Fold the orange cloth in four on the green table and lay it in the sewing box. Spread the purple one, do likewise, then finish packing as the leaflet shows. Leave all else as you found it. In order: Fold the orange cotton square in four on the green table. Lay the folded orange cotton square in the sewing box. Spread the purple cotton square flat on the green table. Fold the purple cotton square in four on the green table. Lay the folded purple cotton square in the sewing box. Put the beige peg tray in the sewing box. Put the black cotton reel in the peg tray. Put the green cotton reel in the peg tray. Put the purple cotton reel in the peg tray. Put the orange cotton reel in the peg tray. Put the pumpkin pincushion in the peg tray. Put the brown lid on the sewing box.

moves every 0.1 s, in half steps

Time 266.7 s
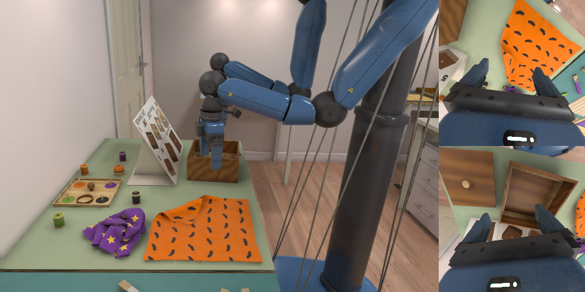C522 R503596556500600500536500407094e578562547 L498600469500600500536500407094e576552454

hold
B502504496
B507514485
B513528470
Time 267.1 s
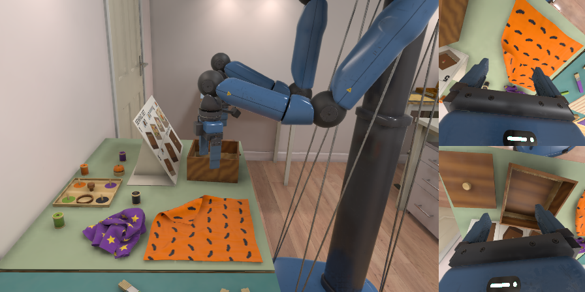C522 R505596556500600500533500406094e579562545 L497600469500600499534500406094e575552452

B520540458
B524547450
B526551446
B526550447
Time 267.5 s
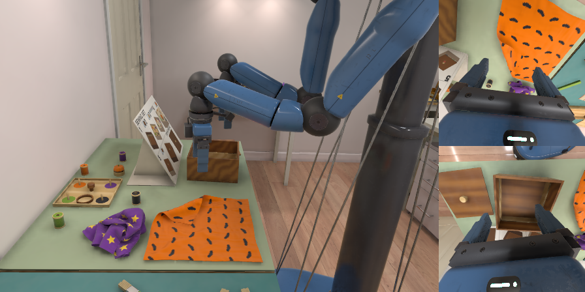C522 R511596547500600500518500402094e583562528 L490600463500600500519500402094e565552437

B524545451
B519536460
B512524472
B505511486
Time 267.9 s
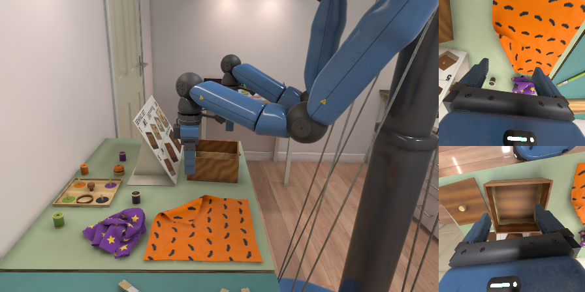C522 R514596542500600501507500400094e584562513 L483600461500600500508500400094e555552425

hold
R505500507
hold
hold
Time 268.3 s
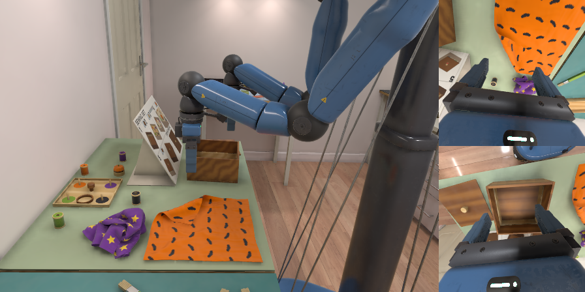C522 R515596544500600500507500400094e584562513 L485600463500600500508500400094e555552425

hold
R494498485 L503500492 B500500500
R490500477 L513500490
R482500461500500503500 L530498485499500504500
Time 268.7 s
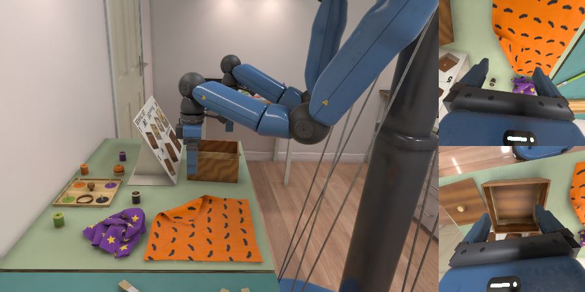C522 R513596540500600500507500400094e584562513 L486600461499600500508500400094e556553425

R473500443499500504500 L542496479499500507500
R467500423501500506500 L552498470499502507500
R459500409499502507500 L555500462499502507500
R456500404499502507500 L558500459499500507500
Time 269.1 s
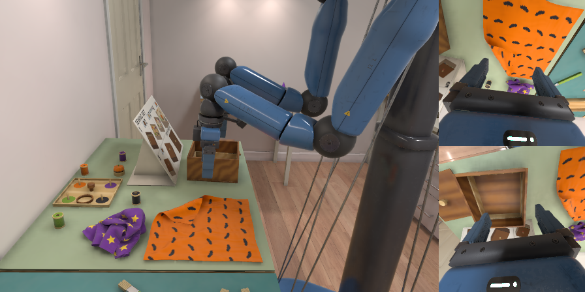C522 R505596523496600501506501400094e583562514 L498600454493600500507500400094e569558418

R454500406499500507500 L558500462500500510500
R456500407499500507500 L560500463500502510500
R456498407498502506500 L560498463498502509500
R456498407498502506500 L560498463498502509500
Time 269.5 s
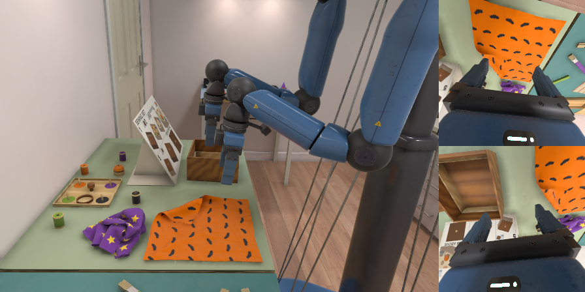C522 R495596502491600501505502400094e577562513 L511599445486599499506500400094e585562410

R456496407498502506500 L558498462500502510500
R454496406 L558498462500500510500
R454496406496500505500 L558500462500500510500
R454496406498500506500 L557500463500502510500
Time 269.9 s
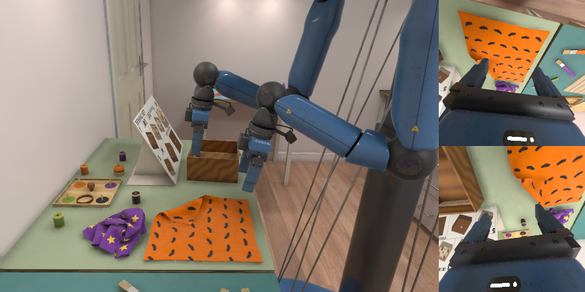C522 R485596481488599500505501400094e566560508 L524599437478597500505501400094e602561400

R456496407498502506500 L560498463500502510500
R456496407 L560498463498500509500
R458498408499500504500 L557498463498500509500
R462498419499500504500 L550498468499500507500
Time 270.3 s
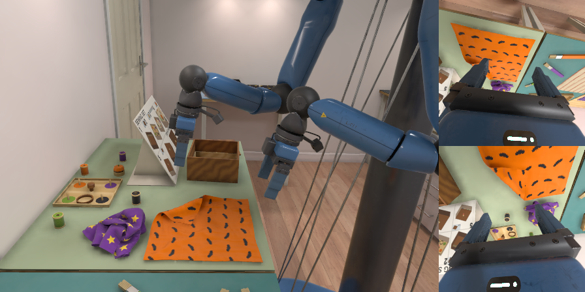C522 R476595460484599500504501400094e555556498 L537599429471596499504500400094e619556389

R469498432499500504500 L544500473
R477498454 L530500481500502503500
R487498475 L519500489
R495500491 L508500496
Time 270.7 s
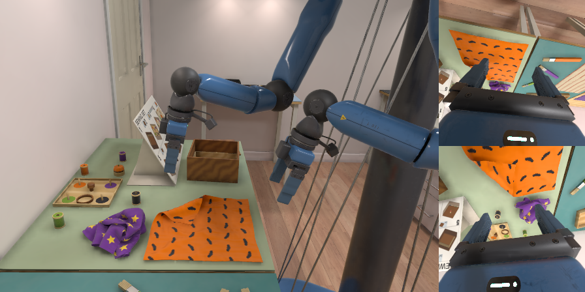C522 R472595451483599500504501400094e549553492 L543599425469595500503501400094e628552383

hold
R500498500
hold
hold
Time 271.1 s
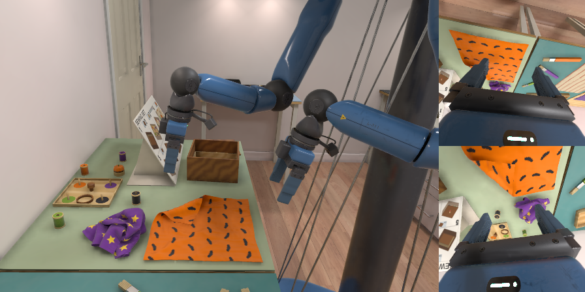C522 R472595451483599500504500400094e549553492 L543599425469595499503501400094e628552383

R500500500
R500502500
R500510500e500510500 L500510500e498510499
R500524500e500526500 L500526500e498526499
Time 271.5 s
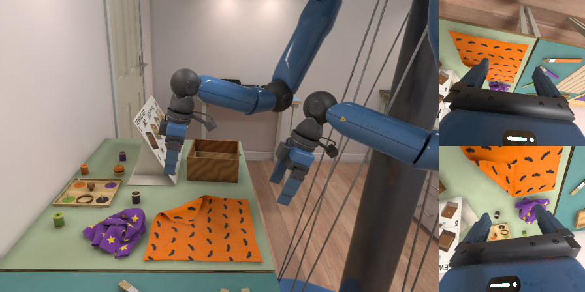C522 R472597451483598500504500400094e549553492 L543600425469595499503500400094e628552383

R502538501e502540501 L500538500e498538499
R500548500e502542501 L500548500e500542500
R500550500e502542501 L500550500e500542500
R500544500e500542500 L501544498e500540500
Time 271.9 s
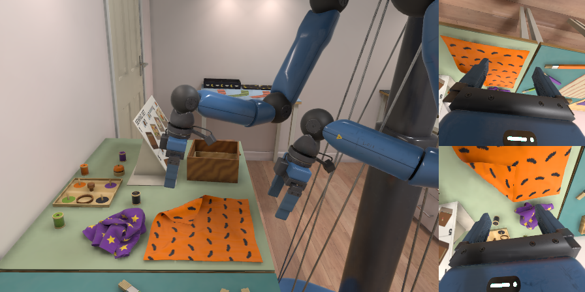C522 R472608451483599500504500400094e549562492 L543611425469595499503500400094e628561383

R500540500e500542500 L503540500e500540500
R500530500e498540499 L502530501e497542500
R500516500e498528499 L500516500e497530500
hold
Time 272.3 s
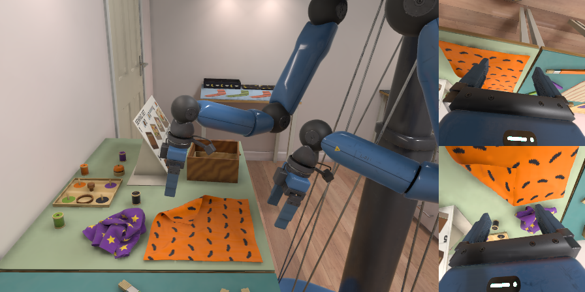C522 R471613451483599500504500400094e549570492 L543617425469595499503500400094e628569383

hold
hold
hold
R498508499500500500460 L495506506500500497460
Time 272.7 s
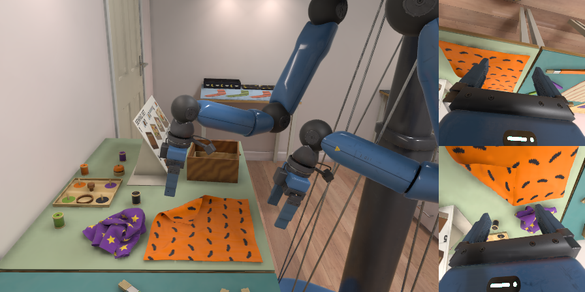C522 R471613451483598500504500400094e549570492 L543617425469595499503500400094e628569383

R494518495500500497460 L488514516499500494460
R489532489499500494460 L476528527500500490460
R482546484501502493500 L468540538501500483500
R478558480500502490500 L458550551501500476461
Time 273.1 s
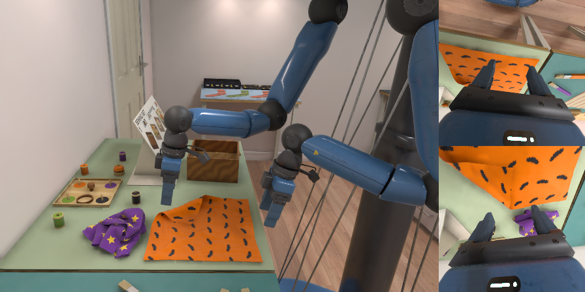C522 R469621448487599500503501400072e545568490 L537624432479598499503500400060e619574389

R476568476499500489464 L453558557501500473500
R477572477499500489500 L455560554500500474500
R480568480499500492500 L463558544502500478500
R488556486499500494500 L477552530501500486500
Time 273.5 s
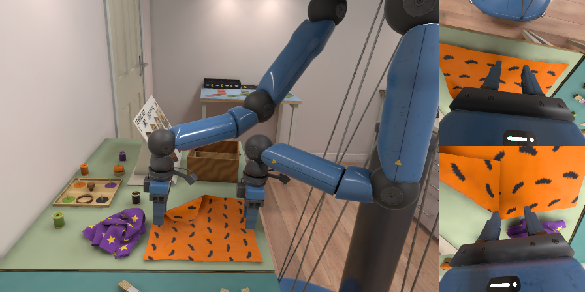C522 R464637443495600500503500400044e534560484 L528637443497600500504500400043e600580401

R493546492500500497500 L486542517502500491500
R498530496 L495528509501500496500
R501514498500500500500 L499516504
R502506501 L500506500
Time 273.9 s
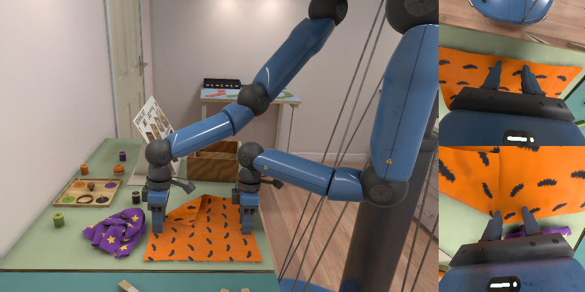C522 R463642443496600500503500400043e529554481 L526642445500600500504500400043e595580404

hold
hold
R502506501498500499490 L501504498500500500490
hold
hold
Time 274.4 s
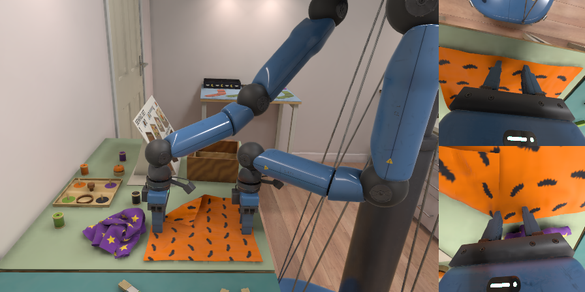C522 R463642443496600500503500400043e529554481 L526642445500600500504500400043e595580404

R502506501500500500500
hold
L501504498500500500497
R501506498498500499497
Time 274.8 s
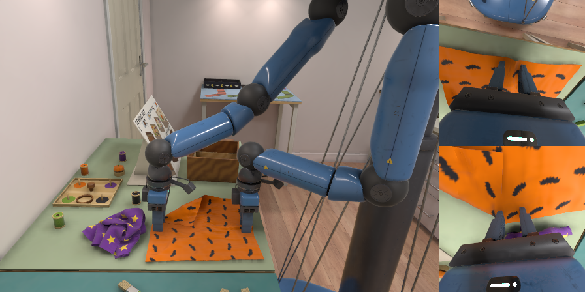C522 R463642443496600500503500400033e529554481 L526642445500600500504500400030e595580404

hold
R500504500500500500490 L501504498500500500490
hold
hold
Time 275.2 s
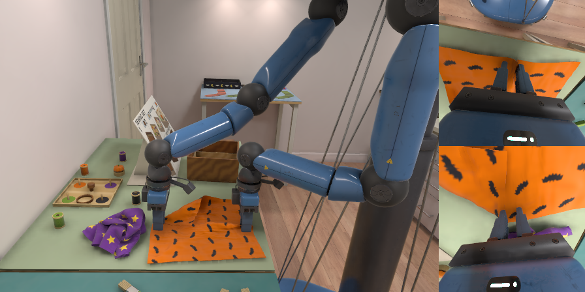C522 R463642443496600501503501400021e529554481 L526642445500600500504500400021e595580404

hold
R503506500497500500490 L501504498500500500490
hold
hold
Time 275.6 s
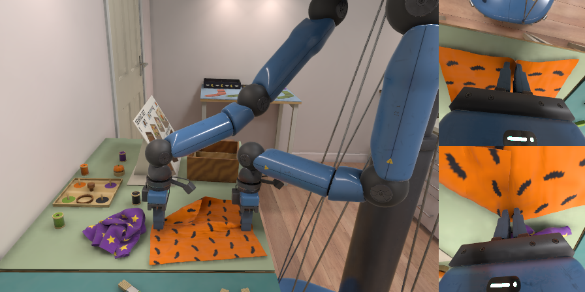C522 R463642443496600500503500400011e529554481 L526642445500600500504500400012e595580404

R502506501500500500497
hold
R501506498500500500504
R501506498500500500495 L501504498498500499494
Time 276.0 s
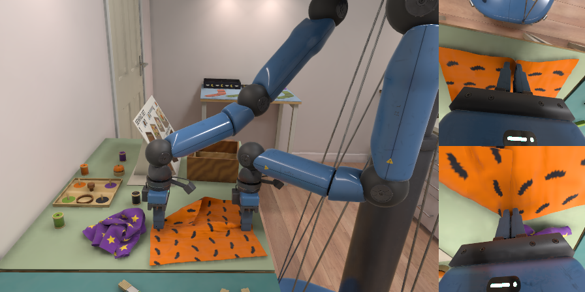C522 R463642443496600500503500400007e529554481 L526642445500600500504500400012e595580404

L501504498498500499494
R502506501 L500504497500500500494
R500506503498500499495
R502506501 L501506498500500500495
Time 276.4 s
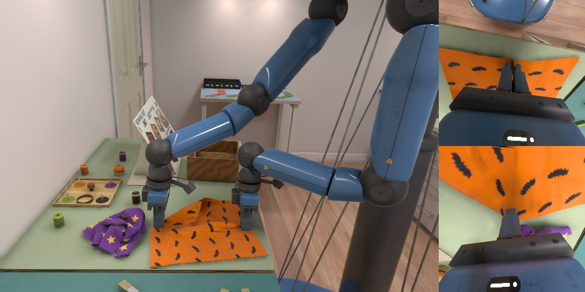C522 R463642443496600500503500400000e529554481 L526642445500600500504500400008e595580404

hold
hold
hold
hold
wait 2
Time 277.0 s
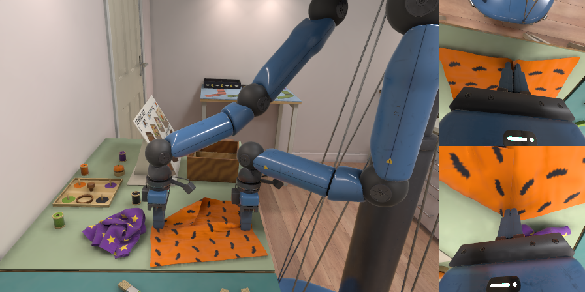C522 R463642443496600499503499400001e529554481 L526642445500600500504500400007e595580404

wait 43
R502500501
R502494501501500498539
R501486496500496500500
R501478486500492500500
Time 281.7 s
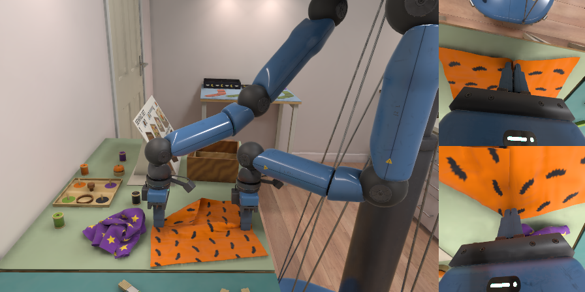C522 R463640442496600499504499400005e530555481 L526642445500600500504500400007e595580404

R504480478500488500500
R504484472500486500500
R503492477500488500500
R501494486500492500500
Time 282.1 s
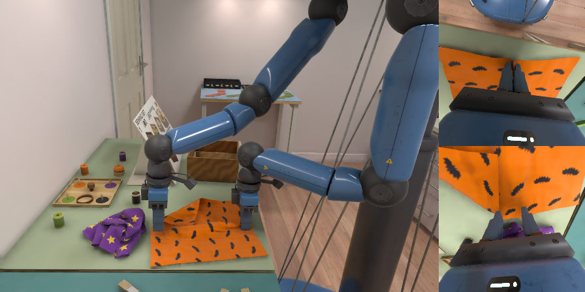C522 R464637437496600499513499401040e530554479 L526642445500600500504500400007e595580404

hold
hold
R498500499
hold
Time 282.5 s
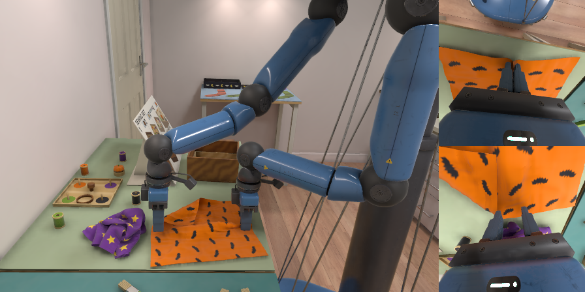C522 R464637437497600499515499401040e530554479 L526642445500600500504500400007e595580404

hold
hold
R500506500
R500512500
R502520501500502503500
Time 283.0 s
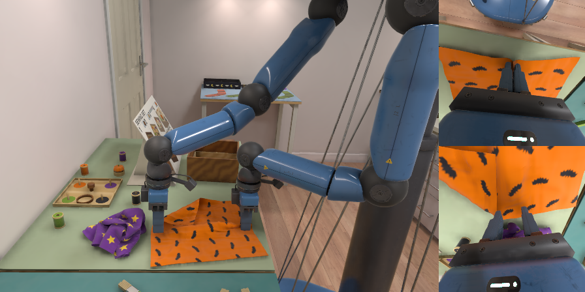C522 R464638436497600499515499401040e529553478 L526642445500600500504500400007e595580404

R503526500
R503524500
R500514500
R500506500499502502500
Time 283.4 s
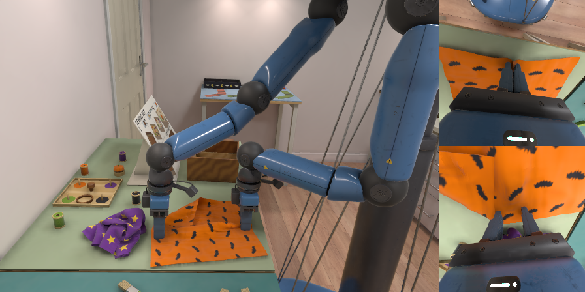C522 R465642436495600499514500401040e528552477 L526642445500600500504500400007e595580404

R500504500499502502490
R500504500500500500500
hold
hold
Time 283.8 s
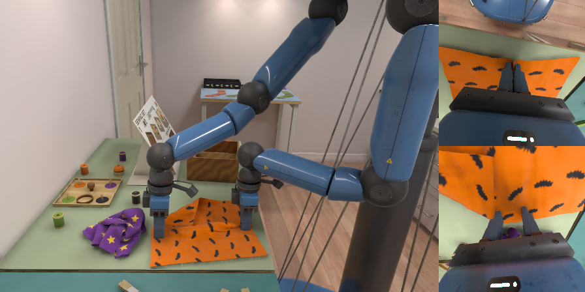C522 R465642436495600499513500401036e529552477 L526642445500600500504500400007e595580404

hold
R500504500500500500497
hold
hold
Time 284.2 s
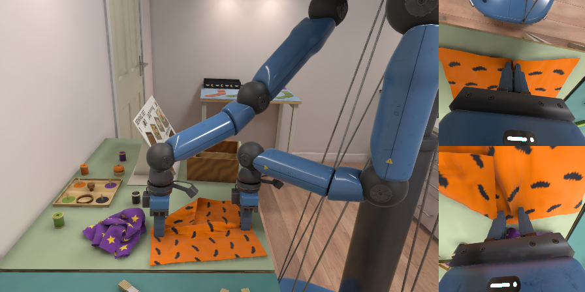C522 R465642436495600499513500401028e528552477 L526642445500600500504500400007e595580404

R500504500500500500490
R500504500500500500490
hold
hold
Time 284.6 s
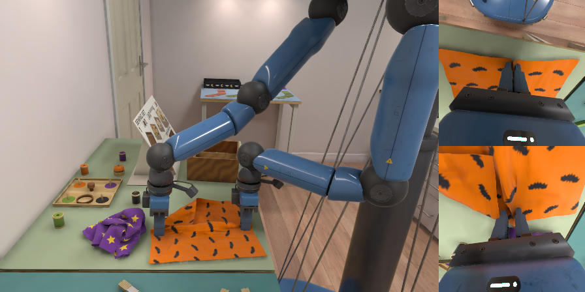C522 R465642436495600499513500401018e528552477 L526642445500600500504500400007e595580404

R500504503500500500491
hold
hold
R500504500
R500504500500500500495
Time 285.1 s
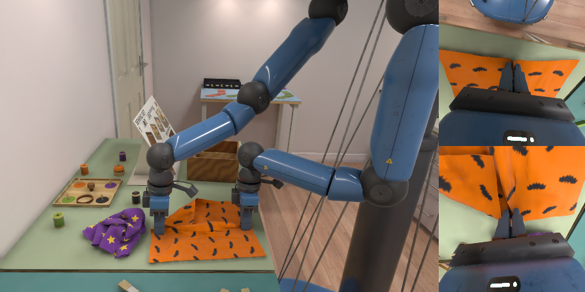C522 R465642436495600499513500401009e528552477 L526642445500600500504500400007e595580404

R500504500500500500495
hold
hold
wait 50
R500496500 L502496494499500502500
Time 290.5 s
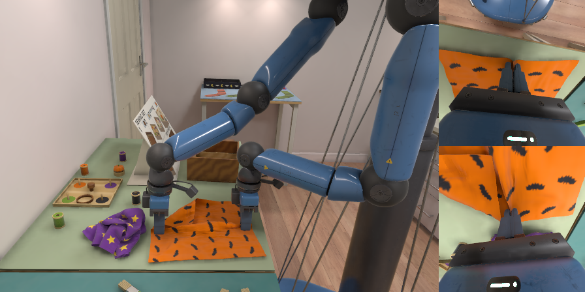C522 R465642436495600499513500401002e528552477 L526642445500600500504500400005e595580404

R502484497 L505484491498498503500
R502462491499502502500 L504464488499496507500
R501442488499504504500 L506444482500496510500
R504424485 L507426478499496512500
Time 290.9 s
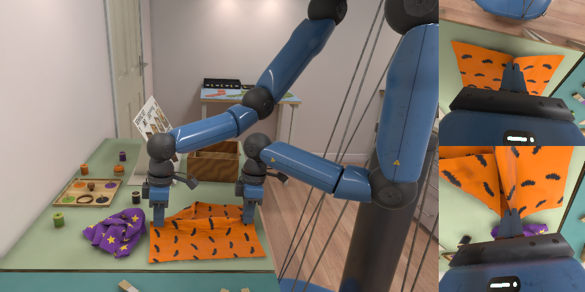C522 R465632434493600499512500401002e533556479 L527632442494600500506500400003e599580402

R505414481500504503500 L508416473499494514500
R504412475500504503500 L506412467499494514500
R505414471499504502500 L507414462499498514500
R506416467500504500500 L508416458500500513500
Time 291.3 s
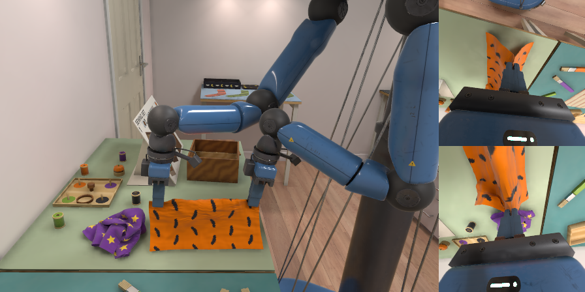C522 R466613429491600499509499400002e535557478 L529613434483599499509501400003e605579398

R508422463500504500500 L509420456500502510500
R509430466500504500500 L509432459499504507500
R507442472 L506444467499502507500
R505462481500502500500 L504460475499502504500
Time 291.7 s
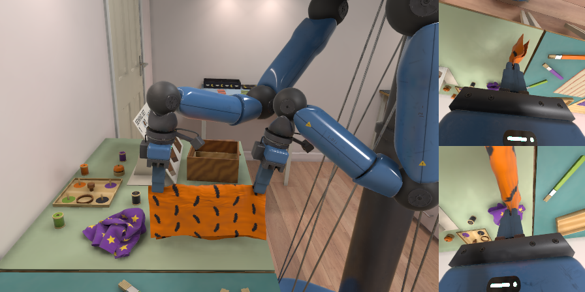C522 R468599422491600499506499400002e534554473 L531599426477597500507502400003e610578398

R500478490 L504476485499502502500
R501490496 L499490494499500502500
hold
hold
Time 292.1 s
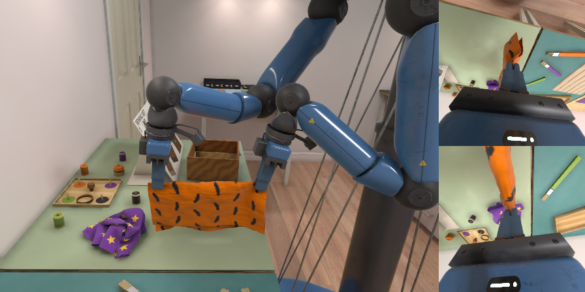C522 R468597421491600499506499400002e533553472 L531597424476597500506501400003e610578399

hold
hold
hold
hold
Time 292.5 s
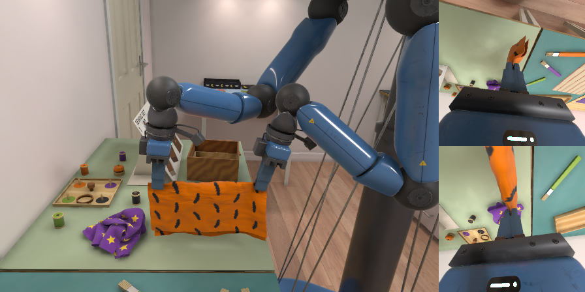C522 R468597421491600499506499400002e533553472 L531597424476597499506501400003e610578399

hold
hold
hold
hold
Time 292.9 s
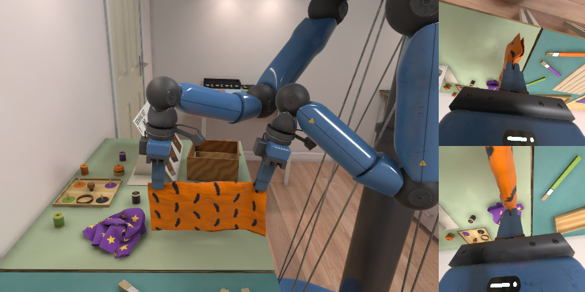C522 R468597421491600499506499400002e533553472 L531597424476597499506501400003e610578399

hold
hold
hold
R501502493 L502502491
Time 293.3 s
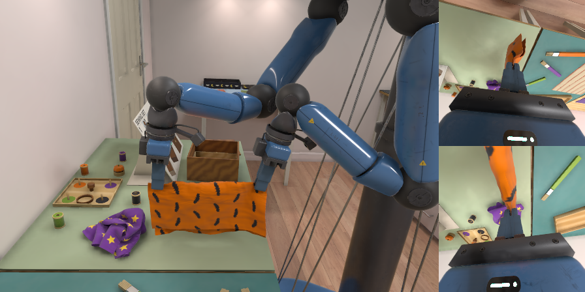C522 R468597421491600499506499400002e533553472 L531597424476597499506501400003e610578399

R502506481 L505506481
R503512467500502500500 L506512467500502497500
R505520458 L506520457498502496500
R504534465501502498500 L507534462498500496500
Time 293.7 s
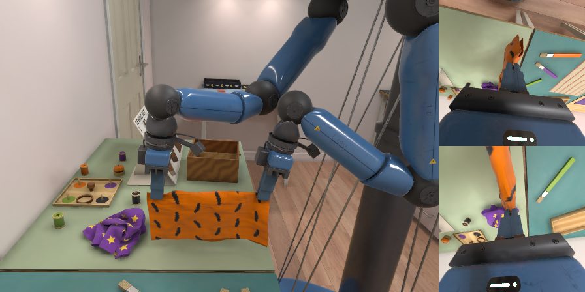C522 R469601413491600499505500400002e533549468 L532601417478598499506500400003e614577400

R504544482 L506546479500500497500
R502552514500500497500 L503554512500502497500
R498558544499500494500 L499556543
R496560563499500494500 L497558562500500497500
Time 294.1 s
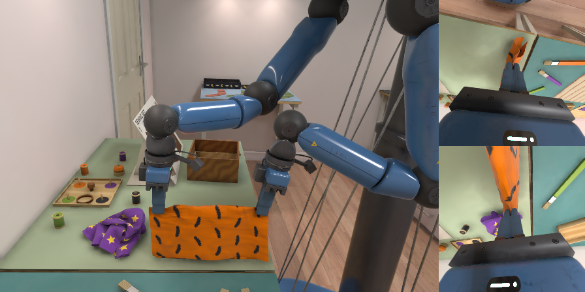C522 R469613418495600500505500400002e532550469 L532613421480598499505500400003e618576398

R496558573499500494500 L497558572
R498556574499500494500 L496556576500500497500
R498558574501500496500 L496556576
R496558573500500497500 L498556574501500498500
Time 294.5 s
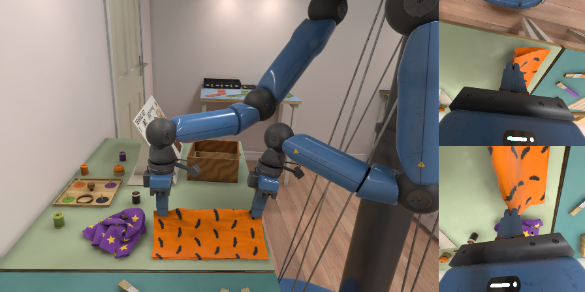C522 R468626435499600500505500400002e534557479 L531626437482598498505499400003e609578395

R498556574500500497500 L498556574
R498552577 L495552578
R496548576 L497546579
R497538569 L497536572
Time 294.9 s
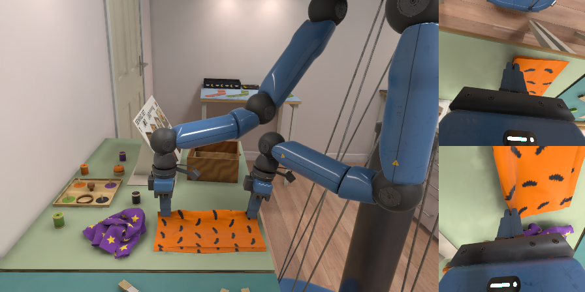C522 R467637451500600500505500400002e536562487 L531638454483598498505499400003e600580399

R499526560 L496526560
R498514542 L497514543
R499506524500500500514 L499506527501500498514
R501502511
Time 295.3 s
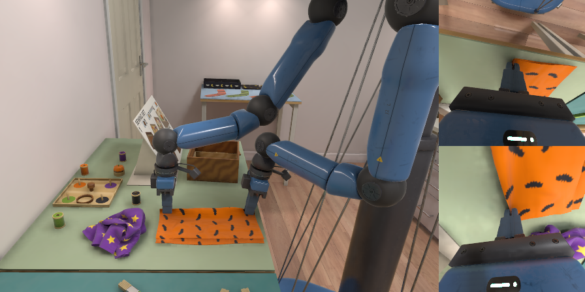C522 R467640460500600499505499400003e538565492 L530640463483599499505499400003e594580404

L500500503
R500500500
hold
hold
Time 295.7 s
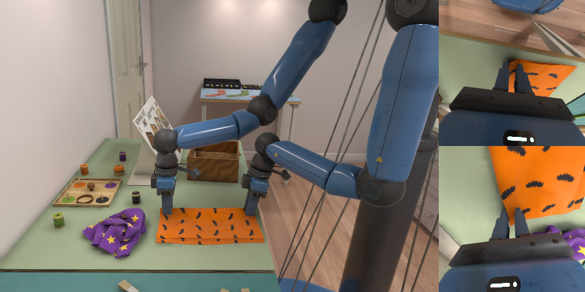C522 R467640460500600499505499400016e538565493 L530641463483599499505500400017e594580404

R500498500
R499496507 L499496507
R500492513 L500492513
R500490516 L500490516
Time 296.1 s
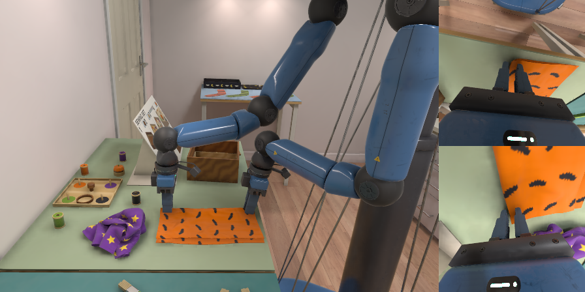C522 R467639461500600499505499400016e538566493 L530640464483599499505500400017e593580405

R500490516 L499490514
R500490510501496498500 L495488506502506501500
R500488503501488498540 L492488494502512501540
R502480501498476499540 L483484479501524498540
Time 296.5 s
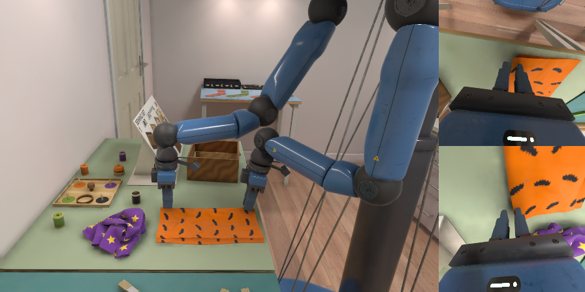C522 R467637463501600500512500401017e539566494 L529637465483599501498500400017e592580405

R505474504498466499540 L472480468501534498540
R505474504498458499540 L464480459501544498540
R508476503498450499540 L456480453501550498540
R510478503498446499540 L449480452498554499540
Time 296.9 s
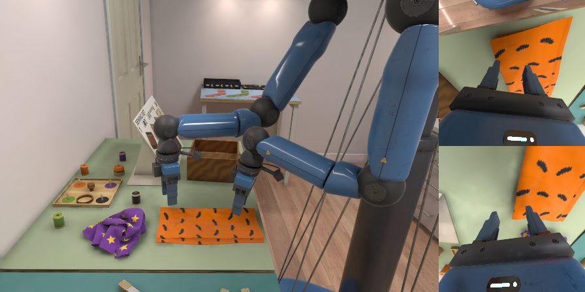C522 R468631464502600498545498410064e540567496 L520632455486599507464502407056e594580405

R512478501498446499537 L443480453496554499540
R513480500500448500500 L442480457494554498531
R514480498499448502500 L442478460492554497500
R516480500500446503500 L443476463492552497500
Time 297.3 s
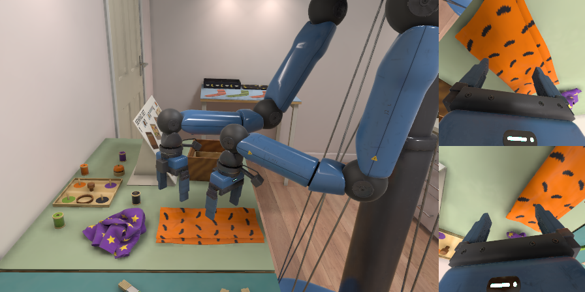C522 R471626464502600498577498436094e543569496 L507628445491599508430500429094e586580409

R517480498502446501500 L443476466491552495500
R515480497502448501500 L443474466490554497500
R515478497500448503500 L442474464491554495500
R517478498502448501500 L440474460491552495500
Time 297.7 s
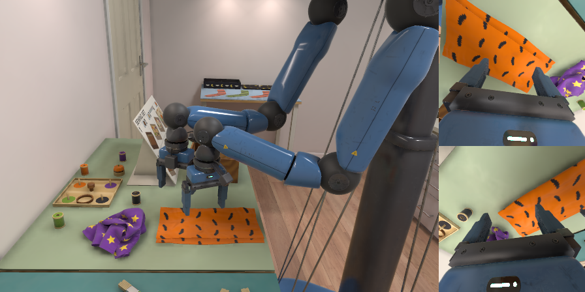C522 R475622464500600500596500472094e546570497 L494622437498600504407499463094e573578412

R515478497500450500500 L437474458492550497500
R514478498500458500500 L441476459494542498500
R513480500500466500500 L447478461496534499500
R508486499500478500500 L462484470496522499500
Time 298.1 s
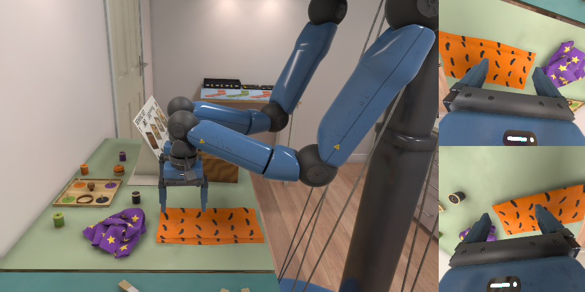C522 R477617463500600500600500501094e549571497 L481617429500600500400500492094e560574413

R506490499500488500500 L479490481498512499500
L491496493
hold
L500498500
hold
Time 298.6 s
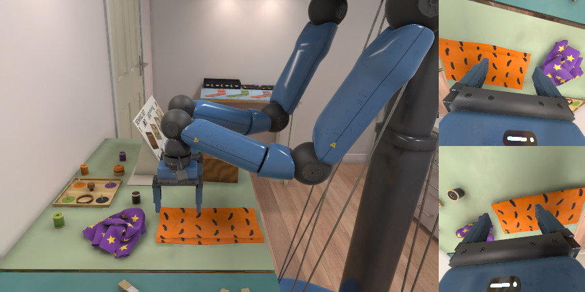C522 R478616463500600500600500505094e549572497 L479617427501600500400501495094e556573413

hold
R494508498500500500460 L495510503500500500460
R488522496500500500460 L486522504500500500460
R475542493500500497460 L474542507500500500460
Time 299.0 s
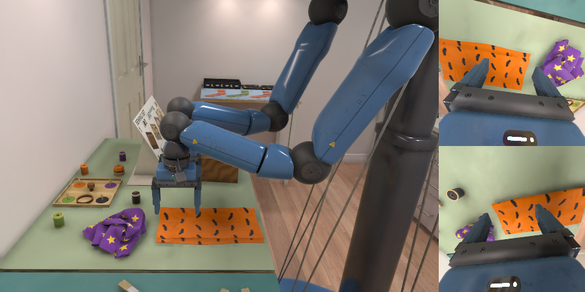C522 R477619463500600500600500505094e548571497 L478619427501600500400501495086e555572413

R462558490 L463560512501500498460
R454572487500500497500 L457572512500500497468
R457578487500500497460 L460578512
R470568489500500500470 L471568511500498500500
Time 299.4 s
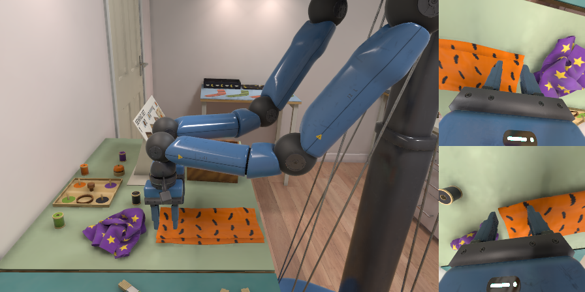C522 R468634460504600500600496505056e538565493 L469634430503600500400503495040e546568415

R483552492 L483554509
R495532496 L493532505500500500500
R500516500 L499516502
R500506500 L500506500
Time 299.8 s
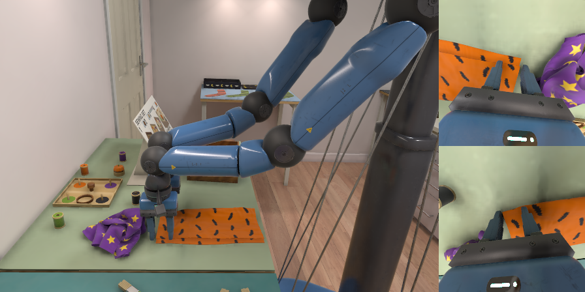C522 R466642459503600500600497505040e534562491 L467642431503600500400503495040e541564416

hold
hold
R500504500500500500490 L501506498500500500490
L503506500
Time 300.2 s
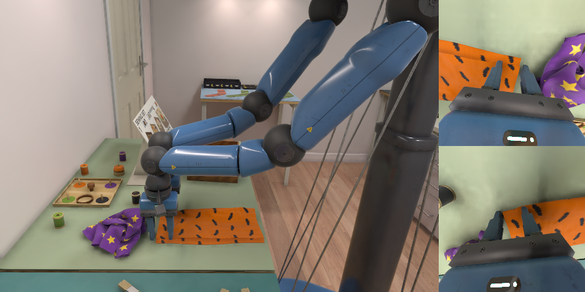C522 R466642459503600500600497505040e534562491 L467642431503600500400503495040e541564416

hold
hold
R499504502500500500497
hold
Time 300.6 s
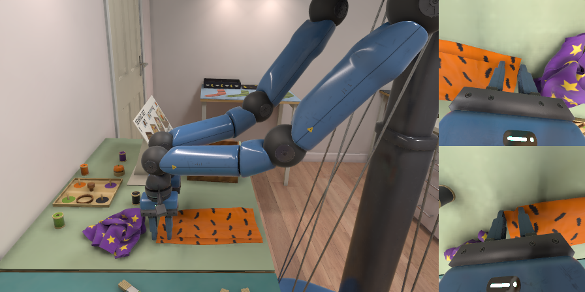C522 R466642459503600500600497505028e534562491 L467642431503600500400503495030e541564416

R500504500500500500490 L501506498500500500490
R504504501500500500490 L506506499
R509504502502500501491 L508506499500500500490
R512504501 L513506500500500500490
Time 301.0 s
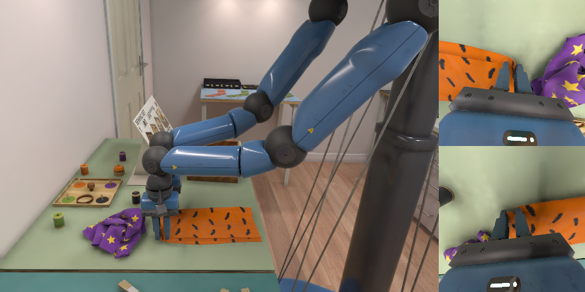C522 R466642459502600500600498505018e535563491 L468642431503600500400503495013e542565416

R512504501501500498491 L513508500500500500494
R512504501 L516508500500500500494
R512504501500500500494 L516508500
R513504503500500500494 L517508498
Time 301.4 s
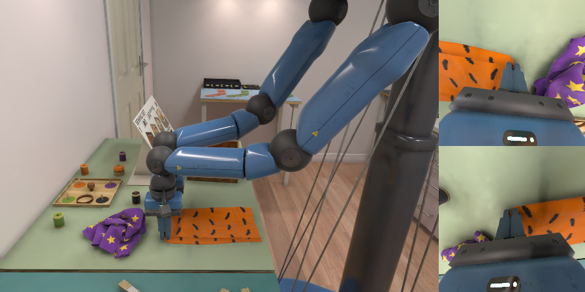C522 R469642459503600500600497505004e537564492 L470642431502600500400502495004e545567416

R513504503 L516508500
R509504502 L513508500
L508508499498500499490
hold
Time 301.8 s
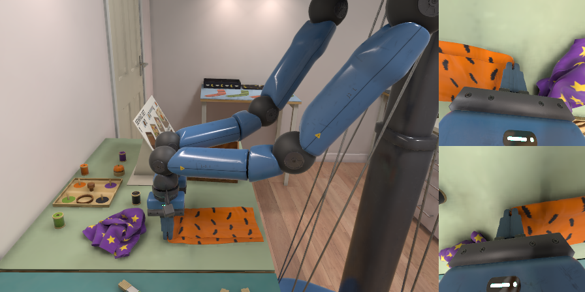C522 R470642459502600500600498505004e539566492 L471642431502600500400502494003e547568415

hold
R506496502 L510500497
R512486501 L514488498500500500500
R518466499500498503500 L520468498
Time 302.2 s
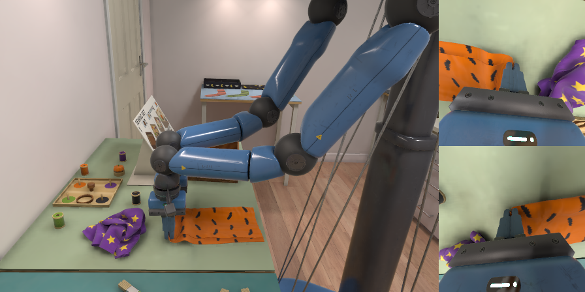C522 R471641459503600500600497505004e541567493 L473641431502600500400502494003e549569415

R526448500501498506500 L530450498500500503500
R540440501501498506500 L541440499499498507500
R551436500499500507500 L553436501498498509500
R560440501500500510500 L562440503498500509500
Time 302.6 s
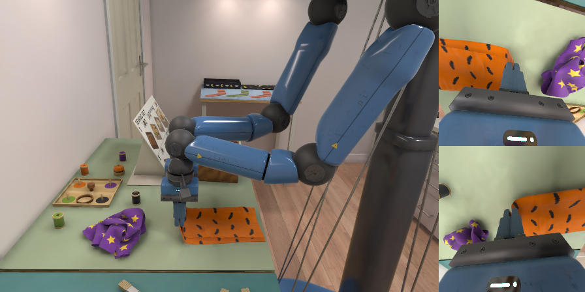C522 R479628459498600500600502506004e551573497 L481629431497600500400497493003e561574413

R568450505501500511500 L569450503500500510500
R572464506500500513500 L573464504500500513500
R576478504499500514500 L576478504499500514500
R580498505499500514500 L579498503498500516500
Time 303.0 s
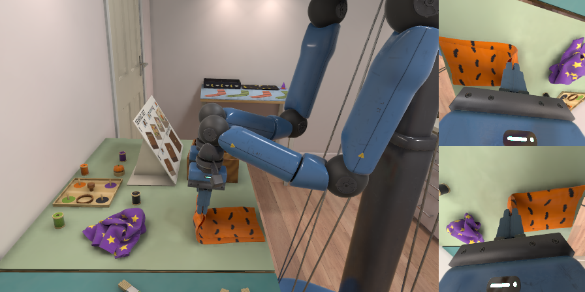C522 R495620460487599499599513506004e568578503 L497620432487599499401487494003e579579410

R580516505499500514500 L580516505498500516500
R578530505499500517500 L578528505499500517500
R575538505499500517500 L576538504499500517500
R570544504499500514500 L572544503499500514500
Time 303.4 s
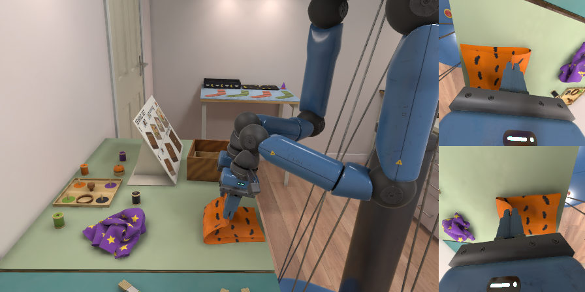C522 R512626461475597499597525506004e586580515 L514626433474597498404474494003e601580402

R566546503497500513500 L566546503500500513500
R562544503500500510500 L560544504500500510500
R556536503499500507500 L556536503499500507500
R546526503499500504500 L547526501501500506500
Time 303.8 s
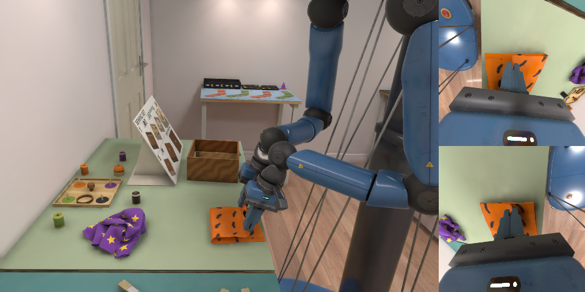C522 R526635462467594498594534506004e594579527 L528635434467594497406467494003e614576391

R536516503 L536516503
R524508501 L524508501
R514506501500500500520 L513506500498500499521
L506504499
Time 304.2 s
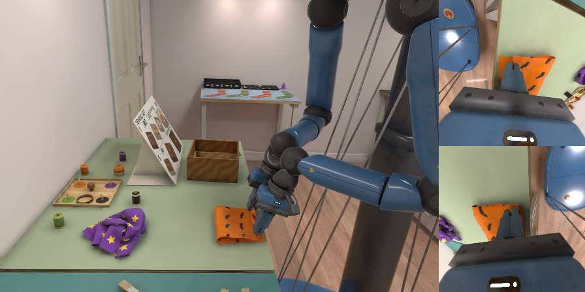C522 R532637462465594498594535505004e595578531 L534638434466594497406465494003e616575387

R502500501 L502500501
hold
hold
L500500500
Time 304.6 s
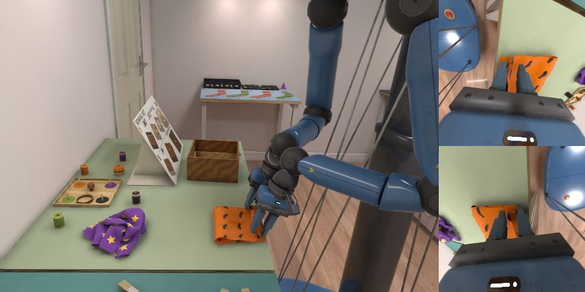C522 R532637463466594498594535505024e595578531 L534638435466594497406466494024e616575387

hold
hold
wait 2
R506500499501500496500 L504500501501500496500
R511502499500500490500 L512502501502500491500
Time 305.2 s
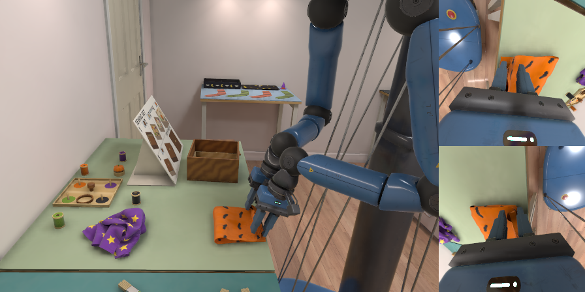C522 R533637462468595498595532506024e595578531 L535638435468595498405468494024e616575387

R520504500501500483500 L520504500502500484500
R529506502501500476500 L529506502501500476500
R532506502501500473500 L532504502501500473500
R530504503501498476500 L532504502501500476500
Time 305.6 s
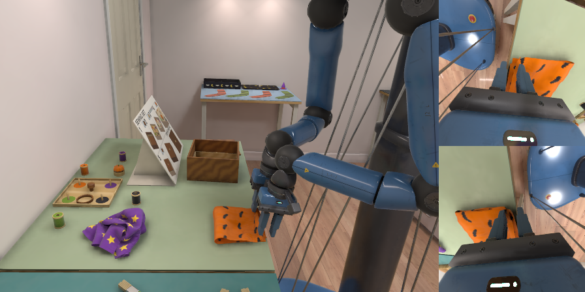C522 R539639463485599499599515506024e594578528 L541639435485599499401485494024e615576389

R523502503502498481500 L523504503502500481500
R514500501500502487500 L514502501500500487500
R506494499499506494500 L505494497
R501486498498512499500 L498484496501500498500
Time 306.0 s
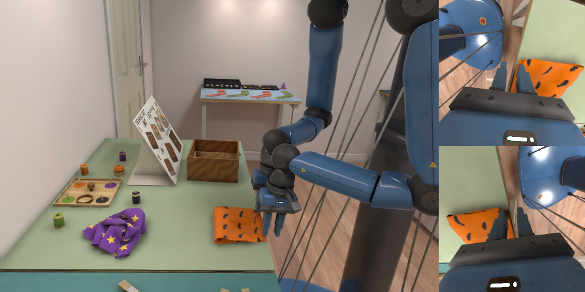C522 R542638463493600499600507503024e594579527 L543638435492600499401492494024e614576391

R496478499497522500500 L493474492
R493472499497534500500 L487468487
R490470497496542502500 L481468482
R487472497494548501500 L478468480
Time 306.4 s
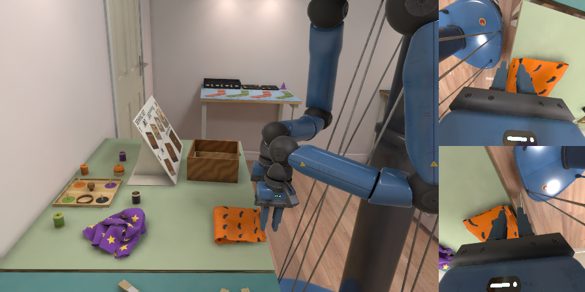C522 R540632462492600498597508476024e594579526 L540632432493600500400493493024e615576393

R487476497494552501500 L477472477500502500500
R487480497494552501540 L476476476500502500540
R487480497496552502540 L474478477500500500540
R487480497496552502540 L476478479499500502540
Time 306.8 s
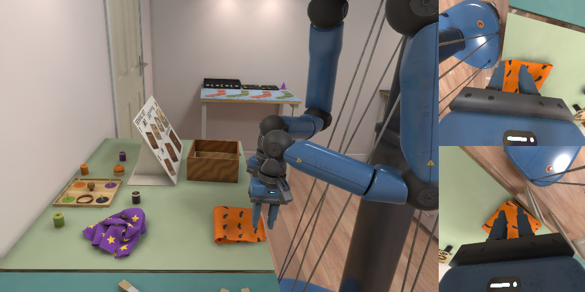C522 R537627462490599498579507439029e593579525 L535626427493600500400493494039e613577397

R487482497494552501540 L476478479499500502540
R487482497494552501540 L476476479500500500540
R487480497496552502540 L476476479502500501534
R487478497496552502530 L476474479
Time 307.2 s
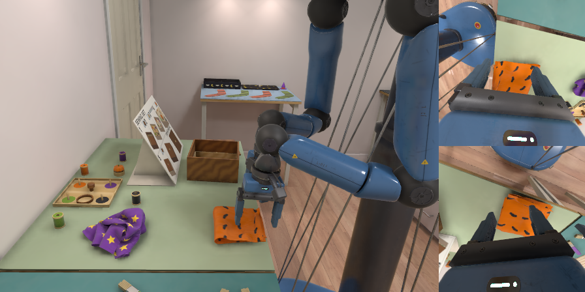C522 R534623461488599498549504413078e591579523 L529621422492600501401492494093e610578401

R487478497493552502500 L476474476499502502500
R487478497493550502500 L474472475
R486478499496544502500 L473472476
R487478497497536500500 L474474477
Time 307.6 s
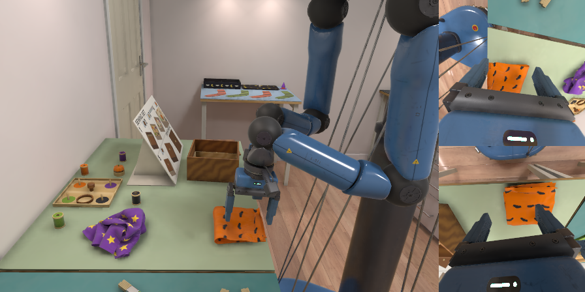C522 R531618461486599499515501401094e590580520 L524615416491600501401491495094e605579404

R490482497497526500500 L481482482500500500500
R494490498499516502500 L489488489
R497494500500506500500 L495494493
hold
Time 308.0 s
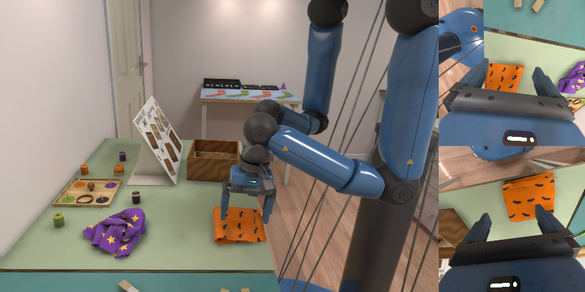C522 R530616461486599500504500400094e588580519 L521613414491600501401491495094e602580405

hold
hold
R496510502498500499460
R489524501498500496460
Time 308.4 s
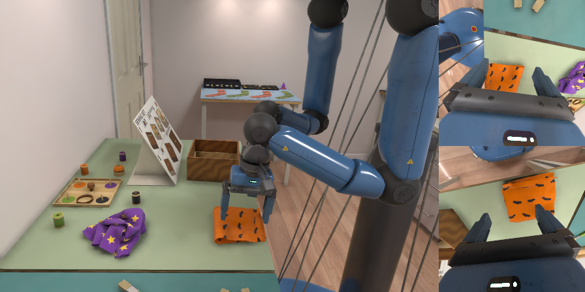C522 R529618461487599499504500400092e588580519 L521613414491600501401491495094e602580405

R479544504498500493460
R469560507497500488465
R467574507496498486500
R469580507494498488500
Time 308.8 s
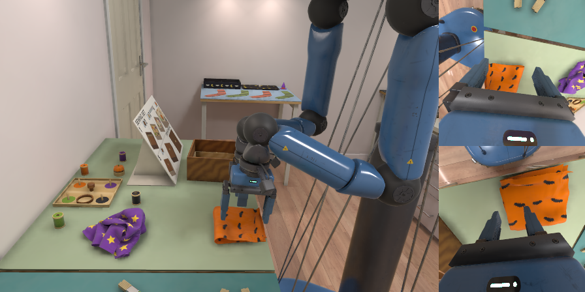C522 R522632462496600496505497400050e586580516 L521613414491600501401491495094e602580405

R478570506497500490500
R486554504499500494500
R494534501498500499500
R500516500
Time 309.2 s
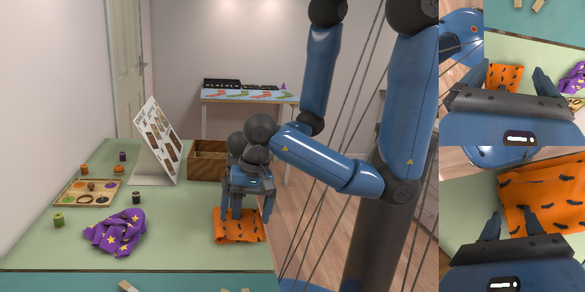C522 R520642463500600495505495400049e584580513 L521613414491600501401491495094e602580405

R502506501
R502506501500500500488
hold
R501506498
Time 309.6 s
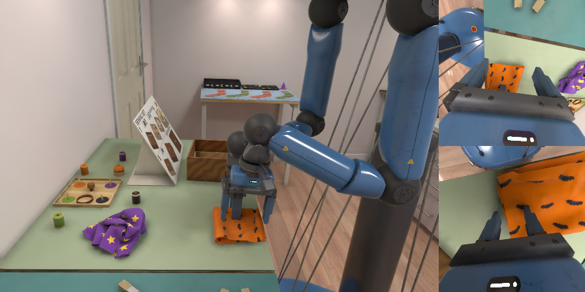C522 R520642463500600495505495400049e584580513 L521613414491600501401491495094e602580405

hold
hold
hold
R502506501501500498487
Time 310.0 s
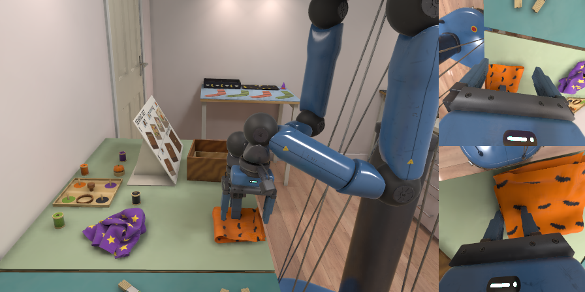C522 R520642462500600494505494400032e583580513 L521613414491600501401491495094e602580405

R502506497500500500500 L499498502
R503506492500500500490
R503506487500500500490
R503508487498500499490
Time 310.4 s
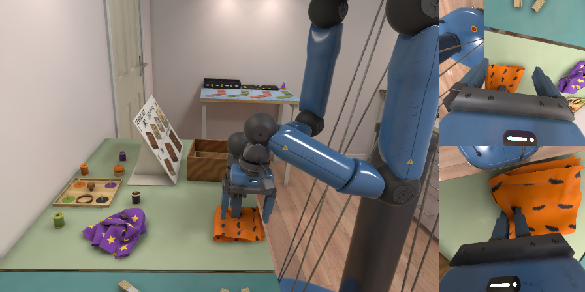C522 R520642460500600493505493400012e583580513 L521613414491600501401491495094e602580405

R503508487498500499491
R504508485498500499495
R502508484498500499495
R503508487498500499495
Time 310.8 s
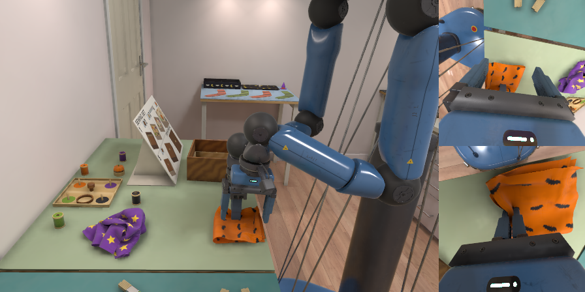C522 R520642457500600491505491400009e582580512 L521613414491600501401491495094e602580405

hold
hold
hold
R502502501
R502492501
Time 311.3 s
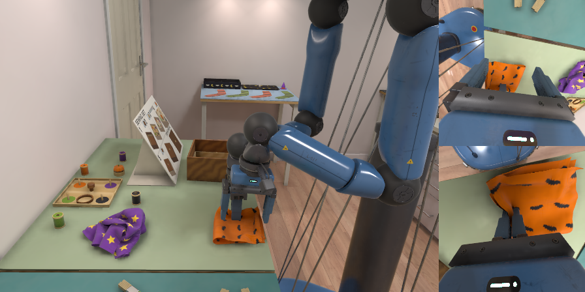C522 R520642457501600491505491401009e582580512 L521613414491600501401491495094e602580405

R500476503
R499458504
R498444509
R500436510
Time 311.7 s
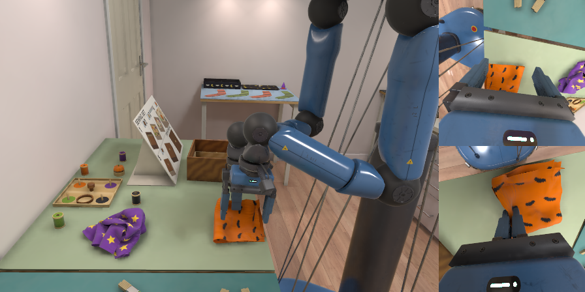C522 R520632458500600491505491401009e582580512 L521613414491600501401491495094e602580405

R500440510
R498452506
R498468503
R500480503
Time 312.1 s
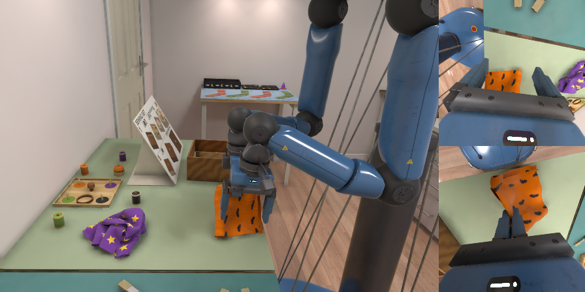C522 R519622459501600491505491401009e581580512 L521613414491600501401491495094e602580405

R500490503
hold
hold
hold
R500496500 L500496500
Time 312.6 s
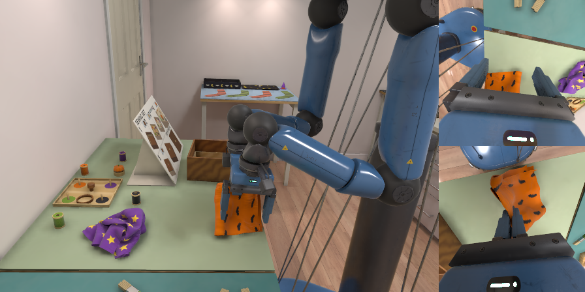C522 R520622460501600491505491401009e581580512 L521613414491600501401491495094e602580405

R500486500e500484500 L500484500e500484500
R500470500e500466500 L500468500e502466501
R500456500e500458500 L500456500e500458500
R500448500e498460499 L501450498e497460500
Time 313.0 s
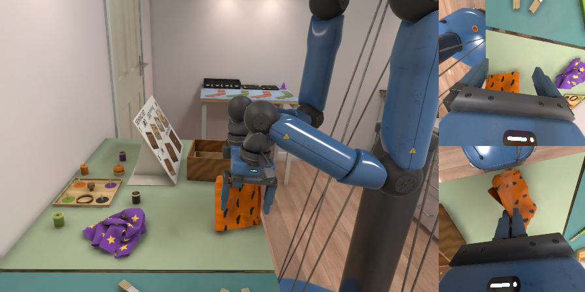C522 R519614460501600491505491401009e581574512 L521605414491600501401491495094e601574405

R500452500e498460499 L500454500e497460500
R500458500e500460500 L500458500e500460500
R500462500e502460501 L500460500e500460500
R501460498e500460500 L500458500e500460500
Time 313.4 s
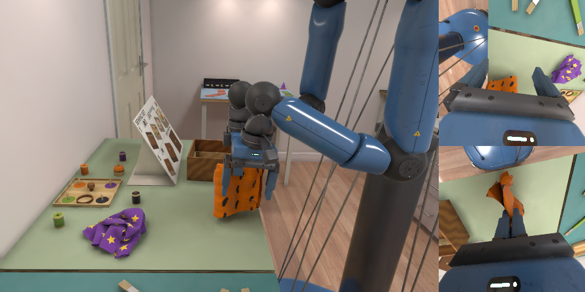C522 R519604459501600491505491401009e581565511 L521595414491600501400491495094e601565405

R501460498e500460500 L500460500e500460500
R500468500e502460501 L500470500e503460500
R500484500e503470502 L500484500e506470499
hold
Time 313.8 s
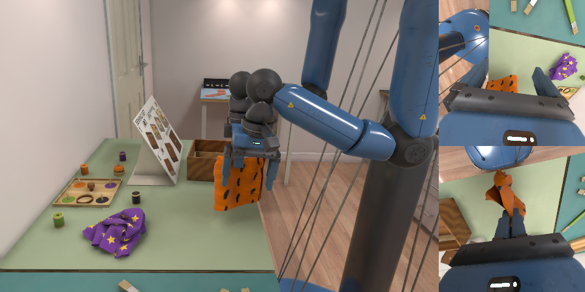C522 R519599459501600491505491401009e581557512 L521590414491600501401491495094e602557405

hold
hold
hold
hold
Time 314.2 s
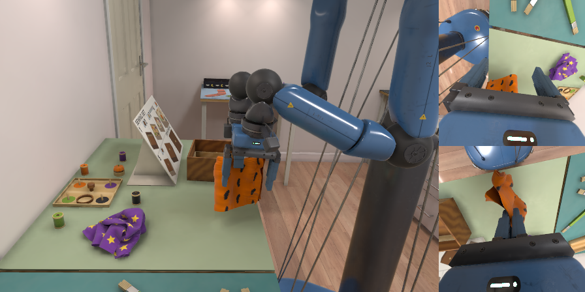C522 R519599459501600491505491401009e581557512 L521590414491600501401491495094e602557405

R500498503
R499496512
R496492525502502501500
R489484543503504502500
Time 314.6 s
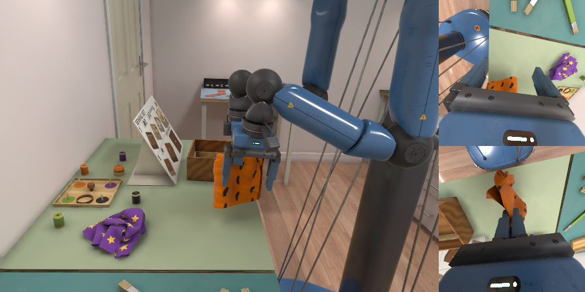C522 R519598463500600492504492400009e582557512 L521590414491600501401491495094e602557405

R483476563502504504500
R481468579502504507500
R478462590503504510500
R477458594503504512500
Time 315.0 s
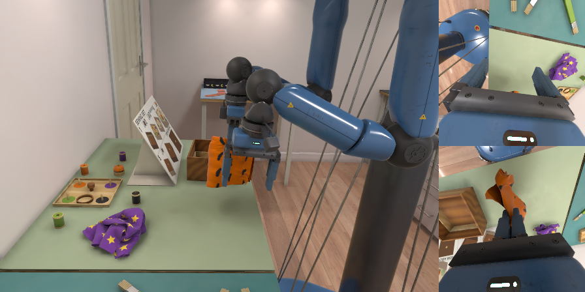C522 R514590481494600493501493400009e587557515 L521590414491600501401491495094e602557405

R476458595503504512500
R474466594504504511500
R473474596505504509500 L500500500
R469482601506504505500
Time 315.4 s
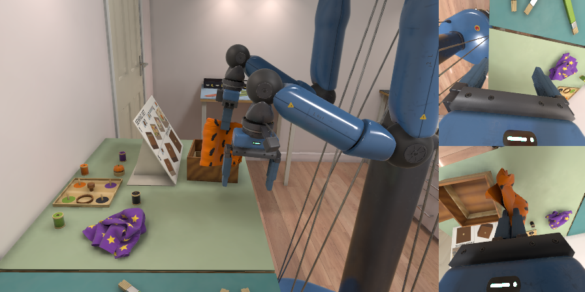C522 R508583502486599495499495400009e589557514 L521590414491600501401491495094e602557405

R468490602508504503500
R469498598509504502500
R471504592510504500500
R478518574507502498500
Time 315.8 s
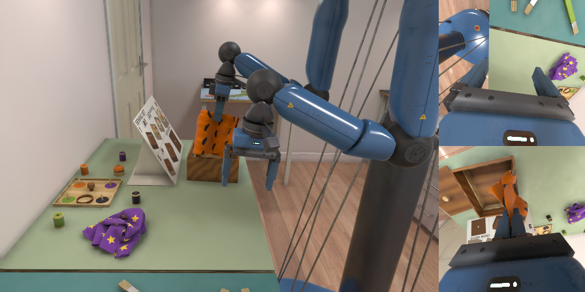C522 R502584523486599501496500400009e584557513 L521590414491600501401491495094e602557405

R483534550504502495500
R491552524501502488500
R499566504500500487500
R502574494499500489500
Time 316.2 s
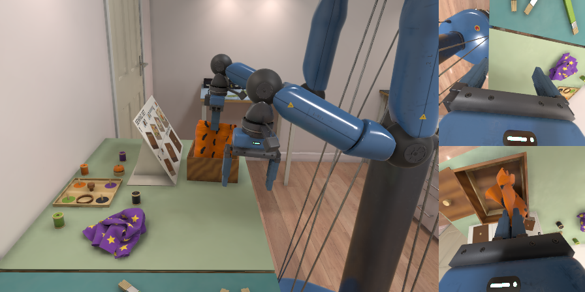C522 R501597527494600501495501400009e580557514 L521590414491600501401491495094e602557405

R503576490499500489500
R501574493499500492500
R501572498498500496500
R501566511
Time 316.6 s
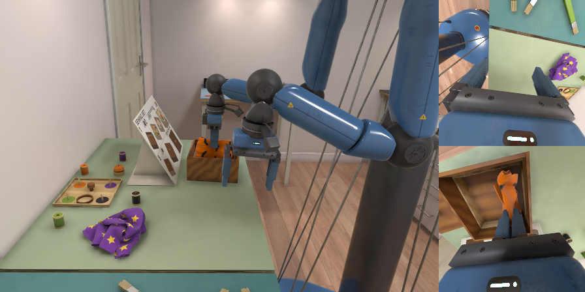C522 R501613527500600500495500400009e580557514 L521590414491600501401491495094e602557405

R502558527
R503550545
R504548557
R501548560
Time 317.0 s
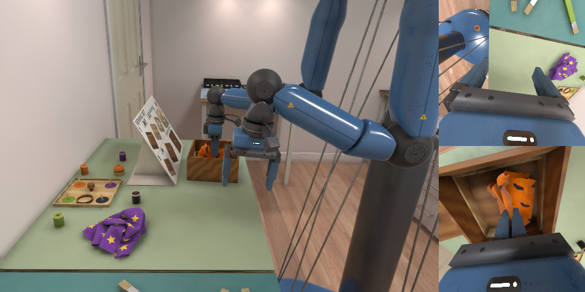C522 R502625537500600500495500400009e578557515 L521590414491600501401491495094e602557405

R501548557
R503546548
R503540538
R503530525
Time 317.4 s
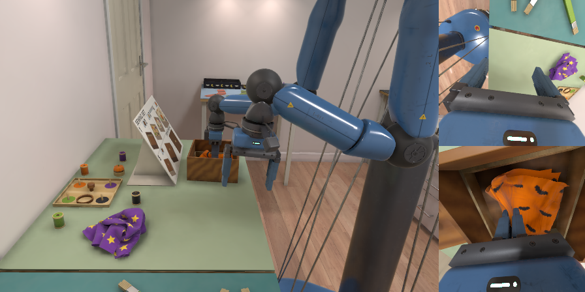C522 R502635547500600500495500400009e574557517 L521590414491600501401491495094e602557405

R502518514500500500515
hold
hold
R500500500
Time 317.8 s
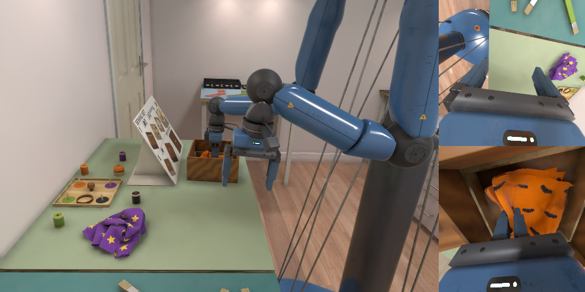C522 R502636548500600500495500400020e573556518 L521590414491600501401491495094e602557405

hold
hold
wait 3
R499492502 L490500500502496501500
R500482503 L474502500503490502500
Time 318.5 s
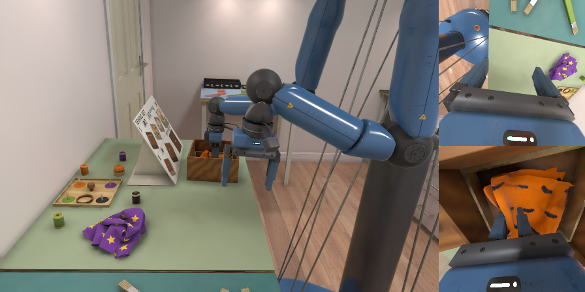C522 R502636548500600500495500400024e573556518 L520590414491600501401491494094e601557405

R500460500 L453504501505478504500
R501436493500500500540 L433506501506468505500
R502416484500500500540 L420506501511458506500
R509408476501500498540 L413506500512452507500
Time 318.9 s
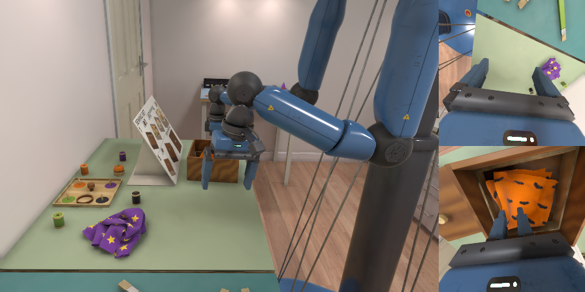C522 R502623547499600500495500400024e576557517 L507591414487599504405489470094e590557406

R525416474501500498540 L415506502511448509500
R543430475500500500540 L418506501511448509500
R543452481498500499540 L422506499511448509500
R534474489498500499500 L423504501513446510500
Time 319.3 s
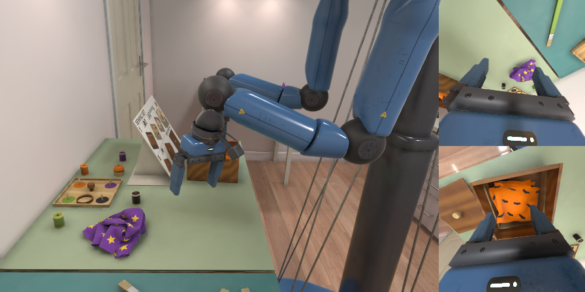C522 R509607542499600500495500400082e584557513 L488593414479598506425488435094e577556407

R519490495 L422504499513448510500
L419506500511448509500
L419506500511448509500
L419506500511448509500
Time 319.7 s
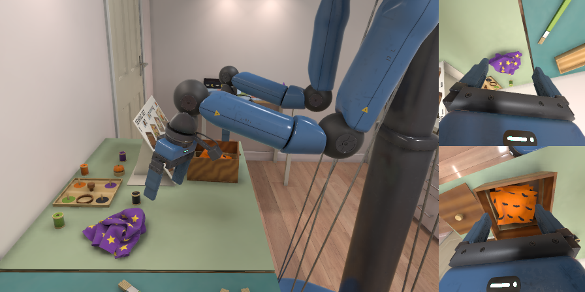C522 R512606541500600500495500400093e586557513 L470594414471596504458491410094e566553407

L414506499511448509500
L412506499511450509500
L417506499509458507500
L427504499507468508500
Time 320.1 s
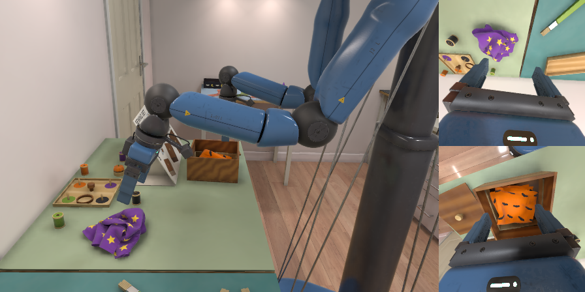C522 R512606541500600500495500400093e586557513 L451596414465594500494498400094e551548409

L447502499503480505500
L469502501503490502500
L486500502502496501500
hold
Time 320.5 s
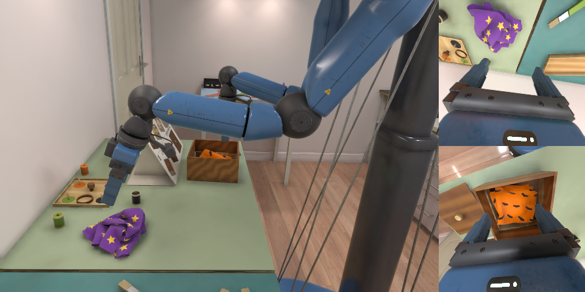C522 R512606541500600500495500400093e586557513 L443596414463593499505500400094e544544409

hold
L501500498
hold
hold
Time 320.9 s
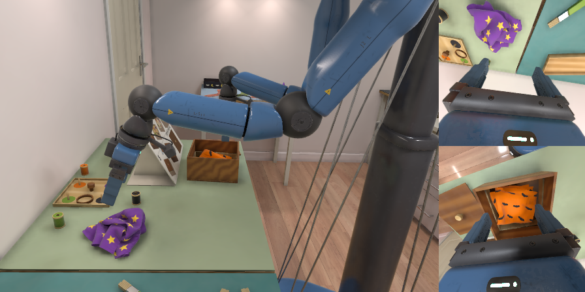C522 R512606541500600500495500400093e586557513 L443596414463593499504500400094e545544409

hold
R500494490499498504500
R502486478497494508500
R502476461495490516500
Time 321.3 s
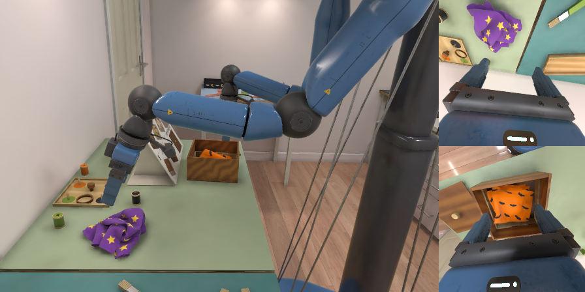C522 R512604538495600498498498400093e588557512 L443596414463593499504500400094e545544409

R500466442491484524500
R498460425488478534500
R493456415486474540500
R489454410486472540500
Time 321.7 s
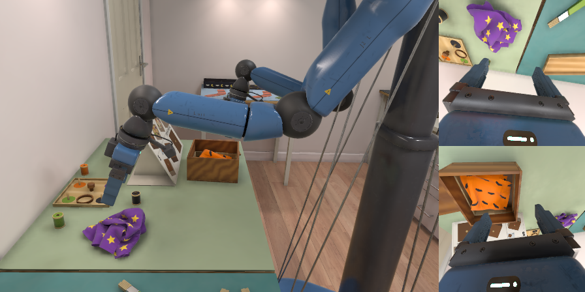C522 R511595521471595487517492402093e602555508 L443596414463593499504500400094e545544409

R486452410485470542500
R485452412485468542500
R484452414487468543500
R487450419485468542500
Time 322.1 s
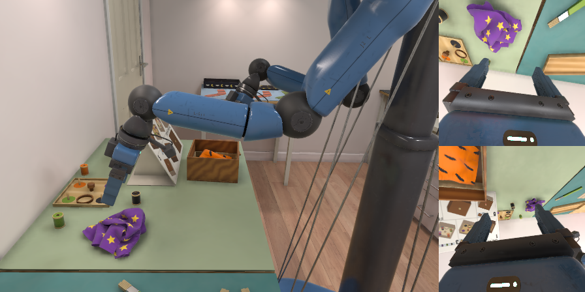C522 R508584501449580468543491410093e615552509 L443596414463593499504500400094e545544409

R495448425483468540500
R503444428483468540500
R512444433483470538500
R517446442484474533500
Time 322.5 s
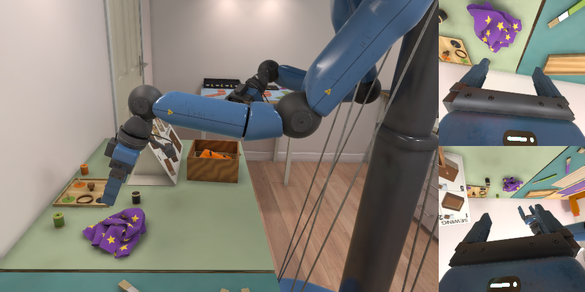C522 R509572486439558447564497423093e623548509 L443596414463593499504500400094e545544409

R518452451486480527500
R513466464489488517500
R507478478494494508500
R503490490498496503500
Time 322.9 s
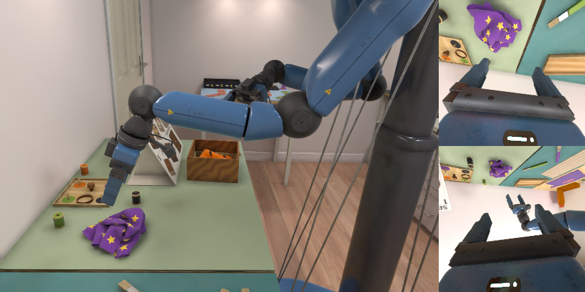C522 R512565479437548438570500429093e628546511 L443596414463593499504500400094e545544409

R502498497
hold
hold
R500500500
R500508500e500508500 L500508500e500510500
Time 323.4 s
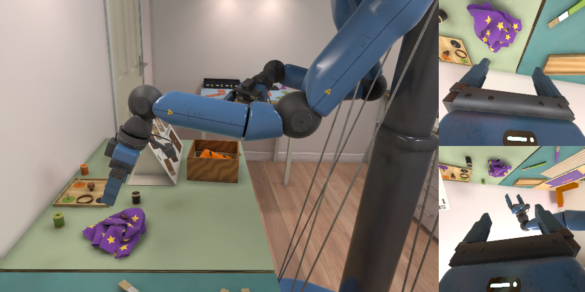C522 R512566479438547438571500429093e628546511 L443596414463593499504500400094e545544409

R500522500e502524501 L500522500e500524500
R500538500e502536501 L500538500e500538500
R500548500e503540500 L500548500e500542500
R500550500e503540500 L500550500e500542500
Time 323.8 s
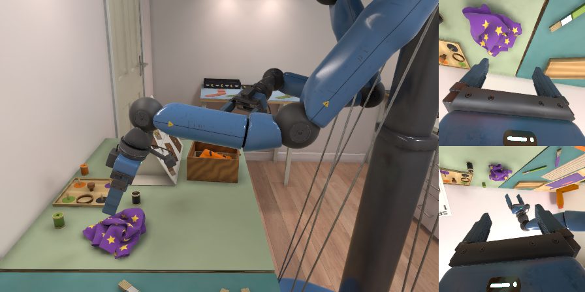C522 R512574479438547438571500429093e628553511 L443604414463593499504500400094e545551409

R500544500e500540500 L500544500e500540500
R500540500e500540500 L502540501e500540500
R500538500e500540500 L502538501e500540500
R500538500e500540500 L500538500e500540500
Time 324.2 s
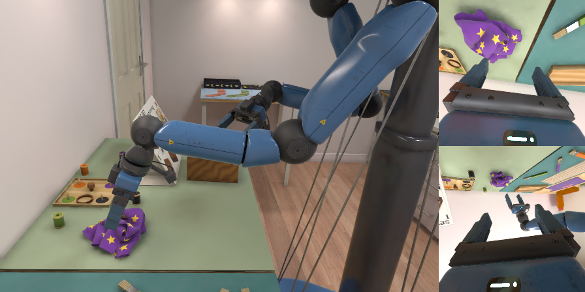C522 R512583479438547438571500429093e628562511 L443614414463593499504500400094e545560409

R500534500e500540500 L500534500e500540500
R500524500e500538500 L500524500e500538500
Re500522500 Le500522500
hold
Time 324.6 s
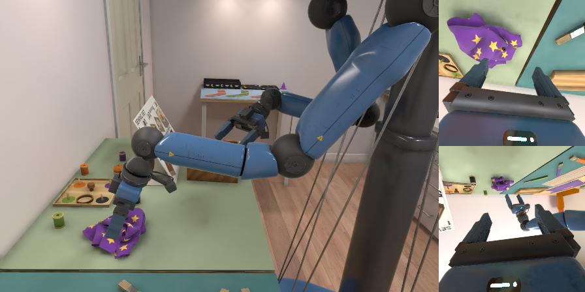C522 R512588479438547438571500429093e628569511 L443619414463593499504500400094e545567409

hold
hold
hold
L496510499500498500460
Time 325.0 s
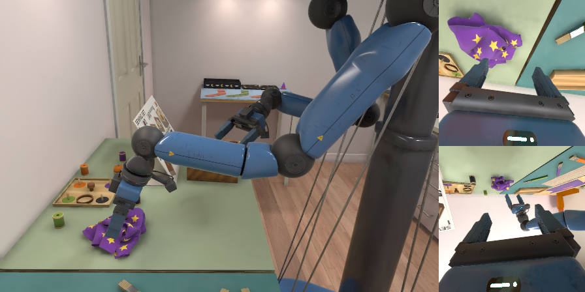C522 R512588479438547438571500429093e628569511 L443619414463593499504500400094e545567409

L488520499500498500460
L478536498502500501460
L470550497503500500460
L467564497503500500465
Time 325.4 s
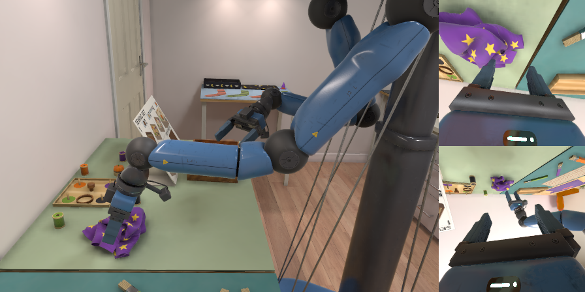C522 R512588479438547438571500429093e628569511 L438627413463593499505501400060e540564409

L470568497
L481558498
L491544498
L498528499
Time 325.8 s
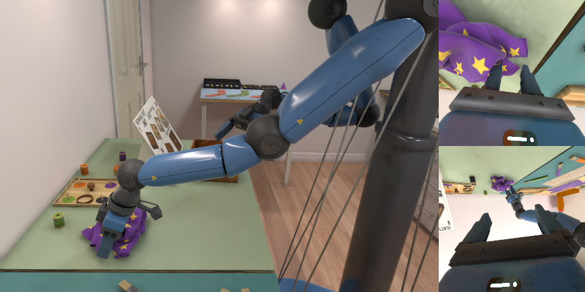C522 R512588479438547438571500429093e628569511 L434640413463593500505502400039e530556409

L502514501
L504510501500500500490
hold
hold
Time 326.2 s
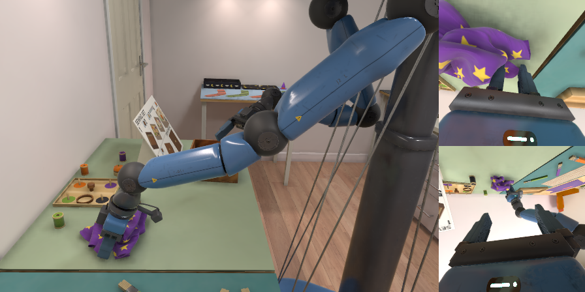C522 R512588479438547438571500429093e628569511 L434641413462592501505503400030e529555409

hold
L503508500498500499490
L503508502
L503510505498500499490
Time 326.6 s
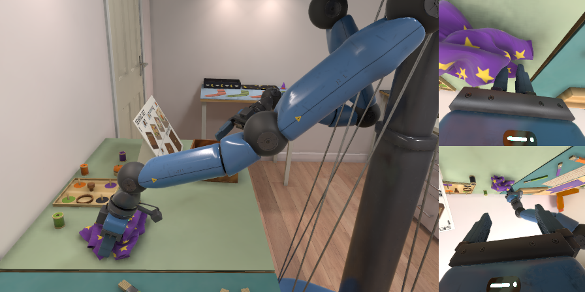C522 R512588479438547438571500429093e628569511 L433641414462592501505503400020e529555409

L503510510
L503510510498500499495
L503510512498500499495
L503510510
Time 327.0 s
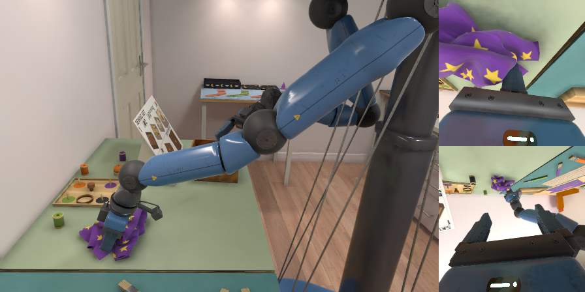C522 R512588479438547438571500429093e628569511 L433641416462592500505502400000e528554411

L503510512
L503510512
L504510508
hold
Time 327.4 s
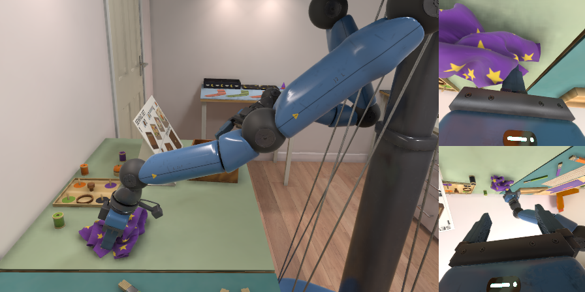C522 R512588479438547438571500429093e628569511 L433641418462592500505502400000e528554412

hold
hold
R497496500 L504504501
R497488500 L504496498500500497540
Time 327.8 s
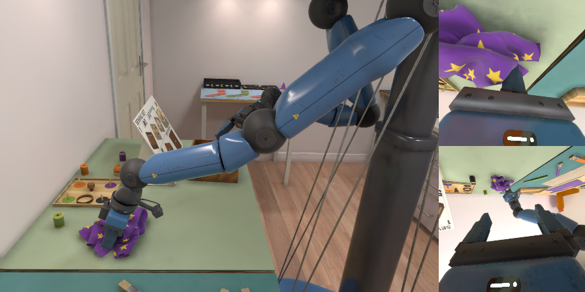C522 R512588479438547438571500429093e628569511 L433641418462593500505502400000e528554412

R500478500 L502482491500496497540
R502470501 L499468482500492500540
R503466500499502502500 L499462476497486500540
R501468498 L496466476497482500540
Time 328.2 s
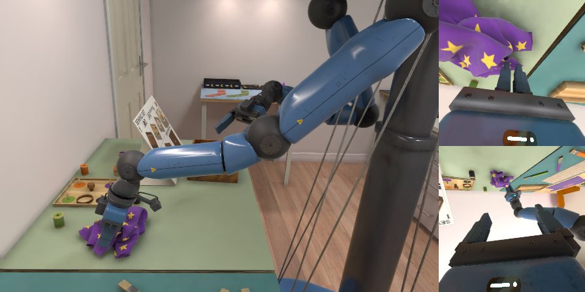C522 R512581479437547438570500429093e627569511 L433634414463593496513501401019e531557411

R500478500 L496476482497486500532
R499488502502500501500 L497486488498492499500
R500496500 L498494496500496500500
L498498499500498500500
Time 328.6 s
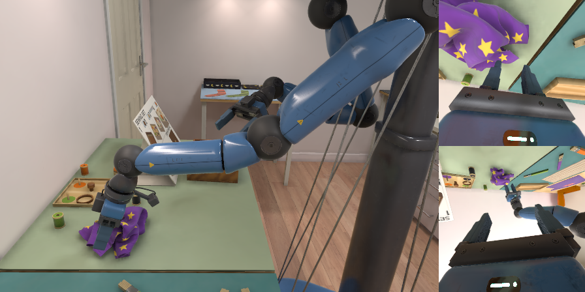C522 R512579479437547438570501429093e627569511 L432632411463593493519500402044e531557410

hold
hold
hold
R500502500
R500506500e498508499 Le504510501
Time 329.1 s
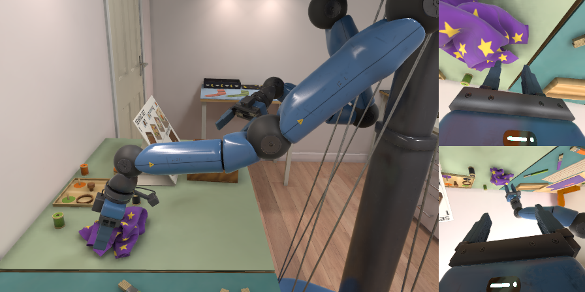C522 R512579479437547438570501429093e627569511 L432631411463593493519500402044e531557410

R500512500e498514499 Le506520499
R500516500e498520499 L502498501e507524501
R500520500e498522499 Le506528499
R500526500e500526500 L500498500e506532499
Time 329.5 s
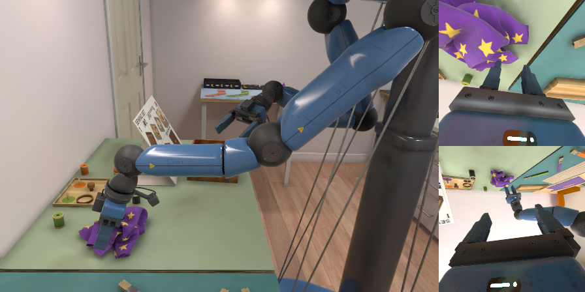C522 R512583479437547438570501429093e627573511 L433631412463593493519500402044e532562410

R500530500e500530500 Le506536499
R500532500e500534500 Le506538499
R500536500e500538500 Le504540501
R500538500e500540500 Le503542500
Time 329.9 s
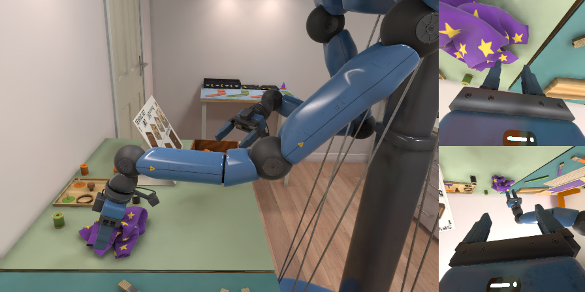C522 R512590479437547438570501429093e627581511 L433631411463593493519500402044e534570410

R500540500e500540500 Le503542500
R500540500e501540498 Le500540500
R500542500e501540498 Le500540500
R500542500e501540498 Le497538500
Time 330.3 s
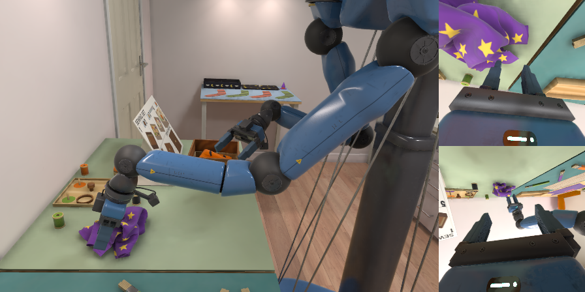C522 R512600479437547438570501429093e627590511 L433631411463593493519500402044e534580410

R500542500e501540498 Le497538500
R502542501e501540498 Le497538500
R503538500e500540500 Le494538501
R501536498e499542502 Le494536501
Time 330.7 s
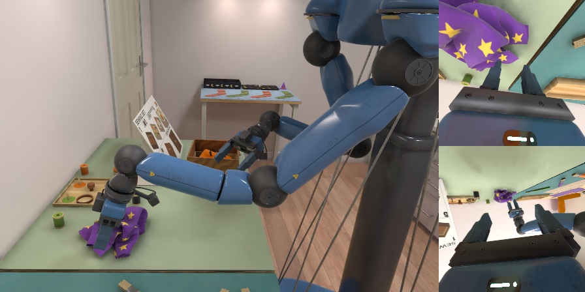C522 R512609479437547438570500429093e627599511 L432631411463593493519500402044e533588410

R500534500e497540500 Le494534501
R500528500e498534499 L500500500e494528501
R500524500e498526499 Le494522501
R500522500e500520500 Le497516500
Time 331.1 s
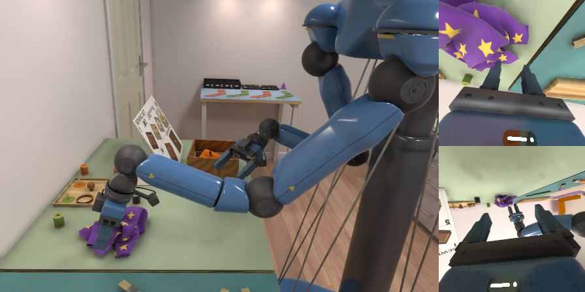C522 R512616479437547438570501429093e627606511 L433631411463593493519500402044e532595410

R500518500e500516500 L500500500e497514500
R500512500e500512500 L500502500e497510500
R500508500e500508500 Le500506500
hold
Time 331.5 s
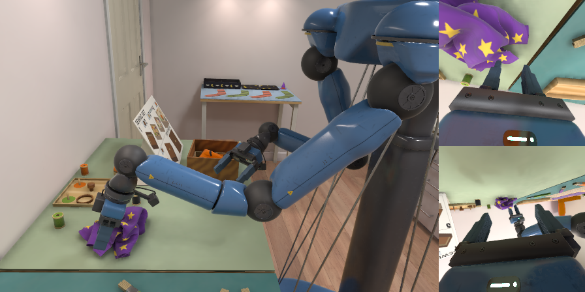C522 R512619479437547438570501429093e627609511 L432631411463593493519500402044e531597410

hold
L500504500502500494500
L501508498504502485500
L501512498507504472500
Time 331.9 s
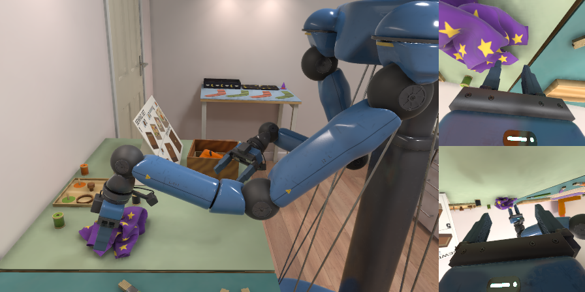C522 R512619479437547438570501429093e627609511 L433632411468595494518500402044e529595410

L503518500510504462500
L503522500510504462500
L504526498509504466500
L504528498506504479500
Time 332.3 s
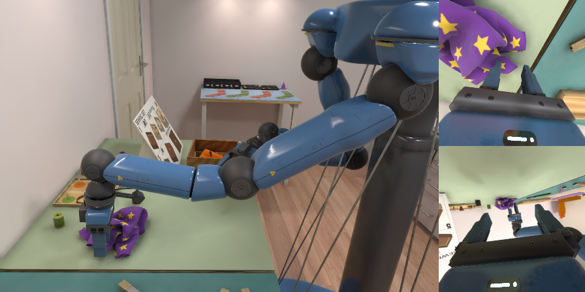C522 R512619479437547438570501429093e627609511 L433637411495600502516502401044e516579408

L503530500502502491500
L503526500
L500516500500500500489
L500510500
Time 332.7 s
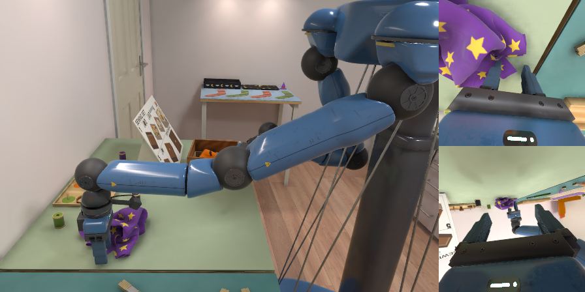C522 R512619479437547438570501429093e627609511 L433642411499600503515503401044e513575408

hold
hold
L502508501498500499490
L502508504
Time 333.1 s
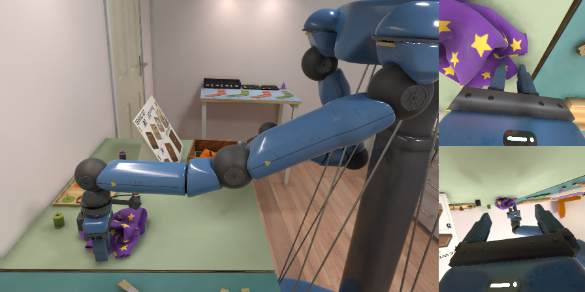C522 R512619479437547438570501429093e627609511 L433642412499600503515503401023e513574408

L501508506498500499490
L500508510498500499490
L501508511498500499493
L500508513500500500494
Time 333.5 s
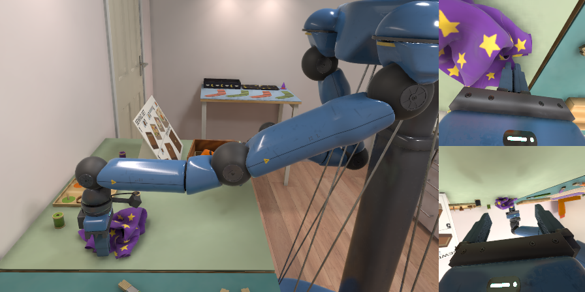C522 R512619479437547438570501429093e627609511 L433642413499600503515503401005e512573409

L500508513
L500508516
L500508516
hold
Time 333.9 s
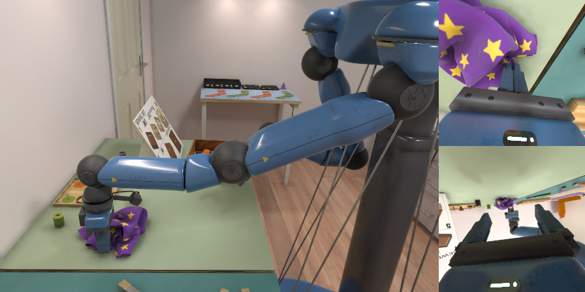C522 R512619479437547438570501429093e627609511 L432642416499600503515503401005e512572410

hold
hold
hold
R500494500e500494500 L502502501e500494500
R500482500e500482500 L502490501e500482500
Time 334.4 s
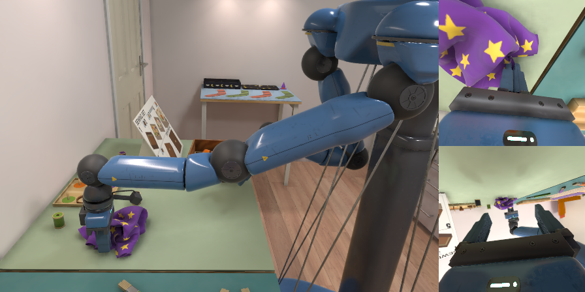C522 R512618479437547438570501429093e627609511 L432642416499600503515503401005e512572410

R500470500e500468500 L502476501e500470500
R500458500e498460499 L502460501500500500495e502462501
R500448500e497460500 L502448501e502460501
R500448500e497460500 L500446500e503462500
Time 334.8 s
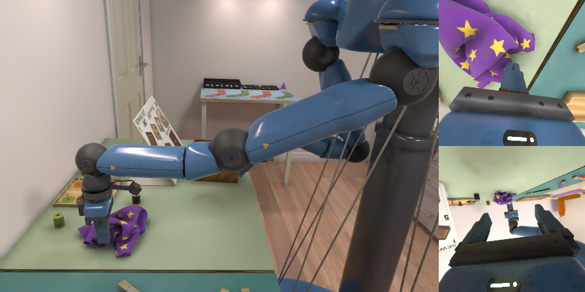C522 R512609479437547438570501429093e626601511 L432633417500600503515503401002e512564411

R500456500e498460499 L500454500e500462500
R500460500e500460500 L501460498e500460500
R500460500e500460500 L500460500e500460500
R500462500e501460498 L500462500e500460500
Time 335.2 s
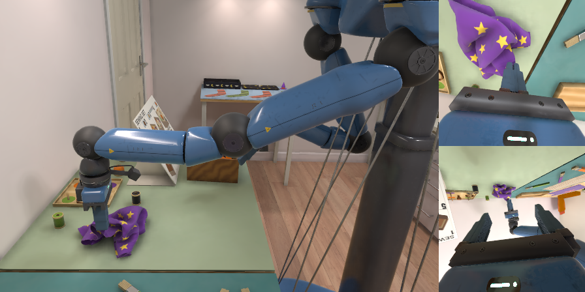C522 R512599479437547438570500429093e626592511 L433624417500600503515503401002e512556410

R500462500e501460498 L500462500e500460500
R501462498e500460500 L500460500e500460500
R501462498e500460500 L500462500e500460500
R500460500e501460498 L500460500e500462500
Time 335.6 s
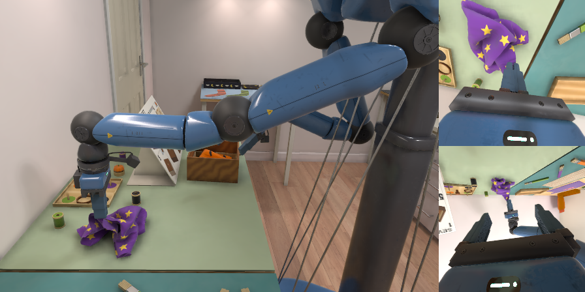C522 R512591479437547438570500429093e626583511 L432615417500600503515503401002e512547410

R500460500e500460497 L500460500e500462500
R500460500e500460497 L501460498e500462500
R500460500e501460498 L500460500e500460500
R500466500e501458498 L500466500e500458500
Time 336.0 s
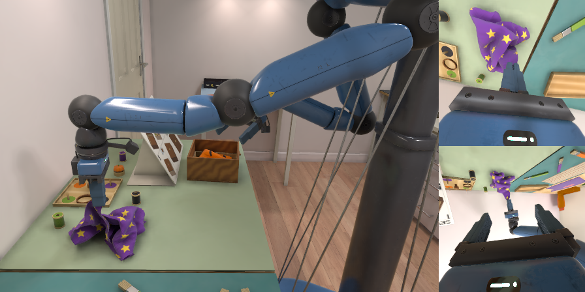C522 R512582479437547438570500429093e626575511 L432606416500600503515503401002e512538410

R500476500e504460498 L500476500e497458500
Re504478498 Le499476502
L500498500
hold
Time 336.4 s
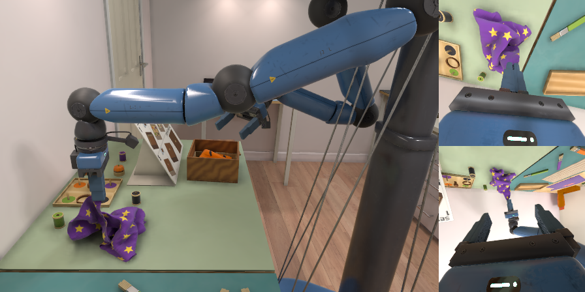C522 R512579479437547438570500429093e627569511 L433603416500600503515503401002e512532410

hold
hold
hold
hold
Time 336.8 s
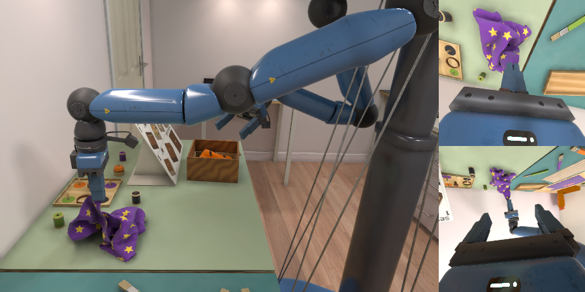C522 R512579479437547438570501429093e627569511 L432603416500600503515503401002e512532410

L502488501
L502476501500500503500
R500502500 L505458504502498507500
R500506500 L512440507503498510500
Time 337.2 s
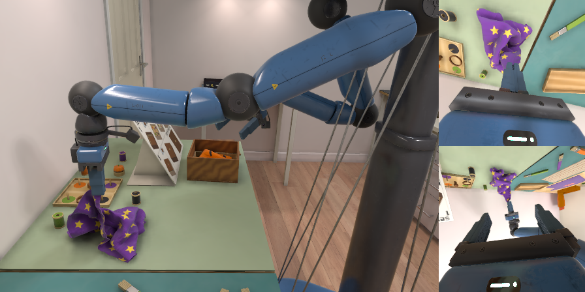C522 R512579479437547438570500429093e627569511 L433598417497600504515504401002e515537410

R503508500 L519430512503498515500
R503508500 L526426515505498519500
R500510500497500500500 L537424521507498523500
R499512502 L545424527509498527500
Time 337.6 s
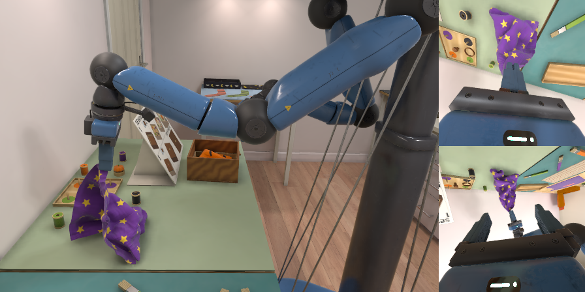C522 R512581479437546438570500429093e627569511 L439582420482598507516510402002e525551411

R500512500 L551426530509498530500
R501510498 L554426532510498533500
R502510501 L554424532510496536500
R502508501 L552422531511496534500
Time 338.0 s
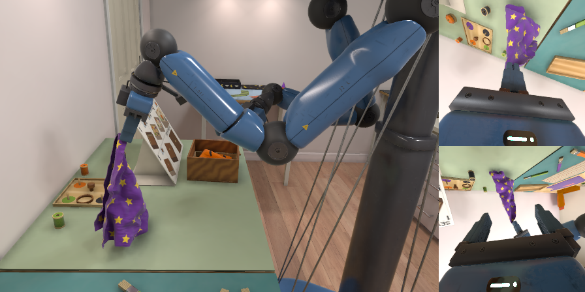C522 R512584479437546438570500429093e628569511 L450565427457590513514521403002e538562412

R500508500501500498500 L549420531510498533500
R501510498 L548418530510498533500
R500510500 L548420530510496533500
R502510501 L551420530509496530500
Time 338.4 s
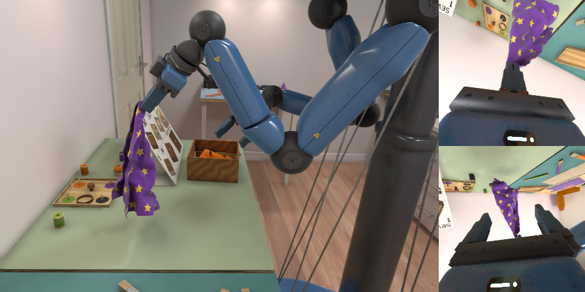C522 R512586479437547438570499429093e628569511 L461548433436575518510531405002e546568414

R502508501 L547428527507498523500
R501508498 L541438522505500519500
R500506500 L529456515503500512500
R500504500 L517472508
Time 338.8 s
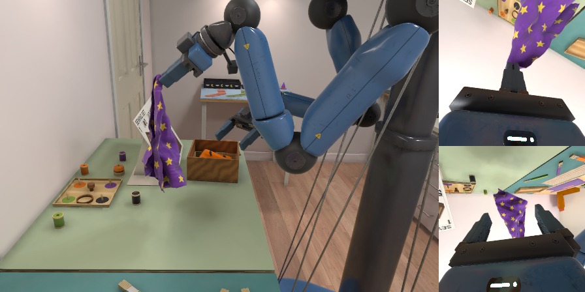C522 R512588479437547438570499429093e628569511 L470534438425564520506535407002e548568417

L508486506502500501500
hold
L500498500
hold
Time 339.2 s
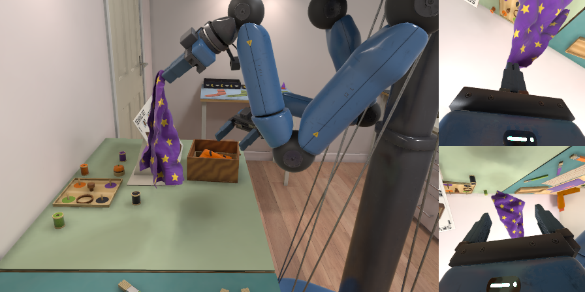C522 R512588479437547438570499429093e629569511 L471532439425563520506536407002e548568418

hold
hold
hold
hold
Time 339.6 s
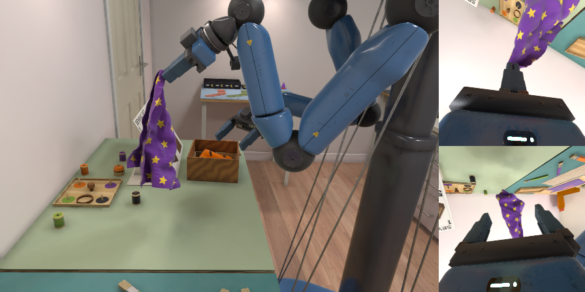C522 R512588479437547438570499429093e629569511 L471532439425563520506536407002e548568418

hold
hold
hold
hold
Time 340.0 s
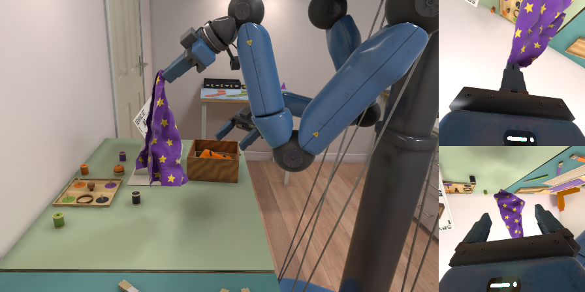C522 R512588479437547438570499429093e629569511 L471532439425563520506536407002e548568418

L500500500
hold
R500500500
hold
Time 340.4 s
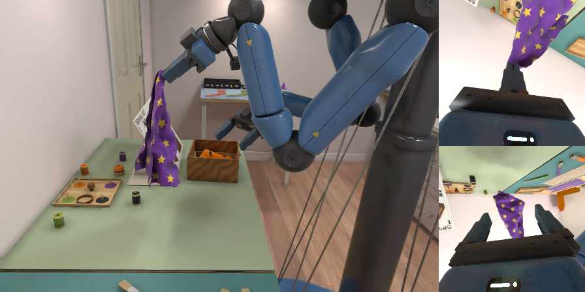C522 R512588479437547438570499429093e629569511 L471532439425563520506536407002e548568418

hold
hold
hold
hold
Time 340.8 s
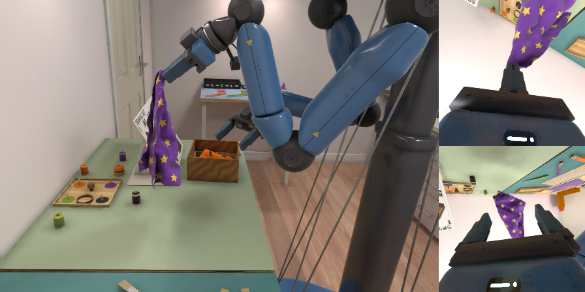C522 R512588479437547438570499429093e629569511 L471532439425563520506536407002e548568418

hold
hold
hold
hold
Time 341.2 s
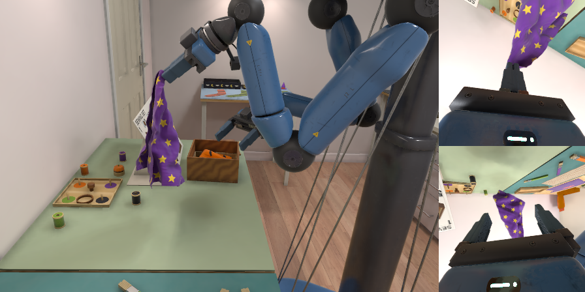C522 R512588479437547438570499429093e629569511 L471532439425563520506536407002e548568418

hold
hold
hold
hold
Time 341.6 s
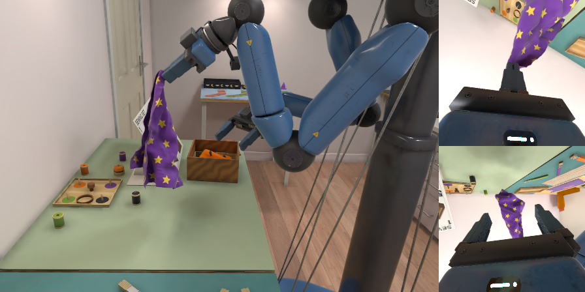C522 R512588479437547438570499429093e629569511 L471532439425563520506536407002e548568418

hold
hold
hold
hold
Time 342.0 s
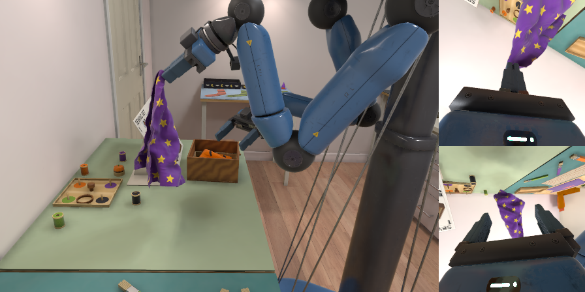C522 R512588479437547438570499429093e629569511 L471532439425563520506536407002e548568418

hold
hold
hold
hold
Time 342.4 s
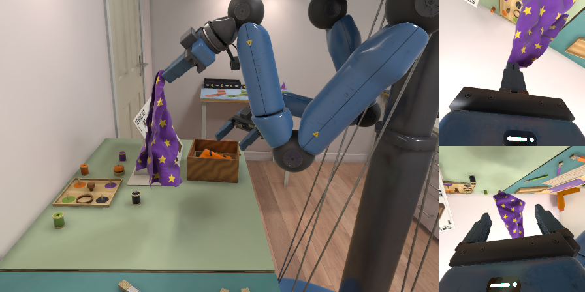C522 R512588479437547438570499429093e629569511 L471532439425563520506536407002e548568418

hold
hold
hold
hold
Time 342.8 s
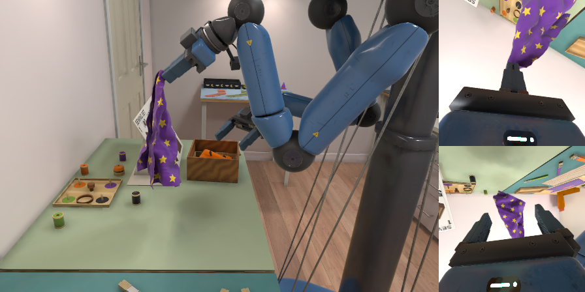C522 R512588479437547438570499429093e629569511 L471532439425563520506536407002e548568418

hold
hold
hold
hold
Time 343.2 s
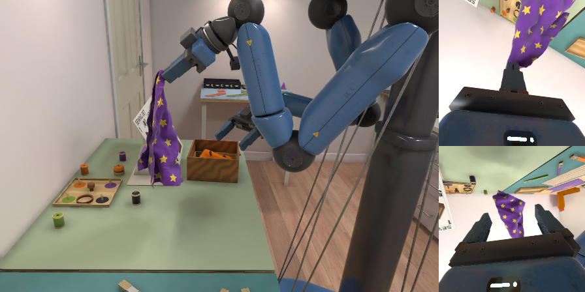C522 R512588479437547438570499429093e629569511 L471532439425563520506536407002e548568418

hold
hold
hold
hold
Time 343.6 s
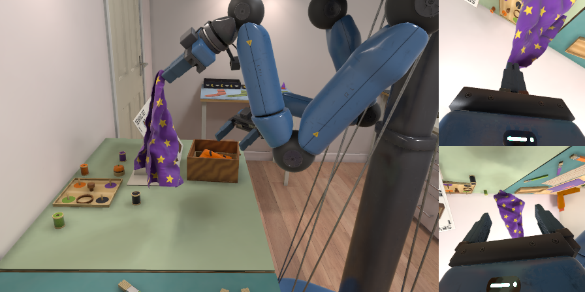C522 R512588479437547438570499429093e629569511 L471532439425563520506536407002e548568418

hold
hold
hold
hold
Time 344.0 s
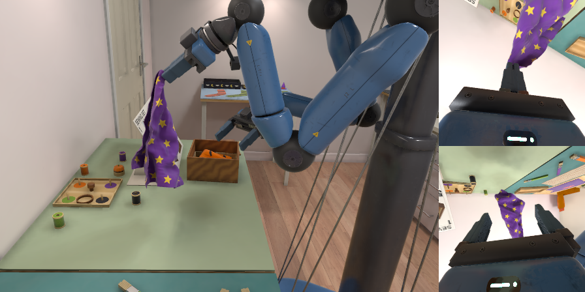C522 R512588479437547438570499429093e629569511 L471532439425563520506536407002e548568418

hold
hold
hold
hold
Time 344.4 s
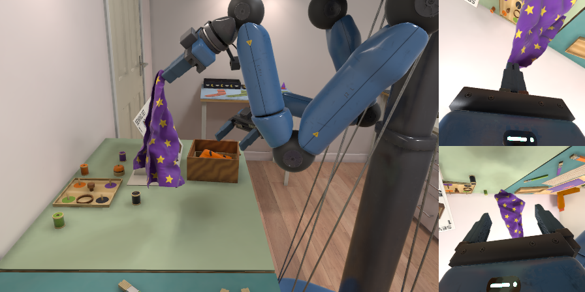C522 R512588479437547438570499429093e629569511 L471532439425563520506536407002e548568418

hold
hold
hold
hold
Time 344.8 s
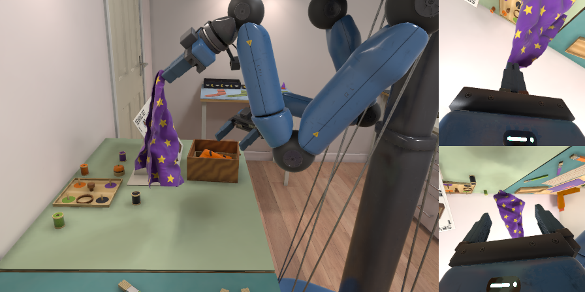C522 R512588479437547438570499429093e629569511 L471532439425563520506536407002e548568418

hold
hold
hold
hold
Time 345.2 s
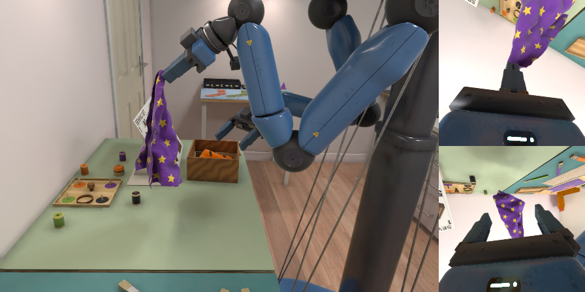C522 R512588479437547438570499429093e629569511 L471532439425563520506536407002e548568418

hold
hold
hold
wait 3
R490504497499498502487
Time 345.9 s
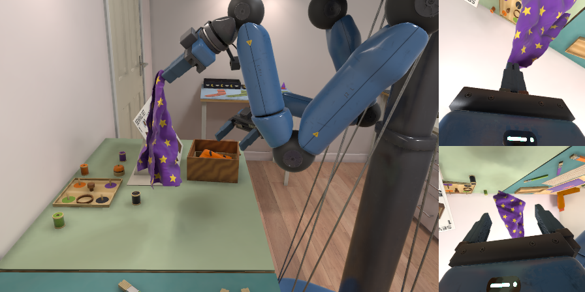C522 R512588479437547438570499429093e629569511 L471532439425563520506536407002e548568418

R476512491499496502500
R457522484495492503500
R439532477492488507500
R423540472490484510500
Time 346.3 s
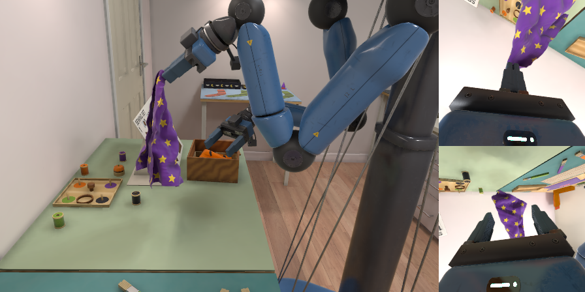C522 R501594475440541431575499434080e618574512 L472532439425563520506536407002e548568418

R413546468487480510500
R412546466487480510500
R413544468487480510500
R422542469488484509500
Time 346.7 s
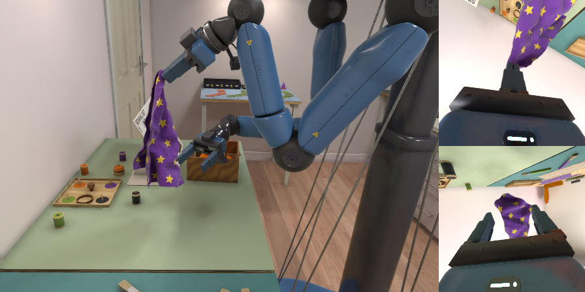C522 R481604467449529419585499447080e594580513 L471532439425563520506536407002e548568418

R433536475492488507500
R452526483496492505500
R472514491498496503500
R491506495
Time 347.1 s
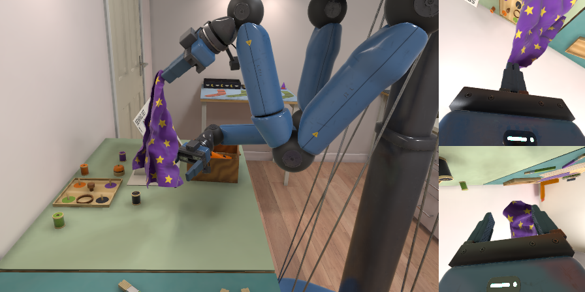C522 R472609464453524415587500451080e579580513 L471533439425563520506536407002e548568418

R498502499
hold
hold
hold
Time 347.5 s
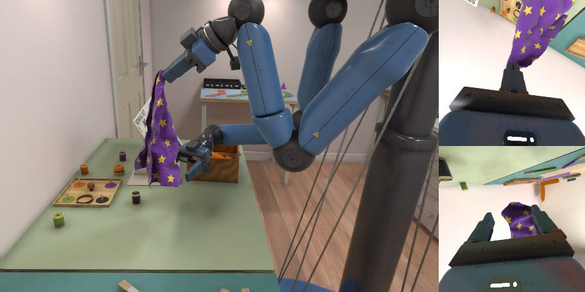C522 R472610464452524415587500451080e578580513 L471532439425563520506536407002e548568418

hold
hold
hold
hold
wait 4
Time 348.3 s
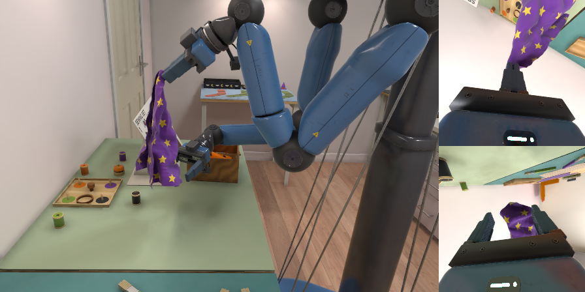C522 R472610464452524415587500451080e578580513 L471532439425563520506536407002e548568418

R498502493
R496506486
R489514476
R483522466
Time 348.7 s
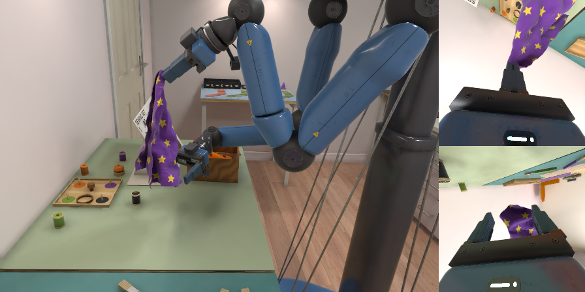C522 R471611461452524415587500451080e577580513 L471532439425563520506536407002e548568418

R481522460
R481520462
R487516472
R492510484
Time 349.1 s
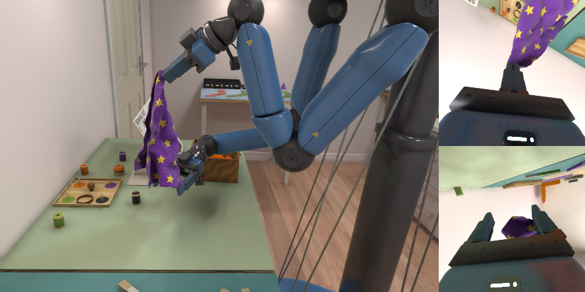C522 R467616453453524415587500451080e571579512 L471532439425563520506536407002e548568418

R498504493
hold
hold
R500500500500498500465
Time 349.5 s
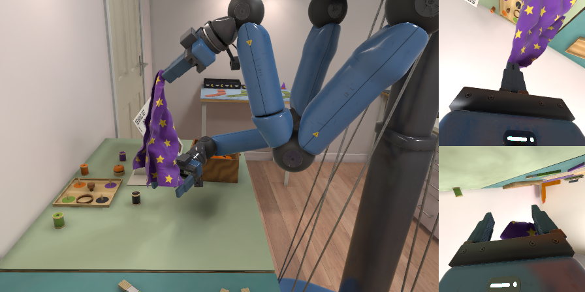C522 R466616452452524415587500451080e570579512 L471532439425563520506536407002e548568418

hold
hold
hold
hold
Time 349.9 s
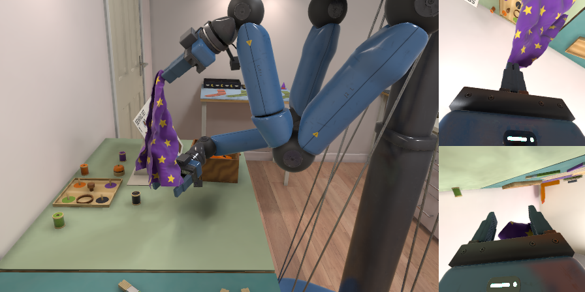C522 R466617452453524415588500452061e570579512 L471532439425563520506536407002e548568418

hold
hold
hold
hold
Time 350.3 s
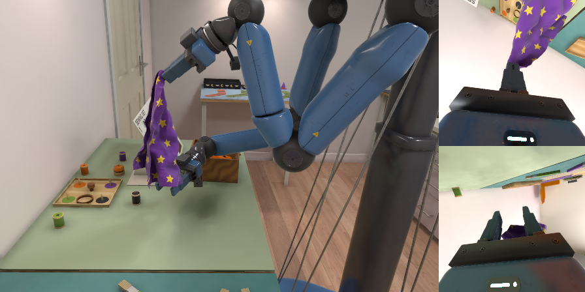C522 R466617452453524415588500452045e570579512 L471532439425563520506536407002e548568418

hold
hold
hold
hold
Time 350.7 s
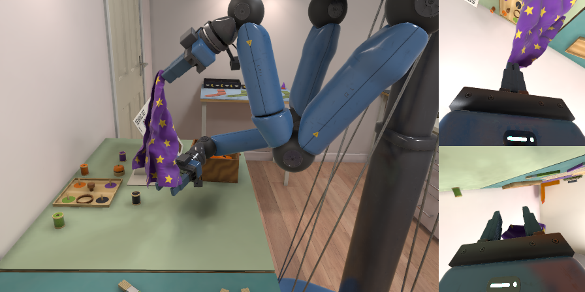C522 R466617452453524415588500452045e570579512 L471532439425563520506536407002e548568418

hold
hold
hold
hold
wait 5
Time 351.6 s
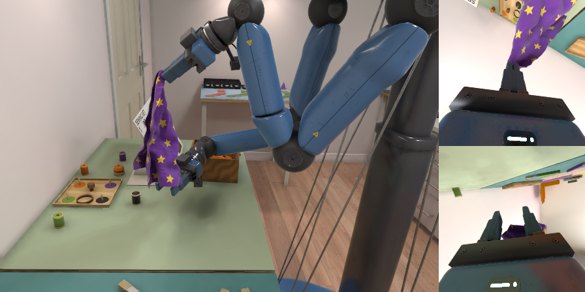C522 R466617452453524415588500452045e570579512 L471532439425563520506536407002e548568418

hold
hold
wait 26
R500500500500500500490
R500500500500500500490
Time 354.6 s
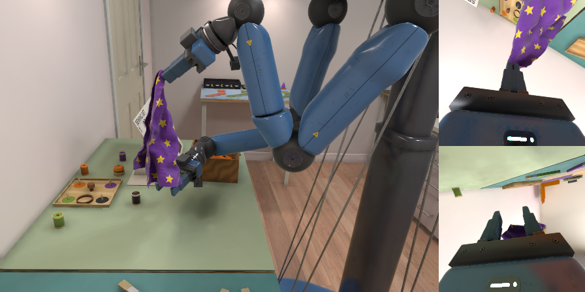C522 R466617452453524415588500452044e570579512 L471532439425563520506536407002e548568418

R500498500500500500490
R500498500500500500490
R502500501500500500490
R502500501500500500490
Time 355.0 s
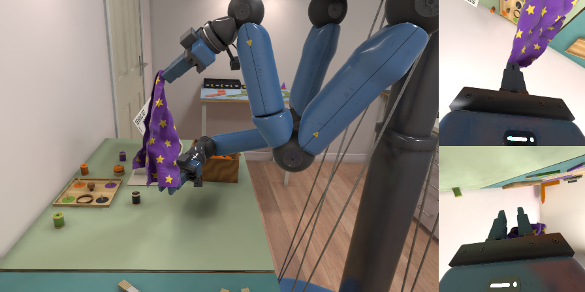C522 R466617452453524415588500452019e570579512 L471532439425563520506536407002e548568418

hold
hold
R501500498500500500491
R501500498500500500491
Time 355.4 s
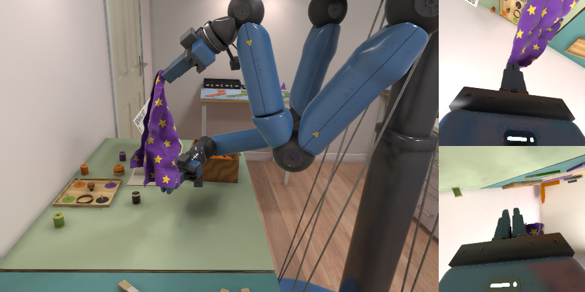C522 R466617452453524415588500452010e570579512 L471532439425563520506536407002e548568418

R500500500500500500495
R500500500500500500495
R500498500500500500495
hold
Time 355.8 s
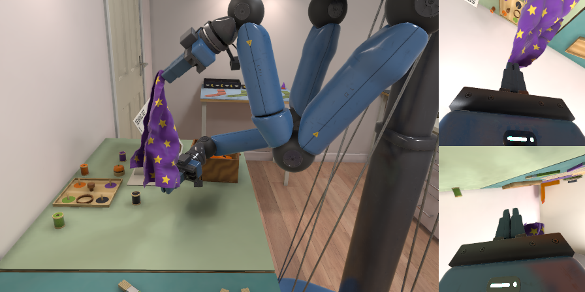C522 R466616452453524415588500452000e570579512 L471532439425563520506536407002e548568418

hold
R500500500
hold
hold
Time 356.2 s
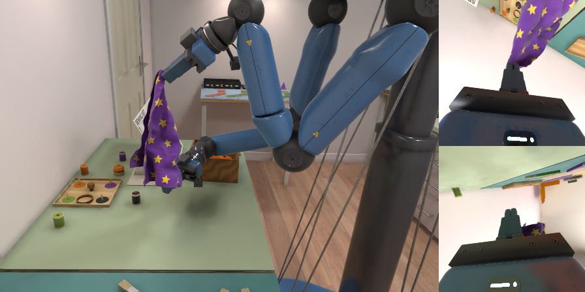C522 R466617452453524415588500452000e570579512 L471532439425563520506536407002e548568418

hold
hold
hold
hold
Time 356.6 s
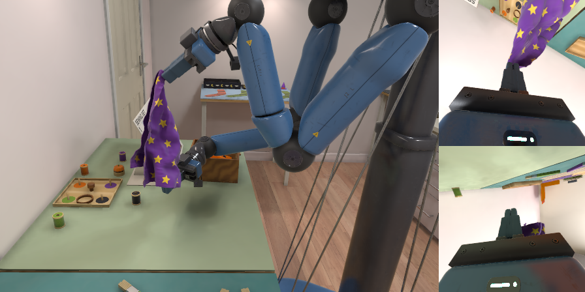C522 R466617452453524415588500452000e570579512 L471532439425563520506536407002e548568418

hold
hold
hold
hold
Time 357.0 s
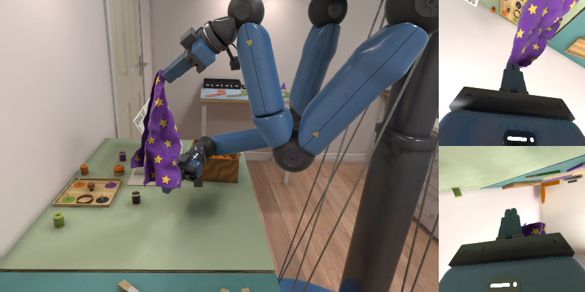C522 R466617452453524415588500452000e570579512 L471532439425563520506536407002e548568418

hold
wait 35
R502498501500500500540
R502498501500500500540
R502498504500500500540
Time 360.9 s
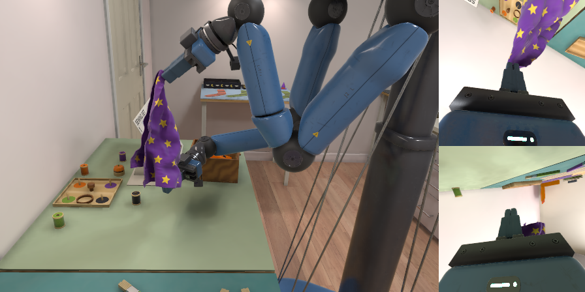C522 R466616452453524415588500452000e570579512 L471532439425563520506536407002e548568418

R503496505500500500540
R503494505500500500540
R503494505500500500540
R503494505500500500540
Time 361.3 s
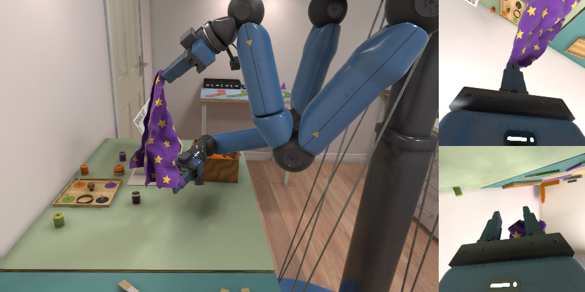C522 R467615453453524415588500452054e571579512 L471532439425563520506536407002e548568418

R503496505500500500540
R502498504500500500533
R502498504
hold
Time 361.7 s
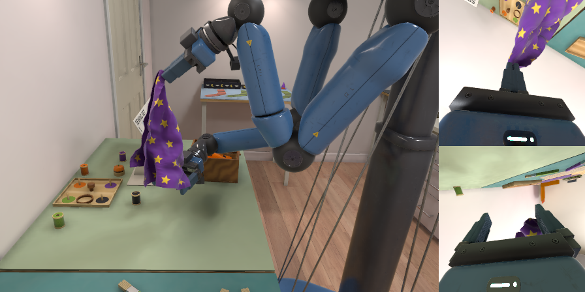C522 R468615454453524415588500452094e572580512 L471532439425563520506536407002e548568418

hold
hold
hold
hold
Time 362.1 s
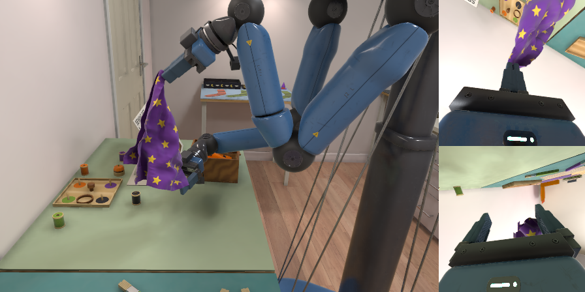C522 R468615454453524415588500452094e572580512 L471532439425563520506536407002e548568418

hold
hold
hold
hold
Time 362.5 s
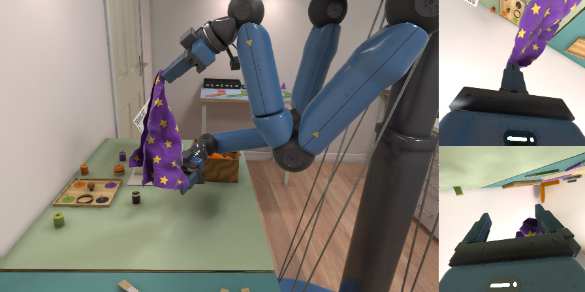C522 R468615454453524415588500452094e572580512 L471532439425563520506536407002e548568418

hold
hold
hold
hold
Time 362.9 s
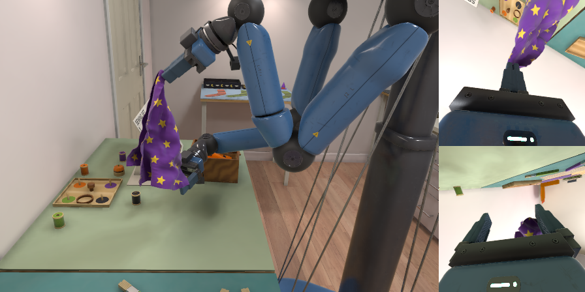C522 R468615454453524415588500452094e572580512 L471532439425563520506536407002e548568418

hold
hold
hold
hold
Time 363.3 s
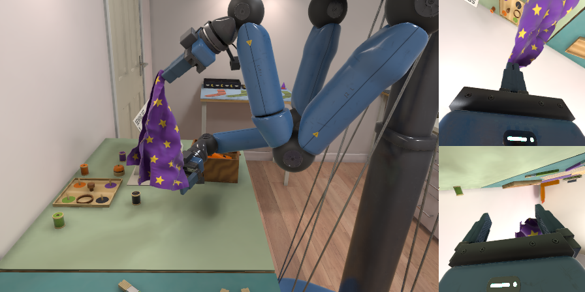C522 R468615454453524415588500452094e572580512 L471532439425563520506536407002e548568418

hold
hold
hold
hold
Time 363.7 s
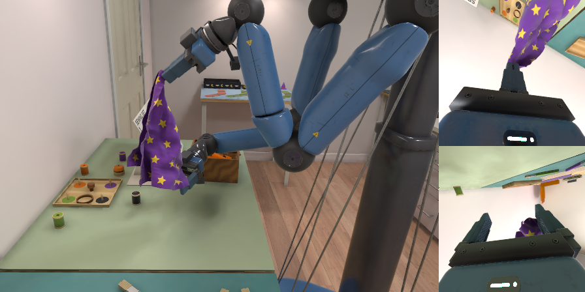C522 R468615454453524415588500452094e572580512 L471532439425563520506536407002e548568418

hold
hold
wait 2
R505496509
R512494520 L502500501
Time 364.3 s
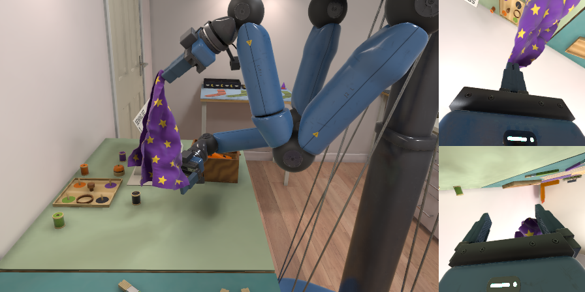C522 R468615455453524415588500452094e572580512 L471532439425563520506536407002e548568418

R523492536501500498500 L508506503
R529488551504502498500 L516516505501500498500
R537488557511502493500 L528532509502502497500
R541488555520504488500 L542548515503502492500
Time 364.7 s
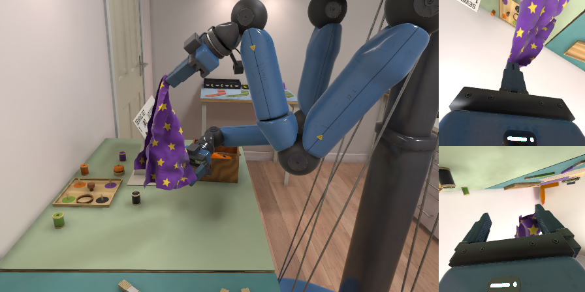C522 R474613465453529417587500451094e580580514 L475537440426564521505537407002e552571418

R539490544530506481500 L554562519505502491500
R540492534540506475500 L558572520505504491500
R538492530545508472500 L552576515505504491500
R537492531546510470500 L535578510502502491500
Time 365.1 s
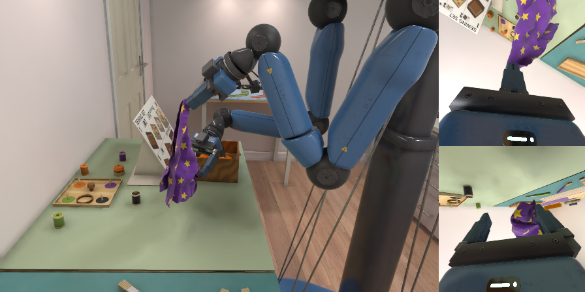C522 R483611474457559432584499446094e588580513 L486552444431568524506539408002e570577414

R537492531546510470500 L514582501499500494500
R538492532546508470500 L495586493497500495500
R540488534546508470500 L477586484495500496500
R538488532546510470500 L463582479494498498500
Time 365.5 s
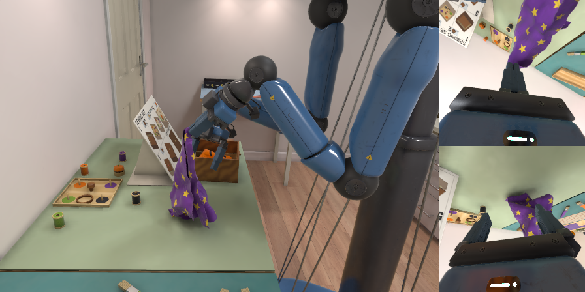C522 R492609481469586460580501440094e586580514 L486571443434571523508537407002e583580409

R535488530542508472500 L453576473492496497500
R529488525536506477500 L445568467492496497500
R522492517526504483500 L440564463491496498500
R513494510516502490500 L437564463490498497500
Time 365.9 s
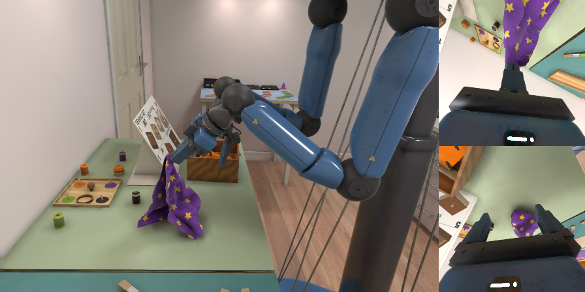C522 R498606487483598486577504436094e580580512 L474587436435574517511531406002e581580409

R506496505 L437562463490498497500
R502498501501500498500 L437562463491496498500
L437562463491496498500
L436562462492498497500
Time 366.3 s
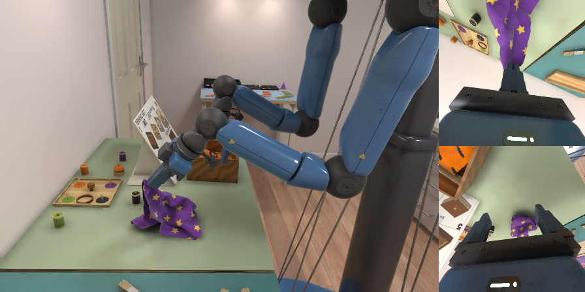C522 R499606488485598489577505436094e579580512 L460601428437577510514524404002e573578409

L436562462494498495500
L438562462495498496500
L437562463494498498500
L437560463492498497500
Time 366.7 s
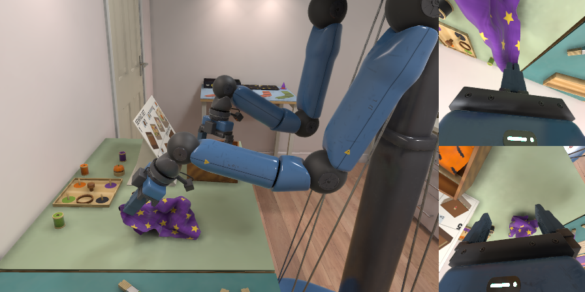C522 R499606488485598489577505436094e579580512 L446616420439579506515520403002e562575409

L445552467494498495500
L453544473495498496500
L466530481
L480516487
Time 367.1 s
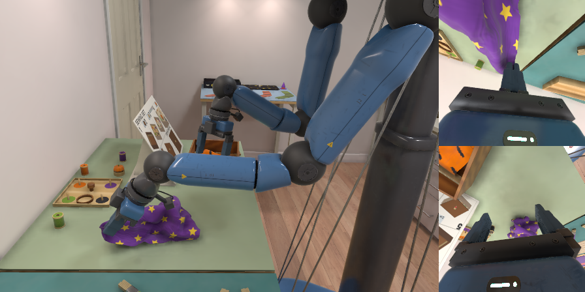C522 R499606488485598489577504436094e579580512 L436627414441581503517516403002e550570408

hold
L498500499
hold
hold
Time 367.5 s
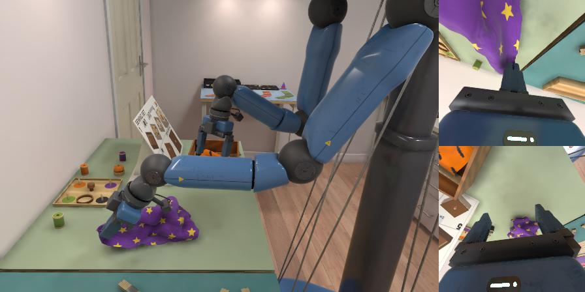C522 R499606488485598489577504436094e579580512 L435627413441581503517516403002e549570408

hold
hold
R497506495501498498460
R489514489503494500460
R476524479504486498460
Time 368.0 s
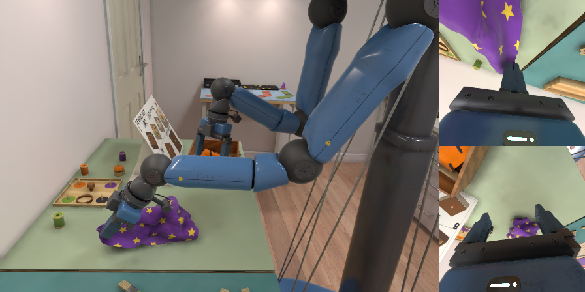C522 R497608486486599490579505439094e577580512 L435627413441581503517516403002e549570408

R465534467505476497500
R454544459507468495461
R447552451507462495500
R444554448509458495500
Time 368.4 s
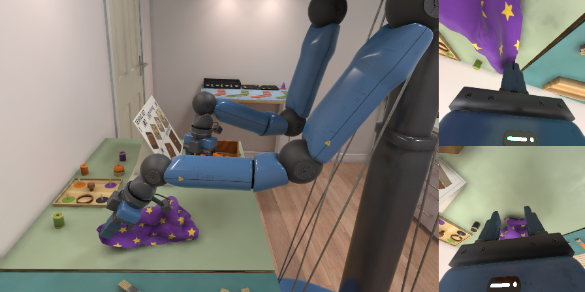C522 R486619476493599493592504462051e566578508 L435627413441581503517516403002e549570408

R444554448509456495500
R444556451509456495500
R447558454508458496500
R455558460505466497500
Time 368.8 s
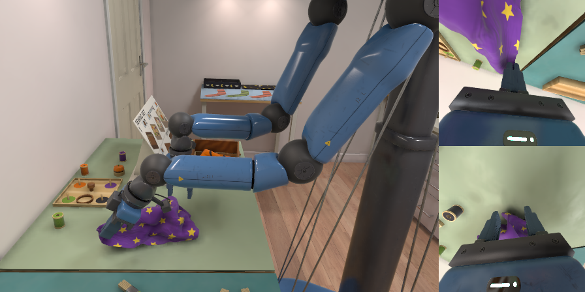C522 R475632466499600498600501494051e550573499 L435627413441581503517516403002e549570408

R465556470505474497500
R478548483503484500500
R492538491502492501500
R497524498
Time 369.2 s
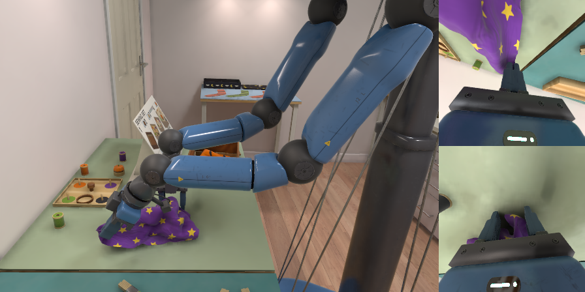C522 R471642462500600501600500504051e542568495 L435627413441581503517516403002e549570408

R498512499500498500487
hold
hold
hold
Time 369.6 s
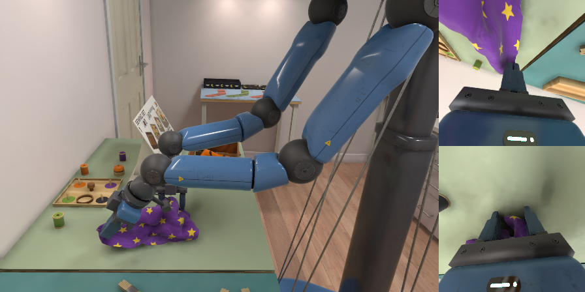C522 R470643462500600501600500505044e541567494 L435627413441581503517516403002e549570408

hold
hold
R502502501500500500490
R502502501500500500490
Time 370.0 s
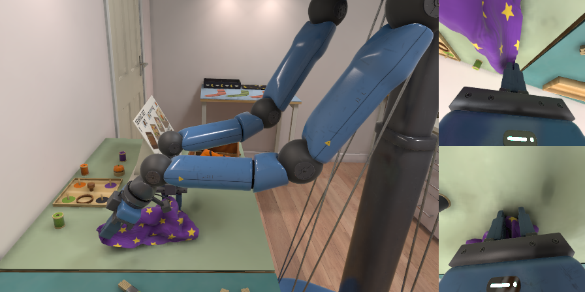C522 R470643462500600500600500505029e541568494 L435627413441581503517516403002e549570408

R502502501500500500496
hold
hold
hold
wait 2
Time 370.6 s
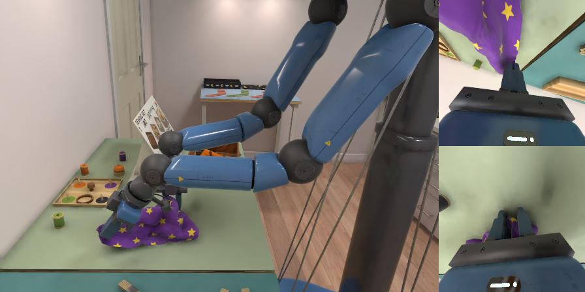C522 R470643462500600500600500505026e542568494 L435627413441581503517516403002e549570408

hold
hold
R500502500500500500490
R500502500500500500490
R500502500500500500496
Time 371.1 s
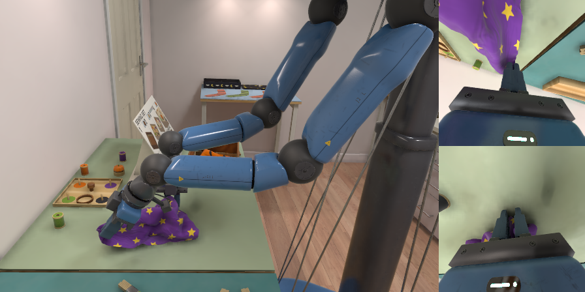C522 R470643462500600500600500505016e542568494 L435627413441581503517516403002e549570408

hold
R500502500500500500494
R500502500500500500494
hold
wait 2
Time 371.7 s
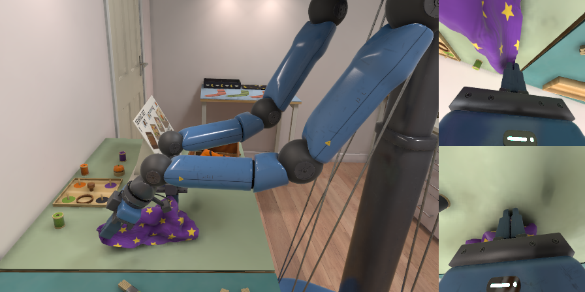C522 R470643462500600500600500505007e542568494 L435627413441581503517516403002e549570408

hold
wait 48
R502492501499502502500 L503490500
R503482502498502506500 L507480501499500502500
R506464505496502512500 L520468500498502506500
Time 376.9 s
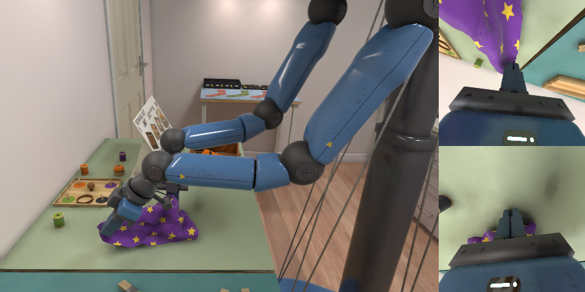C522 R471640462497600499600503504007e544569495 L436624413440580502517515403002e550570408

R515450507492504517500 L533456500497504510500
R524438511489506524500 L550446498496504512500
R529434515485508529500 L564444499496504515500
R532434518484508530500 L571448500495506516500
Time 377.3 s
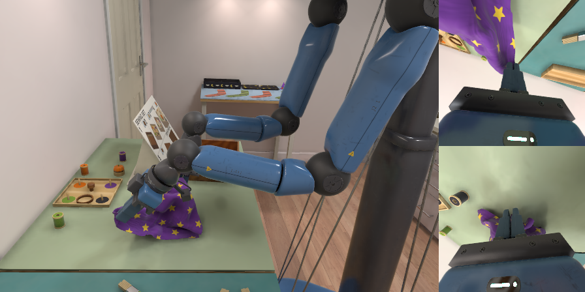C522 R476626465478597490598522498007e559576502 L448613413432574503512514402002e565576407

R535436520484508533500 L574452500495506516500
R535440520484508533500 L577454499496506518500
R535440520483508535500 L578456498495506519500
R537438521483508535500 L578456498494506518500
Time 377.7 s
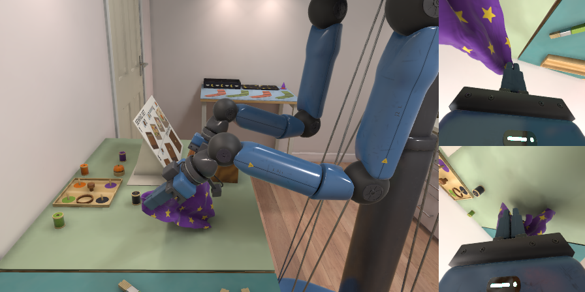C522 R484613470453586480588545488007e580580512 L465603413423564503505512401002e586580406

R537436521483508535500 L578454498494506518500
R534434522483510535500 L577452499495506519500
R534434522483510535500 L577454499496506518500
R537434521483508535500 L577454499496506518500
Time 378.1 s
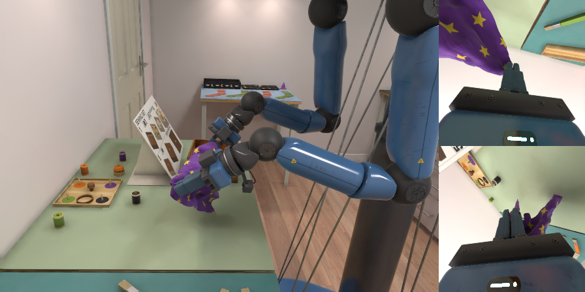C522 R492598474431568474573564475007e600579521 L483592412416554505499508400002e607579405

R538432522484508533500 L577452499495506516500
R538434522485506529500 L577452499495506516500
R537436521487506526500 L574454500496506515500
R532444520491506521500 L567460499497504510500
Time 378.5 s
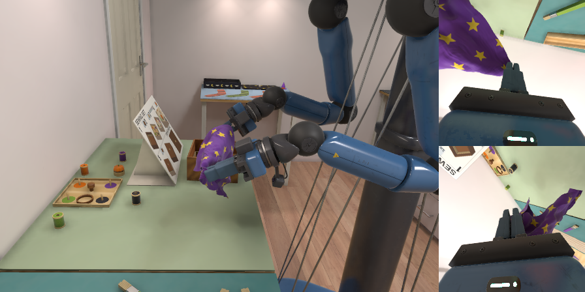C522 R500584479418549472557574465007e617572530 L500582412410544507494504400002e628573404

R528454517492504517500 L554468499499502507500
R517468511494502511500 L536478500499502504500
R511482506 L521486499
R503492502 L508494499
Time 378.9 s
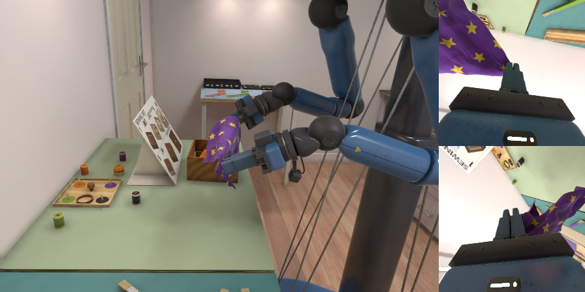C522 R504578482414543471551577461007e624568534 L507577412409542508493504400002e639567403

hold
hold
hold
hold
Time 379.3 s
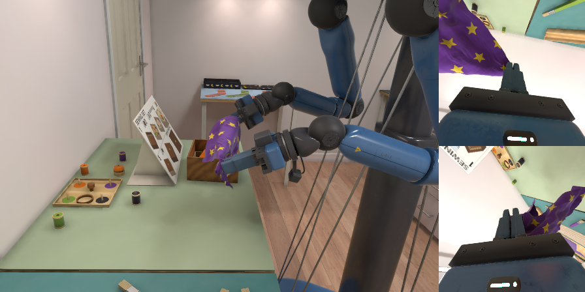C522 R504578482414543472551577462007e624568534 L507577412409542508493504400002e639567403

hold
hold
L500500500
hold
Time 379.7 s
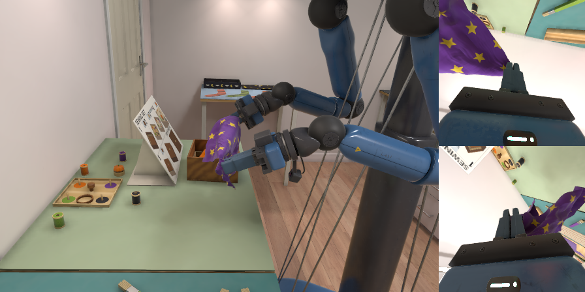C522 R504578482414543472551577462007e624568534 L507577412409542508493504400002e639567403

hold
hold
hold
R502500501
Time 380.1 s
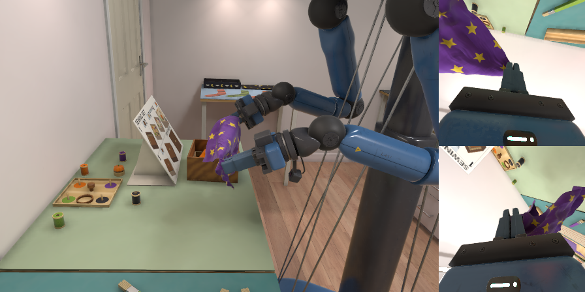C522 R504578482414543472551577462007e624568534 L507577412409542508493504400002e639567403

R504506501502502497500 L503508500500500497500
R507516501505502491500 L506518499500502490500
R506530502509502482500 L507532498500502480500
R503544502515502474500 L505546497499502472500
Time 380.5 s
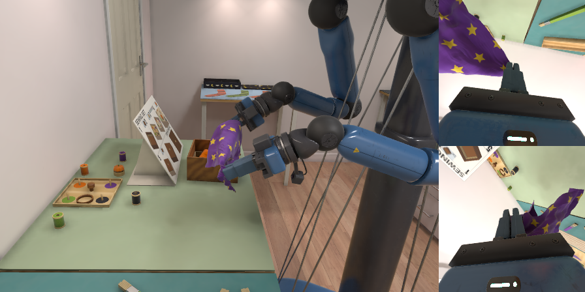C522 R505583482419553476558573465007e622569534 L508582412414551509492505400002e638568405

R492556501518502464500 L492560497498500463500
R477564500518502458500 L480566497497500455500
R461566498517500455500 L462568496495500451500
R451568497515500456500 L450566496494500449500
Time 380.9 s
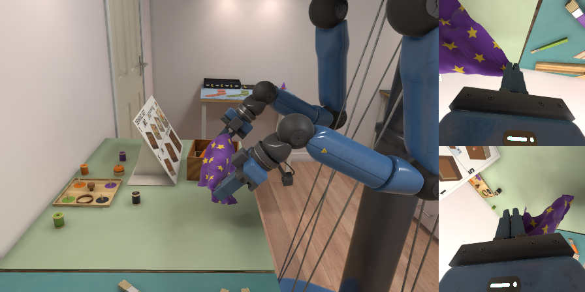C522 R499597482439578485578556473007e606577524 L503597411436577507494504400002e620576405

R446564498512500459500 L446564498496500453500
R444560500511500463500 L446562498497500459500
R444558500509500469500 L446558498496500466500
R443558498507500475500 L444556497495500473500
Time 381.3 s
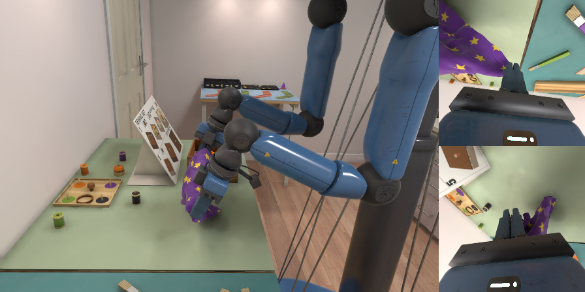C522 R487611481462592492591535477007e583580513 L490611411461592505495503400002e592580406

R441558497503500480500 L441558497496500479500
R440556499504500482500 L438558497498500483500
R438556497504500485500 L437556496500500484500
R437556496504500485500 L437554496500500484500
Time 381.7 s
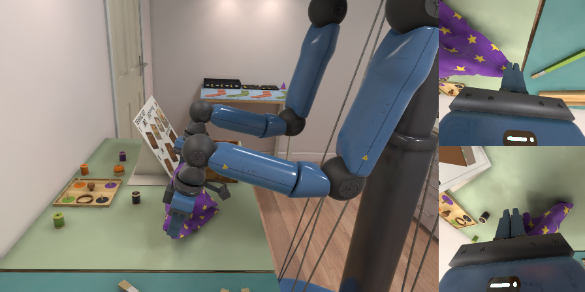C522 R473624481475597494595523478007e566578508 L476624410475597504496502400002e573578406

R436554498503500487500 L436552498498500486500
R436550498503500487500 L438550497497500488500
R443542498503500490500 L443544498497500490500
R453534499501500493500 L451536497498500493500
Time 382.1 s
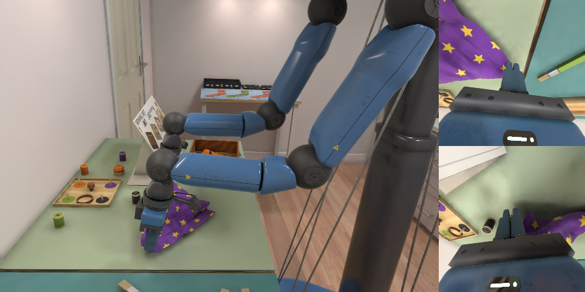C522 R459635480484599496597515478007e547572504 L462635409484599502496501400002e554572407

R468524498501500496500 L467522497499500494500
R481512498501500498523 L483512499
R493504499 L494504501
R500500500500500500500 L500500500
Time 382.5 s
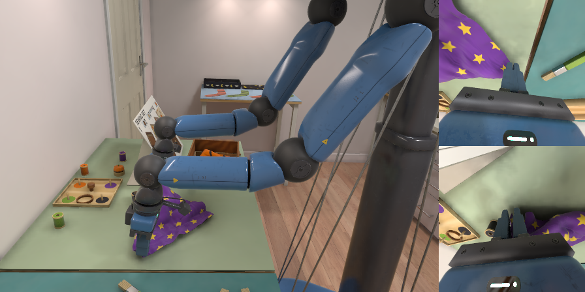C522 R455637480486599497597513478019e540568502 L459637409486599502496501400002e546568407

hold
hold
hold
R500498500
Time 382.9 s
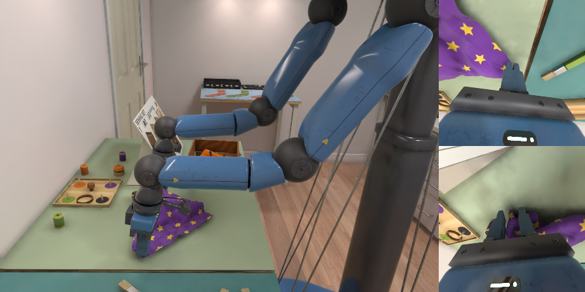C522 R455637480486599497597513478030e540568502 L459637409485599502496501400002e547568407

R506490499500504500500
R515480497498510499540
R533468490496518499540
R551458484493528499540
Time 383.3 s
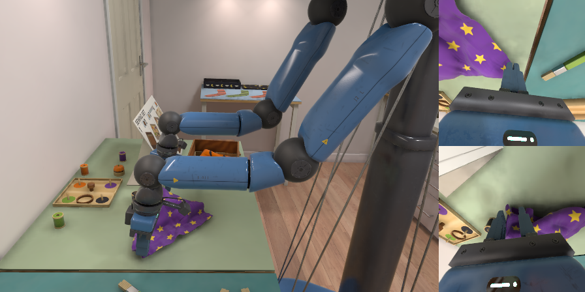C522 R461632478486599496594512468032e544571503 L459637409486599502496501400002e547568407

R573456478491538498540
R588458475492544497540
R596462471492546497540
R599466471490546497500
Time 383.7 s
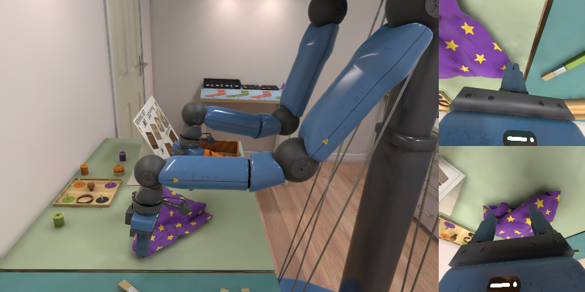C522 R480623473486599494578508438070e560577504 L459637409486599502496501400002e546568407

R601468472490546497500
R601468472490548497500
R599468471490548497500
R600468469491546495500
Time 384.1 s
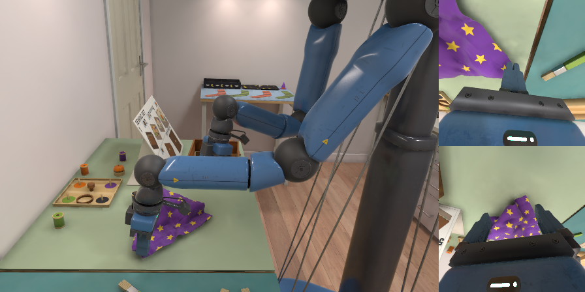C522 R502615467485598492552501414093e576580509 L459637409485599502496501400002e546568407

R600466469491544495500
R598466473491540498500
R587470477494530498500
R574474480495522496500
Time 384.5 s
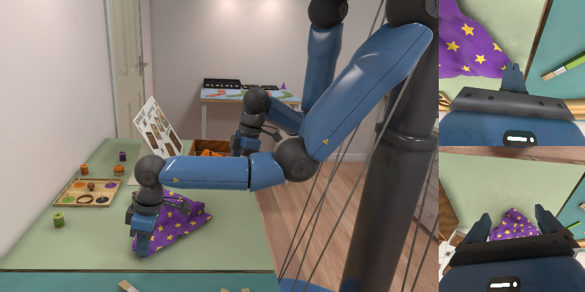C522 R522608461484598491527496404093e586580515 L459637409485599502496501400002e546568407

R552482485497514498500
R530488491498508499500
R514494496
hold
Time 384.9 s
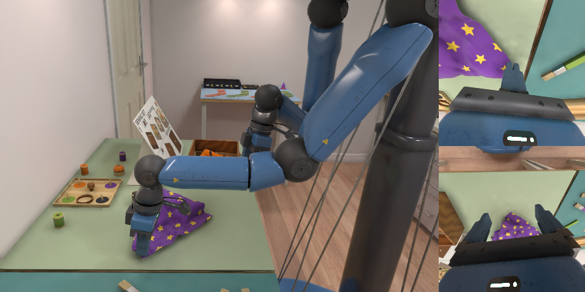C522 R528606459484598491522495403093e588580518 L459637409485599502496501400002e547568407

hold
R494508498498504499460
R484516498498510499460
R471526498501522496460
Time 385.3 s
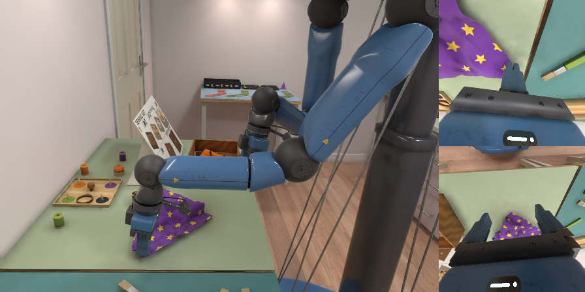C522 R525609459484598492516494401087e587580517 L459637409485599502496501400002e547568407

R460538496501532493500
R451546495499542492460
R445550495497548490500
R445548495497550490500
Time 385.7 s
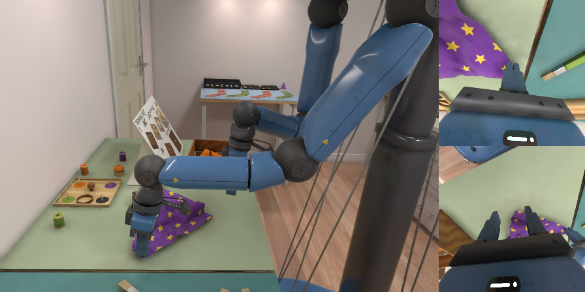C522 R514619458490599495482493402053e581580511 L459637409485599502496501400002e547568407

R448548495500552490500
R448550495500552490500
R447552494499550492500
R454554494498544493500
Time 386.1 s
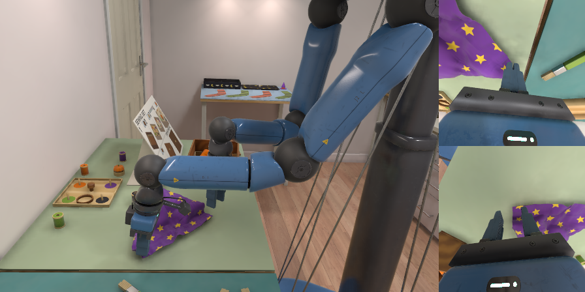C522 R502631457496600498446496416040e571579504 L459637409485599502496501400002e547568407

R462556496499536494500
R476552499501524496500
R488542499500514497500
R496528499
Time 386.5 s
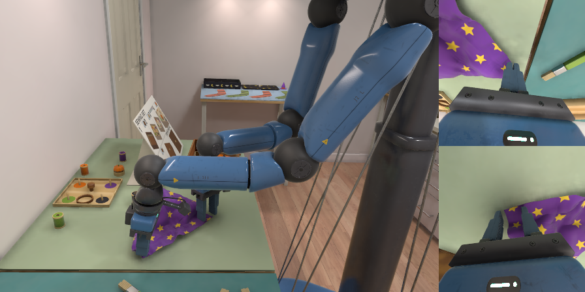C522 R498642456500600498433498426040e565577501 L459637409485599502496501400002e547568407

R498514499499500502490
hold
hold
hold
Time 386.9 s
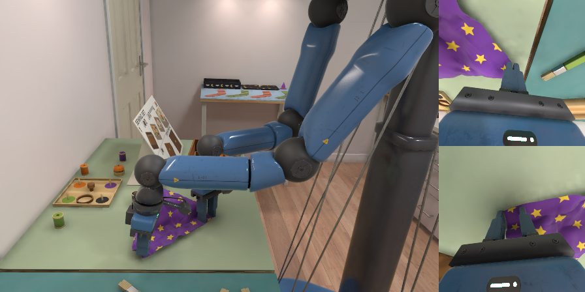C522 R497642456498600497433497426030e565577501 L459637409485599502496501400002e547568407

hold
R502504501
hold
hold
R502504501501500498490
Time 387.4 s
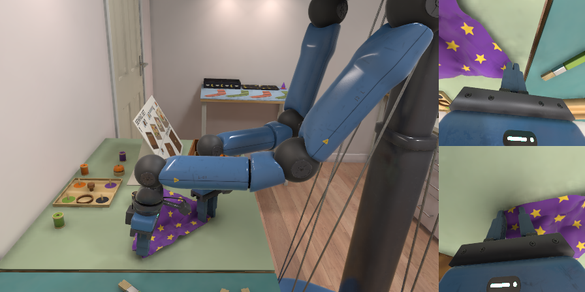C522 R497642456498600497433497426030e565577501 L459637409485599502496501400002e547568407

R498502499
R497502495501500498490
R495504493500500500490
R493504492500500500490
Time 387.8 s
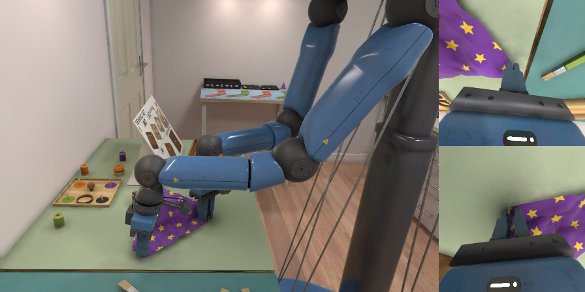C522 R496642455499600497433497426015e564577500 L459637409485599502496501400002e547568407

R493504492500500500493
R493504492500498500495
R492504491
R492504491
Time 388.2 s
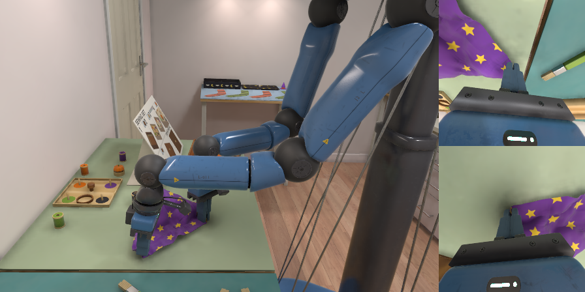C522 R495642453499600497433497426004e562576499 L459637409485599502496501400002e547568407

hold
hold
R500504500500500500490
hold
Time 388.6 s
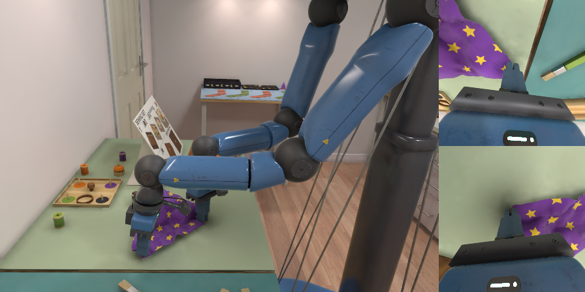C522 R494642452499600497433497426002e561576498 L459637409485599502496501400002e547568407

hold
R500494500502498501500 L500492500
R499484502503496502500 L499480502
R492464504501494506500 L499464502502496504500
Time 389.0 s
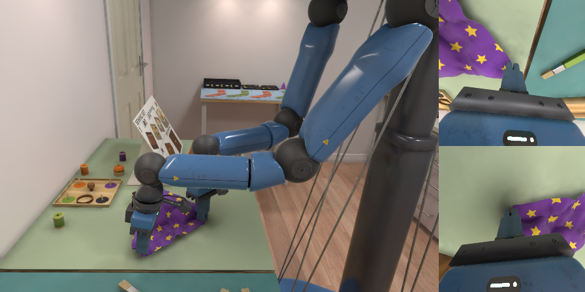C522 R494641453498600498434497425002e561576498 L459635409485599502496501400002e547569407

R488444509501490508500 L503448502502494507500
R482428514504484514500 L506432505504492511500
R476420517505480517500 L505422507506492512500
R470416519504478521500 L505422507507490513500
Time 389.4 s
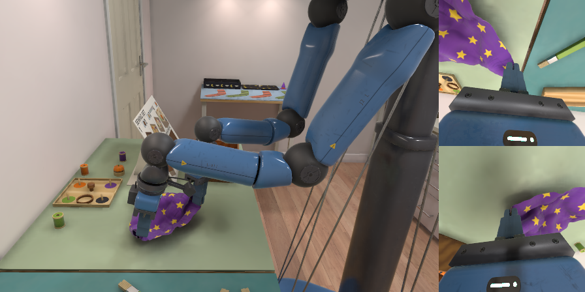C522 R490626455488599499443492418002e563577500 L459621410478597504501504400002e552571407

R464416523506476522500 L504424508508488516500
R461418523506476522500 L507424508508488516500
R460418522506474522500 L507424508508488516500
R463418522504474524500 L507424508508486516500
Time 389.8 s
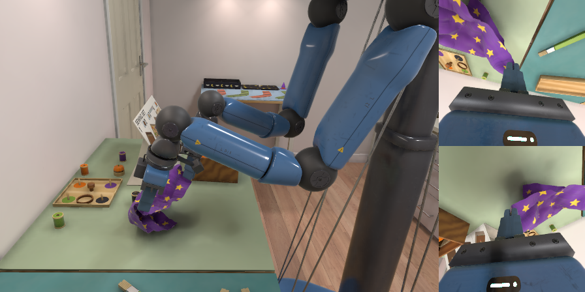C522 R482607460472596499462487409002e563577501 L461604412465593507510511401002e557574406

R463418522504474524500 L507424508508486516500
R464418523504474524500 L507424508508488516500
R464416520504476524500 L505422509508488516500
R464416520506476522500 L505422507508488516500
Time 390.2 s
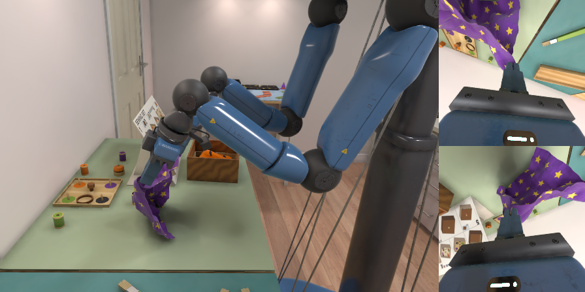C522 R474589465455589494483485403002e561576501 L462587414453588508518519403002e560574407

R466416521506476522500 L506424505508488516500
R467416520504478521500 L507424508506488515500
R467418520504482518500 L507424508506490512500
R471428518504486514500 L506434505505492509500
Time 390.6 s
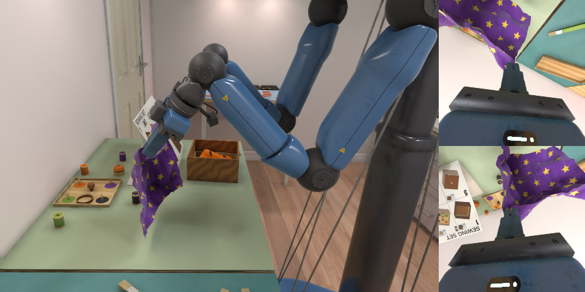C522 R466570469444582488502487401002e554574501 L464569415442581508523526406002e558574408

R476442514503488510500 L505446504502494507500
R484460510501492506500 L503462502
R491474505 L502476501502498501500
R496488502 L502490501502500501500
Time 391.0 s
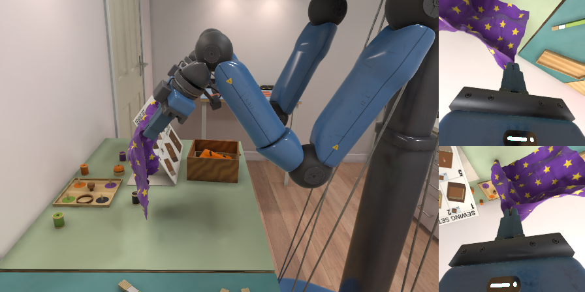C522 R462561472441579486508489401002e548572500 L464560416440579507525528407002e555572408

hold
hold
hold
hold
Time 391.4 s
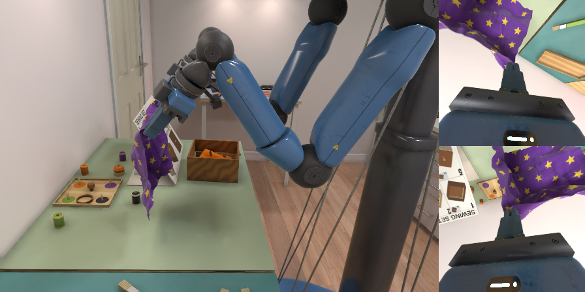C522 R462560472440579486508489401002e548572500 L465560416439579508525528407002e555572408

hold
hold
hold
hold
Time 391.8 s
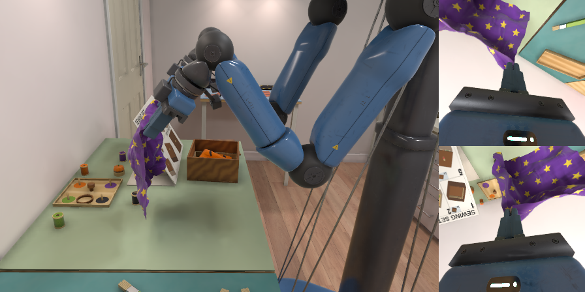C522 R462560472441579486508489401002e548572500 L465560416439579508525528407002e555572408

hold
hold
hold
hold
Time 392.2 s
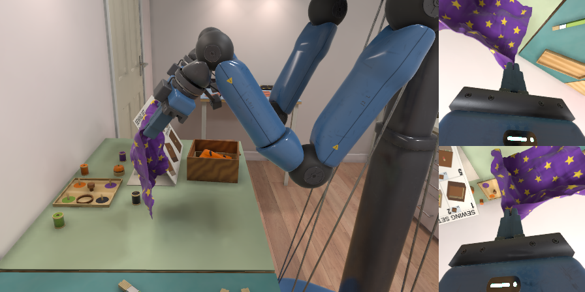C522 R462560472441579486508489401002e548572500 L465560416439579508525528407002e555572408

R500498503 L500498497
R501498506 L499498494
R499500507 L501500493
R499500507 L502500491
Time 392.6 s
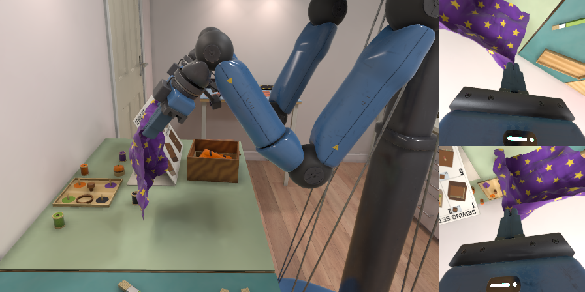C522 R462560473441579486508488401002e548572500 L464560415439579508525528407002e555572408

R501500506 L502498494
R501498506 L501498496
L501500496
hold
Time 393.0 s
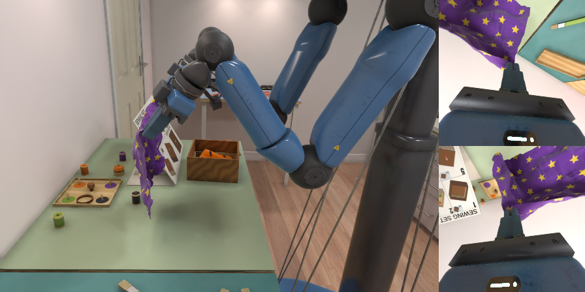C522 R462560474441579486508488401002e548572501 L465560413439579508525528407002e555572407

R502500501
hold
hold
hold
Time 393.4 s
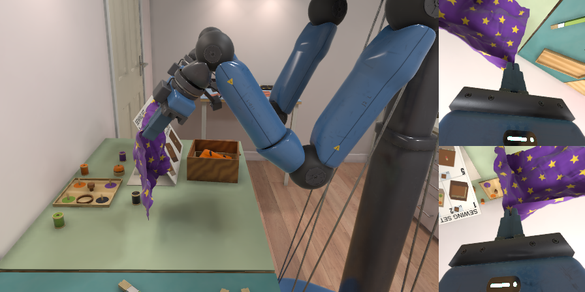C522 R462560474440579486508488401002e548572501 L465560413439579508525528407002e555572407

hold
hold
hold
hold
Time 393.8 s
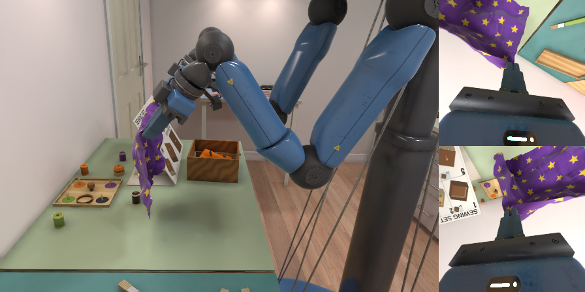C522 R462560474441579486508488401002e548572501 L465560413439579508525528407002e555572407

hold
R494508501500500503500 L497508500500500503500
R490522503501500506500 L493522499
R489540504499500507500 L488542499501498506500
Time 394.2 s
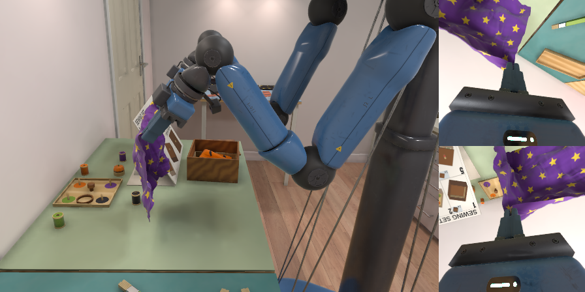C522 R461563474439578486508489401002e550573502 L464563413438578508524528407002e557573407

R491558505498500509500 L490558497501498508500
R503574505 L504572498502500507500
R519580505500500503500 L520580500
R536582503 L537584501500500500500
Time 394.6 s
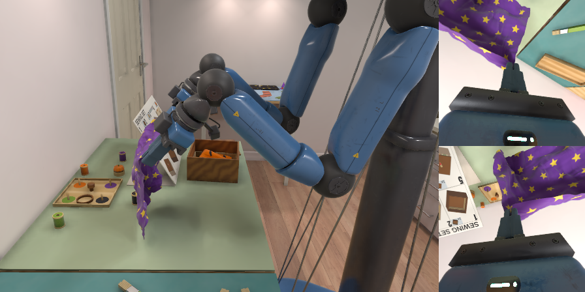C522 R461578475436576486509489401002e562577506 L464578413435576508524530408002e569578406

R549582503500500497500 L552582502500498497500
R560580504501500493500 L560578504501498493500
R566576503503498490500 L565574505500500490500
R570572502503498490500 L569572503499500489500
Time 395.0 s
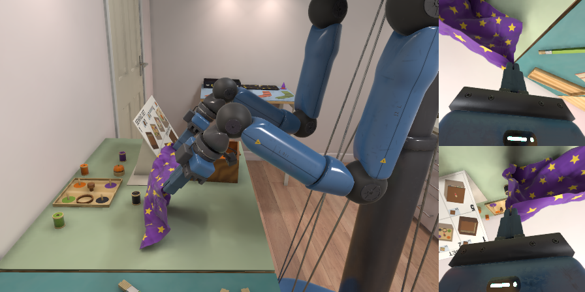C522 R474596476440578486509489401002e578580511 L477596414439579508526529408002e587580406

R572570503503500487500 L572570503497500488500
R574570502503500487500 L574570502498500486500
R576568504503500487500 L576568504500498484500
R578568505504500482500 L578568505498498483500
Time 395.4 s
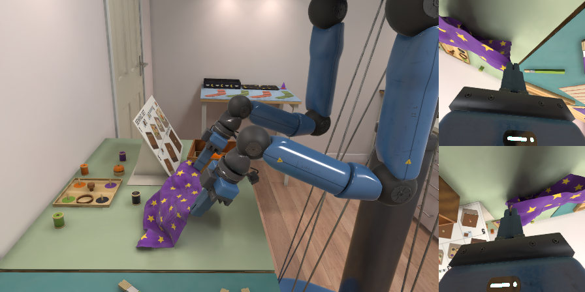C522 R490612477447584488508491401002e591580517 L493612415447585507529525408002e602580405

R576568504503500480500 L578568505498500480500
R579568503506500477500 L579566503499500476500
R582566503505500474500 L582566503498498473500
R583564504506500469500 L584564503498498470500
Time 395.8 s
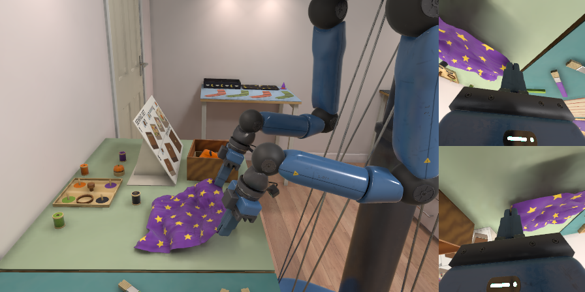C522 R508627478462592492506493400002e599579522 L511627415462592505533518407002e612578404

R586562504508500468500 L586560504496498466500
R579552503506500469500 L580552505495498468500
R569542503505498471500 L569542503497498472500
R549528503504498478500 L550528501499498479500
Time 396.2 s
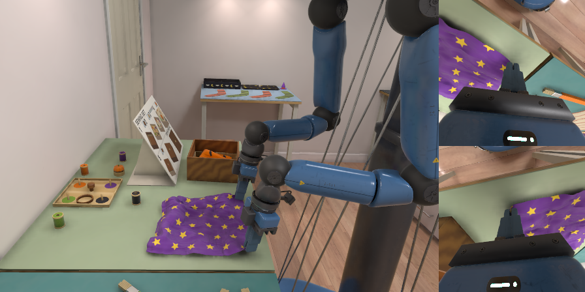C522 R525639479485599496505497400002e601578525 L528639416485599502538507408002e616577402

R530516501504500485513 L530516501498500486514
R514508501 L514506501499500492500
L504502501
hold
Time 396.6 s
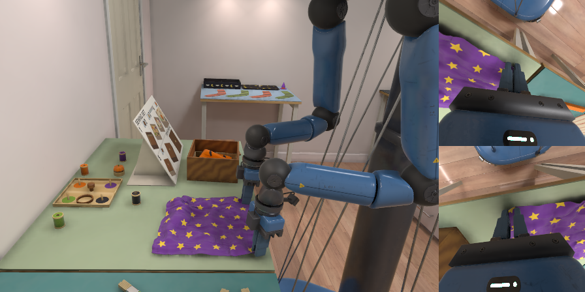C522 R529641479491600498505499400016e600578525 L533641416492600501538504408014e616577401

hold
hold
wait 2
R499500504 L498500496
R500502510 L500502490
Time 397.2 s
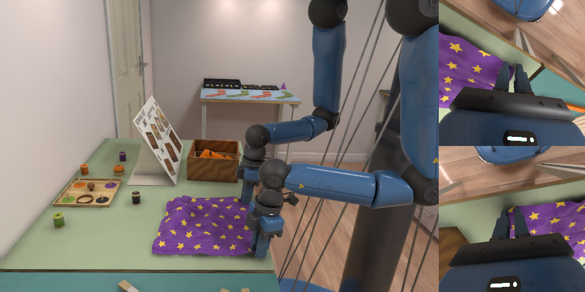C522 R529641479491600498505499400015e601578525 L532641416492600501538504408016e616577402

R501502518 L502502481
R500502526 L503502474
R498502529 L501502470
R498502529 L502500471
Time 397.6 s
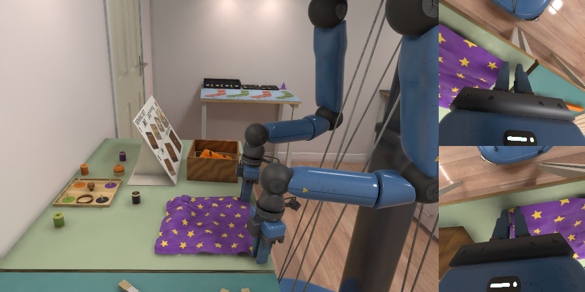C522 R529641484491600498505498400015e603577525 L533641411492600501538504408016e617577404

R500500523 L502500478
R499498514 L500498487
R495492503 L501492496499502502500
R489486494500500500540 L502486501499504502540
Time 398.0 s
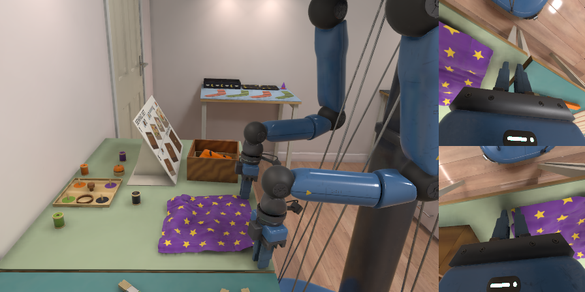C522 R528641488491600498505498400015e605577524 L533641408491600501538504408016e618576405

R475476483502500501540 L504478508498506503540
R459466475500500503540 L507470513498508506540
R442462464500500503540 L511466519497510508540
R431460456500500503540 L511466521497512508540
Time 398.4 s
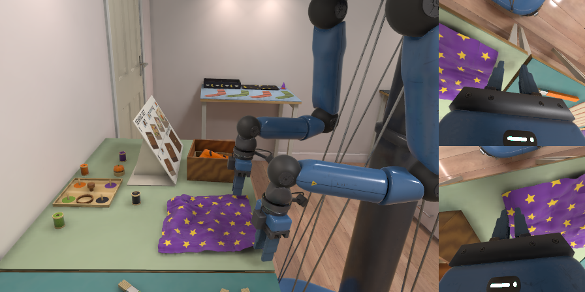C522 R519634482489599498505499400015e596579520 L535634411487599500532504405041e622575403

R426462452500500503540 L514468524498514509540
R421466451500500503540 L514470524497514510539
R421466451501500506540 L514472524495514509500
R423464449501500506540 L515472527495514509500
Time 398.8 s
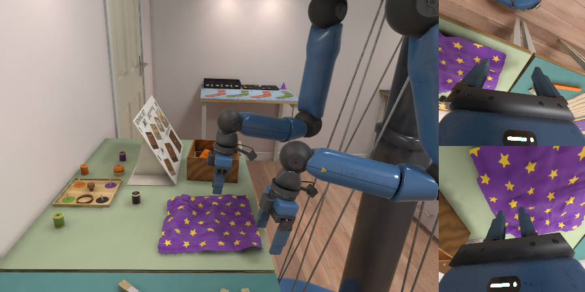C522 R502626471486599499505499400038e579580511 L538628416480598498521503402094e627573397

R423464449500500503540 L515472527497514510500
R421464451500500503540 L513470525497514510500
R421464451499500504527 L514470524497512508500
R425464454499500504500 L514470524498512506500
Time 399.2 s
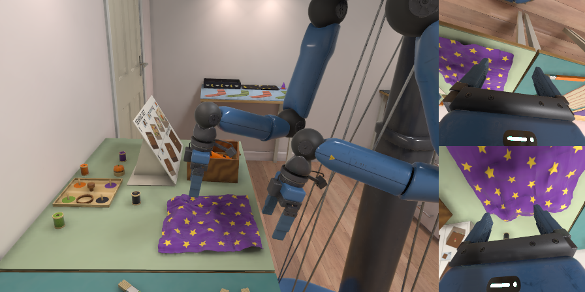C522 R485619460484599499505500400094e562577500 L541621422473596498511501401094e629571388

R434468458 L513474523498510506500
R446474465500500503500 L511480519499506504500
R464482477 L507486513500504503500
R480488487 L505490509
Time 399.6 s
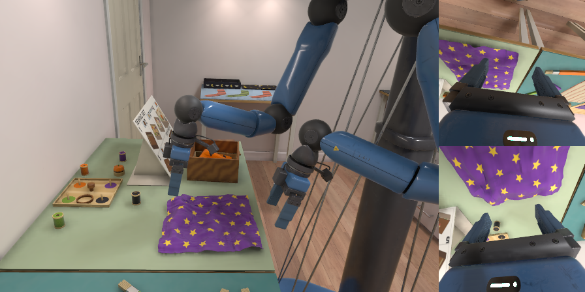C522 R473613452483598499505500400093e550571493 L543616426469595499505500400094e627570382

R489494494
hold
hold
hold
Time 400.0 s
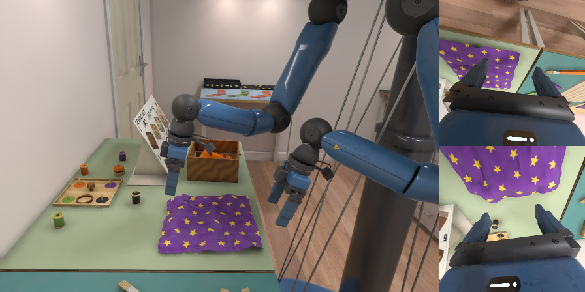C522 R472612452482598499505500400093e549571492 L543616426469595499505500400094e627570382

R501506498500500500460 L498504506498500499460
R501512498500500497460 L492510514500500497460
R500524500499500494460 L482520529501500496460
R497536500501500493500 L475532541501500493500
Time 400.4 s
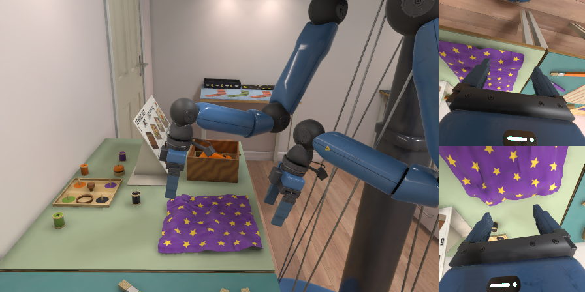C522 R472616451485599499505500400080e548570492 L541619431472596499505500400082e622572384

R497548500500498490460 L468542554501498488460
R496554499499498489472 L463548560503498487470
R498558499500498487500 L459550565503498487500
R500558497500498487500 L461550566502498484500
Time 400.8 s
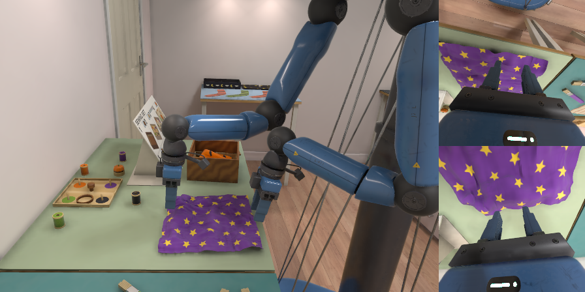C522 R471629451494600499507500400045e544568491 L532630444482598500507501400044e608578393

R501558496500498490500 L467548558501498486500
R501554496501498493500 L475546549500500490500
R502546497501498496500 L483540535499500494500
R501536498 L490532520498500496500
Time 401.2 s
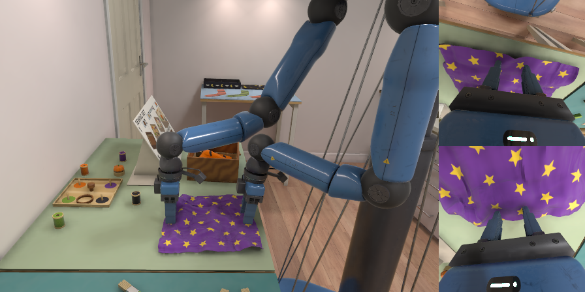C522 R471640450500600500508500400045e540565489 L527640454489599499508499400044e596580403

R501522498501500498500 L495522509
R501510498 L500512503
R501504498 L501506498
hold
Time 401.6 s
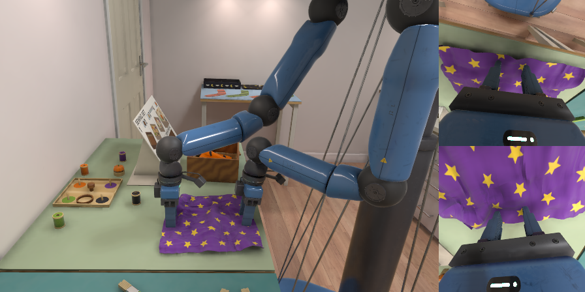C522 R471642450500600500508500400045e538564488 L527642455489599499508500400044e594580404

hold
R502504501500500500490 L501506498500500500490
hold
hold
R502504501498500499496
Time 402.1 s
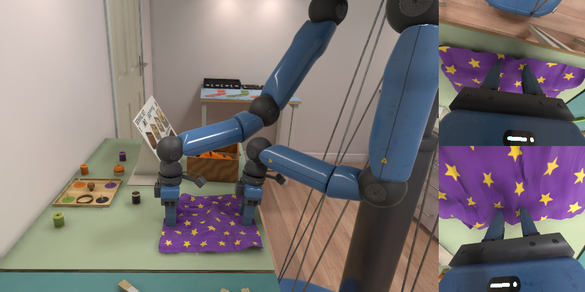C522 R471642450499600500508500400035e539564488 L527642455489599499508500400041e594580404

hold
L501506498498500499497
hold
hold
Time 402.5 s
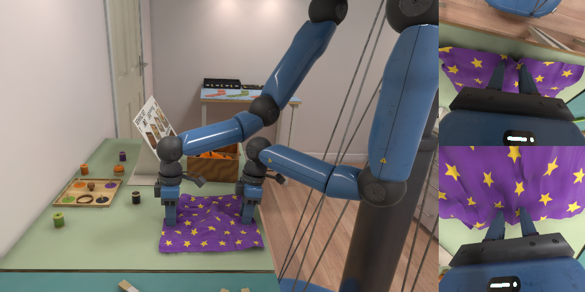C522 R471642450500600499508500400033e539564488 L527642455490599499508500400032e594580404

R502504501501500498490 L501506496500500500490
hold
R500504500500500500497
hold
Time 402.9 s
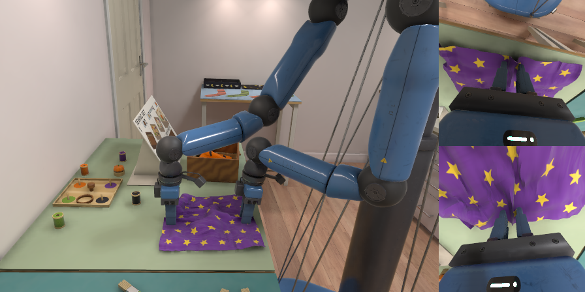C522 R471642450500600500508500400021e539564488 L527642455490599499508500400022e594580404

R502504501
R502504501500500500490 L500506497499500502490
hold
L501506498498500499497
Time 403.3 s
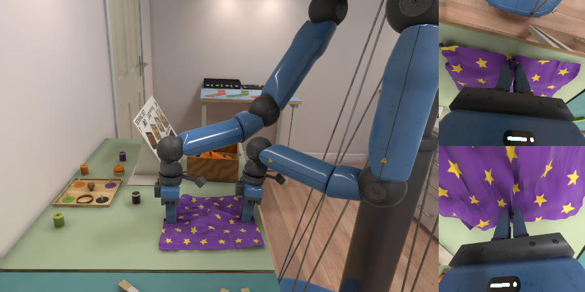C522 R471642450499600500508500400011e539564488 L527642455489599499508500400013e594580404

hold
hold
R502504501500500497494 L501506496500500500494
R502504501500500497494 L501506496500500500494
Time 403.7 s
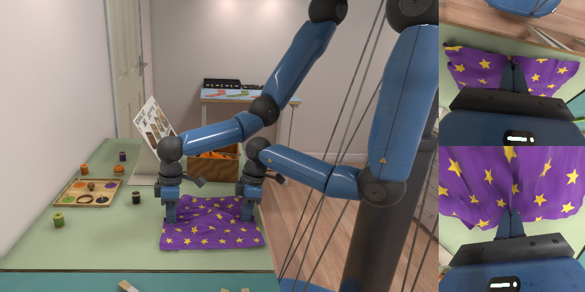C522 R471642450500600500508500400003e539564488 L527642455490599499508500400003e594580404

hold
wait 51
R501494498500500500500 L502496494499500502500
R501482493500500503500 L501484488499500504500
R500460484499502504500 L502462484499500507500
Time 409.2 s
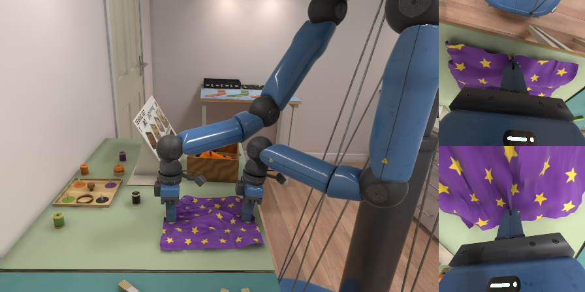C522 R471641449499600500508500400003e540565488 L527640454488599499508500400003e595580403

R499440479501502506500 L506442477498502509500
R498424473499500507500 L506426469499502512500
R499416466499500507500 L506416464499500514500
R500414462501502506500 L507414459499500512500
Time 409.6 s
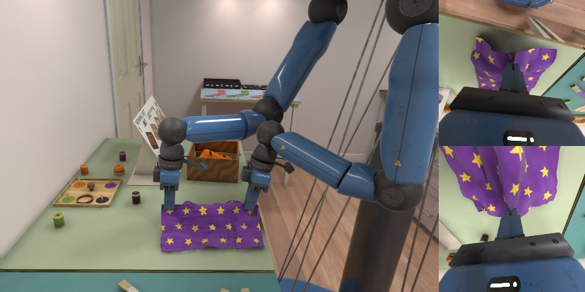C522 R471625443494600499507500400003e542565487 L528625447480598499507500400003e601580398

R499416456501502506500 L504418452498502509500
R500420449 L504422447
R503426444500502500500 L503424441500502503500
R503434438 L502434436
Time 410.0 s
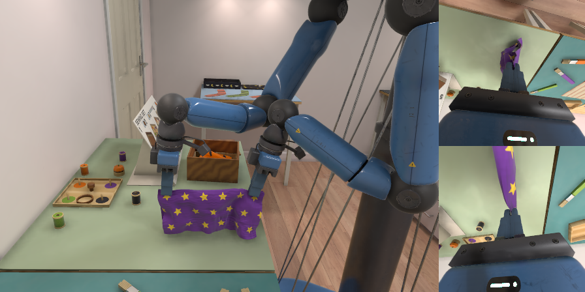C522 R471607432491600499506500400003e539561480 L529607436475597499506500400003e607579397

R503448434500502500500 L503448431
R503470428 L505470425
R504492427 L505492422
R503516438 L503516438498502499500
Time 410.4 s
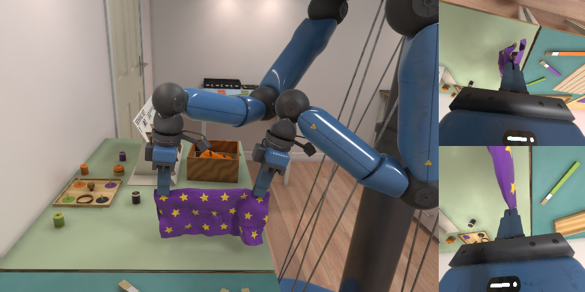C522 R472600417491600500505500400003e535553470 L530600420475597499505501400003e613578400

R502536461498500499500 L502538461
R500552500498500496500 L500552497
R498558534499500494500 L498558532
R497560559499500494500 L497560559
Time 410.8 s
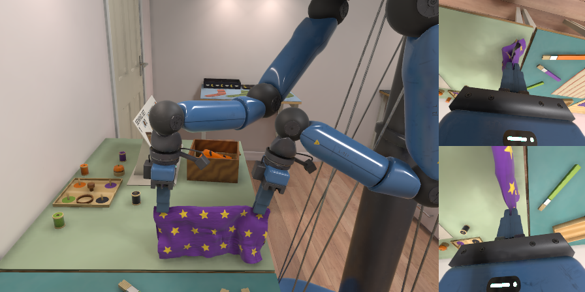C522 R472610415494600500505500400003e535552469 L530610418476597499504500400003e618576399

R497560572499500494500 L497560572
R496560576499500494500 L496558576
R496560576 L496558576
R496560576500500497500 L498558577
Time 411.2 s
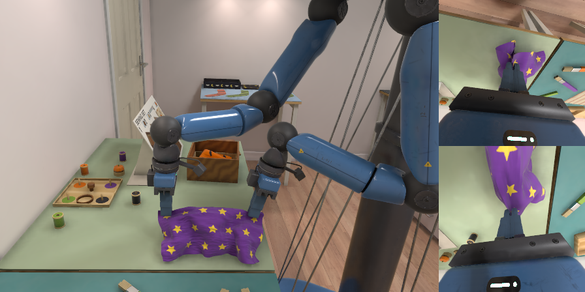C522 R471624432498600499505500400003e536559479 L529624434476597498504499400003e611577394

R496558576 L496558576
R497554579501500498500 L497556579
R498550580 L497550579
R499540573 L496538573500500500500
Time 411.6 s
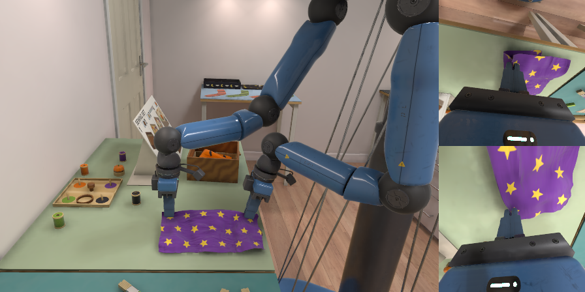C522 R470636449500600500505500400003e539564488 L528636451476597498504499400003e601579397

R497530562 L498528564
R497516543 L500516546
R499506527501500498514 L500508526503500500514
R500502513 L499502512
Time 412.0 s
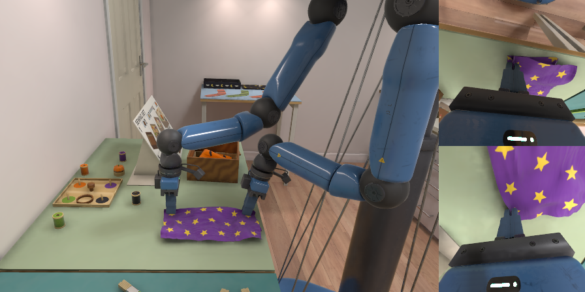C522 R470640459500600500505500400003e541567493 L528641462476597498505499400003e595580403

L500500503500500500500
hold
hold
hold
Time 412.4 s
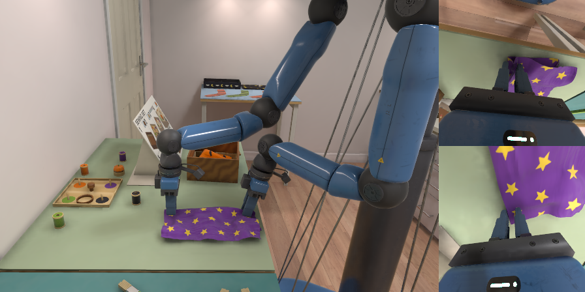C522 R470641460500600500505500400017e541567493 L528641462476597498505499400017e594580403

hold
hold
hold
R501494506 L499496507
R500490513 L499492514
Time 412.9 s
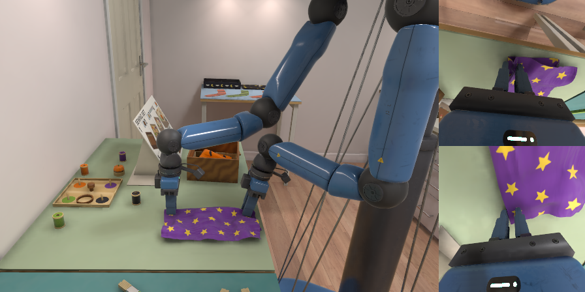C522 R470640460500600500505500400017e541567493 L528640463476597498505499400017e594580403

R499492517 L499490517
R499492517 L499490514
R500490510500496500500 L496490505500506500500
R500486503500488500540 L493488492500512500540
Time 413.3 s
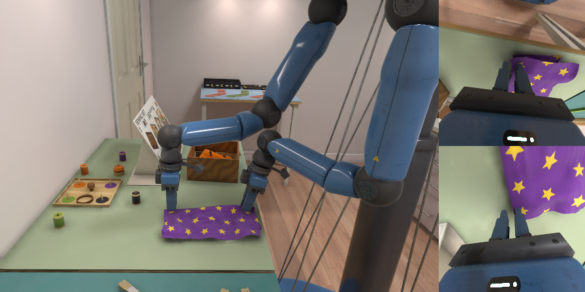C522 R470638463500600500506500400017e542568495 L527638466476597499503499400017e593580405

R504480501498476499540 L485482480500524497540
R506474502498466499540 L475478470498534496540
R506474505498458499540 L465476460498544496540
R508476506498450499540 L457476454497550495540
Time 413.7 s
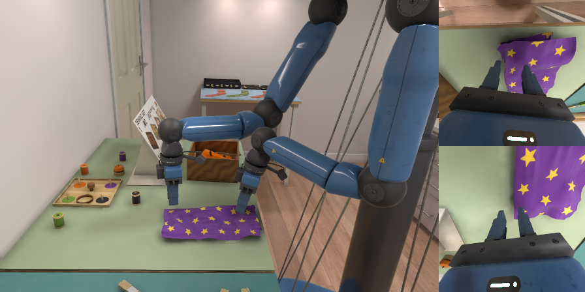C522 R471633464501600499530499405035e543569496 L522634459478598504478499402052e594580404

R511478506500448500540 L453476453495552496540
R512478504500446500540 L449478455494554495537
R512480501500446500530 L449478458492552494500
R513480500500448500500 L448476459491552495500
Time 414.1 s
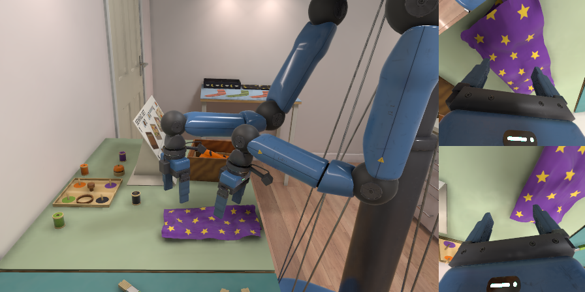C522 R473628465501600499566498425092e546570497 L511629449485599507442497419094e590580407

R514480501502448501500 L448476462489552494500
R516480500500446503500 L450476466491552493500
R515480497500446503500 L449476468491552493500
R515480497502448501500 L450476466491552493500
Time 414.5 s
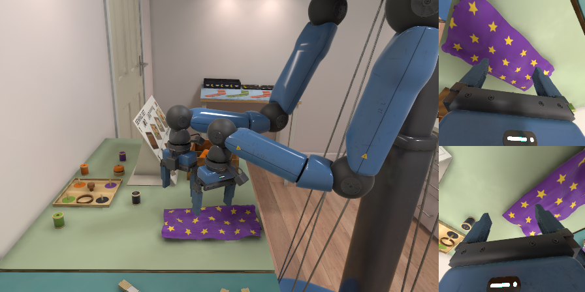C522 R476624465500600500590500457093e549572498 L500624441493600505414496448094e578579411

R514478496500450500500 L448476462491552493500
R515476494500452500500 L447476458492550494500
R514478496500458500500 L448478456494544495500
R512480497500466500500 L454482461495536496500
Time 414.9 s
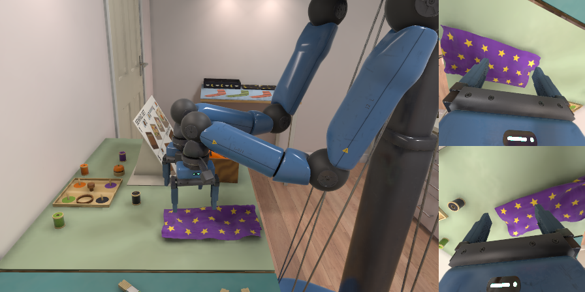C522 R479619464499600500600501492093e551573498 L488619432499600501401499484094e565576413

R510486497500476500500 L467486471497522498500
R507490498500488500500 L479490481497512500500
R503494500501496498500 L492494491499506502500
L498498499
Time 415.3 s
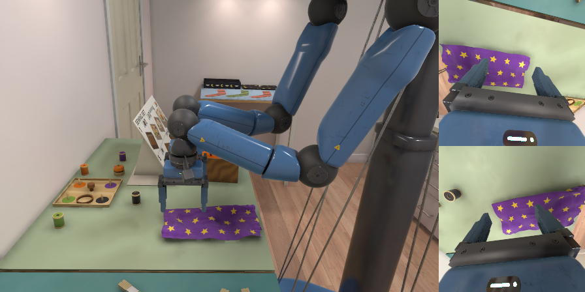C522 R481616463500600500600500504093e551573498 L483616427500600500400500496094e560574412

R500500500500500500500 L500500500
hold
hold
hold
R496508499500500500460 L495510503500500500460
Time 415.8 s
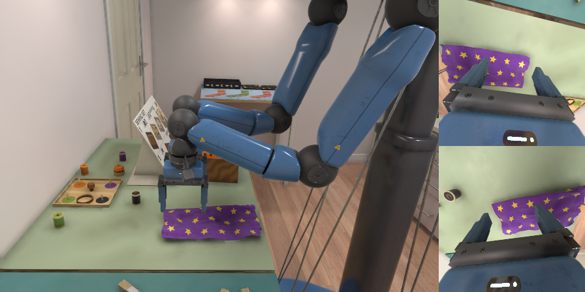C522 R481616463500600500600500504093e551573498 L483616427500600499400500496094e560574412

R490522497498500499460 L487522507501500498460
R480542497498500499460 L473540512501498498460
R468558495500498497500 L460560515500498497500
R465572493500498497460 L458574518501500496500
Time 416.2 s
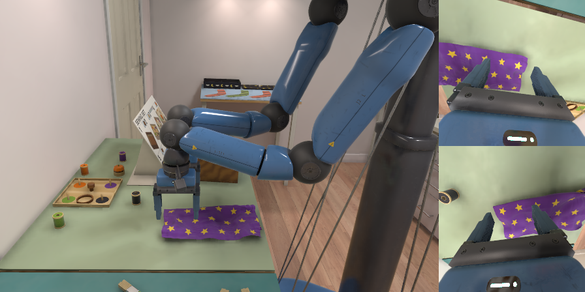C522 R477625462502600500600498505074e548571497 L477625430502600500400502495080e554572414

R468578492500500497471 L461578518502500497465
R477570494 L470570515
R485552496 L483554509499498502500
R494532498 L493534505
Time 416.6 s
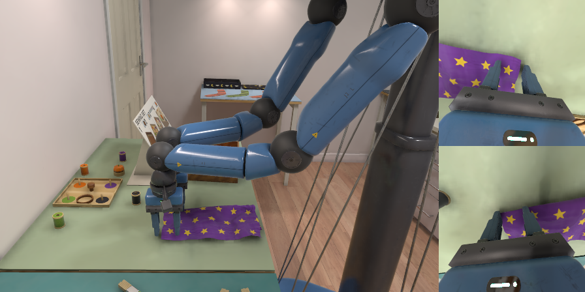C522 R471641461504600500600496505045e541567494 L470641433504600500400504494045e545567416

R500518500 L499516502
L500506500
R503506500501500498490 L500506500500500500488
hold
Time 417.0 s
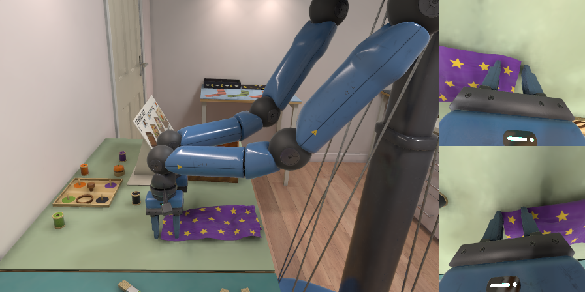C522 R471642461502600500600498505035e540566493 L470642433503600500400503494045e544566416

R502506501501498498497
L503506500
R504506501
hold
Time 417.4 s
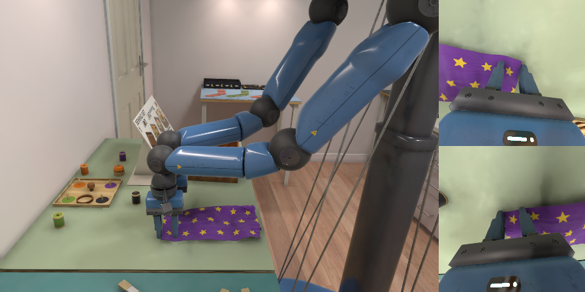C522 R471642461502600500600498506032e540567493 L471642433504600500400504494034e544566416

R504506501500500497490 L500506500502500501490
R510506500 L506506499
R516506502501500498490 L510506500500500500490
R518506504501500498490 L514508501500500500490
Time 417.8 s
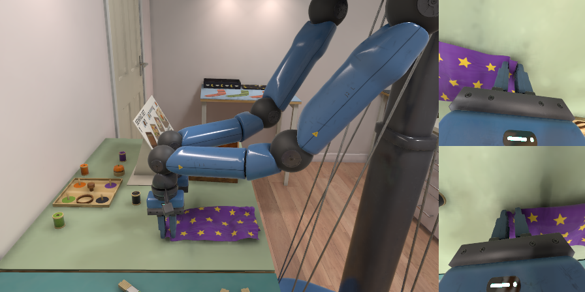C522 R472642461502600500600498506014e542568494 L472642433504600500400504494014e546567416

R516506502501500498493 L514508498500500500493
R516506502500500497493 L517508498500500500493
R516506502500500497493 L516508500
R516506502 L517508501
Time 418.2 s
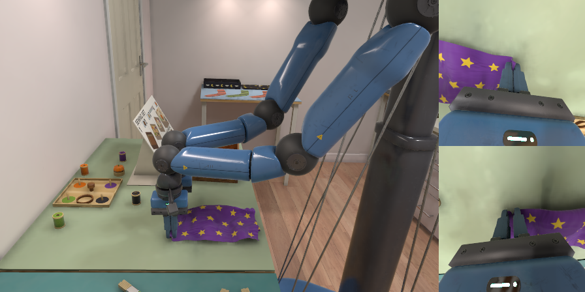C522 R475642461502600499600498506006e544569495 L474642433503600500400503494006e549569416

R514506501 L516508500
hold
R506506502501500498500 L506508499500500497490
hold
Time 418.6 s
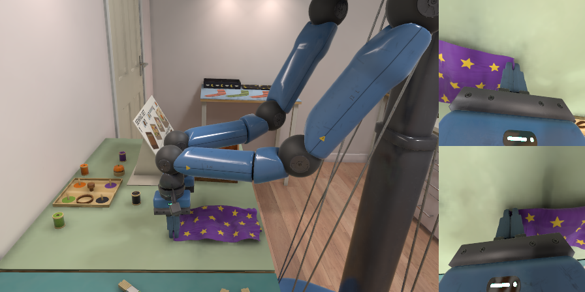C522 R476642461502600499600498506005e545570495 L475642433503600500400503494003e550570416

R504506501
L504508498500500500500
hold
hold
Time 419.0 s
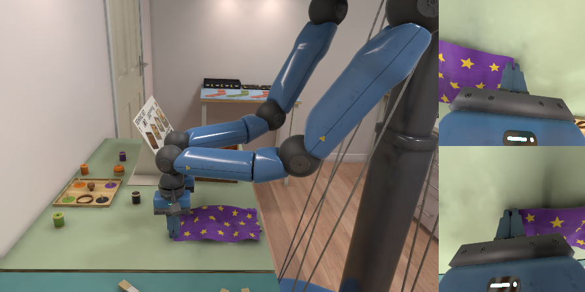C522 R476642461502600499600498506005e545570495 L475642433503600500400503494003e550570416

R506498502 L508500499
R509490502 L511490499500500500500
R510472500500500503495 L516472500500500503500
R513454500501500506500 L517454501499500504500
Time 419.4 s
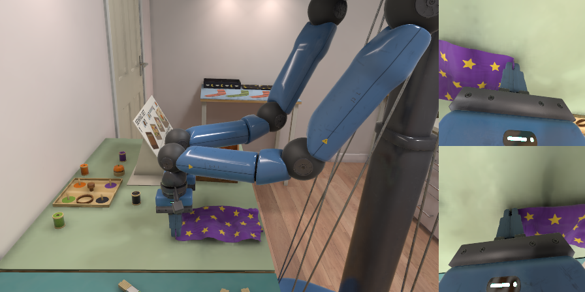C522 R477639461502600499600498506004e548571496 L477639433502600500400502494003e554572415

R513448500 L522448502499500504500
R512452501500500503500 L520450500500500503500
R507464501500500503500 L514466498500500503500
R504480501 L507480501
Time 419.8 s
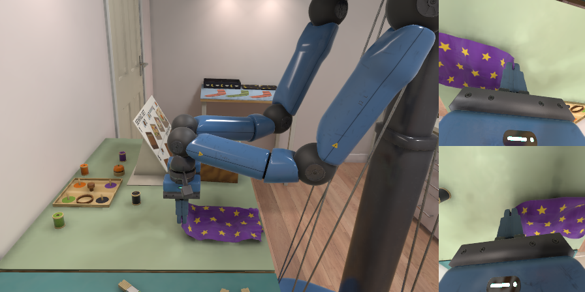C522 R480629461499600500600501506002e552573497 L481629433498600500400498494003e559574414

R502492501 L503492500
R500496500
hold
R500500500499500502500 L500498500
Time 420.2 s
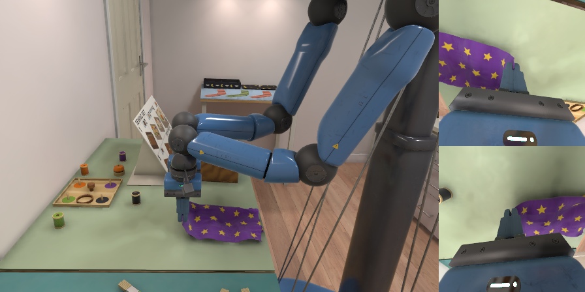C522 R480628461499600500600501506002e552573497 L481628433499600500400499494003e560574414

hold
hold
hold
R507494501 L507494501
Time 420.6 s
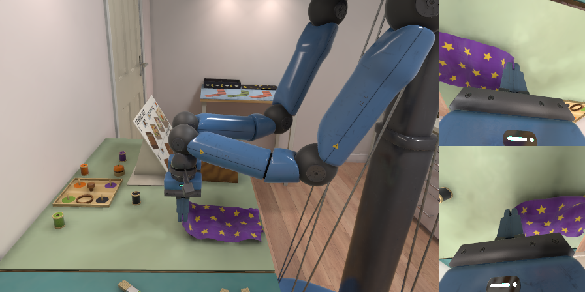C522 R480628461498600499600502506002e552573498 L481628433499600500400499494003e560574414

R517486501500502503500 L514486501500502503500
R531474499501504506500 L527474501499504507500
R547466501501506508500 L540466501498506509500
R562464503500506513500 L554466502500506510500
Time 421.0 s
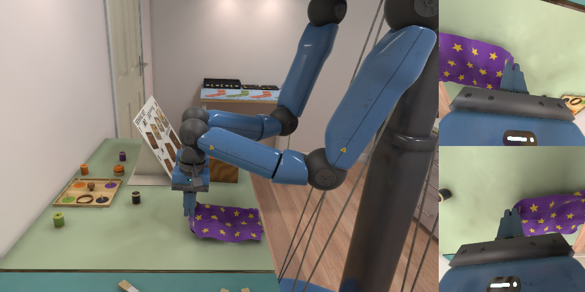C522 R486623461494600500600506503002e559576500 L487623433494600500400494497003e567577413

R572472503500506513500 L567472502500506513500
R577490499499504514500 L574488500500504516500
R580508499500502516500 L576508501500502516500
R578524501500502516500 L577526499499502517500
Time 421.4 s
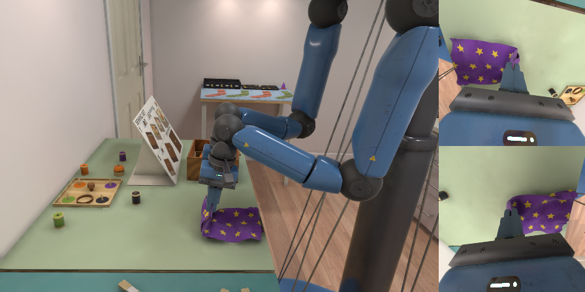C522 R503620462483598500598517500002e576580508 L503620434483599500401483500003e586580408

R577536499499500517500 L577536499499502517500
R572544498499500517500 L574544500500500516500
R568548500500500516500 L568548500500500516500
R561548500500500513500 L561546500500500513500
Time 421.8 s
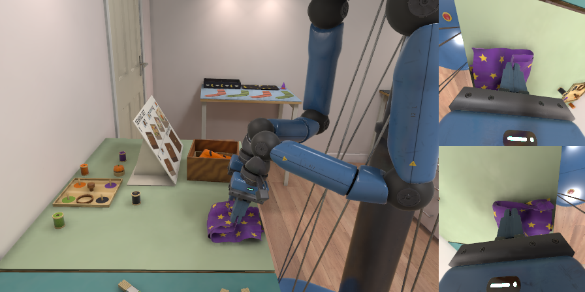C522 R519629462470595500595530499002e590580520 L519629434471596500404471500003e607579398

R555542498499500507500 L554540499501500508500
R546532500499500504500 L544532499501500506500
R536522500 L536522500
R524512499 L524512501
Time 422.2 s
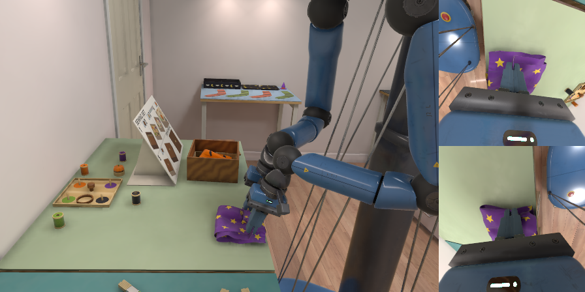C522 R529636461465594500594535499002e594579528 L529637434466594500406466500003e616576390

R513506500500500500521 L513506500500500500521
R504504501 L506504499
hold
hold
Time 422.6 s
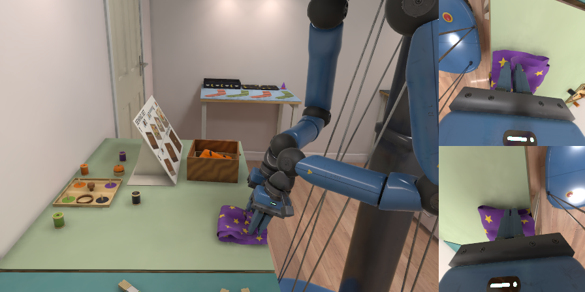C522 R531637462465594500594535499002e594578529 L531638434466594500406466500018e617575389

hold
hold
hold
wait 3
R507500501499500494500 L506500499501500496500
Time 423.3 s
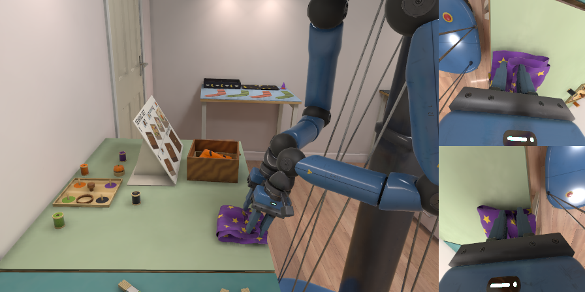C522 R531637461465594500594535499023e594578529 L531638434466594500406466500024e617575389

R516502500500500490500 L513502500500500490500
R524504499501500483500 L523504500501500483500
R530506501500500477500 L531506499500500477500
R533504500498500473500 L533504500500500474500
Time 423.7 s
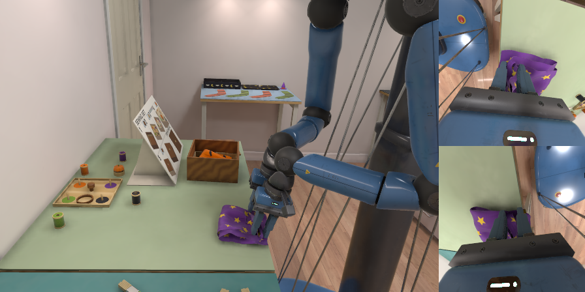C522 R536638462477597500597523499023e593579528 L536638433477597500403477500024e616576390

R531504499498500473500 L532504502500500474500
R523502500500500480500 L524502501500500480500
R516500500501500488500 L516500500500500487497
R506494499499504494500 L507494498
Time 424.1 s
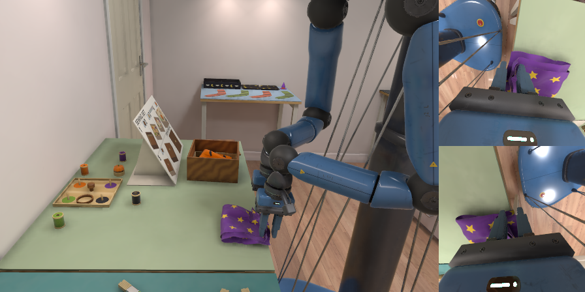C522 R541639461492600500600508499023e593579526 L541639434492600500400492500024e614576392

R500488500498510499500 L498486496500500497500
R496478499497522500500 L493476492
R493472499497532500500 L486470489500498500500
R490470500496540502500 L481468485
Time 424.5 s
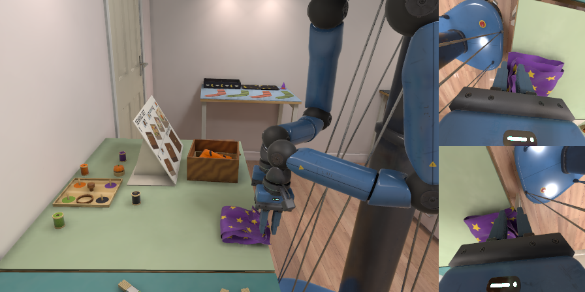C522 R541635461493600499598507483023e593579526 L540634432493600500400493500021e614577394

R486472499494546501500 L479468481
R486476499494550501500 L478472480502498501500
R486478499496550502540 L476474479502498501540
R486480499496550502540 L476476479499498502540
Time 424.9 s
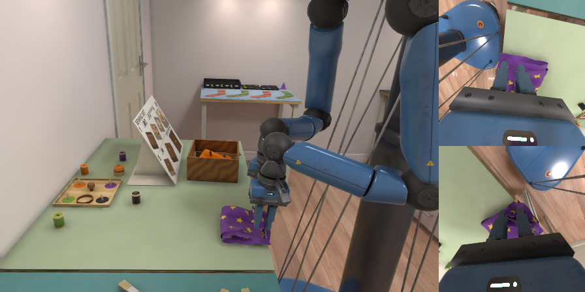C522 R537629461491600498585507449023e592579524 L535628428493600501400493498021e613577398

R486482499494550501540 L476478479499498502540
R486482499494550501540 L476478479500498500540
R487480500494550501540 L478476480500498500540
R486480499495550503539 L478476480500498500540
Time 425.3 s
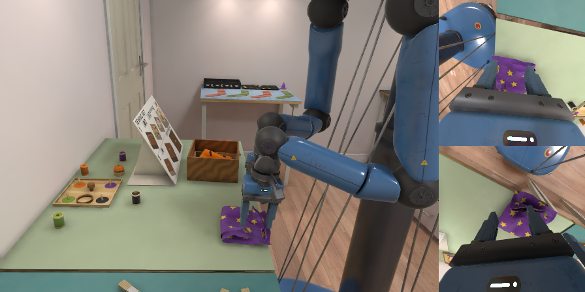C522 R534625461489599498559504420064e591580522 L530623423492600501400492497061e610578401

R486480499495550503500 L476476479499498502532
R486478499494550501500 L474474477
R484476500494548501500 L474472477
R486476499496542502500 L474472477500498500500
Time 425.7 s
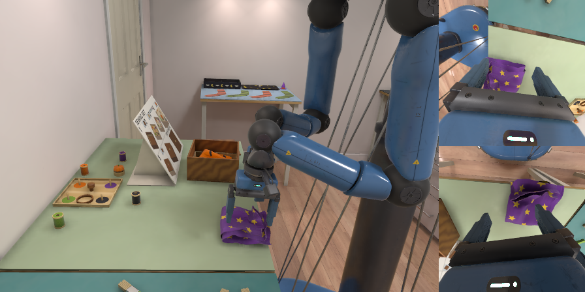C522 R531620461487599498525501403093e590580520 L524617418492600501400492496093e605579404

R486478499497536500500 L478476480
R488484499497524500500 L482482484
R494490501499512502500 L489486489
R497494500500506500500
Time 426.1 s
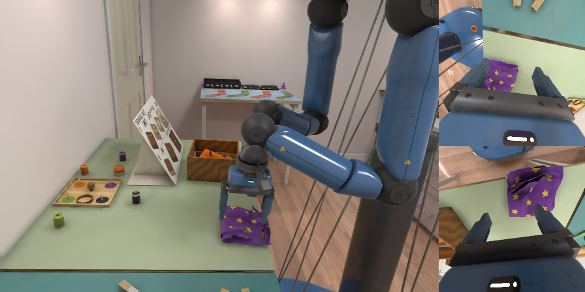C522 R529616461486599499506500400093e588580518 L520613414492600501400492495093e600580405

hold
hold
L500500500
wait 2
R498510499498500499460
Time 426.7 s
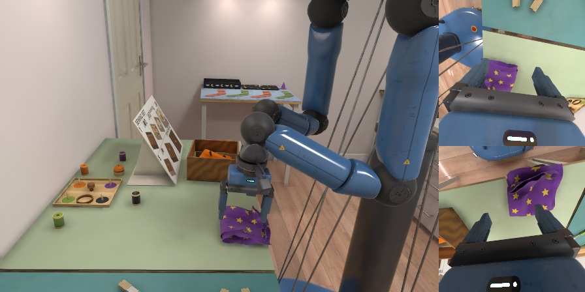C522 R528616461486599499504500400093e588580518 L520612414492600501400492495093e600580405

R494524498498502496460
R488544499498506493460
R484562498496508489500
R480576497496508486460
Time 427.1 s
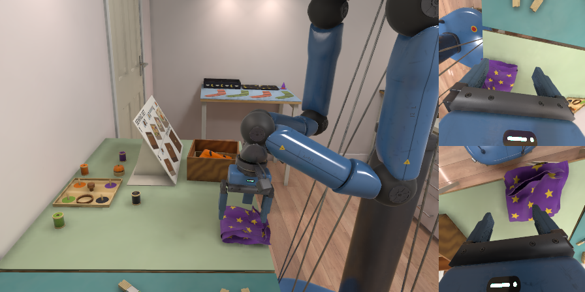C522 R526626460492600497501497400075e587580517 L520612414492600501400492495093e600580405

R481580498496508486500
R487568497496506492500
R494552498498504496500
R497532500
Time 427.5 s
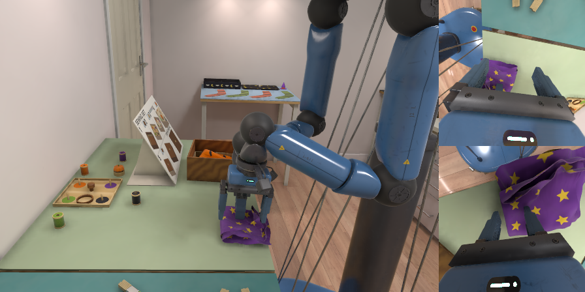C522 R523641460499600495496495400050e584580514 L520613414492600501400492495093e600580405

R500516500
hold
R500506500500500500487
hold
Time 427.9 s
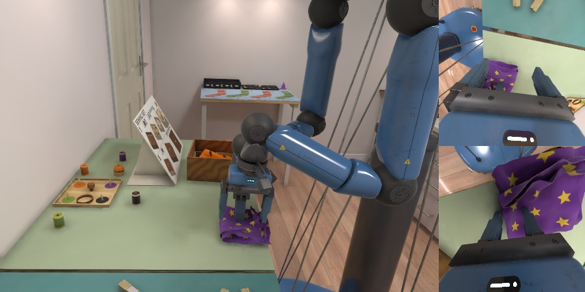C522 R523642459499600494496494400038e584580514 L520612414492600501400492495093e600580405

R502506501
hold
R500506500501500498490
R501506496500500500490
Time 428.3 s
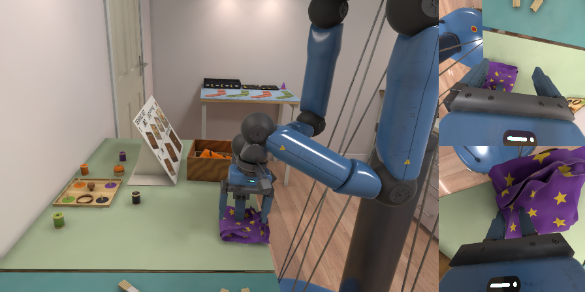C522 R523642459500600494496494400028e584580514 L520612414492600501400492495093e600580405

R502508491500500500490
R501508488500500500490
R501506486500500500490
R501506486
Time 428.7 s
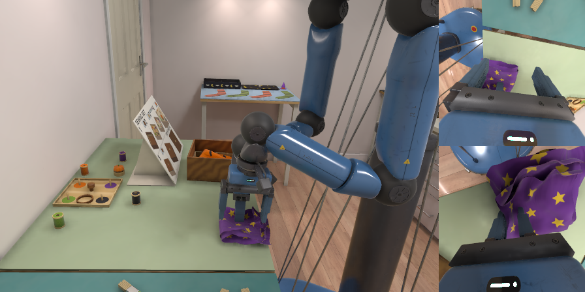C522 R523642456499600492495492400021e583580513 L520612414492600500400492495093e600580405

R500508487500500500490
R500508487498500499491
R501508488498500499493
R502508494500500500494
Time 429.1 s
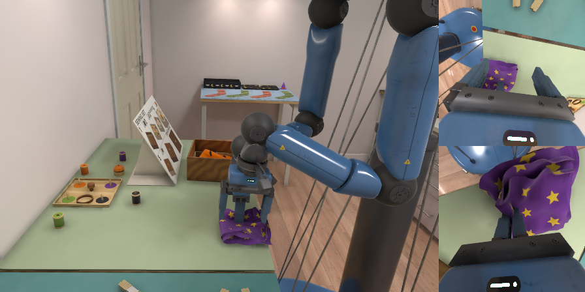C522 R522642454499600491495491400010e582580512 L520612414492600501400492495093e600580405

R501508498500498500495
R503508500500498500495
R503508500500500500495
R503504500
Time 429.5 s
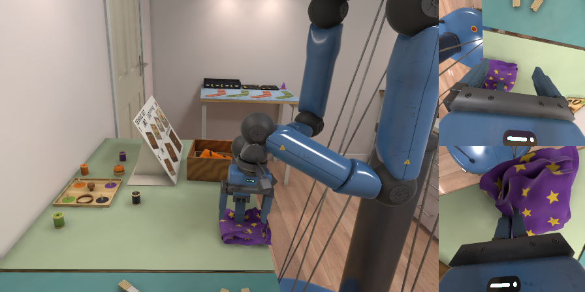C522 R522642453499600491496491400010e582580512 L520612414492600501400492495093e600580405

R502498501
R500484503
R499466504
R501452506
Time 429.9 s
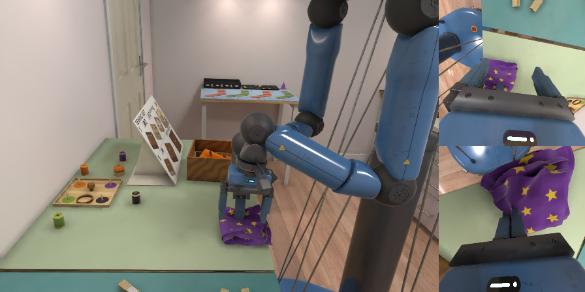C522 R522638454499600491496491400008e583580512 L520613414492600501400492495093e600580405

R499440507
R498438509
R498444509
R498460506
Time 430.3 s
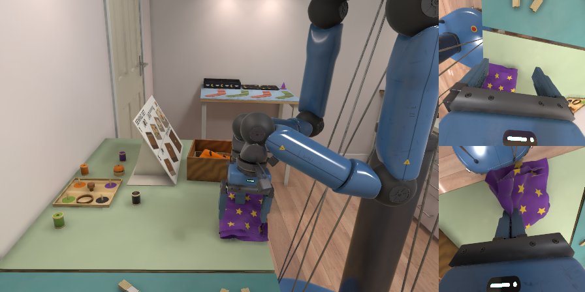C522 R522625456499600491496491401008e582580512 L520612414492600501400492495093e600580405

R498474503
R499486502
hold
hold
hold
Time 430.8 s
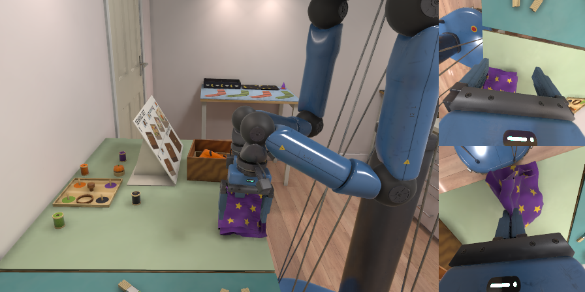C522 R522622456499600491496491400008e582580512 L520612414492600501400492495093e600580405

R500494500 L500494500
R500482500e498482499 L500482500e500482500
R500468500e500464500 L500468500e502464501
R503462500e500456500 L500462500e503456500
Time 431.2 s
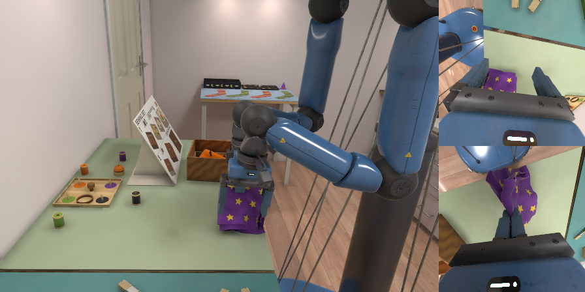C522 R522617456499600491496491400008e582576512 L520607414492600501400492495093e600576405

R503466500e500464500 L502466501e503464500
R500478500e500478500 L500478500e500478500
L500494500
hold
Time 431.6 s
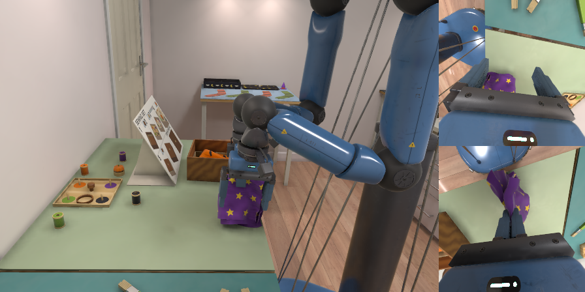C522 R522613456499600491496491400008e582571512 L520604414492600501400492495093e600571405

R500500500
hold
hold
hold
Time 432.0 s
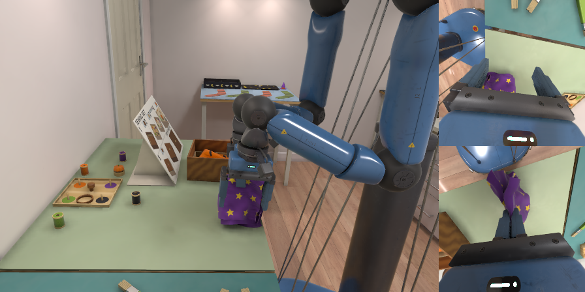C522 R522613456499600491496491400008e582571512 L520604414492600501400492495093e600571405

R499494512
R494486523503500500500
R488474541503500502500
R480462558501500506500 L501500498500498500500
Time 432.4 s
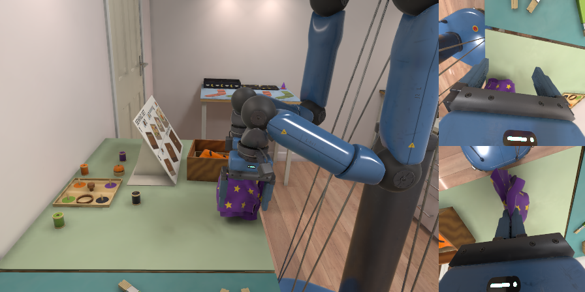C522 R520609463498600492496492400008e583571513 L520604414492600501400492495093e600571405

R474450571500500510500 L504498495500494500500
R468440579500500516500 L506498489500488503500
R463434580500502520500 L510500480499476504500
R464434578500502523500 L515502471498466506500
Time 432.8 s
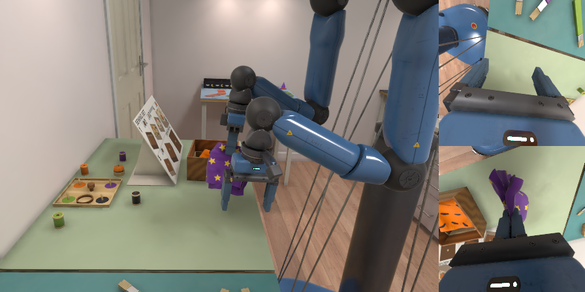C522 R513595480486599491496490401008e587571515 L522604411490599499402490481093e603571405

R464438581500500523500 L516500467498458506500
R465444584501500521500 L516500464498450509500
R467458591506502515500 L516500464498446509500
R471474599510502510500 L516500467498448509500
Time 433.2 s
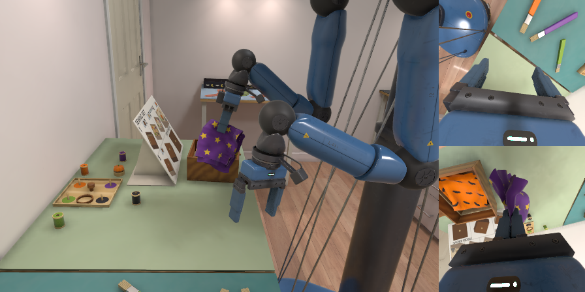C522 R505585499473596493497492400008e588571514 L525604403485599493417484446093e610570406

R474484604512502507500 L515500468497448508500
R476494605513502503500 L516500470497448508500
R479504598514502498500 L515500471498448509500
R483514586512502497500 L516502470498448509500
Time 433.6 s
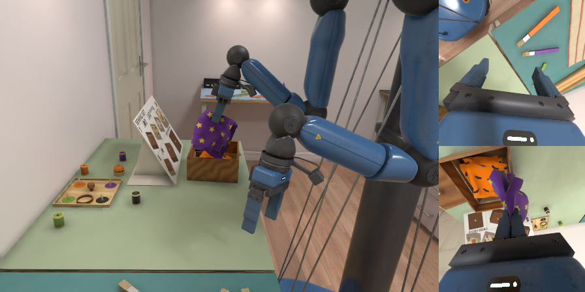C522 R501584521472596501496500400008e584571513 L529604396483597485446478419093e615568406

R489532560507502491500 L515500468497446508500
R495550532504502482500 L516500470497446508500
R501566508502502478500 L516500470498448509500
R504576495497500478500 L516500470498448509500
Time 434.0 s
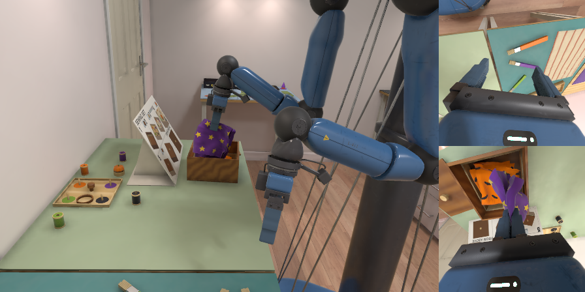C522 R500597527485599503495502400008e581571514 L532604389485596477485475405093e618567407

R505578491496500479500 L516500470498448509500
R505576494498500480500 L518500468497448508500
R507570508497500485500 L518500468497448508500
R504562524497500490500 L518500471498448509500
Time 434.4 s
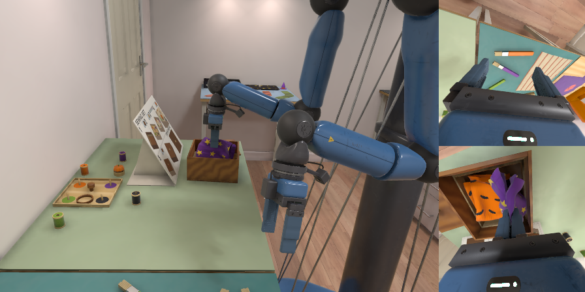C522 R501613528498600500495500400008e579571514 L536604382489595470525473407093e619567409

R503554541499500494500 L518500471498446509500
R502548555 L519500469497446508500
R503548561 L522500466497448508500
R504550559 L523500464498450509500
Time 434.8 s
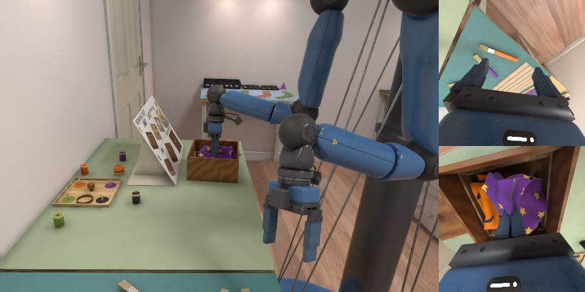C522 R502625540500600500495500400008e578571515 L540604375497594465562475425093e619567411

R503548551 L522500466499454507500
R502544540 L520502468498462506500
R502532527 L517502472498474503500
R502518514500500500516 L512500481499484502500
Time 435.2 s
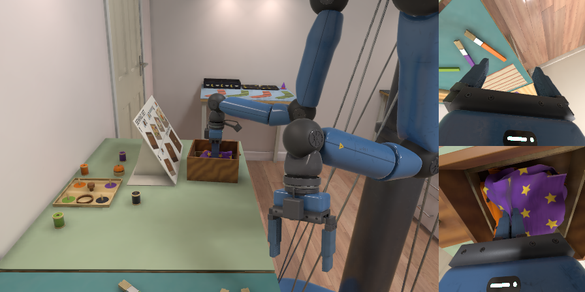C522 R502633547500600500495500400008e576571517 L545605369502593465579477444093e617567414

R501508506 L505498491499492502500
hold
hold
R500498500 L500500500
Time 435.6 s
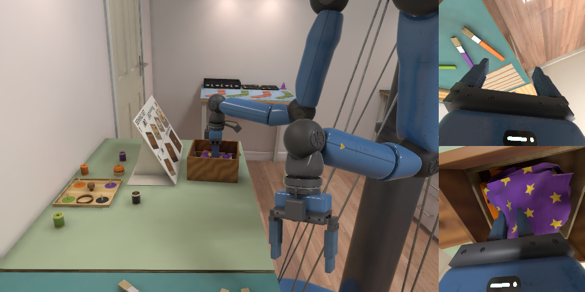C522 R502634548500600500495500400024e576571517 L545605368502593464581477446093e617567415

R500494503
R500484503
R500462500
R501442493500500500540
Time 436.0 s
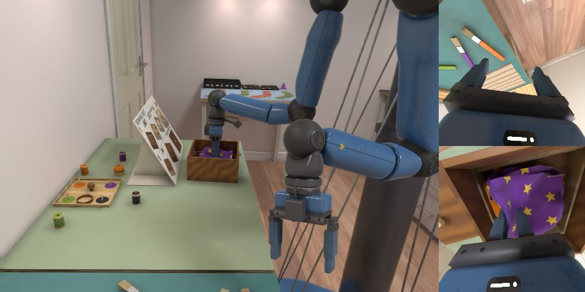C522 R502628548500600500495500400024e576571517 L545605368502593464581477446093e617567415

R504424482500500500540
R511416476500500500540
R528422474502500501540
R540436475502500504540
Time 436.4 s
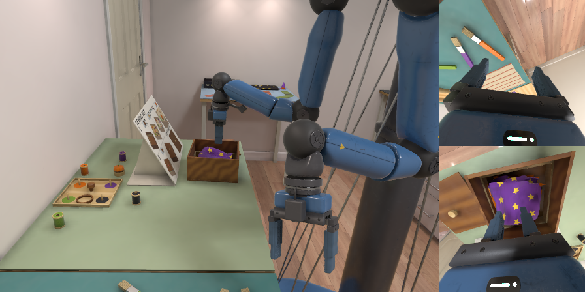C522 R506611543498600501495501400044e578571516 L545605368502593464581477446093e617567415

R539458482500500503540
R530476491500500503540
R517490495500500500530
hold
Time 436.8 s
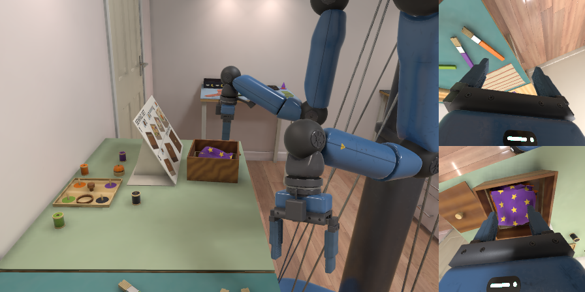C522 R512606541497600501495501400070e585571513 L545605368502593464581477446093e617567415

R499500502500500500500
hold
R500500500
hold
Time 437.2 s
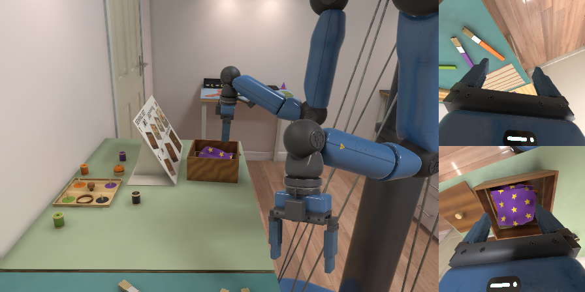C522 R511606541497600501495501400094e585571513 L545605368502593464581477446093e617567415

hold
hold
B500500499
B500499493
B500497481
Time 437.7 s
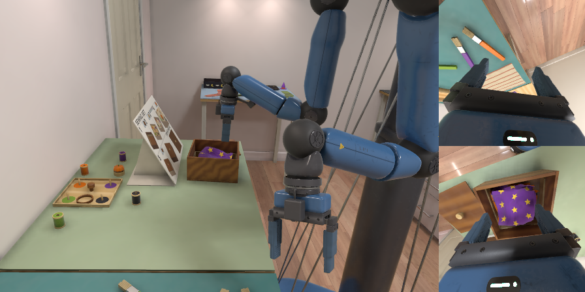C522 R512606542497600502495501400094e585571514 L544605368502593464580477445093e617567415

B500495467
B501493455
L500498503 B501492445
B500490437
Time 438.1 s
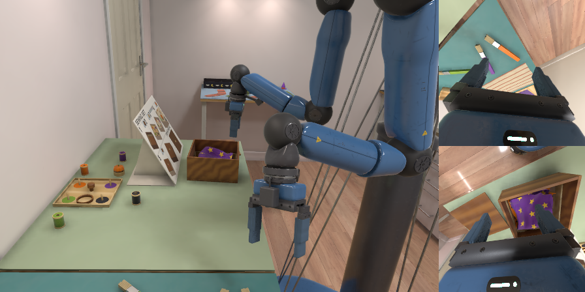C522 R523606556497600502482501402094e592571519 L532605380497593464572477435093e610567417

B500489431
B500489428
B500490428
B500490430
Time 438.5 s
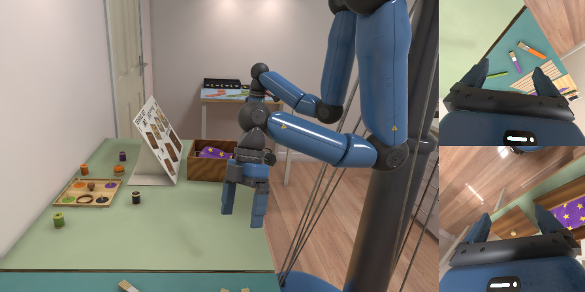C522 R546606578498600502461501408094e604571526 L516605404489593466556477421093e600567422

B501491434
B501492442
B500493453
B500494465
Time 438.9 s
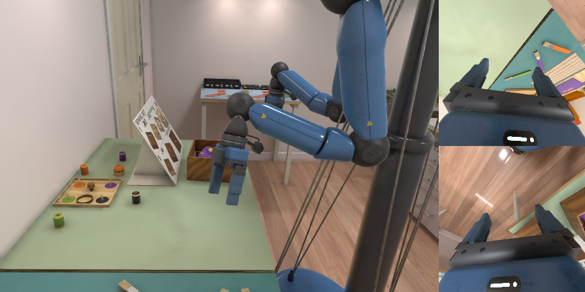C522 R567606591498600503445501417094e616571529 L507605425483593468541477412093e593567428

B500496477
B501499489
B501500492
B503500483
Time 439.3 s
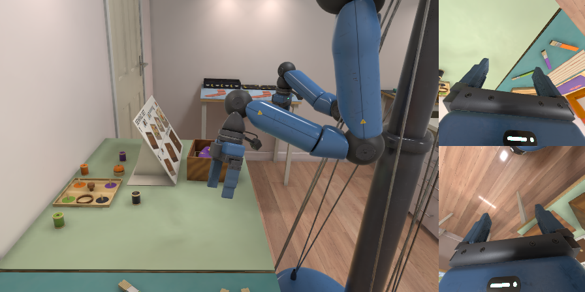C522 R574606593498600503441501420094e619571530 L505604431482593469537477410093e591567430

B505500469
B507500456
B508499446
B509498438
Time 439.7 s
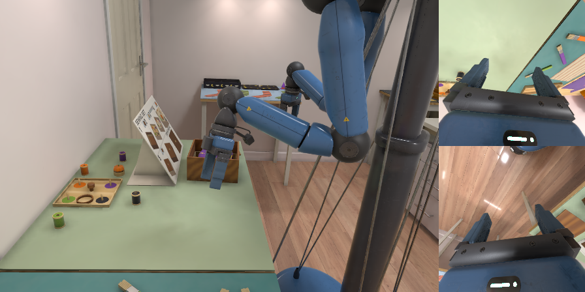C522 R586606598499600503431501428094e623571529 L498605446478593472525477406093e583567434

B510498432
B510499428
B510499427
B510499429
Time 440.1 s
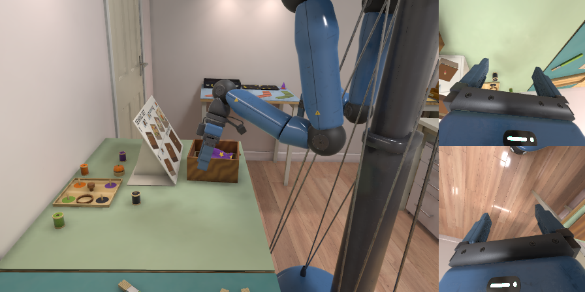C522 R611606603499600503417501445094e632571528 L491605474472593477504477403093e572567443

B510499434
B509500440
B508500449
B506499460
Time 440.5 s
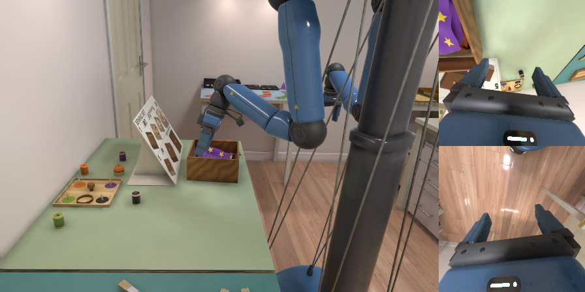C522 R632606603500600503408501461094e638571525 L490605498469593482486477404093e564567453

B504499473
B502500487
hold
hold
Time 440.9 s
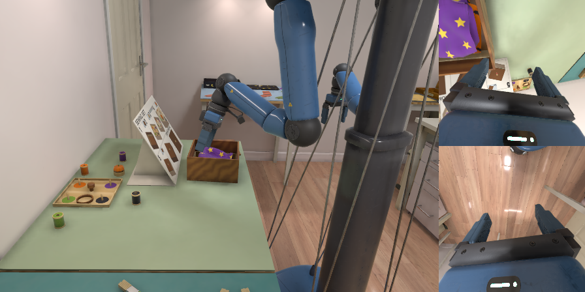C522 R637606603500600503406501466094e640571524 L491605505468593484481477405093e562567456

hold
hold
hold
hold
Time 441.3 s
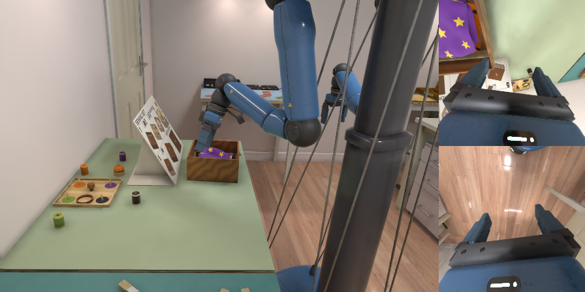C522 R637606602500600504406501466094e640571524 L490605505468593484481477405093e562567456

L490498500498502499500
L476496499497504495500
L454494494495510491500
L435494489493514487500
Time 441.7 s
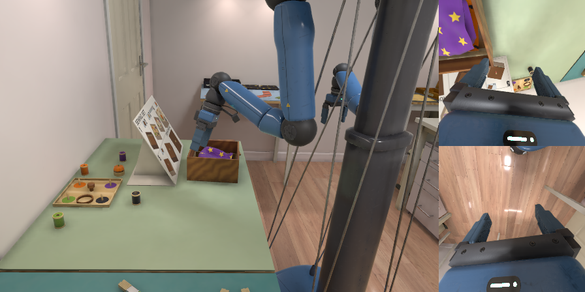C522 R637606602500600504406501466094e640571524 L485604504471594483476476406093e559569462

L420492483492518484500
L410492472495520481500
L410496460499522482500
L413500452504524485500
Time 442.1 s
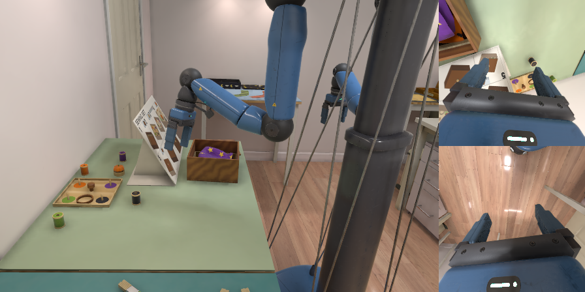C522 R637606603500600503406501466094e640571524 L466603498481597484459477412093e546571475

L418506443507526491500
L421510438510526497500
L420516440512522504500
L418522446515514510500
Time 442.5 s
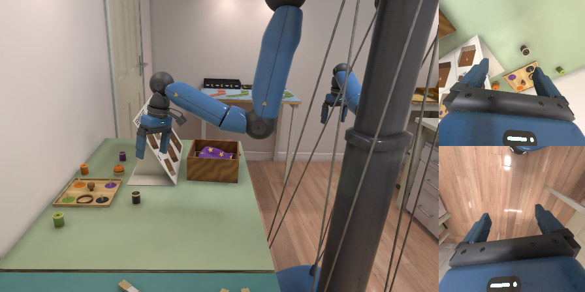C522 R637606602500600504406501466094e640571524 L448605485483598495443486419093e533571478

L414526458518504509500
L408530471518494509500
L403532487517488508500
L402532502515484507500
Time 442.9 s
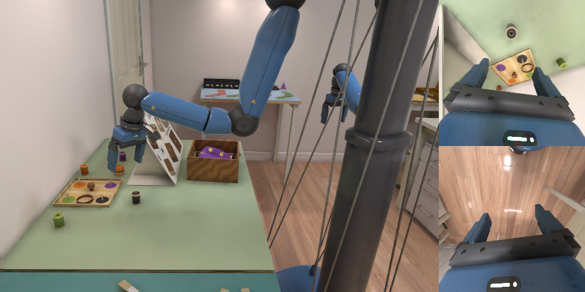C522 R637606602500600504406501466094e640571524 L427611478477597508445493417093e520568475

L402532517514482508500
L407534531512484507500
L420530537508488506500
L435524538506492505500
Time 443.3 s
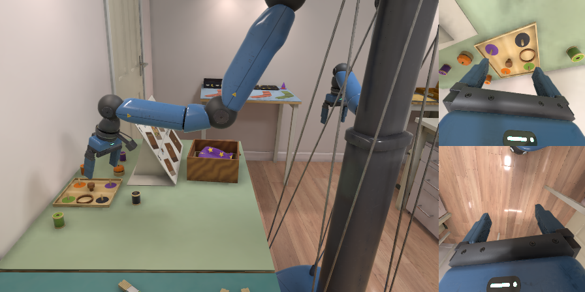C522 R637606602500600504406501466094e640571524 L407618482472595513455499411093e504562476

L457516532506496505500
L474510523
L490506513
hold
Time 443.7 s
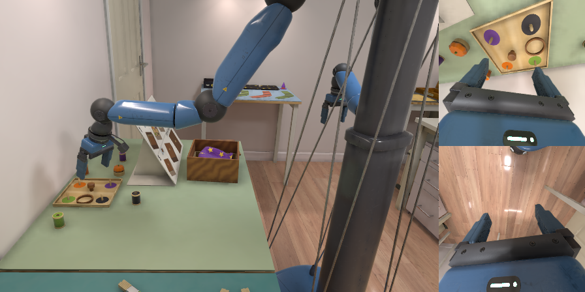C522 R637606602500600504406501466094e640571524 L400621487470594515456500410093e498559477

hold
hold
hold
L496506502499500502460
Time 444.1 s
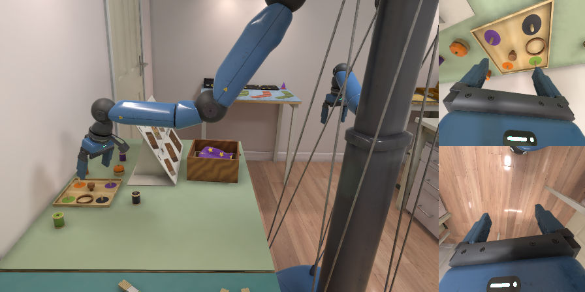C522 R637606602500600504406501466094e640571524 L400621487469594515456500410093e498559477

L493514502499500502460
L492526504500500500460
L488536506
L484546508
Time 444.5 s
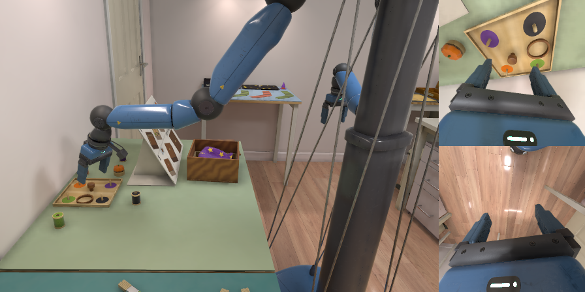C522 R637606602500600504406501466094e640571524 L398628488469594515456500410074e495557477

L484548508500498500464
L488540506
L491530505
L493518502
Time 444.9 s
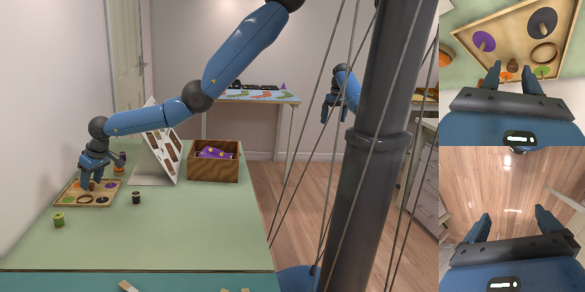C522 R637606602500600504406501466094e640571524 L395637490469594514457500410045e488552478

L497510500
L500504500
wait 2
L500500500500500500460
L500500500500500500460
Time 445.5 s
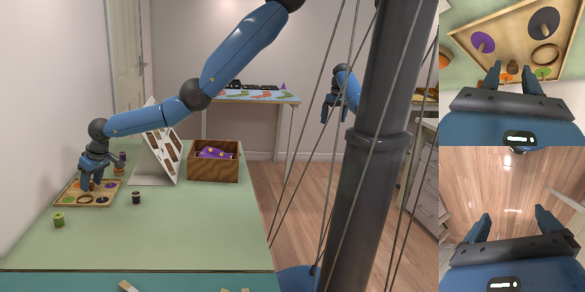C522 R637606602500600504406501466094e640571524 L395638490469594514457500410045e487551478

L500498500500500500460
hold
L500500500
L500500500500500500470
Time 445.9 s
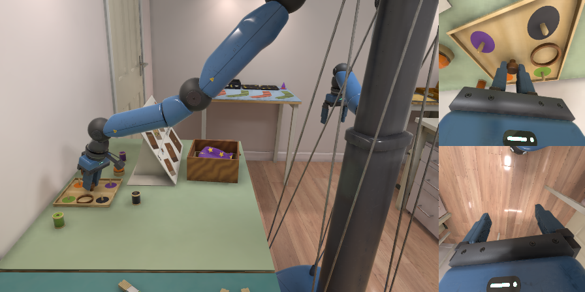C522 R637606602500600504406501466094e640571524 L395637490469594514457500410023e486551478

hold
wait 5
L500492500
L501480496
L501464483502496501500
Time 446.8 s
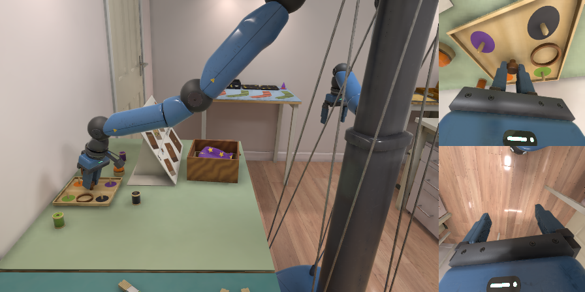C522 R637606602500600503406501466094e640571524 L395636489469594514457500410023e488552478

L502450468503490502500
L505440451505484504500
L511434437506482505500
L518428438506486505500
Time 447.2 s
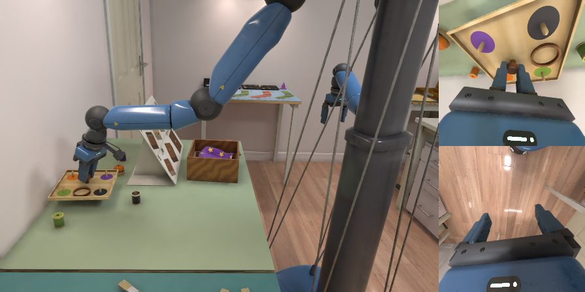C522 R637606602500600503406501466094e640571524 L396623479465593514467502406023e496558474

L524420443506492505500
L532414459506502505500
L540408475506510505500
L546406490505518507500
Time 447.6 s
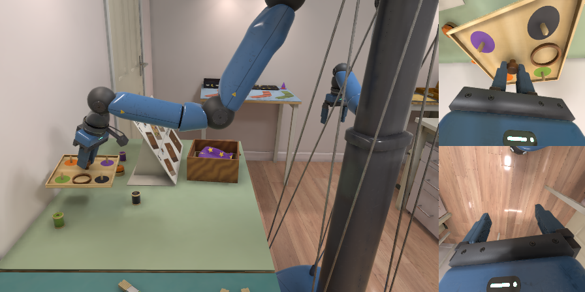C522 R637606602500600504406501466094e640571524 L403604470462590519467505406023e504562470

L549406503505524507500
L552408515502528507500
L554412525501532508500
L557418534501534511500
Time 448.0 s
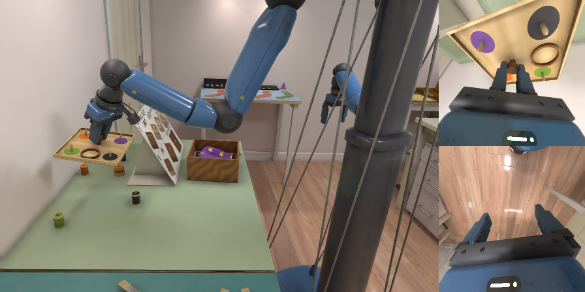C522 R637606602500600504406501466094e640571524 L415584472461588528448505414023e510565470

L558424546501534511500
L561438558499536512500
L562452569496538515500
L563472578493536515500
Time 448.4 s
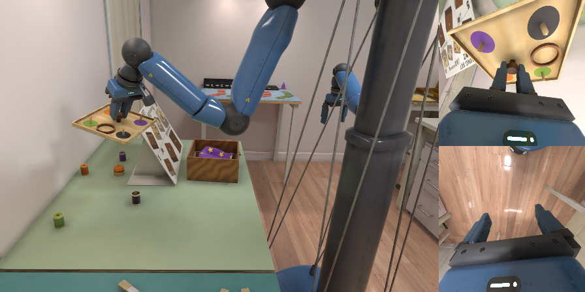C522 R637606602500600504406501466094e640571524 L428570484461584537428497431023e516567472

L563490585490536515500
L563502588490540515500
L564508586489542514500
L570508583487544513500
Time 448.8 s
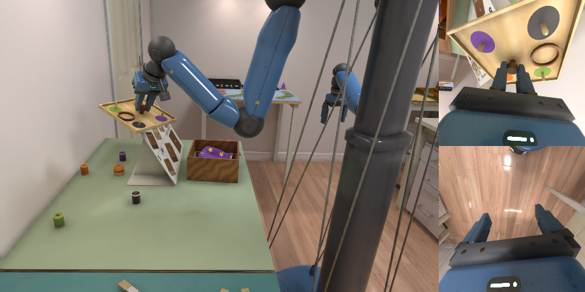C522 R637606602500600503406501466094e640571524 L442569503463583541412483455023e527570477

L573508578486546512500
L577512571485548509500
L581518566485548506500
L581532559486544502500
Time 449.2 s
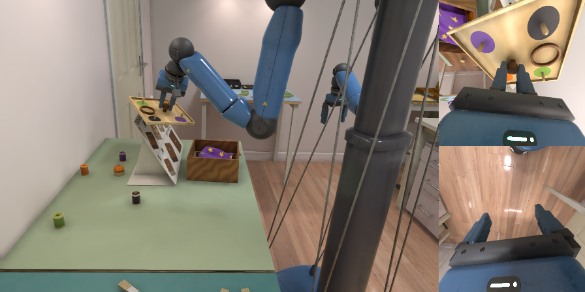C522 R637606602500600504406501466094e640571524 L459572519472586543404473491023e537571478

L580544553487540497500
L577558545488534493500
L574568538489528489500
L574574532488524486500
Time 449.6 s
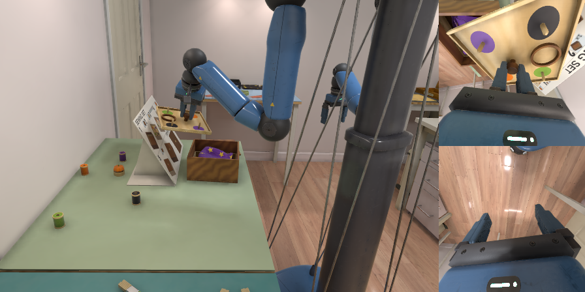C522 R637606602500600503406501466094e640571524 L477585530487591540404478519023e546571475

L575576528488524486500
L576574526490524484500
L575570528492526484500
L571560526494524485500
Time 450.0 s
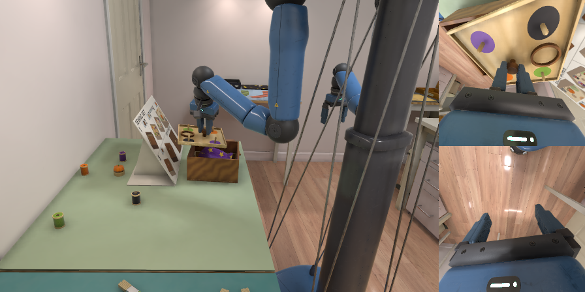C522 R637606602500600504406501466094e640571524 L493602536505594533408492539023e551571471

L562548521496522486500
L544532515497516490500
L527516508499510494500
L512506504
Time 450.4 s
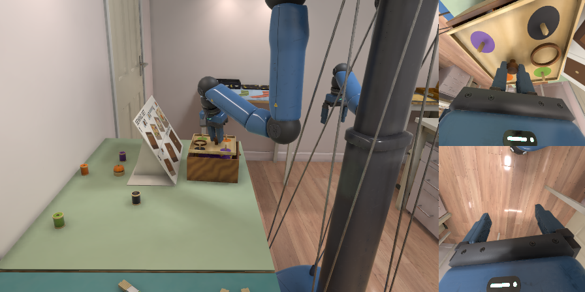C522 R637606602500600503406501466094e640571524 L504610540516594529414499550023e551571469

hold
L500498500500500500500
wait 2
L498500499
L498502499
L501506498
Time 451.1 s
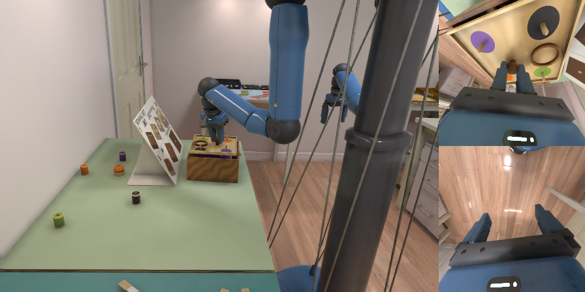C522 R637606602500600503406501466094e640571524 L504610540517594529414500551023e551571469

L501514498
L501522498
L501530498
L501536498
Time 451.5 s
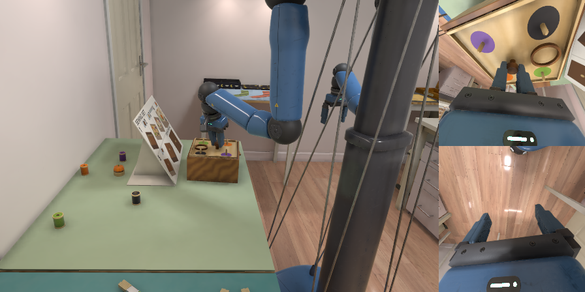C522 R637606602500600504406501466094e640571524 L504615540517594529414500551023e552571468

L500538500
L500536500
L500532500
L498526499
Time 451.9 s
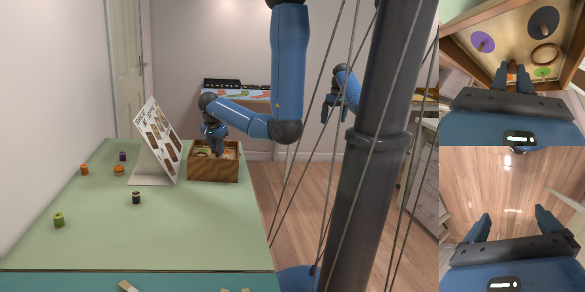C522 R637606602500600504406501466094e640571524 L504624540517594529414500551023e553571468

L498518499
L501512498
L500506500
hold
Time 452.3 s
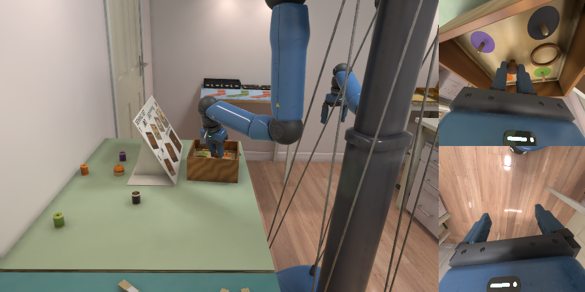C522 R637606602500600504406501466094e640571524 L504627540517594529414499551023e553570468

hold
L500502500500500500520
hold
hold
hold
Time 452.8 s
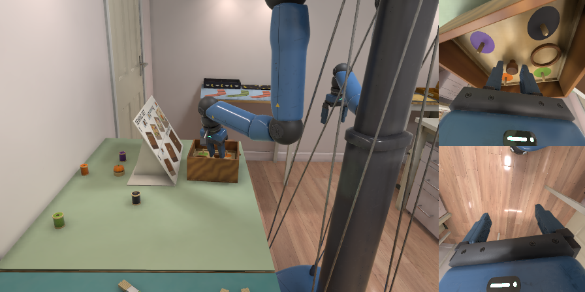C522 R637606602500600503406501466094e640571524 L504627540517594529414500551043e553571468

hold
hold
L501494498
L500486500
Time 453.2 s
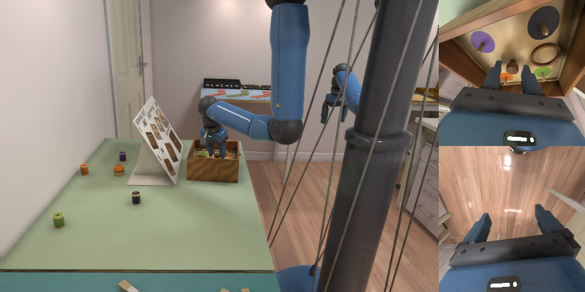C522 R637606602500600504406501466094e640571524 L504626539517594529414500551043e553571468

L498472499
L496456499498500499500
L487448494497496498508
L469446488497492498500
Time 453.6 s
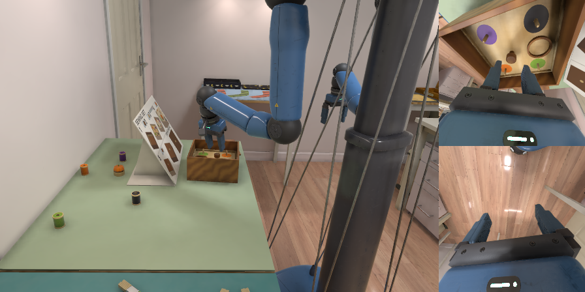C522 R637606602500600504406501466094e640571524 L502616539517594528413501549043e552571469

L452454477495488496500
L432468467495482493500
L419482457496476492500
L418492449496474492500
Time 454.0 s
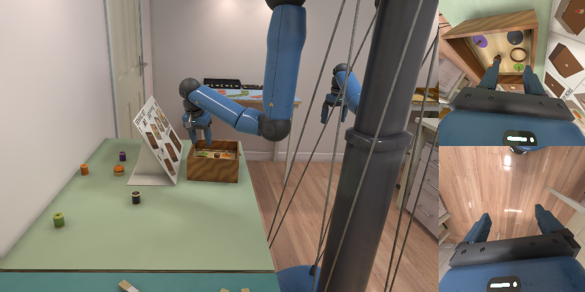C522 R637606602500600503406501466094e640571524 L487610530517594528407507535051e546571475

L424500438499472492500
L434508428499470492500
L449510419496466492500
L464510410492462494500
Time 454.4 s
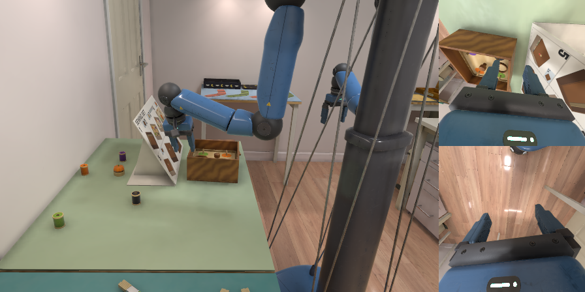C522 R637606602500600503406501466094e640571524 L473611514516594531402514511051e540571477

L470512408489460494500
L474512411485456496500
L466512417483454499500
L456516427483452502500
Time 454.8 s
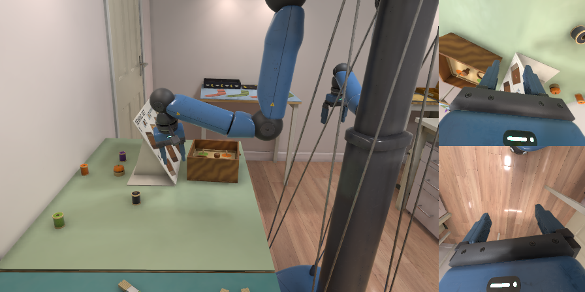C522 R637606602500600504406501466094e640571524 L466614495509596526404515476051e540571476

L448518436485452506500
L443518443487452510500
L439518445489452511500
L438518446489454511500
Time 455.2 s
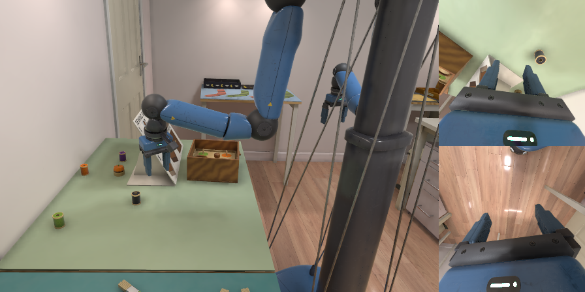C522 R637606602500600503406501466094e640571524 L453618482495598518419506442051e536571476

L437516451490458510500
L438516456492464507500
L450514466496474505500
L467508477499486502500
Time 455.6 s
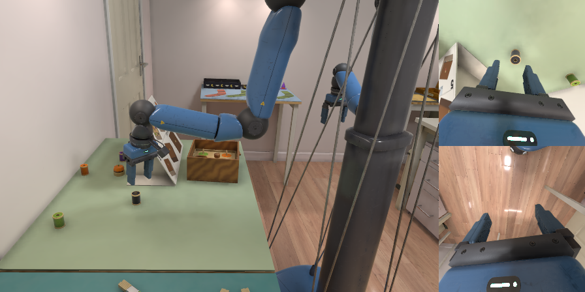C522 R637606602500600504406501466094e640571524 L441621473487599511435500424051e529570475

L481504488500492500500
hold
hold
hold
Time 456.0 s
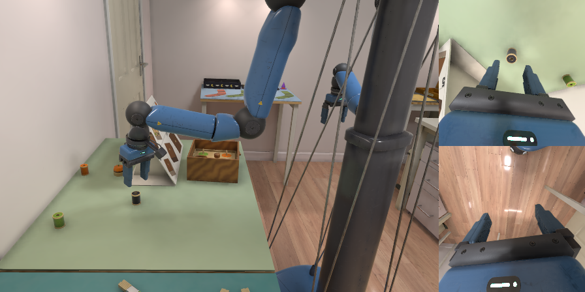C522 R637606602500600504406501466094e640571524 L440621472487599511436500423051e527570474

hold
hold
L499508502
L499516502
L499528502
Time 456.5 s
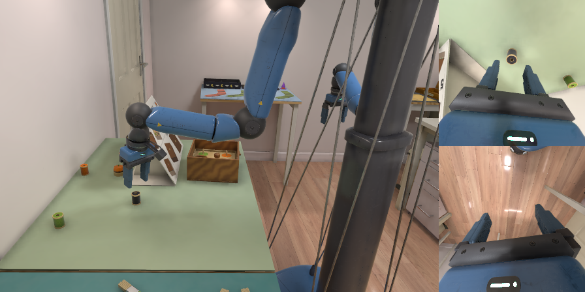C522 R637606602500600504406501466094e640571524 L440623472487599511436500423051e527570474

L499538504
L496546505499502502500
L495550506
L495544506
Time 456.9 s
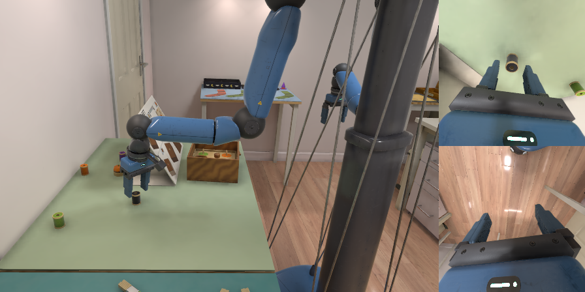C522 R637606602500600504406501466094e640571524 L439633473487599511436500424051e526570475

L496534502500500500460
L497522500500500500460
L499512502500498500460
hold
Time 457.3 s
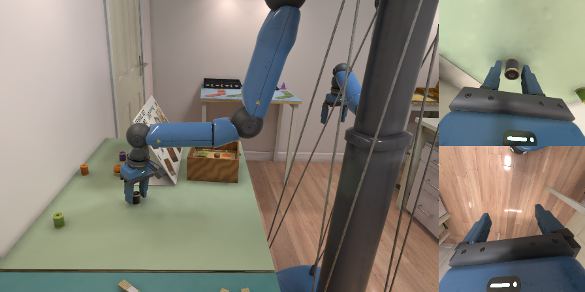C522 R637606602500600504406501466094e640571524 L438639474487599511436500423036e525569475

L500500500500500500464
hold
hold
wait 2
L500490500
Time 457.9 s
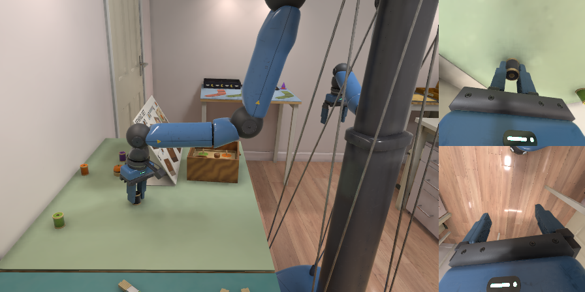C522 R637606602500600504406501466094e640571524 L438639474487599511436500423026e525569475

L502478501
L509460507502504501500
L516444515502508501500
L525430527503514500500
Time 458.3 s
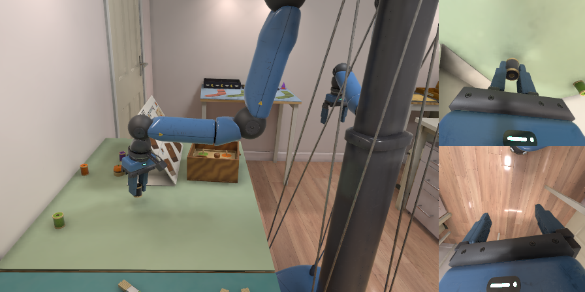C522 R637606602500600504406501466094e640571524 L440631476486598511434499425026e528570475

L534420537503520500500
L545420546503524500500
L550422552502526497500
L554430558502528497500
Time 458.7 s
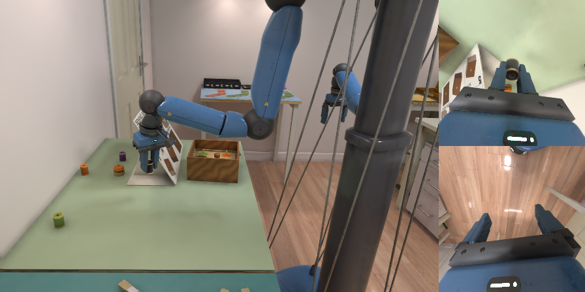C522 R637606602500600504406501466094e640571524 L449613485489598515422501437026e534571476

L555440563501530498500
L552458574500532500500
L549474584498532499500
L550492588496534499500
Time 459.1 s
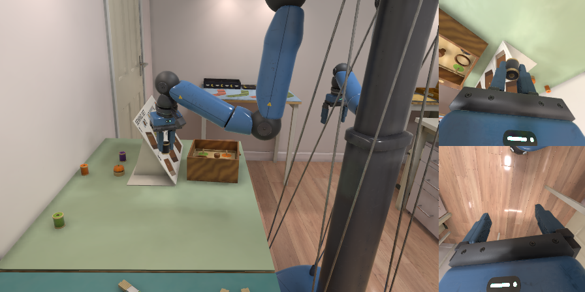C522 R637606602500600504406501466094e640571524 L461603501493598516410500457026e539571477

L555506586497538500500
L565516576498538499500
L575522566500538500500
L578530556500534500500
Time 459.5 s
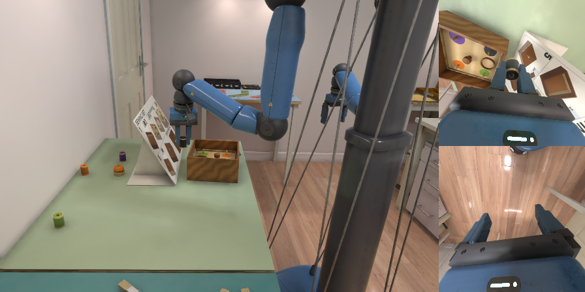C522 R637606602500600503406501466094e640571524 L474606518497599515401499484026e545571475

L575536546503530500500
L558540533503524500500
L540540521503516500500
L520534510501508498500
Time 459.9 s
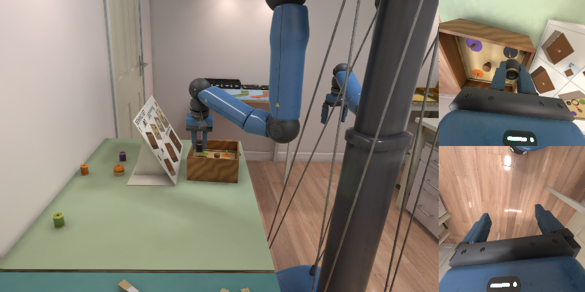C522 R637606602500600504406501466094e640571524 L487614526500599516400499502026e552571470

L506522505
L502512501
hold
hold
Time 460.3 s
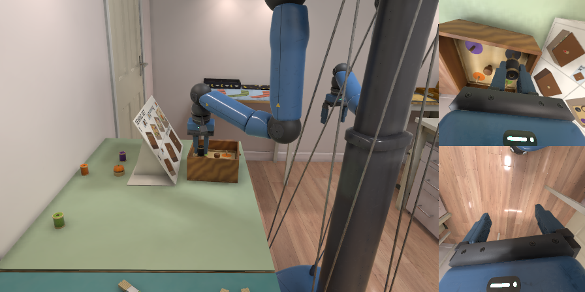C522 R637606602500600504406501466094e640571524 L488617526500599517400500503026e552571470

hold
hold
L498500499
L497502500
L497506500
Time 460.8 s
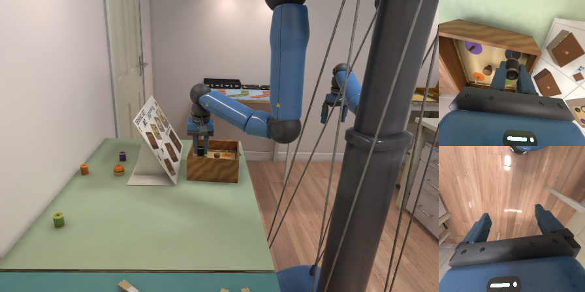C522 R637606602500600504406501466094e640571524 L488618526500599517400500503026e552571470

L498510499
L498518499
L500526500
L500528500
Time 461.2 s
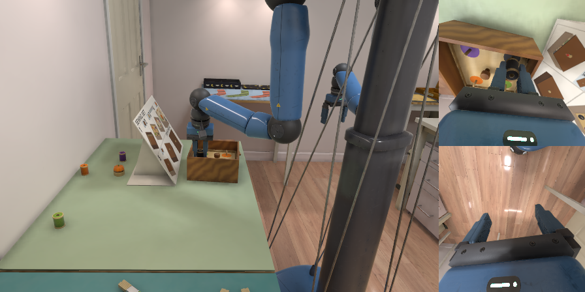C522 R637606602500600504406501466094e640571524 L488622526500599517400500503026e552571470

L500528500
L500522500
L501516498
L501510498
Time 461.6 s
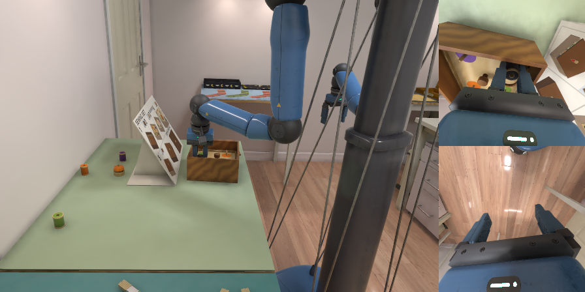C522 R637606602500600504406501466094e640571524 L488627526500599517400500503026e552571470

L500506500
hold
hold
L500502500500500500510
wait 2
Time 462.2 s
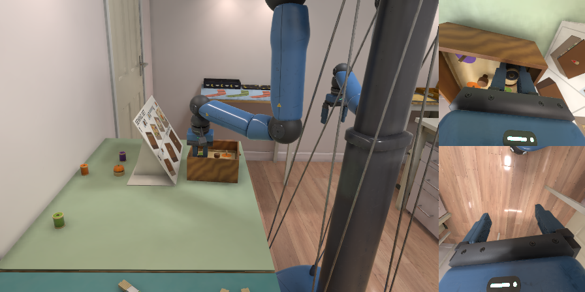C522 R637606602500600504406501466094e640571524 L488627526500599517400500503026e553571470

hold
hold
hold
L500494500
L500484500
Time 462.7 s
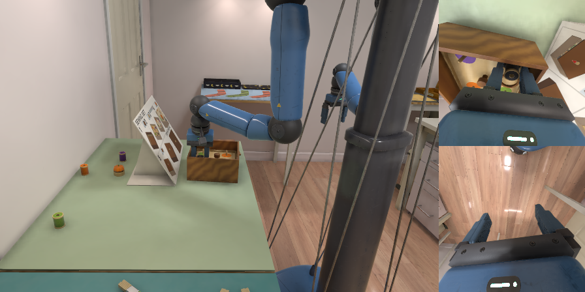C522 R637606602500600503406501466094e640571524 L488627526500599517400500503036e553571470

L498468499
L497450498500498500500
L489440491500490500515
L477440477498480499500
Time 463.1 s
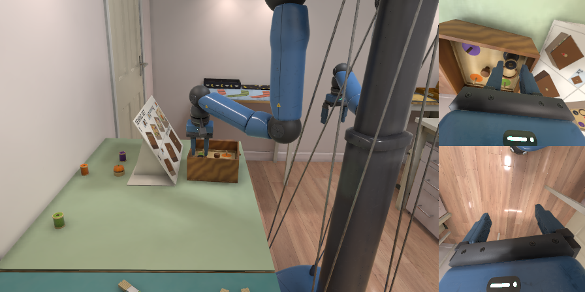C522 R637606602500600504406501466094e640571524 L487617525499599517400499500036e552571470

L463448463497468498500
L449460452495458496500
L439472442494450498500
L435478437494448498500
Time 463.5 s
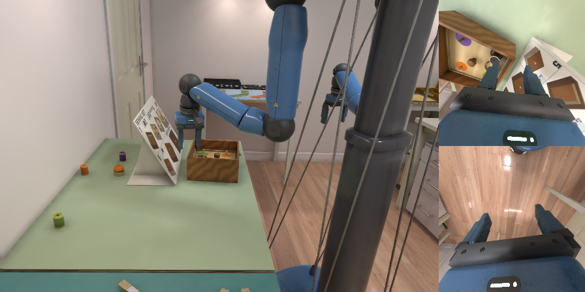C522 R637606602500600503406501466094e640571524 L476608515497599514405501470051e548571474

L435484431494446498500
L432492428494446498500
L430500424496448502500
L427506422495452509500
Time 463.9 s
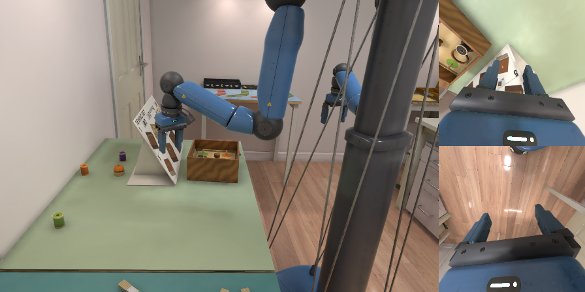C522 R637606602500600503406501466094e640571524 L461606499493599508425500434051e539571477

L424512422498456516500
L418516423501460521500
L417520425501462521500
L416522426501464521500
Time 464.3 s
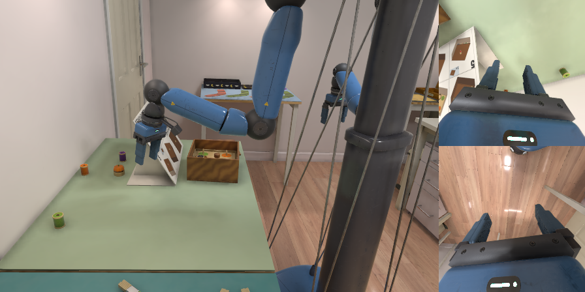C522 R637606602500600503406501466094e640571524 L443609482479598504450493414051e534571476

L414524428502466520500
L416524429505468517500
L416526429506468518500
L417526427507468521500
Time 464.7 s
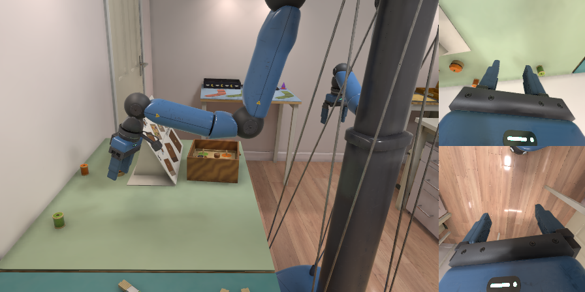C522 R637606602500600503406501466094e640571524 L425615466466594501475491404051e524569474

L418524426507470521500
L418524426508470519500
L423524429508472519500
L433520437508476519500
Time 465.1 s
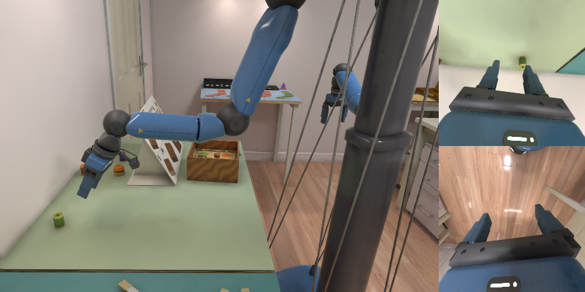C522 R637606602500600503406501466094e640571524 L407620449453588497499496400051e513566469

L449516452506482515500
L465510470504488508500
L481504485502494504500
hold
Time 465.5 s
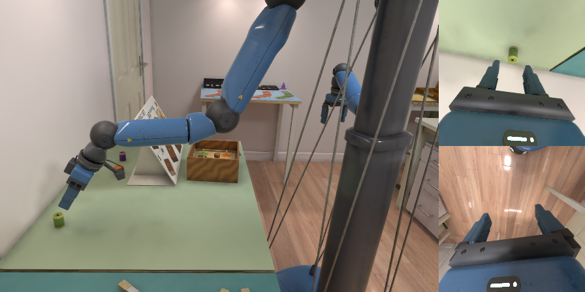C522 R637606602500600504406501466094e640571524 L399622441448585495509500400051e506563466

hold
hold
L500500500
hold
hold
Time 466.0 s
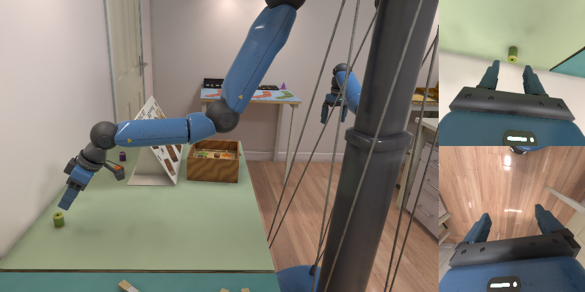C522 R637606602500600504406501466094e640571524 L399622441447585495509500400051e506563466

L496506499
L491514498
L486524499
L481536498
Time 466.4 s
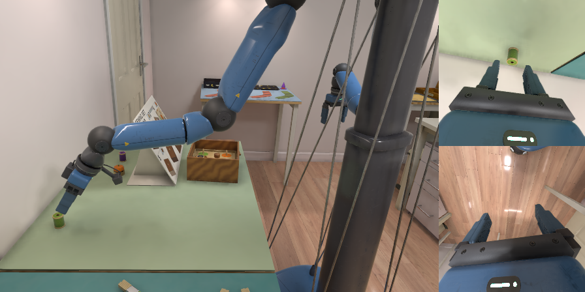C522 R637606602500600503406501466094e640571524 L397627441447585495509500400051e504561465

L474542497
L472544496500498500500
L477536497
L484526498500500500460
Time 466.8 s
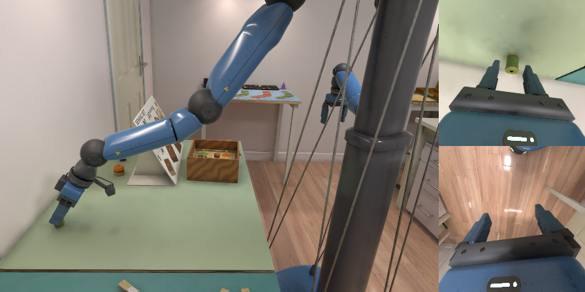C522 R637606602500600504406501466094e640571524 L391636440447585495510500400051e494556463

L490516500500500500460
L494510501500500500460
hold
L500500500500500500460
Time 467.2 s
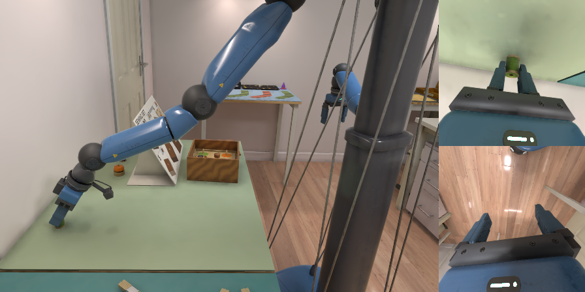C522 R637606602500600504406501466094e640571524 L390638440447585495510500400028e490553462

L500500500500500500471
hold
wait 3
L500492500
L502482501
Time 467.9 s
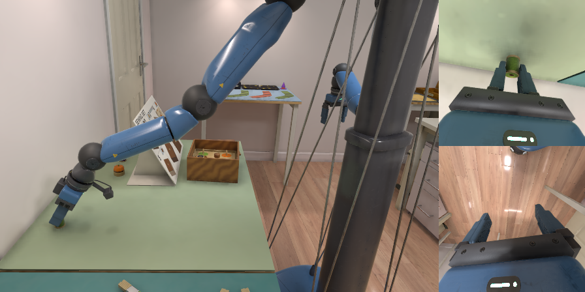C522 R637606602500600504406501466094e640571524 L390637440447585495510500400028e491553462

L511468509501504498500
L526460518501506496500
L544456532498510493500
L558456546496516489500
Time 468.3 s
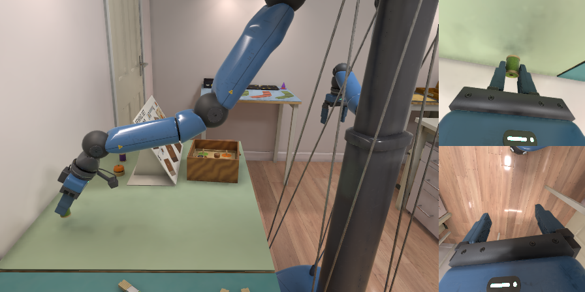C522 R637606602500600504406501466094e640571524 L395629444450586497505499400028e500560465

L571460556497520485500
L577468563498522483500
L578472569499524482500
L578474569499524482500
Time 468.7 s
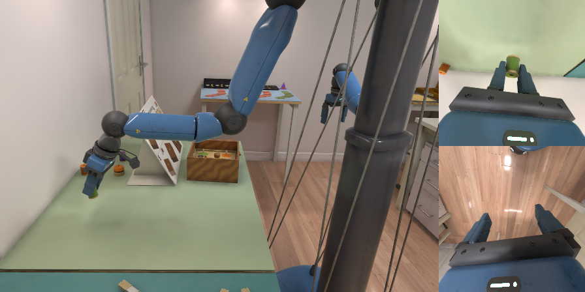C522 R637606602500600504406501466094e640571524 L412621458460592502489497401028e514566471

L579476567501524483500
L581476569501524483500
L582474567502524484500
L583474563502522484500
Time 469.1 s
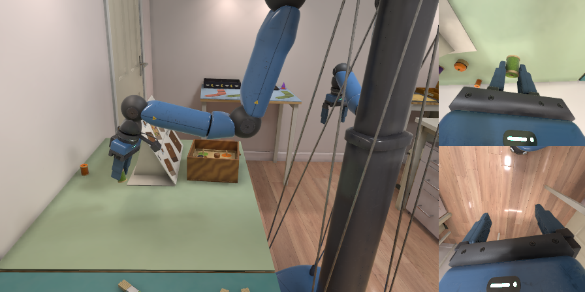C522 R637606602500600504406501466094e640571524 L430615472472596508471500404028e525569474

L584472561504522485500
L583472563504522485500
L582474567504522485500
L578476572507524485500
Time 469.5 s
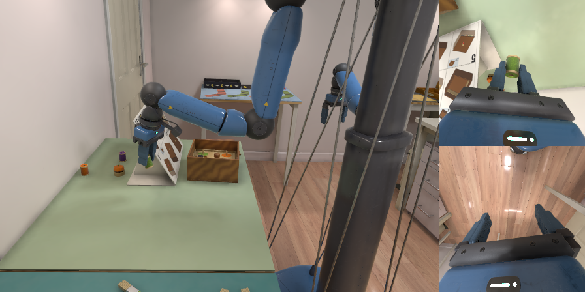C522 R637606602500600504406501466094e640571524 L448609486484598514456506410028e535571476

L568480579508528486500
L559484587510532487500
L551490594512534491500
L542494599514536498500
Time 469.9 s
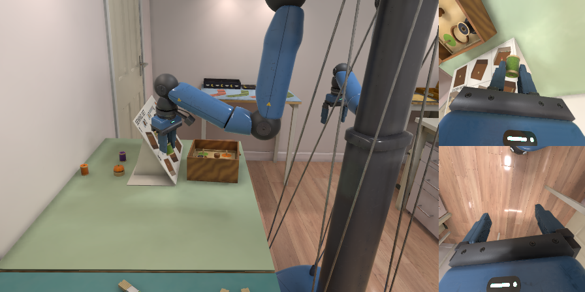C522 R637606602500600504406501466094e640571524 L462605505496597522438515423028e539571477

L539496602516538505500
L541498601517538511500
L545500599519538515500
L549502597518536519500
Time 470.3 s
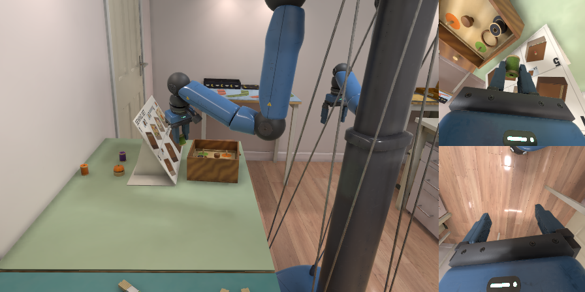C522 R637606602500600503406501466094e640571524 L471605527498594534417517446028e543571476

L552508592518532522500
L555514589518530522500
L553520582516528522500
L547528573514524521500
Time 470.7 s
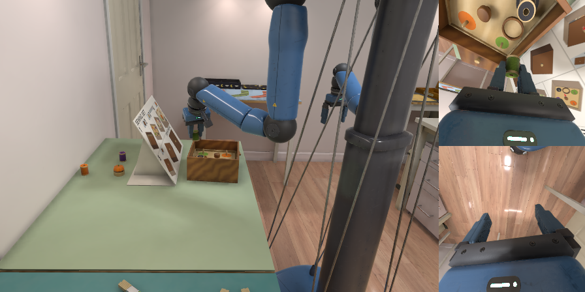C522 R637606602500600504406501466094e640571524 L482607546491589546405507469028e550571471

L536534554512518517500
L524536534509512512500
L512530517
L504520508502502501500
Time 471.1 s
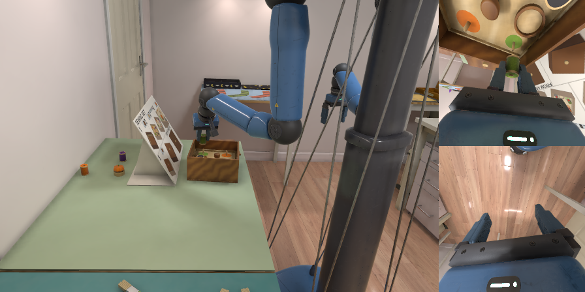C522 R637606602500600504406501466094e640571524 L488614554488585552402500478028e552571468

L500510503
hold
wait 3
L500500500
L500502500
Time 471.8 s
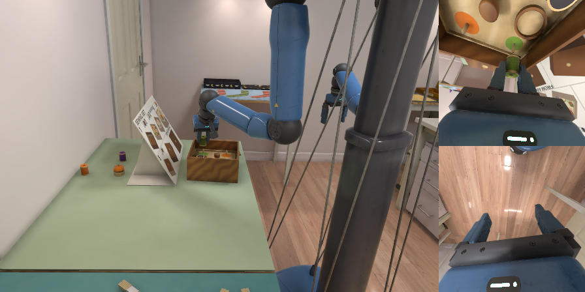C522 R637606602500600504406501466094e640571524 L488616555488585552402500478028e552571468

L502506501
L502512501
L502520501
L500524500
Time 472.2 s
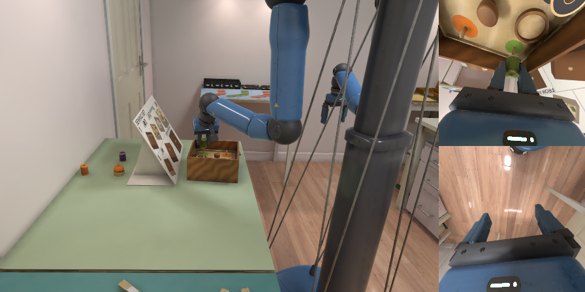C522 R637606602500600504406501466094e640571524 L489619555488585552402500478028e552571468

L501528498
L500528500
L500524500
L500516500
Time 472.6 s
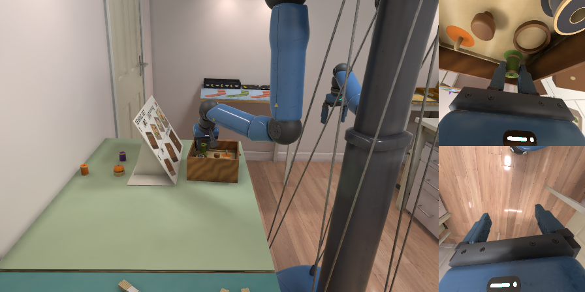C522 R637606602500600504406501466094e640571524 L489625555488585552402500478028e552571468

L500510500
L500506500
hold
hold
hold
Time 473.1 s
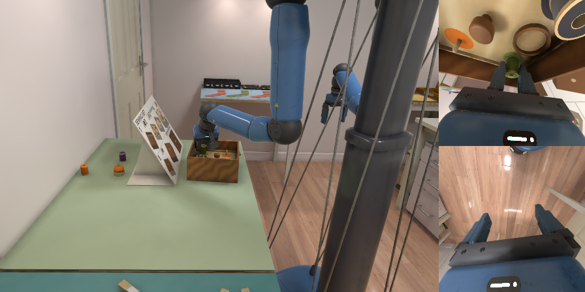C522 R637606602500600504406501466094e640571524 L489626555488584552402500478028e552571468

L500502500500502500510
L500502500500502500508
hold
hold
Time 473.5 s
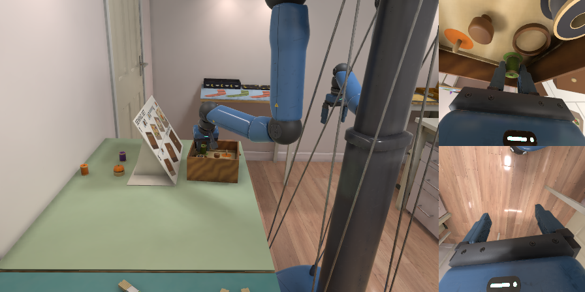C522 R637606602500600504406501466094e640571524 L489626555489584553402500479034e552571468

hold
hold
L500494500
L501484498
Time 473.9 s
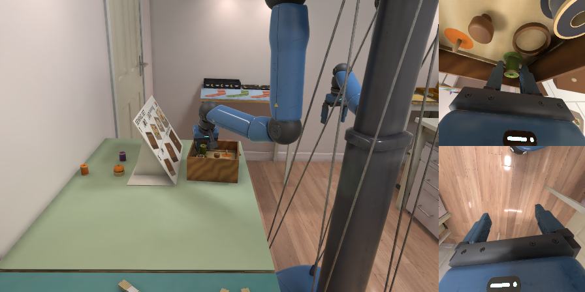C522 R637606602500600503406501466094e640571524 L489625555489584552402500479036e552571468

R502496501502500501500 L501468498
R501490506504500501500 L504448498499500502500
R500478510509500502500 L517432495495504503540
R500462516515500507500 L531424489492510504540
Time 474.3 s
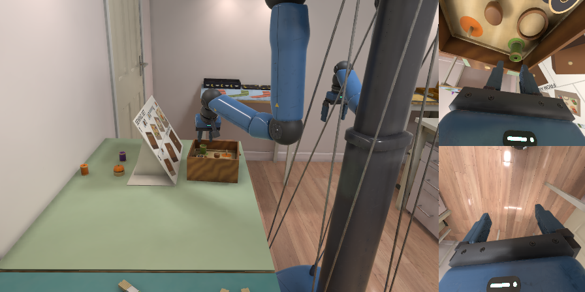C522 R637602604498600509406501466094e640571524 L491613554488585551402497481036e553570467

R503448522521500509500 L550428481488512503540
R503436528525500510500 L571442474482512504540
R502428532527500511500 L587460470479512501540
R501424534530500511500 L601478465478512496540
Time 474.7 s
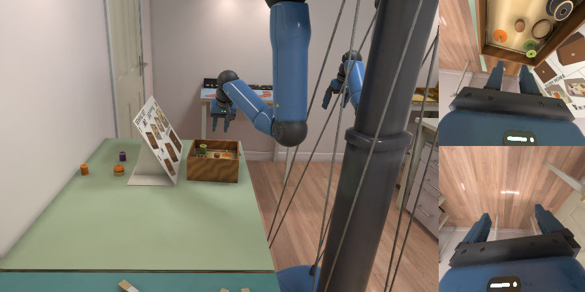C522 R638588611490596528406501466094e640571525 L508601548491591539401494491036e554570461

R501424534530500511500 L605492463477512494540
R502426532529500512500 L606502462477512494540
R502432530527500511500 L602508463478512493540
R502440527524500509500 L592510468479510494540
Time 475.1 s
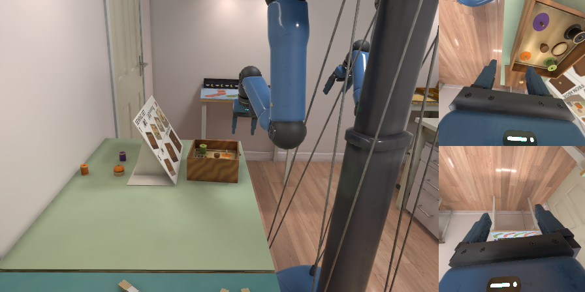C522 R638572617483586547406500466094e640571528 L530601540497597524400497500070e550568452

R501454521518500506500 L571508474484508495531
R500472513512500504500 L548506484489506494500
R501486506506500502500 L527504491
R499494502
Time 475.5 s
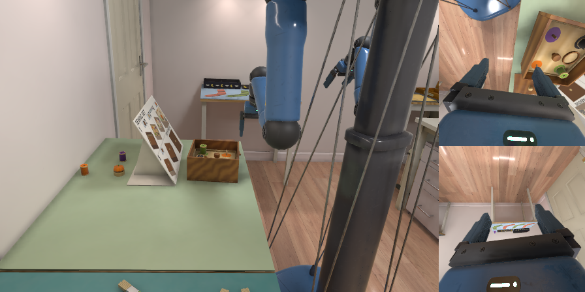C522 R638566620481582554406500466094e640571529 L540602537500598518400500503093e546568450

hold
hold
hold
B500499501
B502496504
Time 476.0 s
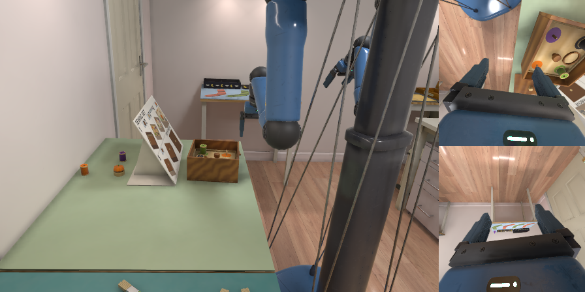C522 R638566620481582554406500466094e641571530 L540603537501598518400500503093e546568450

L500500500499500502500 B506491508
B509486513
B512481517
B514476521
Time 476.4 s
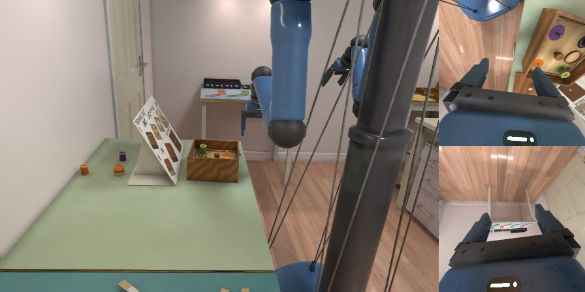C522 R636566628478582553408500462094e642571537 L541603541499599517400500499093e551568454

B517472525
B520469529
B523465533
B525461536
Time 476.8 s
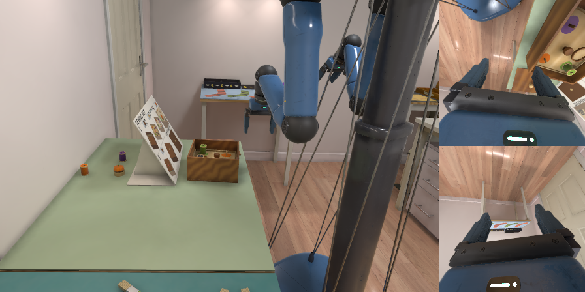C522 R631566646473582551412500453094e645571554 L545602550498598517401499489093e561568464

B527458539
R502502504 B529455542
B532452545
B534449548
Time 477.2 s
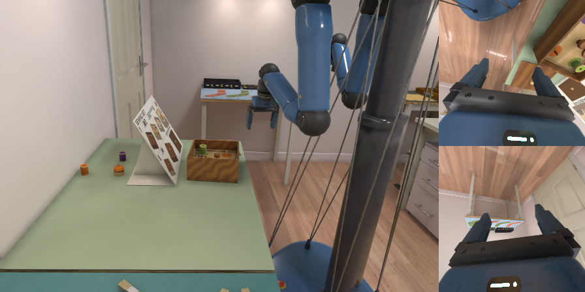C522 R621566670467582547419500442094e647571581 L548602564495599517403499476093e576568480

B535446550
B536444552
B538443554
B539442555
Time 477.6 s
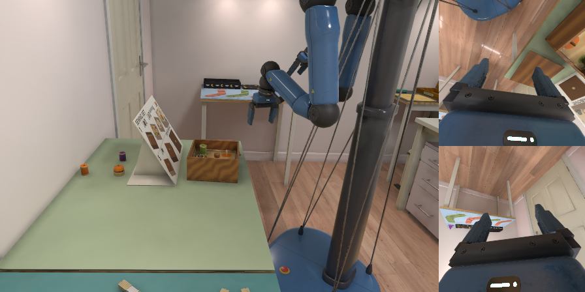C522 R604566698460582540429500429094e645571613 L550602581493599516408499461093e590568502

B540441556
B540440556
B540440556
B540440556
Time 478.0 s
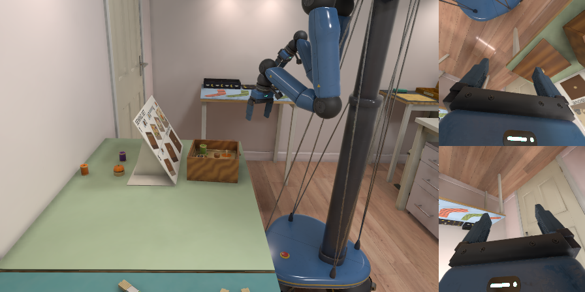C522 R581566724453582533443500418094e636571647 L548603599490599514416499445093e602568529

B540440556
B539441556
B538442555
B538444553
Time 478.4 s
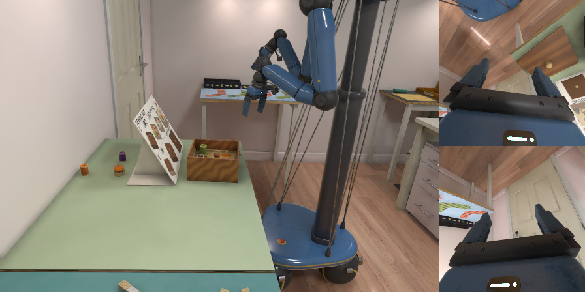C522 R554566745448582524458500409094e622571679 L543603616488599512427499432093e608568556

B537445551
B535447550
B532450547
B530453544
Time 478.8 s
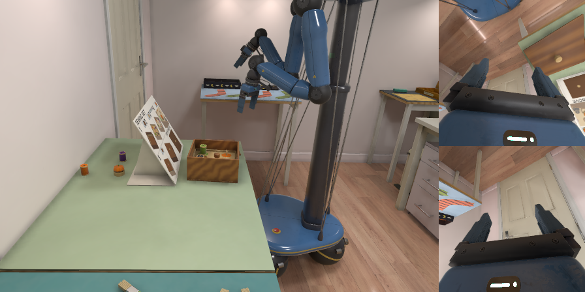C522 R528567760445582516472500404094e604571705 L537603631486599510438499422093e610568581

B529456541
B527459539
B524462535
B521465532
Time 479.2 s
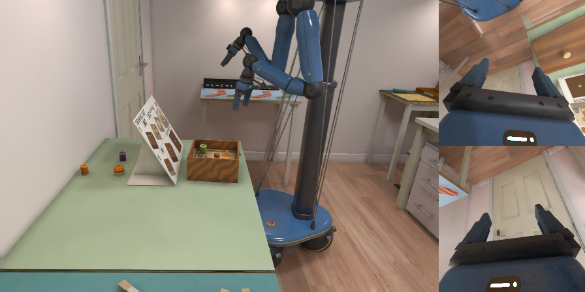C522 R507566768444582510483500401094e588571723 L530603641485599508448499415093e609568601

B519469528
B517474524
B514479520
B510483516
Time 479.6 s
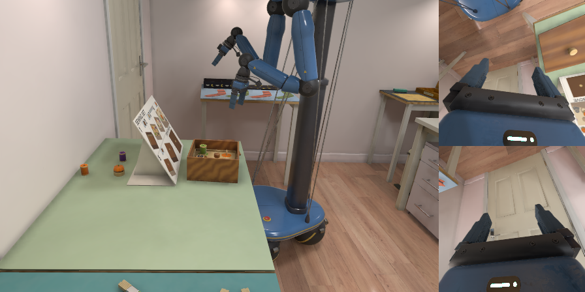C522 R493567772443582505490500400094e577571733 L525603647485599507454499411093e606568614

B507487512
B505492507
B502497503
B501498503
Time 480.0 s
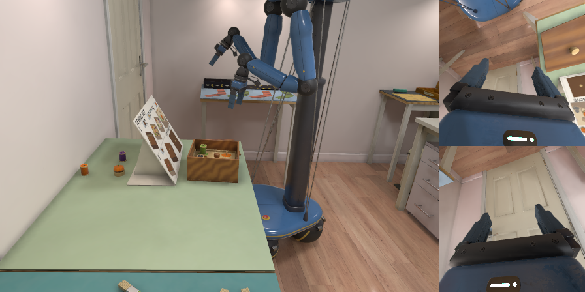C522 R490566772443582504492500400094e573571737 L524603648485599507455499410093e606568618

B502496508
B505493514
B507490519
B509487525
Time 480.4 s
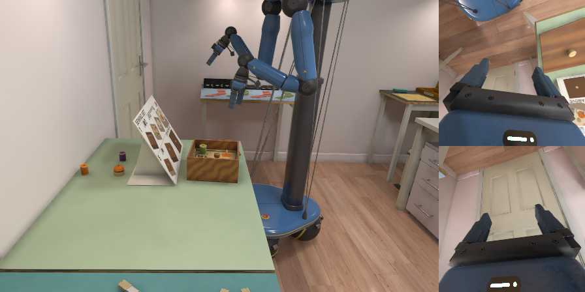C522 R483566770443582502497500400094e569571738 L524603647484599507460500408093e606568621

B510484530
B512482536
B514480541
L500500500 B516478546
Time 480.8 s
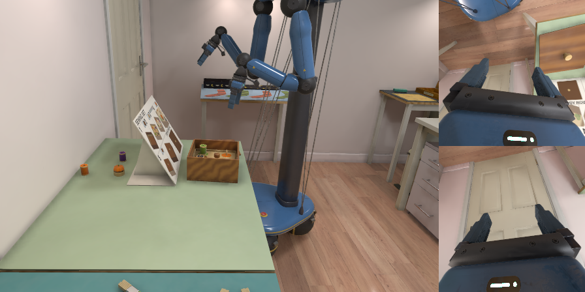C522 R468566764443582495508500400094e557571742 L522603647483599504471499404093e607568629

B518475551
B519473556
B521471560
B522470563
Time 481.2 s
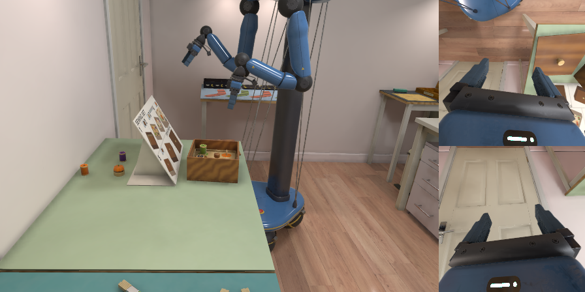C522 R445566751445582485526500403094e538571745 L520603645483599501488499401093e606568642

B524468567
B525466571
B526464574
B527464576
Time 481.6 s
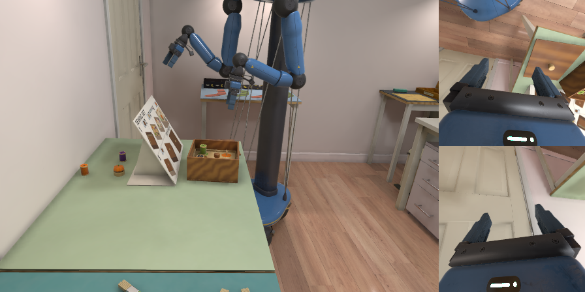C522 R421566729449582473547500412094e513571744 L517603643483599498510499401093e602568659

B528463578
B529462581
B530461582
B530460583
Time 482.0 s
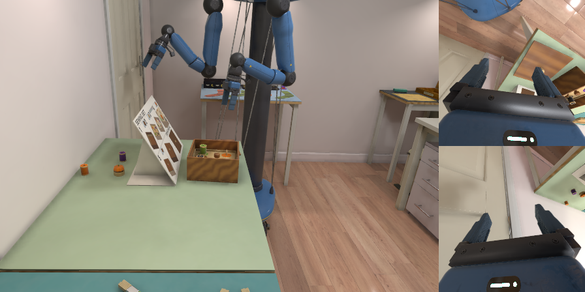C522 R400566699458582462567500426094e486571737 L514603639484599493535499406093e593568676

B530460583
B530460584
B530461584
B530461583
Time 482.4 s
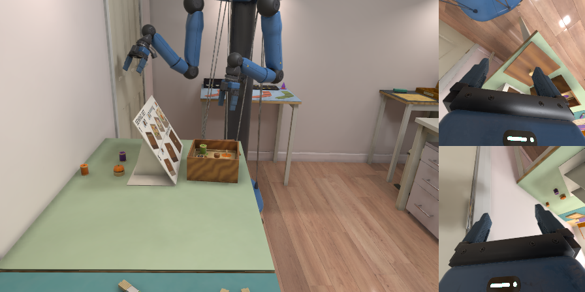C522 R387566663469582452584500446094e461571722 L513603635486599490558499418093e580568691

B530461582
B529462580
B528463579
B527463576
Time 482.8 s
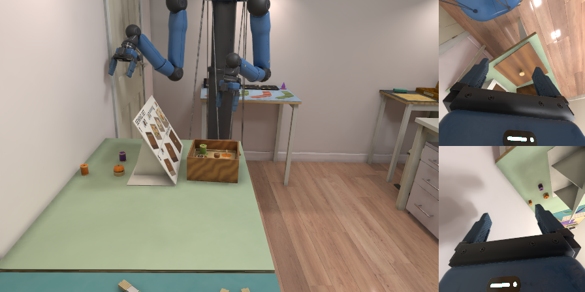C522 R384566627482582446595500468094e440571702 L513603631489599487576499435093e564568701

B526464574
B525466571
B524468568
B522469564
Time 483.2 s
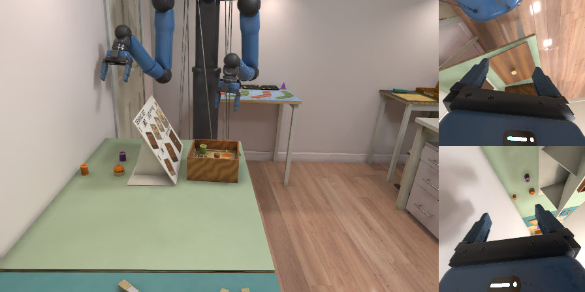C522 R388566596494582443599500489094e427571681 L513603627493599485588499453093e547568707

B521471561
B520473556
B518475551
B516477547
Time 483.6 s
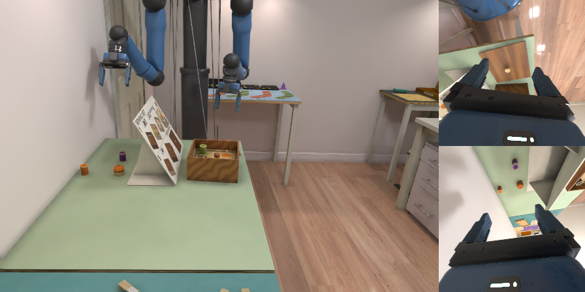C522 R396566572504582443600500506094e420571662 L514603624495599484595499469093e534568709

B514480542
B512482537
B510485531
B509487526
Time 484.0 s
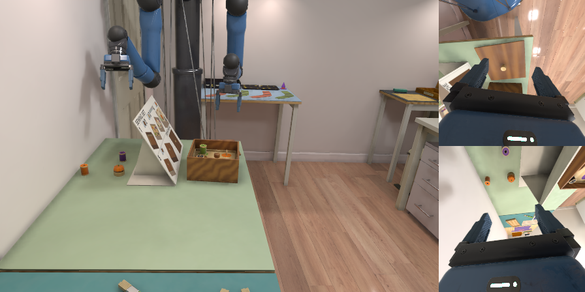C522 R404566558510582444599500517094e417571649 L515603623497599483598499479093e525568709

B507490520
B504493515
B502496509
hold
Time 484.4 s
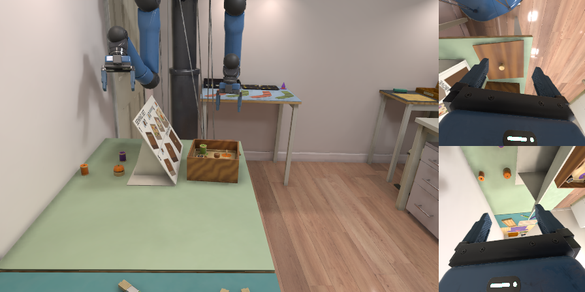C522 R407566553512582444598500521094e417571644 L516603622498599483599499483093e521568709

hold
hold
hold
hold
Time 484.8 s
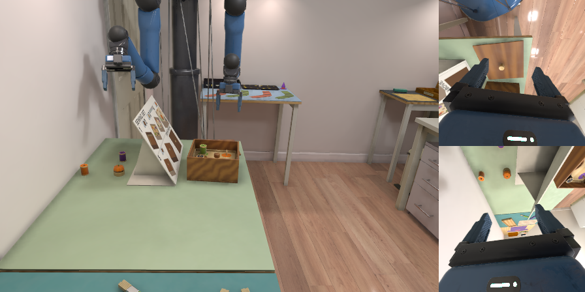C522 R407566554512582444598500521094e417571644 L516603623498599483599499483093e521568709

R498502499500500500460
R499510502502498501460
R498522503503494502460
R496544505505488504500
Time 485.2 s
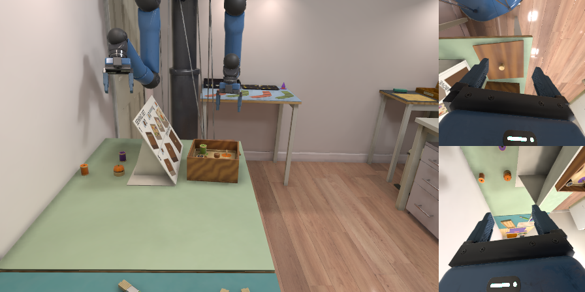C522 R406570554513583446597501525074e417571645 L516603623498599483599499483093e521568709

R493566505508482506469
R489584507512476507500
R487596507512472507500
R488602509512470507500
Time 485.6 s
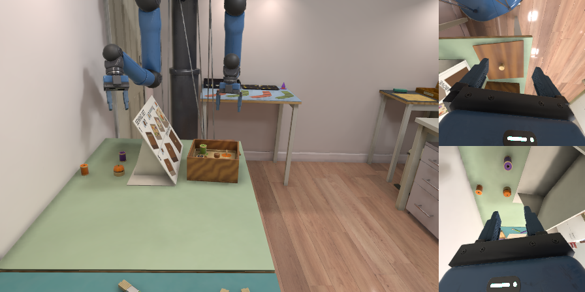C522 R404590555518588456590503543051e418571649 L516603623498599483599499483093e521568709

R488602509512470507500
R488600509511470506500
R488596509509472505500
R489586507510474503500
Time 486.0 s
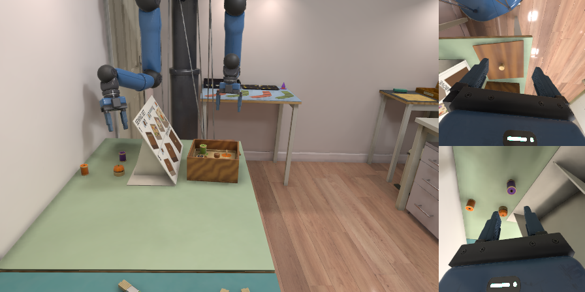C522 R402612557523592469578501562051e418571649 L516603623498599483599499483093e521568709

R491572505509478502500
R493550505504484501500
R496530505502490501500
hold
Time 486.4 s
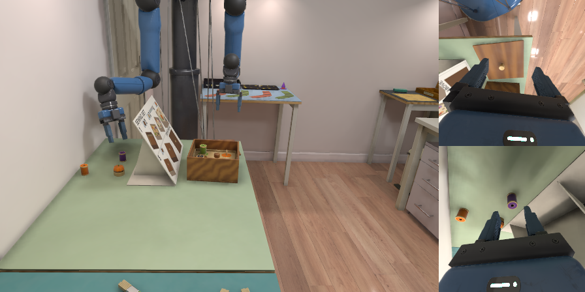C522 R400622558526593474571500571051e417571646 L516603623498599483599499483093e521568709

R500500500
hold
R500500500
hold
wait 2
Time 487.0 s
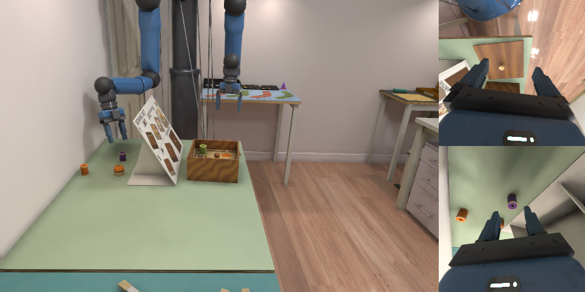C522 R400622558526593474571500570051e417571646 L516603623498599483599499483093e521568709

R501506498
R505514497502500501500
R508526493
R509536492
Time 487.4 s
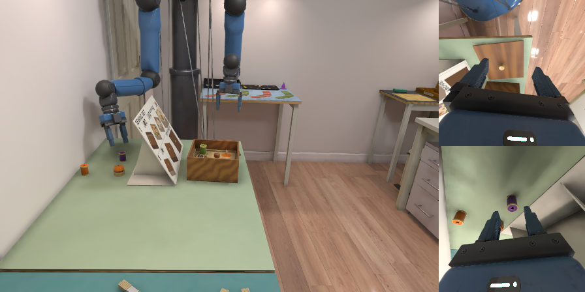C522 R401626557525593475571500570051e417571646 L516603623498599483599499483093e521568709

R510544490
R513548490
R512540491
R509530492500500500460
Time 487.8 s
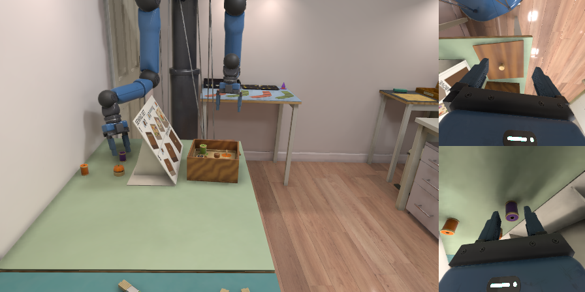C522 R404636555525594475571500571051e416571644 L516603623498599483599499483093e521568709

R505520494500500500460
R502512497500500500460
R501504498500500500460
R500500500500500500469
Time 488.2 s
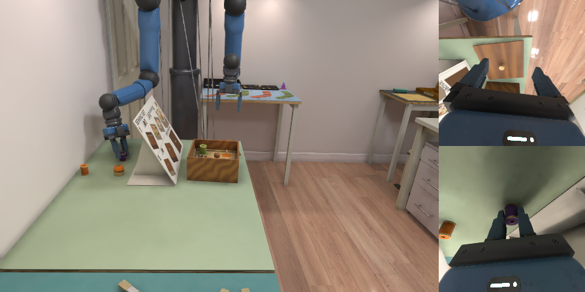C522 R405638554525594475571500571027e416571643 L516603623498599483599499483093e521568709

hold
hold
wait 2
R500490500
R500478500500502500500
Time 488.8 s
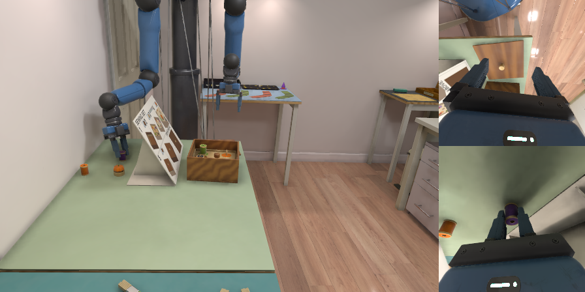C522 R405637554525594475571500570027e416571643 L516603623498599483599499483093e521568709

R502458497
R503436492498504499500
R506416489497506498500
R508404486495508496500
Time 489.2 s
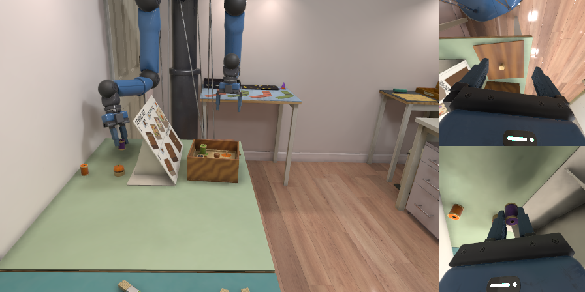C522 R405621552525593472574500567027e417571644 L516603623498599483599499483093e521568709

R512398481495508496500
R514396478495510496500
R516396477495510496500
R519398476492510497500
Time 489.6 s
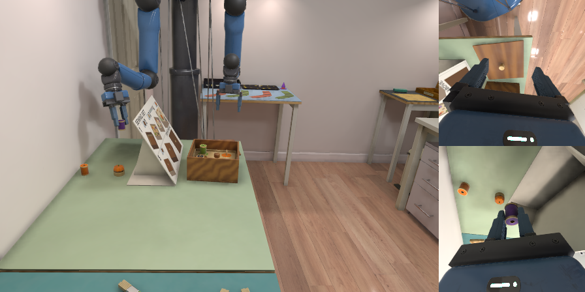C522 R409598548525591467579501562027e416571640 L516603623498599483599499483093e521568709

R526400477492510497500
R533402478492510497500
R543408475492508497500
R554418474494508498500
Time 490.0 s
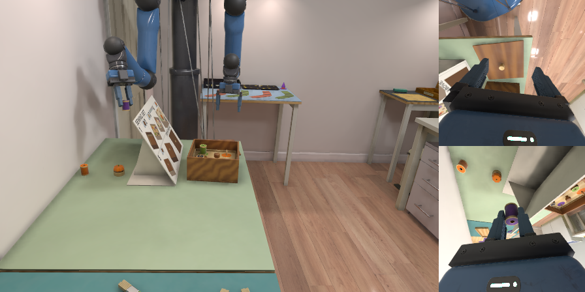C522 R417577542524588459583503555027e415570632 L516603623498599483599499483093e521568709

R567434473495510496500
R579452473497510498500
R590476476498510499500
R597498480501510498500
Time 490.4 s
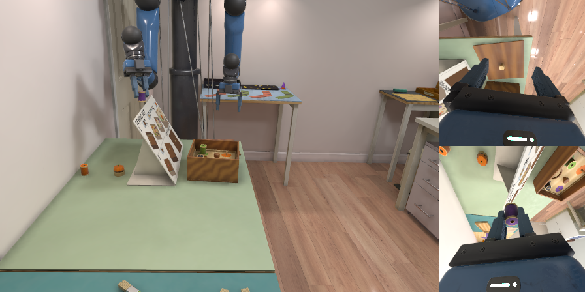C522 R435569537521587456588503548027e418568624 L516603623498599483599499483093e521568709

R598518483503508500500
R596530484503508500500
R595540486506508499500
R594544484506508499500
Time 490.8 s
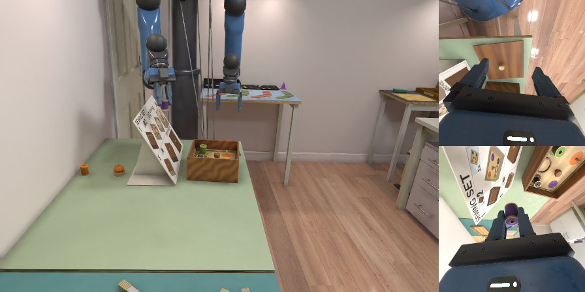C522 R457576533518589458591502542027e425567622 L516603623498599483599499483093e521568709

R591546485506508499500
R592548486506508499500
R592548486504508501500
R591548485504510501500
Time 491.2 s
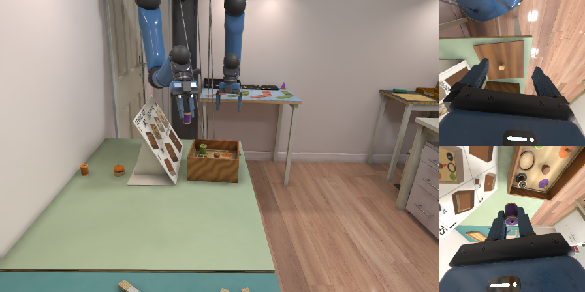C522 R477587530514591461593501536027e433565618 L516603623498599483599499483093e521568709

R591550485506510499500
R590552486506508499500
R586554484504508501500
R584558484504508501500
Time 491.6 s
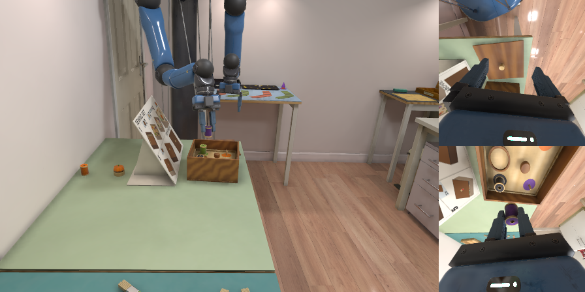C522 R497599527511592464596500529027e443560612 L516603623498599483599499483093e521568709

R578560488506508499500
R570562489506508499500
R551558490503506500500
R533552493500504500500
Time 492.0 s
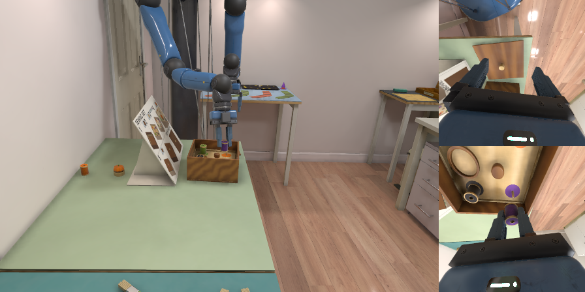C522 R511612525508594466597500524027e454553606 L516603623498599483599499483093e521568709

R515538497
R503522500
R498510499501500498500
hold
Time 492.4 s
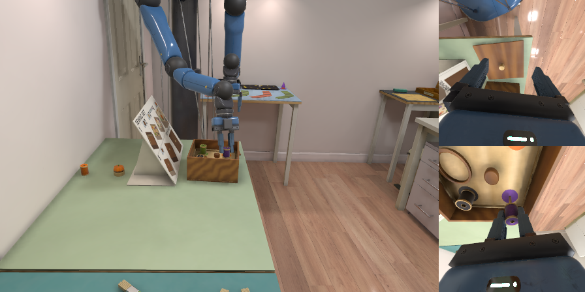C522 R513616524509594466597499524027e456551604 L516603623498599483599499483093e521568709

R498498499
hold
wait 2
R500502500
R498506499499500502500
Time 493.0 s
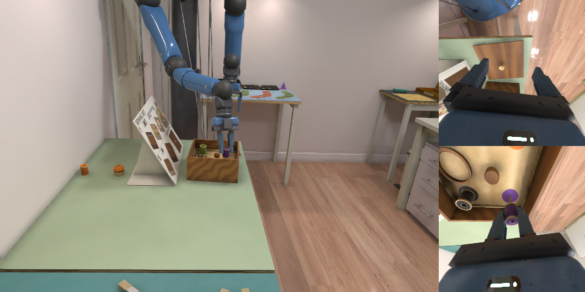C522 R513616524509594466597499524027e456551604 L516603623498599483599499483093e521568709

R500512497
R501520498
R501524498
R498528499498500499500
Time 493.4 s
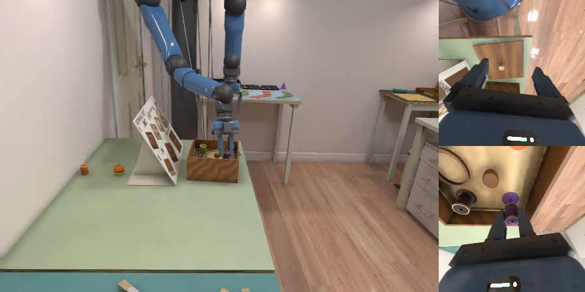C522 R513621524508594466597500524027e457549603 L516603623498599483599499483093e521568709

R498528499
R500524500
R500516500
R499510502
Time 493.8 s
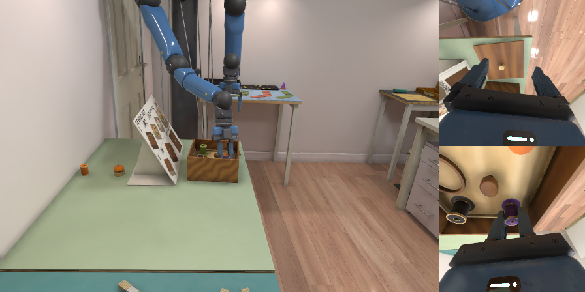C522 R513626524509593465597500524026e457548602 L516603623498599483599499483093e521568709

R499506502
hold
hold
hold
R500504500502500501510
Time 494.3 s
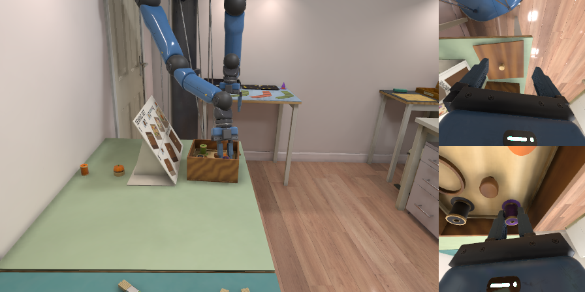C522 R513626524509593465597500524026e457548602 L516603623498599483599499483093e521568709

hold
hold
hold
hold
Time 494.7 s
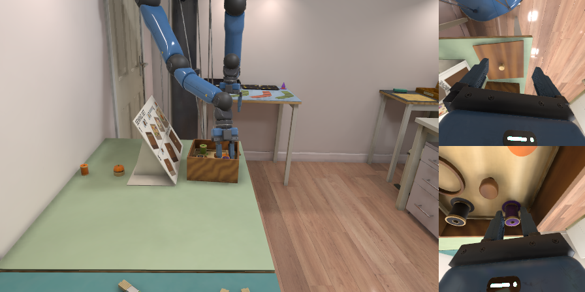C522 R513627524508593465597500524036e458548602 L516603623498599483599499483093e521568709

R499498502
R499492502
R500484503
R499468502
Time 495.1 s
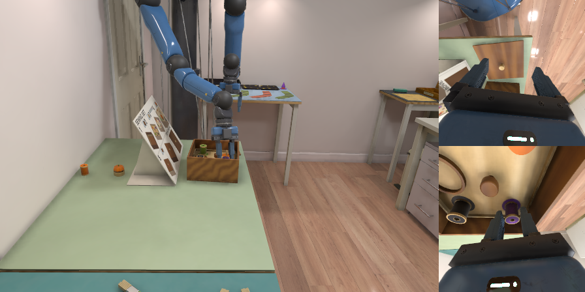C522 R513625524508593465597500524036e457549602 L516603623498599483599499483093e521568709

R494450501500502500500
R482436496500506500515
R464428497500512500500
R444426494501518498500
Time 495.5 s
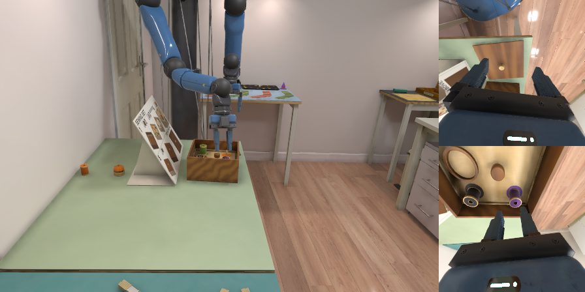C522 R509612523507593465598500519041e453553605 L516603623498599483599500483093e521568709

R424432494502526497500
R411438494500530497500
R407440493501530498500
R405442491501532498500
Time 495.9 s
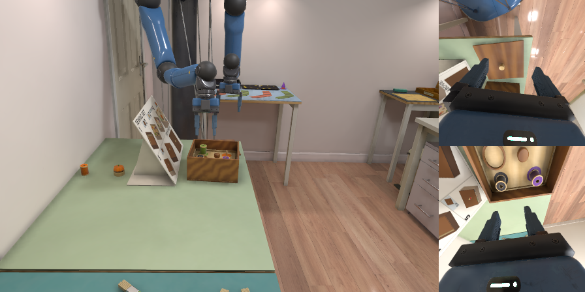C522 R490597522502593465600497499051e445557608 L516603623498599483599499483093e521568709

R403442490500532497500
R402444492500530497500
R402446492500530497500
R401446491498530499500
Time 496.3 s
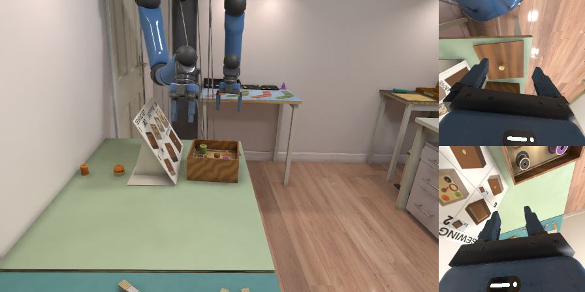C522 R469584520497593464597494476051e438559608 L516603623498599483599499483093e521568709

R399448489498530499500
R398454491497528498500
R398460491497528498500
R394470493498530496500
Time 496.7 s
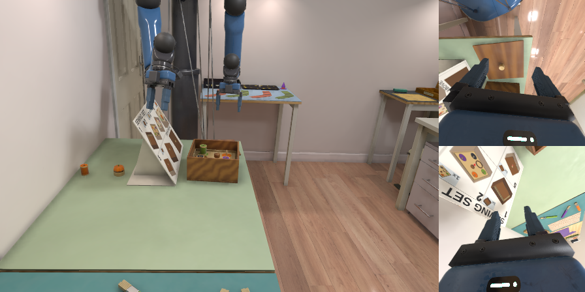C522 R447574518491593464589491456051e431560605 L516603623498599483599499483093e521568709

R392480494499532494500
R392498499501532496500
R393514500502532497500
R396530502505532497500
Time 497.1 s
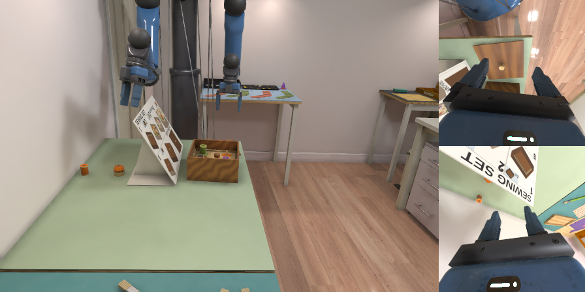C522 R423573518486593467575488435051e423560605 L516603623498599483599499483093e521568709

R401544506507530495500
R409558510508530496500
R414568509507528498500
R424576509507528501500
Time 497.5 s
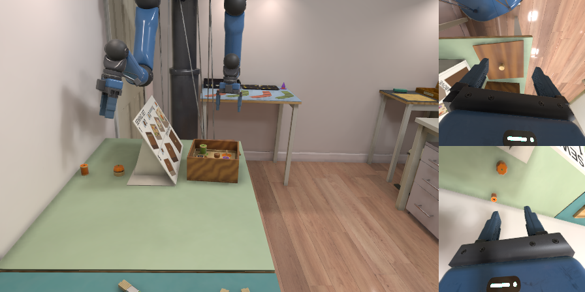C522 R402586519483596476558490419051e416561606 L516603623498599483599499483093e521568709

R431582510507528501500
R439588510506528502500
R447594512506528505500
R457592509505526507500
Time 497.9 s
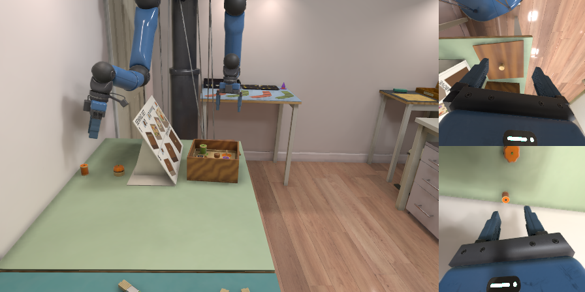C522 R388606522477596486539496408051e412562608 L516603623498599483599499483093e521568709

R468582508504524508500
R477564507501518508500
R486542504501512506500
R495522503500506503500
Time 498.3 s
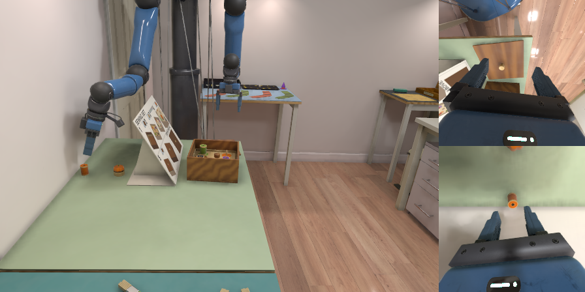C522 R382620523471595492526500403051e411561607 L516603623498599483599499483093e521568709

R499506502500502503500
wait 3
R500500500
hold
hold
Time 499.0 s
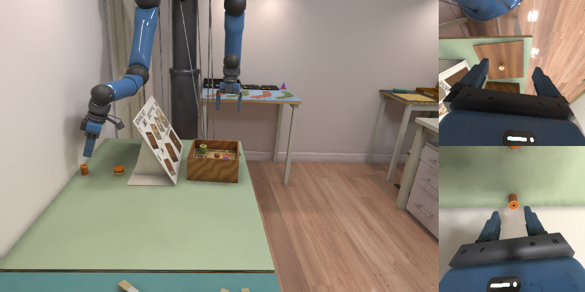C522 R382621523470595492525500403051e412561607 L516603623498599483599499483093e521568709

hold
R498506499
R497516498
R492528497
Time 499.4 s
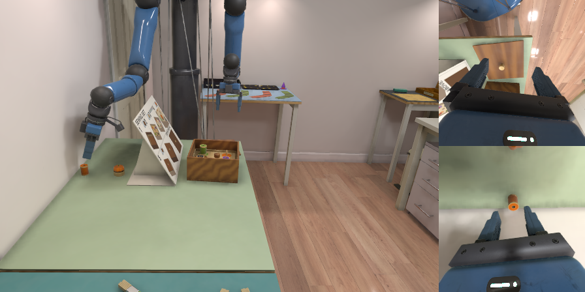C522 R381624523470595492525500403051e411561606 L516603623498599483599499483093e521568709

R488538493498500499500
R486544492
R488548493
R488542496
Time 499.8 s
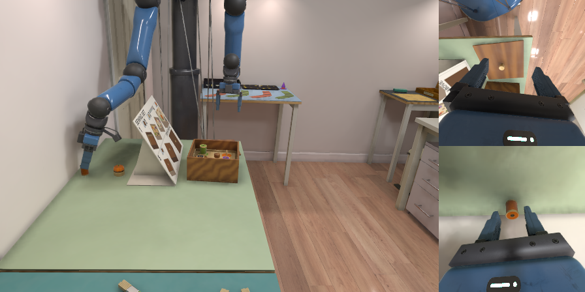C522 R379634521470595492525500403051e410559603 L516603623498599483599499483093e521568709

R490530497500500500460
R494520498501500498460
R496512499500500500460
hold
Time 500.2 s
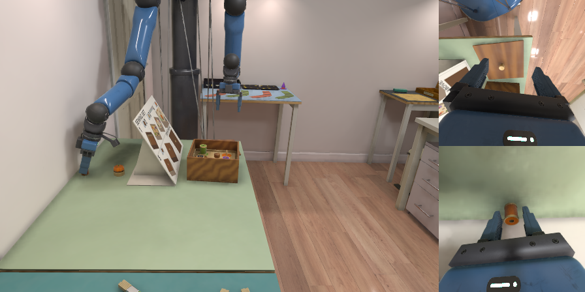C522 R377638521470595492525500403037e409557600 L516603623498599483599499483093e521568709

R500502503500500500460
R502500501500500500470
hold
R500500500
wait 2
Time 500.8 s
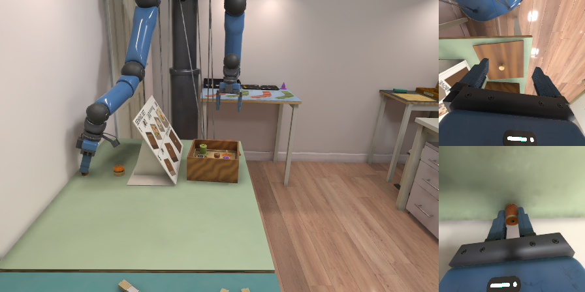C522 R377638521470595492525500403027e409557600 L516603623498599483599499483093e521568709

R500490500
R500478500
R504458501498496499500
R512438501498492496500
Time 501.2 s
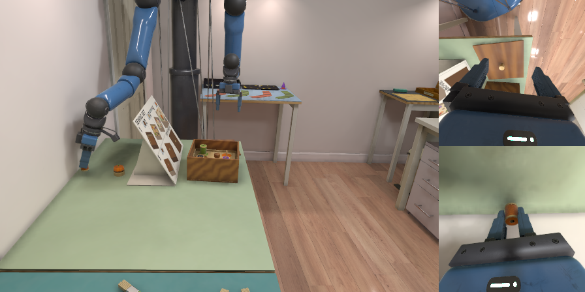C522 R378631521471595491527499404027e409559602 L516603623498599483599499483093e521568709

R520420503497490495500
R528406504495486493500
R536402506493480492500
R542402505492478494500
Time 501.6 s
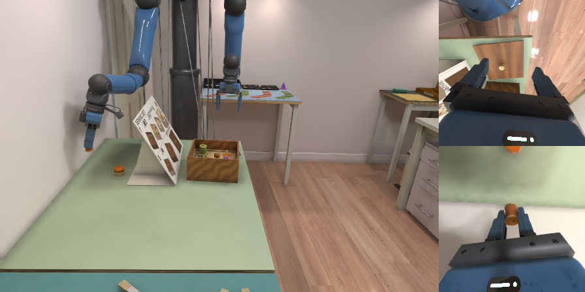C522 R385611522478596483538493408027e411563609 L516603623498599483599499483093e521568709

R548404504492478497500
R553408506491478498500
R559412506493480499500
R565414505492480501500
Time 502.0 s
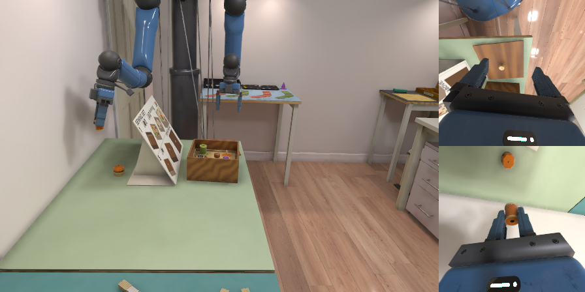C522 R397591523482595473552486416027e414564613 L516603623498599483599499483093e521568709

R570418504489478501500
R576424506489478501500
R582432509490480503500
R587440510490480503500
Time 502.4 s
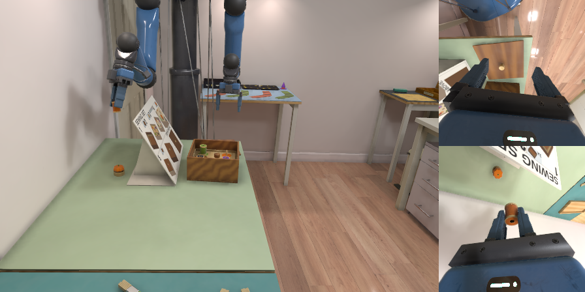C522 R414574525485592463565481427027e419565613 L516603623498599483599499483093e521568709

R592454509492478504500
R598468511493478505500
R602484516496478505500
R602500519499480504500
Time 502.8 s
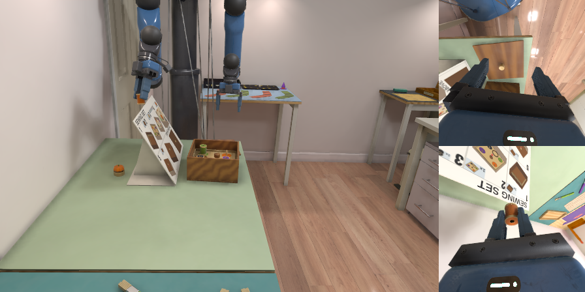C522 R436569528488589457577481440027e426565614 L516603623498599483599499483093e521568709

R600516522501480506500
R598528524503480505500
R595538524506480505500
R594544526508480503500
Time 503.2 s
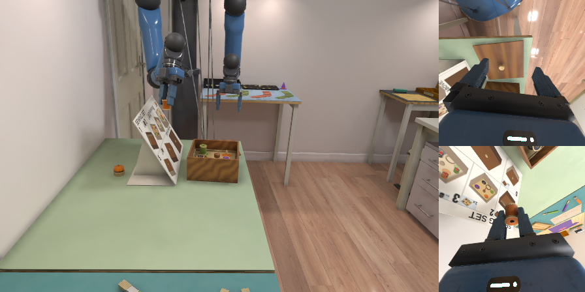C522 R458576533491590458586487452027e432565618 L516603623498599483599499483093e521568709

R593546527508480503500
R592548529508480503500
R592548529508480503500
R590548528508478503500
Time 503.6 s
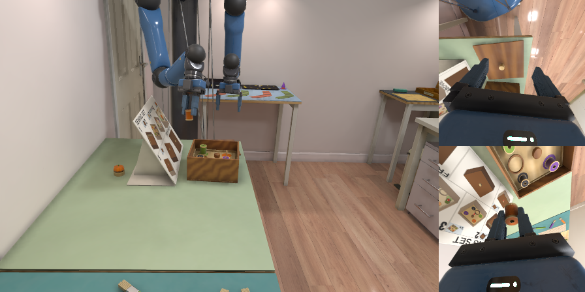C522 R478586540493592462593492465027e438565620 L516603623498599483599499483093e521568709

R590548528506478505500
R590550528506478505500
R589552526506478502500
R586556527506480502500
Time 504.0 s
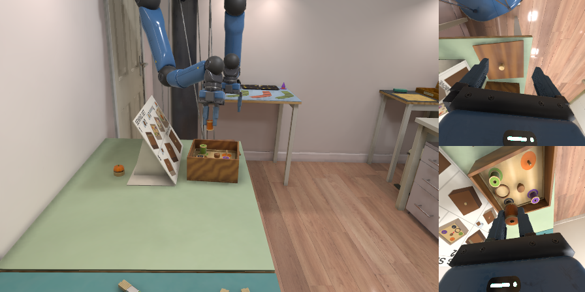C522 R498598546496594466598497480027e444563621 L516603623498599483599499483093e521568709

R580558525506480502500
R571560523506482502500
R553556516504486501500
R535548510503492500500
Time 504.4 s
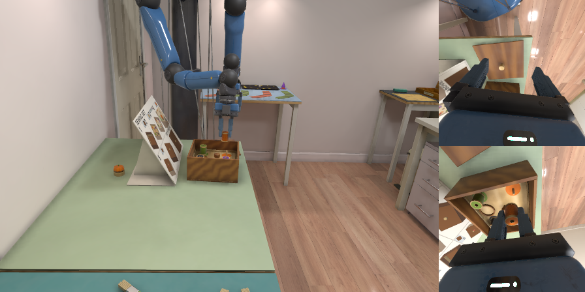C522 R512611550498595469600500492027e452560620 L516603623498599483599499483093e521568709

R518534506501496498500
R504522501
R500510500
hold
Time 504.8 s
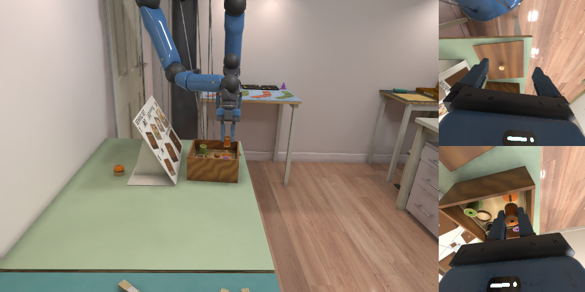C522 R514615551499595469600499493027e453559619 L516603623498599483599499483093e521568709

hold
hold
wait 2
R498502499
R500508500
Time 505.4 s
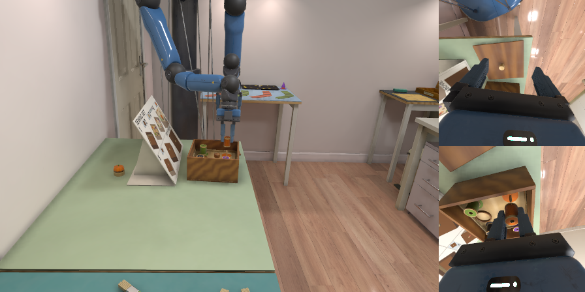C522 R514616551499595469600499493027e453559619 L516603623498599483599499483093e521568709

R500514500499498502500
R500520500
R500526500
R500530500
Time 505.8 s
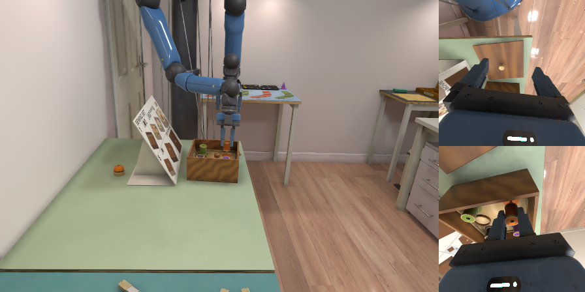C522 R514621551498595469600500494027e453559619 L516603623498599483599499483093e521568709

R500530500
R500524500
R500518500
R500512500
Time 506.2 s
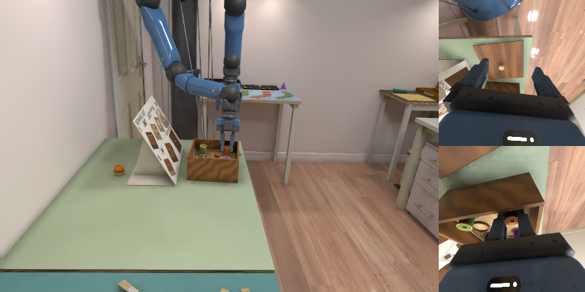C522 R514626551498595469600500494027e453559619 L516603623498599483599499483093e521568709

hold
R499502502
hold
R500502500502500501500
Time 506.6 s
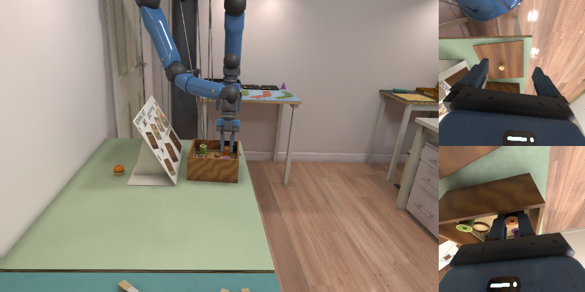C522 R514626551498595468600500494027e453559619 L516603623498599483599499483093e521568709

hold
hold
R500502500500500500510
hold
hold
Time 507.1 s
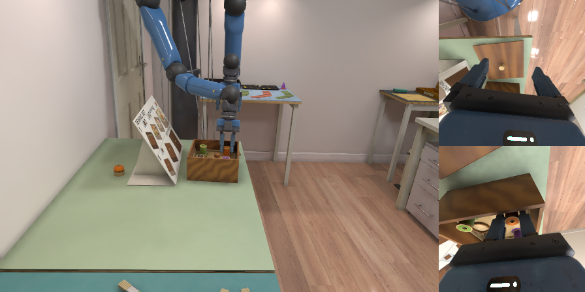C522 R514627551498595469600501494037e454559619 L516603623498599483599499483093e521568709

hold
R500496500
R500488500
R499478502
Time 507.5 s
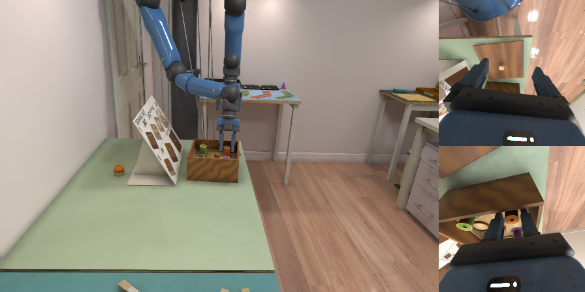C522 R514625551498595469600500494037e454559619 L516603623498599483599499483093e521568709

R496460499
R492442497500498500526
R478430493500490500500
R459428488500484500500
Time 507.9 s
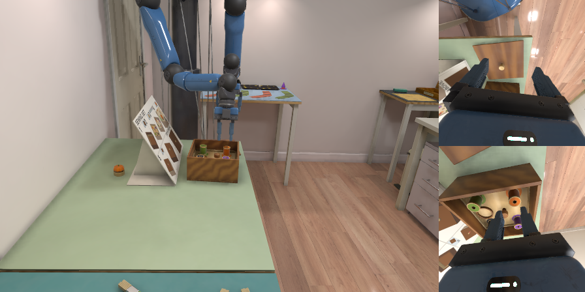C522 R510612550500595469600500499037e451560620 L516603623498599483599500483093e521568709

R439430480499480502500
R424434474496474502500
R417438473496472502500
R413442472496472502500
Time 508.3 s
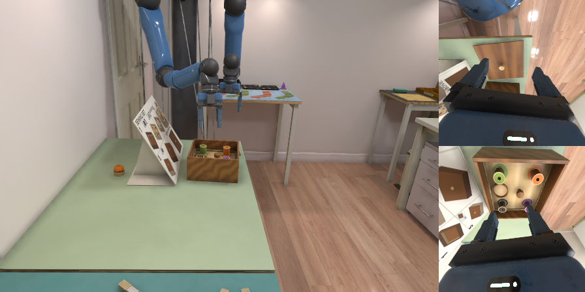C522 R493597544505594467598501519063e442564622 L516603623498599483599499483093e521568709

R412446469496472502500
R411448468496472502500
R409448470495472503500
R411450471495472503500
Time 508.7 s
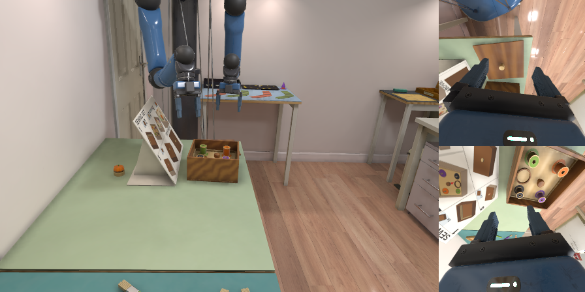C522 R474585537512593465592503540063e433566621 L516603623498599483599500483093e521568709

R409450470495472503500
R409450470493472502500
R407454470492474504500
R405458471492476504500
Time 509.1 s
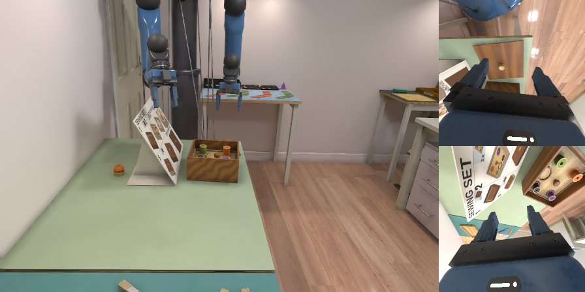C522 R453575531518591464581507558063e427566617 L516603623498599483599499483093e521568709

R403466475493478502500
R400472475493478502500
R399486477495478503500
R400502478498478503500
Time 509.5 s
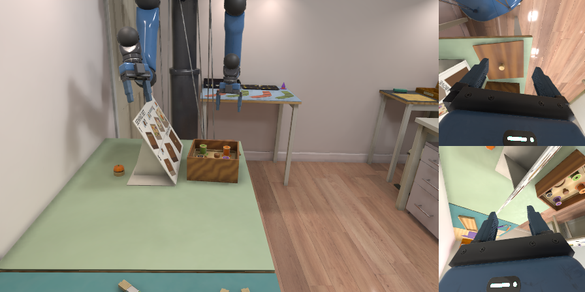C522 R431570525523590463570511570063e419564612 L516603623498599483599499483093e521568709

R405522481502476504500
R413544488503474505500
R428566494507472508500
R444584500509472507500
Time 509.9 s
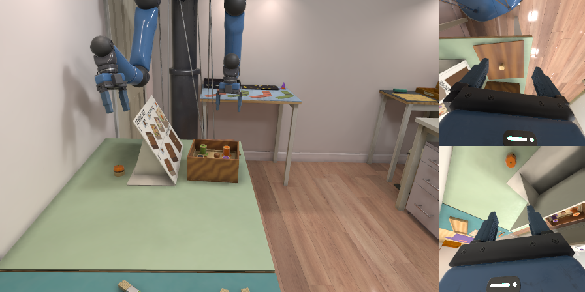C522 R413582523526592472553510584063e411563610 L516603623498599483599499483093e521568709

R462598503509474507500
R472604506509474507500
R481606508511474506500
R487606507511474506500
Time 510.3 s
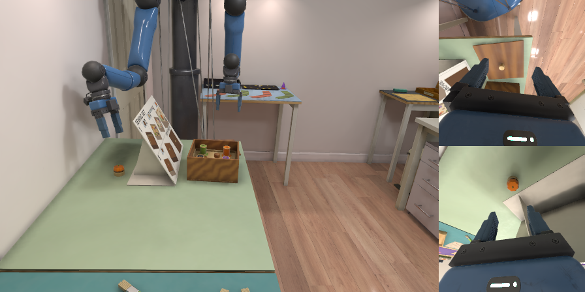C522 R407605524527595485535505594063e409562610 L516603623498599483599499483093e521568709

R491596505509478505500
R492580504506482502500
R493556502504488501500
R496534502503492500500
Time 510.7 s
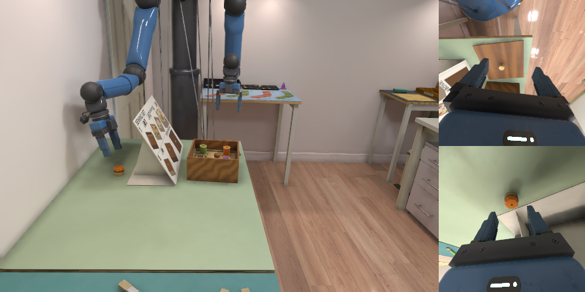C522 R406621525527596494523500597063e408561607 L516603623498599483599499483093e521568709

R499514502
hold
hold
hold
hold
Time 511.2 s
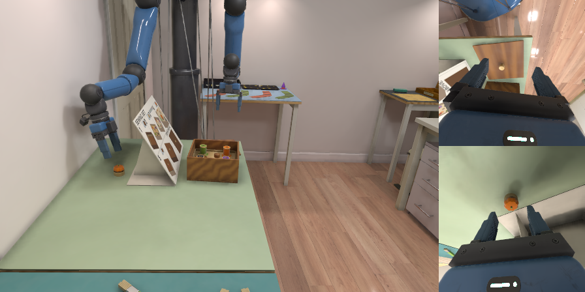C522 R406622525527596494522500598063e408561606 L516603623498599483599499483093e521568709

R503506500
R505516497
R508528496
R512536494
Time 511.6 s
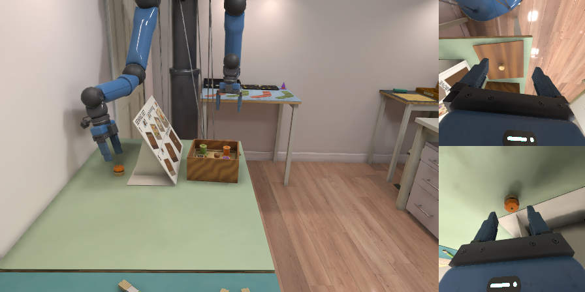C522 R407626524527596494522500598063e408560605 L516603623498599483599499483093e521568709

R515546497500500503500
R515550497
R512542497
R508530496500500500492
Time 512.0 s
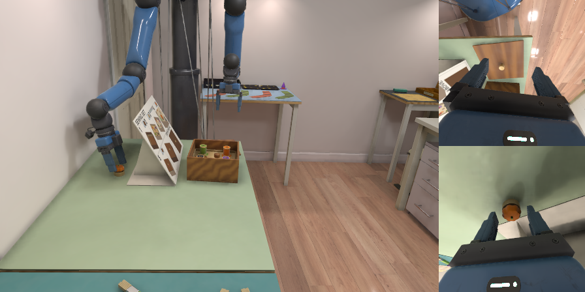C522 R410636523526596494522500598063e409559603 L516603623498599483599499483093e521568709

R504520498
R503512500
R503504500498500499492
hold
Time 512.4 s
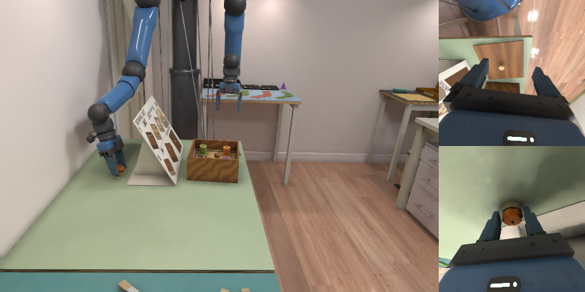C522 R411639523527596494522500598047e409558601 L516603623498599483599499483093e521568709

R499500502500500500492
hold
R500500500500500500492
hold
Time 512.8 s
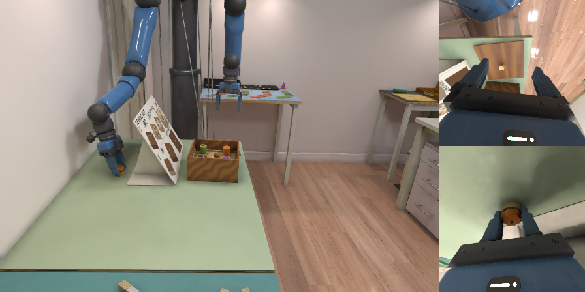C522 R411639523527596494522500598040e409558601 L516603623498599483599499483093e521568709

R500500500500500500492
hold
R500498500
R500490500
R501480498
R500464490500502500500
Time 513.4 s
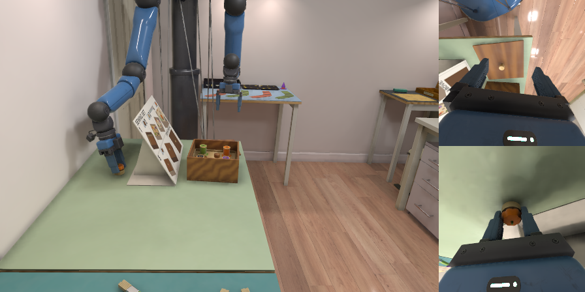C522 R411637523526596494522500598040e409558602 L516603623498599483599499483093e521568709

R498446480
R496430463501502498500
R497422449501504498500
R499420436500506497500
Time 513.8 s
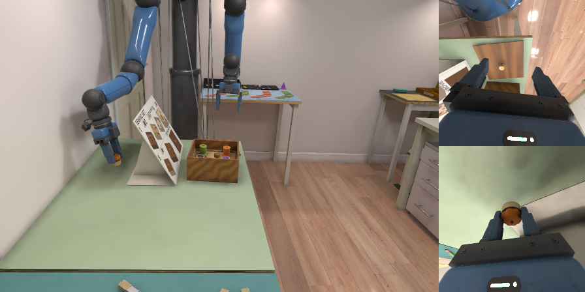C522 R410623515527596494524500597040e408555597 L516603623498599483599499483093e521568709

R504422430500506497500
R511426427500506497500
R521428428498506499500
R534434430497506500500
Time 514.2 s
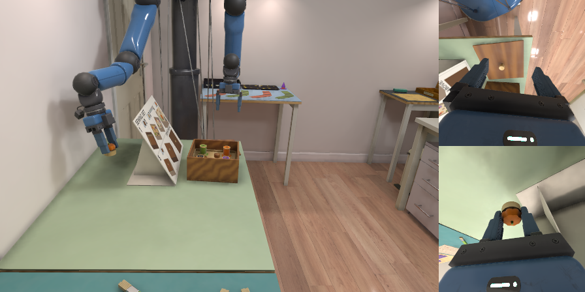C522 R413606499528596492528500596040e408543583 L516603623498599483599499483093e521568709

R548440433496506502500
R563448443496504502500
R575458452496504502500
R587466470
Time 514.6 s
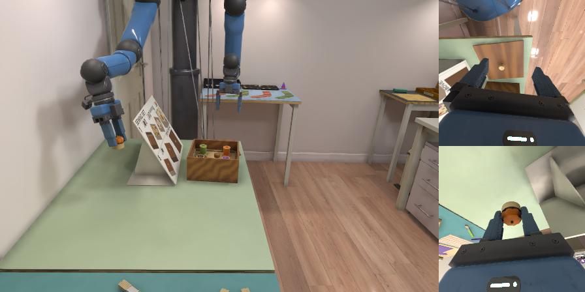C522 R426595486527596488532502595040e414531573 L516603623498599483599499483093e521568709

R594474487499498502500
R594482510500496503500
R593488527502496504500
R588498546503494502500
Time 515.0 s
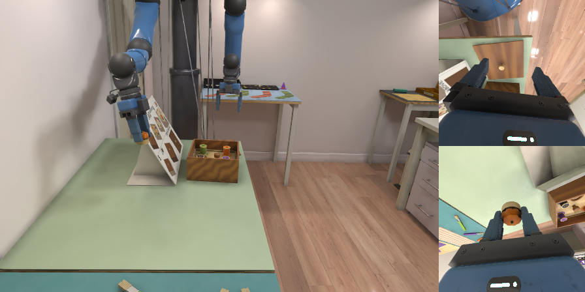C522 R447591487525596489530503595040e425532573 L516603623498599483599499483093e521568709

R581504561503492502500
R576512572503490502500
R571516578504490501500
R565520582503490500500
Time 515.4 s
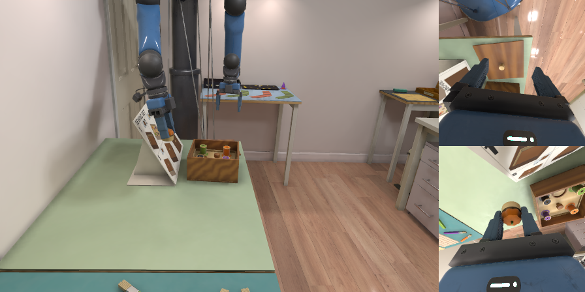C522 R464593503523597493524502597040e432544584 L516603623498599483599499483093e521568709

R561522584503490500500
R557528583503488500500
R557534580501488498500
R554540580500488497500
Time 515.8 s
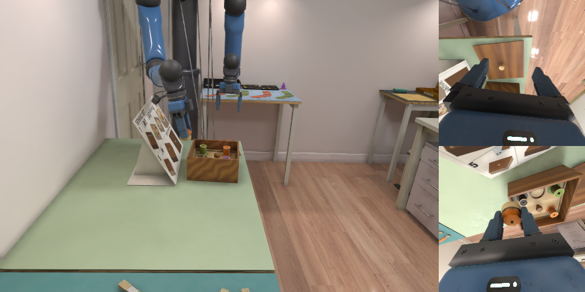C522 R477599521524597496515501599040e436554598 L516603623498599483599499483093e521568709

R551546578500488497500
R545552569500490497500
R537556557501490496500
R525556540
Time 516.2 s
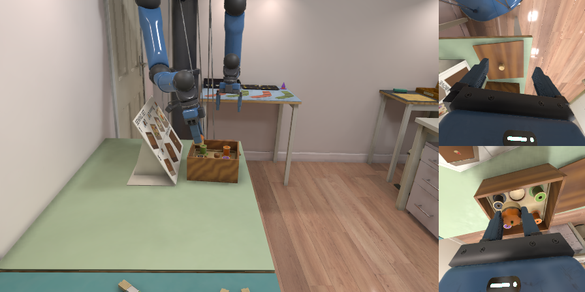C522 R487611536526596498507501600040e437561609 L516603623498599483599499483093e521568709

R513550523501496498500
R504536511500498500500
R500522503
R500510500
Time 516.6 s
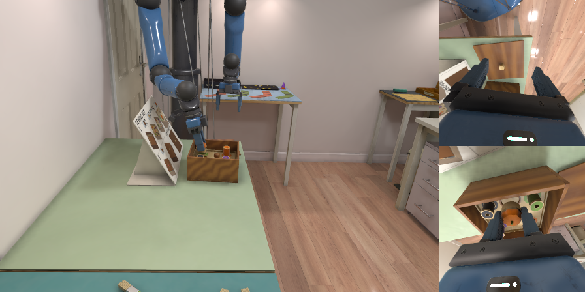C522 R489619540527596498506500600040e437562612 L516603623498599483599499483093e521568709

hold
hold
hold
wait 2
R500502500
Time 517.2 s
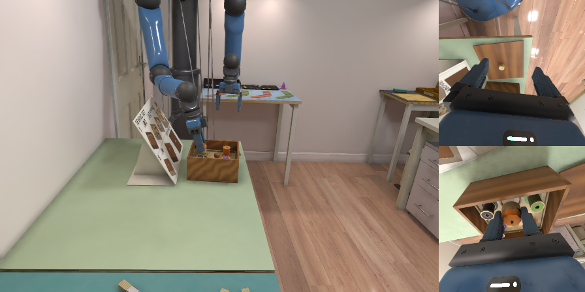C522 R489620539527596498506500600040e437562612 L516603623498599483599499483093e521568709

R498508499
R498514499
R498522499
R500526500
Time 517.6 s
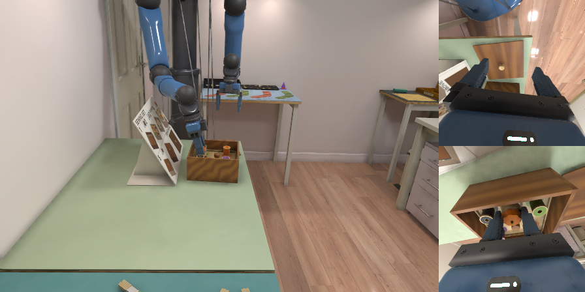C522 R489624539527596498505500600040e437561611 L516603623498599483599499483093e521568709

R500524500501500498500
R500520500
R500512500
R499506502
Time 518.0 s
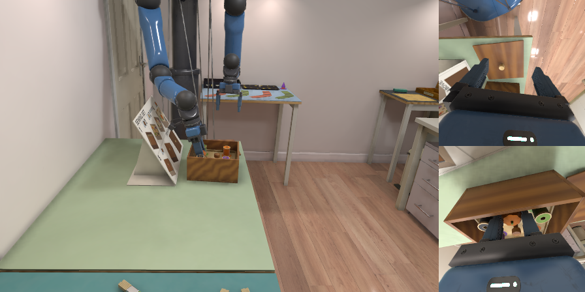C522 R489627539527596499506500600040e437561611 L516603623498599483599499483093e521568709

hold
hold
R500502500500500500510 L506500499
R500500500500500500506 L516500500
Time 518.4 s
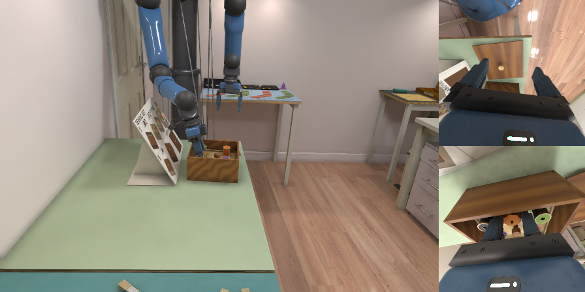C522 R489627539527596498505500600040e437561611 L517603623498599483599499483093e521568709

R500492500 L528502499
R502480501 L540504498
R502462501 L552504498
R502446507500502500540 L560504499
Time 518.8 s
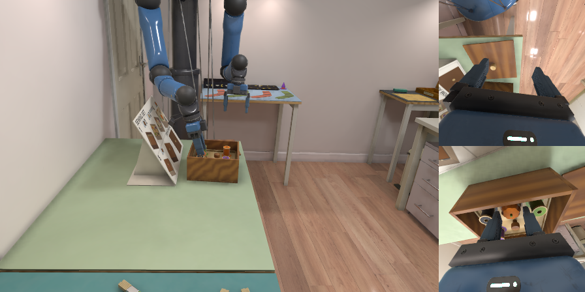C522 R489621539527596498506500600046e436562611 L527603622497599483599500483093e516568708

R506438522500504503540 L562506498
R509440540500508503540 L562506498
R515454565500514503540 L555504498
R520470584501516506540 L544504499
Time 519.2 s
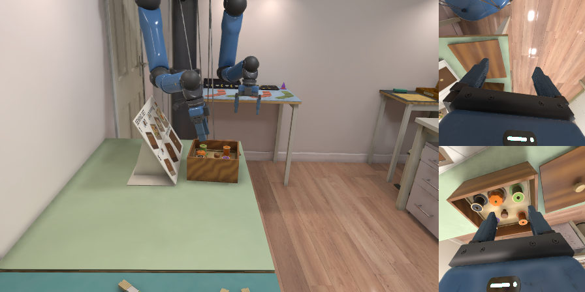C522 R491610551525597496514500599074e435565618 L539605622497599483599500483093e512569703

R521486596502518507527 L531502499
R524496603502520504500 L520500500
R524508603502520504500
R523516600502520504500
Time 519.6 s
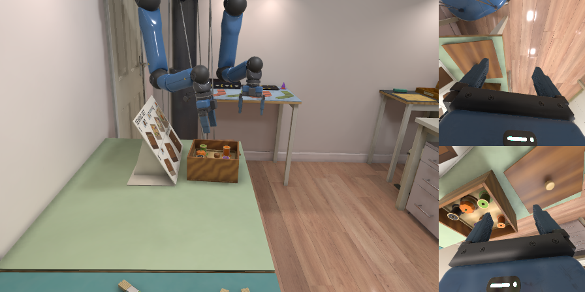C522 R497610573520598493529501596086e432569632 L543605622498599483599500483093e511569701

R525524598502520504500 L500500500
R524532595502520504500
R521536583503518502500
R517532569503516502500
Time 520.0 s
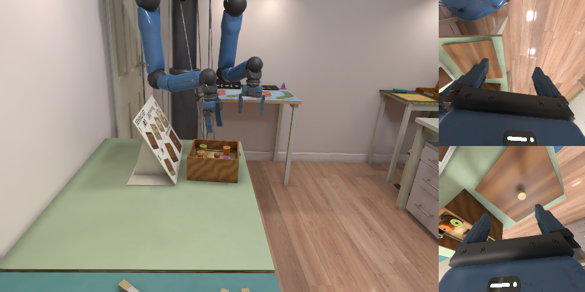C522 R501617593516598492543501590093e427571641 L543605622498599483599499483093e511569701

R511524547503510502500
R506514528503506500500
R503506512
hold
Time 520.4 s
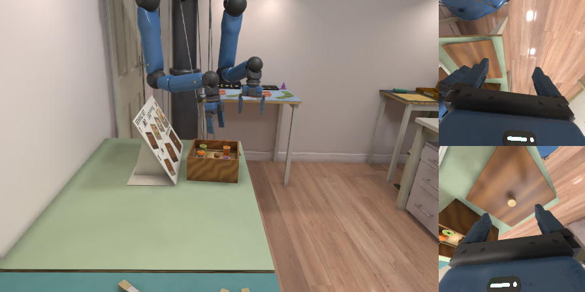C522 R503619598515598492546500589093e425571643 L543605622498599483599499483093e511569701

R500500500
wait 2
R500508500500500500460
R500516500499500502460
R502528501499500502460
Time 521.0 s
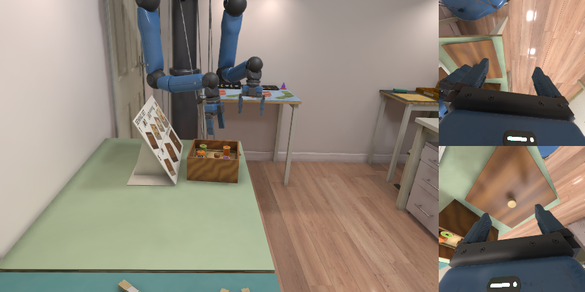C522 R503621598515599492546500589093e425571643 L543605622498599483599499483093e511569701

R503538500
R503546500
R504550498500500500465
R507544498
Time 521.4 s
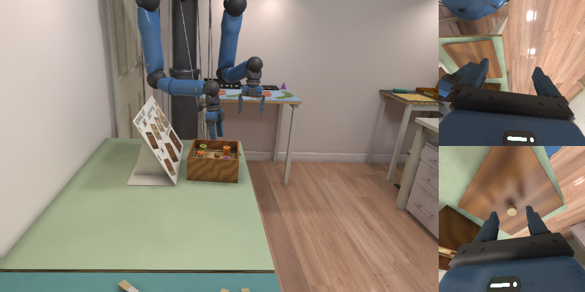C522 R503631598515599492546500589053e426571643 L543605622498599483599499483093e511569701

R504532498
R503520500
R501512498
hold
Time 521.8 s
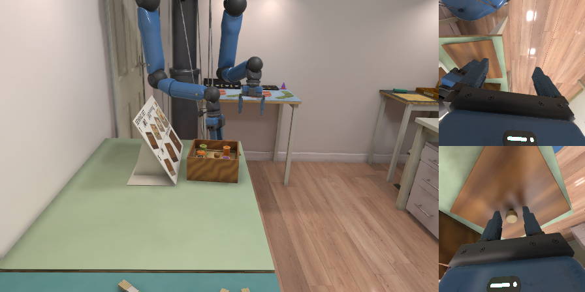C522 R504637598515599492546501589045e427571643 L543605622498599483599499483093e511569701

hold
R502500501500500500460
R500500500500500500460
R500498500500500500468
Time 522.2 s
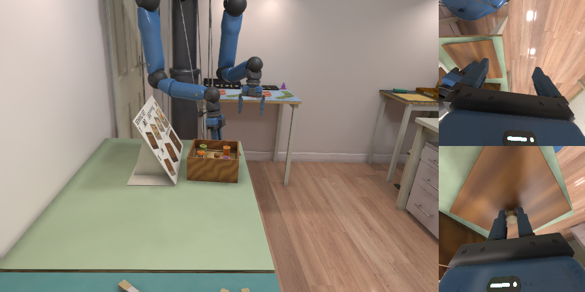C522 R504637598515599492546501589024e427571642 L543605622498599483599499483093e511569701

R500498500
hold
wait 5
R500488500
R502478501
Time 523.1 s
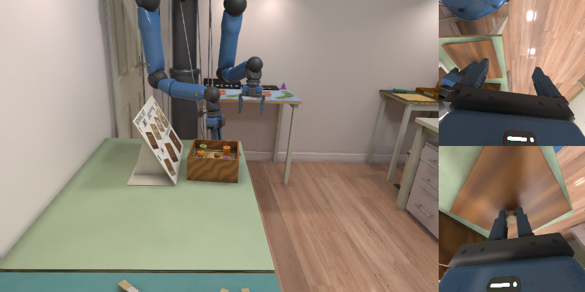C522 R504636597515599492546500589023e427571642 L543605622498599483599499483093e511569701

R502460501498504499500
R503442500498506499500
R507424495499510502500
R510412487499514502500
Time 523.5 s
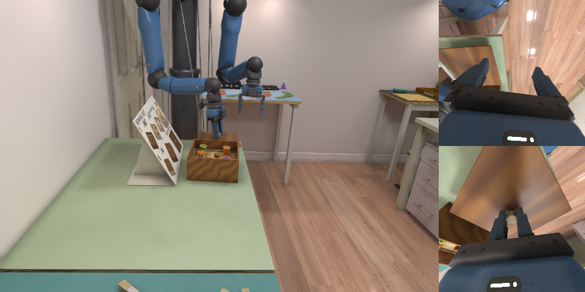C522 R505624597514598490550501586023e427571642 L543605622498599483599499483093e511569701

R512414471499518502500
R509422456499518502500
R504438437499512502500
R499456420500508500500
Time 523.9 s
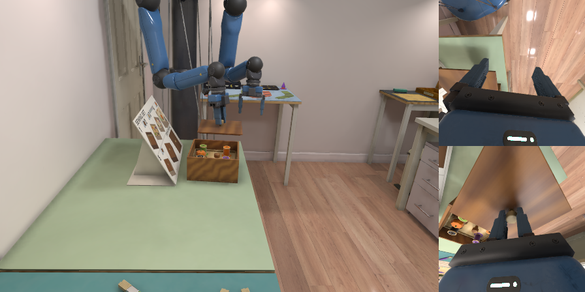C522 R507607588512599488560502580023e435569637 L543605622498599483599499483093e511569701

R493472408
R489486405
R485496402500500500500
R485500402
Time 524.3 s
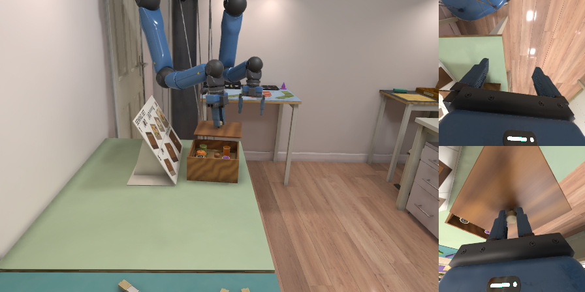C522 R505604567512599489562502579023e441566626 L543605622498599483599499483093e511569701

R488506402
R490512406500500500500
R490514419
R492514433
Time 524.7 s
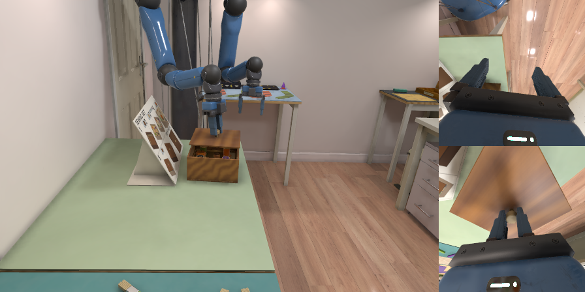C522 R502607546512599490562501579023e445560614 L543605622498599483599499483093e511569701

R496510453498498499500
R497506475
R499502492
hold
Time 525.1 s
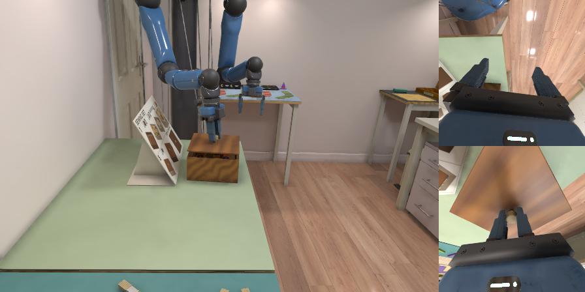C522 R502609539512599489561501579023e447558609 L543605622498599483599499483093e511569701

R500498500
hold
hold
hold
hold
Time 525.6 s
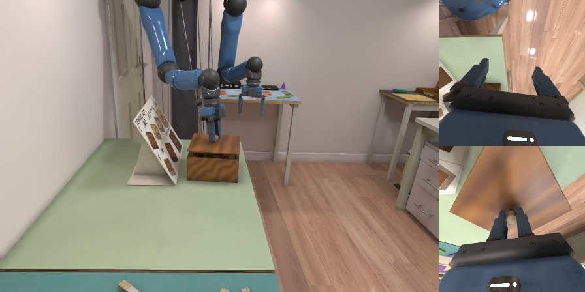C522 R502609539512599489561501579023e447558609 L543605622498599483599499483093e511569701

R502500501
R502504501502500501500
R500508500
R500512500503500500500
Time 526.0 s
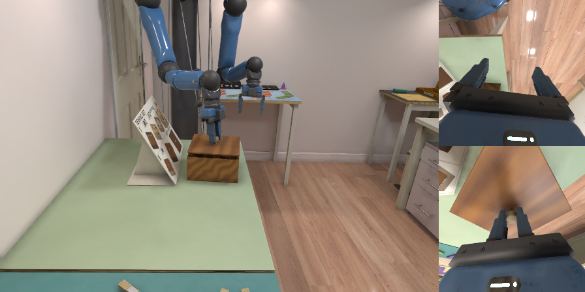C522 R502611539512599490561501579023e447557609 L543605622498599483599499483093e511569701

R499516502
R499514502
R499512502
R500508500
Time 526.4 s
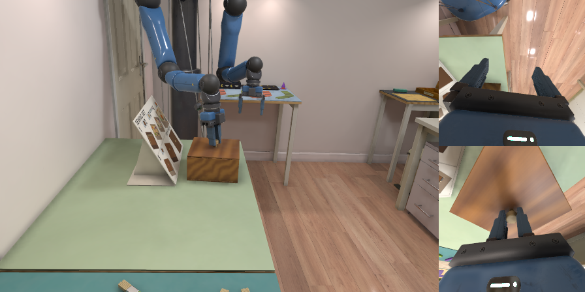C522 R502614539512599491561500579023e447557609 L543605622498599483599499483093e511569701

hold
R500500500
hold
hold
R500502500500500500520
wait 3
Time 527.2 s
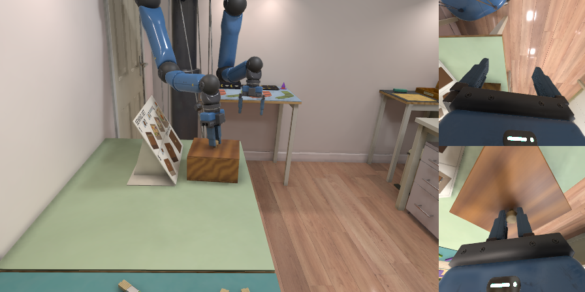C522 R502614539512599491561500579027e447557608 L543605622498599483599499483093e511569701

hold
hold
hold
hold
R499494502
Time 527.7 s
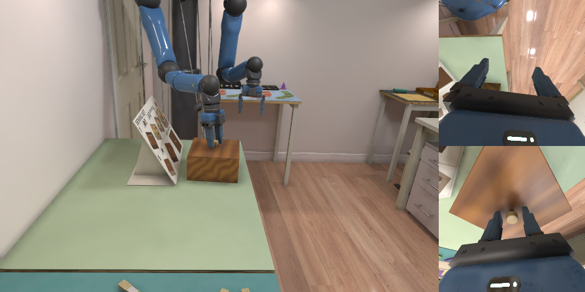C522 R502614539512599491561500579043e447557608 L543605622498599483599499483093e511569701

R499486502
R499474504500500500540
R500458510500500500540
R501448524500500500540
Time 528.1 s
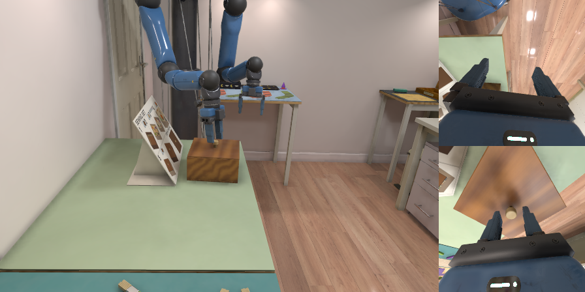C522 R502609540512599491561500579052e447558609 L543605622498599483599499483093e511569701

R503446545500500500540
R504452566500500500527
R503460584
R502468588502500501500
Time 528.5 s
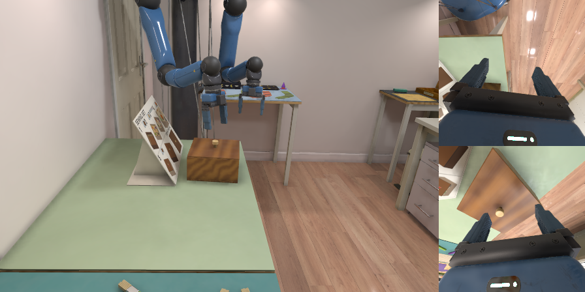C522 R502598553512599490561500579094e444562617 L543605622498599483599499483093e511569701

R504474579
R503480561
R502488540
R501494521
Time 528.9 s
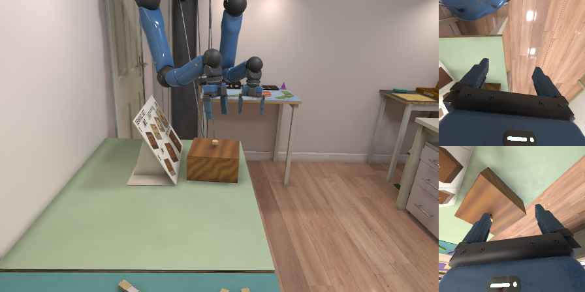C522 R503593567512599490561500579094e442565624 L543605622498599483599499483093e511569701

hold
hold
hold
hold
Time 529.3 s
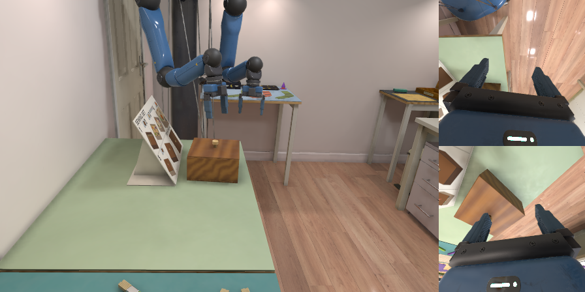C522 R503593568512599491561500579094e442565625 L543605622498599483599499483093e511569701

hold
hold
hold
hold
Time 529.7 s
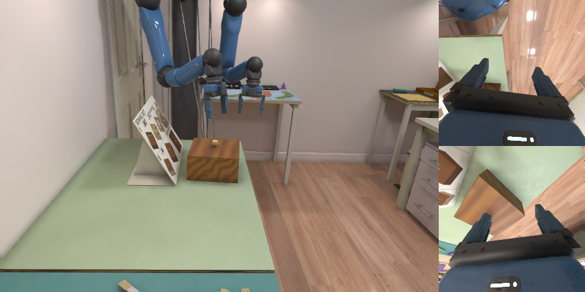C522 R503593568512599491561500579094e442565625 L543605622498599483599499483093e511569701

done
